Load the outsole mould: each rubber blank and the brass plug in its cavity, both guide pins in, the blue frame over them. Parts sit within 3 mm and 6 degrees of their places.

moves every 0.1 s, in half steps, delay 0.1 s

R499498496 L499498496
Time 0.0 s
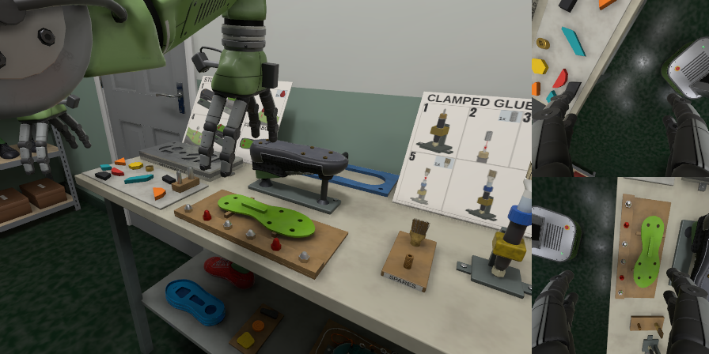C523 R495534360496599512547491588126t518426647i518574647m482574647r482426647e465494286 L382556409508599507495507400126t518574647i518426647m482426647r482574647e371518332

R499492496 L499492496
R499480496e500480502 L500478498e501482504
R499462496e502464502 L500460498e501464504
R499448496e503452504 L500448498e501452504
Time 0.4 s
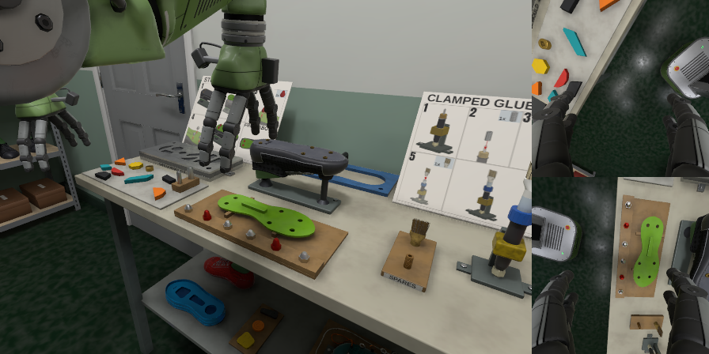C523 R495530361496599512547491588126t518426647i518574647m482574647r482426647e465490286 L382552410508599507495507400126t518574647i518426647m482426647r482574647e371514332

R499446496e503450504 L499448496e500452502
R499452496e502454502 L499452496e500454502
R499466496e500464502 L501466496e500464500
Re500480500 L501484496
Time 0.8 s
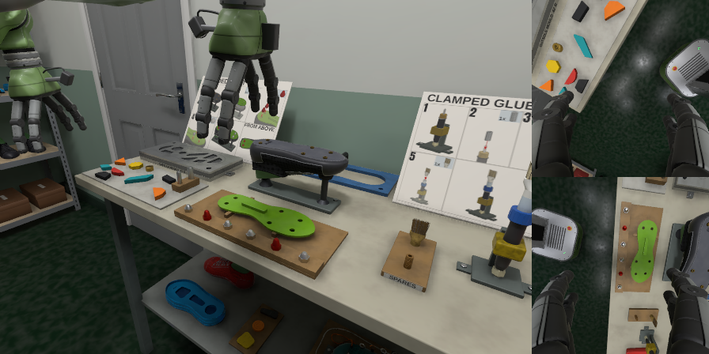C523 R495521360496599512547491588126t518426647i518574647m482574647r482426647e465483286 L382543409508599507495507400126t518574647i518426647m482426647r482574647e371506332

hold
L500498498
hold
hold
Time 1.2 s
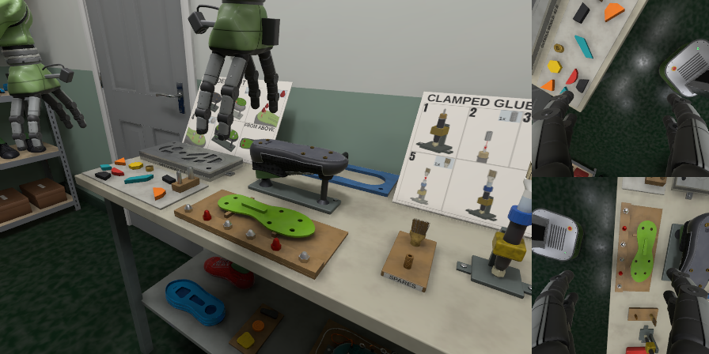C523 R495521361496599512547491588126t518426647i518574647m482574647r482426647e465480286 L382543410508599507495507400126t518574647i518426647m482426647r482574647e371504332

R512498489500498498500t500503500i500497500m500497500r500503500 L513500495502500500500t500497500i500504500m500504500r500496500
R527502480499494496500t500509500i500491500m500491500r500509500 L529504492502498500500t500491500i500509500m500509500r500491500
R547504468498490492500t500512500i500489500m500489500r500511500 L553508487504496497500t500488500i500512500m500512500r500488500
R561506457498488490500t500510500i500489500m500489500r500511500 L572510483505494497500t500490500i500511500m500511500r500489500
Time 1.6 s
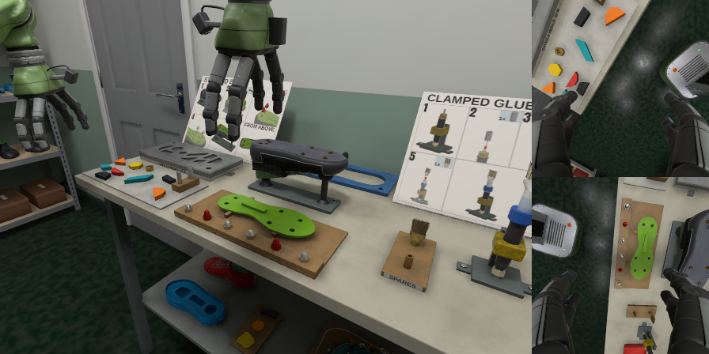C523 R500521358499599511543491590114t518435647i518565647m482565647r482435647e467481284 L388544409508599508497508400114t518565647i518435647m482435647r482565647e372505330

R576506444496484489500t500507500i500489500m500489500r500511500 L591514475507494494500t500493500i500511500m500511500r500489500
R587506434493480487500t500505500i500489500m500489500r500511500 L603516467507494493500t500495500i500511500m500511500r500489500
R589506427491480486500t500505500i500489500m500489500r500511500 L608516460506494491500t500495500i500511500m500511500r500489500
R587506423491480486500t500506500i500489500m500489500r500511500 L605514454506494491500t500494500i500511500m500511500r500489500
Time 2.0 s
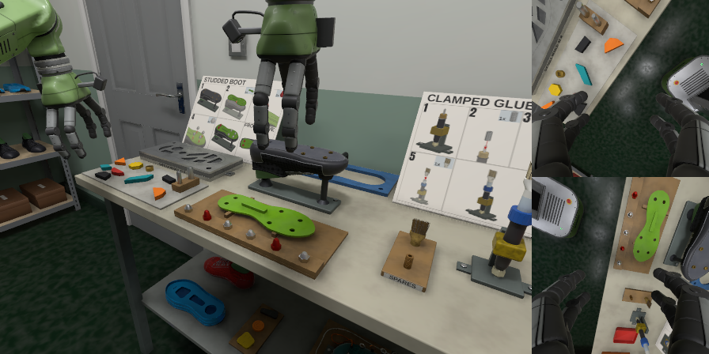C523 R518523345506600507530491595091t518444647i518551647m482551647r482449647e472482278 L408547403512598513502513401091t518556647i518449647m482449647r482551647e377508325

R582506420489480488500t500507500i500489500m500489500r500511500 L600514449506494491500t500492500i500511500m500511500r500489500
R577506417487480488500t500508500i500489500m500489500r500511500 L596514442506494489500t500491500i500510500m500510500r500490500
R574504412487480488500t500509500i500489500m500489500r500511500 L595514436505494487500t500491500i500505500m500505500r500495500
R572504410485480489500t500509500i500490500m500490500r500510500 L592512430505496487500t500491500i500503500m500503500r500497500
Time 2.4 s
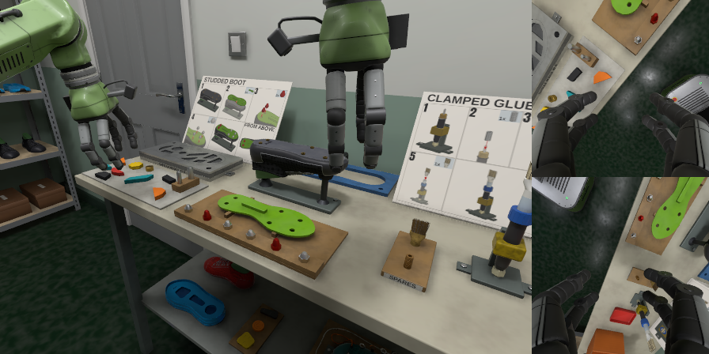C523 R534524328514599501515497599068t518454647i518538647m482538647r482462647e476483271 L429550392518597518507517402069t518546647i518460647m482460647r482540647e380511317

R569502406484480491500t500509500i500495500m500495500r500505500 L587510423505496485500t500501500
R565502405482480491500t500510500i500496500m500496500r500504500 L581508418503496483500t500493499i500516497m500516497r500484497
R560500402482482493500t500503500i500494499m500494499r500506499 L576506413501496484500t500498500i500501500m500501500r500499500
R555500401483482495500t500514496i500476493m500476493r500524493 L572504410501496484500t500496500
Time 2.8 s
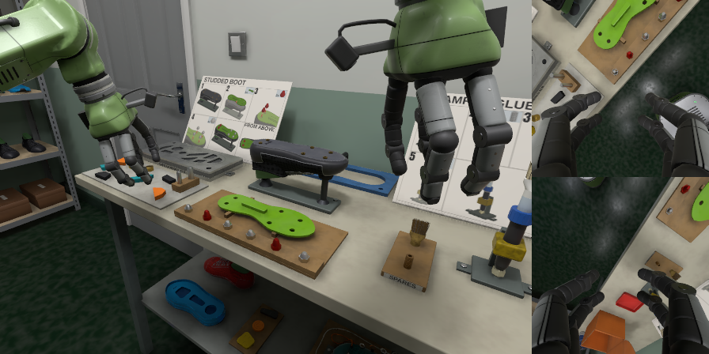C523 R549525309520598492501507600051t518464647i518531647m482531647r482469647e480483263 L447552376527594521512519403054t518539647i518469646m482469646r482531646e379514308

R550500396481480496500t500505500i500500499m500500499r500500499 L565504405500496482500t500499500
R546500395479480498500i500507501m500507501r500493501 L557502401498498480500
R542498394479482498500 L551500398496498480500
R537496392480482500500t500499500 L546498395496498480500
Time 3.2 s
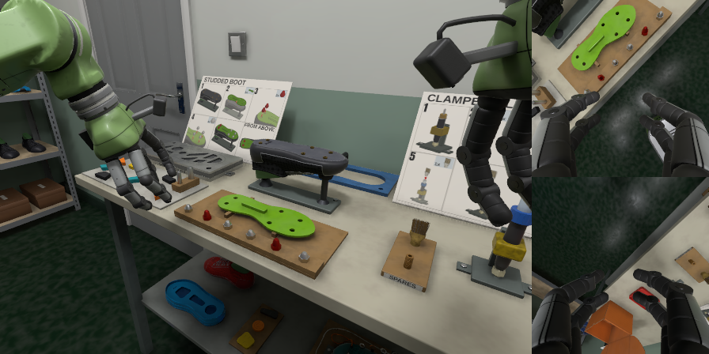C523 R559525287523596483487521597044t518470647i518529646m482529646r482471646e482483255 L460553356538590522517517403060t518538647i518462647m482463647r482537647e374516300

R531496392478482502500 L537496392494498481500
R527496391478482504500 L531492390492500479500
R522494389476482505500 L522488389489500478500
R517494391477484507500 L515488391489502478500
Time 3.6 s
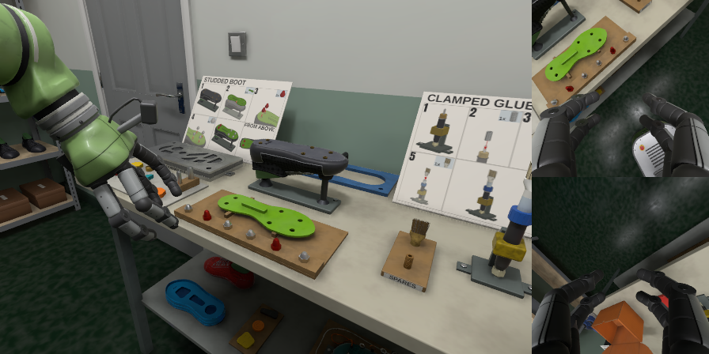C523 R566525263524593472474534590046t518469647i518531646m482531646r482469646e483483248 L468551333550584519521509403060t518538647i518462647m482462647r482538647e366517295

R510494406481486506500 L507488405490502482500
R505494425485490505500 L501488424491502486500
R502496451489494504500e502496491 L498490451492502491500e492546502
R500496469493496504500 L498494472495502495500e502550502
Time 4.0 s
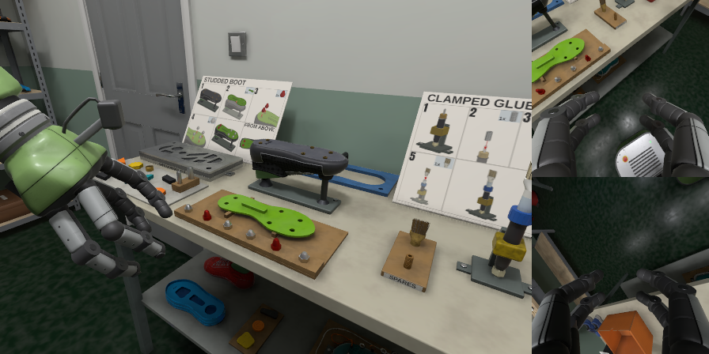C523 R568524247522590463465542584046t518469647i518531646m482531646r482469646e483482242 L469549316559580514520502402060t518538647i518462647m482462647r482538647e359520294

L500496488
R497498496 L497500496498500498500
hold
L496498499500500500500
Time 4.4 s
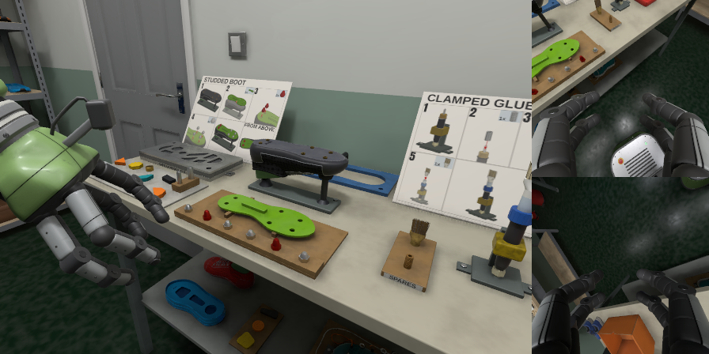C523 R568524245522590462464543583046t518469647i518531646m482531646r482469646e483482242 L469548315560579512520500402060t518538647i518462647m482462647r482538647e359523295

L498498498
hold
hold
hold
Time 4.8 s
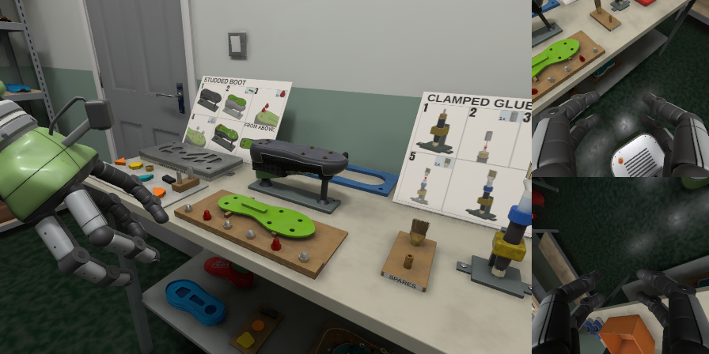C523 R568524245522590462464543583046t518469647i518531646m482531646r482469646e483482242 L469548315560579513520500402060t518538647i518462647m482462647r482538647e359523295

R496496501 L496498501
hold
hold
R496498499
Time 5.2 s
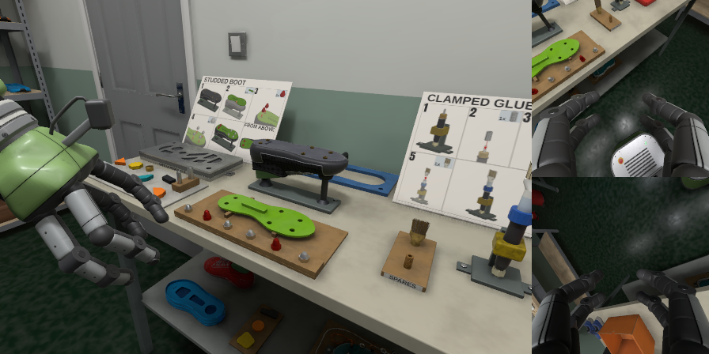C523 R567523245522590462464543583046t518469647i518531646m482531646r482469646e483482242 L469548315560579513520500402060t518538647i518462647m482462647r482538647e359523295

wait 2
B502501501
B506504505
B513508511
B521512518
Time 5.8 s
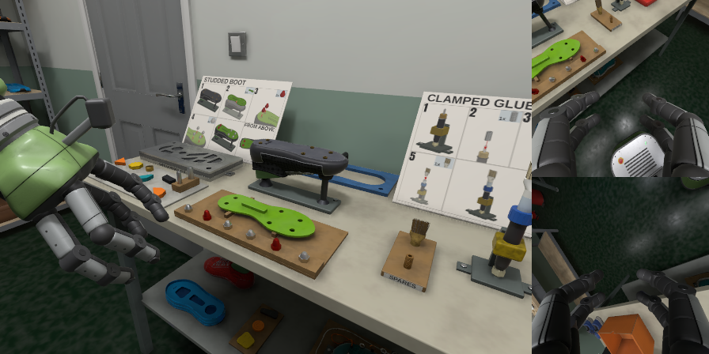C523 R568523248522590463463543582046t518469647i518531646m482531646r482469646e484482246 L469548316560579513521501402060t518538647i518462647m482462647r482538647e359523297

L498502509 B529516524
B535521529
B540525534
B546528538
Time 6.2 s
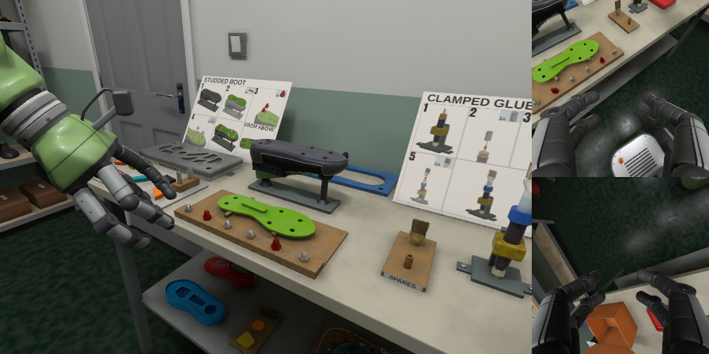C523 R571523275525590464457543579046t518469647i518531646m482531646r482469646e488482269 L468548336559579518528501404060t518538647i518462647m482462647r482538647e360523310

B550530542
B553533545
B555535547
B557536548
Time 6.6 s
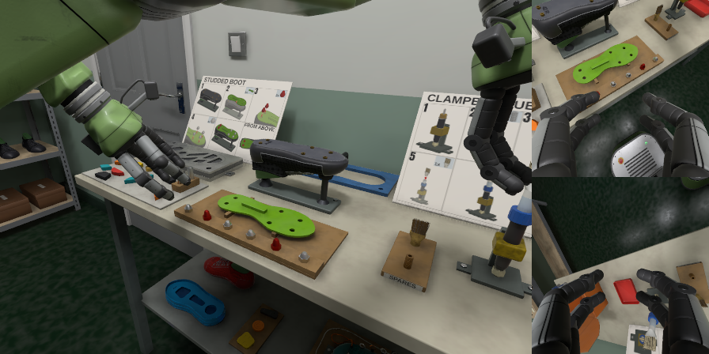C523 R573524322529590468448543574046t518469647i518531646m482531646r482469646e490482306 L462548370556579525540500408060t518538647i518462647m482462647r482538647e358523331

B558536550
B558536550
B557535549
B556535547
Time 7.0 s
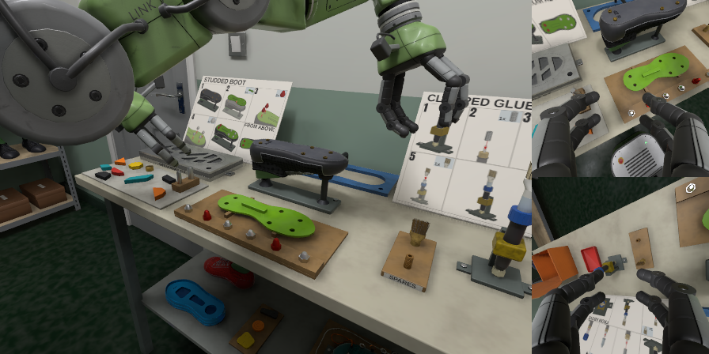C523 R567524375533590472438544565046t518469647i518531646m482531646r482469646e488482348 L451548407552579532552500415060t518538647i518462647m482462647r482538647e353523353

B552532544
B549530541
B544527537
B539524533
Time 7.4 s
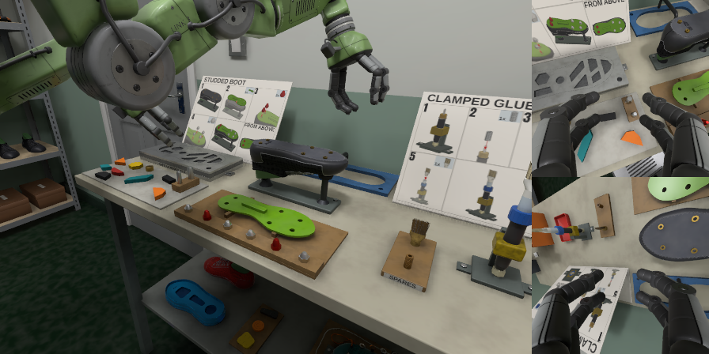C523 R555524421537590476430544557046t518469647i518531646m482531646r482469646e480482383 L436548438548579538563500422060t518538647i518462647m482462647r482538647e346523372

B532519527
B526515522
B519511516
B512507510
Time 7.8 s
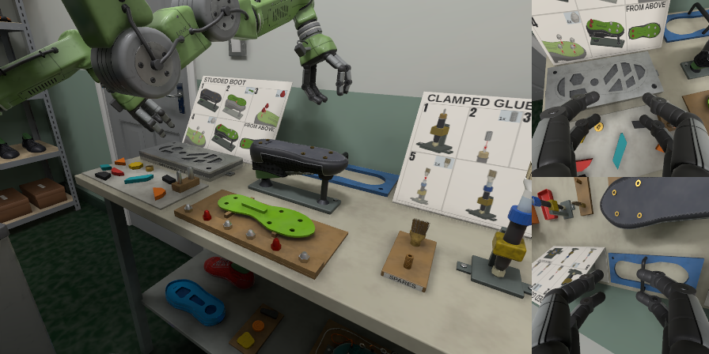C523 R545523448539590479426544552046t518469647i518531646m482531646r482469646e475482401 L425548456545579542568500427060t518538647i518462647m482462647r482538647e342523381

hold
hold
hold
hold
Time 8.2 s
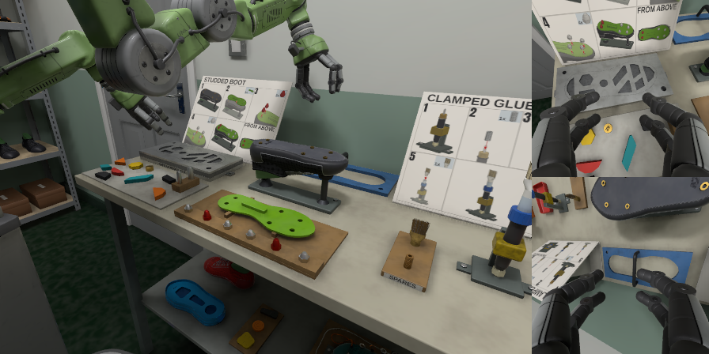C523 R544523451539590480426544551046t518469647i518531646m482531646r482469646e474482403 L424548458544579543569500428060t518538647i518462647m482462647r482538647e341523382

hold
hold
hold
hold
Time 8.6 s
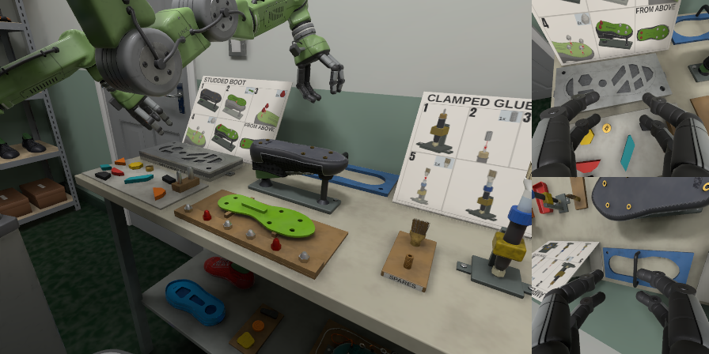C523 R544524451539590480426543551046t518469647i518531646m482531646r482469646e474482404 L424548458544579543569500428060t518538647i518462647m482462647r482538647e342523383

hold
hold
E490503
E466510
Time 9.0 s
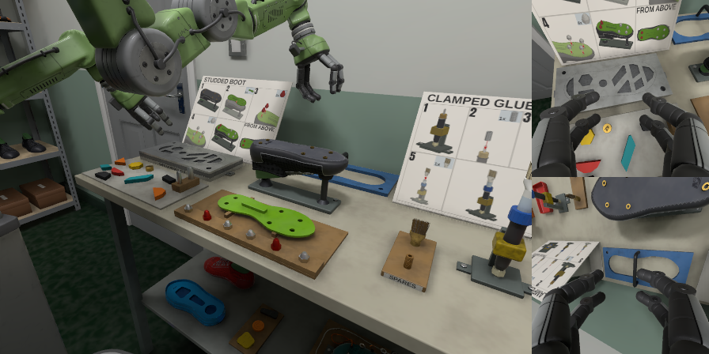C523 R544523451539590480426543551046t518469647i518531646m482531646r482469646e474482403 L424548458544579543569500428060t518538647i518462647m482462647r482538647e341523382

E433520
E400529
E378535
E372537
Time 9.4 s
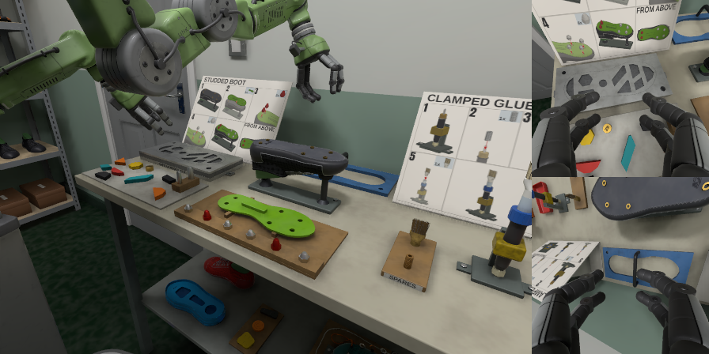C523 R544523451539590480426543551046t518469647i518531646m482531646r482469646e474482403 L424548458544579543569500428060t518538647i518462647m482462647r482538647e341523382

E383534
R498498498 E410526
hold
hold
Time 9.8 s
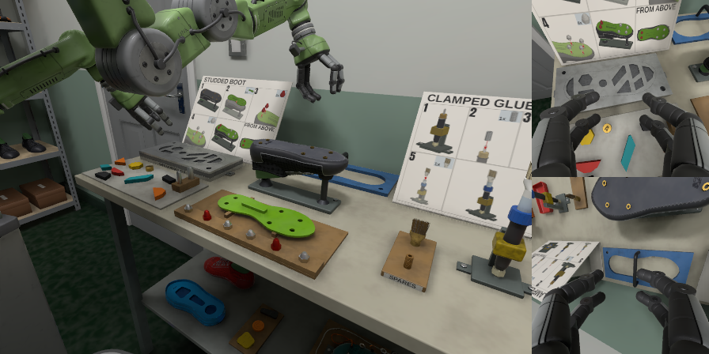C523 R544523451539590480426543551046t518469647i518531646m482531646r482469646e474482403 L424548458544579543569500428060t518538647i518462647m482462647r482538647e341523382

hold
hold
hold
hold
hold
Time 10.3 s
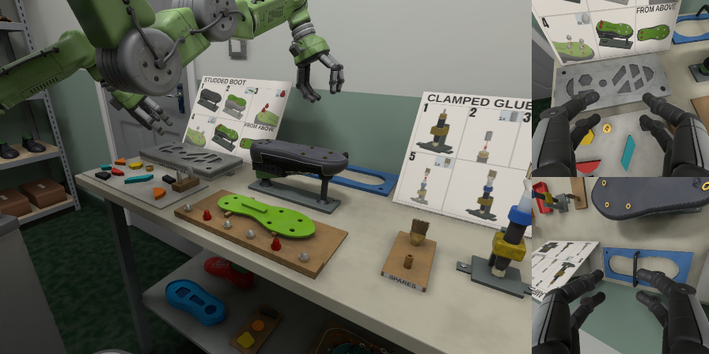C523 R544523451539590480426543551046t518469647i518531646m482531646r482469646e474482403 L424548458544579543569500428060t518538647i518462647m482462647r482538647e341523382

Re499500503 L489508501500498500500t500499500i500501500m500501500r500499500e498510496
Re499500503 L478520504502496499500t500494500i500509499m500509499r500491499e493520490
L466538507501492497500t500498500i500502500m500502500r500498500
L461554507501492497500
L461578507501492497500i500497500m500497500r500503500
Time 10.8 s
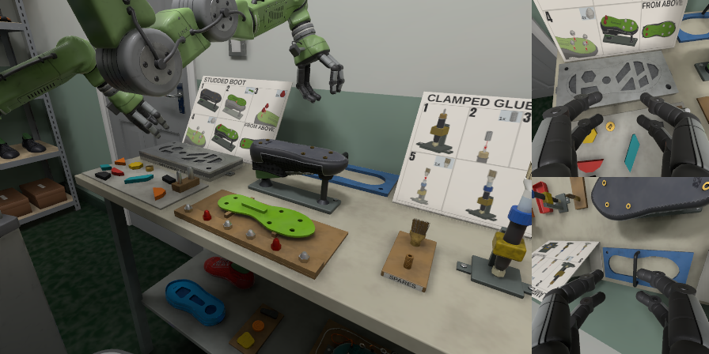C523 R544523451539590480426543551046t518469647i518531646m482531646r482469646e474482403 L419554459543578544572500430052t518535647i518467647m482467647r482533647e338527379

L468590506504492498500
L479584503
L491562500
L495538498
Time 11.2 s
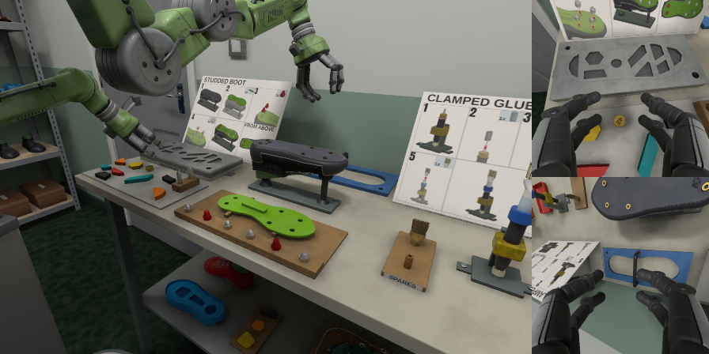C523 R544523451539590480426543551046t518469647i518531646m482531646r482469646e474482403 L414571461542578547574500433055t518536647i518464647m482464647r482536647e335530375

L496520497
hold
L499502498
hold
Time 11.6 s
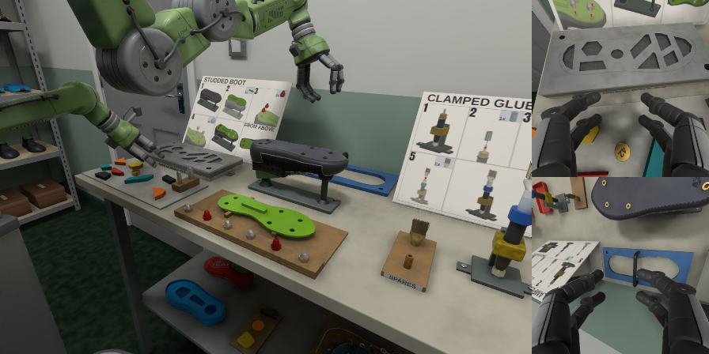C523 R544523451539590480426543551046t518469647i518531646m482531646r482469646e474482403 L414575461542577547574500433056t518536647i518464647m482464647r482536647e335530374

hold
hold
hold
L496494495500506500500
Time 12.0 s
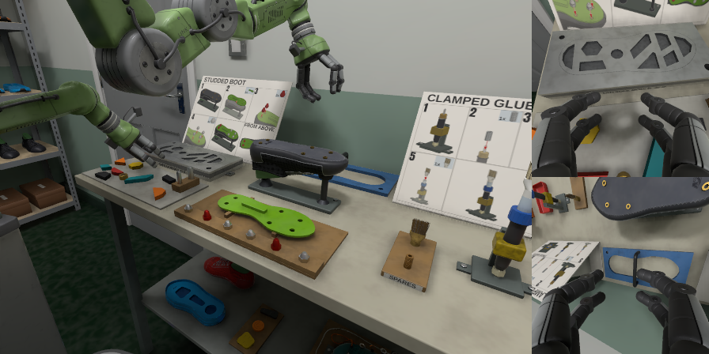C523 R544523451539590480426543551046t518469647i518531646m482531646r482469646e474482403 L414575461542577547574500433056t518536647i518464647m482464647r482536647e335530374

L491488491498514501500
L487488482498528501500
L484492475500540500500
Re499500503 L479494470500550500500e514506478
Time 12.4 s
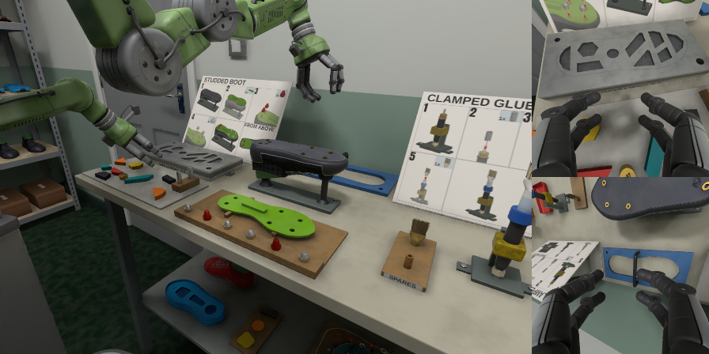C523 R544523451539590480426543551046t518469647i518531646m482531646r482469646e474482403 L412573458548578540564500423056t518536647i518464646m482464646r482536647e335529371

L476496467498558501500e524512486
L475498465498562501500e530510499
L475502465498562501500e531506510
L480504472498552501500
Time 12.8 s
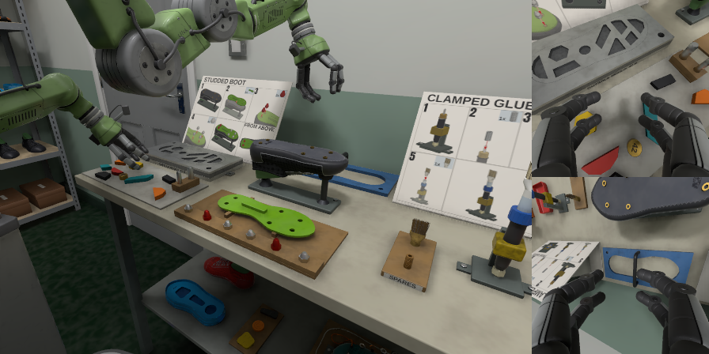C523 R544523451539590480426543551046t518469647i518531646m482531646r482469646e474482404 L408573451559578518529500404056t518536647i518464646m482464646r482536646e340531369

L483506479498538501500
L489510485498522501500
L494510492500512500500
hold
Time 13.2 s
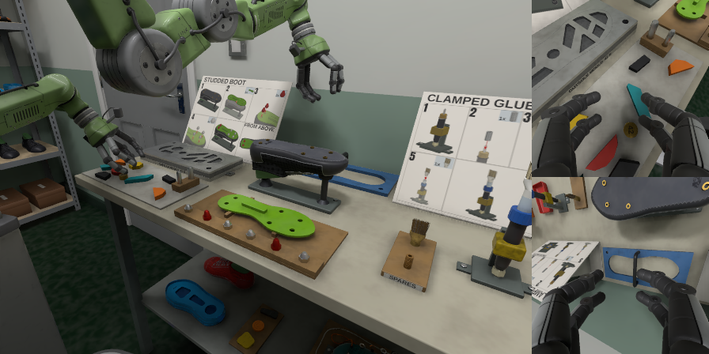C523 R544523451539590480426543551046t518469647i518531646m482531646r482469646e474482403 L405575446562579503505500400056t518536647i518464646m482464646r482536646e343531371

hold
L497500499
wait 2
L496492495500504500500
L494486492500510500500
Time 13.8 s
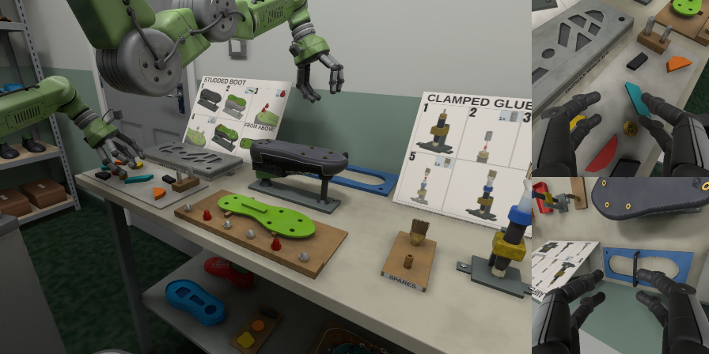C523 R544523451539590480426543551046t518469647i518531646m482531646r482469646e474482404 L405575446562579502504500400056t518536647i518464646m482464646r482536646e343531371

L489486485500520500500
L484492481499530503500
L484502481499532503500
L487508486500526500500
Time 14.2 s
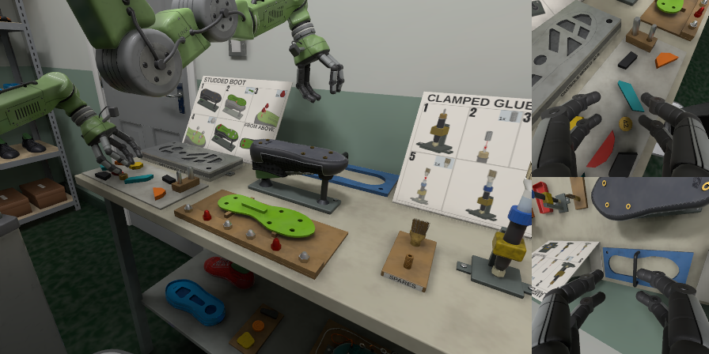C523 R544523451539590480426543551046t518469647i518531646m482531646r482469646e474482404 L403573443561579493488500401056t518536647i518464646m482464646r482536646e344530374

L491510491500516500500
L495508494
L498506496
hold
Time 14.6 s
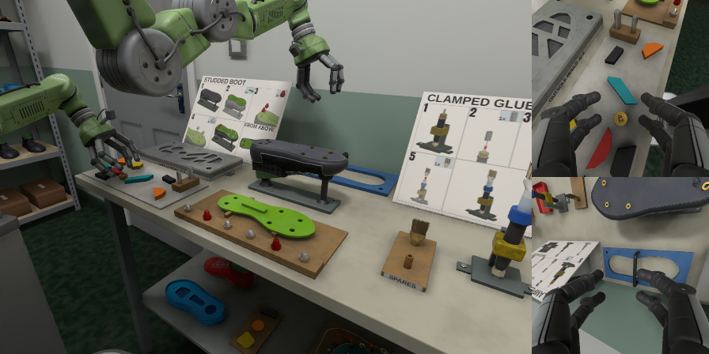C523 R544523451539590480426543551046t518469647i518531646m482531646r482469646e474482403 L402575441560579487478500402056t518536647i518464646m482464646r482536646e345531375

hold
hold
L499510498500502500500t500494500i500505500m500505500r500495500
L501520497t500489500i500511500m500511500r500489500
L500520496t500488500i500512500m500512500r500488500
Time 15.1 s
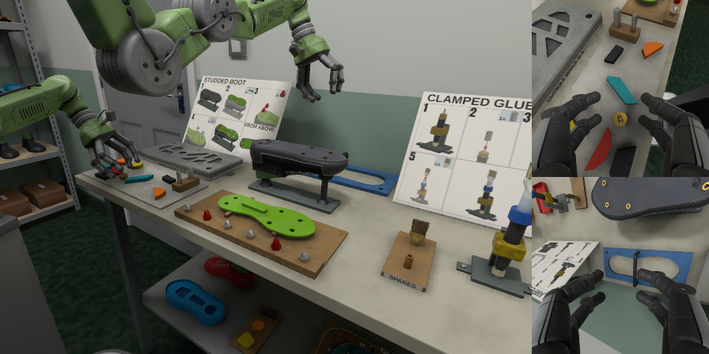C523 R544523451539590480426543551046t518469647i518531646m482531646r482469646e474482404 L402577441559579486477500403050t518533647i518467647m482467647r482533647e345531375

L499510498t500488500i500512500m500512500r500488500
Lt500498500i500502500m500502500r500498500
Lt500490497i500515496m500515496r500485496
Lt500497500i500502500m500502500r500498500
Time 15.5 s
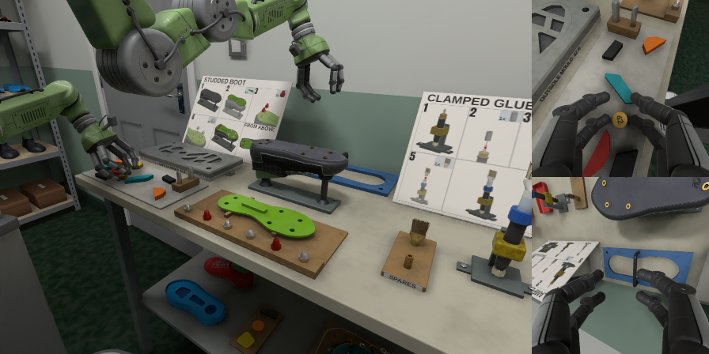C523 R544523451539590480426543551046t518469647i518531646m482531646r482469646e474482403 L402579441559579486477500403028t518521647i518478646m482478646r482522646e345532375

L497496499t500497501i500503501m500503501r500497501
L497490499t500494498i500510497m500513496r500487496
L500480500t500481490i500529485m500531484r500469484
L509468509500496500500t500501501i500498501m500502500r500498500
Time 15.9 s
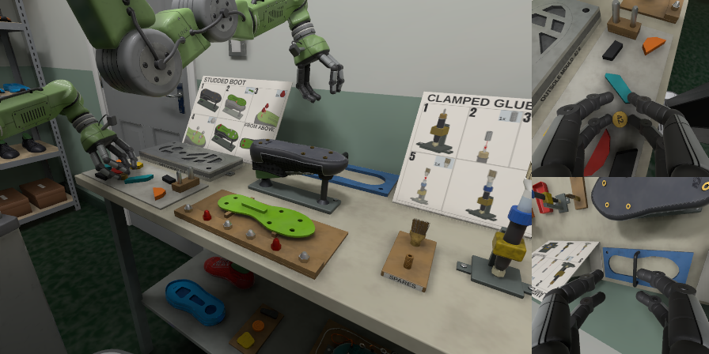C523 R544523451539590480426543551046t518469647i518531646m482531646r482469646e474482403 L402578441559579486477500403008t518513645i518489644m482482646r482517646e345531375

L517458521500490500500t500508504
L531462543500482500500r500499501
L545468563500472500500i500495502m500503500
L555478574500468500500
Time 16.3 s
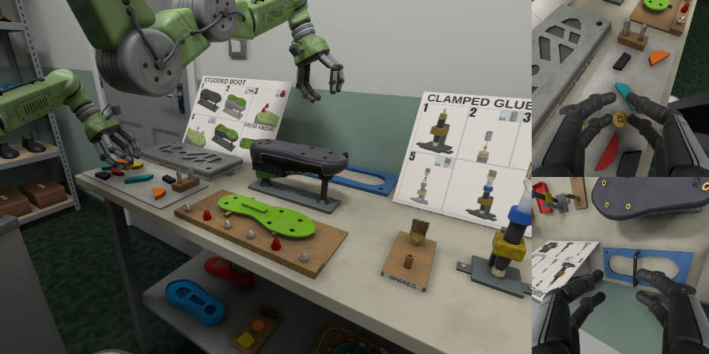C523 R544523451539590480426543551046t518469647i518531646m482531646r482469646e474482403 L407570448560579491486499401016t518516646i518484646m482481647r482519647e346530382

L556484575502466499500m500504499r500496499
L556492575502466499500
L556494576502466499500m500504499
L556496576502466499500m500505499r500495499
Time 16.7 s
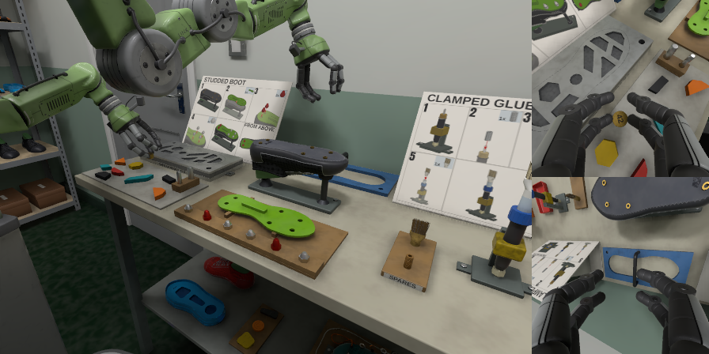C523 R544523451539590480426544551046t518469647i518531646m482531646r482469646e474482403 L419568464560580505510499401017t518516647i518484647m482482647r482519647e350531393

L555498574502466499500m500505498r500495498
L549500566502468499500
Re501498502 L542502556502472499500m500505498r500494498e527506538
L531506543502480499500m500506498
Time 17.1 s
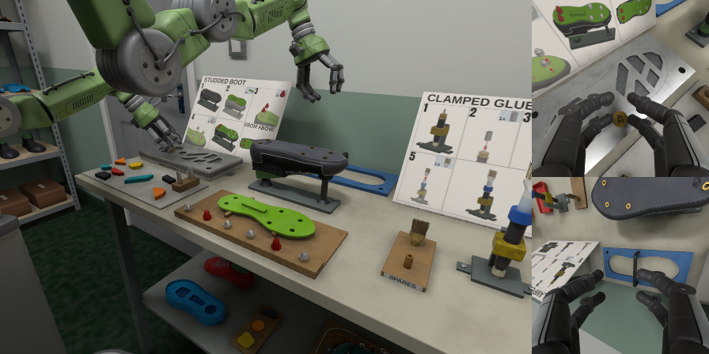C523 R544523451539590480426543551046t518469647i518531646m482531646r482469646e474482403 L430568479557580518532499405017t518516647i518483647m482482647r482518647e356531402

L521506530502486499500
L509506515502490499500r500493498
L503504505
L498504501m500507498
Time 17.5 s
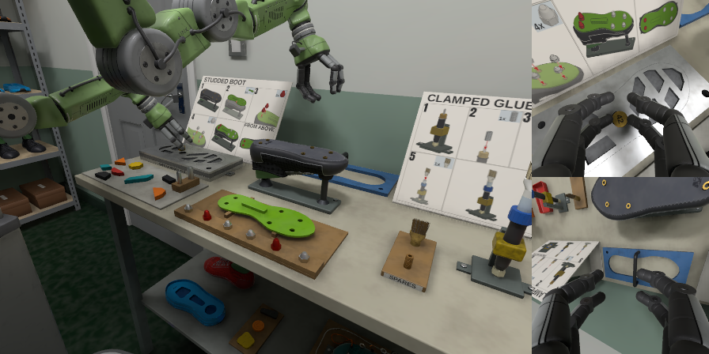C523 R544524451539590480426543551046t518469647i518531646m482531646r482469646e474482403 L434569485556580524540499409017t518516647i518483647m482482647r482518647e359532405

hold
Lm500507497r500493497
Lm500508497r500492497
hold
L498504501
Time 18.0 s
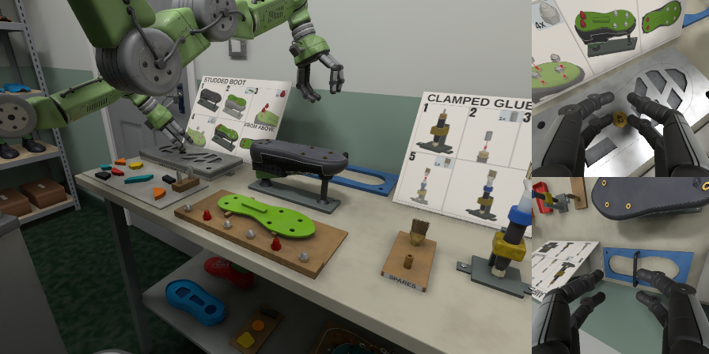C523 R544524451539590480426543551046t518469647i518531646m482531646r482469646e474482403 L435570485556579524541500409017t518516647i518483647m482482647r482518647e359532405

L496510502
L496512500m500509497r500491497
L496510500
L497506499
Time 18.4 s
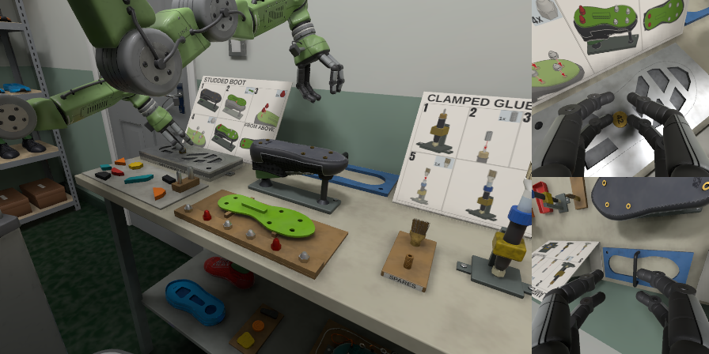C523 R544523451539590480426543551046t518469647i518531646m482531646r482469646e474482403 L434572486556579524541500409017t518516647i518483647m482482647r482518647e359532405

Lm500509497
Lr500490497
Lm500509497
hold
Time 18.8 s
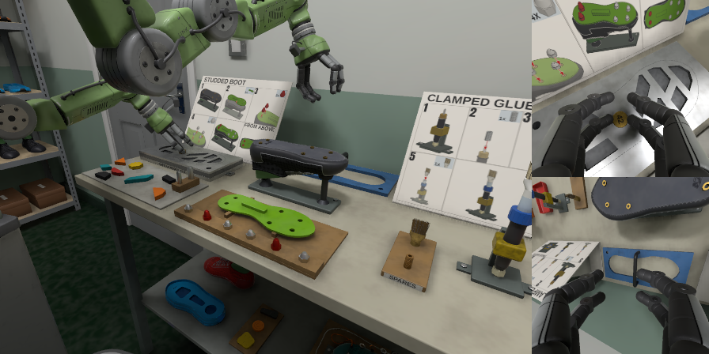C523 R544524451539590480426543551046t518469647i518531646m482531646r482469646e474482403 L434573486556579524541499409017t518516647i518483647m482482646r482518647e359532405

Lr500489497
Lm500510497
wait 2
Lr500489496
Lr500488496
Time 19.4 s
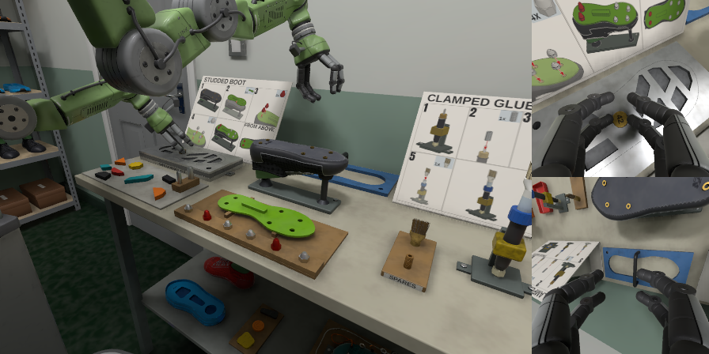C523 R544523451539590480426543551046t518469647i518531646m482531646r482469646e474482403 L434573486556579524541500409017t518516647i518483647m482482647r482518647e359532405

Lm500511497
hold
hold
Lt500506500i500494500m500505497r500494496
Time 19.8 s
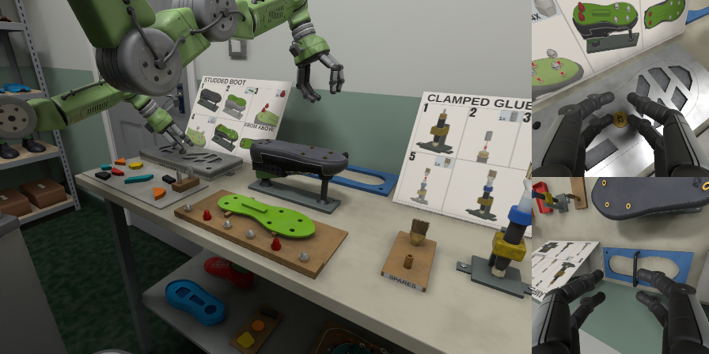C523 R544523451539590480426543551046t518469647i518531646m482531646r482469646e474482403 L434573486556579524541500409017t518516647i518483647m482482647r482518647e359532405

L497500499t500511500i500489500m500498498r500500497
Lt500515500i500484500m500490498r500508498
Lt500512500i500487500m500486499r500512499
L496494497m500486500r500514501
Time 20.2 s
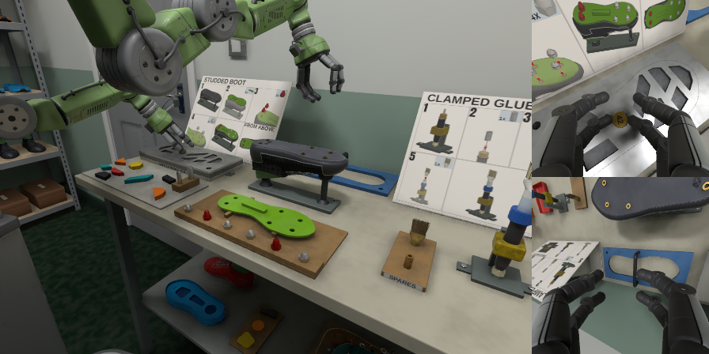C523 R544523451539590480426543551046t518469647i518531646m482531646r482469646e474482403 L434573486556579524541500409043t518530647i518471647m482477645r482522645e359532405

L497490495t500503500m500491501
L493484486r500506502
L486480471r500503501
L476484449
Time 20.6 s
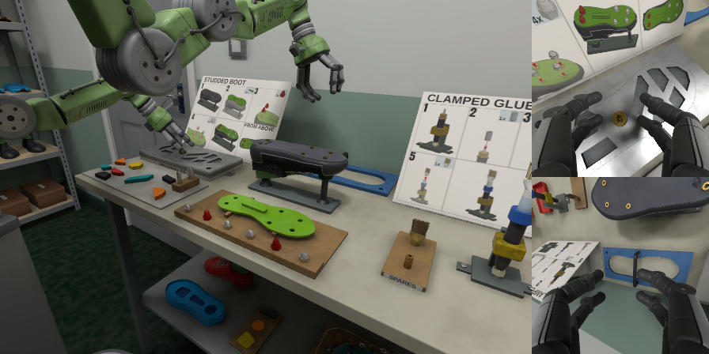C523 R544524451539590480426543551046t518469647i518531646m482531646r482469646e474482403 L433571484556579525541500409052t518534647i518466647m482466646r482534646e357532403

L469488429
L463494411502502499500
L458496402
L455500400499502498500
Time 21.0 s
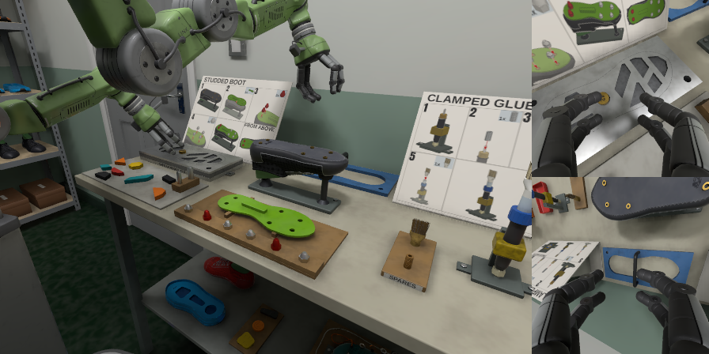C523 R544523451539590480426543551046t518469647i518531646m482531646r482469646e474482403 L427568469556579525540501409053t518534647i518466647m482466646r482535647e348532388

L457504399499502498500
L457510399
Re502500504 L459516404499502498500e433492423
L467526425499502498500e446502442
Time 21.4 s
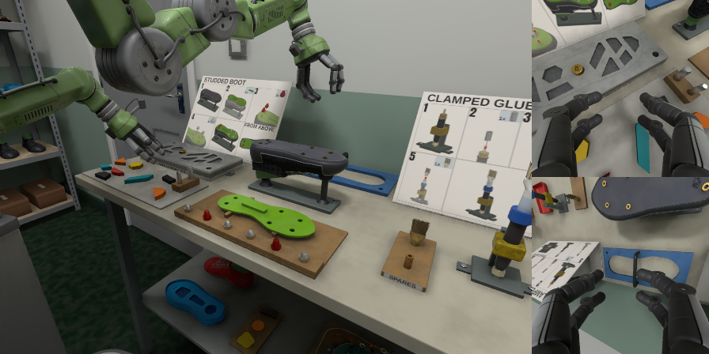C523 R544523451539590480426543551046t518469647i518531646m482531646r482469646e474482404 L418569448557578525540501408053t518534647i518466647m482466646r482535647e334530370

Re501504502 L479530450e463510464
Re500500500 L488526475e482512484
L496516491e495506494
Le500504500
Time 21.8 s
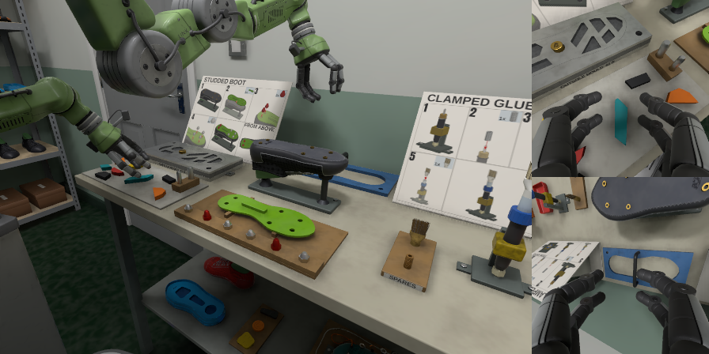C523 R544523451539590480426543551046t518469647i518531646m482531646r482469646e474482404 L414575440557578525539500408053t518534647i518466647m482466646r482535647e329532365

hold
L498500496
hold
L498502496t500497500i500503500m500502500r500497500
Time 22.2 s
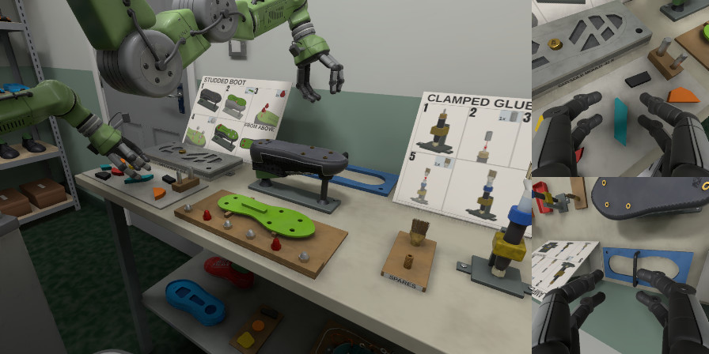C523 R544523451539590480426543551046t518469647i518531646m482531646r482469646e474482404 L415575440557578524539500408053t518534647i518466647m482466646r482535647e329532365

L499512498500502500500t500492500i500509500m500508500r500492500
L499522498t500488500i500512500m500512500r500488500
L499518498t500488500i500513500m500512500r500488500
L499510498t500489500i500511500m500511500r500488500
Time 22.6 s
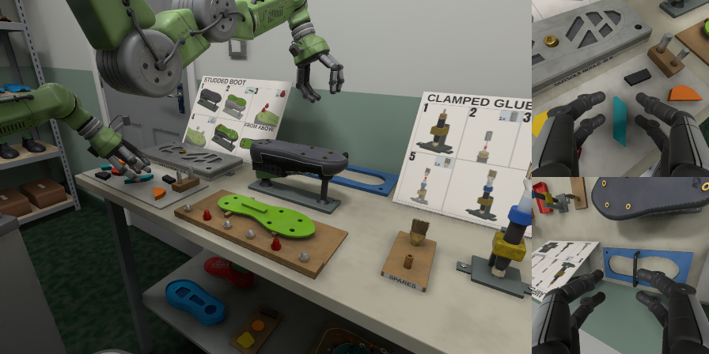C523 R544523451539590480426543551046t518469647i518531646m482531646r482469646e474483404 L415579439557578524538500408033t518525647i518475647m482474646r482526647e329533365

Lt500495500i500506500m500504500r500495500
Lt500496500i500504500m500504500r500495500
Lt500497499i500505498m500504499r500496499
L499496498t500490496i500514494m500514495r500486495
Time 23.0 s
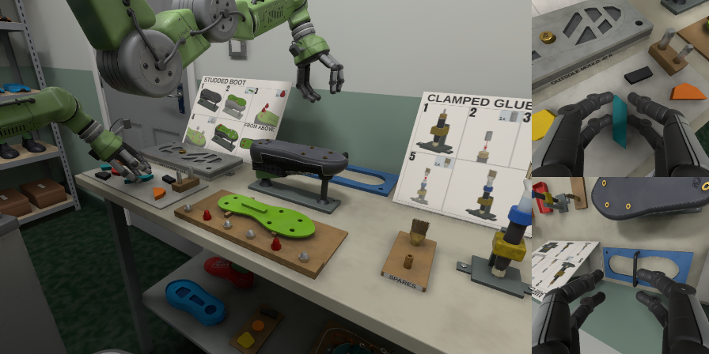C523 R544523451539590480426543551046t518469647i518531646m482531646r482469646e474483404 L415579439558578524538500408017t518516647i518483647m482481646r482518647e329533365

L500488500t500485493i500522490m500522491r500478490
L501478502m500521491
L510464513500502500500t500508504i500489505m500501501r500500501
L523454529500506500500t500508504
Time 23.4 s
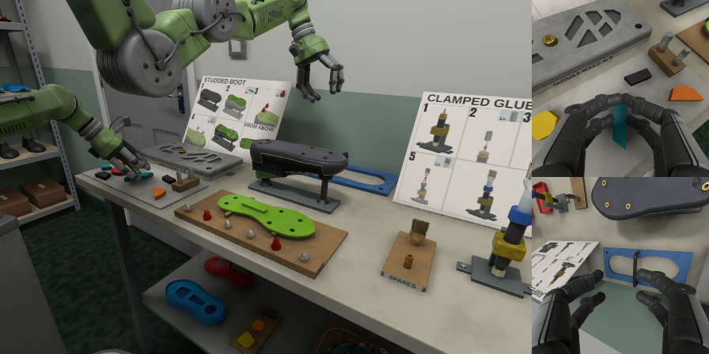C523 R544523451539590480426543551046t518469647i518531646m482531646r482469646e474483404 L415576440558578524538500408000t518508643i518496642m482484646r482515646e330532367

L543458553500510500500
L559470574500512500500m500503500
L568480587500514500500
L570486588500514500500r500497499
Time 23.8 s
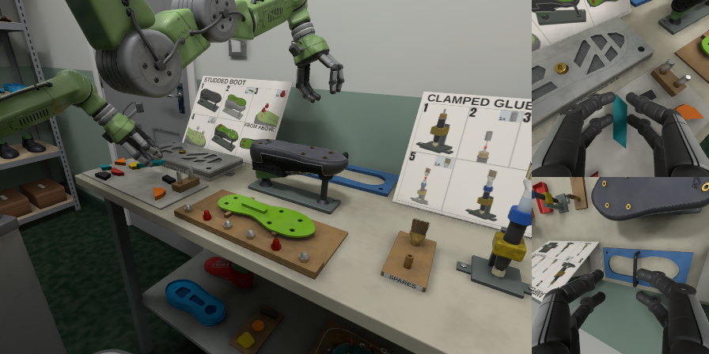C523 R544523451539590480426543551046t518469647i518531646m482531646r482469646e474483404 L425569452559578520531500405014t518515647i518485647m482483647r482518647e344535383

L570492588500514500500m500504499
L567496586502514499500r500496499
L558498576502512499500
L550500565502510499500r500495499
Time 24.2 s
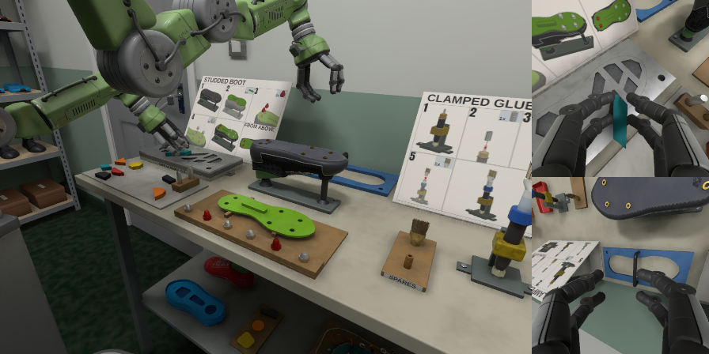C523 R544523451539590480426544551046t518469647i518531646m482531646r482469646e474483403 L440568470561578513521500402015t518515647i518484647m482483648r482517647e359534403

L538504548502508499500m500505499
L527506534502506499500m500505498r500495498
L513508518r500495498
L504506509
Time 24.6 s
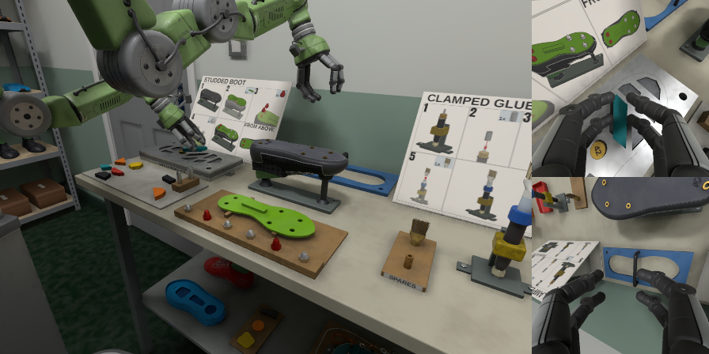C523 R544524451539590480426543551046t518469647i518531646m482531646r482469646e474483403 L448569480562578510515500401015t518515647i518484647m482483647r482517647e365532412

L498506501500500500500m500505498r500494498
Lm500506498
hold
hold
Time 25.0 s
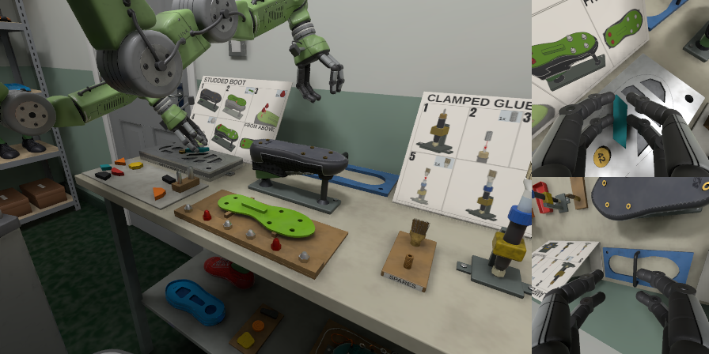C523 R544523451539590480426543551046t518469647i518531646m482531646r482469646e474483403 L448570481562578510515500401015t518515647i518484647m482483647r482517647e365532412

L497504499r500493498
L497510499500498500500
L497512499m500507497r500493497
L497510499
Lr500493497
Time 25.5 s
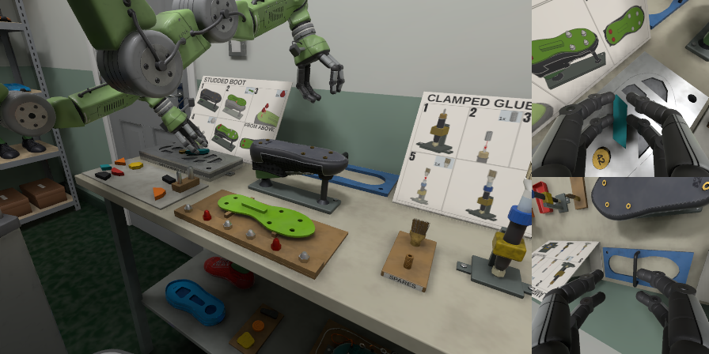C523 R544523451539590480426543551046t518469647i518531646m482531646r482469646e474483403 L448572481561578510516500401015t518515647i518484647m482483647r482517647e365532412

L496502497
hold
Lm500508498r500492498
hold
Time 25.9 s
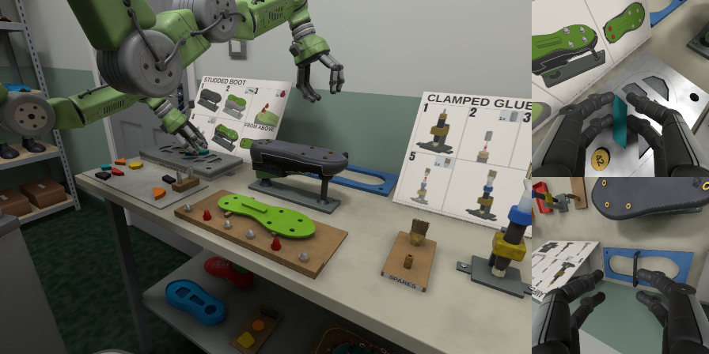C523 R544523451539590480426543551046t518469647i518531646m482531646r482469646e474483403 L448573481561578510516500401015t518515647i518484647m482483647r482516647e365532412

hold
L497500499t500506500i500495500m500502498r500498498
L497502499t500511500i500489500m500495498r500505498
Lt500515500i500484500m500487498r500513498
Lt500517500i500482500m500479499r500521499
L499494498m500478500r500520500
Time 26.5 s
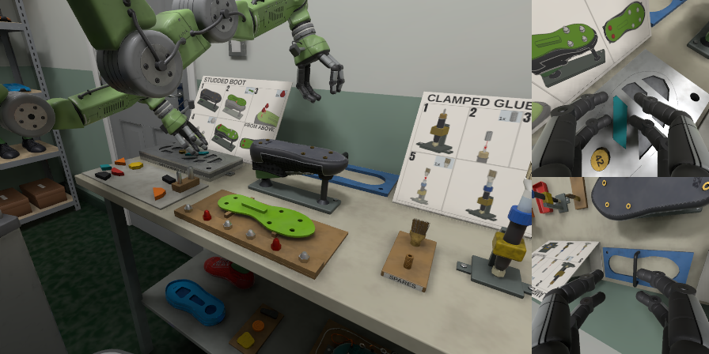C523 R544523451539590480426543551046t518469647i518531646m482531646r482469646e474483403 L448573481561578510516500401047t518532647i518469647m482472645r482528645e365532412

L499488498m500482500r500515501
L497474499m500493501r500505501
L497460495500502500500m500501501r500500501
Re501498502 L495442480500514504500m500505501r500498501e509490509
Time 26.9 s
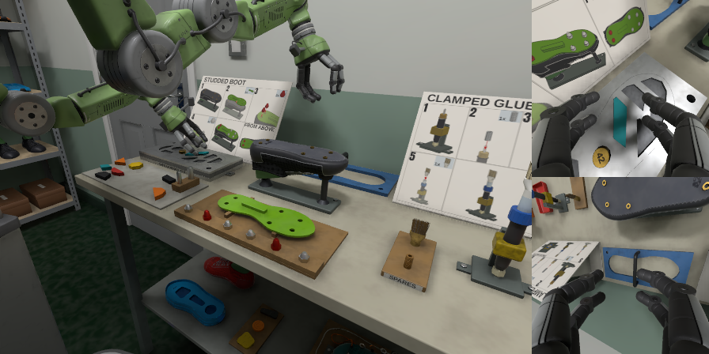C523 R544524451539590480426543551046t518469647i518531646m482531646r482469646e474483403 L448568480561578510516500401059t518538647i518462647m482458646r482540646e365531412

L495436461499526512500r500498501
L493444439500542518500
L491466420500554524500r500499500
L489480410503560525500
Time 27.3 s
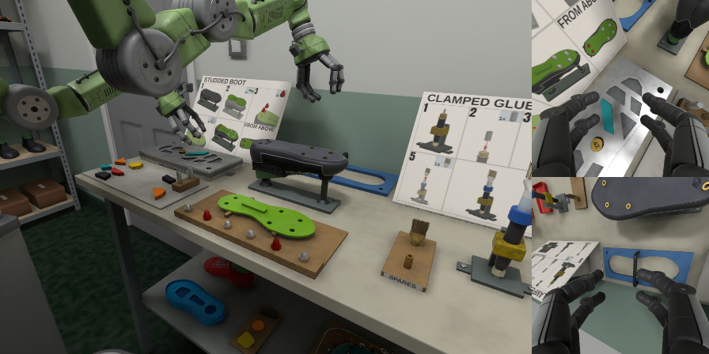C523 R544524451539590480426543551046t518469647i518531646m482531646r482469646e474482403 L447558469553585495489501401060t518538647i518462647m482462646r482539647e368527413

L487488407506560526500
L486494405507562525500
L484498406509562524500
L484502406511562524500
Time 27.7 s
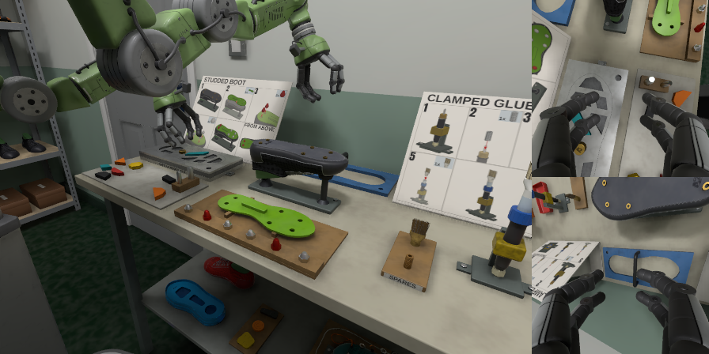C523 R544523451539590480426543551046t518469647i518531646m482531646r482469646e474482403 L444557449532593483449502414060t518538647i518462647m482462646r482538647e370523410

L483504404516562524500
L482508405517562521500
L481512403517560518500
L479518404520560515500
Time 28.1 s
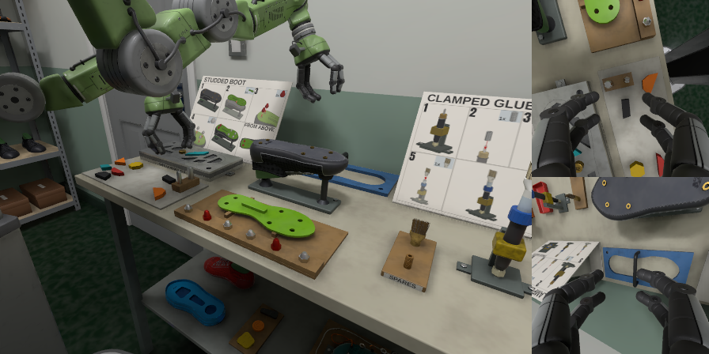C523 R544524451539590480426543551046t518469647i518531646m482531646r482469646e474482403 L440559430511598486418501443060t518538647i518462647m482462646r482538647e370522401

L478528406522560514500
L478552415520554510500e470514459
L483570431517544508500
L487572459509526505500
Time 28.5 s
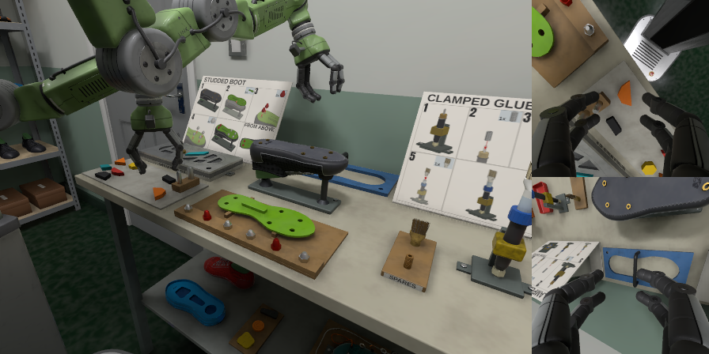C523 R544523451539590480426543551046t518469647i518531646m482531646r482469646e474482403 L436569414500600499402500478060t518538647i518462647m482462646r482538647e364526393

L494560483503512501500
L498538496
L497520499
L497508499
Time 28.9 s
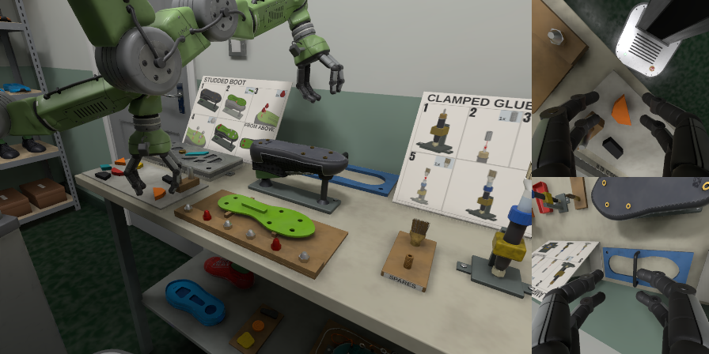C523 R544524451539590480426543551046t518469647i518531646m482531646r482469646e474482403 L435578412499600500401499483060t518538647i518462647m482462646r482538647e362530392

hold
hold
hold
L496510497t500497500i500503500m500503501r500497500
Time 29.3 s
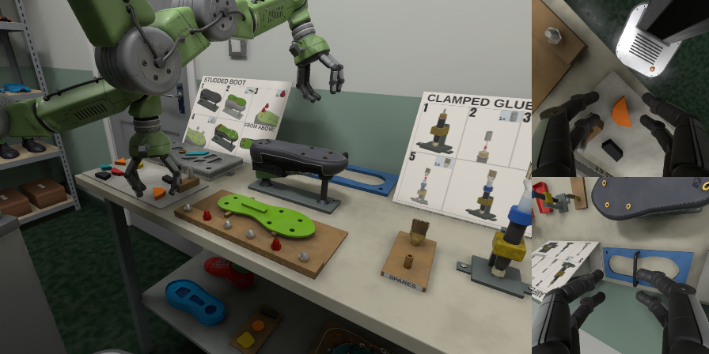C523 R544523451539590480426543551046t518469647i518531646m482531646r482469646e474482403 L435578412500600500401500483060t518538647i518462647m482462646r482538647e362530392

L498520496t500491500i500509500m500508501r500492500
L498518496t500488500i500512500m500512500r500488500
L499508498t500487500i500512500m500512500r500488500
Li500512500m500512500r500488500
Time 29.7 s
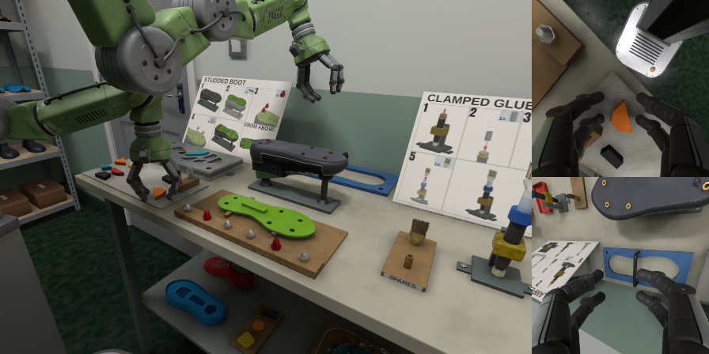C523 R544523451539590480426543551046t518469647i518531646m482531646r482469646e474482403 L436582411500600500401500483037t518526647i518473647m482472647r482528647e362531392

Lt500494500i500506500m500506500r500495500
Lt500496500i500505500m500505500r500495500
L497496499t500492498i500509497m500510497r500491497
L497490499t500487495i500518493m500518493r500482493
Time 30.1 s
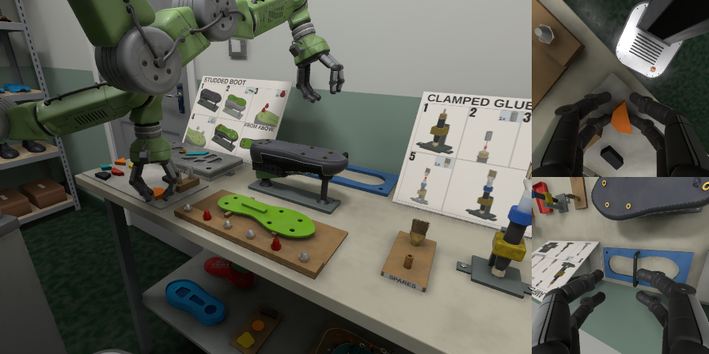C523 R544523451539590480426543551046t518469647i518531646m482531646r482469646e474482403 L435582411500600500401500483020t518518647i518482646m482480647r482521647e362531392

L497478499t500501500i500499500m500502500r500498500
L498460501t500506502m500501500
L501444506499504498500
L511434524500516500500r500497500
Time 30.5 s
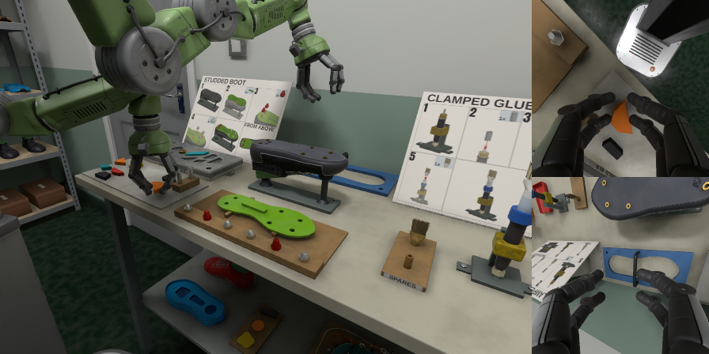C523 R544523451539590480426543551046t518469647i518531646m482531646r482469646e474482403 L436574412501600500401501484020t518518646i518482646m482480647r482521647e363528392

L521432545500528500500r500496499
L534444568500540500500m500503499
Re501502502 L541464582500550500500r500496499e563470539
L542482589501554502500m500504499r500496499e563476545
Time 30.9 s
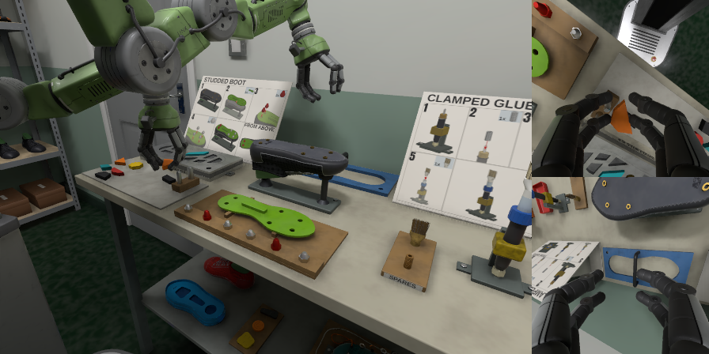C523 R544523451539590480426543551046t518469647i518531646m482531646r482469646e474482403 L442563425500600499401500511021t518519647i518481646m482479647r482521647e373522398

L543490590502554499500r500495499e562482546
Re501502502 L543496590502554499500e561492551
L543498590502554499500m500505499
L543502590501554497500
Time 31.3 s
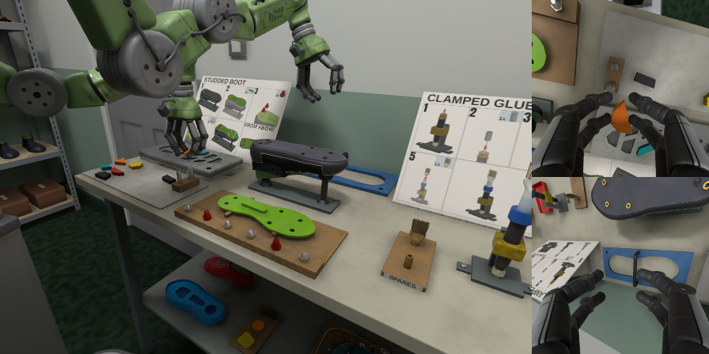C523 R544523451539590480426543551046t518469647i518531646m482531646r482469646e474483403 L452562444499600499412500548021t518519647i518481646m482479647r482520647e386519409

L542510589503552496500r500495498
L535522574503542496500
L526532556504532498500m500506498r500494498
L515536531504520498500
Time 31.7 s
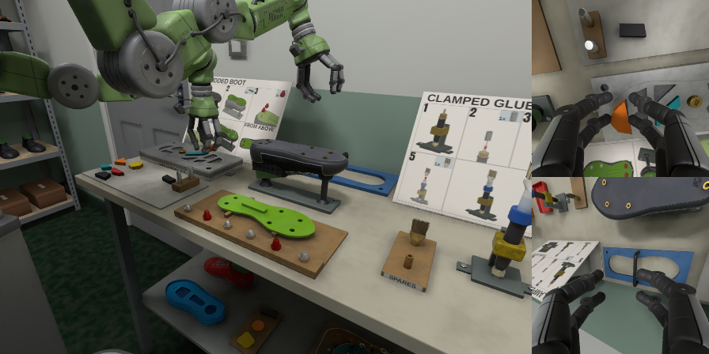C523 R544524452539590480426543551046t518469647i518531646m482531646r482469646e474483403 L460567460499600499431500572021t518519647i518481646m482479647r482520647e396517419

L503534512
L498526501m500506498
L498514496501500497500m500507498r500494498
L499506498
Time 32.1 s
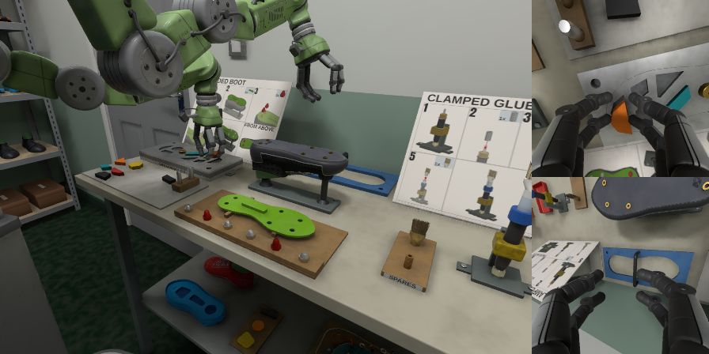C523 R544523451539590480426543551046t518469647i518531646m482531646r482469646e474483403 L460572462500600500434500575021t518519647i518481646m482480647r482520647e396518420

hold
Lr500493498
hold
L496498497m500508498
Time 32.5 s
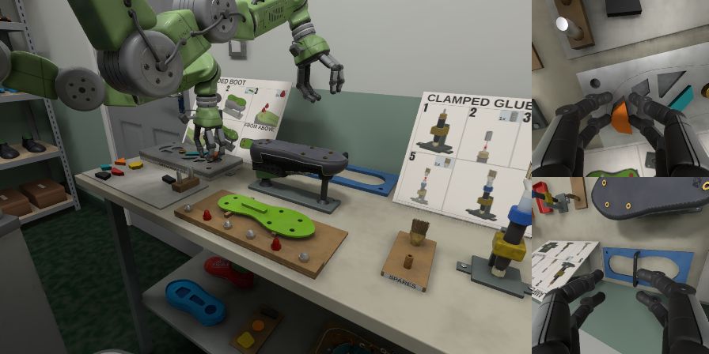C523 R544524451539590480426543551046t518469647i518531646m482531646r482469646e474483403 L461573462500600500434500575021t518519647i518481646m482480647r482520647e396519420

hold
L496504495
L496512495500498500500
L496514497r500492498
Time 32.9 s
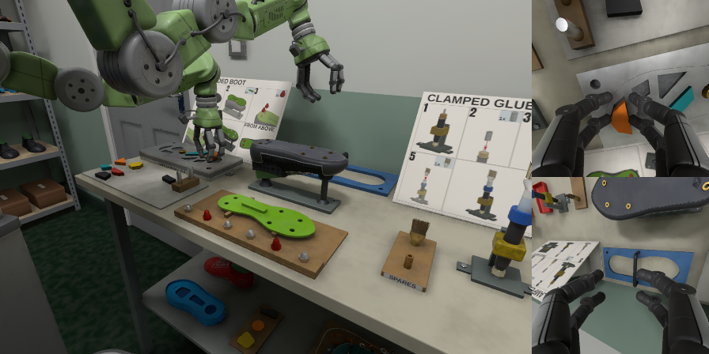C523 R544523451539590480426543551046t518469647i518531646m482531646r482469646e474483403 L460574461500600500433500575021t518519647i518481646m482480647r482520647e396519419

L497510499m500508497
hold
L496502497
L496500497m500509498
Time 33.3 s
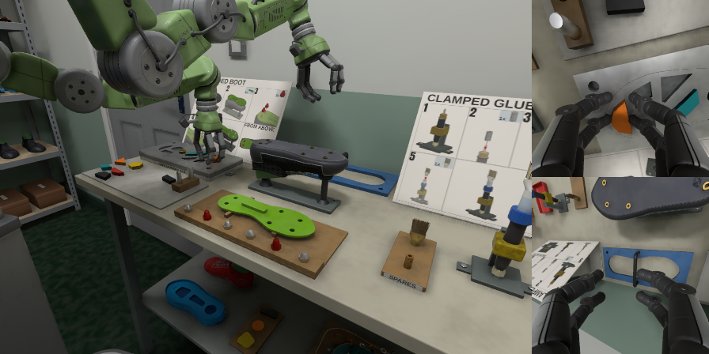C523 R544523451539590480426543551046t518469647i518531646m482531646r482469646e474483403 L460576461500600500433500574021t518519647i518481646m482480646r482520647e396520419

hold
Lr500491497
Lm500509497
Lt500503500i500497500m500506497r500493497
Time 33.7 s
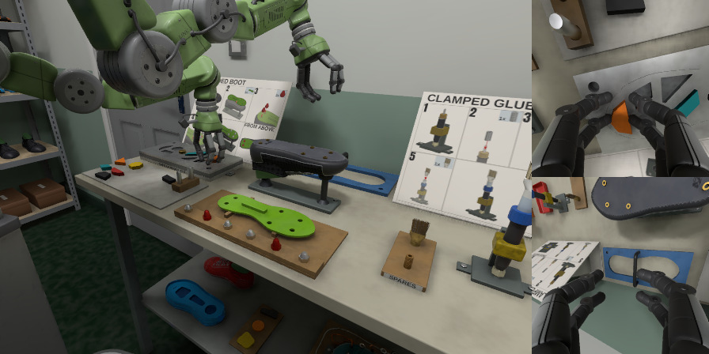C523 R544523451539590480426543551046t518469647i518531646m482531646r482469646e474483403 L460576461500600500433500574021t518519647i518481646m482480647r482520647e395520419

L497500499t500509500i500492501m500500498r500500498
L497502499t500513500i500487500m500492498r500507498
Lt500514500i500484500m500486499r500514499
Li500484500m500485500r500515500
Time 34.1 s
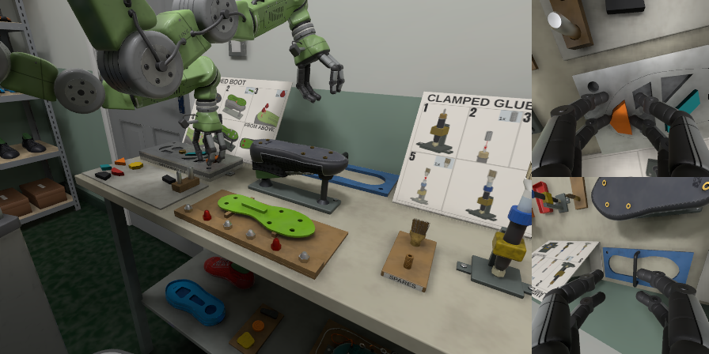C523 R544523451539590480426543551046t518469647i518531646m482531646r482469646e474483403 L460576461500600500433500574044t518532647i518472646m482474645r482526645e395520419

L497494499i500486500m500490501r500511501
L496490497i500490500r500505501
L488482499499492503500i500497500m500498501r500502501
L475478499497484504500i500503501
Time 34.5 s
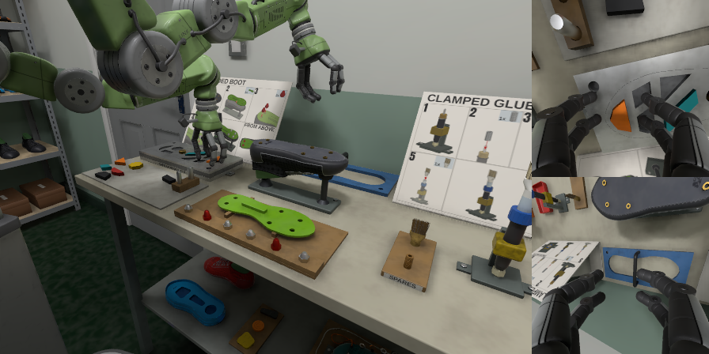C523 R544524451539590480426543551046t518469647i518531646m482531646r482469646e474483403 L459574461499600499432500573062t518536647i518458646m482464646r482537646e395519419

L456480501492472506500i500505501
L439486502487460510500i500504500
L426490506484450512500
L418492508481446511500
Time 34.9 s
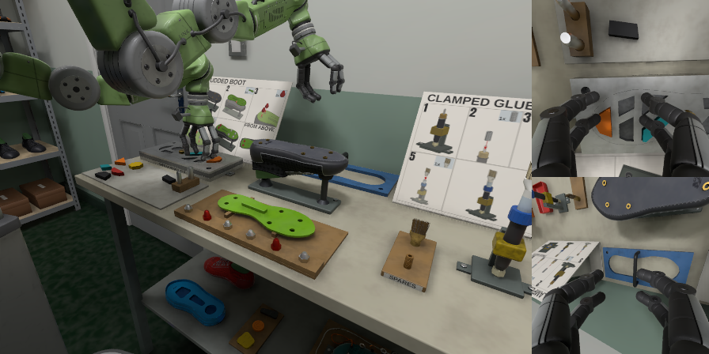C523 R544523451539590480426543551046t518469647i518531646m482531646r482469646e474483403 L448571462495599491415500553057t518536647i518463647m482463647r482537646e390518421

L416494509478444510500
L416494509477442508500e458488518
L414496510477442507500
L412496511478442504500
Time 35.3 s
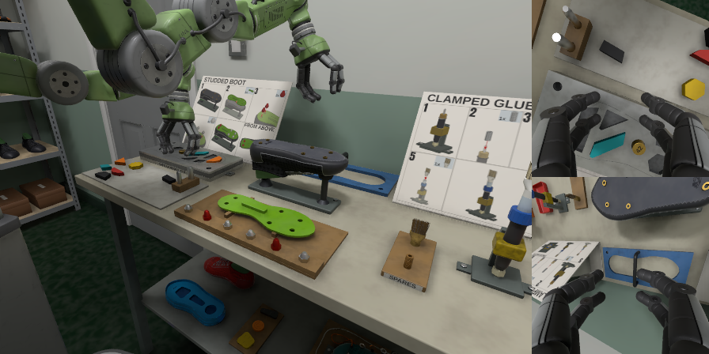C523 R544523451539590480426543551046t518469647i518531646m482531646r482469646e474482403 L431570464497597474401501515057t518536647i518463646m482463647r482537646e381515423

L412498511477442502500
L411498513478444500500
L411500513478444495500
L411500513477444493500
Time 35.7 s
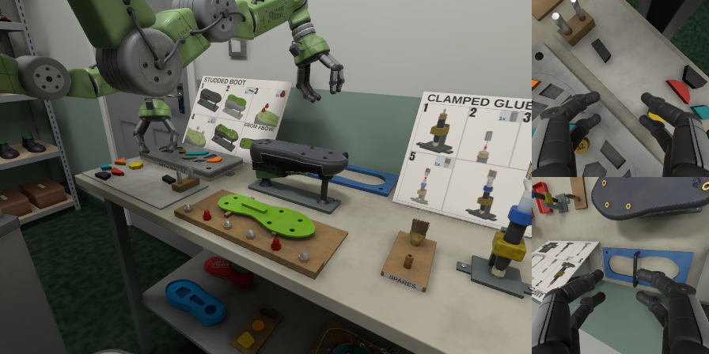C523 R544523451539590480426543551046t518469647i518531646m482531646r482469646e474482403 L414570466512591461404501473057t518536647i518463646m482463647r482537646e368513423

L410502511479444492500
L408502512481444492500
L407506513481444489500
L411510513482446486500
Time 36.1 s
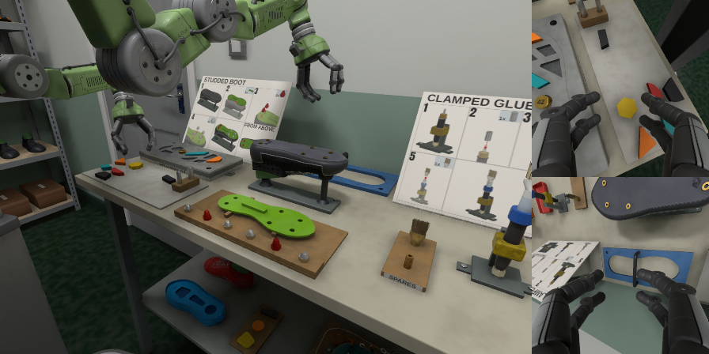C523 R544523451539590480426543551046t518469647i518531646m482531646r482469646e474482403 L396570469535584458422501437057t518536647i518463646m482463647r482537646e356513420

L428520507486456489500
L449526504492470493500
L474524501496484497500
L491516500
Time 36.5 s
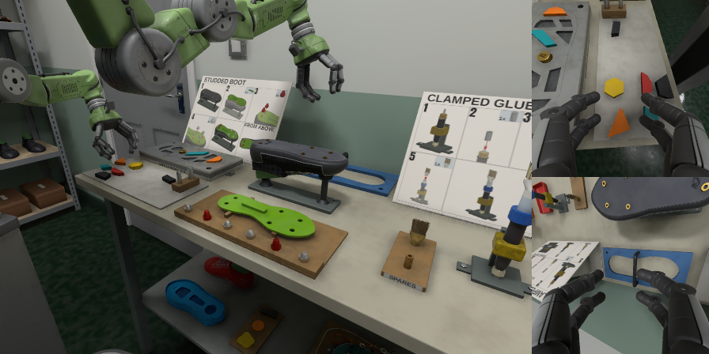C523 R544523451539590480426543551046t518469647i518531646m482531646r482469646e474482403 L385575470550578462440500420057t518536647i518463646m482463647r482537646e350516418

L498508501
hold
hold
hold
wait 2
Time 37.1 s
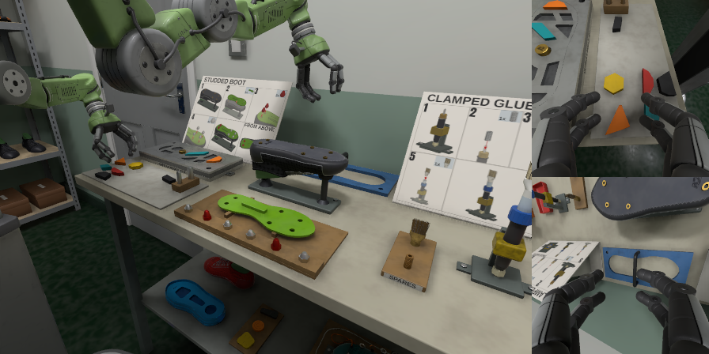C523 R544523451539590480426543551046t518469647i518531646m482531646r482469646e474482403 L385576471550578462440500420057t518536647i518463646m482463647r482537646e350516418

L500500496
hold
hold
hold
L499508498t500494500i500505500m500506500r500495500
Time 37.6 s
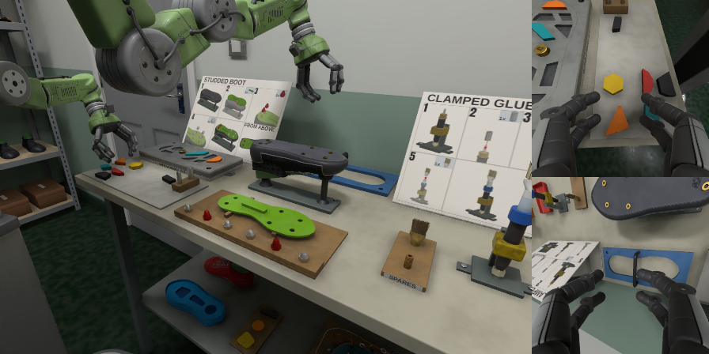C523 R544523451539590480426543551046t518469647i518531646m482531646r482469646e474482403 L385576470550578462440500420057t518536647i518463646m482463647r482537646e350516417

L501518497499502498500t500489500i500511500m500511500r500489500
L501518497t500488500i500512500m500512500r500488500
Lt500487500i500512500m500512500r500488500
L498502501t500494500i500510500m500510500r500489500
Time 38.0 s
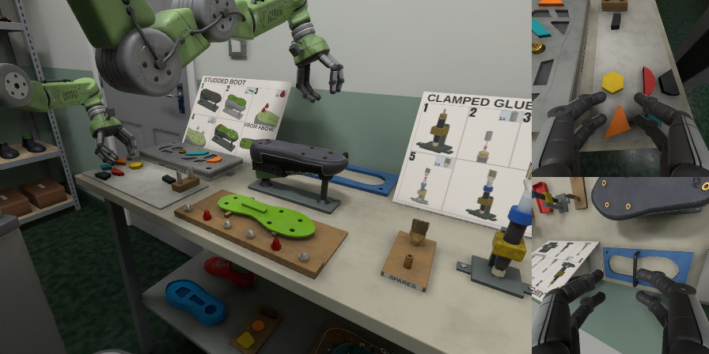C523 R544523451539590480426543551046t518469647i518531646m482531646r482469646e474482403 L386579470550577461439500421031t518523647i518475646m482475647r482525647e350518418

Lt500495500i500505500m500505500r500495500
Lt500498500i500501500m500501500r500499500
L498496496t500492497i500508497m500509497r500492497
L499488498t500487495i500517493m500518493r500482493
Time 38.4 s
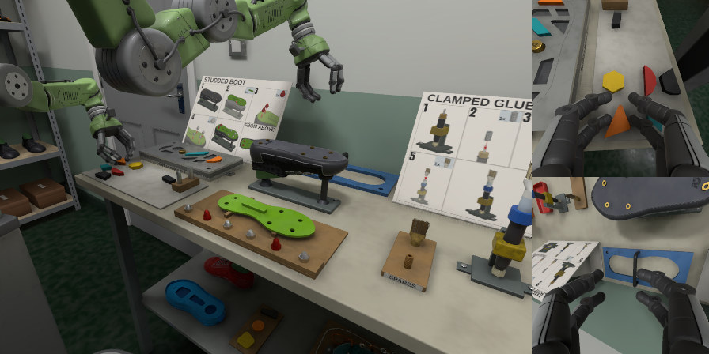C523 R544523451539590480426543551046t518469647i518531646m482531646r482469646e474482403 L386579470550578462439500421019t518516646i518482646m482481646r482519646e350518418

L502478499500498500500t500485494i500521492m500522491r500478491
L514466498500490500500t500506503i500495503m500500501r500500501
L533458495500480500500t500511504
L562462495500464500500t500509503r500500501
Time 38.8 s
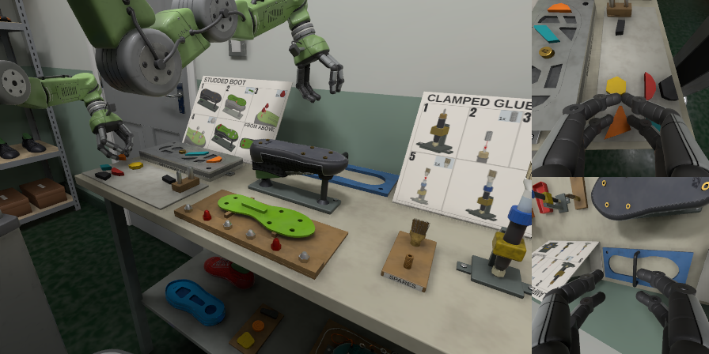C523 R544523452539590480426544551046t518469647i518531646m482531646r482469646e474482403 L389573471552578466445500416011t518514646i518487645m482481647r482519647e350515415

L586470495500450500500
L599480493500442500500r500498500
L603486493499440498500i500499500
L604492495501438497500m500502500r500497500
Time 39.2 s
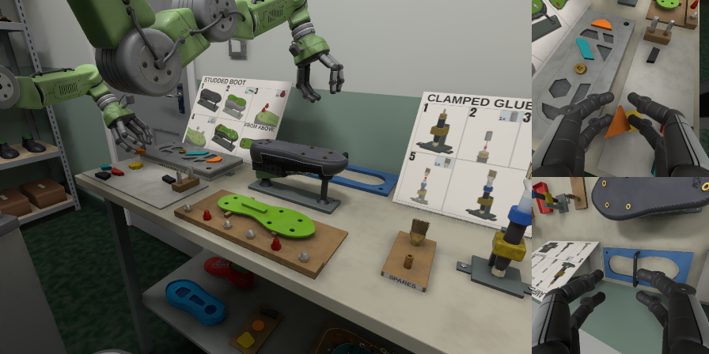C523 R544523451539590480426543551046t518469647i518531646m482531646r482469646e474482403 L409568470561578487480499402018t518517647i518483647m482481647r482519647e352517403

L602496496501438497500r500497499
L602498496501438497500m500503499
L599500495502438499500r500497499
L590502495502444499500
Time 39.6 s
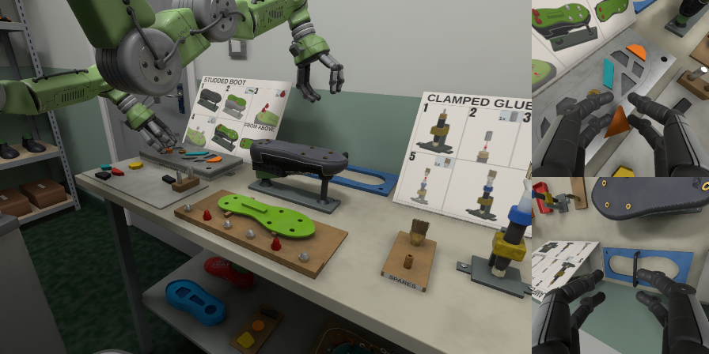C523 R544523451539590480426544551046t518469647i518531646m482531646r482469646e474482403 L430568471560579514524499403019t518517647i518483646m482481647r482518647e352519396

L575502495503454496500m500503499r500497499
L558504497503464496500m500504499
L542506496502474499500
L522508496502484499500r500496499
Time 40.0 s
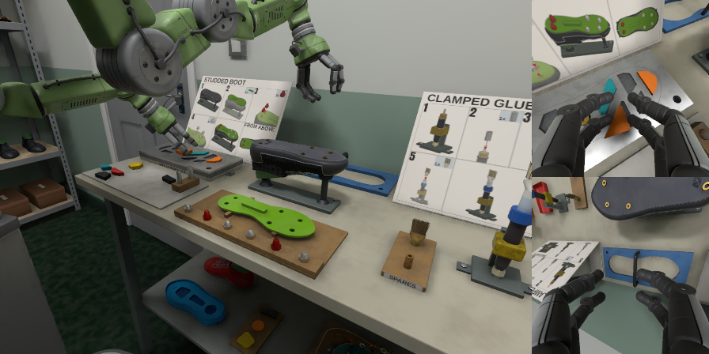C523 R544524451539590480426543551046t518469647i518531646m482531646r482469646e474482403 L443569471555578530549500413019t518517647i518483646m482482647r482518647e355519396

L510506498502492499500
Lm500504498
L499500498r500496498
hold
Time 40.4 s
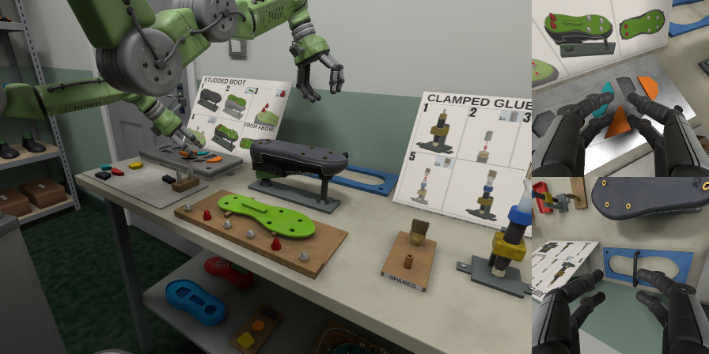C523 R544523451539590480426543551046t518469647i518531646m482531646r482469646e474482403 L445570471554578533552500415019t518517647i518483646m482482646r482518647e356520396

Lm500504499
Lr500496499
L497500499m500505499
L498504501
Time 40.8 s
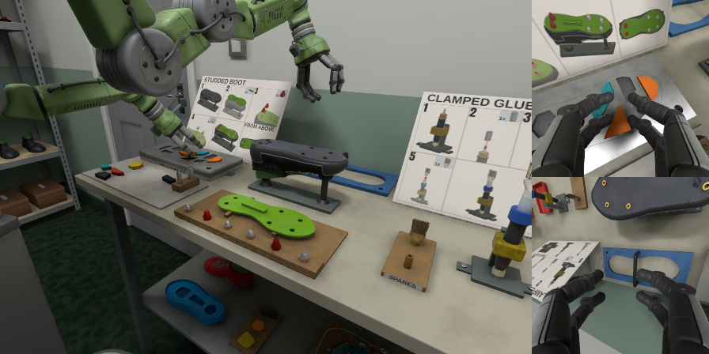C523 R544523451539590480426543551046t518469647i518531646m482531646r482469646e474482403 L445570471554578533552500415019t518517647i518483646m482482647r482518647e356520396

L499510503500502500500r500495499
L498512501
L497510499
hold
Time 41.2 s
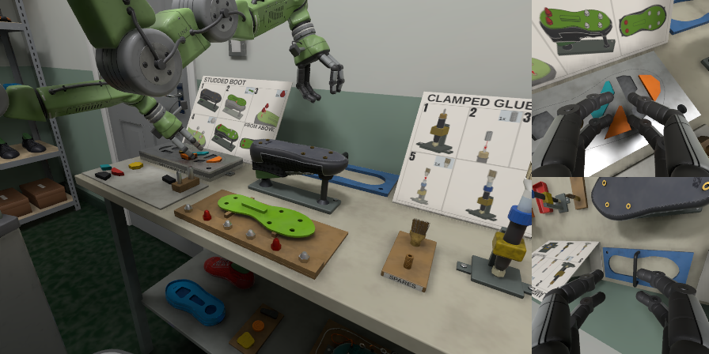C523 R544523451539590480426543551046t518469647i518531646m482531646r482469646e474482403 L445573471554578532551500414019t518517647i518483646m482482647r482518647e356520396

L497502499
hold
Lm500505499r500494498
hold
hold
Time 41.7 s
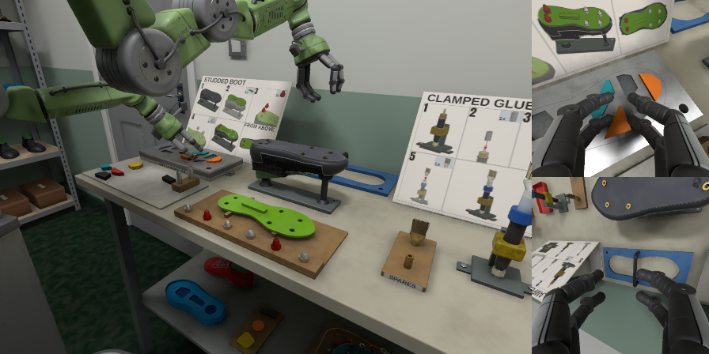C523 R544523451539590480426543551046t518469647i518531646m482531646r482469646e474482403 L445573471554578532551500414019t518517647i518483646m482482647r482518647e356520396

Lm500506498
Lt500505500i500495500m500500499r500500499
L499500498m500499499r500501499
Lt500504500m500498499r500502499
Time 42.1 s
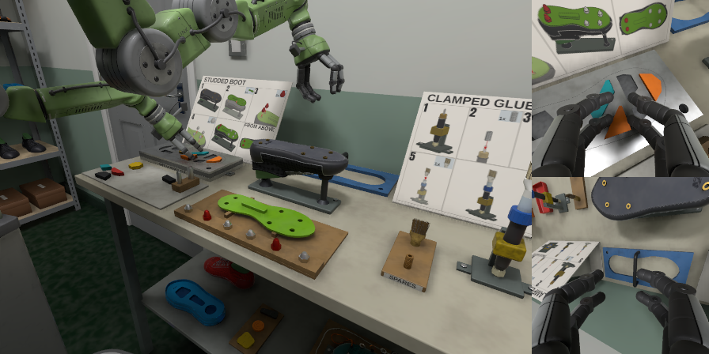C523 R544523451539590480426543551046t518469647i518531646m482531646r482469646e474482403 L445573471554578532551500414024t518520647i518480646m482481646r482519646e356520396

Li500498500m500498499r500502499
L497498499m500498500r500502500
L497494499m500497501r500503501
L497488499
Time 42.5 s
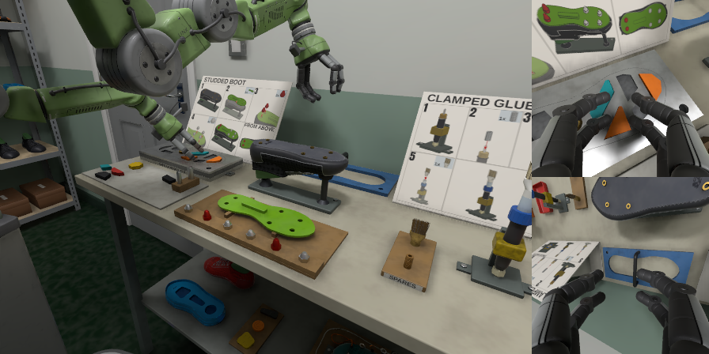C523 R544523451539590480426543551046t518469647i518531646m482531646r482469646e474482403 L445573471554578532551500414029t518522647i518478646m482479646r482521646e356520396

L497482499
L497484499
L499490498
hold
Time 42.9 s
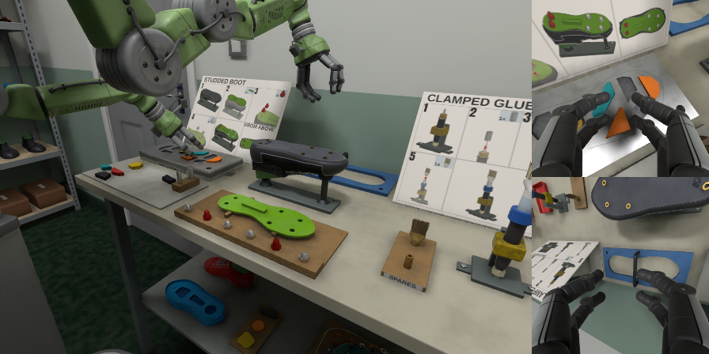C523 R544523451539590480426543551046t518469647i518531646m482531646r482469646e474482403 L445570471554578532551500414029t518522647i518478647m482478647r482523646e356520396

hold
hold
L484496494500496500500t500506500i500494500m500494500r500506500
L470494488500490500500t500511500i500489500m500489500r500511500
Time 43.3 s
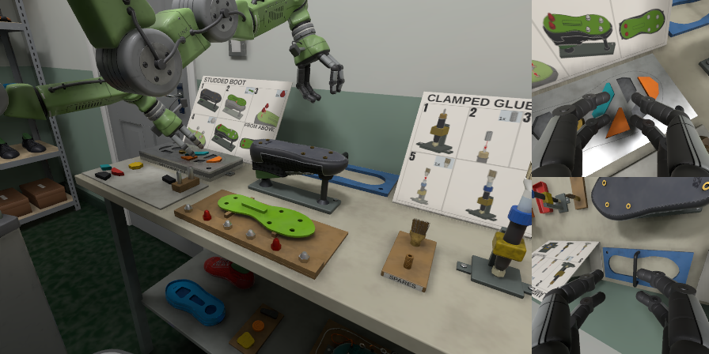C523 R544524451539590480426543551046t518469647i518531646m482531646r482469646e474482403 L444570471554578533552500415032t518524647i518476647m482476647r482524646e356520396

L448494478500484500500t500515500i500484500m500484500r500516500
Re501498502 L430496469500478500500t500517500i500483500m500482500r500517500e451510452
L410498463500472500500i500487500r500513500e438514439
Re501500502 L398502457498466501500t500507500i500492500r500508500e430516431
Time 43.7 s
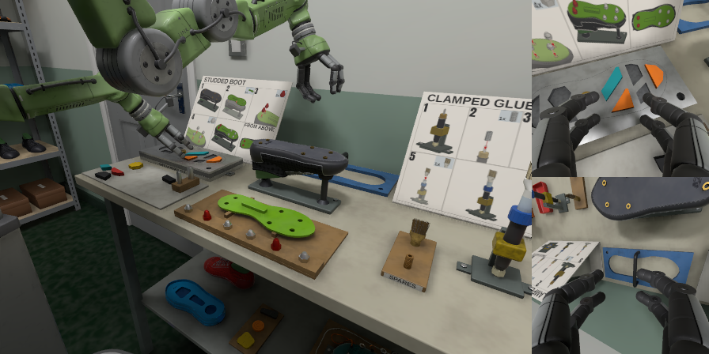C523 R544523451539590480426543551046t518469647i518531646m482531646r482469646e474482403 L431569466548578540564500423069t518543647i518458647m482457647r482542647e346521386

Re501500502 L393502456498464501500e429516430
Re502498504 L393502456500464500500e430516431
Re503500501 L391504456500464500500e431514433
Re502500504 L391506456499464503500e432508435
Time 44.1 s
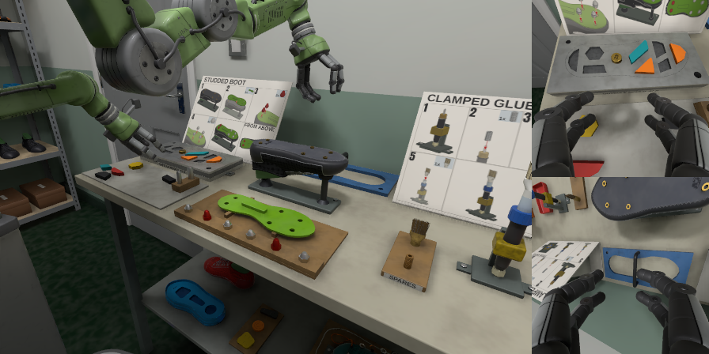C523 R544523451539590480426543551046t518469647i518531646m482531646r482469646e474482404 L409569457537578550581499442075t518546647i518454647m482455647r482546647e330523371

Re502500504 L391510456499464503500e435504438
Re499500503 L395514457499464503500e439500440
Re502500499 L415518465500472500500e454500453
L440524475500480500500e469500468
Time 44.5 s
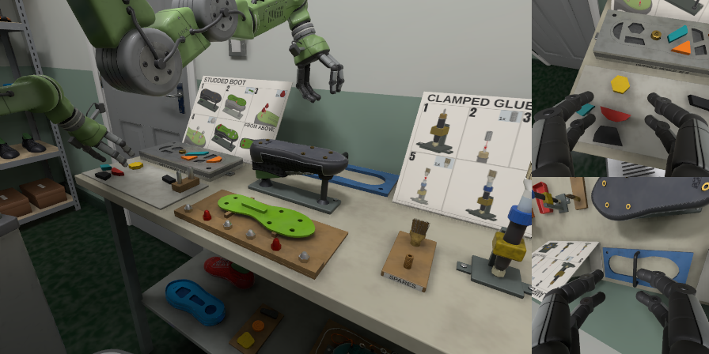C523 R544523451539590480426543551046t518469647i518531646m482531646r482469646e474482404 L388572449525578557592499462075t518546647i518454647m482455647r482546647e318523358

Re500502500 L467522487501488502500e484506485
L487516495e495508498
L497508499e501504502
Le503504501
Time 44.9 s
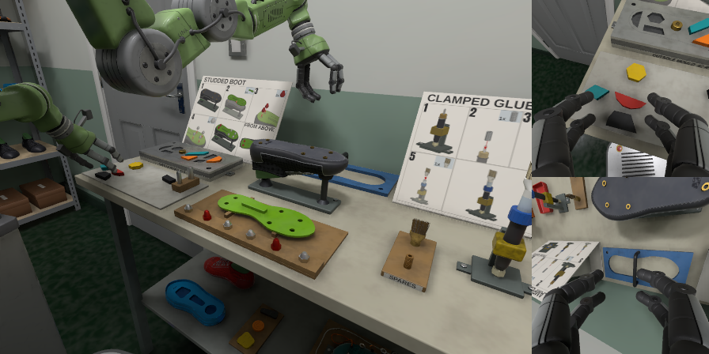C523 R544524451539590480426543551046t518469647i518531646m482531646r482469646e474482404 L384575447521578558594500467075t518546647i518454647m482455647r482546647e316524356

hold
hold
L498510496498500501500t500497500i500503500m500503500r500497500
Re500498500 L498520496t500492500i500508500m500508500r500492500e504514503
L499520498t500488500i500512500m500512500r500488500e503514501
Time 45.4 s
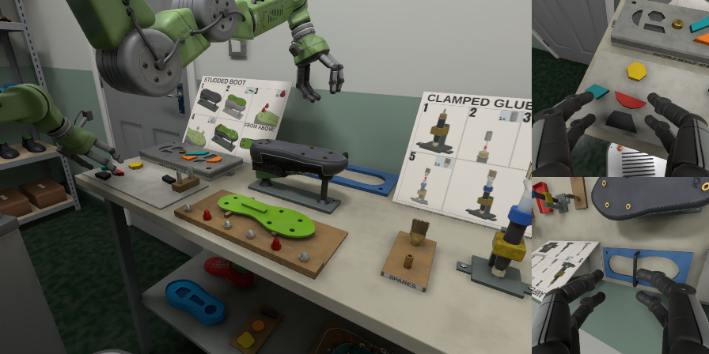C523 R544523451539590480426543551046t518469647i518531646m482531646r482469646e474482404 L384577447521579558594500467072t518544647i518456647m482456647r482544647e316525357

L500510500t500488500i500512500m500512500r500488500e503510501
Lt500489500i500512500m500512500r500488500e503506501
Lt500491498i500513497m500513497r500487497
Lt500498500i500502500m500501500r500499500
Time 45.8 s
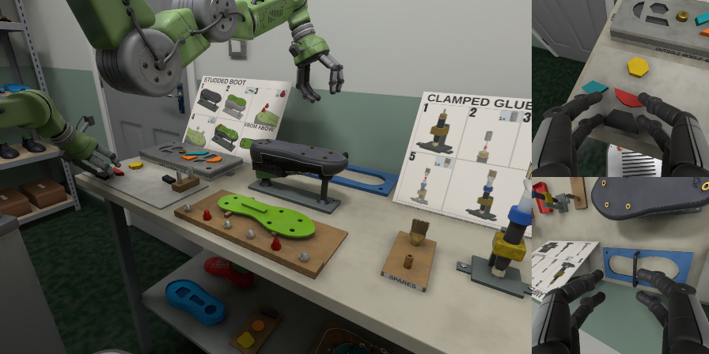C523 R544524451539590480426543551046t518469647i518531646m482531646r482469646e474483404 L384579447521579558594500467043t518529647i518470647m482471647r482530647e316527357

L499496498t500496499i500505499m500506499r500494499
Re500498500 L499488498t500485496i500520494m500523493r500476493e500512500
L503474501500502500500t500474490i500535484m500538484r500462484e503516501
Re500498500 L521462508500514500500t500505502i500494502m500500501r500499501e519524507
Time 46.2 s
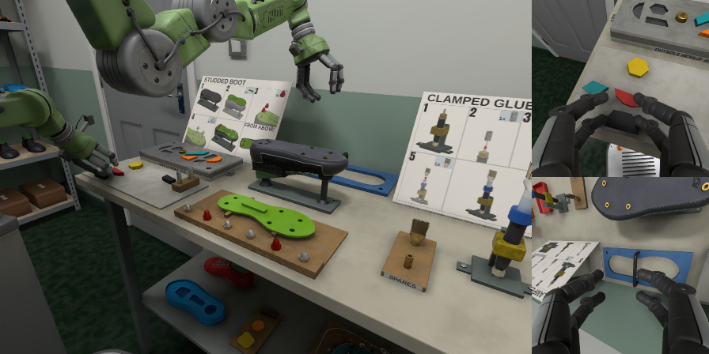C523 R544523451539590480426543551046t518469647i518531646m482531646r482469646e474482404 L384577447521579558594500466015t518517644i518486643m482474646r482526646e316528357

L543458517500526500500e537530518
L574464529500544500500
L597476536498560501500i500491502
L611484543500568500500m500502499
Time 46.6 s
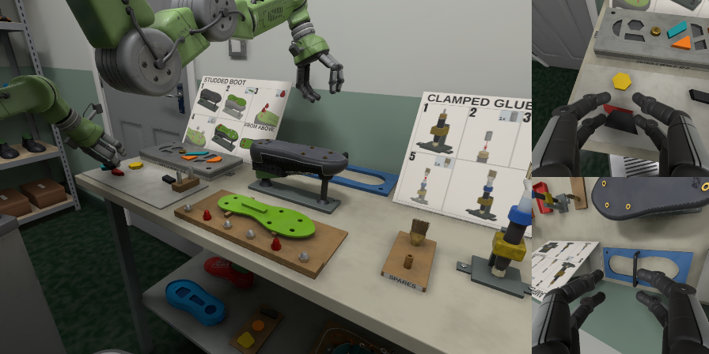C523 R544523451539590480426544551046t518469647i518531646m482531646r482469646e474482404 L396570451533579551584500446034t518526647i518476646m482471647r482528647e327535364

L614488544500568500500m500503499r500498499
L611492543499568498500r500497499
L610494541499570498500
L608496542499570498500m500503499
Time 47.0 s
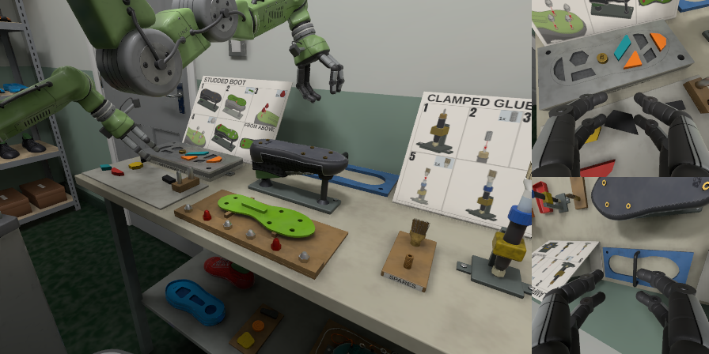C523 R544523451539590480426544551046t518469647i518531646m482531646r482469646e474482403 L420568460553579530549500413036t518526647i518474646m482472647r482528647e345540384

L608496542499568498500m500504499r500496499
L608498542499568498500
L607498540500566500500
L595498537500560500500r500496499
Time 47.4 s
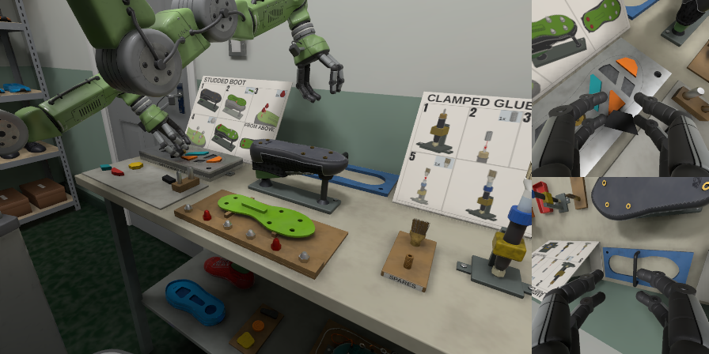C523 R544523451539590480426544551046t518469647i518531646m482531646r482469646e474482403 L443568468561579501502500400036t518526647i518474646m482472647r482528647e363537409

L581500530500552500500m500505500
L560502520499538498500r500495499
L542504513500528500500m500505499
L523506507500516500500
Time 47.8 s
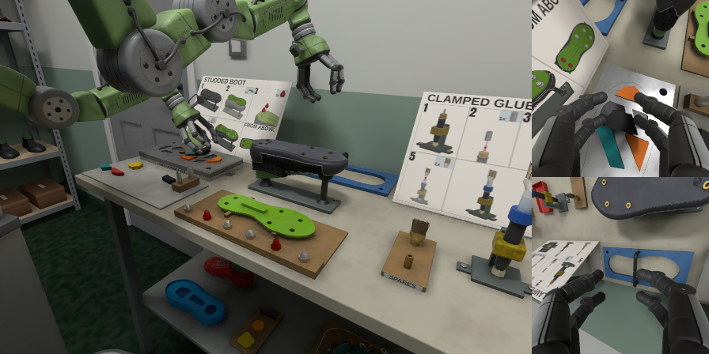C523 R544524452539590480426543551046t518469647i518531646m482531646r482469646e474482403 L459569474558579480468500405036t518526647i518474646m482472647r482528647e377528426

L510506502m500506499
L499506498500502500500m500506499
Lr500494499
hold
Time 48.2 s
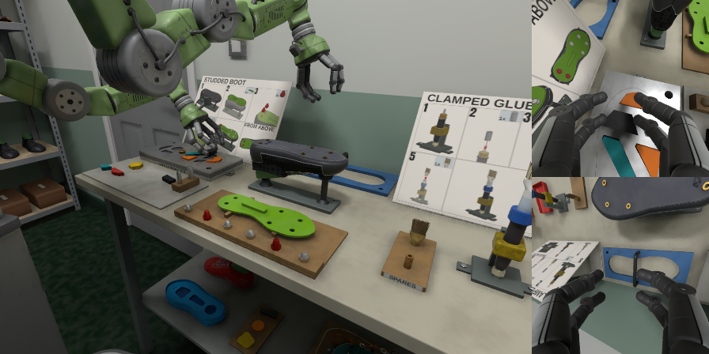C523 R544523451539590480426543551046t518469647i518531646m482531646r482469646e474482403 L461570474557579477463500407036t518526647i518474646m482473647r482528647e378526427

Lm500506498
hold
L499500498
L500504500r500493498
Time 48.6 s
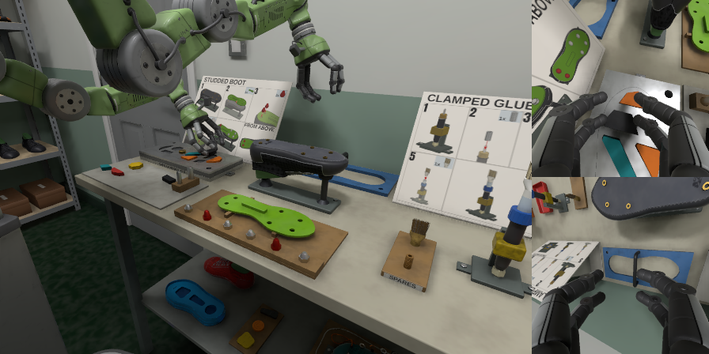C523 R544523451539590480426543551046t518469647i518531646m482531646r482469646e474482403 L461570474557579477463500407036t518526647i518474646m482473646r482528647e378526427

L502510499502498499500m500506499
L501510497
L498508496m500507499
L496506497
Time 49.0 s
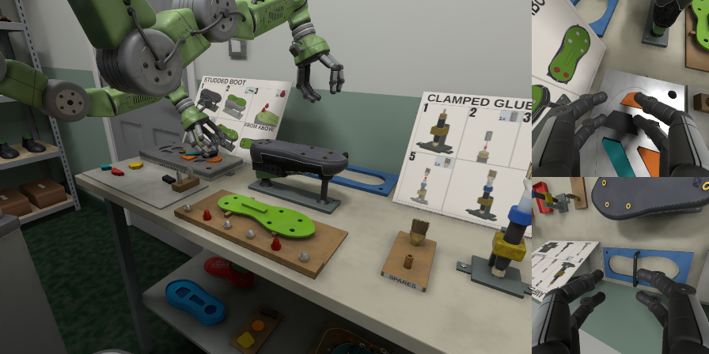C523 R544523451539590480426543551046t518469647i518531646m482531646r482469646e474482403 L462572474557579478464500407036t518526647i518474646m482472647r482527646e378527427

Lr500493499
L497500499m500508498
hold
hold
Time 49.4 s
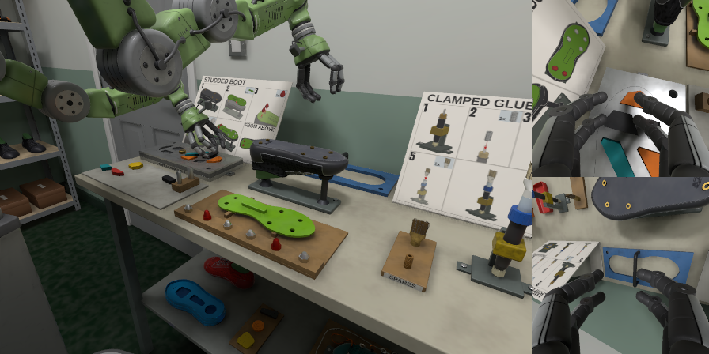C523 R544523451539590480426543551046t518469647i518531646m482531646r482469646e474482403 L462573474557579478464500407036t518526647i518474646m482473647r482527647e378527427

L499500498t500506500i500494500m500502499r500498499
L499502498t500509500i500491500m500498499r500502499
Lm500496499r500504499
L497500499m500496500r500505500
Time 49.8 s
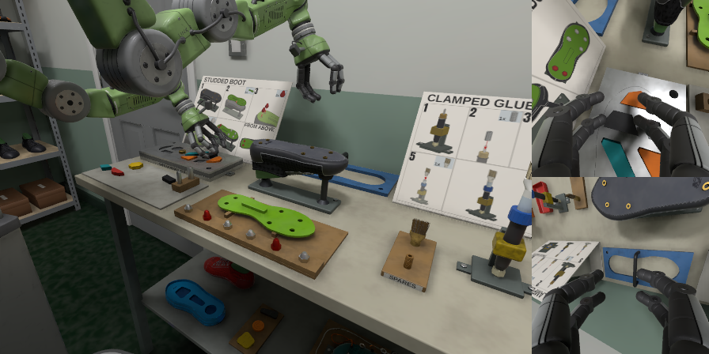C523 R544523451539590480426543551046t518469647i518531646m482531646r482469646e474482403 L462573474557579478464500407051t518534647i518467646m482471646r482529646e378527427

L497496499t500501500m500495500r500505500
L496488497r500505501
L495474494m500496501r500504501
L490462487500504500500m500498501
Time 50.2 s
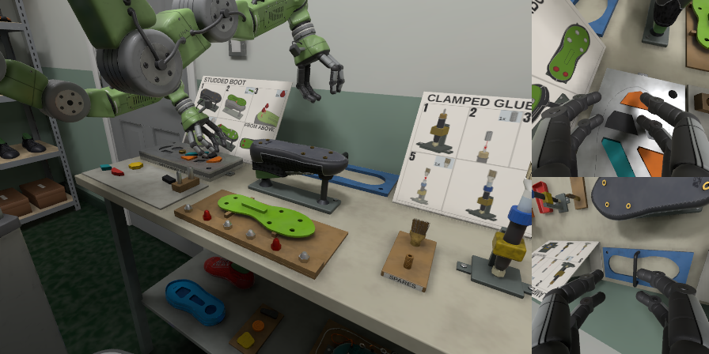C523 R544524451539590480426543551046t518469647i518531646m482531646r482469646e474482403 L462571474557579478464500407054t518535647i518465646m482466646r482534646e378527427

L477462465501510502500r500501500
L461470441500516504500e482516471
L447482421501522506500e472524460
L439488409501526506500e469524453
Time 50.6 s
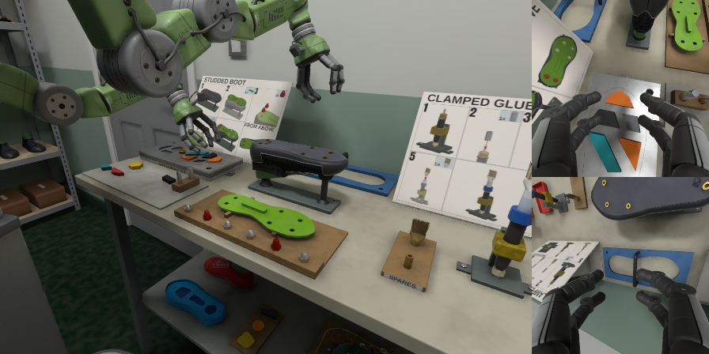C523 R544524451539590480426543551046t518469647i518531646m482531646r482469646e474482403 L455565464553581474455500411054t518535647i518465646m482465647r482535646e374530421

L435498405503528505500
L436506406503528505500
L439518407501528506500
L444530414501526506500
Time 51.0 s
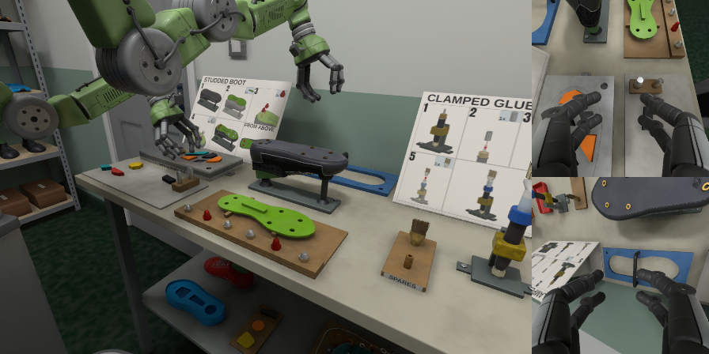C523 R544523451539590480426543551046t518469647i518531646m482531646r482469646e474482403 L442566444544584467439501421054t518535647i518465646m482465647r482535646e365534408

L461542441501518506500
L479548470499510503500
L490538489498506501500
L496522495
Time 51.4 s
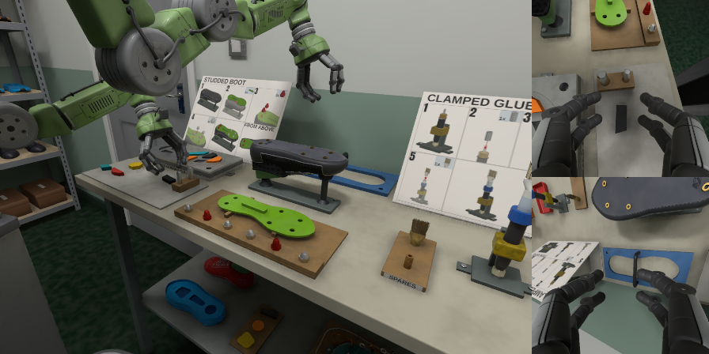C523 R544523451539590480426543551046t518469647i518531646m482531646r482469646e474482403 L436575436539585464432500426054t518535647i518465646m482465647r482535646e361537403

L497508499
hold
hold
hold
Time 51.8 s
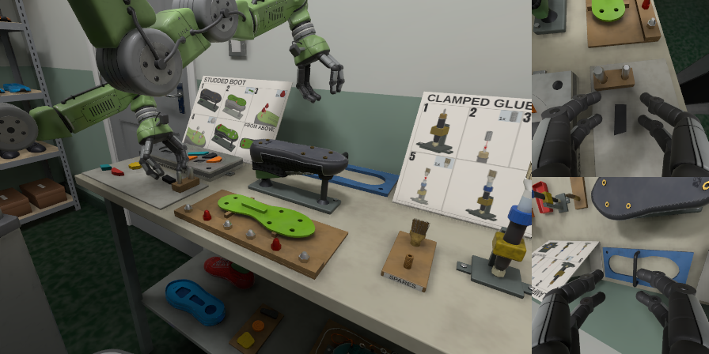C523 R544523451539590480426543551046t518469647i518531646m482531646r482469646e474482403 L436576436539585464432500427054t518535647i518465646m482465647r482535646e361538402

L498510496t500497500i500502500m500503500r500498500
L498520496501498502500t500491500i500508500m500508500r500492500
L499518498t500487500i500512500m500512500r500488500
L497508499502500499500t500487500i500512500m500512500r500488500
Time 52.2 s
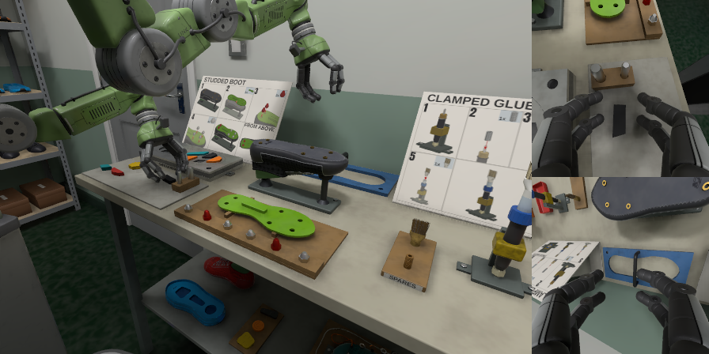C523 R544524451539590480426543551046t518469647i518531646m482531646r482469646e474482403 L436579436538585464433499426039t518526647i518472646m482472647r482529646e361538402

L497504499t500488500i500512500m500512500r500488500
Lt500494500i500510500m500505500r500490500
Lt500496500i500505500m500506500r500495500
L497496499t500497499i500503499m500504499r500497499
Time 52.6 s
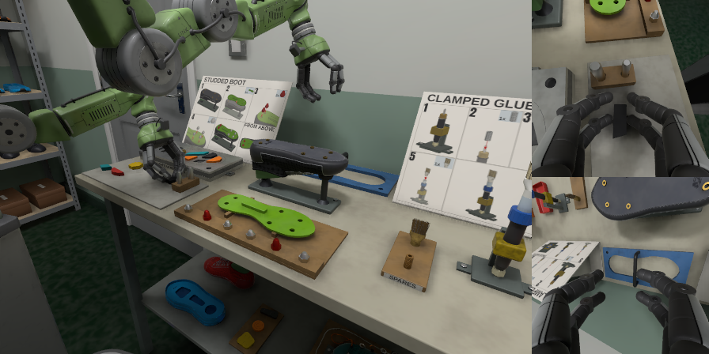C523 R544523451539590480426543551046t518469647i518531646m482531646r482469646e474482403 L436579436539585464432500426016t518516647i518484647m482482647r482517647e360539402

L497488499t500491497i500510496m500513496r500490496
L496478502500504500500t500501500i500501500m500503500r500498500
L494468507500518500500t500503501r500498501
L492464515500532500500m500502500
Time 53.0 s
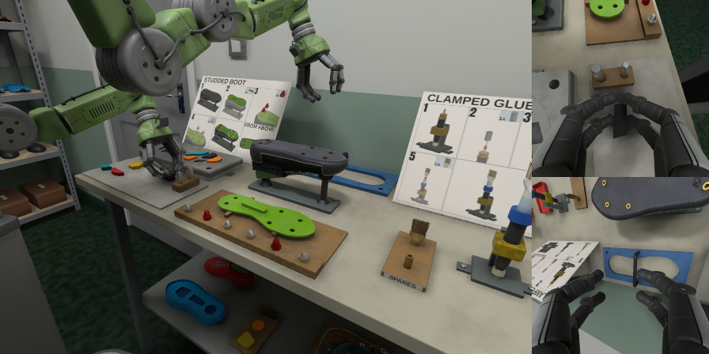C523 R544523451539590480426543551046t518469647i518531646m482531646r482469646e474482403 L436576436537585462429500430011t518514646i518487646m482484647r482517647e362537404

L487468524500548500500m500503499r500496499
L484476532500558500500r500496499
L484482536500564500500m500504499r500496499
L483486535500566500500r500495499
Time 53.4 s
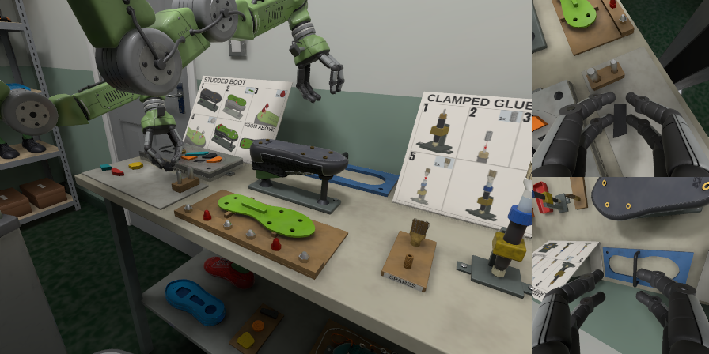C523 R544524451539590480426543551046t518469647i518531646m482531646r482469646e474482403 L433571442520585451408500462013t518515647i518485646m482484647r482517647e370528415

L482490533500566500500m500505498
L481492531501564502500r500495498
L480494534501564502500r500495498
L481494535501566502500m500505498
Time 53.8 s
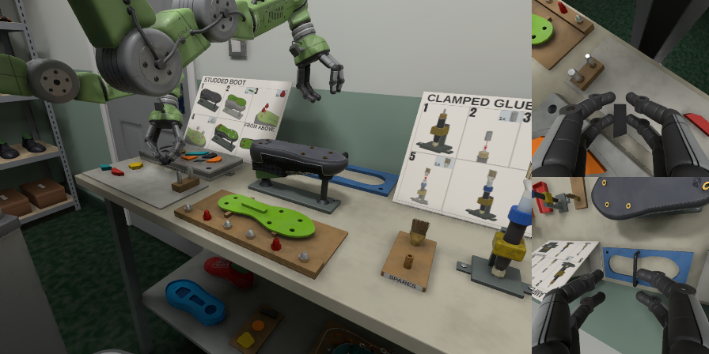C523 R544523451539590480426543551046t518469647i518531646m482531646r482469646e474482403 L429569450496585447400500508013t518515647i518485646m482484647r482516647e380511425

L481496535500564500500r500494498
L481496535502564499500m500506498
L481498535502566499500
L483496535503566501500
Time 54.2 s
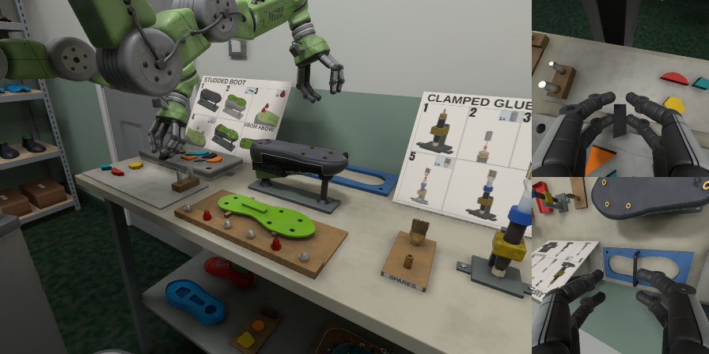C523 R544524451539590480426543551046t518469647i518531646m482531646r482469646e474482403 L425568458473585454415500552013t518515647i518485646m482484647r482516647e389502431

L483496535503566501500m500507498r500494497
L481498535502564499500r500493497
L482500537502564499500
L484500536502566499500
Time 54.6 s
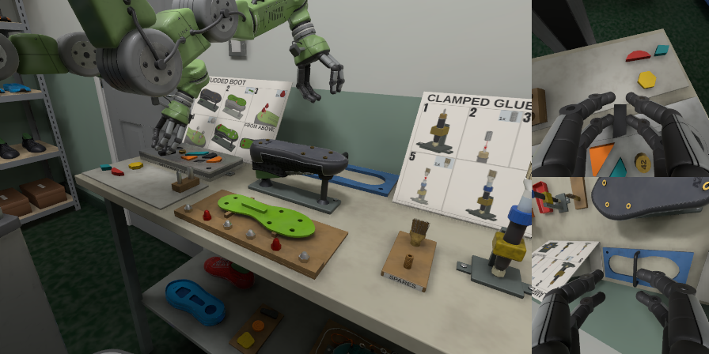C523 R544524451539590480426543551046t518469647i518531646m482531646r482469646e474482403 L421568466455585472447500585013t518515647i518485646m482484647r482516647e394502431

L485498538502566499500m500508498
L484500536502566499500m500508497
L484500536500566500500r500493497e490542478
Re502500504 L484500536500566500500m500508497e484544476
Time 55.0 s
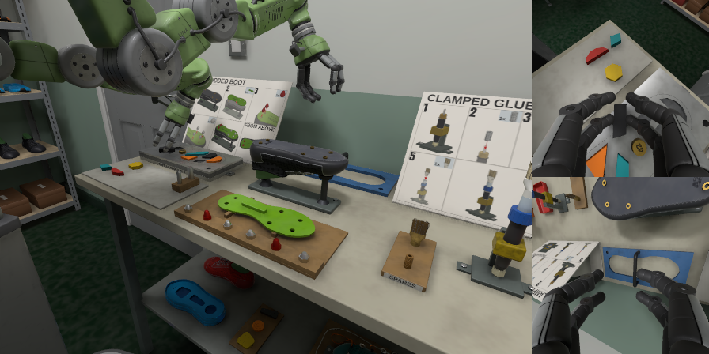C523 R544524451539590480426543551046t518469647i518531646m482531646r482469646e474482403 L418568475447585495491501600013t518515647i518485646m482484647r482516647e393509427

L485500538502566499500m500508497r500492497e479542474
L486502535502564499500
L487504533502558499500r500491498
L489504527502550499500m500509497
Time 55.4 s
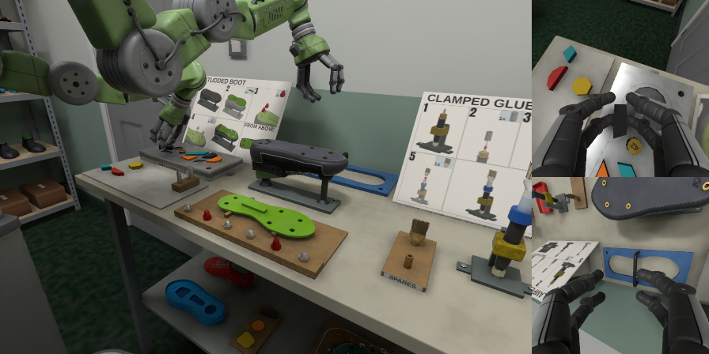C523 R544523451539590480426543551046t518469647i518531646m482531646r482469646e474482403 L416569484451585518535500594013t518515647i518485646m482484647r482516647e388519422

L492504519502538499500
L493504514501528502500
L495504509501516502500r500490497
L496506502500508500500
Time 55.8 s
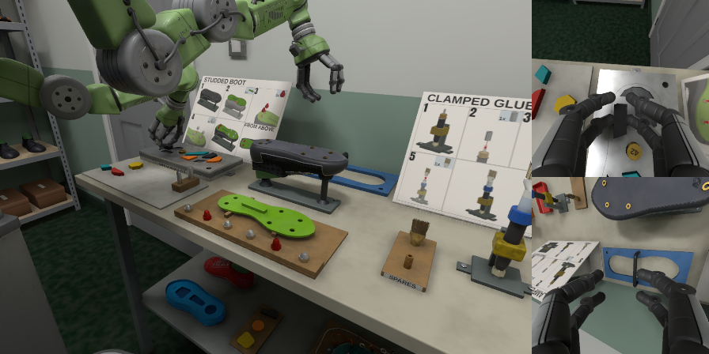C523 R544523451539590480426543551046t518469647i518531646m482531646r482469646e474482403 L415570488455585528554500584013t518515647i518485646m482484647r482516647e385524420

L497502499
L497500499
L497498499m500510497r500490496
hold
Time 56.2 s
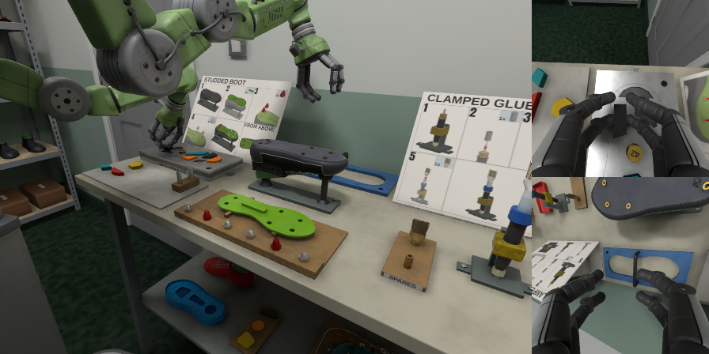C523 R544523451539590480426543551046t518469647i518531646m482531646r482469646e474482403 L415570488456585529555500583013t518515647i518485646m482484647r482516647e384525420

L497500499502502499500
L497506499r500490496
L497510499500504500500m500511496
L496510500
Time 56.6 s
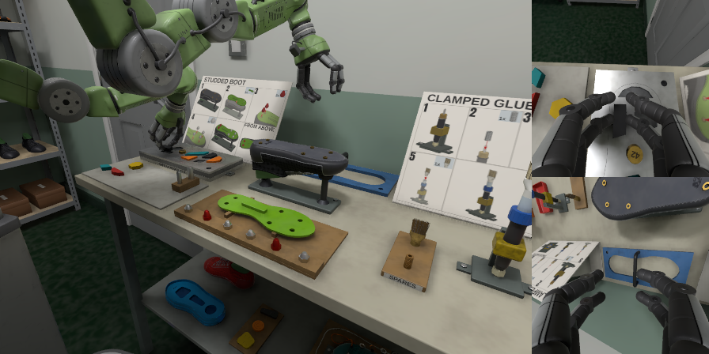C523 R544523451539590480426543551046t518469647i518531646m482531646r482469646e474482403 L415572488456585530557500582013t518515647i518485646m482484647r482515647e384526419

L497508499r500490496
L497506499
Lm500512495
hold
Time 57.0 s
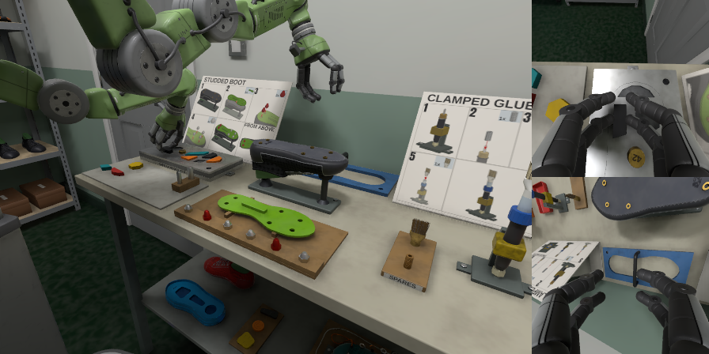C523 R544523451539590480426543551046t518469647i518531646m482531646r482469646e474482403 L415573489457585530557500582013t518515647i518485646m482484647r482515647e384526419

Lr500489496
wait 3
L498498496m500512496r500488496
hold
L499500498
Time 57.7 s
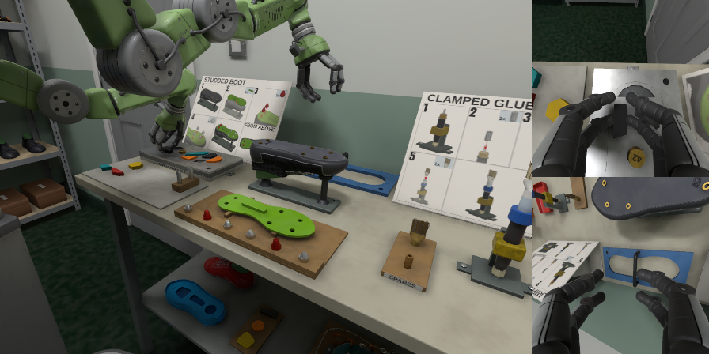C523 R544523451539590480426543551046t518469647i518531646m482531646r482469646e474482403 L415573488457585530557500582013t518515647i518485646m482485647r482516647e384526419

L497502499
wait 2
Lt500506500i500494500m500506496r500494496
L497504499t500511500i500489501m500499497r500501497
Lt500515500i500484501m500491498r500509498
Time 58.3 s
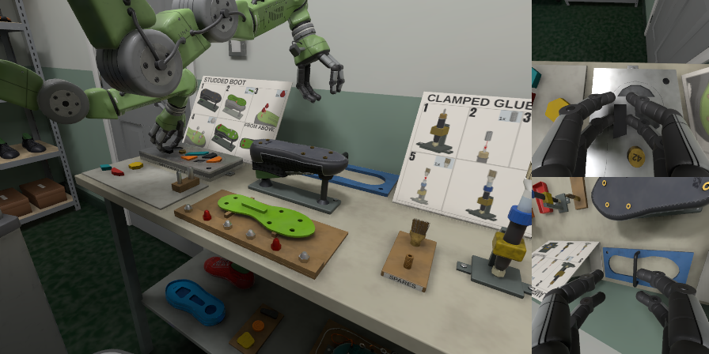C523 R544523451539590480426543551046t518469647i518531646m482531646r482469646e474482403 L415573488457585530557500582020t518518647i518482646m482484646r482516646e384526419

L496500497t500513500i500486500m500486499r500514499
L496494497m500484500r500516500
L496490497t500504500m500486501r500514501
L491482491499500498500m500493502r500507502
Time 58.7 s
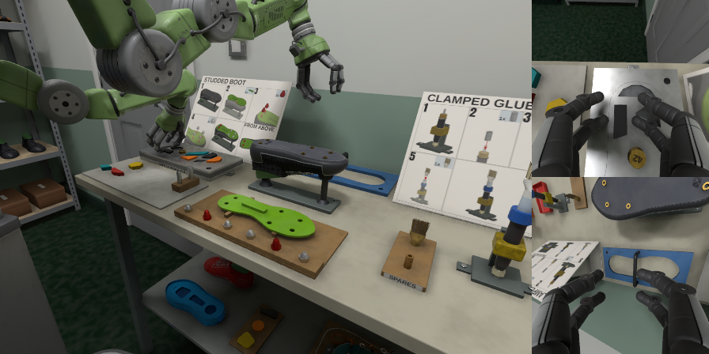C523 R544523451539590480426543551046t518469647i518531646m482531646r482469646e474482403 L415573488457585530557500582050t518533647i518467647m482470644r482530644e384526419

L482478480r500502502
L467482463498502496500m500500501
L454488444496504495500
L441494431496504495500
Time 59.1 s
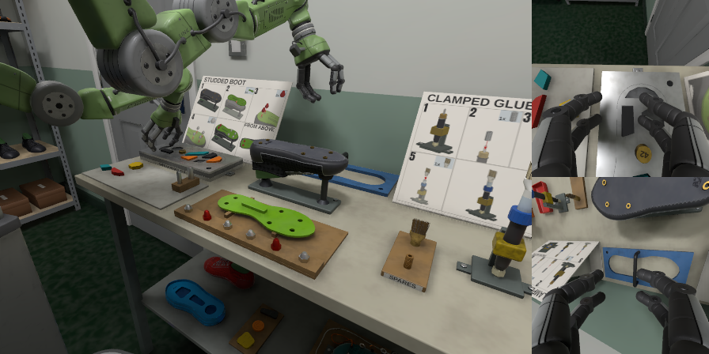C523 R544524451539590480426543551046t518469647i518531646m482531646r482469646e474482403 L411570483459586530558499581052t518534647i518466647m482465646r482535646e377529413

L435498422496504495500
L434502421496504495500
L434504421493504494500
L435508422493504494500
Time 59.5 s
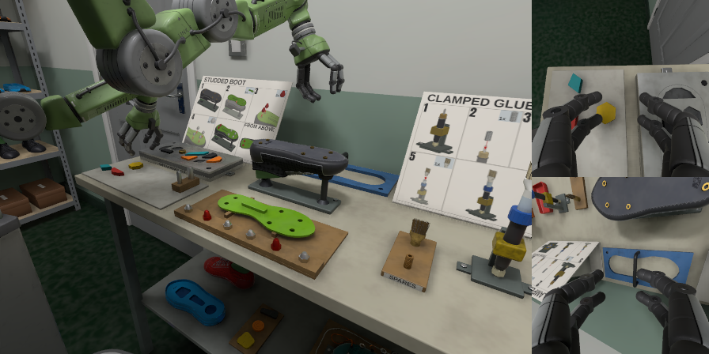C523 R544523451539590480426543551046t518469647i518531646m482531646r482469646e474482403 L398569467464588529561499579052t518534647i518466647m482466646r482534647e361533399

L436516426494504496500
L451526443495504498500
L468532464
L485526483
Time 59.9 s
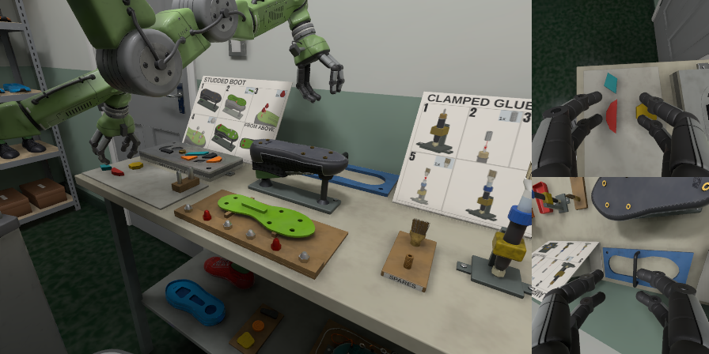C523 R544523451539590480426543551046t518469647i518531646m482531646r482469646e474482403 L387573454468591528564499577052t518534647i518466647m482466646r482534647e349535389

L495518494
hold
hold
hold
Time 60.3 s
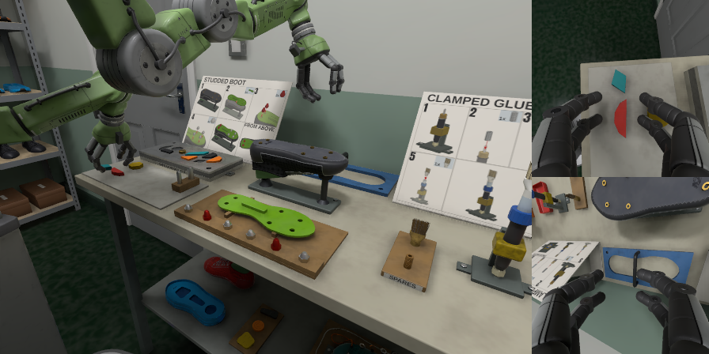C523 R544524451539590480426543551046t518469647i518531646m482531646r482469646e474482403 L386577453467591527564500577052t518534647i518466647m482466646r482534647e348535388

hold
L497510499499500498500t500494500i500506500m500505500r500494500
L499520498t500488500i500511500m500511500r500489500
L499518498t500488500i500512500m500512500r500488500
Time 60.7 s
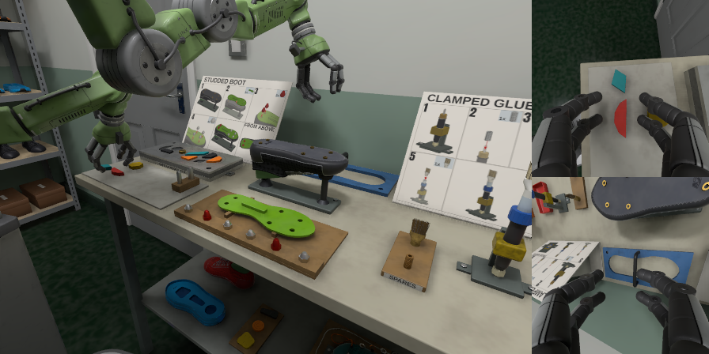C523 R544523451539590480426543551046t518469647i518531646m482531646r482469646e474482403 L386578453468591526564500577045t518531647i518469647m482468646r482531647e348536388

L499510498t500487500i500512500m500512500r500488500
L497504499t500494500i500507500m500511500r500490500
Lt500495500i500505500m500504500r500495500
Li500504500m500504500r500496500
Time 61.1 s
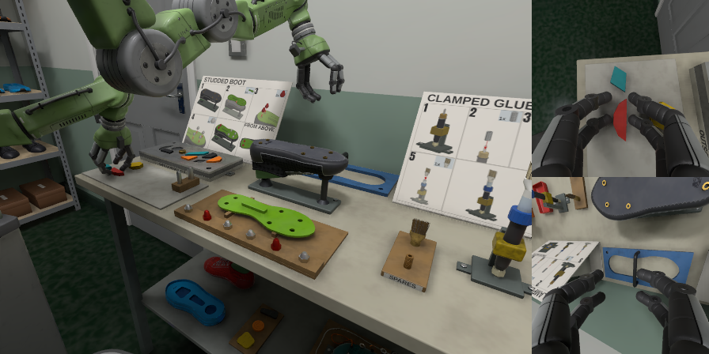C523 R544523451539590480426543551046t518469647i518531646m482531646r482469646e474482403 L387580453468591526564500577019t518517647i518482647m482482646r482518647e348536388

L499496498t500493497i500508497m500507497r500492497
L499488498t500488495i500517493m500517493r500482493
L497478499500498500500t500501501i500500501m500502501r500498500
L499466503500488500500t500505502m500502501
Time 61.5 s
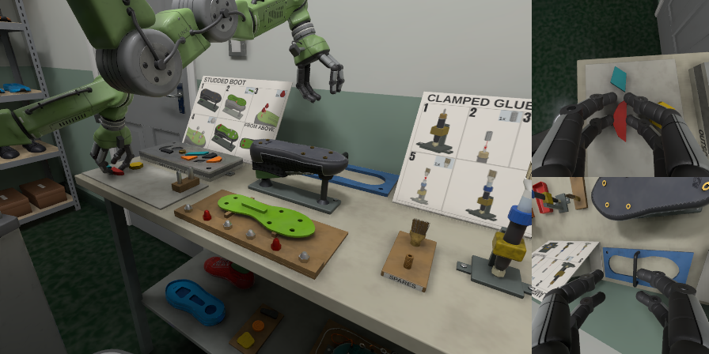C523 R544523451539590480426543551046t518469647i518531646m482531646r482469646e474482403 L387579453468591527564500577000t518508644i518493643m482484646r482515646e348536388

L501458506500474500500
L506462513500456500500
L506472517500442500500m500504499r500497499
L506480517500436500500i500499500
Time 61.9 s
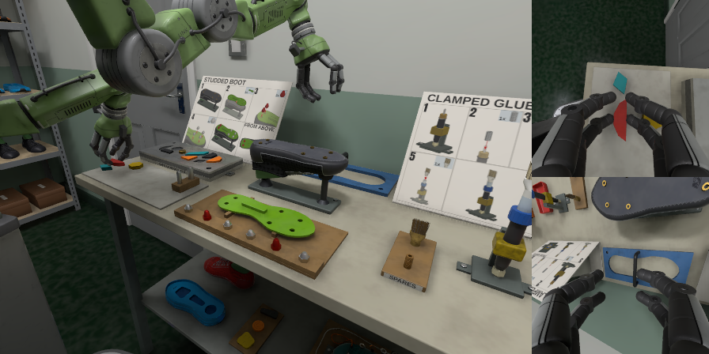C523 R544523451539590480426543551046t518469647i518531646m482531646r482469646e474482403 L387571455463591518544500590012t518514646i518486647m482483647r482517647e355528394

L508486516500436500500m500504499r500496499
L507490514500436500500m500504499
L507492514500434500500m500505499r500495499
L507492514500434500500r500495498
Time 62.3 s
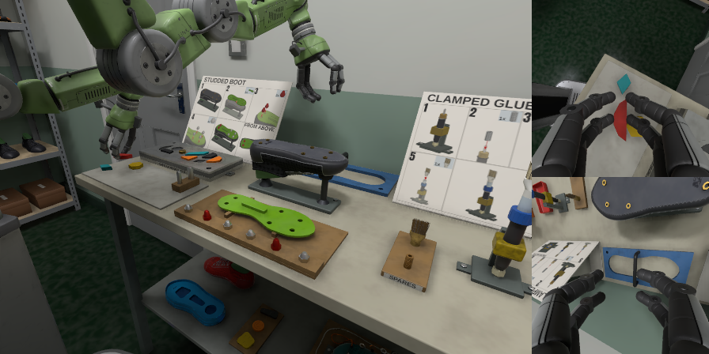C523 R544523451539590480426543551046t518469647i518531646m482531646r482469646e474482403 L389569458458591499499500600013t518514646i518485647m482484647r482517647e363516404

L509494515502436499500m500505498
L510496517502436499500r500494498
L510496517500436500500m500506498
L510496517500436500500m500506498r500494498e515470546
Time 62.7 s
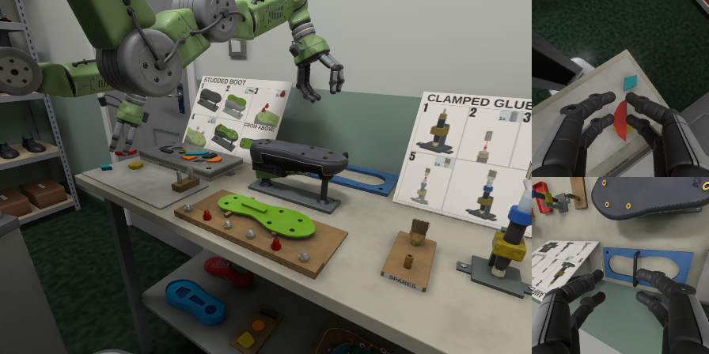C523 R544523451539590480426543551046t518469647i518531646m482531646r482469646e474482403 L392568461462591481454500589013t518514646i518485647m482484647r482516647e368506414

L512496516502436499500e509484542
L512496516501434497500e505490538
L510496517499436498500r500493498e499492536
L511498519500436500500m500507497e498496534
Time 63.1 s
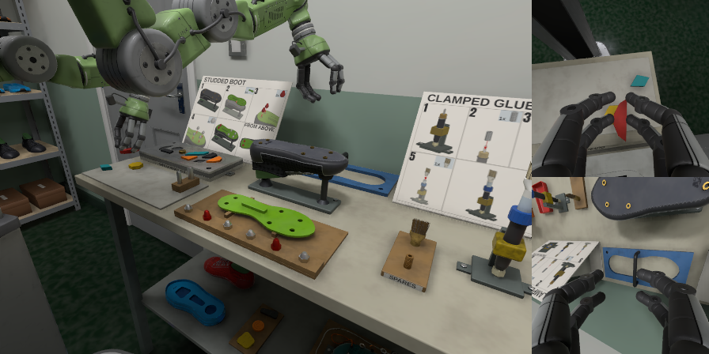C523 R544524451539590480426543551046t518469647i518531646m482531646r482469646e474482403 L395567465475591466419500558013t518514646i518485647m482484647r482516647e369503422

L511498519500436500500e495500527
L514496520502434499500r500493497e491500522
Re502498504 L513498518502434499500r500492497e488506517
L512498521502436499500e487506515
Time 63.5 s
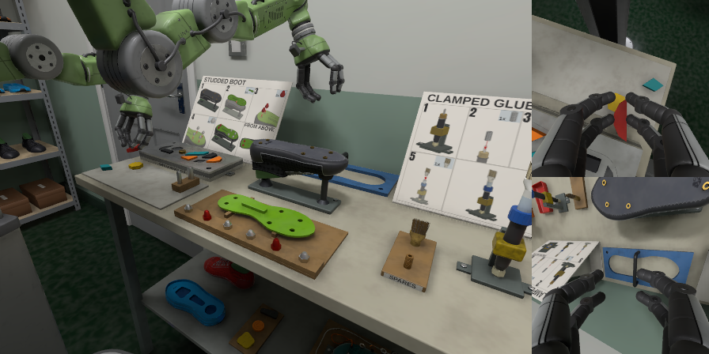C523 R544523451539590480426543551046t518469647i518531646m482531646r482469646e474482403 L399567469493591458401499515013t518514646i518485647m482484647r482516647e367503426

L512498521500436500500m500508497r500492497e485504511
L512498521500436500500e486504507
L512498521501436497500e485506501
L513498523501436497500r500491497e484506494
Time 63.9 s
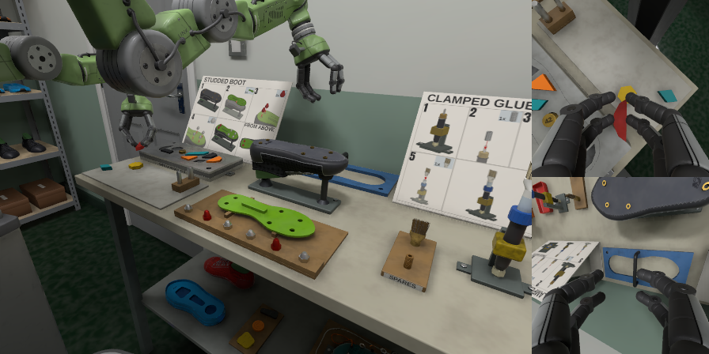C523 R544523451539590480426543551046t518469647i518531646m482531646r482469646e474483403 L402567473512591460405499470013t518514646i518485647m482484647r482516647e364504427

L513498523502436499500e485506492
Re502498504 L511498524500436500500e486510489
L512498525502436499500m500509498
L512500525502436499500
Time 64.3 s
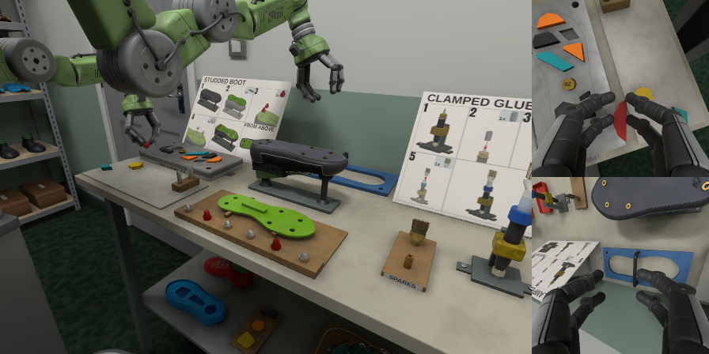C523 R544523451539590480426543551046t518469647i518531646m482531646r482469646e474482403 L406567479529591469429499430013t518514646i518485647m482484647r482516647e361505425

Re501500502 L511500524502434499500m500509497e488524479
L511498524500434500500r500490497e489524476
L511500524500436500500e492518477
L510500526502436499500m500509497e493512477
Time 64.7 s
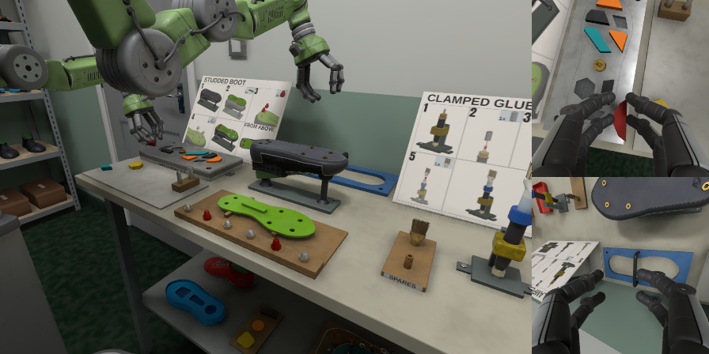C523 R544523451539590480426543551046t518469647i518531646m482531646r482469646e474482403 L409567485539591486468499405013t518514646i518485647m482484647r482516647e359509420

Re502498504 L508500527502436499500e495520476
L507500525502436499500m500510496e498522477
Re501498502 L509500524502436499500e499520478
L507500525502436499500r500489496
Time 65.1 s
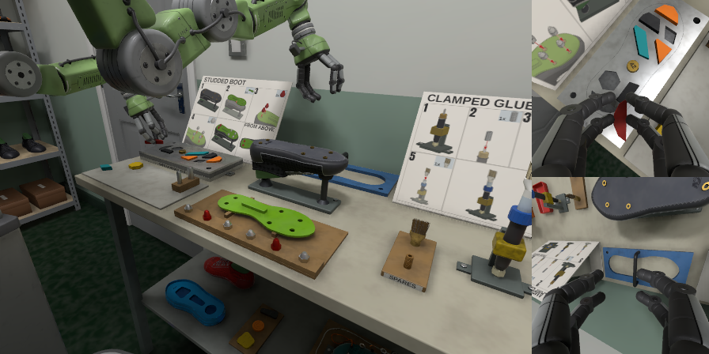C523 R544524451539590480426543551046t518469647i518531646m482531646r482469646e474482403 L411567492541591505514499401013t518514646i518485647m482484647r482516647e358513415

L507500525500436500500
L507504523500434500500m500510496
L507504523502436499500
L504504522502442499500
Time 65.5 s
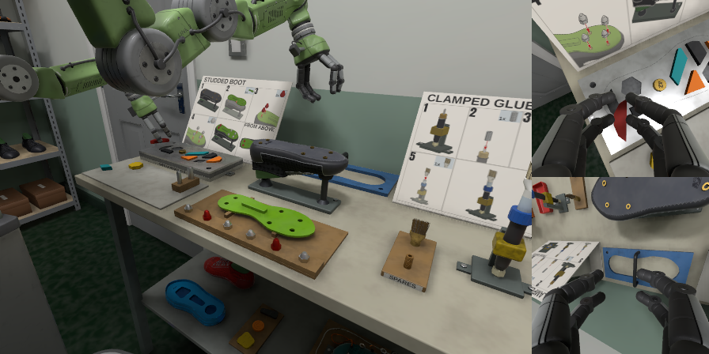C523 R544523451539590480426543551046t518469647i518531646m482531646r482469646e474482403 L413568498535591523557499418013t518514646i518485647m482485647r482516647e359513412

L502504519501452502500r500488496
L503508512501464502500m500511496
L502510508502474499500
L499510503502484499500r500488495
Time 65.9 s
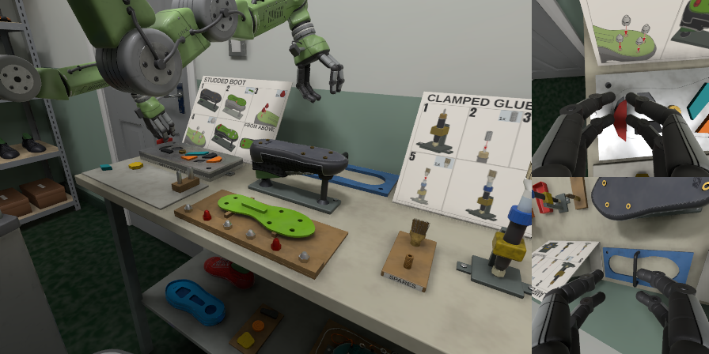C523 R544523451539590480426543551046t518469647i518531646m482531646r482469646e474482403 L414569502526591532578500438013t518514646i518485647m482484647r482516647e361513413

L498508501
hold
L496502497500500500500
Lm500512496
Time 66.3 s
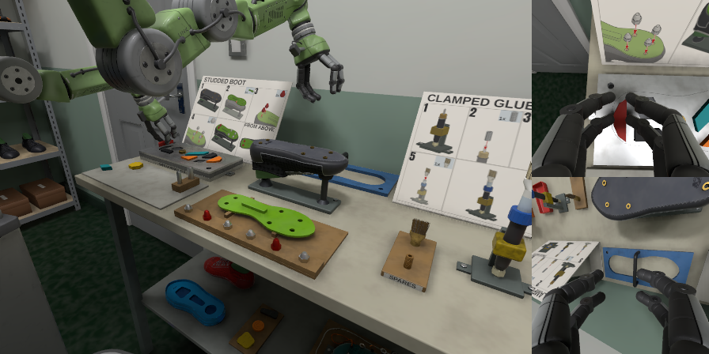C523 R544523451539590480426543551046t518469647i518531646m482531646r482469646e474482403 L414571502524591535583500444013t518514646i518485647m482484647r482515647e361514413

hold
hold
L499504498
L499510498500498500500
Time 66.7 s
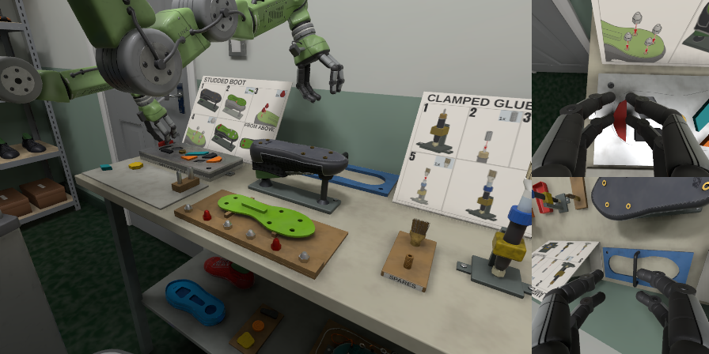C523 R544523451539590480426543551046t518469647i518531646m482531646r482469646e474482403 L414571502524591535583500444013t518514646i518485647m482484647r482515647e361514413

L499512498r500488495
L499508498
L499504498m500513495r500487495
hold
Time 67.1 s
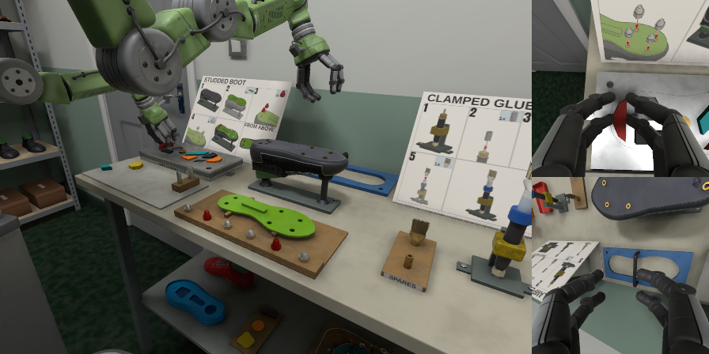C523 R544523451539590480426543551046t518469647i518531646m482531646r482469646e474482403 L414574502523591535583500445013t518514646i518485647m482484647r482515646e362515413

L497500499
hold
Lm500514495
hold
Lt500504501i500497500m500511496r500490496
Lt500509501i500491500m500504497r500497497
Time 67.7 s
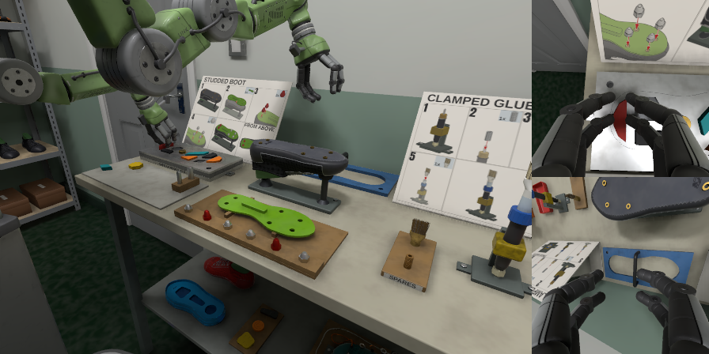C523 R544523451539590480426543551046t518469647i518531646m482531646r482469646e474482403 L414574502523591535583500445013t518514646i518485647m482484647r482515646e362515413

L499502498t500514500i500486500m500496497r500505497
Lt500516500i500483500m500488498r500513498
L497498499t500517499i500482499m500479499r500521499
L497494499t500514500i500485500m500477502r500522502
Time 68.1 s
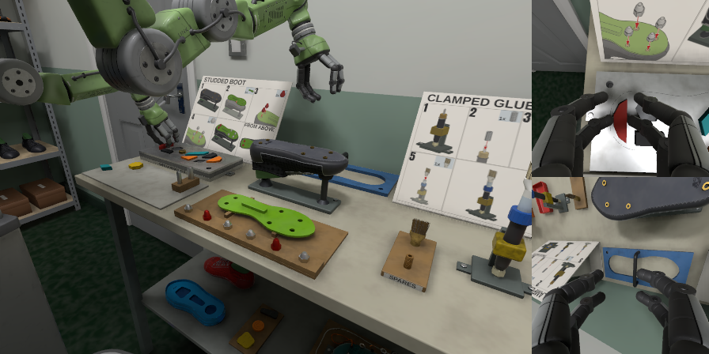C523 R544523451539590480426543551046t518469647i518531646m482531646r482469646e474482403 L414574502523591535583500445046t518531647i518469647m482477644r482524644e362515413

L496490497
L494482487501496497500r500508502
L488476475505492496500
Re503500501 L479482450509484496500e472520440
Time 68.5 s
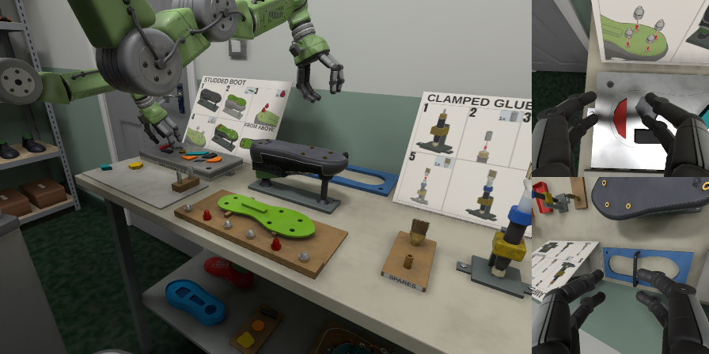C523 R544524451539590480426543551046t518469647i518531646m482531646r482469646e474482403 L413571501523590536584499446069t518542647i518458647m482458646r482542647e360514410

Re503500501 L470488428513474494500e457536414
L461496408516468492500e444534396
L458500398518466491500e432520393
Re502500504 L458506396519464493500e425516403
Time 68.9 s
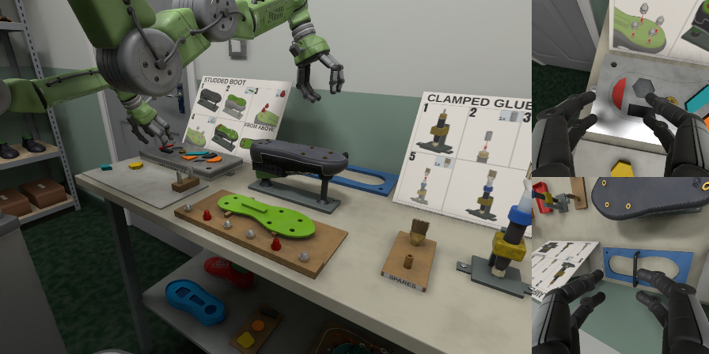C523 R544523451539590480426543551046t518469647i518531646m482531646r482469646e474482403 L407569486520585549593500463069t518543647i518457647m482458646r482543647e349520389

Re500498500 L461512403520466495500e425522420
Re502498499 L470524428516474497500e439526451
Re501500502 L480532454510484498500e462526476
L490528478504492498500e483520492
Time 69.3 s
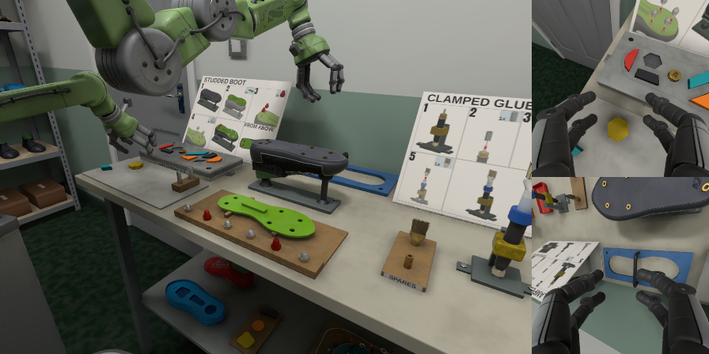C523 R544523451539590480426543551046t518469647i518531646m482531646r482469646e474482404 L400572469511578562598500483069t518543647i518457647m482458646r482543647e336525377

Re500500500 L497520493e497516499
L499510498
hold
hold
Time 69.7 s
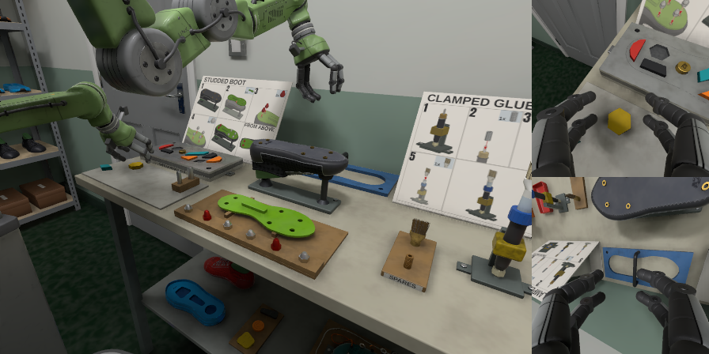C523 R544523452539590480426543551046t518469647i518531646m482531646r482469646e474482403 L399576468510577563599499485069t518543647i518457647m482458646r482543647e335527377

hold
L496510497499500503500t500497500i500502500m500503501r500497500
L496520497t500492500i500508500m500509501r500492500
L496520497t500488500i500512500m500512500r500488500
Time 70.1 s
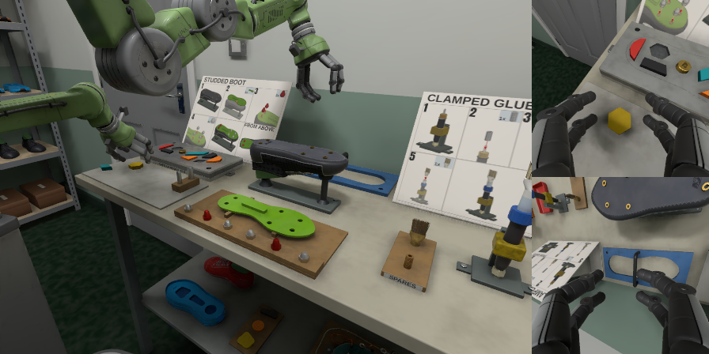C523 R544523451539590480426543551046t518469647i518531646m482531646r482469646e474482403 L399577467509578562599500485067t518541647i518458647m482459647r482542647e335527377

L497510499t500488500i500512500m500512500r500488500
L499502498t500489500i500512500m500511500r500488500
Lt500490498i500514497m500514497r500486497
Lt500498500i500502500m500502500r500498500
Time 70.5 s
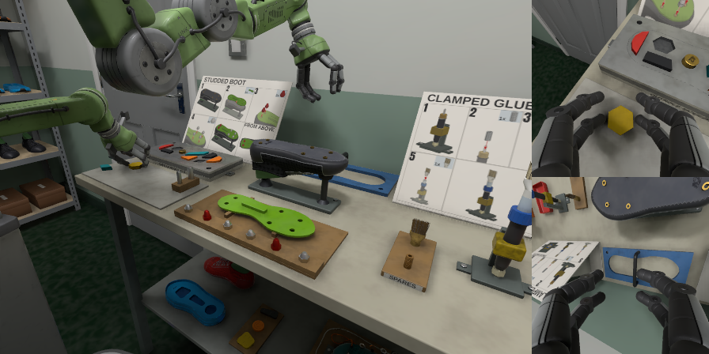C523 R544523451539590480426543551046t518469647i518531646m482531646r482469646e474482403 L399579467509578562599501485037t518526647i518473647m482474647r482527647e335527377

L497496499t500495499i500507498m500507498r500493498
L497490499t500486495i500520493m500523492r500477492
L500480500t500478491i500530487m500533486r500467486e503504501
Re501502502 L508464507500508500500t500506502i500493503m500500501r500499501e508510503
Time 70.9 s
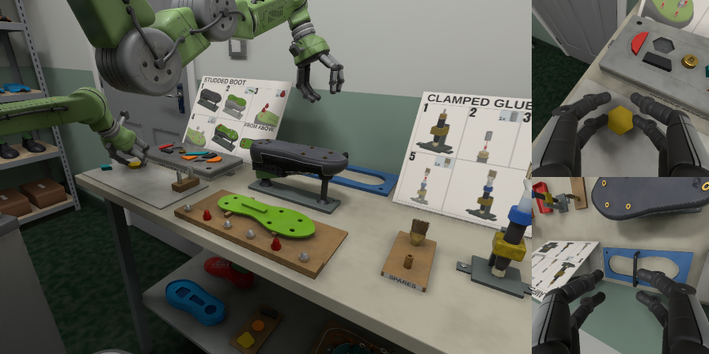C523 R544523451539590480426543551046t518469647i518531646m482531646r482469646e474482403 L399578467509578562599501485008t518514643i518489642m482476646r482524646e335527377

L517454521500518500500
L532458540500536500500i500482506
L546470556500552500500r500497499
L552478564500558500500m500502499
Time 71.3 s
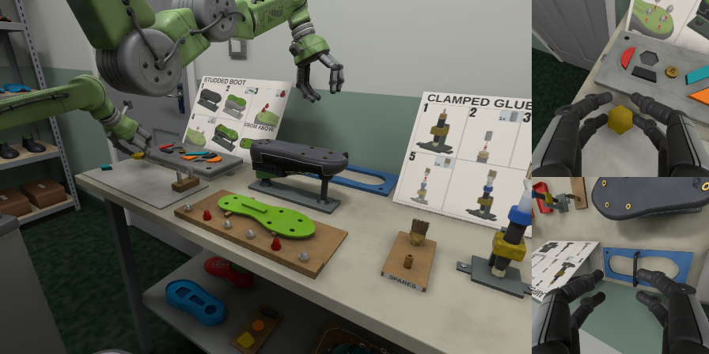C523 R544523451539590480426543551046t518469647i518531646m482531646r482469646e474482404 L404570473520578559594501467029t518523647i518478646m482474647r482526647e341529380

L553486566500560500500r500496499
L555494565499562498500m500503499
L552496564501560497500m500504499
L546500556501554497500r500496499
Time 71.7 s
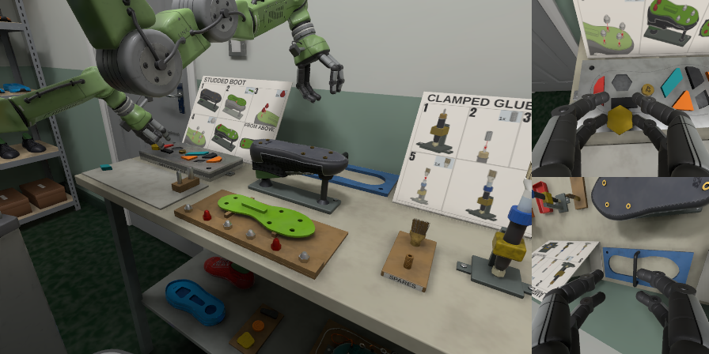C523 R544523451539590480426543551046t518469647i518531646m482531646r482469646e474482403 L417568487543578545572500431031t518524647i518477646m482474647r482525647e352530395

L538502548499546498500m500505499
L528504536500534500500r500495499
L520504524500524500500
L511506510500514500500m500505498
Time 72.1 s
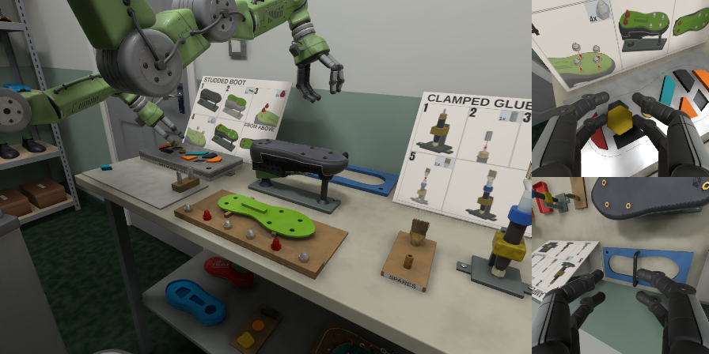C523 R544523452539590480426544551046t518469647i518531646m482531646r482469646e474482403 L425569496555578531549500413031t518524647i518477646m482474647r482525647e357528408

L504504505499508498500m500506498r500495499
L500504500
Lm500506499r500494499
hold
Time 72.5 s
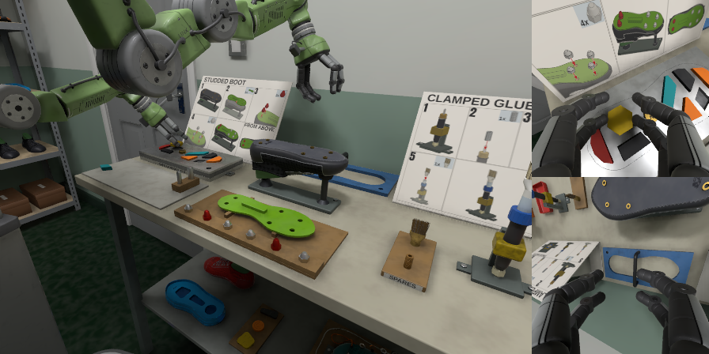C523 R544523451539590480426543551046t518469647i518531646m482531646r482469646e474482403 L426570497557578527544500410031t518524647i518477646m482475646r482525647e358528410

hold
L500506500m500507499r500493498
L500512500
L500514500
L497510499m500508498
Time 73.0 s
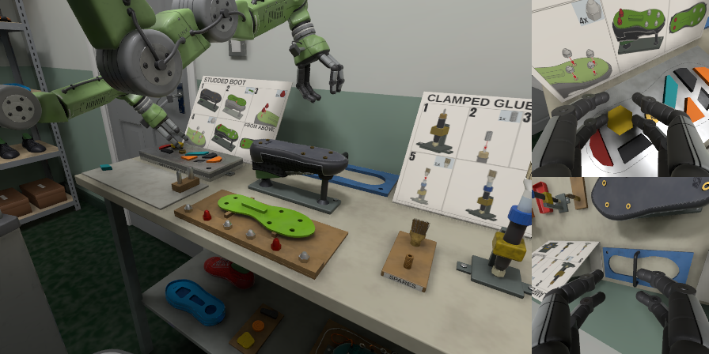C523 R544523451539590480426543551046t518469647i518531646m482531646r482469646e474482403 L427572497557578527544500410031t518524647i518477646m482475647r482525647e358528410

L497506499r500493498
hold
Lm500508498
L498500496r500492498
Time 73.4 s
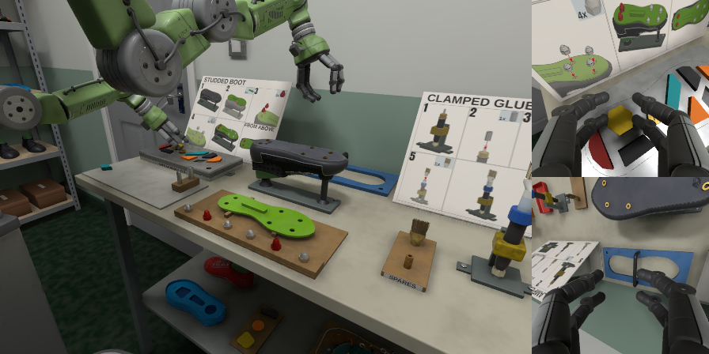C523 R544523451539590480426543551046t518469647i518531646m482531646r482469646e474482403 L427573497557578528544500410031t518524647i518477646m482475647r482525647e358529410

hold
Lm500509498
hold
L499498498502502499500
L498498496r500491498
L498498496500500500500
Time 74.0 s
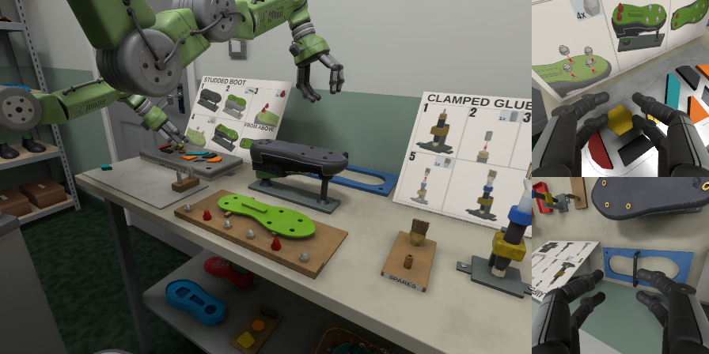C523 R544523451539590480426543551046t518469647i518531646m482531646r482469646e474482403 L427573497557577528543501410031t518524647i518477646m482475647r482525647e358529410

L497500499m500510497
hold
L497502499
hold
Lr500490497
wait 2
Lt500505500i500494500m500504498r500495498
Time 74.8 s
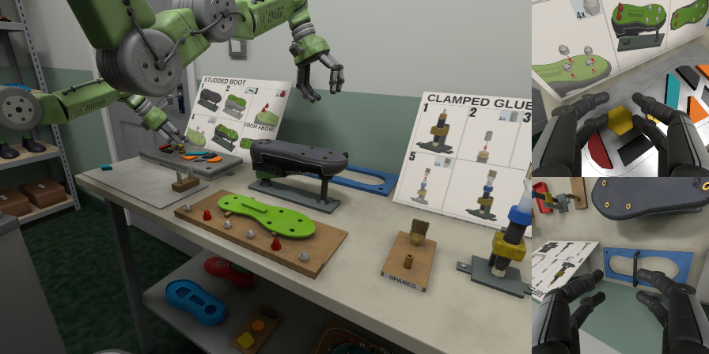C523 R544523451539590480426543551046t518469647i518531646m482531646r482469646e474482403 L427573497557578527543500410031t518524647i518477646m482476647r482525647e358529410

L499504498m500503498r500496498
Lt500504500m500503498r500497498
L497502499m500502499r500498499
L497498499
L496494497m500501500r500499500
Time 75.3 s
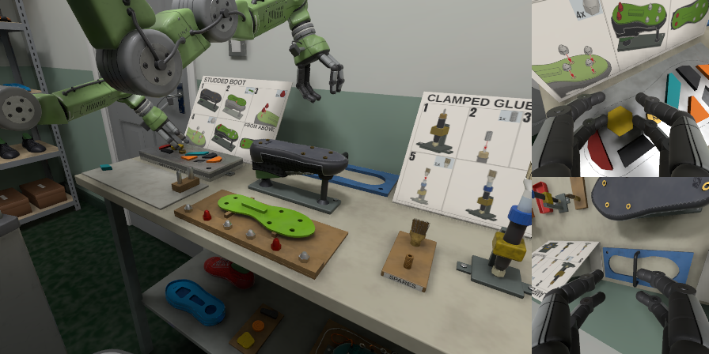C523 R544523451539590480426543551046t518469647i518531646m482531646r482469646e474482403 L427573497557578527543500410042t518529647i518471646m482475645r482525645e358529410

L498486496r500499500
L499480498m500500501r500500501
Lr500501500
L497492499m500499500r500501500
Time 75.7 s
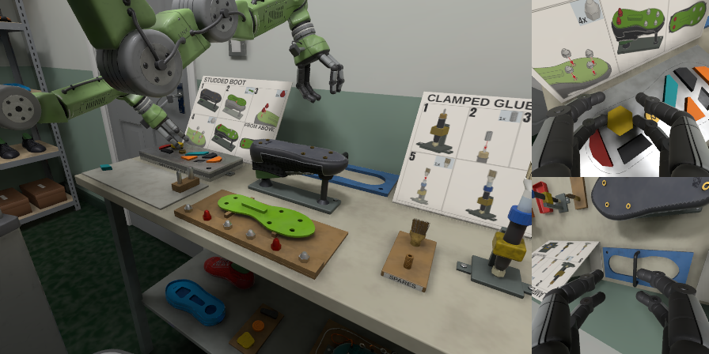C523 R544523451539590480426543551046t518469647i518531646m482531646r482469646e474482403 L427571497557578528543500410042t518529647i518471646m482474646r482527646e358528410

Lm500499500r500501500
Lm500498500r500502501
hold
Lm500498500
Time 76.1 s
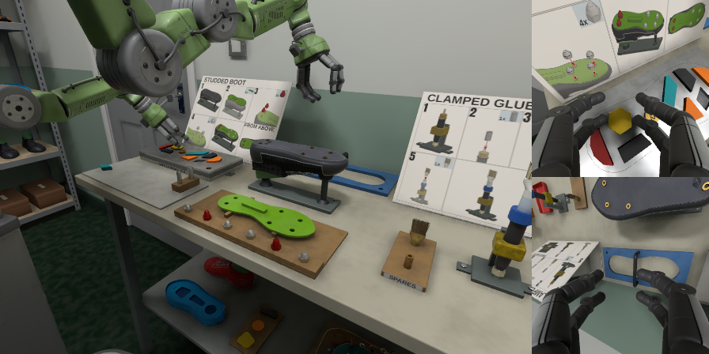C523 R544523451539590480426543551046t518469647i518531646m482531646r482469646e474482403 L427570497557578527543500410042t518529647i518471646m482472646r482528647e358528410

hold
L496498497500502500500t500503500i500498500m500497500r500503500
L489492492500508500500t500507500i500493500m500493500r500507500
L479486483501514502500i500494500
L462486471499528503500
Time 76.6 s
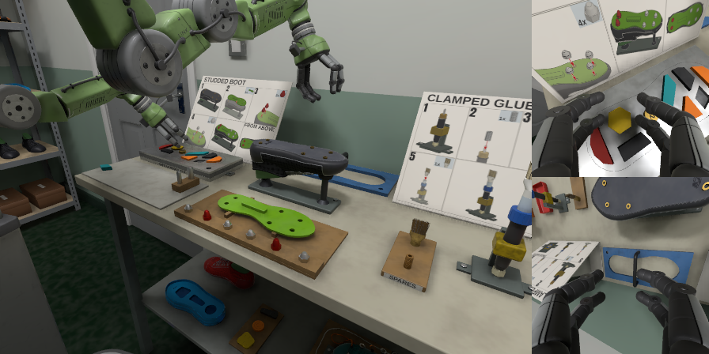C523 R544523451539590480426543551046t518469647i518531646m482531646r482469646e474482403 L426569496558578525540500408050t518533647i518467647m482467646r482533647e357528410

L445488459499542503500
L428494446498554505500
L419496436499562507500
L413498433499568507500
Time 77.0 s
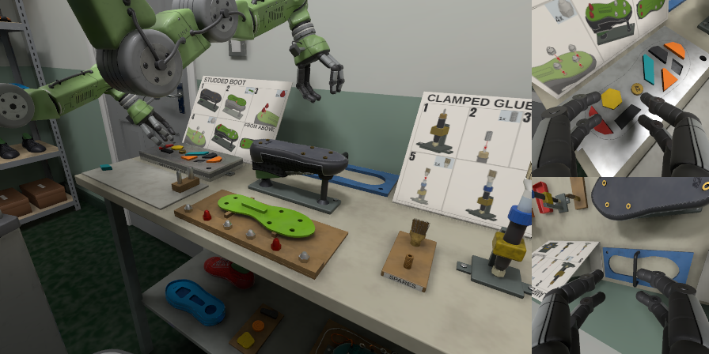C523 R544523451539590480426543551046t518469647i518531646m482531646r482469646e474482403 L414568487560580507510501401055t518536647i518465646m482465646r482535647e354526408

L412500431499570507500
L412504431499570507500
L412508431499570507500
L410512432499568507500
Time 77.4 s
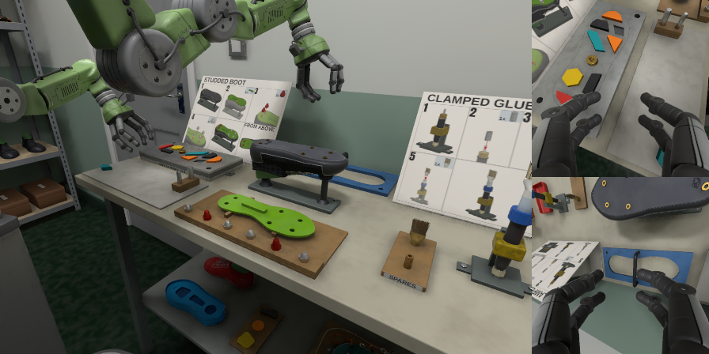C523 R544523451539590480426543551046t518469647i518531646m482531646r482469646e474482403 L396568472553582480463502407055t518536647i518464646m482464646r482536647e351522408

L414518435501566506500
Re501502502 L433526448501552506500e496476495
Re501504502 L456532463500534504500e498484496
L475528481499518503500e500496500
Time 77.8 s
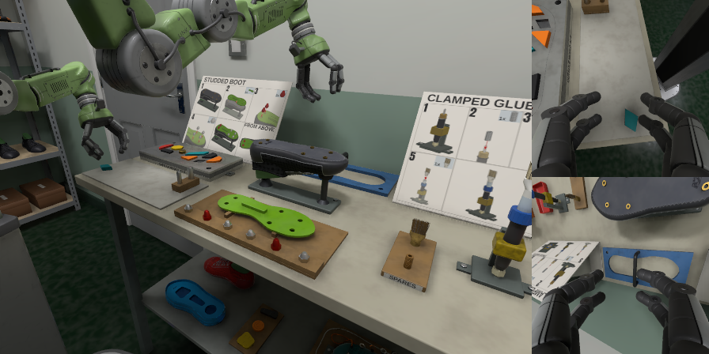C523 R544523451539590480426543551046t518469647i518531646m482531646r482469646e474483403 L380572460538585463430501429055t518536647i518464646m482464646r482536647e349518406

L489520492e500504504
L497508499e502502504
Le501498502
hold
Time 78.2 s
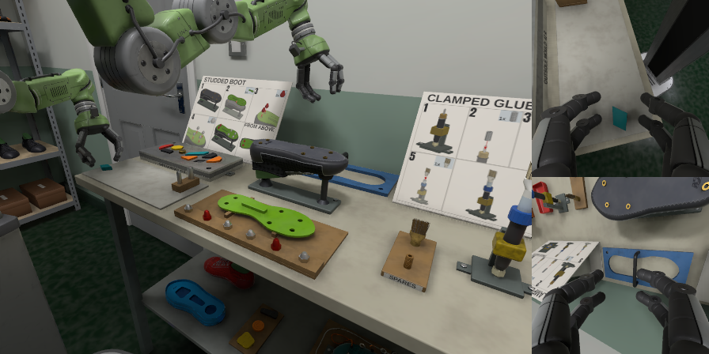C523 R544523451539590480426543551046t518469647i518531646m482531646r482469646e474483404 L378576458536585461426500433055t518536647i518464646m482464646r482536647e349519406

hold
L498512496t500497500i500503500m500502500r500497500
L498522496501500502500t500491500i500508500m500508500r500491500
L499520498t500488500i500512500m500512500r500488500
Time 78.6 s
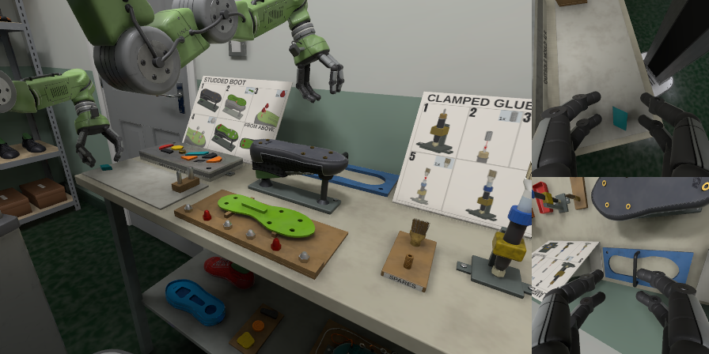C523 R544523451539590480426543551046t518469647i518531646m482531646r482469646e474483403 L378578458536585461426500433052t518534647i518466647m482465646r482534647e349520406

Lt500488500i500512500m500512500r500487500
L499502498t500489500i500512500m500512500r500488500
Lt500495500i500505500m500504500r500494500
Lt500497500i500505500m500505500r500496500
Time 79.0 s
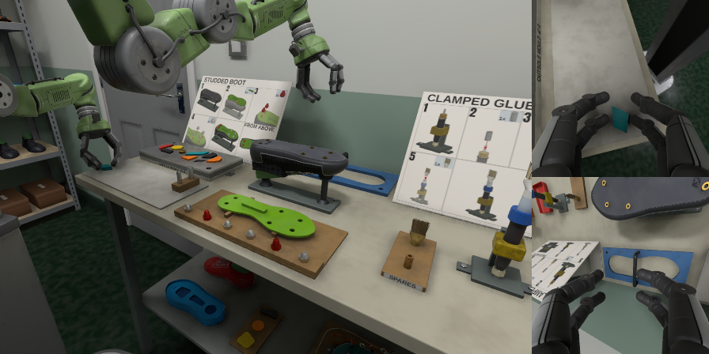C523 R544523451539590480426543551046t518469647i518531646m482531646r482469646e474483403 L378580458535585461426500433023t518519647i518480647m482480646r482519647e350521406

L499496498t500497499i500504499m500503499r500495498
L499488498t500492497i500511496m500511496r500488495
L504476498t500487495i500517493m500518493r500481492
L524464500500494500500t500502501i500498501m500503500r500499500
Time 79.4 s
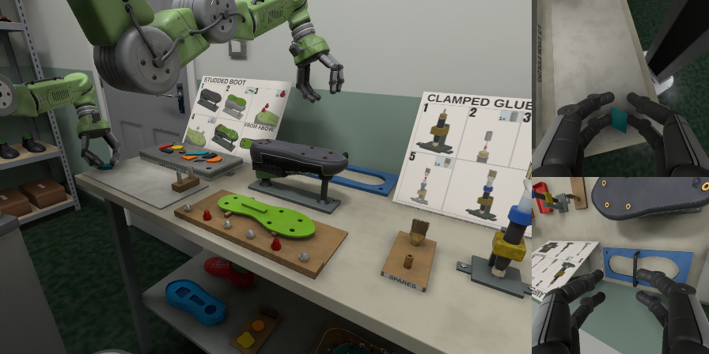C523 R544523451539590480426543551046t518469647i518531646m482531646r482469646e474483403 L379578458535585461426500433008t518512645i518488644m482481646r482517646e350519406

L550456503500488500500m500503501r500500501
L583462503500480500500
L610472503499472498500m500504500
L626482505499468498500m500504499
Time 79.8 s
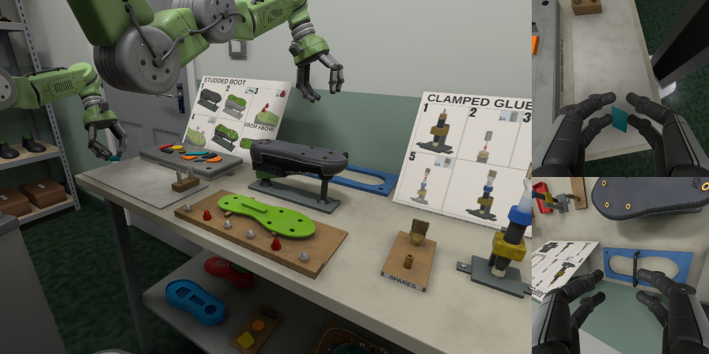C523 R544523451539590480426544551046t518469647i518531646m482531646r482469646e474483403 L392571459539585465434499425015t518516646i518485646m482482647r482519647e352517405

L630488507501466497500m500504499r500497499
L630494507502466499500m500504499
L628494508502466499500r500496499
L630496507501466497500m500505498
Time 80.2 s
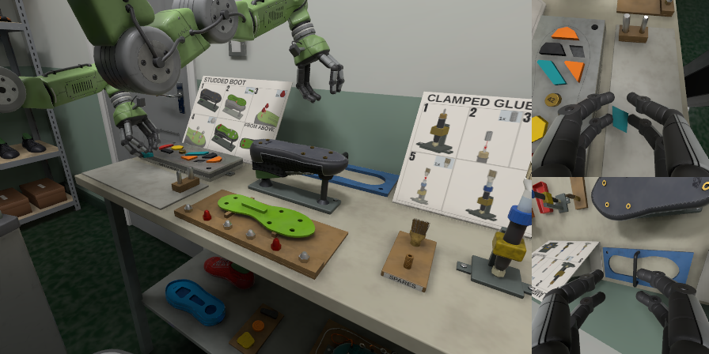C523 R544523451539590480426544551046t518469647i518531646m482531646r482469646e474483403 L419569461545586474453499412016t518516647i518484646m482482647r482519647e358518408

L627498506503466496500
L613500506503470496500r500495498
L596502506501474497500r500494498
L572504503501480497500
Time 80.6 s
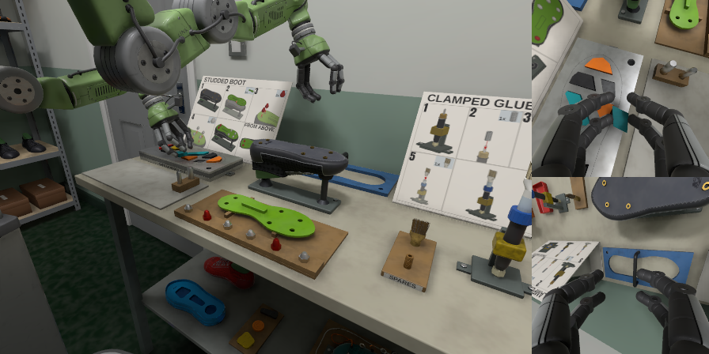C523 R544523451539590480426543551046t518469647i518531646m482531646r482469646e474483403 L444569463550585485472499404016t518516647i518484646m482483647r482519647e366519411

L550506503502486499500m500505498r500494498
L528506502504490498500
L512506501r500493498
L504502498m500506498
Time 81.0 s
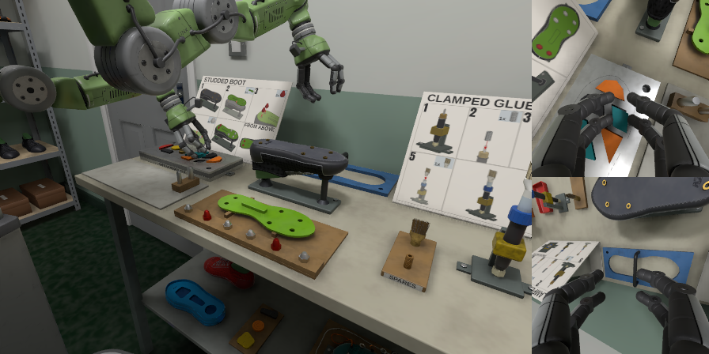C523 R544524451539590480426543551046t518469647i518531646m482531646r482469646e474483403 L454570464551585490482500402016t518516647i518484646m482482647r482518647e370519412

Lr500493498
Lr500493498
L497500499
Lm500507498r500492497
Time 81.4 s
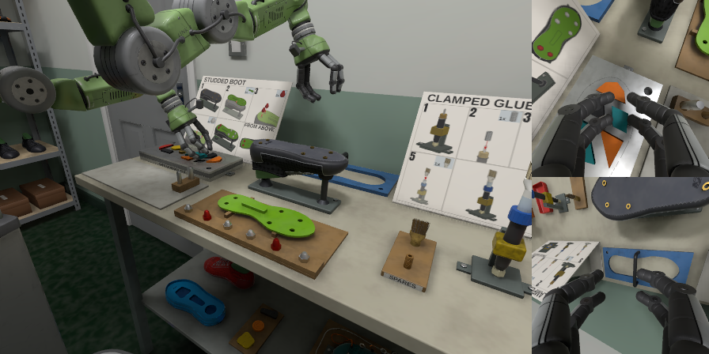C523 R544523451539590480426543551046t518469647i518531646m482531646r482469646e474483403 L454570463552585491482500402016t518516647i518484646m482482647r482518647e370519412

hold
hold
L496498500
hold
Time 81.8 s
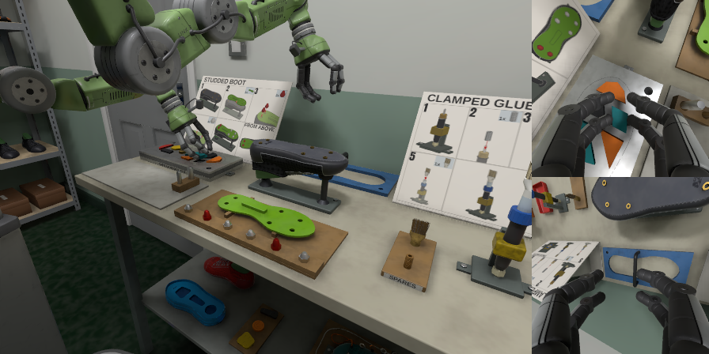C523 R544523451539590480426543551046t518469647i518531646m482531646r482469646e474483403 L454571464552585491482500402016t518516647i518484646m482482647r482517647e370519412

Lm500508497
Lr500492497
Lm500509497
L499502498500498500500
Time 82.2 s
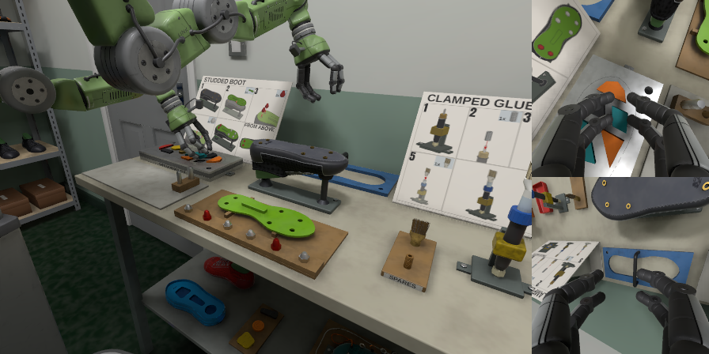C523 R544523451539590480426543551046t518469647i518531646m482531646r482469646e474483403 L454571464552585491482500402016t518516647i518484646m482482647r482518646e370519412

L498508496r500491497
L498510496500498500500r500491498
L496510497500498500500
L497506499m500510497
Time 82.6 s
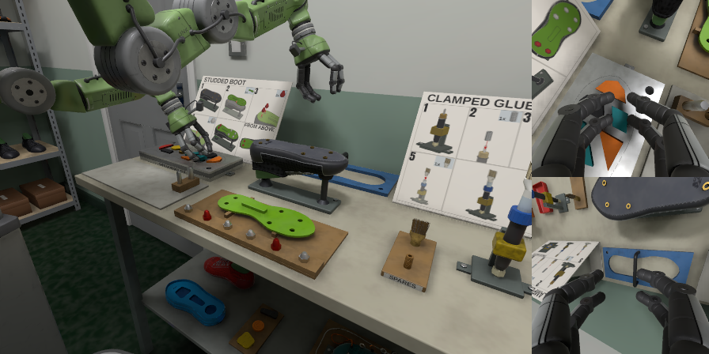C523 R544523451539590480426543551046t518469647i518531646m482531646r482469646e474483403 L454573463552585491483500401016t518516647i518484646m482482647r482518647e369520412

L497504499r500490497
hold
hold
L497502499t500506500i500494500m500504498r500496497
Lm500503498
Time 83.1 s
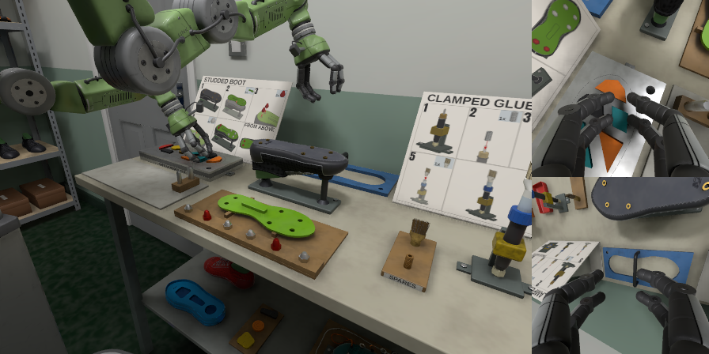C523 R544523451539590480426543551046t518469647i518531646m482531646r482469646e474483403 L454573464552585491483500401019t518518647i518483646m482482647r482518647e369520412

Lm500503498r500497497
Lt500501500m500502498r500498498
L496496497m500501499r500498499
L496492497r500499499
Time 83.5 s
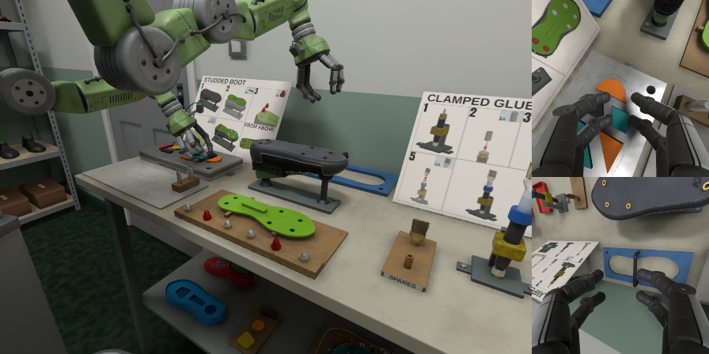C523 R544524451539590480426543551046t518469647i518531646m482531646r482469646e474483403 L454573463552585491483500401028t518522647i518478646m482482645r482519645e369520412

L499484498m500501500r500499500
L499482498m500499500r500499500
L499486498r500500501
Lm500499500
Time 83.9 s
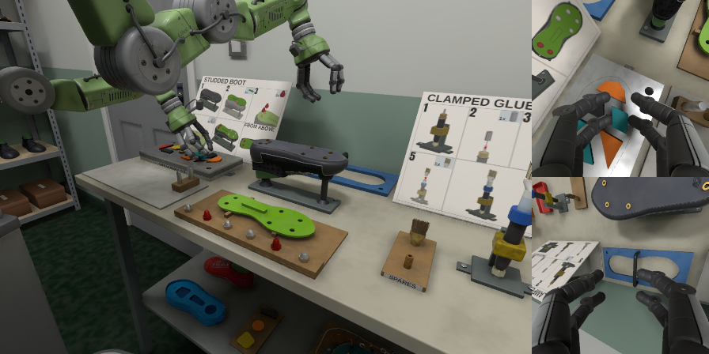C523 R544523451539590480426543551046t518469647i518531646m482531646r482469646e474483403 L454571463552585492484500401028t518522647i518478646m482480646r482519646e369519412

Lm500499501r500501501
Lm500498501r500502500
Lr500502500
hold
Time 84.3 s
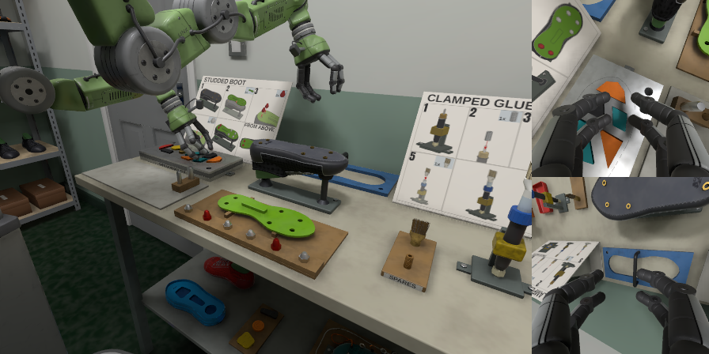C523 R544523451539590480426543551046t518469647i518531646m482531646r482469646e474483403 L454571463552585491483500401028t518522647i518478646m482479646r482521646e369519412

L497496499t500501500i500499500m500498500r500502500
L496488497
L497476493499496498500m500499500
L497468475498486496500
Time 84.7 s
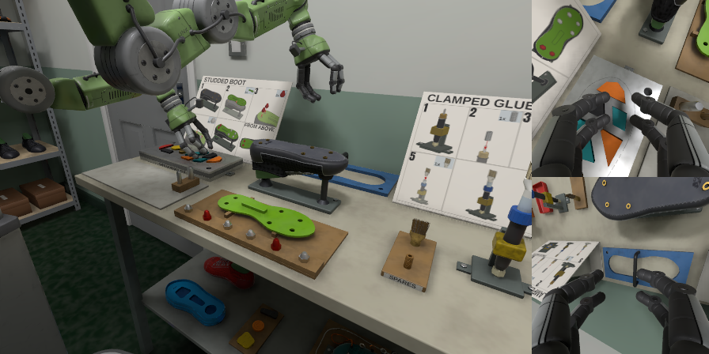C523 R544524451539590480426543551046t518469647i518531646m482531646r482469646e474483403 L454568463552585492485500401030t518523647i518477646m482477646r482522646e369518411

L497466455499476494500
L496472431500464491500
L497482413501456488500
L498494406500450487500e429520421
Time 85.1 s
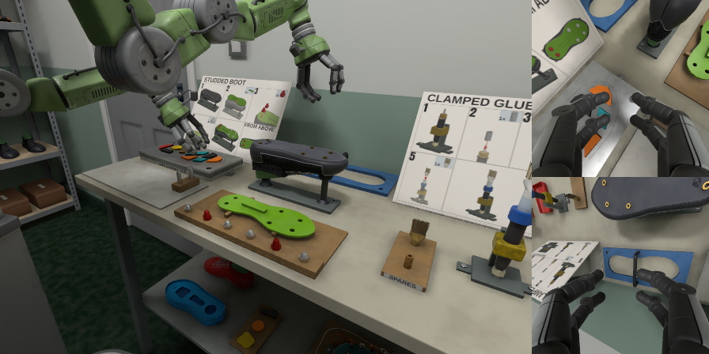C523 R544523451539590480426543551046t518469647i518531646m482531646r482469646e474483403 L454563451557582505508500400030t518523647i518477646m482477646r482523646e359520398

Re501494502 L497500409502450486500e458516458
L496504427503460488500e442512457
L496506444504470489500
L498510468501484493500
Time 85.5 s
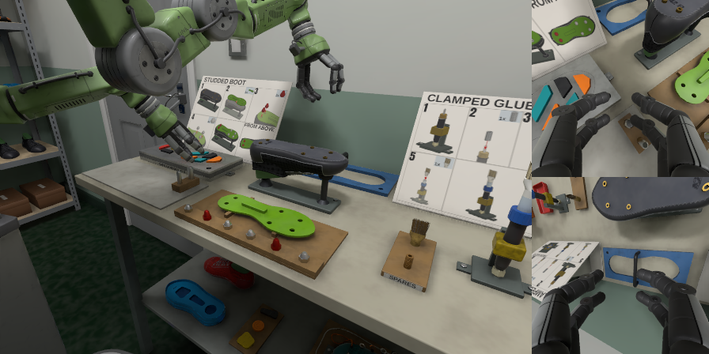C523 R544523451539590480426543551046t518469647i518531646m482531646r482469646e474482404 L454563436559577524537500407030t518523647i518477646m482477646r482523646e347522388

L499508485501494497500
L497504495500498500500
hold
hold
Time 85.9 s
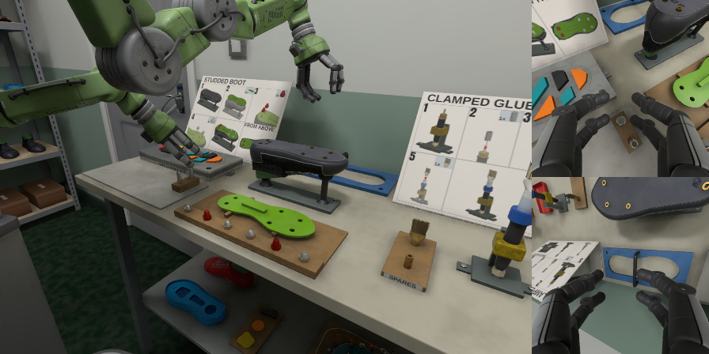C523 R544523451539590480426543551046t518469647i518531646m482531646r482469646e474482403 L454564434559576526540500409030t518523647i518477646m482477646r482523646e346523387

L498512496t500498500i500502500m500502500r500498500
L497522495t500495498i500507498m500507498r500493498
L497526495t500499500i500501500m500502500r500499500
L498522496t500495499i500507498m500507498r500493498
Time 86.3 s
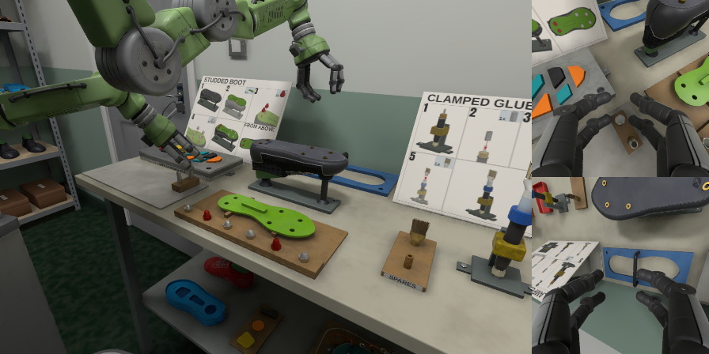C523 R544523451539590480426543551046t518469647i518531646m482531646r482469646e474482403 L454568434559576526540500408023t518520646i518481645m482481646r482519645e346524387

L497516499t500501501i500498501m500498501r500502501
L497510499
hold
Lr500502501
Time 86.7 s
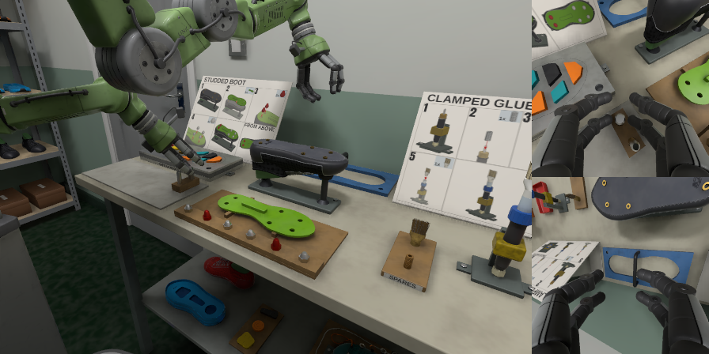C523 R544523451539590480426543551046t518469647i518531646m482531646r482469646e474482403 L454571434559576526540500408025t518520646i518480646m482480646r482520646e346524387

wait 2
Lt500495500i500504500m500505500r500495500
hold
Lt500495500i500504500m500505500r500495500
Lt500495500i500504500m500505500r500495500
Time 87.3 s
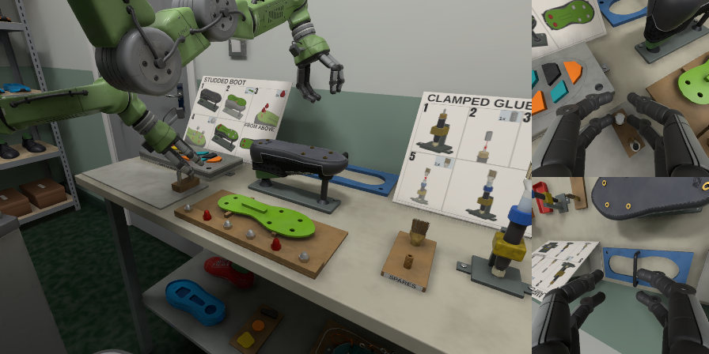C523 R544523451539590480426543551046t518469647i518531646m482531646r482469646e474482403 L454571434559576526540500408017t518515647i518483646m482484647r482516647e346524387

Lt500495500i500504500m500505500r500495500
Lt500495500i500504500m500502500r500495500
Lt500495500i500504500m500500499r500500499
Lt500495500i500504500m500500499r500500499
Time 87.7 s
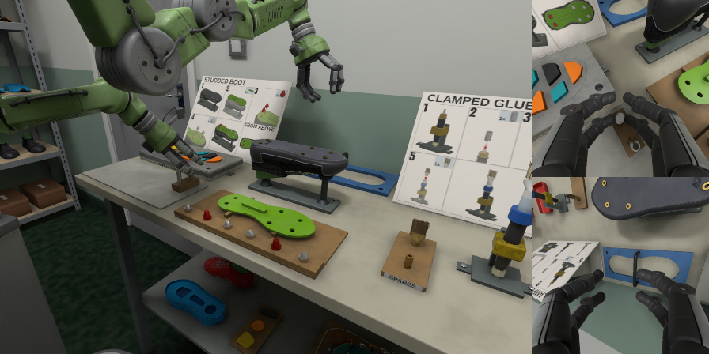C523 R544523451539590480426543551046t518469647i518531646m482531646r482469646e474482403 L454571434559576526540500408006t518509647i518487646m482485647r482514647e346524387

Lt500495500i500504500
Li500505500
Li500505500
Li500505500
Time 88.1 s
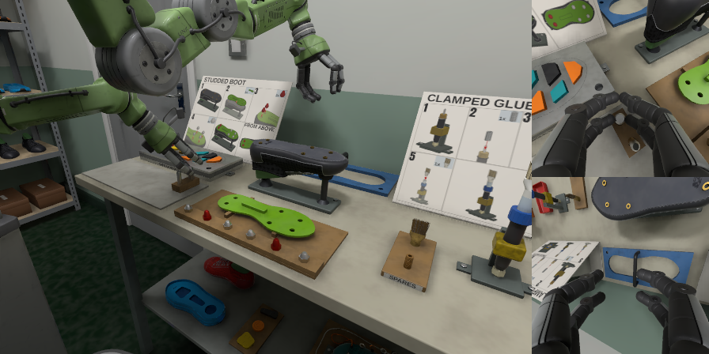C523 R544523451539590480426543551046t518469647i518531646m482531646r482469646e474482403 L454571434559576526540500408000t518505647i518491647m482485647r482515647e346524387

L499494498t500497499i500503498m500504499r500496499
L499488498t500496498i500505497m500505498r500494498
L498474501t500495498m500506498r500494498
L499458503500498500500
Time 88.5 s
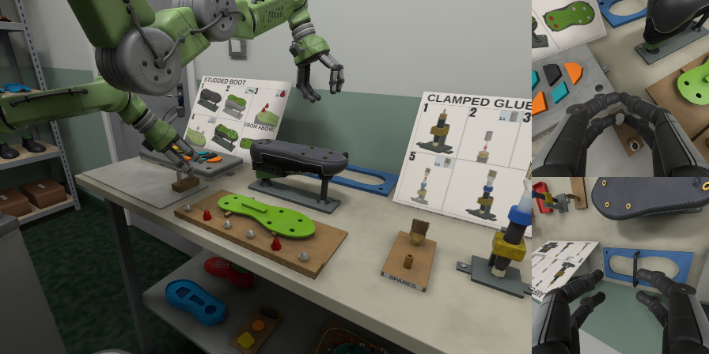C523 R544523451539590480426543551046t518469647i518531646m482531646r482469646e474482403 L454568434559576526540500408000t518504647i518492646m482486646r482514646e346524387

L510454517500496500500
L527462543500492500500
L535476561500490500500
L533490560500492500500t500497498i500505498
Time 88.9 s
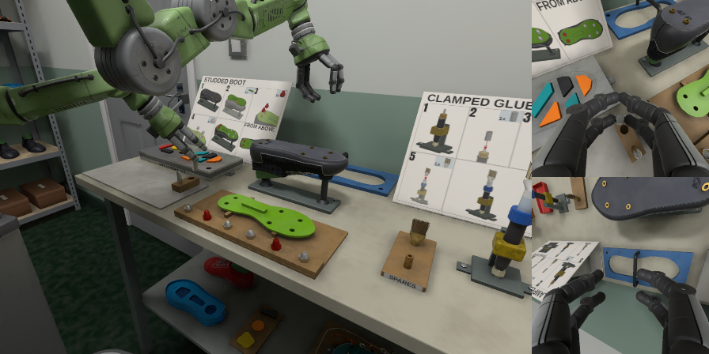C523 R544523451539590480426543551046t518469647i518531646m482531646r482469646e474482403 L459561442558576529545500410000t518504647i518492646m482486646r482514646e353522391

L527502547500494500500
L517510532502494499500
L509510518
L501508506i500504498
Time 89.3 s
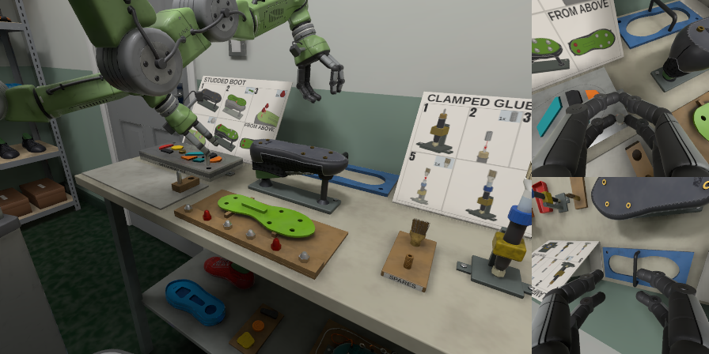C523 R544524451539590480426543551046t518469647i518531646m482531646r482469646e474482403 L463563449557576531548500412000t518504646i518492646m482486646r482514646e359522394

L498506501
hold
hold
hold
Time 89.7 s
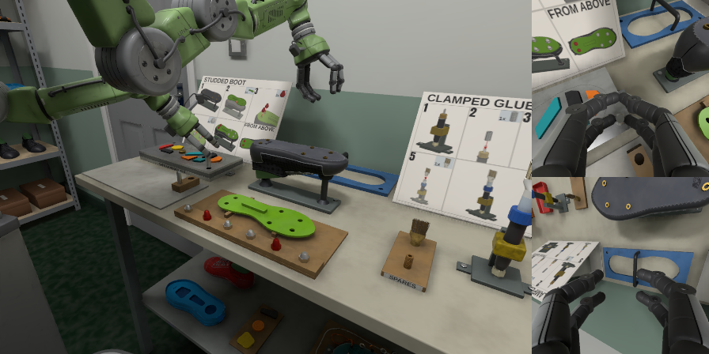C523 R544523451539590480426543551046t518469647i518531646m482531646r482469646e474482403 L464564450557576531548500412000t518504646i518492646m482486646r482514646e360523394

L497502499
L496506500t500498498
L496510500
L497512499t500498499
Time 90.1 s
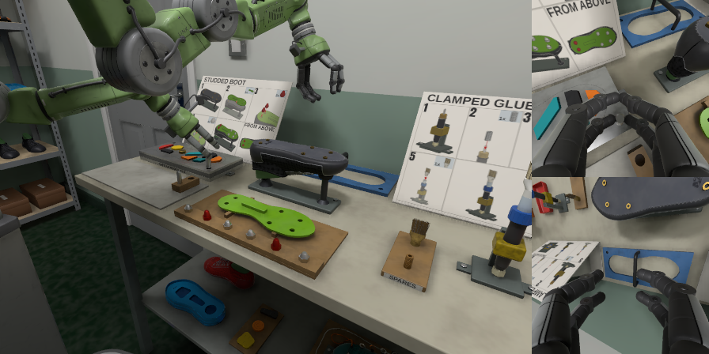C523 R544523451539590480426543551046t518469647i518531646m482531646r482469646e474482403 L463565450557576531548500412000t518505646i518492646m482486646r482514646e359523394

L496516497
L496518497
L497516499t500497499
L497512499
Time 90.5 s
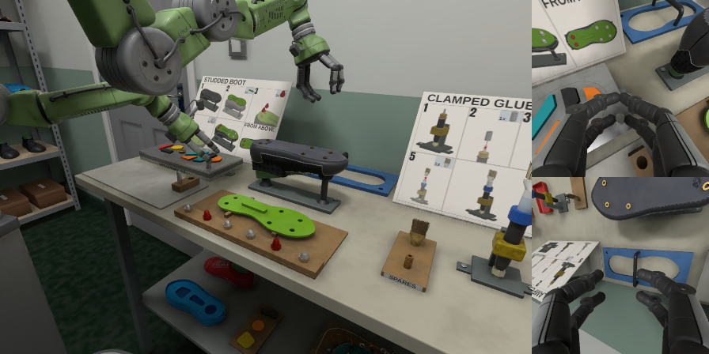C523 R544524451539590480426543551046t518469647i518531646m482531646r482469646e474482403 L463569450557576531548500412000t518505646i518492646m482486646r482514646e359524394

hold
hold
hold
L499500498t500499499i500502499m500504499r500496499
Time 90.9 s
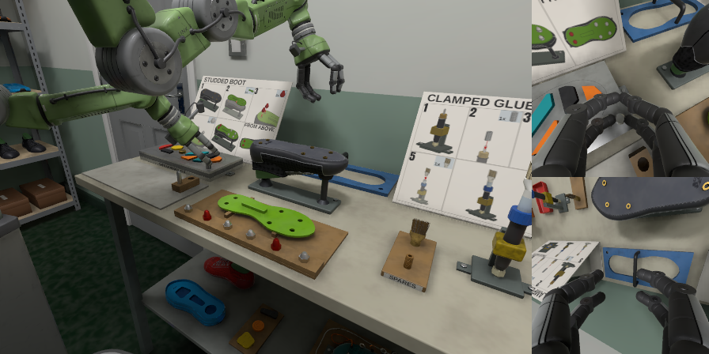C523 R544523451539590480426543551046t518469647i518531646m482531646r482469646e474482403 L463570450557576531548500412000t518505646i518492646m482486646r482514646e359524394

L499502498t500507500i500495500m500500499r500500499
Lt500515501i500488501m500495500r500505500
L497498499t500516501i500486501m500494500r500507500
L497494499t500510500m500494500
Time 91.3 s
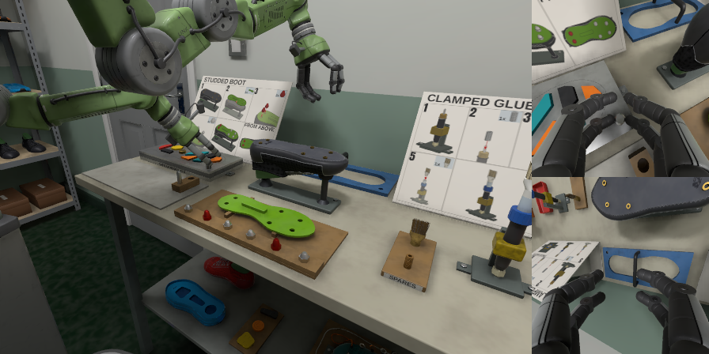C523 R544523451539590480426543551046t518469647i518531646m482531646r482469646e474482403 L463570450557576531548500412020t518518647i518482647m482482646r482518646e359524394

L497488499i500496500m500497500
L497478499r500501500
L496468495
L486464480500502500500t500499500i500501500
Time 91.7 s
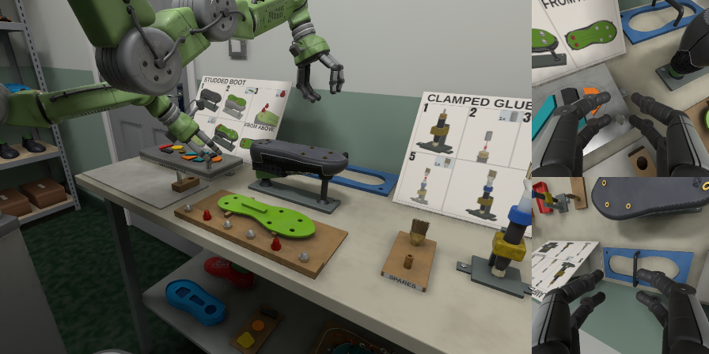C523 R544524451539590480426543551046t518469647i518531646m482531646r482469646e474482403 L463566450557576531548500412028t518522646i518478647m482479646r482521647e359523394

L474466459500506500500
L461478441500510500500
L453488429500512500500
L451498424500512500500
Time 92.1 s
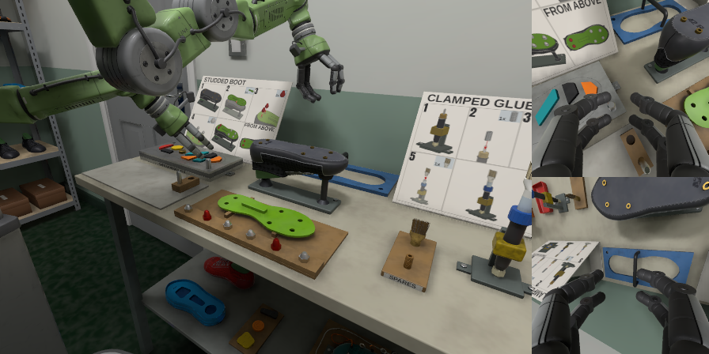C523 R544523451539590480426543551046t518469647i518531646m482531646r482469646e474482403 L457561439559576528543500410026t518521646i518479647m482479646r482521647e350522389

L452502426499512498500
L460510439499510498500e449504480
Re501502502 L473514457498508501500e465514488
L487514477e485516496
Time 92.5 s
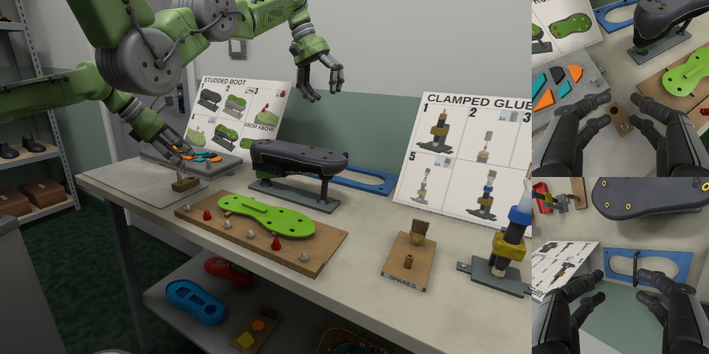C523 R544524451539590480426543551046t518469647i518531646m482531646r482469646e474482404 L449563427561576524536500407026t518521646i518479647m482479646r482521647e339523385

Re501498502 L494512492500502500500e495514498
hold
hold
hold
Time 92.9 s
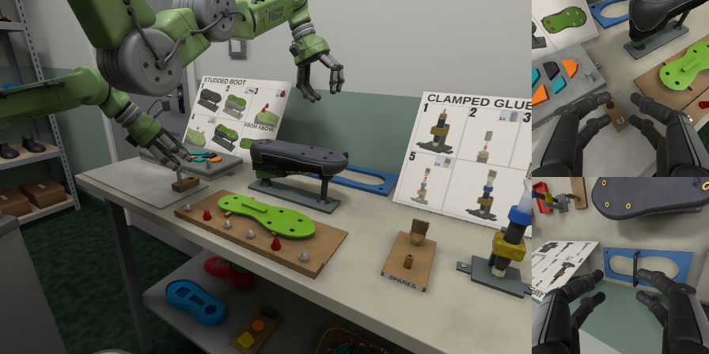C523 R544523451539590480426543551046t518469647i518531646m482531646r482469646e474482404 L448565426561576523536500407026t518521646i518479647m482479646r482521647e338525385

hold
L498510496t500499500i500504499m500502500r500497499
L498520496t500491497i500515495m500513496r500486495
L499524498t500498499i500504499m500503499r500496499
L499522498t500491497i500513496m500513496r500487496
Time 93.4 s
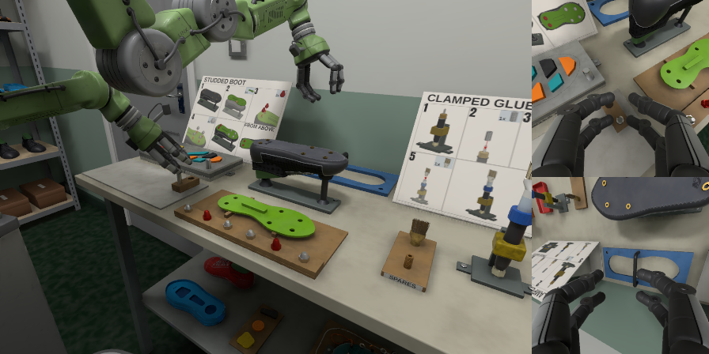C523 R544523451539590480426543551046t518469647i518531646m482531646r482469646e474482404 L448568426561576523536500407011t518516645i518488644m482486644r482513644e338525385

L499516498t500503502i500493503m500495503r500506503
L496510497m500494503r500507503
Lm500492503r500509503
Lm500497501r500504501
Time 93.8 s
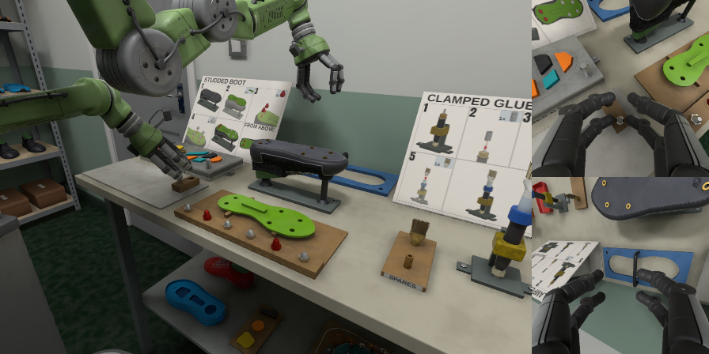C523 R544523451539590480426543551046t518469647i518531646m482531646r482469646e474482403 L448571425561576523536500407019t518518646i518483647m482482647r482518647e338526385

Lm500499500r500501500
hold
hold
hold
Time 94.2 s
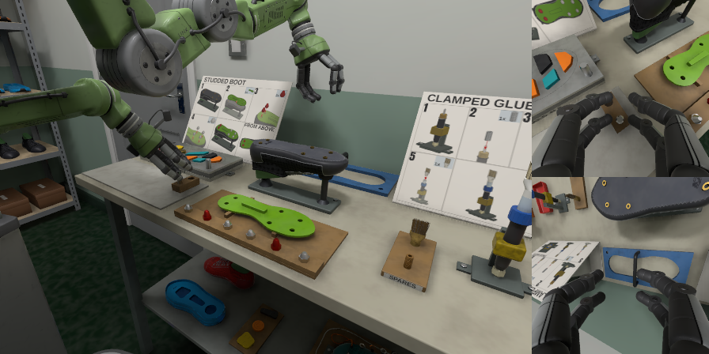C523 R544523451539590480426543551046t518469647i518531646m482531646r482469646e474482404 L448571425561576523536500407021t518518647i518481647m482481647r482519647e338526385

hold
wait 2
Lt500497500i500504500m500504500r500496500
Lt500495500i500506500m500506500r500494500
Lt500495500m500506500
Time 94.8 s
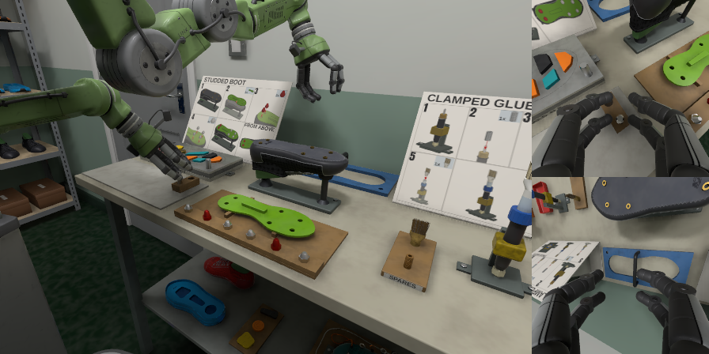C523 R544523451539590480426543551046t518469647i518531646m482531646r482469646e474482403 L448571425561576523536500407018t518517647i518483647m482483647r482518647e338526385

Lt500495500i500506500m500506500r500494500
Lt500495500i500506500m500506500r500494500
Lt500495500i500506499m500506499r500494499
L499500498t500495500i500506499m500501499r500499499
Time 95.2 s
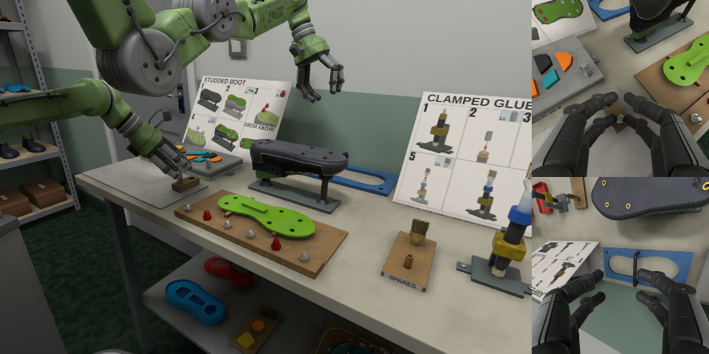C523 R544523451539590480426543551046t518469647i518531646m482531646r482469646e474482404 L448570425561576523536500407004t518510647i518490647m482488648r482513648e338526385

Lt500495500i500505500r500500499
L499498498t500499499i500503499m500507498r500494498
L497486499t500495497i500509495m500514495r500487495
L497474504t500498498i500504497m500509497r500492497
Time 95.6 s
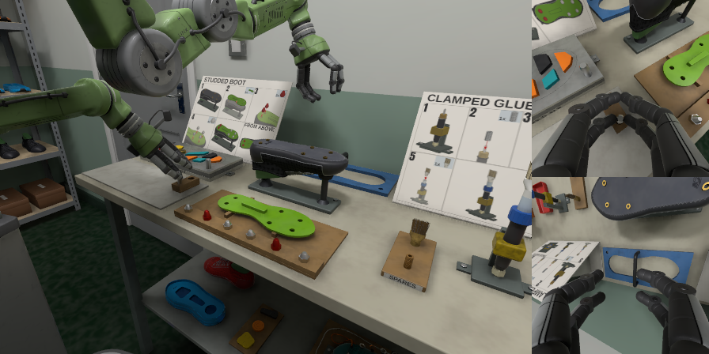C523 R544523451539590480426543551046t518469647i518531646m482531646r482469646e474482404 L448570425561576523536500407000t518507647i518494647m482488647r482512647e338526385

L491464518500496500500
L485460538500490500500
L472466573500482500500
L465478599500476500500
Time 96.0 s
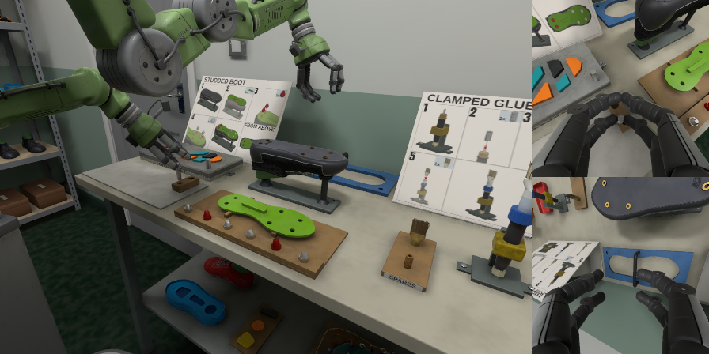C523 R544523451539590480426543551046t518469647i518531646m482531646r482469646e474482403 L447563431560576526540499408000t518507646i518494646m482489647r482513647e339524384

L460488612500474500500
L459492614500474500500
L459494614503472501500
L458494613503472501500
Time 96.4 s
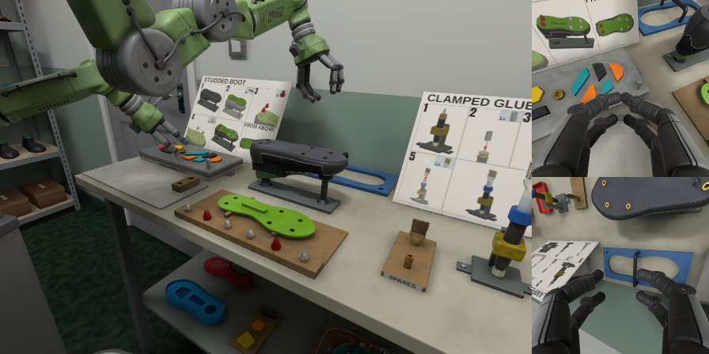C523 R544523451539590480426543551046t518469647i518531646m482531646r482469646e474482403 L438561455555576535555499417000t518507646i518494646m482489647r482512647e345524386

L458496613503472501500
L457498615500472500500
L457500615500472500500
L456498614503472501500
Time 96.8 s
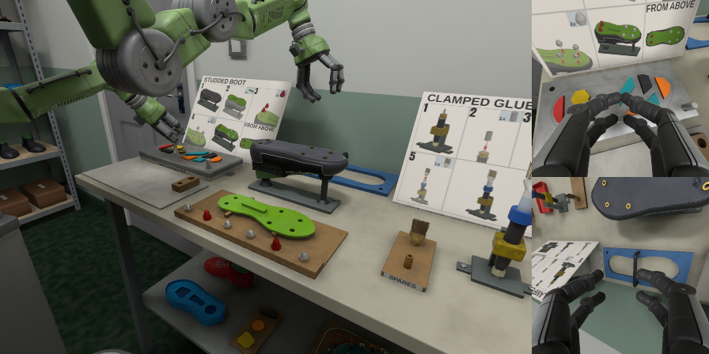C523 R544523451539590480426543551046t518469647i518531646m482531646r482469646e474482403 L430561479547576545570499429000t518507646i518494646m482489647r482512647e352524394

L458500613503472501500
L459502610503472501500
L463502599503474501500
L468502582500478500500
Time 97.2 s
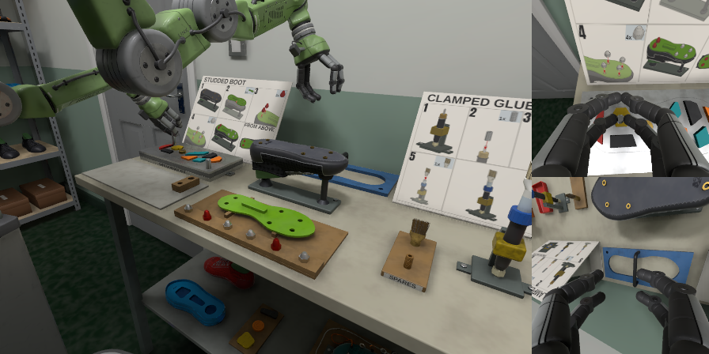C523 R544523451539590480426543551046t518469647i518531646m482531646r482469646e474482403 L422561503537576553583499444000t518507646i518494646m482489647r482512647e358524405

L475504560500484500500
L482508542503488501500
L491508524
L494506512
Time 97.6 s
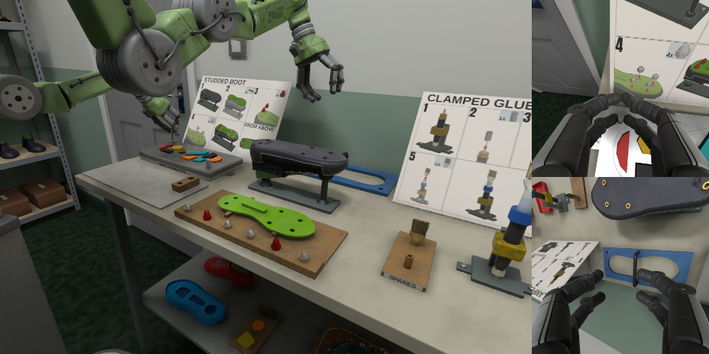C523 R544523451539590480426543551046t518469647i518531646m482531646r482469646e474482403 L417563515531576557588500452000t518507646i518494646m482489647r482512647e361523411

L496500502500498500500
L497500499
hold
hold
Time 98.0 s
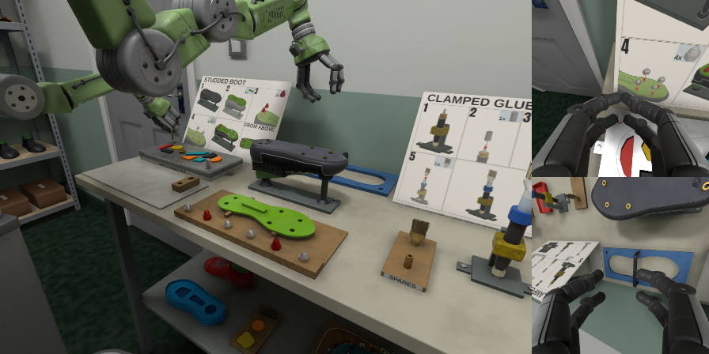C523 R544523451539590480426543551046t518469647i518531646m482531646r482469646e474482403 L417564516530576557588500453000t518507646i518494646m482489647r482512647e361523412

hold
L496504497
L496508497
L497510499
L497512499
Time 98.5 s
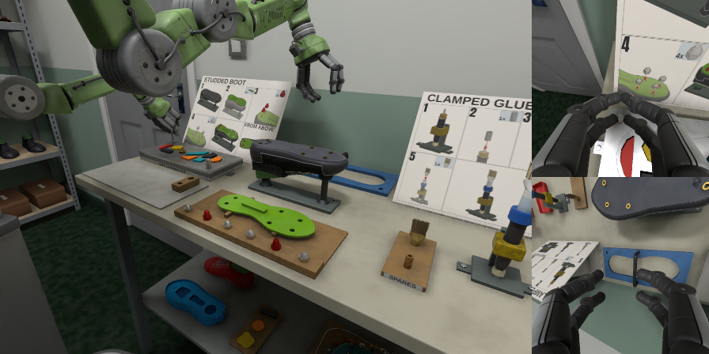C523 R544523451539590480426543551046t518469647i518531646m482531646r482469646e474482403 L417565516530576557588500453000t518507646i518494646m482489647r482512647e361523412

L497516499
L497520499
L497516499
L498512496
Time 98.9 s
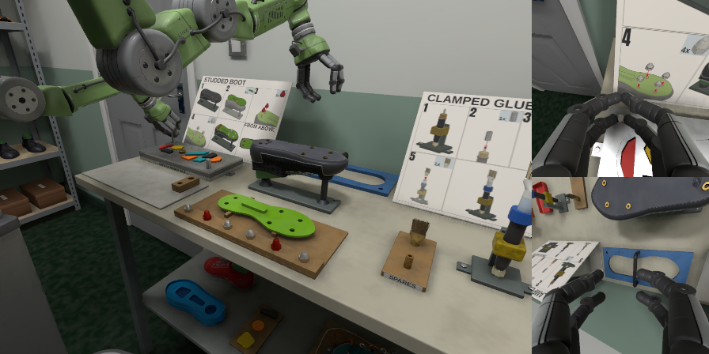C523 R544523451539590480426543551046t518469647i518531646m482531646r482469646e474482403 L417569516530576557588500453000t518507646i518494646m482489647r482512647e361524412

L499504498
hold
L497498499
hold
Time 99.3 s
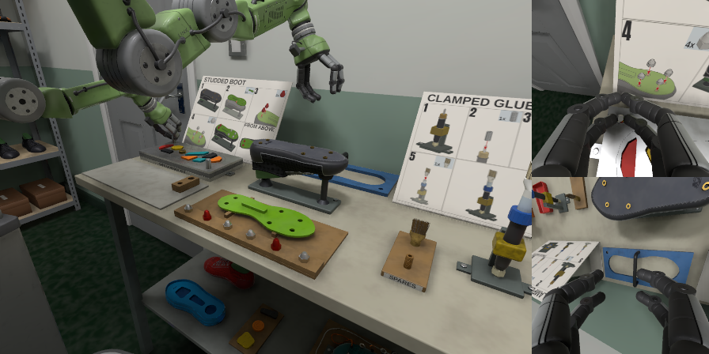C523 R544523451539590480426543551046t518469647i518531646m482531646r482469646e474482403 L417570516530576557588500453000t518507646i518494646m482489647r482512647e361525412

Li500503499m500507498r500492498
Lt500505500i500496500m500500498r500499498
R499500498 L499500498t500517501i500483501m500488500r500511500
R505506502 Lt500524501i500475501m500480500r500519500
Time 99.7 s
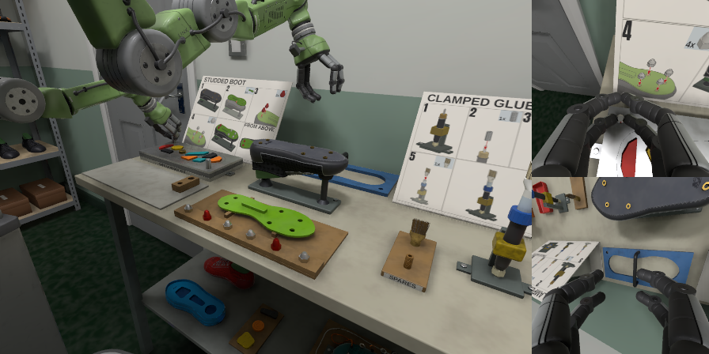C523 R544523451539590480426543551046t518469647i518531646m482531646r482469646e474482403 L417570516530576557588500453002t518510646i518492646m482487647r482513647e361525412

R515514508e517518518 Lt500519500i500478501m500481500r500519500e502498504
R529528515498502501500 L497494499
R541542521496502502500 L497490499
R547558524 L497474499
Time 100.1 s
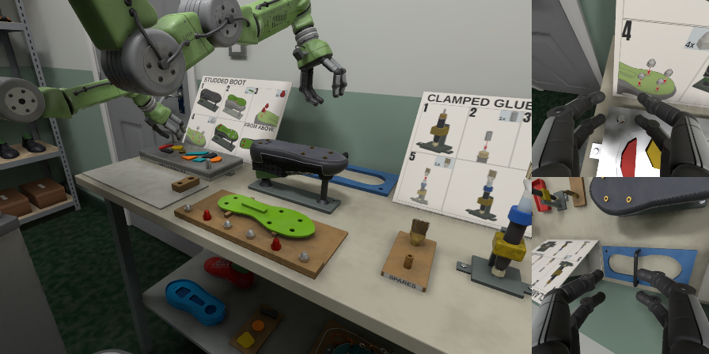C523 R549528454538590478426544551046t518469647i518531646m482531646r482469646e479485408 L417570516530576557588500453048t518532646i518468647m482468647r482532647e361524412

R549572523498500501500 L497460495
R542584520498500501500 L489442481500502500500
R532588516 L477434465500504500500
R520594510502500499500e512522512 L458440438498506501500e472498454
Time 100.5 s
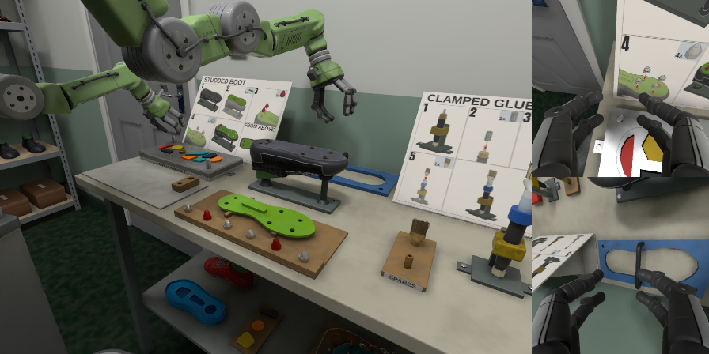C523 R559544459536590475425544550046t518469647i518531646m482531646r482469646e487490415 L416561514531576557588500453049t518533646i518467647m482467647r482533646e359522409

R512592506 L445458417498506501500
R505578502 L440476405498508501500
R502558499 L438486401496508502500
R499536498 L436494402496508502500
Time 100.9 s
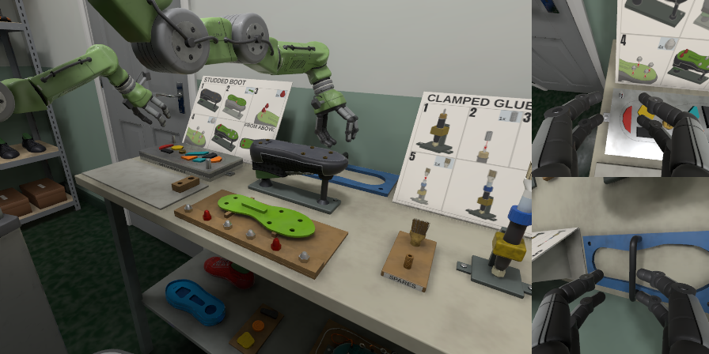C523 R561562460535590475426544551046t518469647i518531646m482531646r482469646e490494417 L405553497533576555586500448049t518533646i518467647m482467647r482533646e350522392

R497518499 L437498404496508502500
R497506499 L436502402496510502500
L440504405496510502500
L452506421
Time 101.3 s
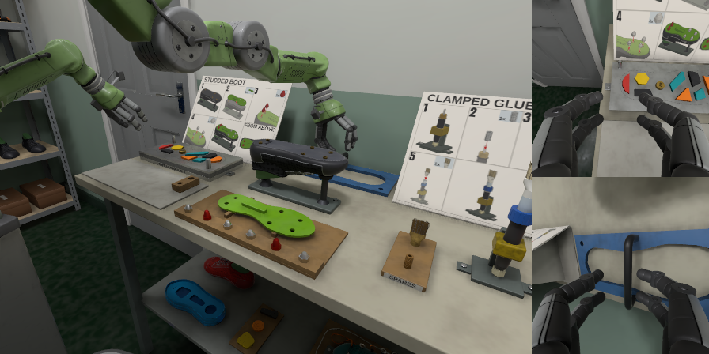C523 R561566460536590475426544551046t518469647i518531646m482531646r482469646e490496417 L392552477536578552582500443049t518533646i518467647m482467647r482533646e342519371

L463510440498504501500
L477510465498504501500
R498498501 L487512482
hold
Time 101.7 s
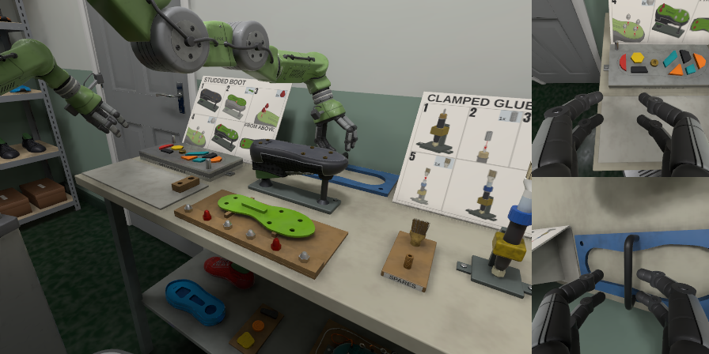C523 R561566460536590476426543551046t518469647i518531646m482531646r482469646e490496417 L386554466537578550581500441049t518533646i518467647m482467647r482533646e340522363

hold
hold
hold
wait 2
R498496496
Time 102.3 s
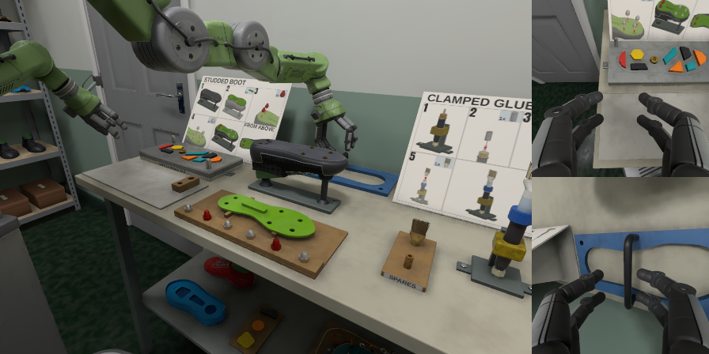C523 R561566460536590476426543551046t518469647i518531646m482531646r482469646e490496417 L386554466537578550580500441049t518533646i518467647m482467647r482533646e340522363

hold
hold
hold
R497510499t500505500i500496500m500496500r500504500e503510505 Le502500504
R500522500497502499500e503520507 Le502500504
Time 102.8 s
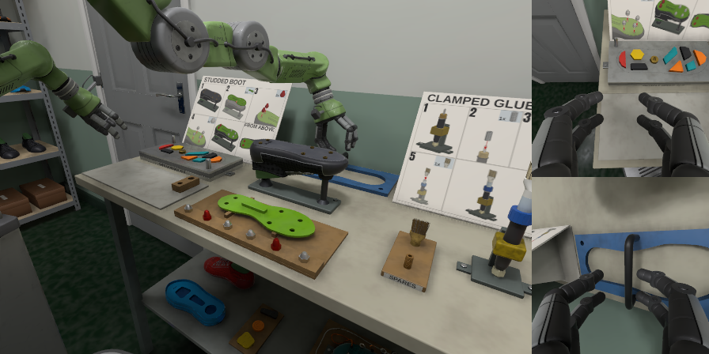C523 R562566460536590476426544551044t518470647i518530646m482530646r482470646e490496417 L386554466537578550580500441049t518533646i518467647m482467647r482533646e340522363

R500530500i500496500m500496500r500504500e503524505
R498528501500500500500t500508498i500489498m500489498r500511498e502524504 Le502506504
R496524497t500501500i500499500m500499500r500501500
R498512496t500498501
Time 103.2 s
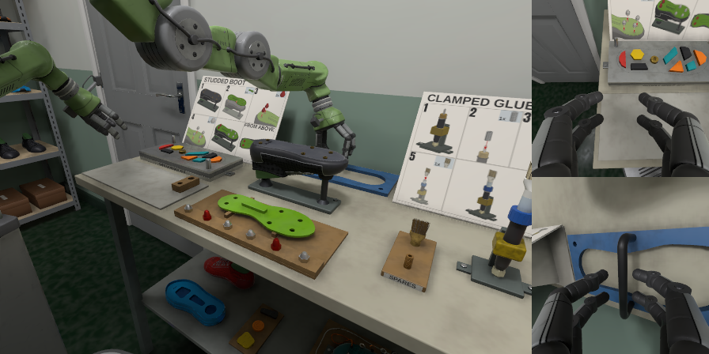C523 R562572460536590474426544551029t518478646i518522645m482522645r482478645e490501418 L386554466537578550581500441049t518533646i518467647m482467647r482533646e340522363

R496506497t500496501
hold
R497498499
hold
Rt500503500i500498501m500498501r500502501
Rt500505500i500496501m500496501r500504501
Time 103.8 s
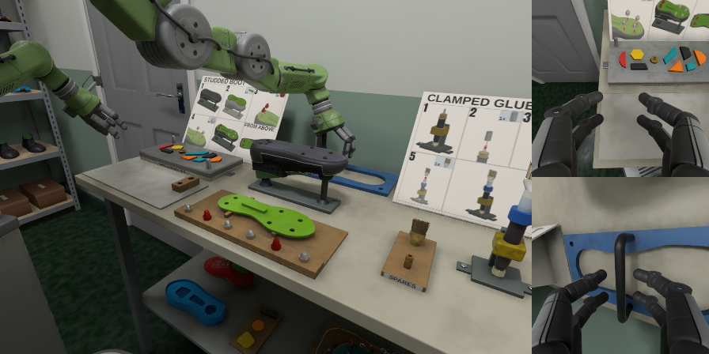C523 R562574460536590475426544551036t518474647i518526646m482526646r482474646e490501418 L386554466537578550580500441049t518533646i518467647m482467647r482533646e340522363

Rt500505500i500495500m500495500r500505500
Rt500505500i500494500m500494500r500506500
Rt500505500i500494500m500494500r500506500
Rt500505500i500495500m500495500r500505500
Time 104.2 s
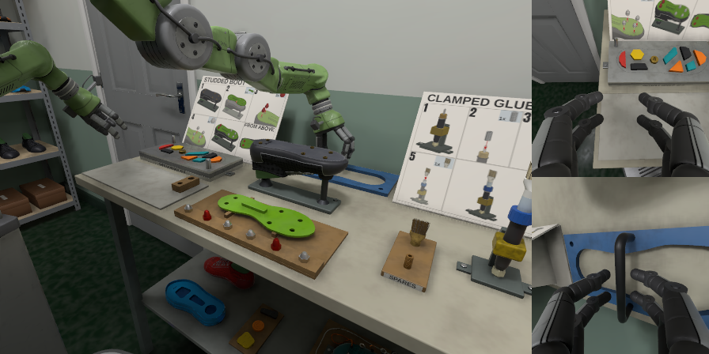C523 R562574460536590475426544551024t518481647i518520647m482520647r482480647e490501418 L386554466537578550580500441049t518533646i518467647m482467647r482533646e340522363

Rt500505500i500494500m500494500r500506500
Rt500505500i500494500m500494500r500506500
Rt500505500i500494500m500494500r500506500
Rt500505500i500497500m500497500r500506500
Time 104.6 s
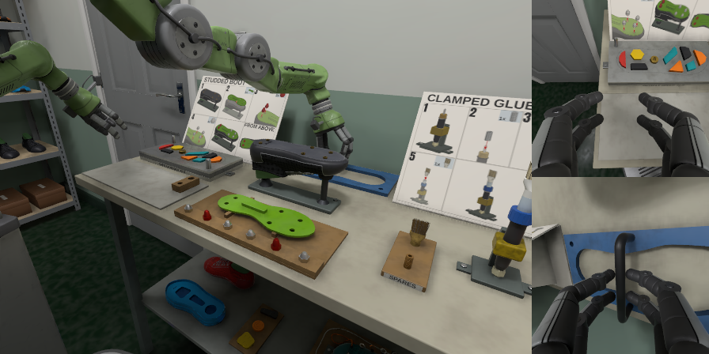C523 R562574460536590475426544551012t518487647i518514647m482514647r482486647e490501418 L386554466537578550580500441049t518533646i518467647m482467647r482533646e340522363

Rt500506497i500490496m500490496r500509496
Rt500519490i500471484m500471484r500528484
Rt500530480i500456468m500456468r500542469
Rt500533477i500453463m500454463r500545464
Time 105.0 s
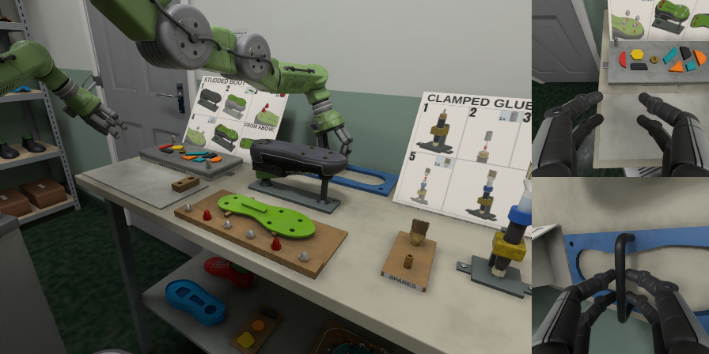C523 R562574460536590475426544551007t518489646i518512646m482512646r482489646e491501418 L386554466537578550580500441049t518533646i518467647m482467647r482533646e340522363

Rt500532479i500454465m500455465r500544466
R496486500
R496474500t500524483i500463471m500462470r500535472
R497464499t500524484r500535472
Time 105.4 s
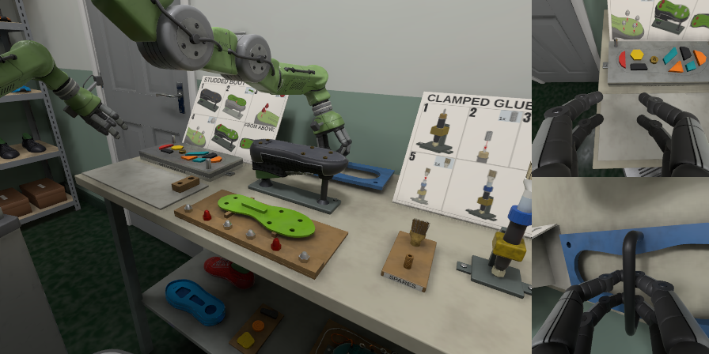C523 R562574460536590474426544551000t518497642i518504643m482505643r482498642e490502418 L386554466537579550581500441049t518533646i518467647m482467647r482533646e340522363

R497454499
R496440497i500461469r500536472
R496424497t500525483m500460468
R495414498i500461468r500536471
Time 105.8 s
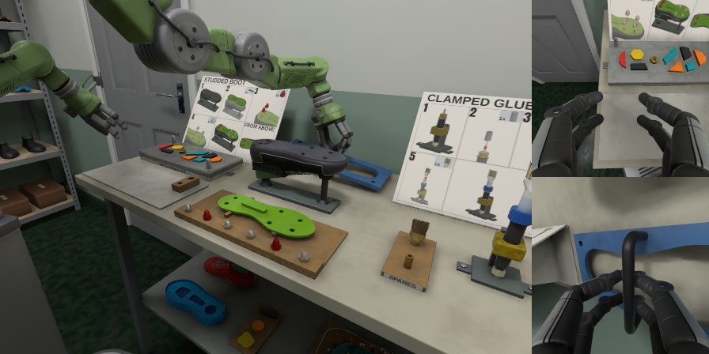C523 R562565460536590475426544551000t518497642i518505644m482506644r482497642e489499417 L386554466537579550580500441049t518533646i518467647m482467647r482533646e340522363

R494424496t500520487i500466475m500465475r500530478
R494454496t500514491i500474482m500473482r500523485
Rt500508495i500482489m500482489r500514491
Rt500501499i500492496m500491495r500505497
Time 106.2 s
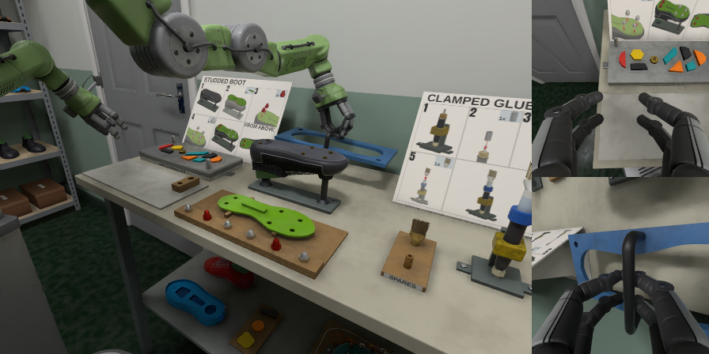C523 R562554460536590475426544551000t518496643i518506644m482507645r482497643e489496416 L386554466537578550580500441049t518533646i518467647m482467647r482533646e340522363

Rt500494502i500502501m500501500r500495502
R497492499t500494502i500503501m500502500r500494502
Rt500497500i500500499m500499499r500497500
Rt500513493i500478487m500477487r500518489
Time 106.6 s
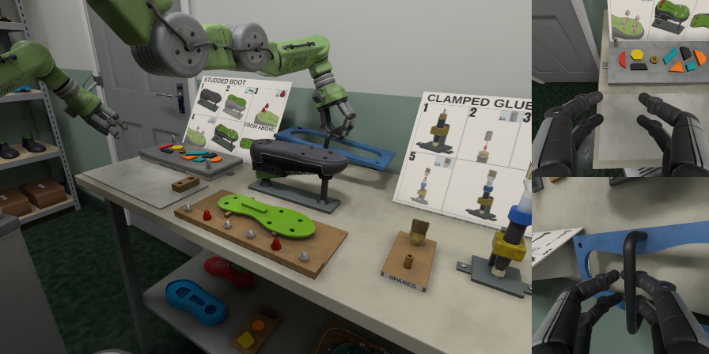C523 R562554460536590474426544551005t518490645i518511646m482511646r482492644e489496416 L386554466537579550580500441049t518533646i518467647m482467647r482533646e340522363

R496496497t500526484i500460471m500461472r500535475
R496496497500500500500t500526482i500460467m500460467r500535471
Ri500463469m500462468r500533473
Rt500521484m500463469r500531474
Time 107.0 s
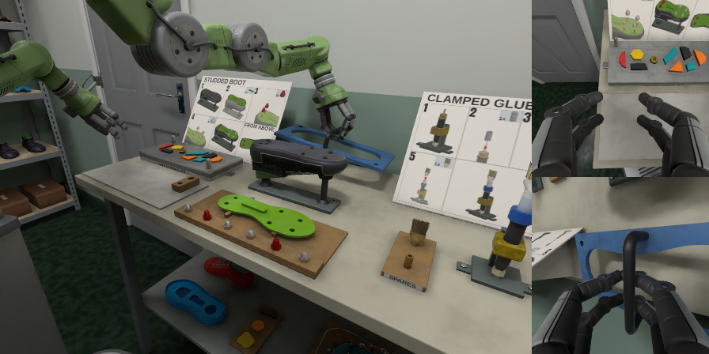C523 R562555460536589474426545550000t518497641i518506643m482507643r482498640e489496417 L386554466537578550581500441049t518533646i518467647m482467647r482533646e340522363

R495492498i500464470
Rt500516488i500468476m500468475r500526480
Rt500510493i500476484m500476483r500518487
Rt500504497i500484491m500484490r500510493
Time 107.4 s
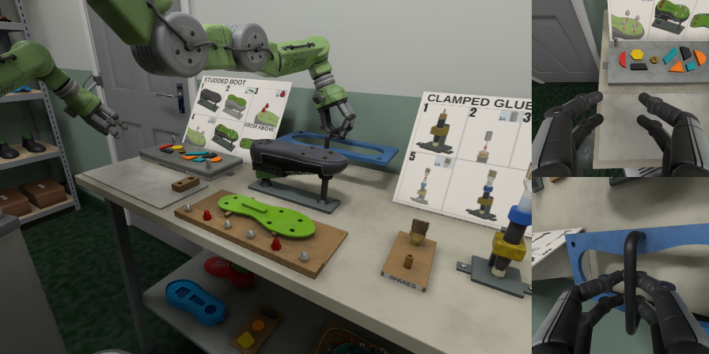C523 R562555460536589474426545550000t518497640i518506643m482507643r482498640e489496417 L386554466537578550580500441049t518533646i518467647m482467647r482533646e340522363

Rt500498500i500494497m500493496r500501499
Rt500492502i500504501m500503501r500492503
Rt500491503i500507503m500506502r500490504
Rt500497502i500500501m500501500r500495502
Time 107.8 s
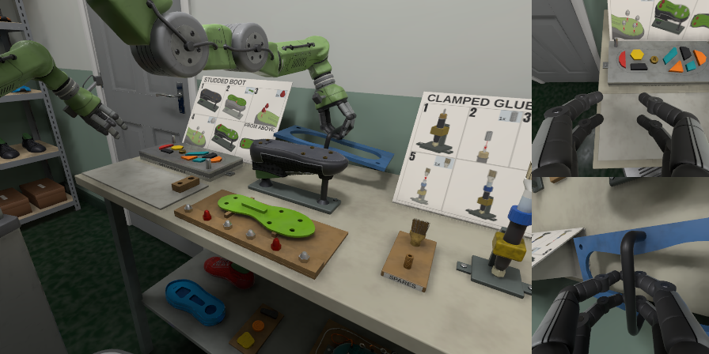C523 R562555460536589474426545550003t518490642i518509645m482511644r482493641e489496417 L386554466537578550580500441049t518533646i518467647m482467647r482533646e340522363

Rt500515494i500476487m500477487r500518490
Rt500528484i500458469m500460471r500536474
Rt500527483i500459467m500461469r500535473
Rt500518488i500468476m500468477r500527481
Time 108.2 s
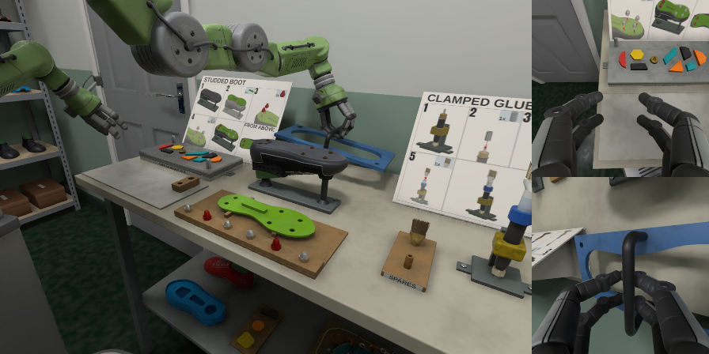C523 R562555460536589474426545550000t518496640i518505643m482507642r482498639e489496417 L386554466537578550580500441049t518533646i518467647m482467647r482533646e340522363

Rt500484506i500511505m500513506r500482508
Rt500487506i500512505m500510506r500485508
Rt500488505m500514504
Ri500503500m500506500r500495502
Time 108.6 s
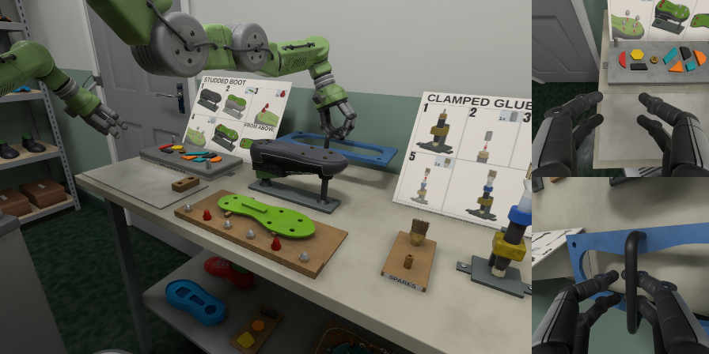C523 R562555460536589474426545550016t518485645i518517648m482518648r482486645e489496417 L386554466537578550580500441049t518533646i518467647m482467647r482533646e340522363

Rt500499500m500500499
Rm500500499r500501500
Rt500496500r500502500
Rt500496501
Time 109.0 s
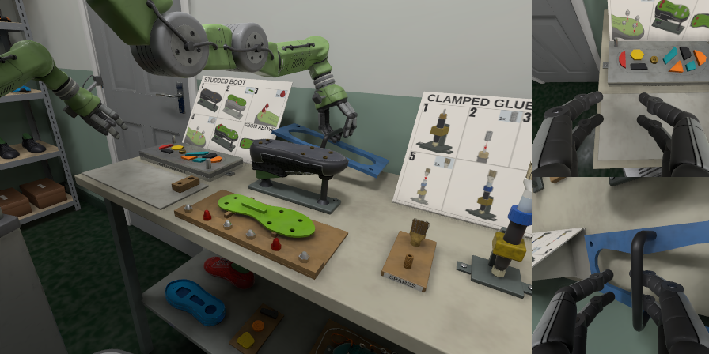C523 R562555460536589474426545550022t518483646i518521648m482524648r482484646e489496417 L386554466537578550580500441049t518533646i518467647m482467647r482533646e340522363

Rm500498499r500503500
Rt500497500m500498499r500503500
Rt500498500r500503500
Rt500499500m500498499r500504500
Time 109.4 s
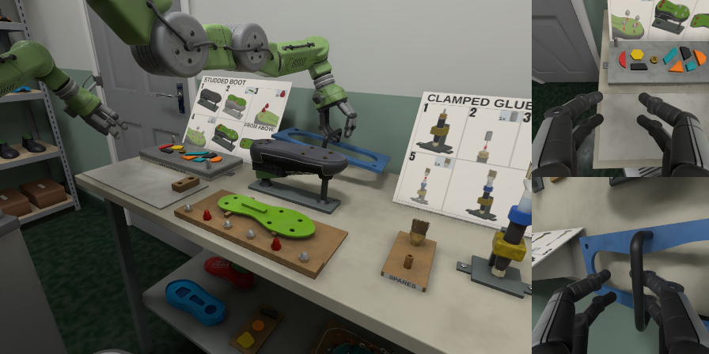C523 R562555460537589474426545550027t518478646i518521648m482526648r482487646e489496417 L386554466537578550580500441049t518533646i518467647m482467647r482533646e340522363

Rt500499500r500504500
Ri500495498r500504500
Rr500505500
Rm500498499r500505500
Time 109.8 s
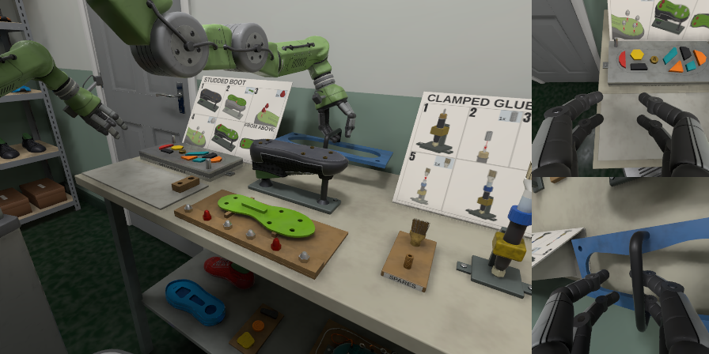C523 R562555460537589474426545550028t518477646i518521648m482526647r482492646e489496417 L386554466537578550580500441049t518533646i518467647m482467647r482533646e340522363

Rt500510498i500481493m500483495r500513494
Rt500523491i500463481m500464484r500529481
Rt500532482i500452466m500452470r500538466
Rt500523485i500463471m500462473r500530472
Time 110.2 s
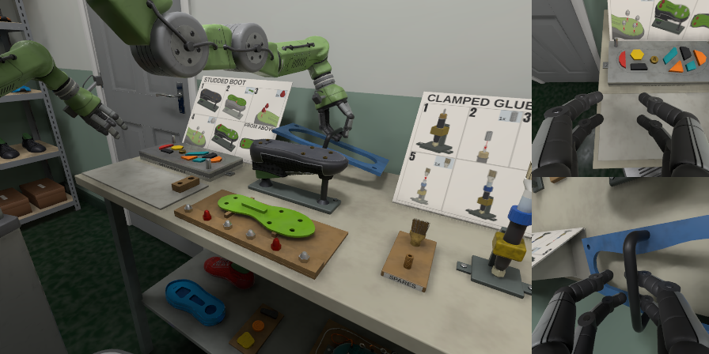C523 R562555460537589474426545550000t518492642i518503642m482514644r482504641e489496417 L386554466537578550580500441049t518533646i518467647m482467647r482533646e340522363

Rt500518490i500470479m500464477r500528477
Rt500511495i500478487m500472485r500521486
Rt500505498i500486493m500481491r500513492
Rt500498501i500495498m500490497r500504498
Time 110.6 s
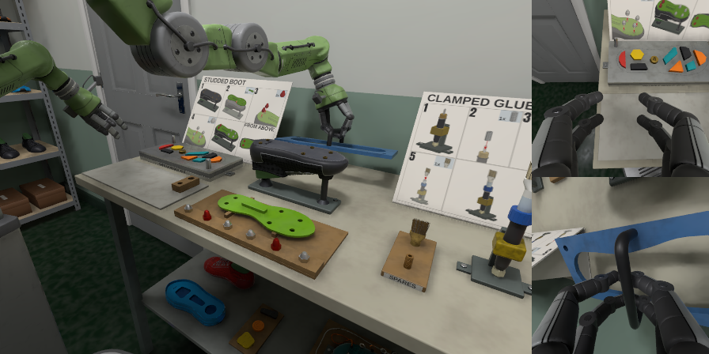C523 R562555460536590474426545550000t518492642i518502642m482514644r482505640e489496417 L386554466537578550580500441049t518533646i518467647m482467647r482533646e340522363

Rt500492503i500504502m500501501r500495503
Rt500491503i500507503m500503501r500492504
Rt500496501i500501500m500498499r500497501
Rt500514494i500477487m500476488r500518488
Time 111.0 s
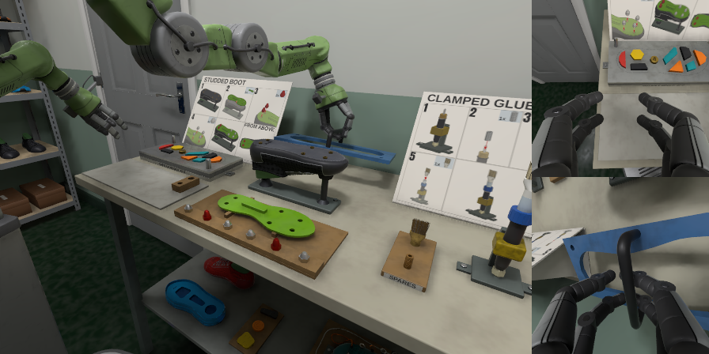C523 R562555460536590474426545550012t518484645i518511646m482519646r482499643e489496416 L386554466537578550580500441049t518533646i518467647m482467647r482533646e340522363

Rt500528485i500459470m500460474r500534472
Rt500526484i500460467m500461471r500533470
Rt500516490i500470477m500467478r500528476
Rt500509494i500478485m500475485r500520485
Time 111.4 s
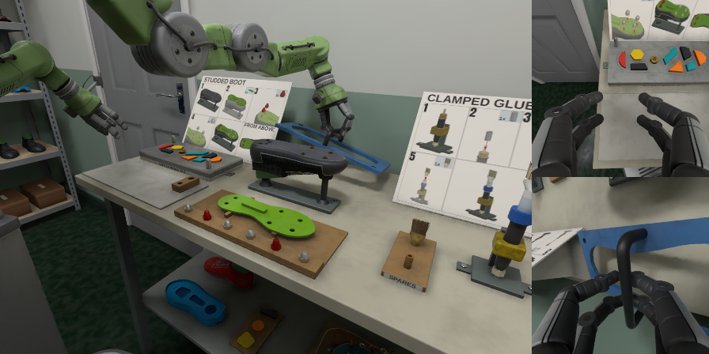C523 R562555460536590474426545551000t518493641i518503642m482513643r482504640e489496417 L386554466537578550580500441049t518533646i518467647m482467647r482533646e340522363

Rt500503498i500486492m500484492r500511492
Rt500497501i500495497m500493497r500503498
Rt500490504i500505502m500503501r500493503
Rt500489504i500508503m500506502r500491504
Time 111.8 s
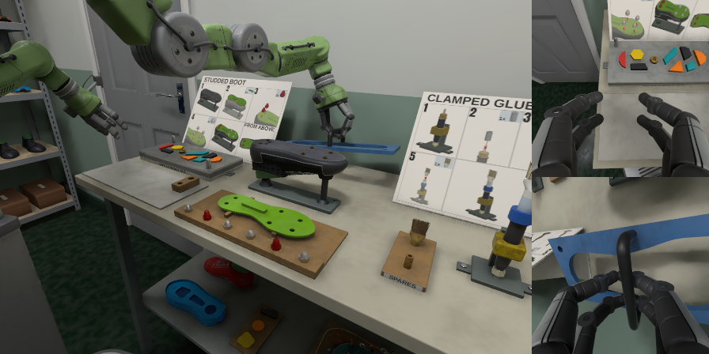C523 R562555460536590474426545550000t518490642i518504643m482514644r482503640e489496417 L386554466537578550580500441049t518533646i518467647m482467647r482533646e340522363

Rt500496502i500501501m500501500r500496502
Rt500515493i500477487m500477488r500518488
Rt500529484i500459470m500459473r500535472
Rt500526484i500459467m500460471r500533471
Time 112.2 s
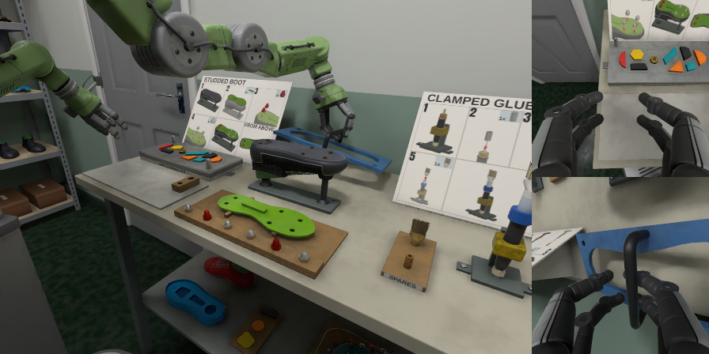C523 R562555460536589474426545550005t518487643i518508645m482516644r482502640e489496417 L386554466537578550580500441049t518533646i518467647m482467647r482533646e340522363

Rt500517490i500469476m500467478r500528477
Rt500510494i500476484m500474485r500520485
Rt500504497i500484490m500482491r500512491
Rt500498500i500493496m500492496r500504497
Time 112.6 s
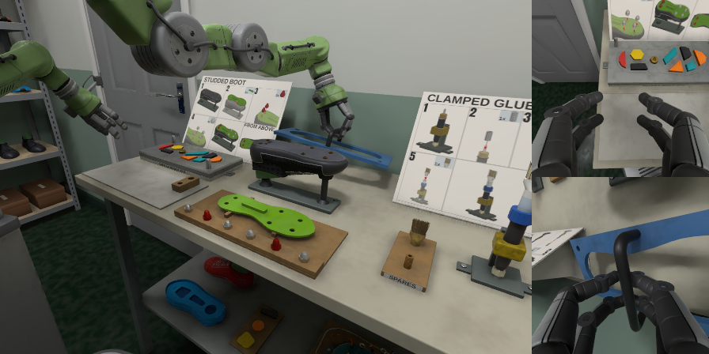C523 R562555460536590474426545550000t518493640i518503642m482513642r482504639e489496417 L386554466537578550580500441049t518533646i518467647m482467647r482533646e340522363

Rt500491503i500502501m500502501r500495502
Rt500488504i500508504m500508503r500490505
Rt500497502i500499500m500499500r500498501
Rt500516493i500476485m500475487r500519487
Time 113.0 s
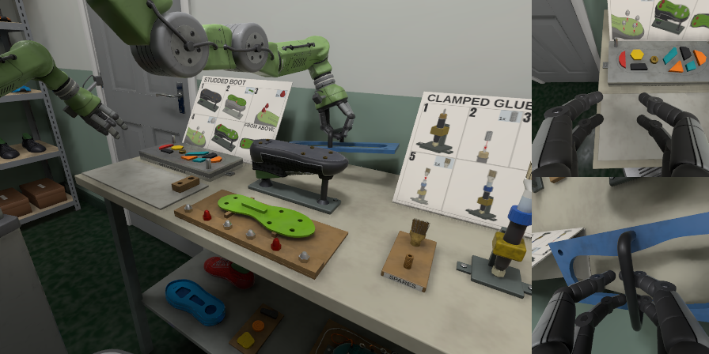C523 R562555460536589474426545550012t518482643i518511646m482521645r482498642e489496417 L386554466537578550580500441049t518533646i518467647m482467647r482533646e340522363

Rt500530484i500458467m500457471r500536470
Rt500524486i500463470m500462473r500530474
Rt500515492i500473480m500471481r500523482
Rt500508496i500480488m500479489r500515490
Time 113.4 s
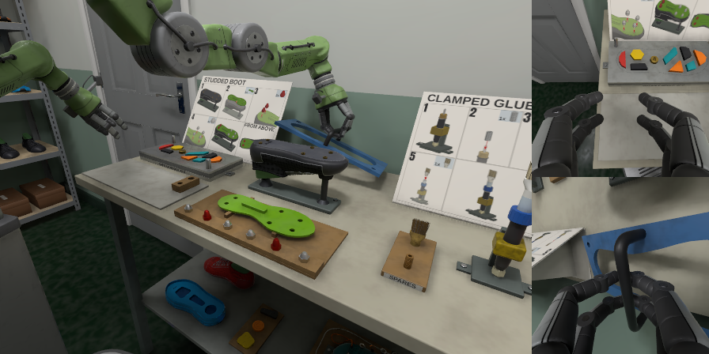C523 R562555460536590474426545550000t518493640i518503641m482513642r482504638e489496417 L386554466537578550580500441049t518533646i518467647m482467647r482533646e340522363

Rt500501499i500489494m500488495r500507496
Rt500495502i500498499m500497499r500499501
Rt500488504i500507503m500507503r500490505
Ri500508504m500507503r500489506
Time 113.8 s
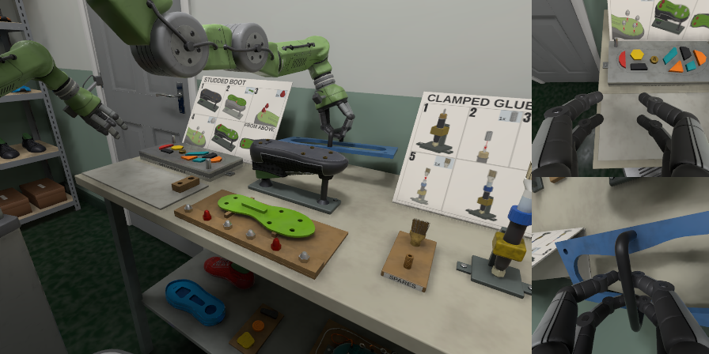C523 R562555460536589474426545550000t518489642i518504643m482515643r482503639e489496417 L386554466537578550580500441049t518533646i518467647m482467647r482533646e340522363

Rt500506497i500487493m500486494r500509495
Rt500524487i500464475m500463478r500530477
Rt500529483i500457465m500456469r500537468
Rt500520488i500468473m500464474r500530474
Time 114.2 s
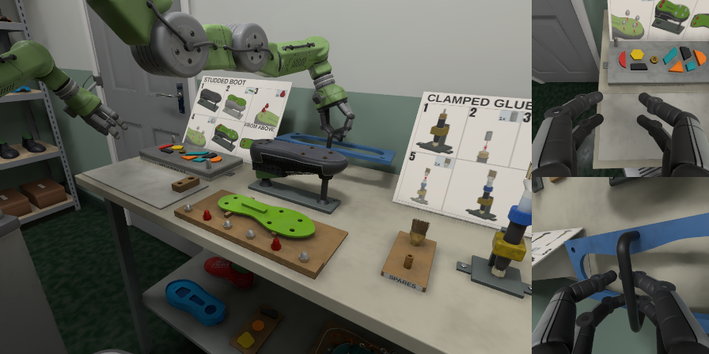C523 R562555460536589474426545550000t518492640i518502641m482513642r482504638e489496417 L386554466537578550580500441049t518533646i518467647m482467647r482533646e340522363

Rt500513493i500475482m500471482r500523483
Rt500506497i500482489m500480490r500515490
Rt500500499i500491495m500488495r500507496
Rt500493503i500500499m500498500r500498501
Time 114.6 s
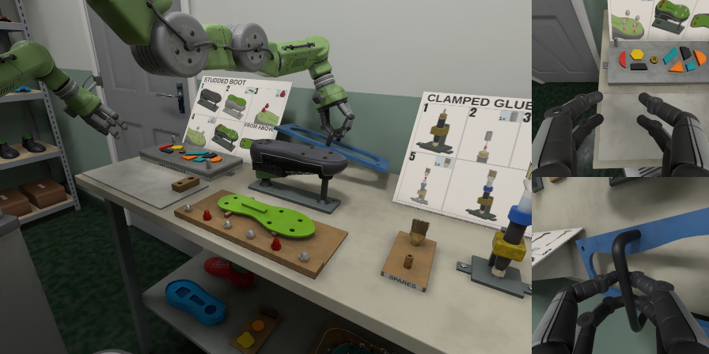C523 R562555460536590474426545550000t518492640i518502642m482514643r482504638e489496417 L386554466537578550580500441049t518533646i518467647m482467647r482533646e340522363

Rt500488505i500510504m500508503r500489506
Rr500490505
Rt500508496i500485492m500484492r500511493
Rt500526486i500462473m500461476r500532475
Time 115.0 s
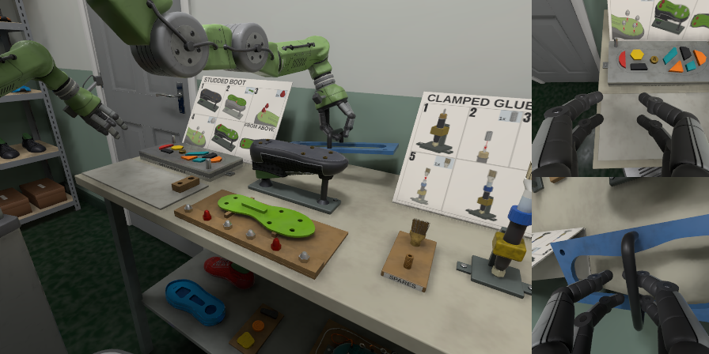C523 R562555460536589474426545550017t518481644i518514647m482522646r482496643e489496417 L386554466537578550580500441049t518533646i518467647m482467647r482533646e340522363

Rt500530483i500457466m500456470r500537469
Rt500519489i500468474m500464475r500530475
Rt500512493i500475483m500471483r500522483
Rt500506496i500483489m500479489r500515489
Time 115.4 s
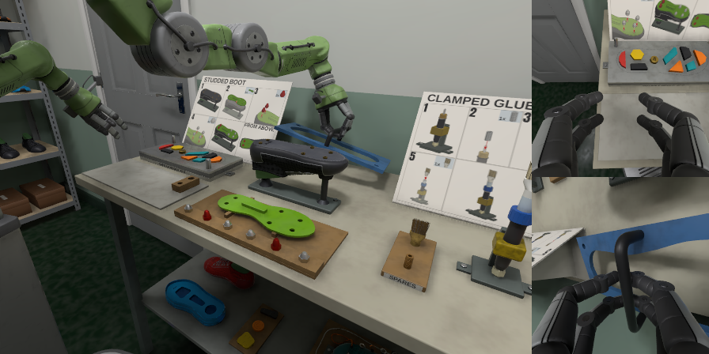C523 R562555460536590474426545550000t518493639i518502641m482513642r482505638e489496417 L386554466537578550580500441049t518533646i518467647m482467647r482533646e340522363

Rt500499500i500491495m500488495r500507496
Rt500493502i500500501m500498499r500498501
Rt500487505i500510505m500508503r500489506
Ri500509504
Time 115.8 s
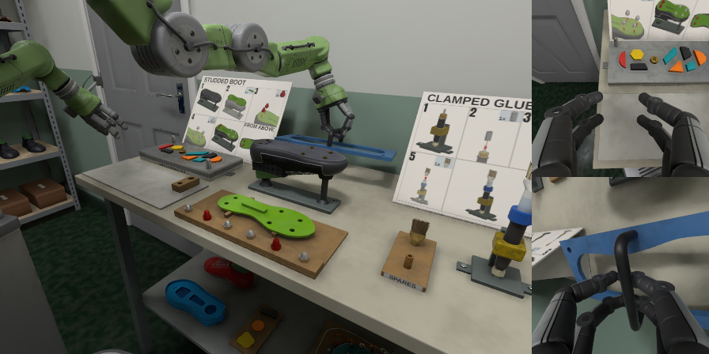C523 R562555460536590474426545550002t518488641i518505643m482515643r482503639e489496417 L386554466537578550580500441049t518533646i518467647m482467647r482533646e340522363

Rt500508497i500484491m500484493r500511493
Rt500527487i500461473m500461477r500532475
Rt500530482i500457465m500455469r500537468
Rt500518490i500471477m500466478r500527478
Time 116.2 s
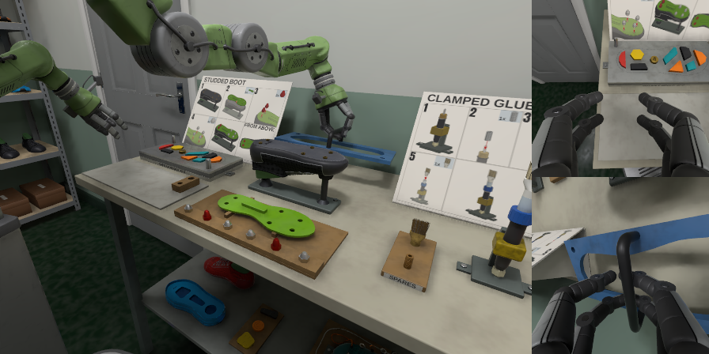C523 R562555460536589474426545550000t518492640i518502641m482513642r482504638e489496417 L386554466537578550580500441049t518533646i518467647m482467647r482533646e340522363

Rt500511494i500479485m500474485r500520486
Rt500504498i500486492m500482492r500512493
Rt500497501i500495497m500491497r500504498
Rt500491503i500504502m500501501r500495503
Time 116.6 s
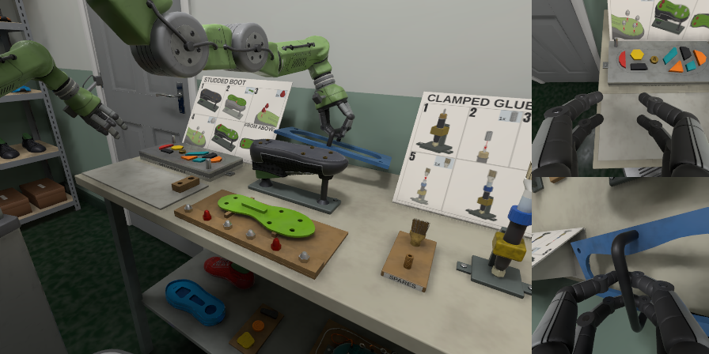C523 R562555460536590474426545550000t518491640i518502642m482514643r482504639e489496417 L386554466537578550580500441049t518533646i518467647m482467647r482533646e340522363

Rt500488504i500510504m500507502r500489505
Rt500497502i500499500m500498499r500498501
Rt500516493i500475485m500475487r500519487
Rt500530483i500457467m500458471r500536470
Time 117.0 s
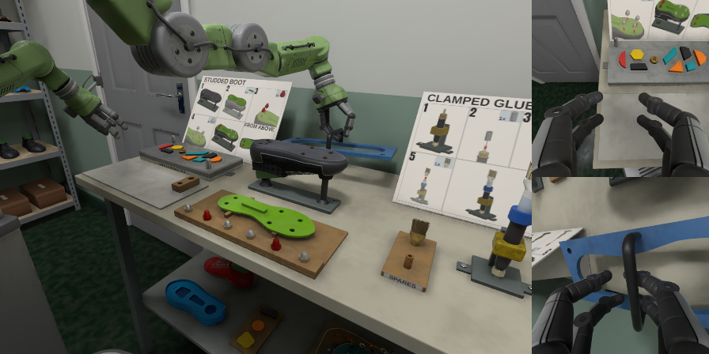C523 R562555460536589474426545550011t518483643i518511645m482519645r482499641e489496417 L386554466537578550580500441049t518533646i518467647m482467647r482533646e340522363

Rt500525485i500463469m500463472
Rt500514492i500474481m500471481r500523481
Rt500507497i500481489m500479489r500516489
Rt500501499i500490494m500488494r500508495
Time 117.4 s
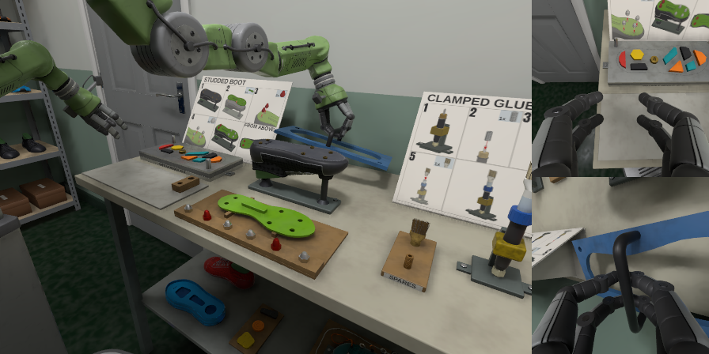C523 R562555460536590474426545550000t518492640i518502641m482513642r482504638e489496417 L386554466537578550580500441049t518533646i518467647m482467647r482533646e340522363

Rt500495502i500499499m500497499r500499500
Rt500488504i500508503m500507503r500490505
Rt500489504i500508504m500507503r500489506
Rt500506498i500487493m500486494r500509495
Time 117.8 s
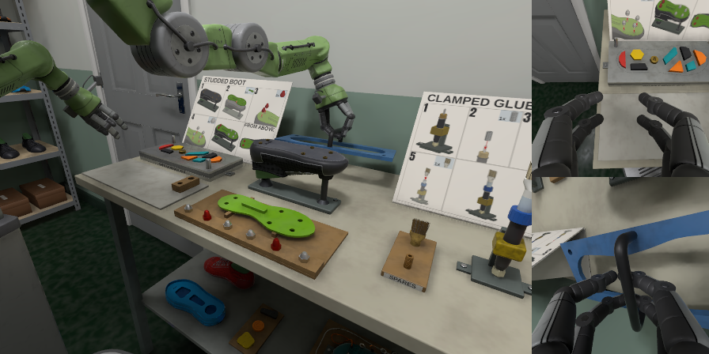C523 R562555460536590474426545550010t518483643i518510645m482520645r482499641e489496417 L386554466537578550580500441049t518533646i518467647m482467647r482533646e340522363

Rt500524488i500464476m500463478r500530478
Rt500530483i500457465m500456469r500537468
Rt500520488i500468473m500464474r500530474
Rt500514493i500475482m500471482r500523482
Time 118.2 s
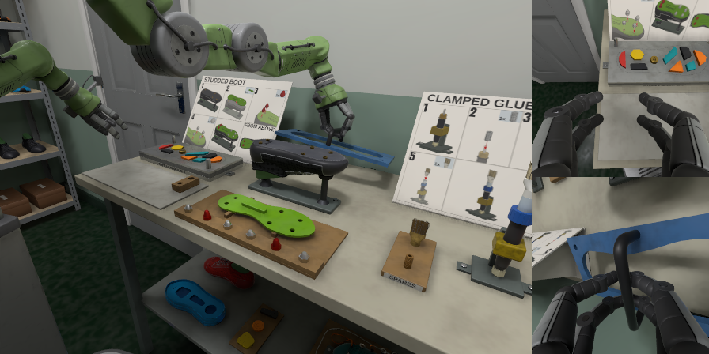C523 R562555460536590474426545550000t518493639i518502641m482513642r482504638e489496417 L386554466537578550580500441049t518533646i518467647m482467647r482533646e340522363

Rt500507496i500482488m500479488r500516489
Rt500501499i500491494m500487494r500507495
Rt500494502i500499500m500497499r500499501
Rt500488504i500509504m500507503r500490505
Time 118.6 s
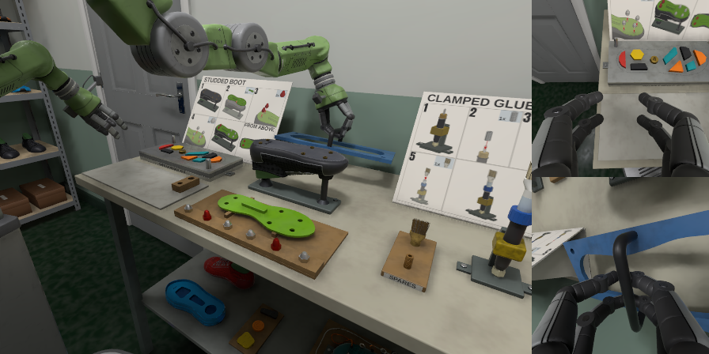C523 R562555460536590474426545550000t518491640i518503641m482514643r482504638e489496417 L386554466537578550580500441049t518533646i518467647m482467647r482533646e340522363

Rt500489504i500509504m500507503r500489505
Rt500506498i500487493m500486494r500509495
Rt500524488i500464475m500463478r500530478
Rt500530483i500457465m500455469r500537469
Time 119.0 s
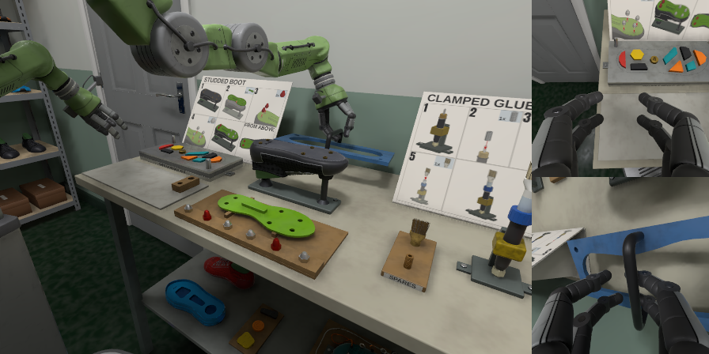C523 R562555460536589474426545550003t518487642i518507644m482515644r482503639e489496417 L386554466537578550580500441049t518533646i518467647m482467647r482533646e340522363

Rt500520488i500468474m500464474r500530474
Rt500513492i500475482m500471481r500523481
Rt500507496i500482489m500479488r500516489
Rt500500499i500491495m500487494r500507495
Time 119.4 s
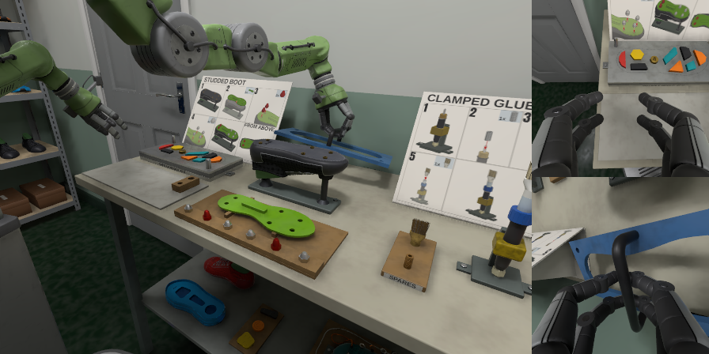C523 R562555460536590474426545550000t518492639i518502641m482513642r482505638e489496417 L386554466537578550580500441049t518533646i518467647m482467647r482533646e340522363

Rt500494502i500499500m500497499r500499501
Rt500488504i500509504m500507503r500490505
Rt500489504i500509504m500507503r500489505
Rt500506498i500488493m500486494r500509495
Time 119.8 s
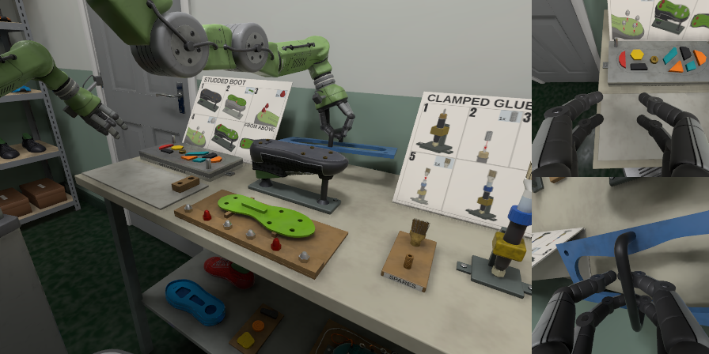C523 R562555460536590474426545550011t518483643i518510645m482520645r482499641e489496417 L386554466537578550580500441049t518533646i518467647m482467647r482533646e340522363

Rt500524488i500464476m500462478r500530478
Rt500530483i500457466m500455469r500537469
Rt500519490i500469476m500465476r500529476
Rt500512494i500477484m500473483r500522484
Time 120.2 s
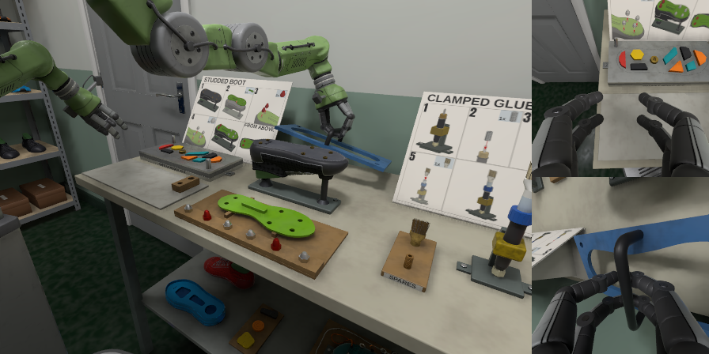C523 R562555460536590474426545550000t518493639i518502641m482513642r482504638e489496417 L386554466537578550580500441049t518533646i518467647m482467647r482533646e340522363

Rt500505498i500485491m500481490r500514491
Rt500498501i500493497m500490496r500505497
Rt500492503i500502501m500499500r500496502
Rt500488504i500510504m500507503r500489505
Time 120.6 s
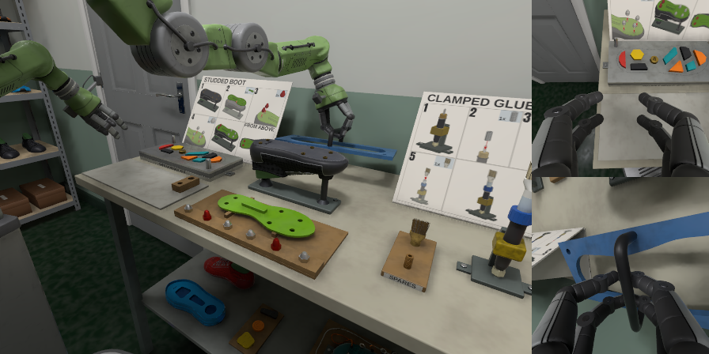C523 R562555460536590474426545550000t518490641i518503642m482514643r482504639e489496417 L386554466537578550580500441049t518533646i518467647m482467647r482533646e340522363

Rt500494503i500504502m500503501r500494503
Rt500512495i500480489m500479490r500515491
Rt500528485i500460470m500459473r500534473
Rt500527484i500460467m500459471r500534472
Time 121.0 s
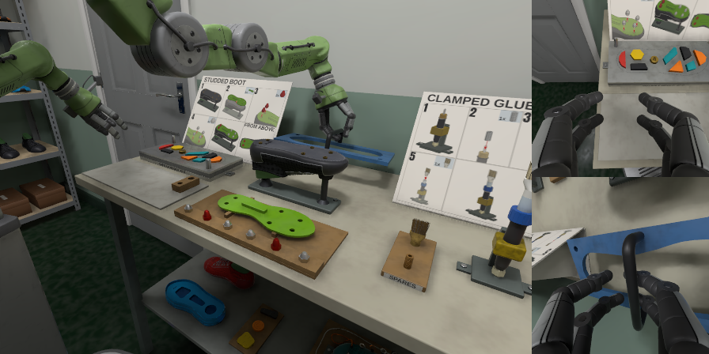C523 R562555460536589474426545550000t518491641i518504642m482513643r482503639e489496417 L386554466537578550580500441049t518533646i518467647m482467647r482533646e340522363

Rt500518489i500469475m500465476r500529476
Rt500512494i500476484m500473484r500521484
Rt500505497i500484490m500481490r500514491
Rt500499500i500493496m500490496r500505497
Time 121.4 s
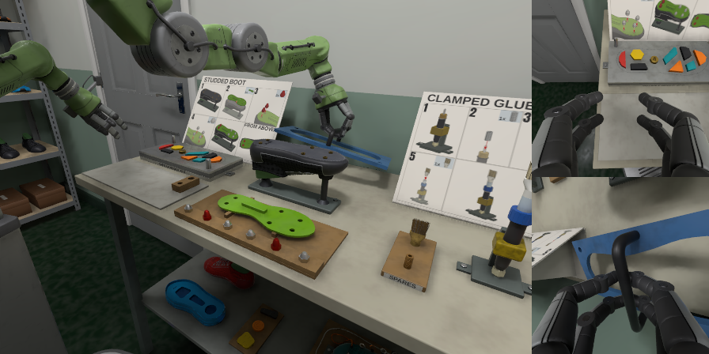C523 R562555460536590474426545550000t518492640i518502641m482513643r482504638e489496417 L386554466537578550580500441049t518533646i518467647m482467647r482533646e340522363

Rt500492503i500502501m500499500r500496502
Rt500488504i500510504m500507502r500489505
Rt500493503i500504502m500503501r500494503
Rt500512495i500481489m500479490r500515491
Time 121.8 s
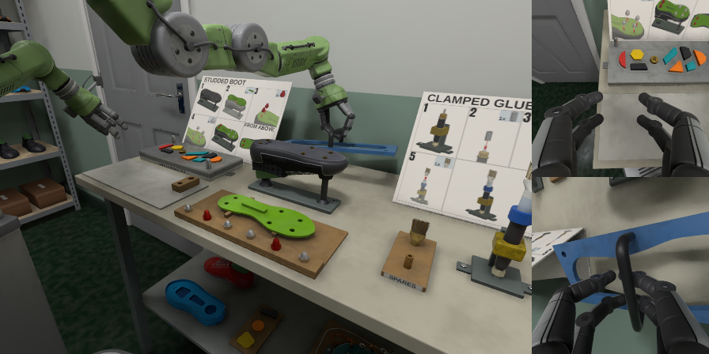C523 R562555460536589474426545550013t518482643i518511645m482520645r482498642e489496417 L386554466537578550580500441049t518533646i518467647m482467647r482533646e340522363

Rt500527485i500460471m500459474r500534473
Rt500527484i500460467m500459471r500534471
Rt500518490i500469476m500465476r500529476
Rt500511494i500477484m500473483r500521484
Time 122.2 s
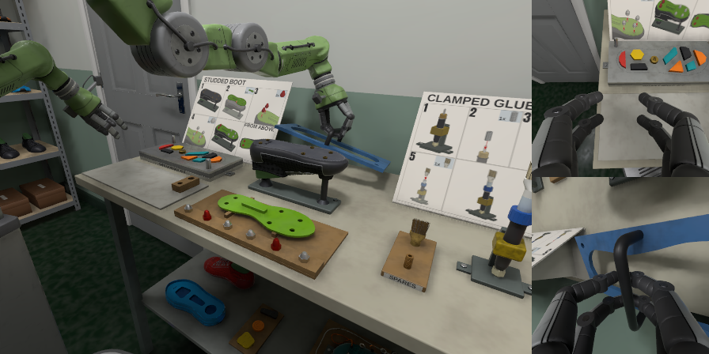C523 R562555460536590474426545550000t518493639i518502641m482513642r482505638e489496417 L386554466537578550580500441049t518533646i518467647m482467647r482533646e340522363

Rt500505498i500485491m500481490r500514491
Rt500498501i500493497m500490496r500505497
Rt500492503i500502501m500499500r500496502
Rt500487504i500510504m500507503r500489505
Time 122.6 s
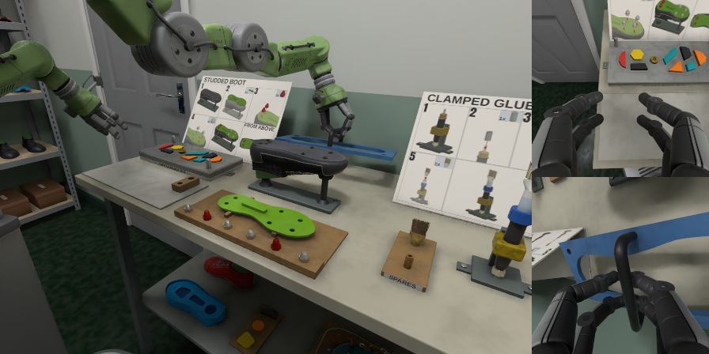C523 R562555460536590474426545550000t518490641i518503642m482515643r482504639e489496417 L386554466537578550580500441049t518533646i518467647m482467647r482533646e340522363

Rt500494503i500504502m500502501r500494503
Rt500513495i500480489m500479490r500515491
Rt500528485i500460470m500459473r500534473
Rt500527483i500460467m500459470r500534471
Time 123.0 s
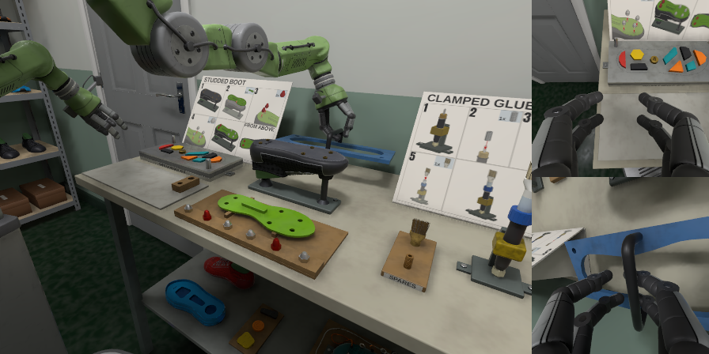C523 R562555460536589474426545550000t518491641i518504642m482514643r482503639e489496417 L386554466537578550580500441049t518533646i518467647m482467647r482533646e340522363

Rt500516491i500472479m500468480r500526480
Rt500509496i500480487m500476487r500518488
Rt500502499i500488493m500485493r500510494
Rt500496502i500497499m500494498r500501500
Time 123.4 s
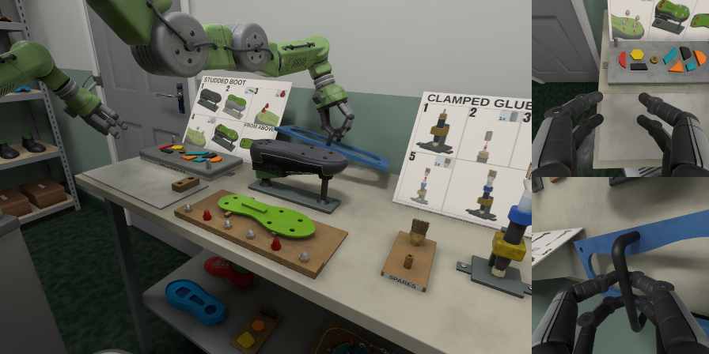C523 R562555460536590474426545550000t518492640i518502641m482514643r482504639e489496417 L386554466537578550580500441049t518533646i518467647m482467647r482533646e340522363

Rt500490504i500506503m500504502r500492504
Rt500489504i500509504m500507502r500490505
Rt500501500i500494497m500493497r500502499
Rt500520491i500470481m500470483r500524483
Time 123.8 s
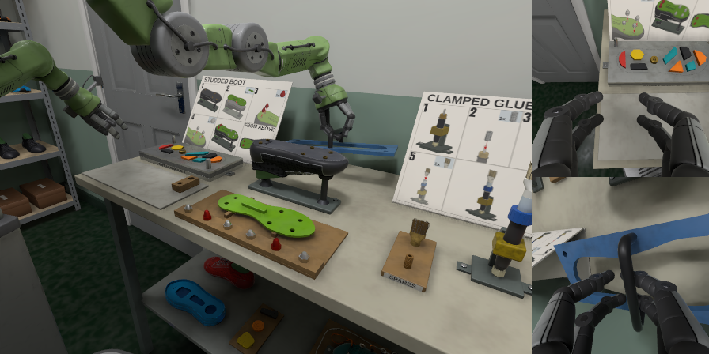C523 R562555460536589474426545550015t518482644i518512646m482521646r482497643e489496417 L386554466537578550580500441049t518533646i518467647m482467647r482533646e340522363

Rt500531482i500456465m500455469r500537468
Rt500521486i500467472m500464474r500529474
R496494497t500513492i500475482m500472483r500522483
R497498495500504500500t500506496i500483489m500480489r500514490
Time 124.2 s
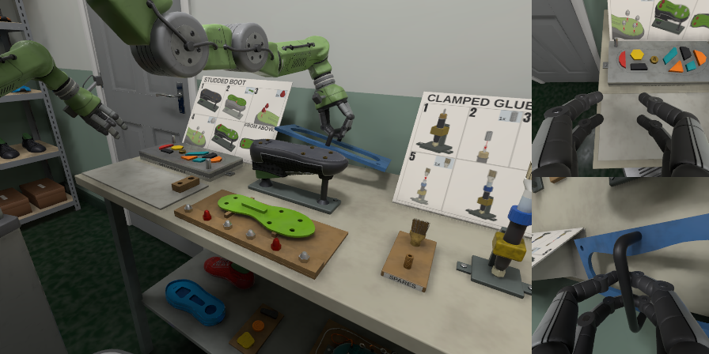C523 R562555460536590474426545550000t518493640i518502641m482513642r482505638e489496417 L386554466537578550580500441049t518533646i518467647m482467647r482533646e340522363

R498508492500508500500t500500499i500492495m500489495r500506496
R502520490502510499500t500494502i500501500m500499500r500497501
R501534488502510499500t500488504i500510504m500508503r500489505
R501542488501510502500t500490504
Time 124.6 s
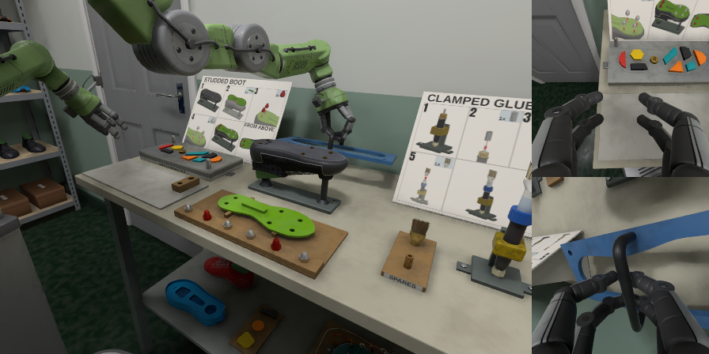C523 R563559458535589472429545554001t518488641i518505642m482516644r482502639e490498417 L386554466537578550580500441049t518533646i518467647m482467647r482533646e340522363

R500544491501508502500t500506498i500488494m500487494r500508496
R499542494502506499500t500524488i500465477m500463479r500529479
R497536495502504499500t500531483i500456466m500455469r500538469
R496528497t500519489i500469476m500466477r500528477
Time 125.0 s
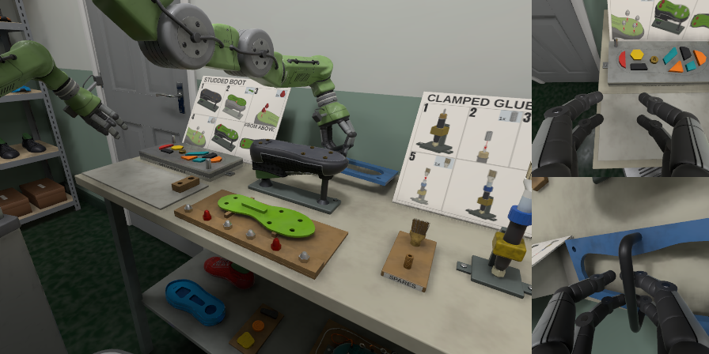C523 R564570457533589470432545558000t518492639i518502641m482513642r482504638e492500418 L386554466537578550580500441049t518533646i518467647m482467647r482533646e340522363

R496520497t500511494i500477484m500474485r500521485
R496514500t500505497i500485491m500482491r500513492
R495508498t500498501i500493497m500491497r500504498
R496504500t500492503i500503502m500501501r500496503
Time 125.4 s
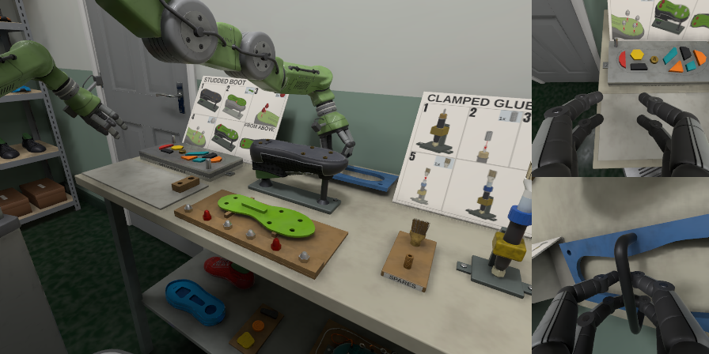C523 R564575457533589470433545559000t518492640i518503641m482514642r482504638e493500419 L386554466537578550580500441049t518533646i518467647m482467647r482533646e340522363

R495500498t500488504i500509504m500508503r500489505
R497496499t500495502i500501500m500501500r500496502
Rt500514494i500477486m500480489r500517488
Rt500529484i500461470m500462474r500535471
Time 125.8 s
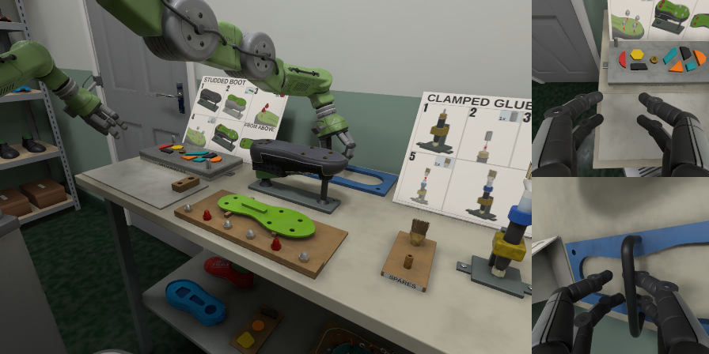C523 R564576457533589470433545559010t518483643i518510645m482516644r482498642e493500419 L386554466537578550580500441049t518533646i518467647m482467647r482533646e340522363

Rt500526485i500461469m500465475r500532472
Rt500517490i500470476m500469479r500527477
R495492498t500510494i500477484m500477487r500520485
Rt500504498i500485491m500485493r500512492
Rt500497501i500494497m500494498r500504498
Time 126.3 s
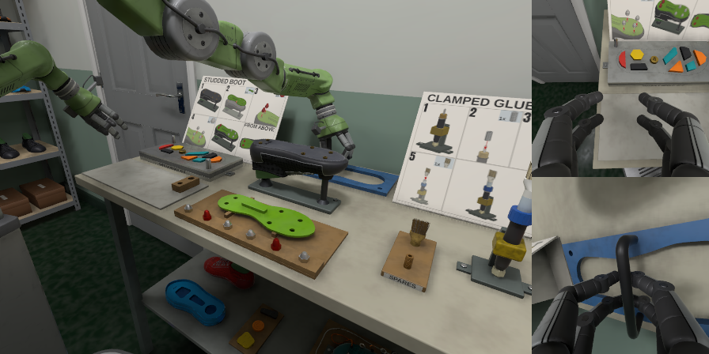C523 R564577457533589470433545559000t518492640i518503642m482513641r482503638e493500419 L386554466537578550580500441049t518533646i518467647m482467647r482533646e340522363

Rt500491504i500503502m500503503r500495503
Rt500488504i500509504m500509504r500490505
Rt500496502i500499500m500502501r500497502
Rt500514493i500478486m500480489r500519488
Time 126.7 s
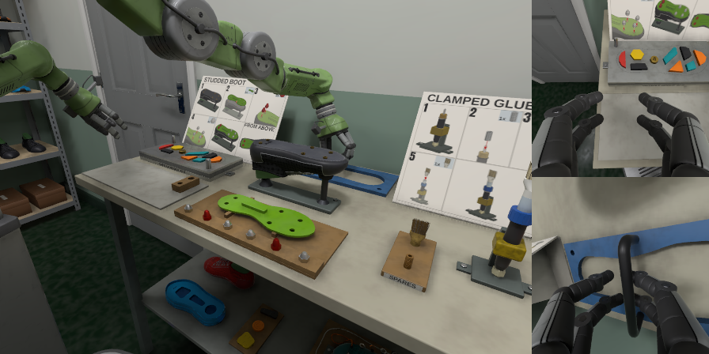C523 R564576457534589471433545559012t518482644i518510645m482518645r482496642e493500419 L386554466537578550580500441049t518533646i518467647m482467647r482533646e340522363

Rt500529484i500461470m500462474r500536471
Rt500526485i500462469m500465475r500532472
Rt500515492i500472479m500472482r500525480
Rt500508496i500480487m500480489r500517488
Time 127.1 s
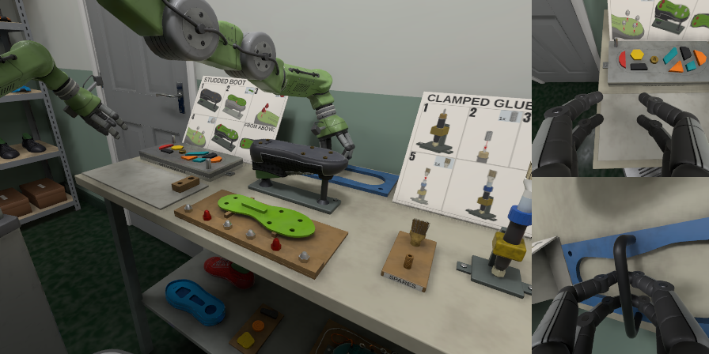C523 R564577457533590470432545559000t518493640i518503642m482512641r482503638e493500419 L386554466537578550580500441049t518533646i518467647m482467647r482533646e340522363

Rt500501499i500488493m500489495r500509494
Rt500495502i500497498m500498500r500501500
Rt500489504i500506503m500507504r500492505
Rt500489504i500508503m500509504r500491505
Rt500503499i500491496m500493497r500505497
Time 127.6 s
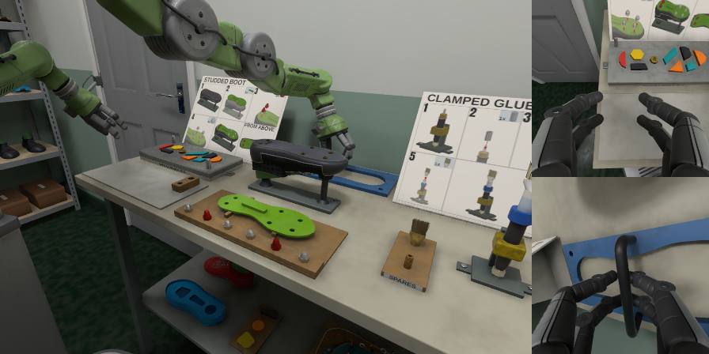C523 R564577457534589470433545559007t518485643i518508644m482516644r482499642e493500419 L386554466537578550580500441049t518533646i518467647m482467647r482533646e340522363

Rt500521490i500470480m500471483r500526480
Rt500530483i500459467m500459471r500537468
Rt500520488i500466472m500467477r500531474
Rt500512494i500474481m500472484r500525482
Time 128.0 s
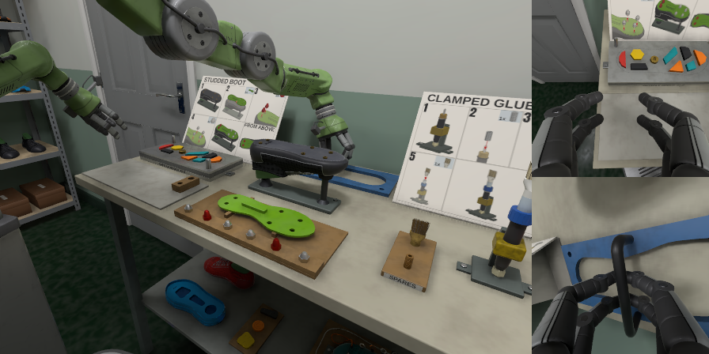C523 R564577457533590470432545559000t518495639i518501641m482512641r482503638e493500419 L386554466537579550580500441049t518533646i518467647m482467647r482533646e340522363

Rt500508497i500478486m500476488r500520488
Rt500496502i500497497m500492498r500499500
Rt500482506i500518504m500510504r500476507
Rt500479506i500524504m500515504r500470507
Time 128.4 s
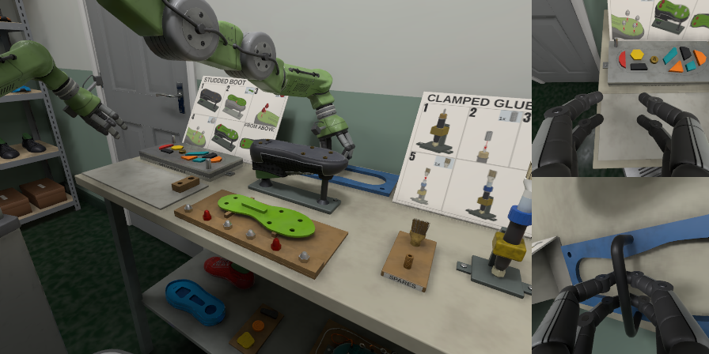C523 R564577457533590470433545559000t518492641i518505643m482512642r482500640e493500419 L386554466537578550580500441049t518533646i518467647m482467647r482533646e340522363

Rt500485504i500524503m500515504r500476505
Ri500513502m500508502
Ri500504501
Ri500499500
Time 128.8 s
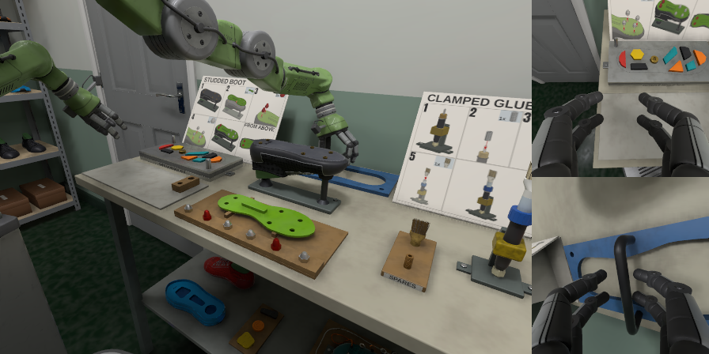C523 R563576457533590470432545559039t518474646i518528647m482527647r482474646e493500419 L386554466537578550580500441049t518533646i518467647m482467647r482533646e340522363

R496496500500498500500
R492492502500494500500i500498500m500499500r500501501
R487488506501490502500t500501500r500501500
R485484509501488502500r500501500
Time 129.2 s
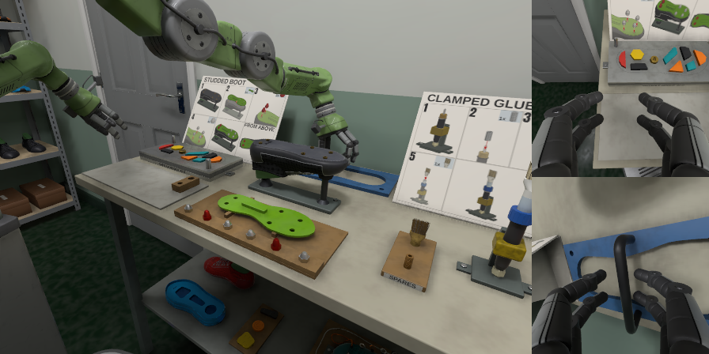C523 R563576457534590471431544557037t518473646i518527647m482526647r482473647e492501418 L386554466537578550580500441049t518533646i518467647m482467647r482533646e340522363

R487484510502488499500
R488488508500490500500
R493492503500494500500
R496494500
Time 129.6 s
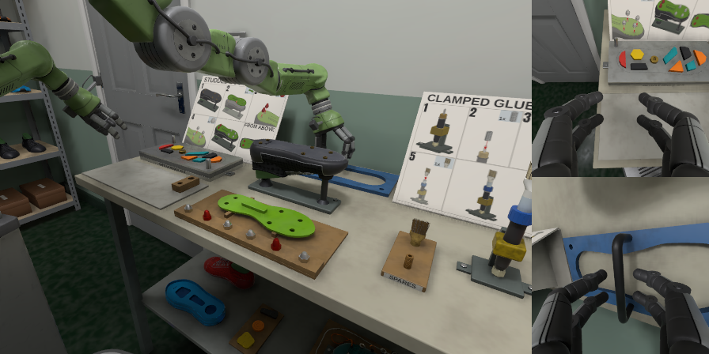C523 R561573460535590475426544551036t518474646i518526647m482526647r482474647e489503417 L386554466537578550580500441049t518533646i518467647m482467647r482533646e340522363

hold
hold
Ri500499500m500499500
R501498497500498500500t500504501i500494500m500495500r500505500
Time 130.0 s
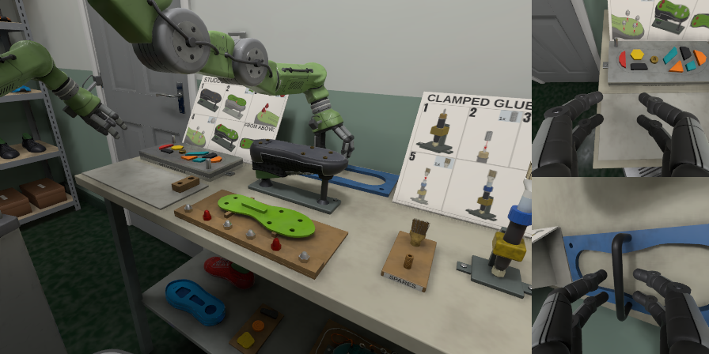C523 R561573460536590475426544551035t518474646i518526647m482526647r482474647e489504417 L386554466537578550580500441049t518533646i518467647m482467647r482533646e340522363

R502500495m500495500
R502500495500498500500t500505500i500494500m500495500r500505500
Rt500506500i500494500m500495500r500505500
Rt500506500i500494500m500495500r500505500
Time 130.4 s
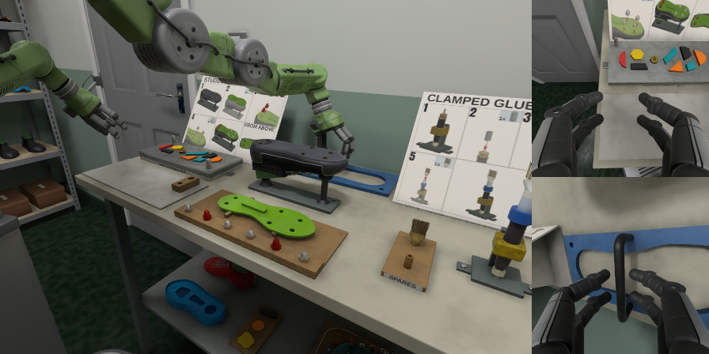C523 R561573459536590475425544550022t518480647i518519647m482520647r482480647e490504417 L386554466537578550580500441049t518533646i518467647m482467647r482533646e340522363

Rt500505500i500494500m500495500r500505500
Rt500506500i500494500m500495500r500505500
Rt500506500i500494500m500495500r500505500
Rt500506500i500499499m500495500r500505500
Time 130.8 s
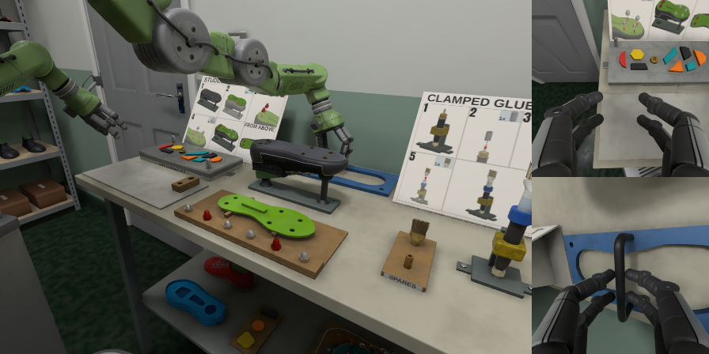C523 R561573460536590475425544550011t518487647i518514648m482515647r482486647e489504417 L386554466537578550580500441049t518533646i518467647m482467647r482533646e340522363

Rt500500499m500499500r500505500
Rt500508496i500487495m500490496r500509496
Rt500522489i500468484m500470484r500527485
Rt500533480i500455468m500456469r500541470
R497492499t500536476i500452463m500454464r500545465
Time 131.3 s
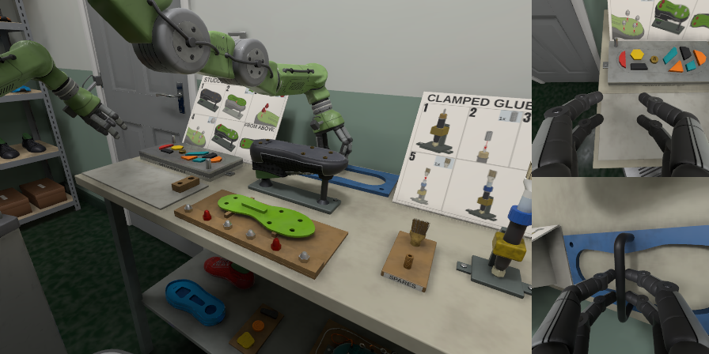C523 R561574459536590475425544550007t518488647i518512647m482512646r482489646e490504417 L386554466537578550580500441049t518533646i518467647m482467647r482533646e340522363

R497484499r500544466
R497472499
R497456499t500534477r500543467
R497438499
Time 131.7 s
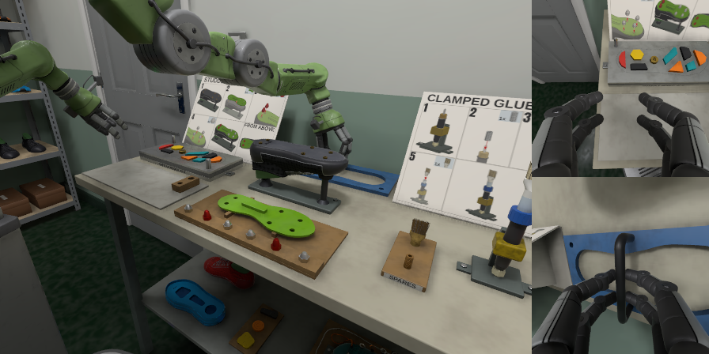C523 R562572459535590475425543550006t518490646i518512646m482512646r482490645e489504416 L386554466537579550580500441049t518533646i518467647m482467647r482533646e340522363

R495422498e497472499 Le501502502
R495410498
R494406496
R493412494
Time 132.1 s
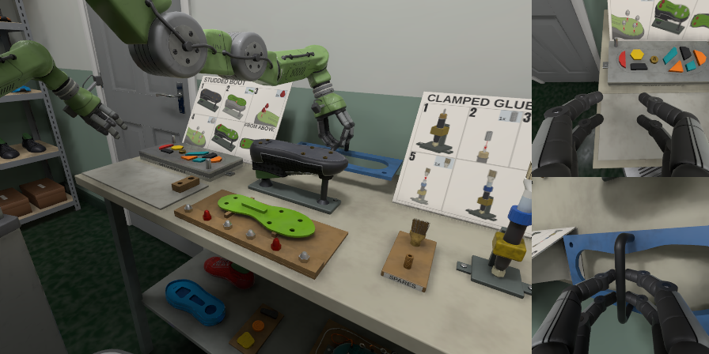C523 R561557459536590476425543550006t518490646i518512646m482512646r482489645e488499415 L386554466537578550581500441049t518533646i518467647m482467647r482533646e340522363

R494416492
R491432491
R491446491
R492468493
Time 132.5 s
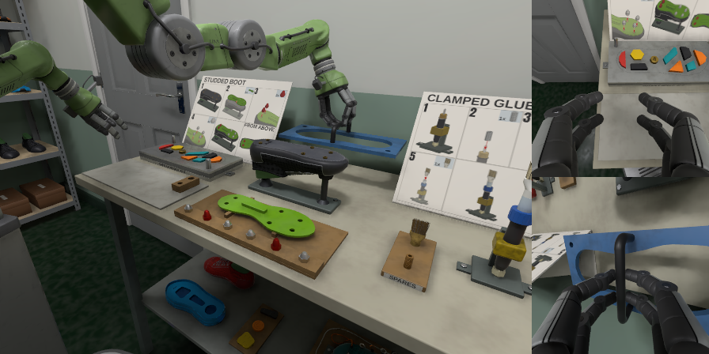C523 R560543458536590476425543550006t518490646i518512646m482512646r482490645e487494414 L386554466537578550580500441049t518533646i518467647m482467647r482533646e340522363

hold
hold
hold
R493482494
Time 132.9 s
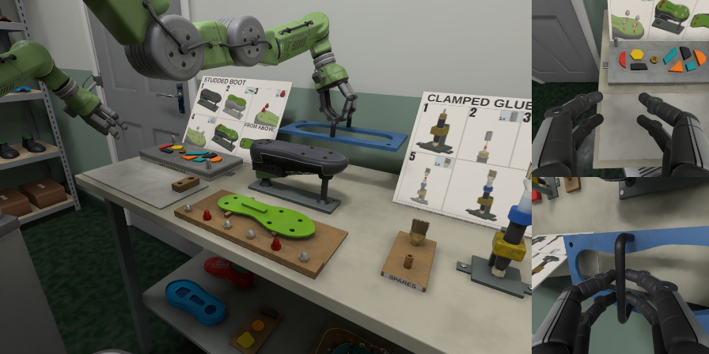C523 R560541457536590475425543550006t518490646i518512646m482512646r482489645e487493414 L386554466537579550580500441049t518533646i518467647m482467647r482533646e340522363

R490468489
R483454477
R472448464500496500500
R460452448498488501500
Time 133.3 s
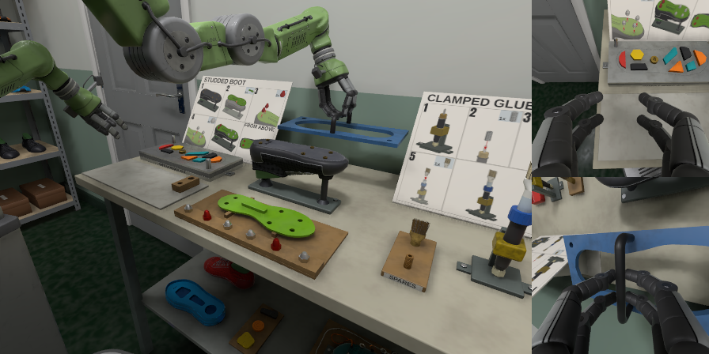C523 R558536455536590476425543550006t518490646i518512646m482512646r482489645e485493411 L386554466537579550580500441049t518533646i518467647m482467647r482533646e340522363

R453460438498480501500
R456474444498470501500
R466486456498464501500
R476492467496460502500
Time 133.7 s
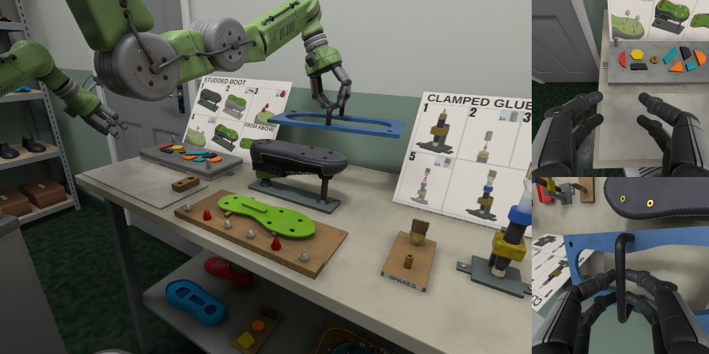C523 R550529444540590482418543536006t518490646i518512646m482512646r482490645e476498399 L386554466537578550580500441049t518533646i518467647m482467647r482533646e340522363

R481494474496460502500
R483494477498460501500e477530466 Le500500500
R482494480498462501500e482540471 Le499500498
R483494482498462501500e486540476 Le501500502
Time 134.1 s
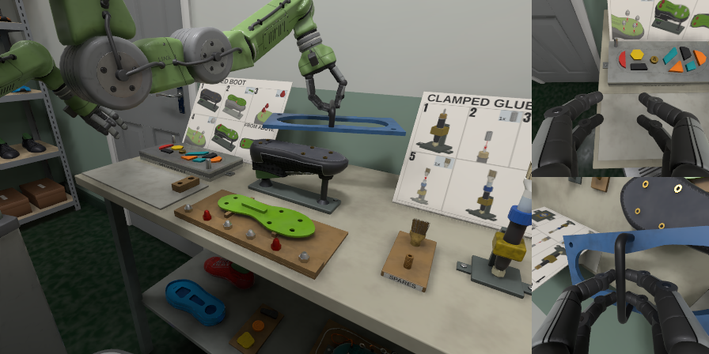C523 R547530439543590493410543511006t518490646i518512646m482512646r482489645e471504391 L386555466537579550580500441049t518533646i518467647m482467647r482533646e340523363

R485492483500462500500e487528473
R486494484500460500500e489528476 Le501502502
R486492484499460498500e491522476
R487492486497462499500e490512478
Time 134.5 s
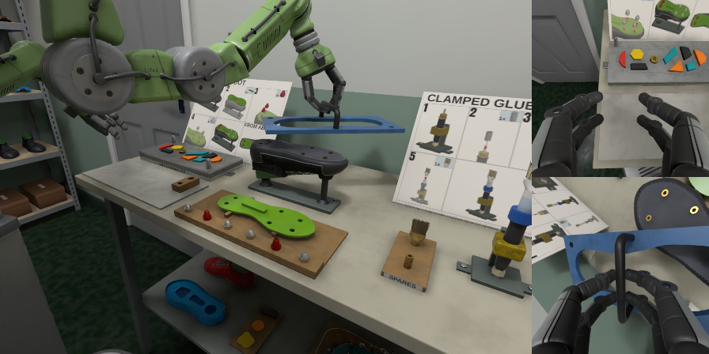C523 R545529436543590505411543485006t518490646i518512646m482512646r482490645e468510386 L386554466537578550580500441049t518533646i518467647m482467647r482533646e340523363

R488496488498462501500
R490492489500460500500
R491494491500460500500e499516485 Le500498500
R491492491500462500500
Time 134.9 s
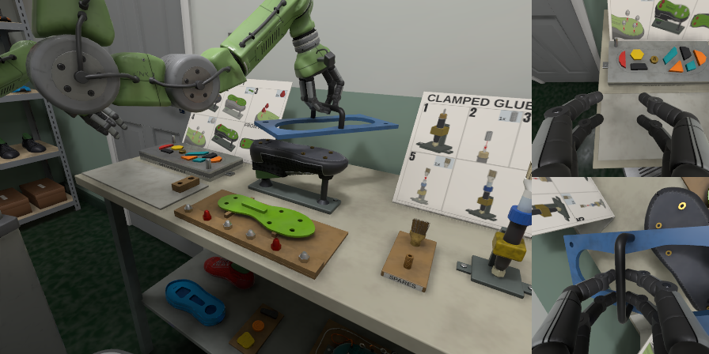C523 R543530435540590516419543460006t518490646i518512646m482512646r482490645e467513382 L386554466537578550580500441049t518533646i518467647m482467647r482533646e340523363

R492494493500462500500
R494494492500460500500
R494492492502460499500
R495492494502460499500
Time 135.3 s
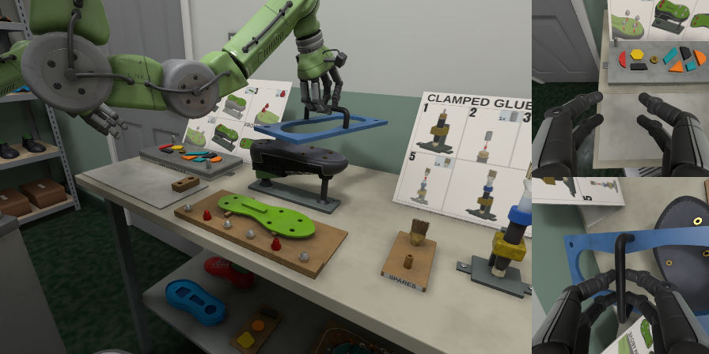C523 R542530434533590527433543439006t518490646i518512646m482512646r482490645e468513379 L386554466537578550580500441049t518533646i518467647m482467647r482533646e340523363

R493492494500462500500e513504494 Le500498500
R495492494500462500500
R496492495500460500500
R496494495500460500500
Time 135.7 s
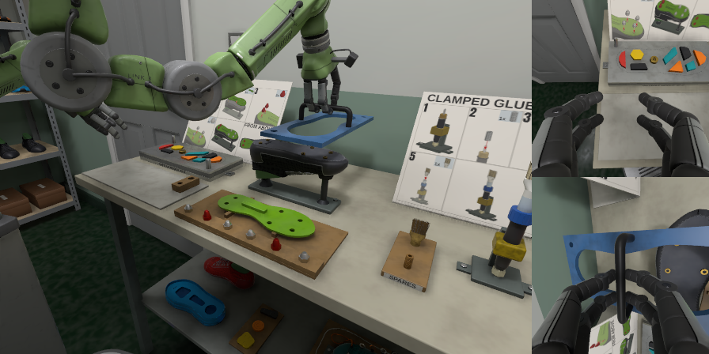C523 R542530433524590535453543423006t518490646i518512646m482512646r482490645e470513378 L386554466537578550580500441049t518533646i518467647m482467647r482533646e340523363

R496492495502462499500
R493492494502462499500
R493494494500460500500
R494492496499460498500
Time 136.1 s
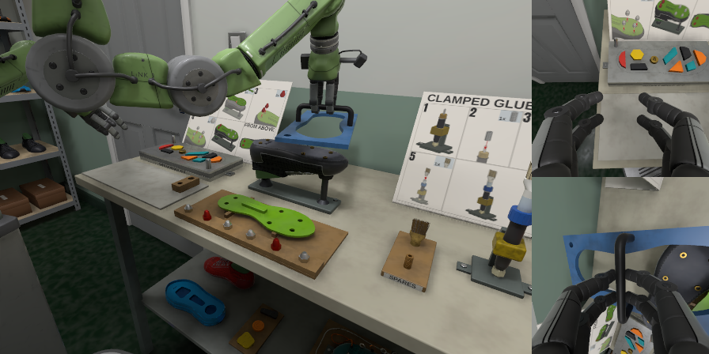C523 R541530433513590541477543413006t518490646i518512646m482512646r482489645e473511377 L386554466537578550580500441049t518533646i518467647m482467647r482533646e340523363

R496492497502460499500e522490501
R496492497502460499500e523490502
R495494498500460500500
R495494498500462500500
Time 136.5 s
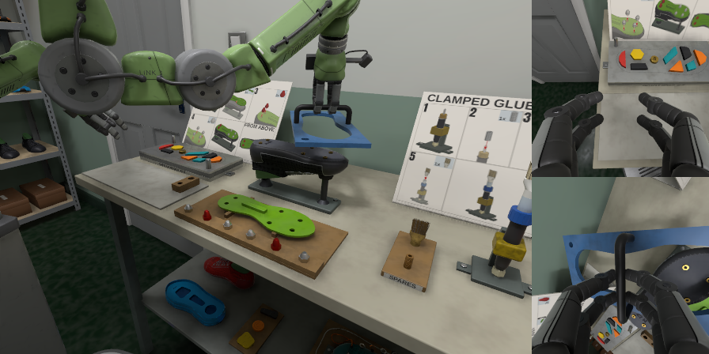C523 R541530433501590543503543410006t518490646i518512646m482512646r482490645e478508378 L386554466537578550580500441049t518533646i518467647m482467647r482533646e340523363

R493494499500462500500t500533479m500454464
R492492502502460499500
R490492502502460499500
R488494503502460499500
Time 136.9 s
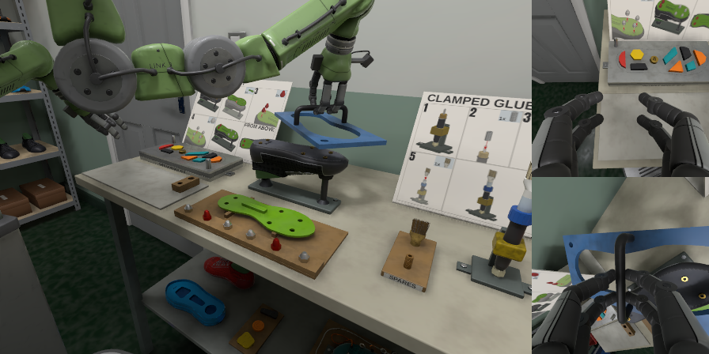C523 R539530434489590542528543415006t518489646i518512646m482512646r482489645e482502379 L386554466537578550580500441049t518533646i518467647m482467647r482533646e340523363

R487494506499460498500
R485494509499462498500
R479492512500462500500
R473492517500460500500
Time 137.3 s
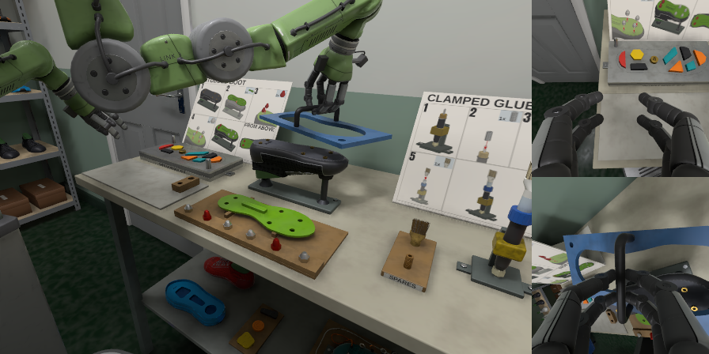C523 R537530436478590537551543426006t518490646i518512646m482512646r482489645e484496382 L386554466537578550580500441049t518533646i518467647m482467647r482533646e340523363

R464492526502460499500
R449494537502462499500e495486527
R434494549500466500500e487496528
R421492557500476500500
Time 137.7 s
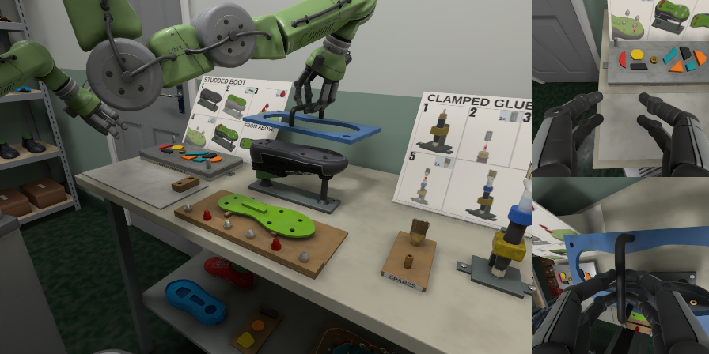C523 R528530442468590530570543443006t518490646i518512646m482512646r482490645e483493387 L386554466537578550581500441049t518533646i518467647m482467647r482533646e340523363

R410492562500488500500
R404494563
R403492561
R401492558503500501500
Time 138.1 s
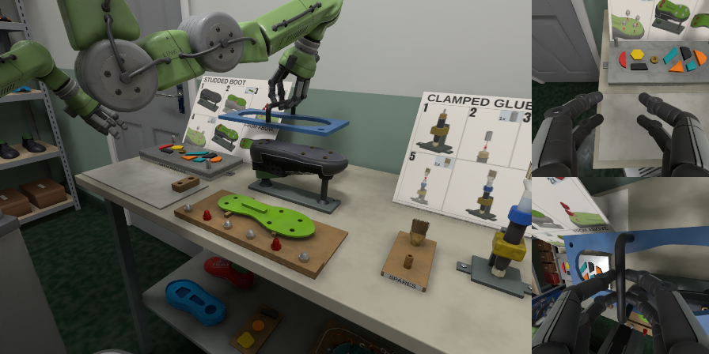C523 R510530456466590526575542449006t518490646i518512646m482512646r482489645e475497391 L386554466537579550581500441049t518533646i518467647m482467647r482533646e340523363

R400492556
R398494550
R396494547
R394498541
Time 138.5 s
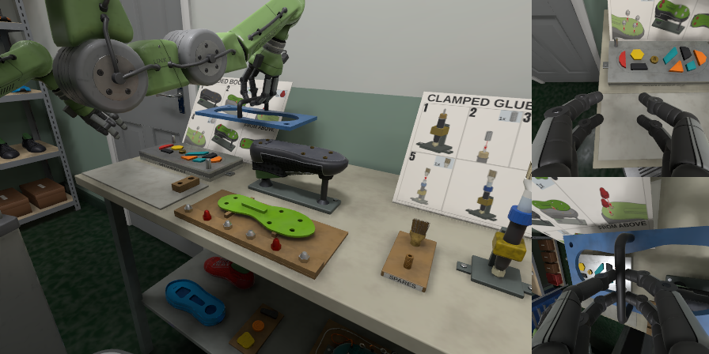C523 R490530467466590527575543449006t518490646i518512646m482512646r482489645e466503394 L386554466537579550581500441049t518533646i518467647m482467647r482533646e340523363

R391500536
R389508528
R391516523
R394528519
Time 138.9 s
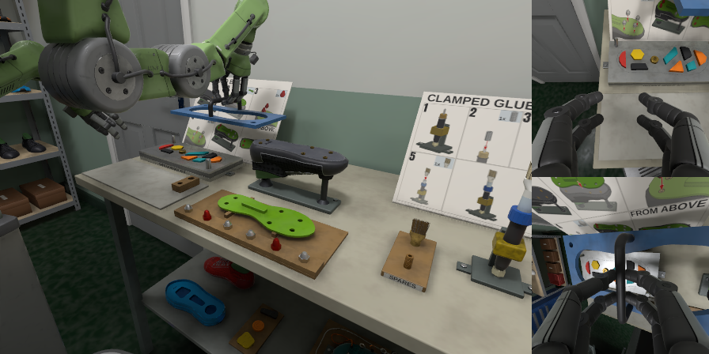C523 R467532475466590527575543449006t518490646i518512646m482512646r482489645e458510395 L386554466537578550581500441049t518533646i518467647m482467647r482533646e340523363

R399536517
R409546514
R424550512
R440552508
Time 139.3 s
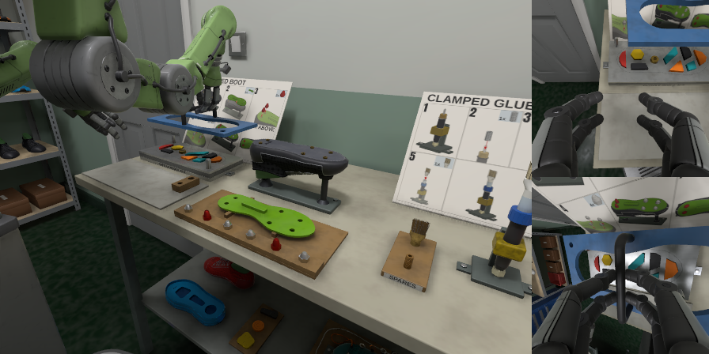C523 R447542479466590527575543449006t518490646i518512646m482512646r482489645e451519395 L386554466537578550581500441049t518533646i518467647m482467647r482533646e340523363

R457550507
R475542503
R489532501
R499518498
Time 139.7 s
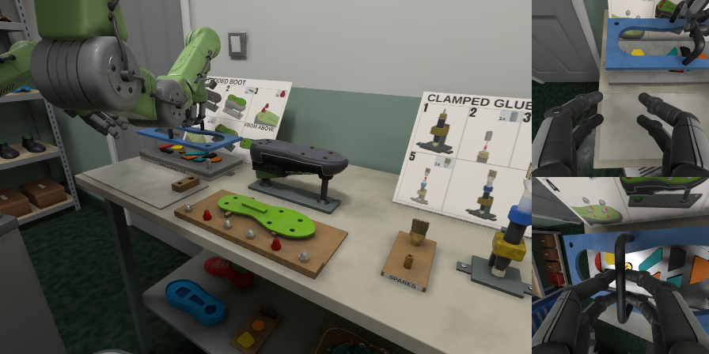C523 R438552481466590527575543449006t518490646i518512646m482512646r482489645e448524393 L386554466537578550581500441049t518533646i518467647m482467647r482533646e340523363

R501508497
R501500497
hold
R501494497
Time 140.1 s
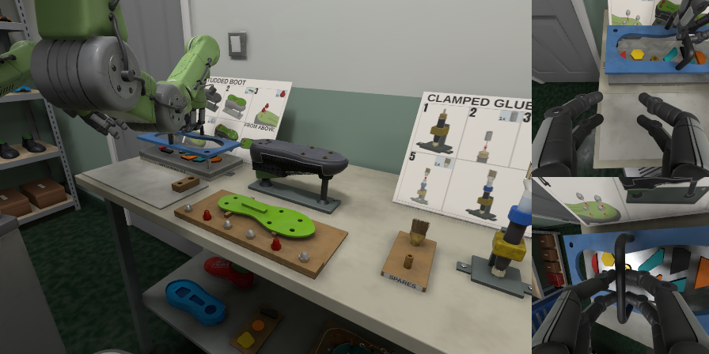C523 R438555481466590527575543449006t518490646i518512646m482512646r482489645e448525393 L386554466537578550580500441049t518533646i518467647m482467647r482533646e340523363

hold
R500494496500498500500
hold
R501498497
R503506496
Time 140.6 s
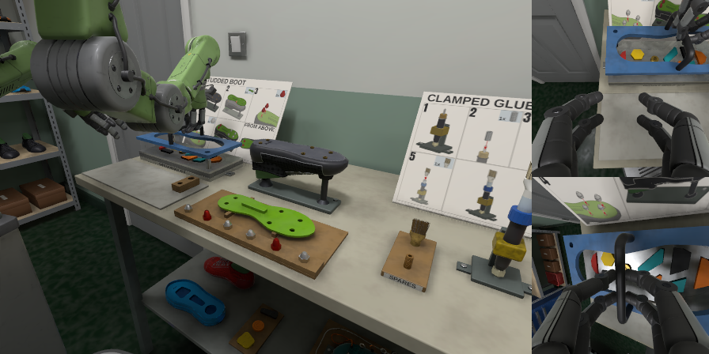C523 R438555481466590526575543450006t518490646i518512646m482512646r482489645e448525393 L386554466537578550580500441049t518533646i518467647m482467647r482533646e340523363

R502512495
R500514496500500500500
R501518497
R501522497
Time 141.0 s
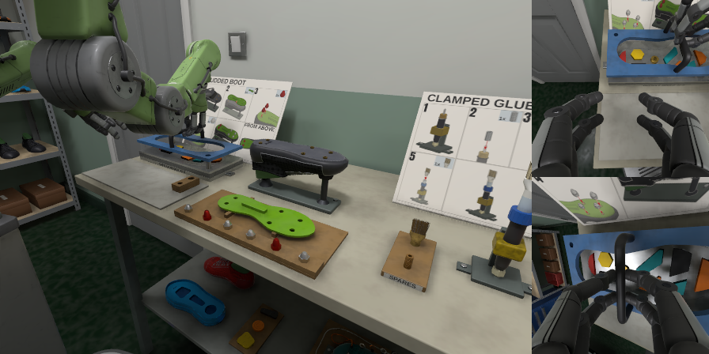C523 R439559481466590526575543450006t518490646i518512646m482512646r482489645e448526392 L386554466537578550580500441049t518533646i518467647m482467647r482533646e340523363

R501522497
R500520496
R500514496
R500508496
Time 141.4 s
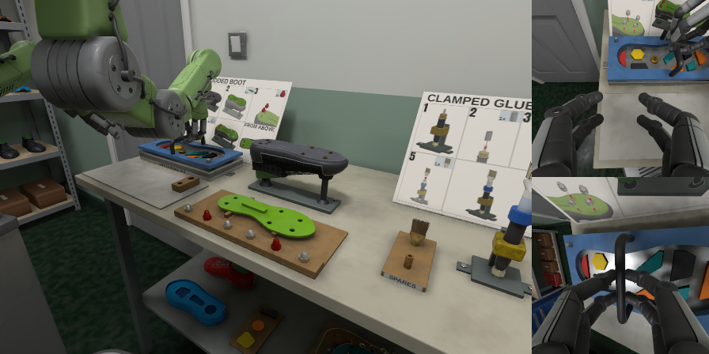C523 R439565481466590526575543450006t518490646i518512646m482512646r482489645e448528391 L386554466537578550580500441049t518533646i518467647m482467647r482533646e340523363

R499502498
hold
hold
hold
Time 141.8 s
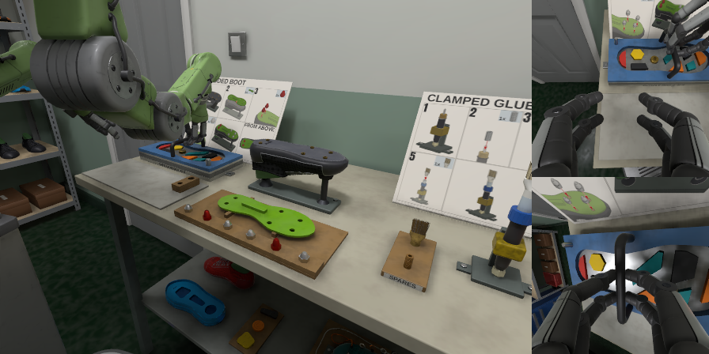C523 R439566481466590526575543450006t518490646i518512646m482512646r482489645e448529391 L386554466537578550580500441049t518533646i518467647m482467647r482533646e340523363

R499502498t500518491i500472486m500473485r500525486
Rt500499500i500499500m500499500r500501500
Ri500501500m500501500r500499500
Rt500499500i500501500m500501500r500499500
Rt500499500i500501500m500501500r500499500
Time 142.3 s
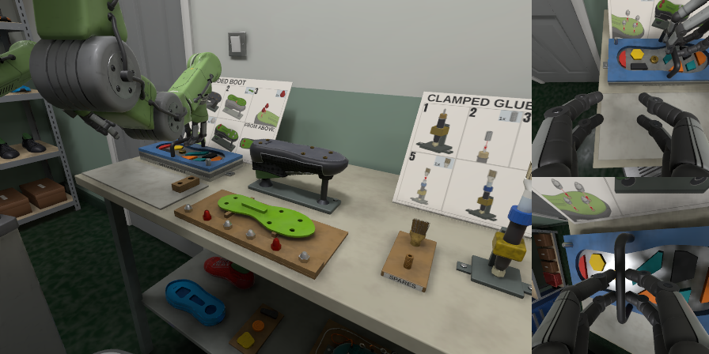C523 R439566481466590526575543450011t518487647i518514647m482514647r482487646e448529391 L386554466537578550580500441049t518533646i518467647m482467647r482533646e340523363

Rt500498500i500502500m500502500r500499500
Rt500492500i500508500m500508500r500492500
Rt500487500i500513499m500513500r500486500
Rt500486500i500514499m500514500r500485500
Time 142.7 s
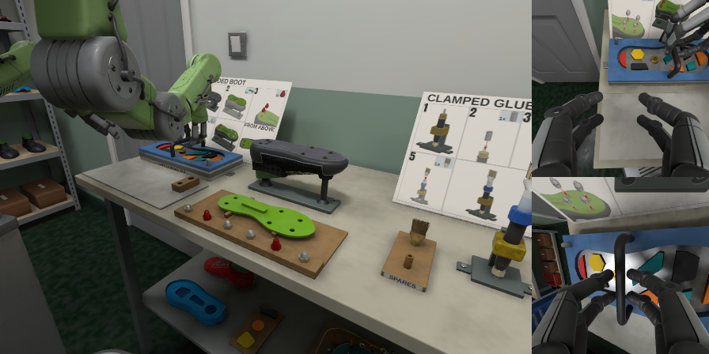C523 R438566481466590526575543450026t518479647i518521647m482521647r482480646e448529391 L386554466537578550580500441049t518533646i518467647m482467647r482533646e340523363

Ri500510500m500510500
Rt500495500
hold
R501492497r500499500
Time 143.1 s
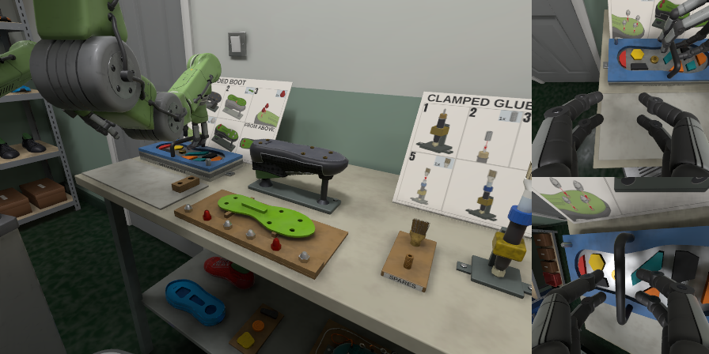C523 R438566481466590526575543450045t518469647i518531647m482531647r482470646e448529391 L386554466537578550580500441049t518533646i518467647m482467647r482533646e340523363

R501482497
R501466497
R498448496
R502434490
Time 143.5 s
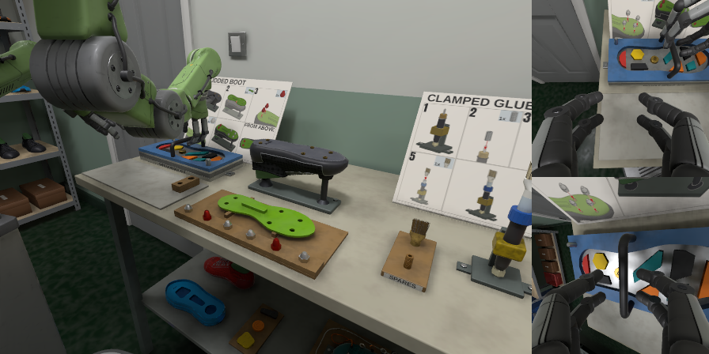C523 R439560481466590526575543450046t518469647i518531647m482531647r482470646e448527392 L386554466537578550580500441049t518533646i518467647m482467647r482533646e340523363

R506424480
R513430458
R521446437
R528462423
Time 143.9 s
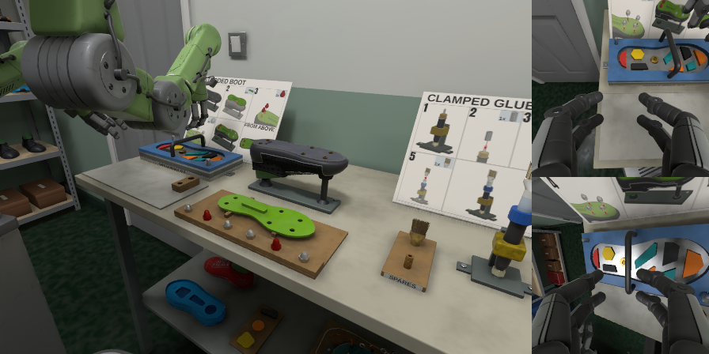C523 R441546473466590527575543450046t518469647i518531647m482531647r482469646e449523388 L386554466537578550580500441049t518533646i518467647m482467647r482533646e340523363

R529466420
R523468436
R511470466
R504478489
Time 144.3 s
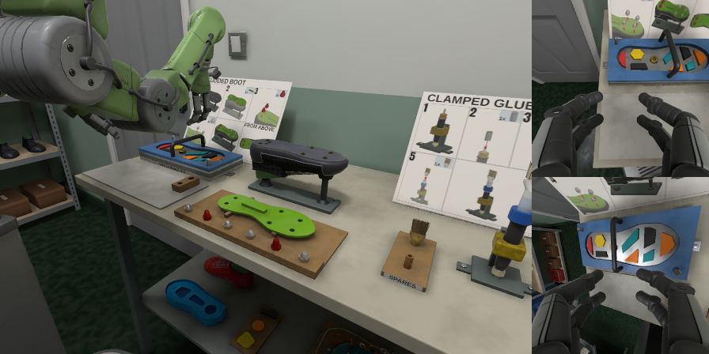C523 R446540461466590527575544450046t518469647i518531647m482531647r482469646e448520379 L386554466537578550580500441049t518533646i518467647m482467647r482533646e340523363

hold
hold
R499500498
hold
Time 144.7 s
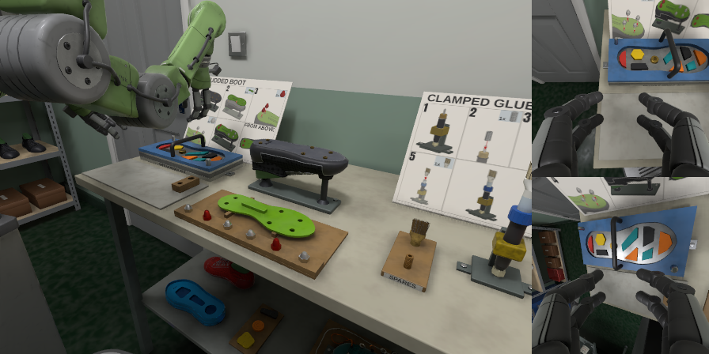C523 R446539461466590526575543450046t518469647i518531647m482531647r482469646e448519380 L386554466537578550580500441049t518533646i518467647m482467647r482533646e340523363

hold
hold
R501500497
hold
hold
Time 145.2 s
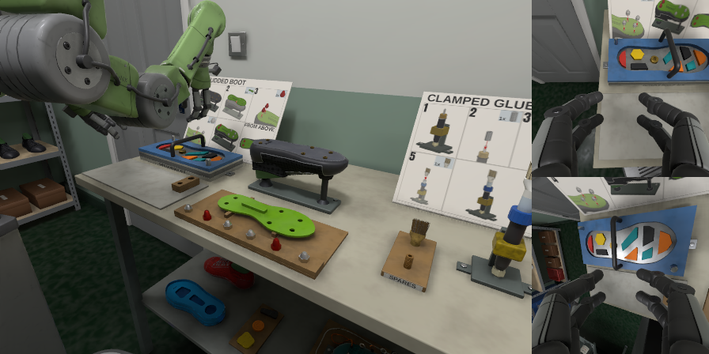C523 R446539461466590526575543450046t518469647i518531647m482531647r482469646e448519379 L386554466537578550580500441049t518533646i518467647m482467647r482533646e340523363

R499500498
hold
hold
hold
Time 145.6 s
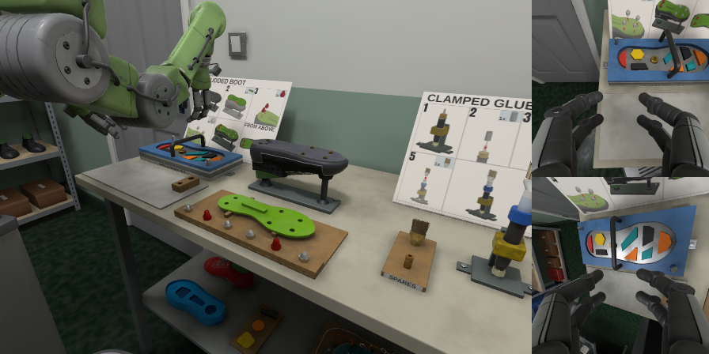C523 R446539461466590526575543450046t518469647i518531647m482531647r482469646e448519379 L386554466537578550580500441049t518533646i518467647m482467647r482533646e340523363

hold
hold
hold
hold
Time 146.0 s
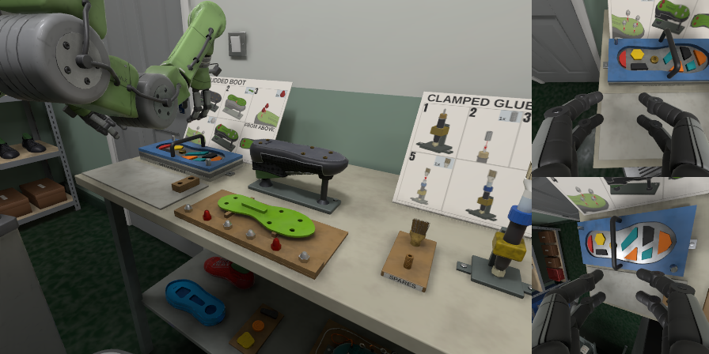C523 R446539461466590526575543450046t518469647i518531647m482531647r482469646e448519379 L386554466537578550580500441049t518533646i518467647m482467647r482533646e340523363

done
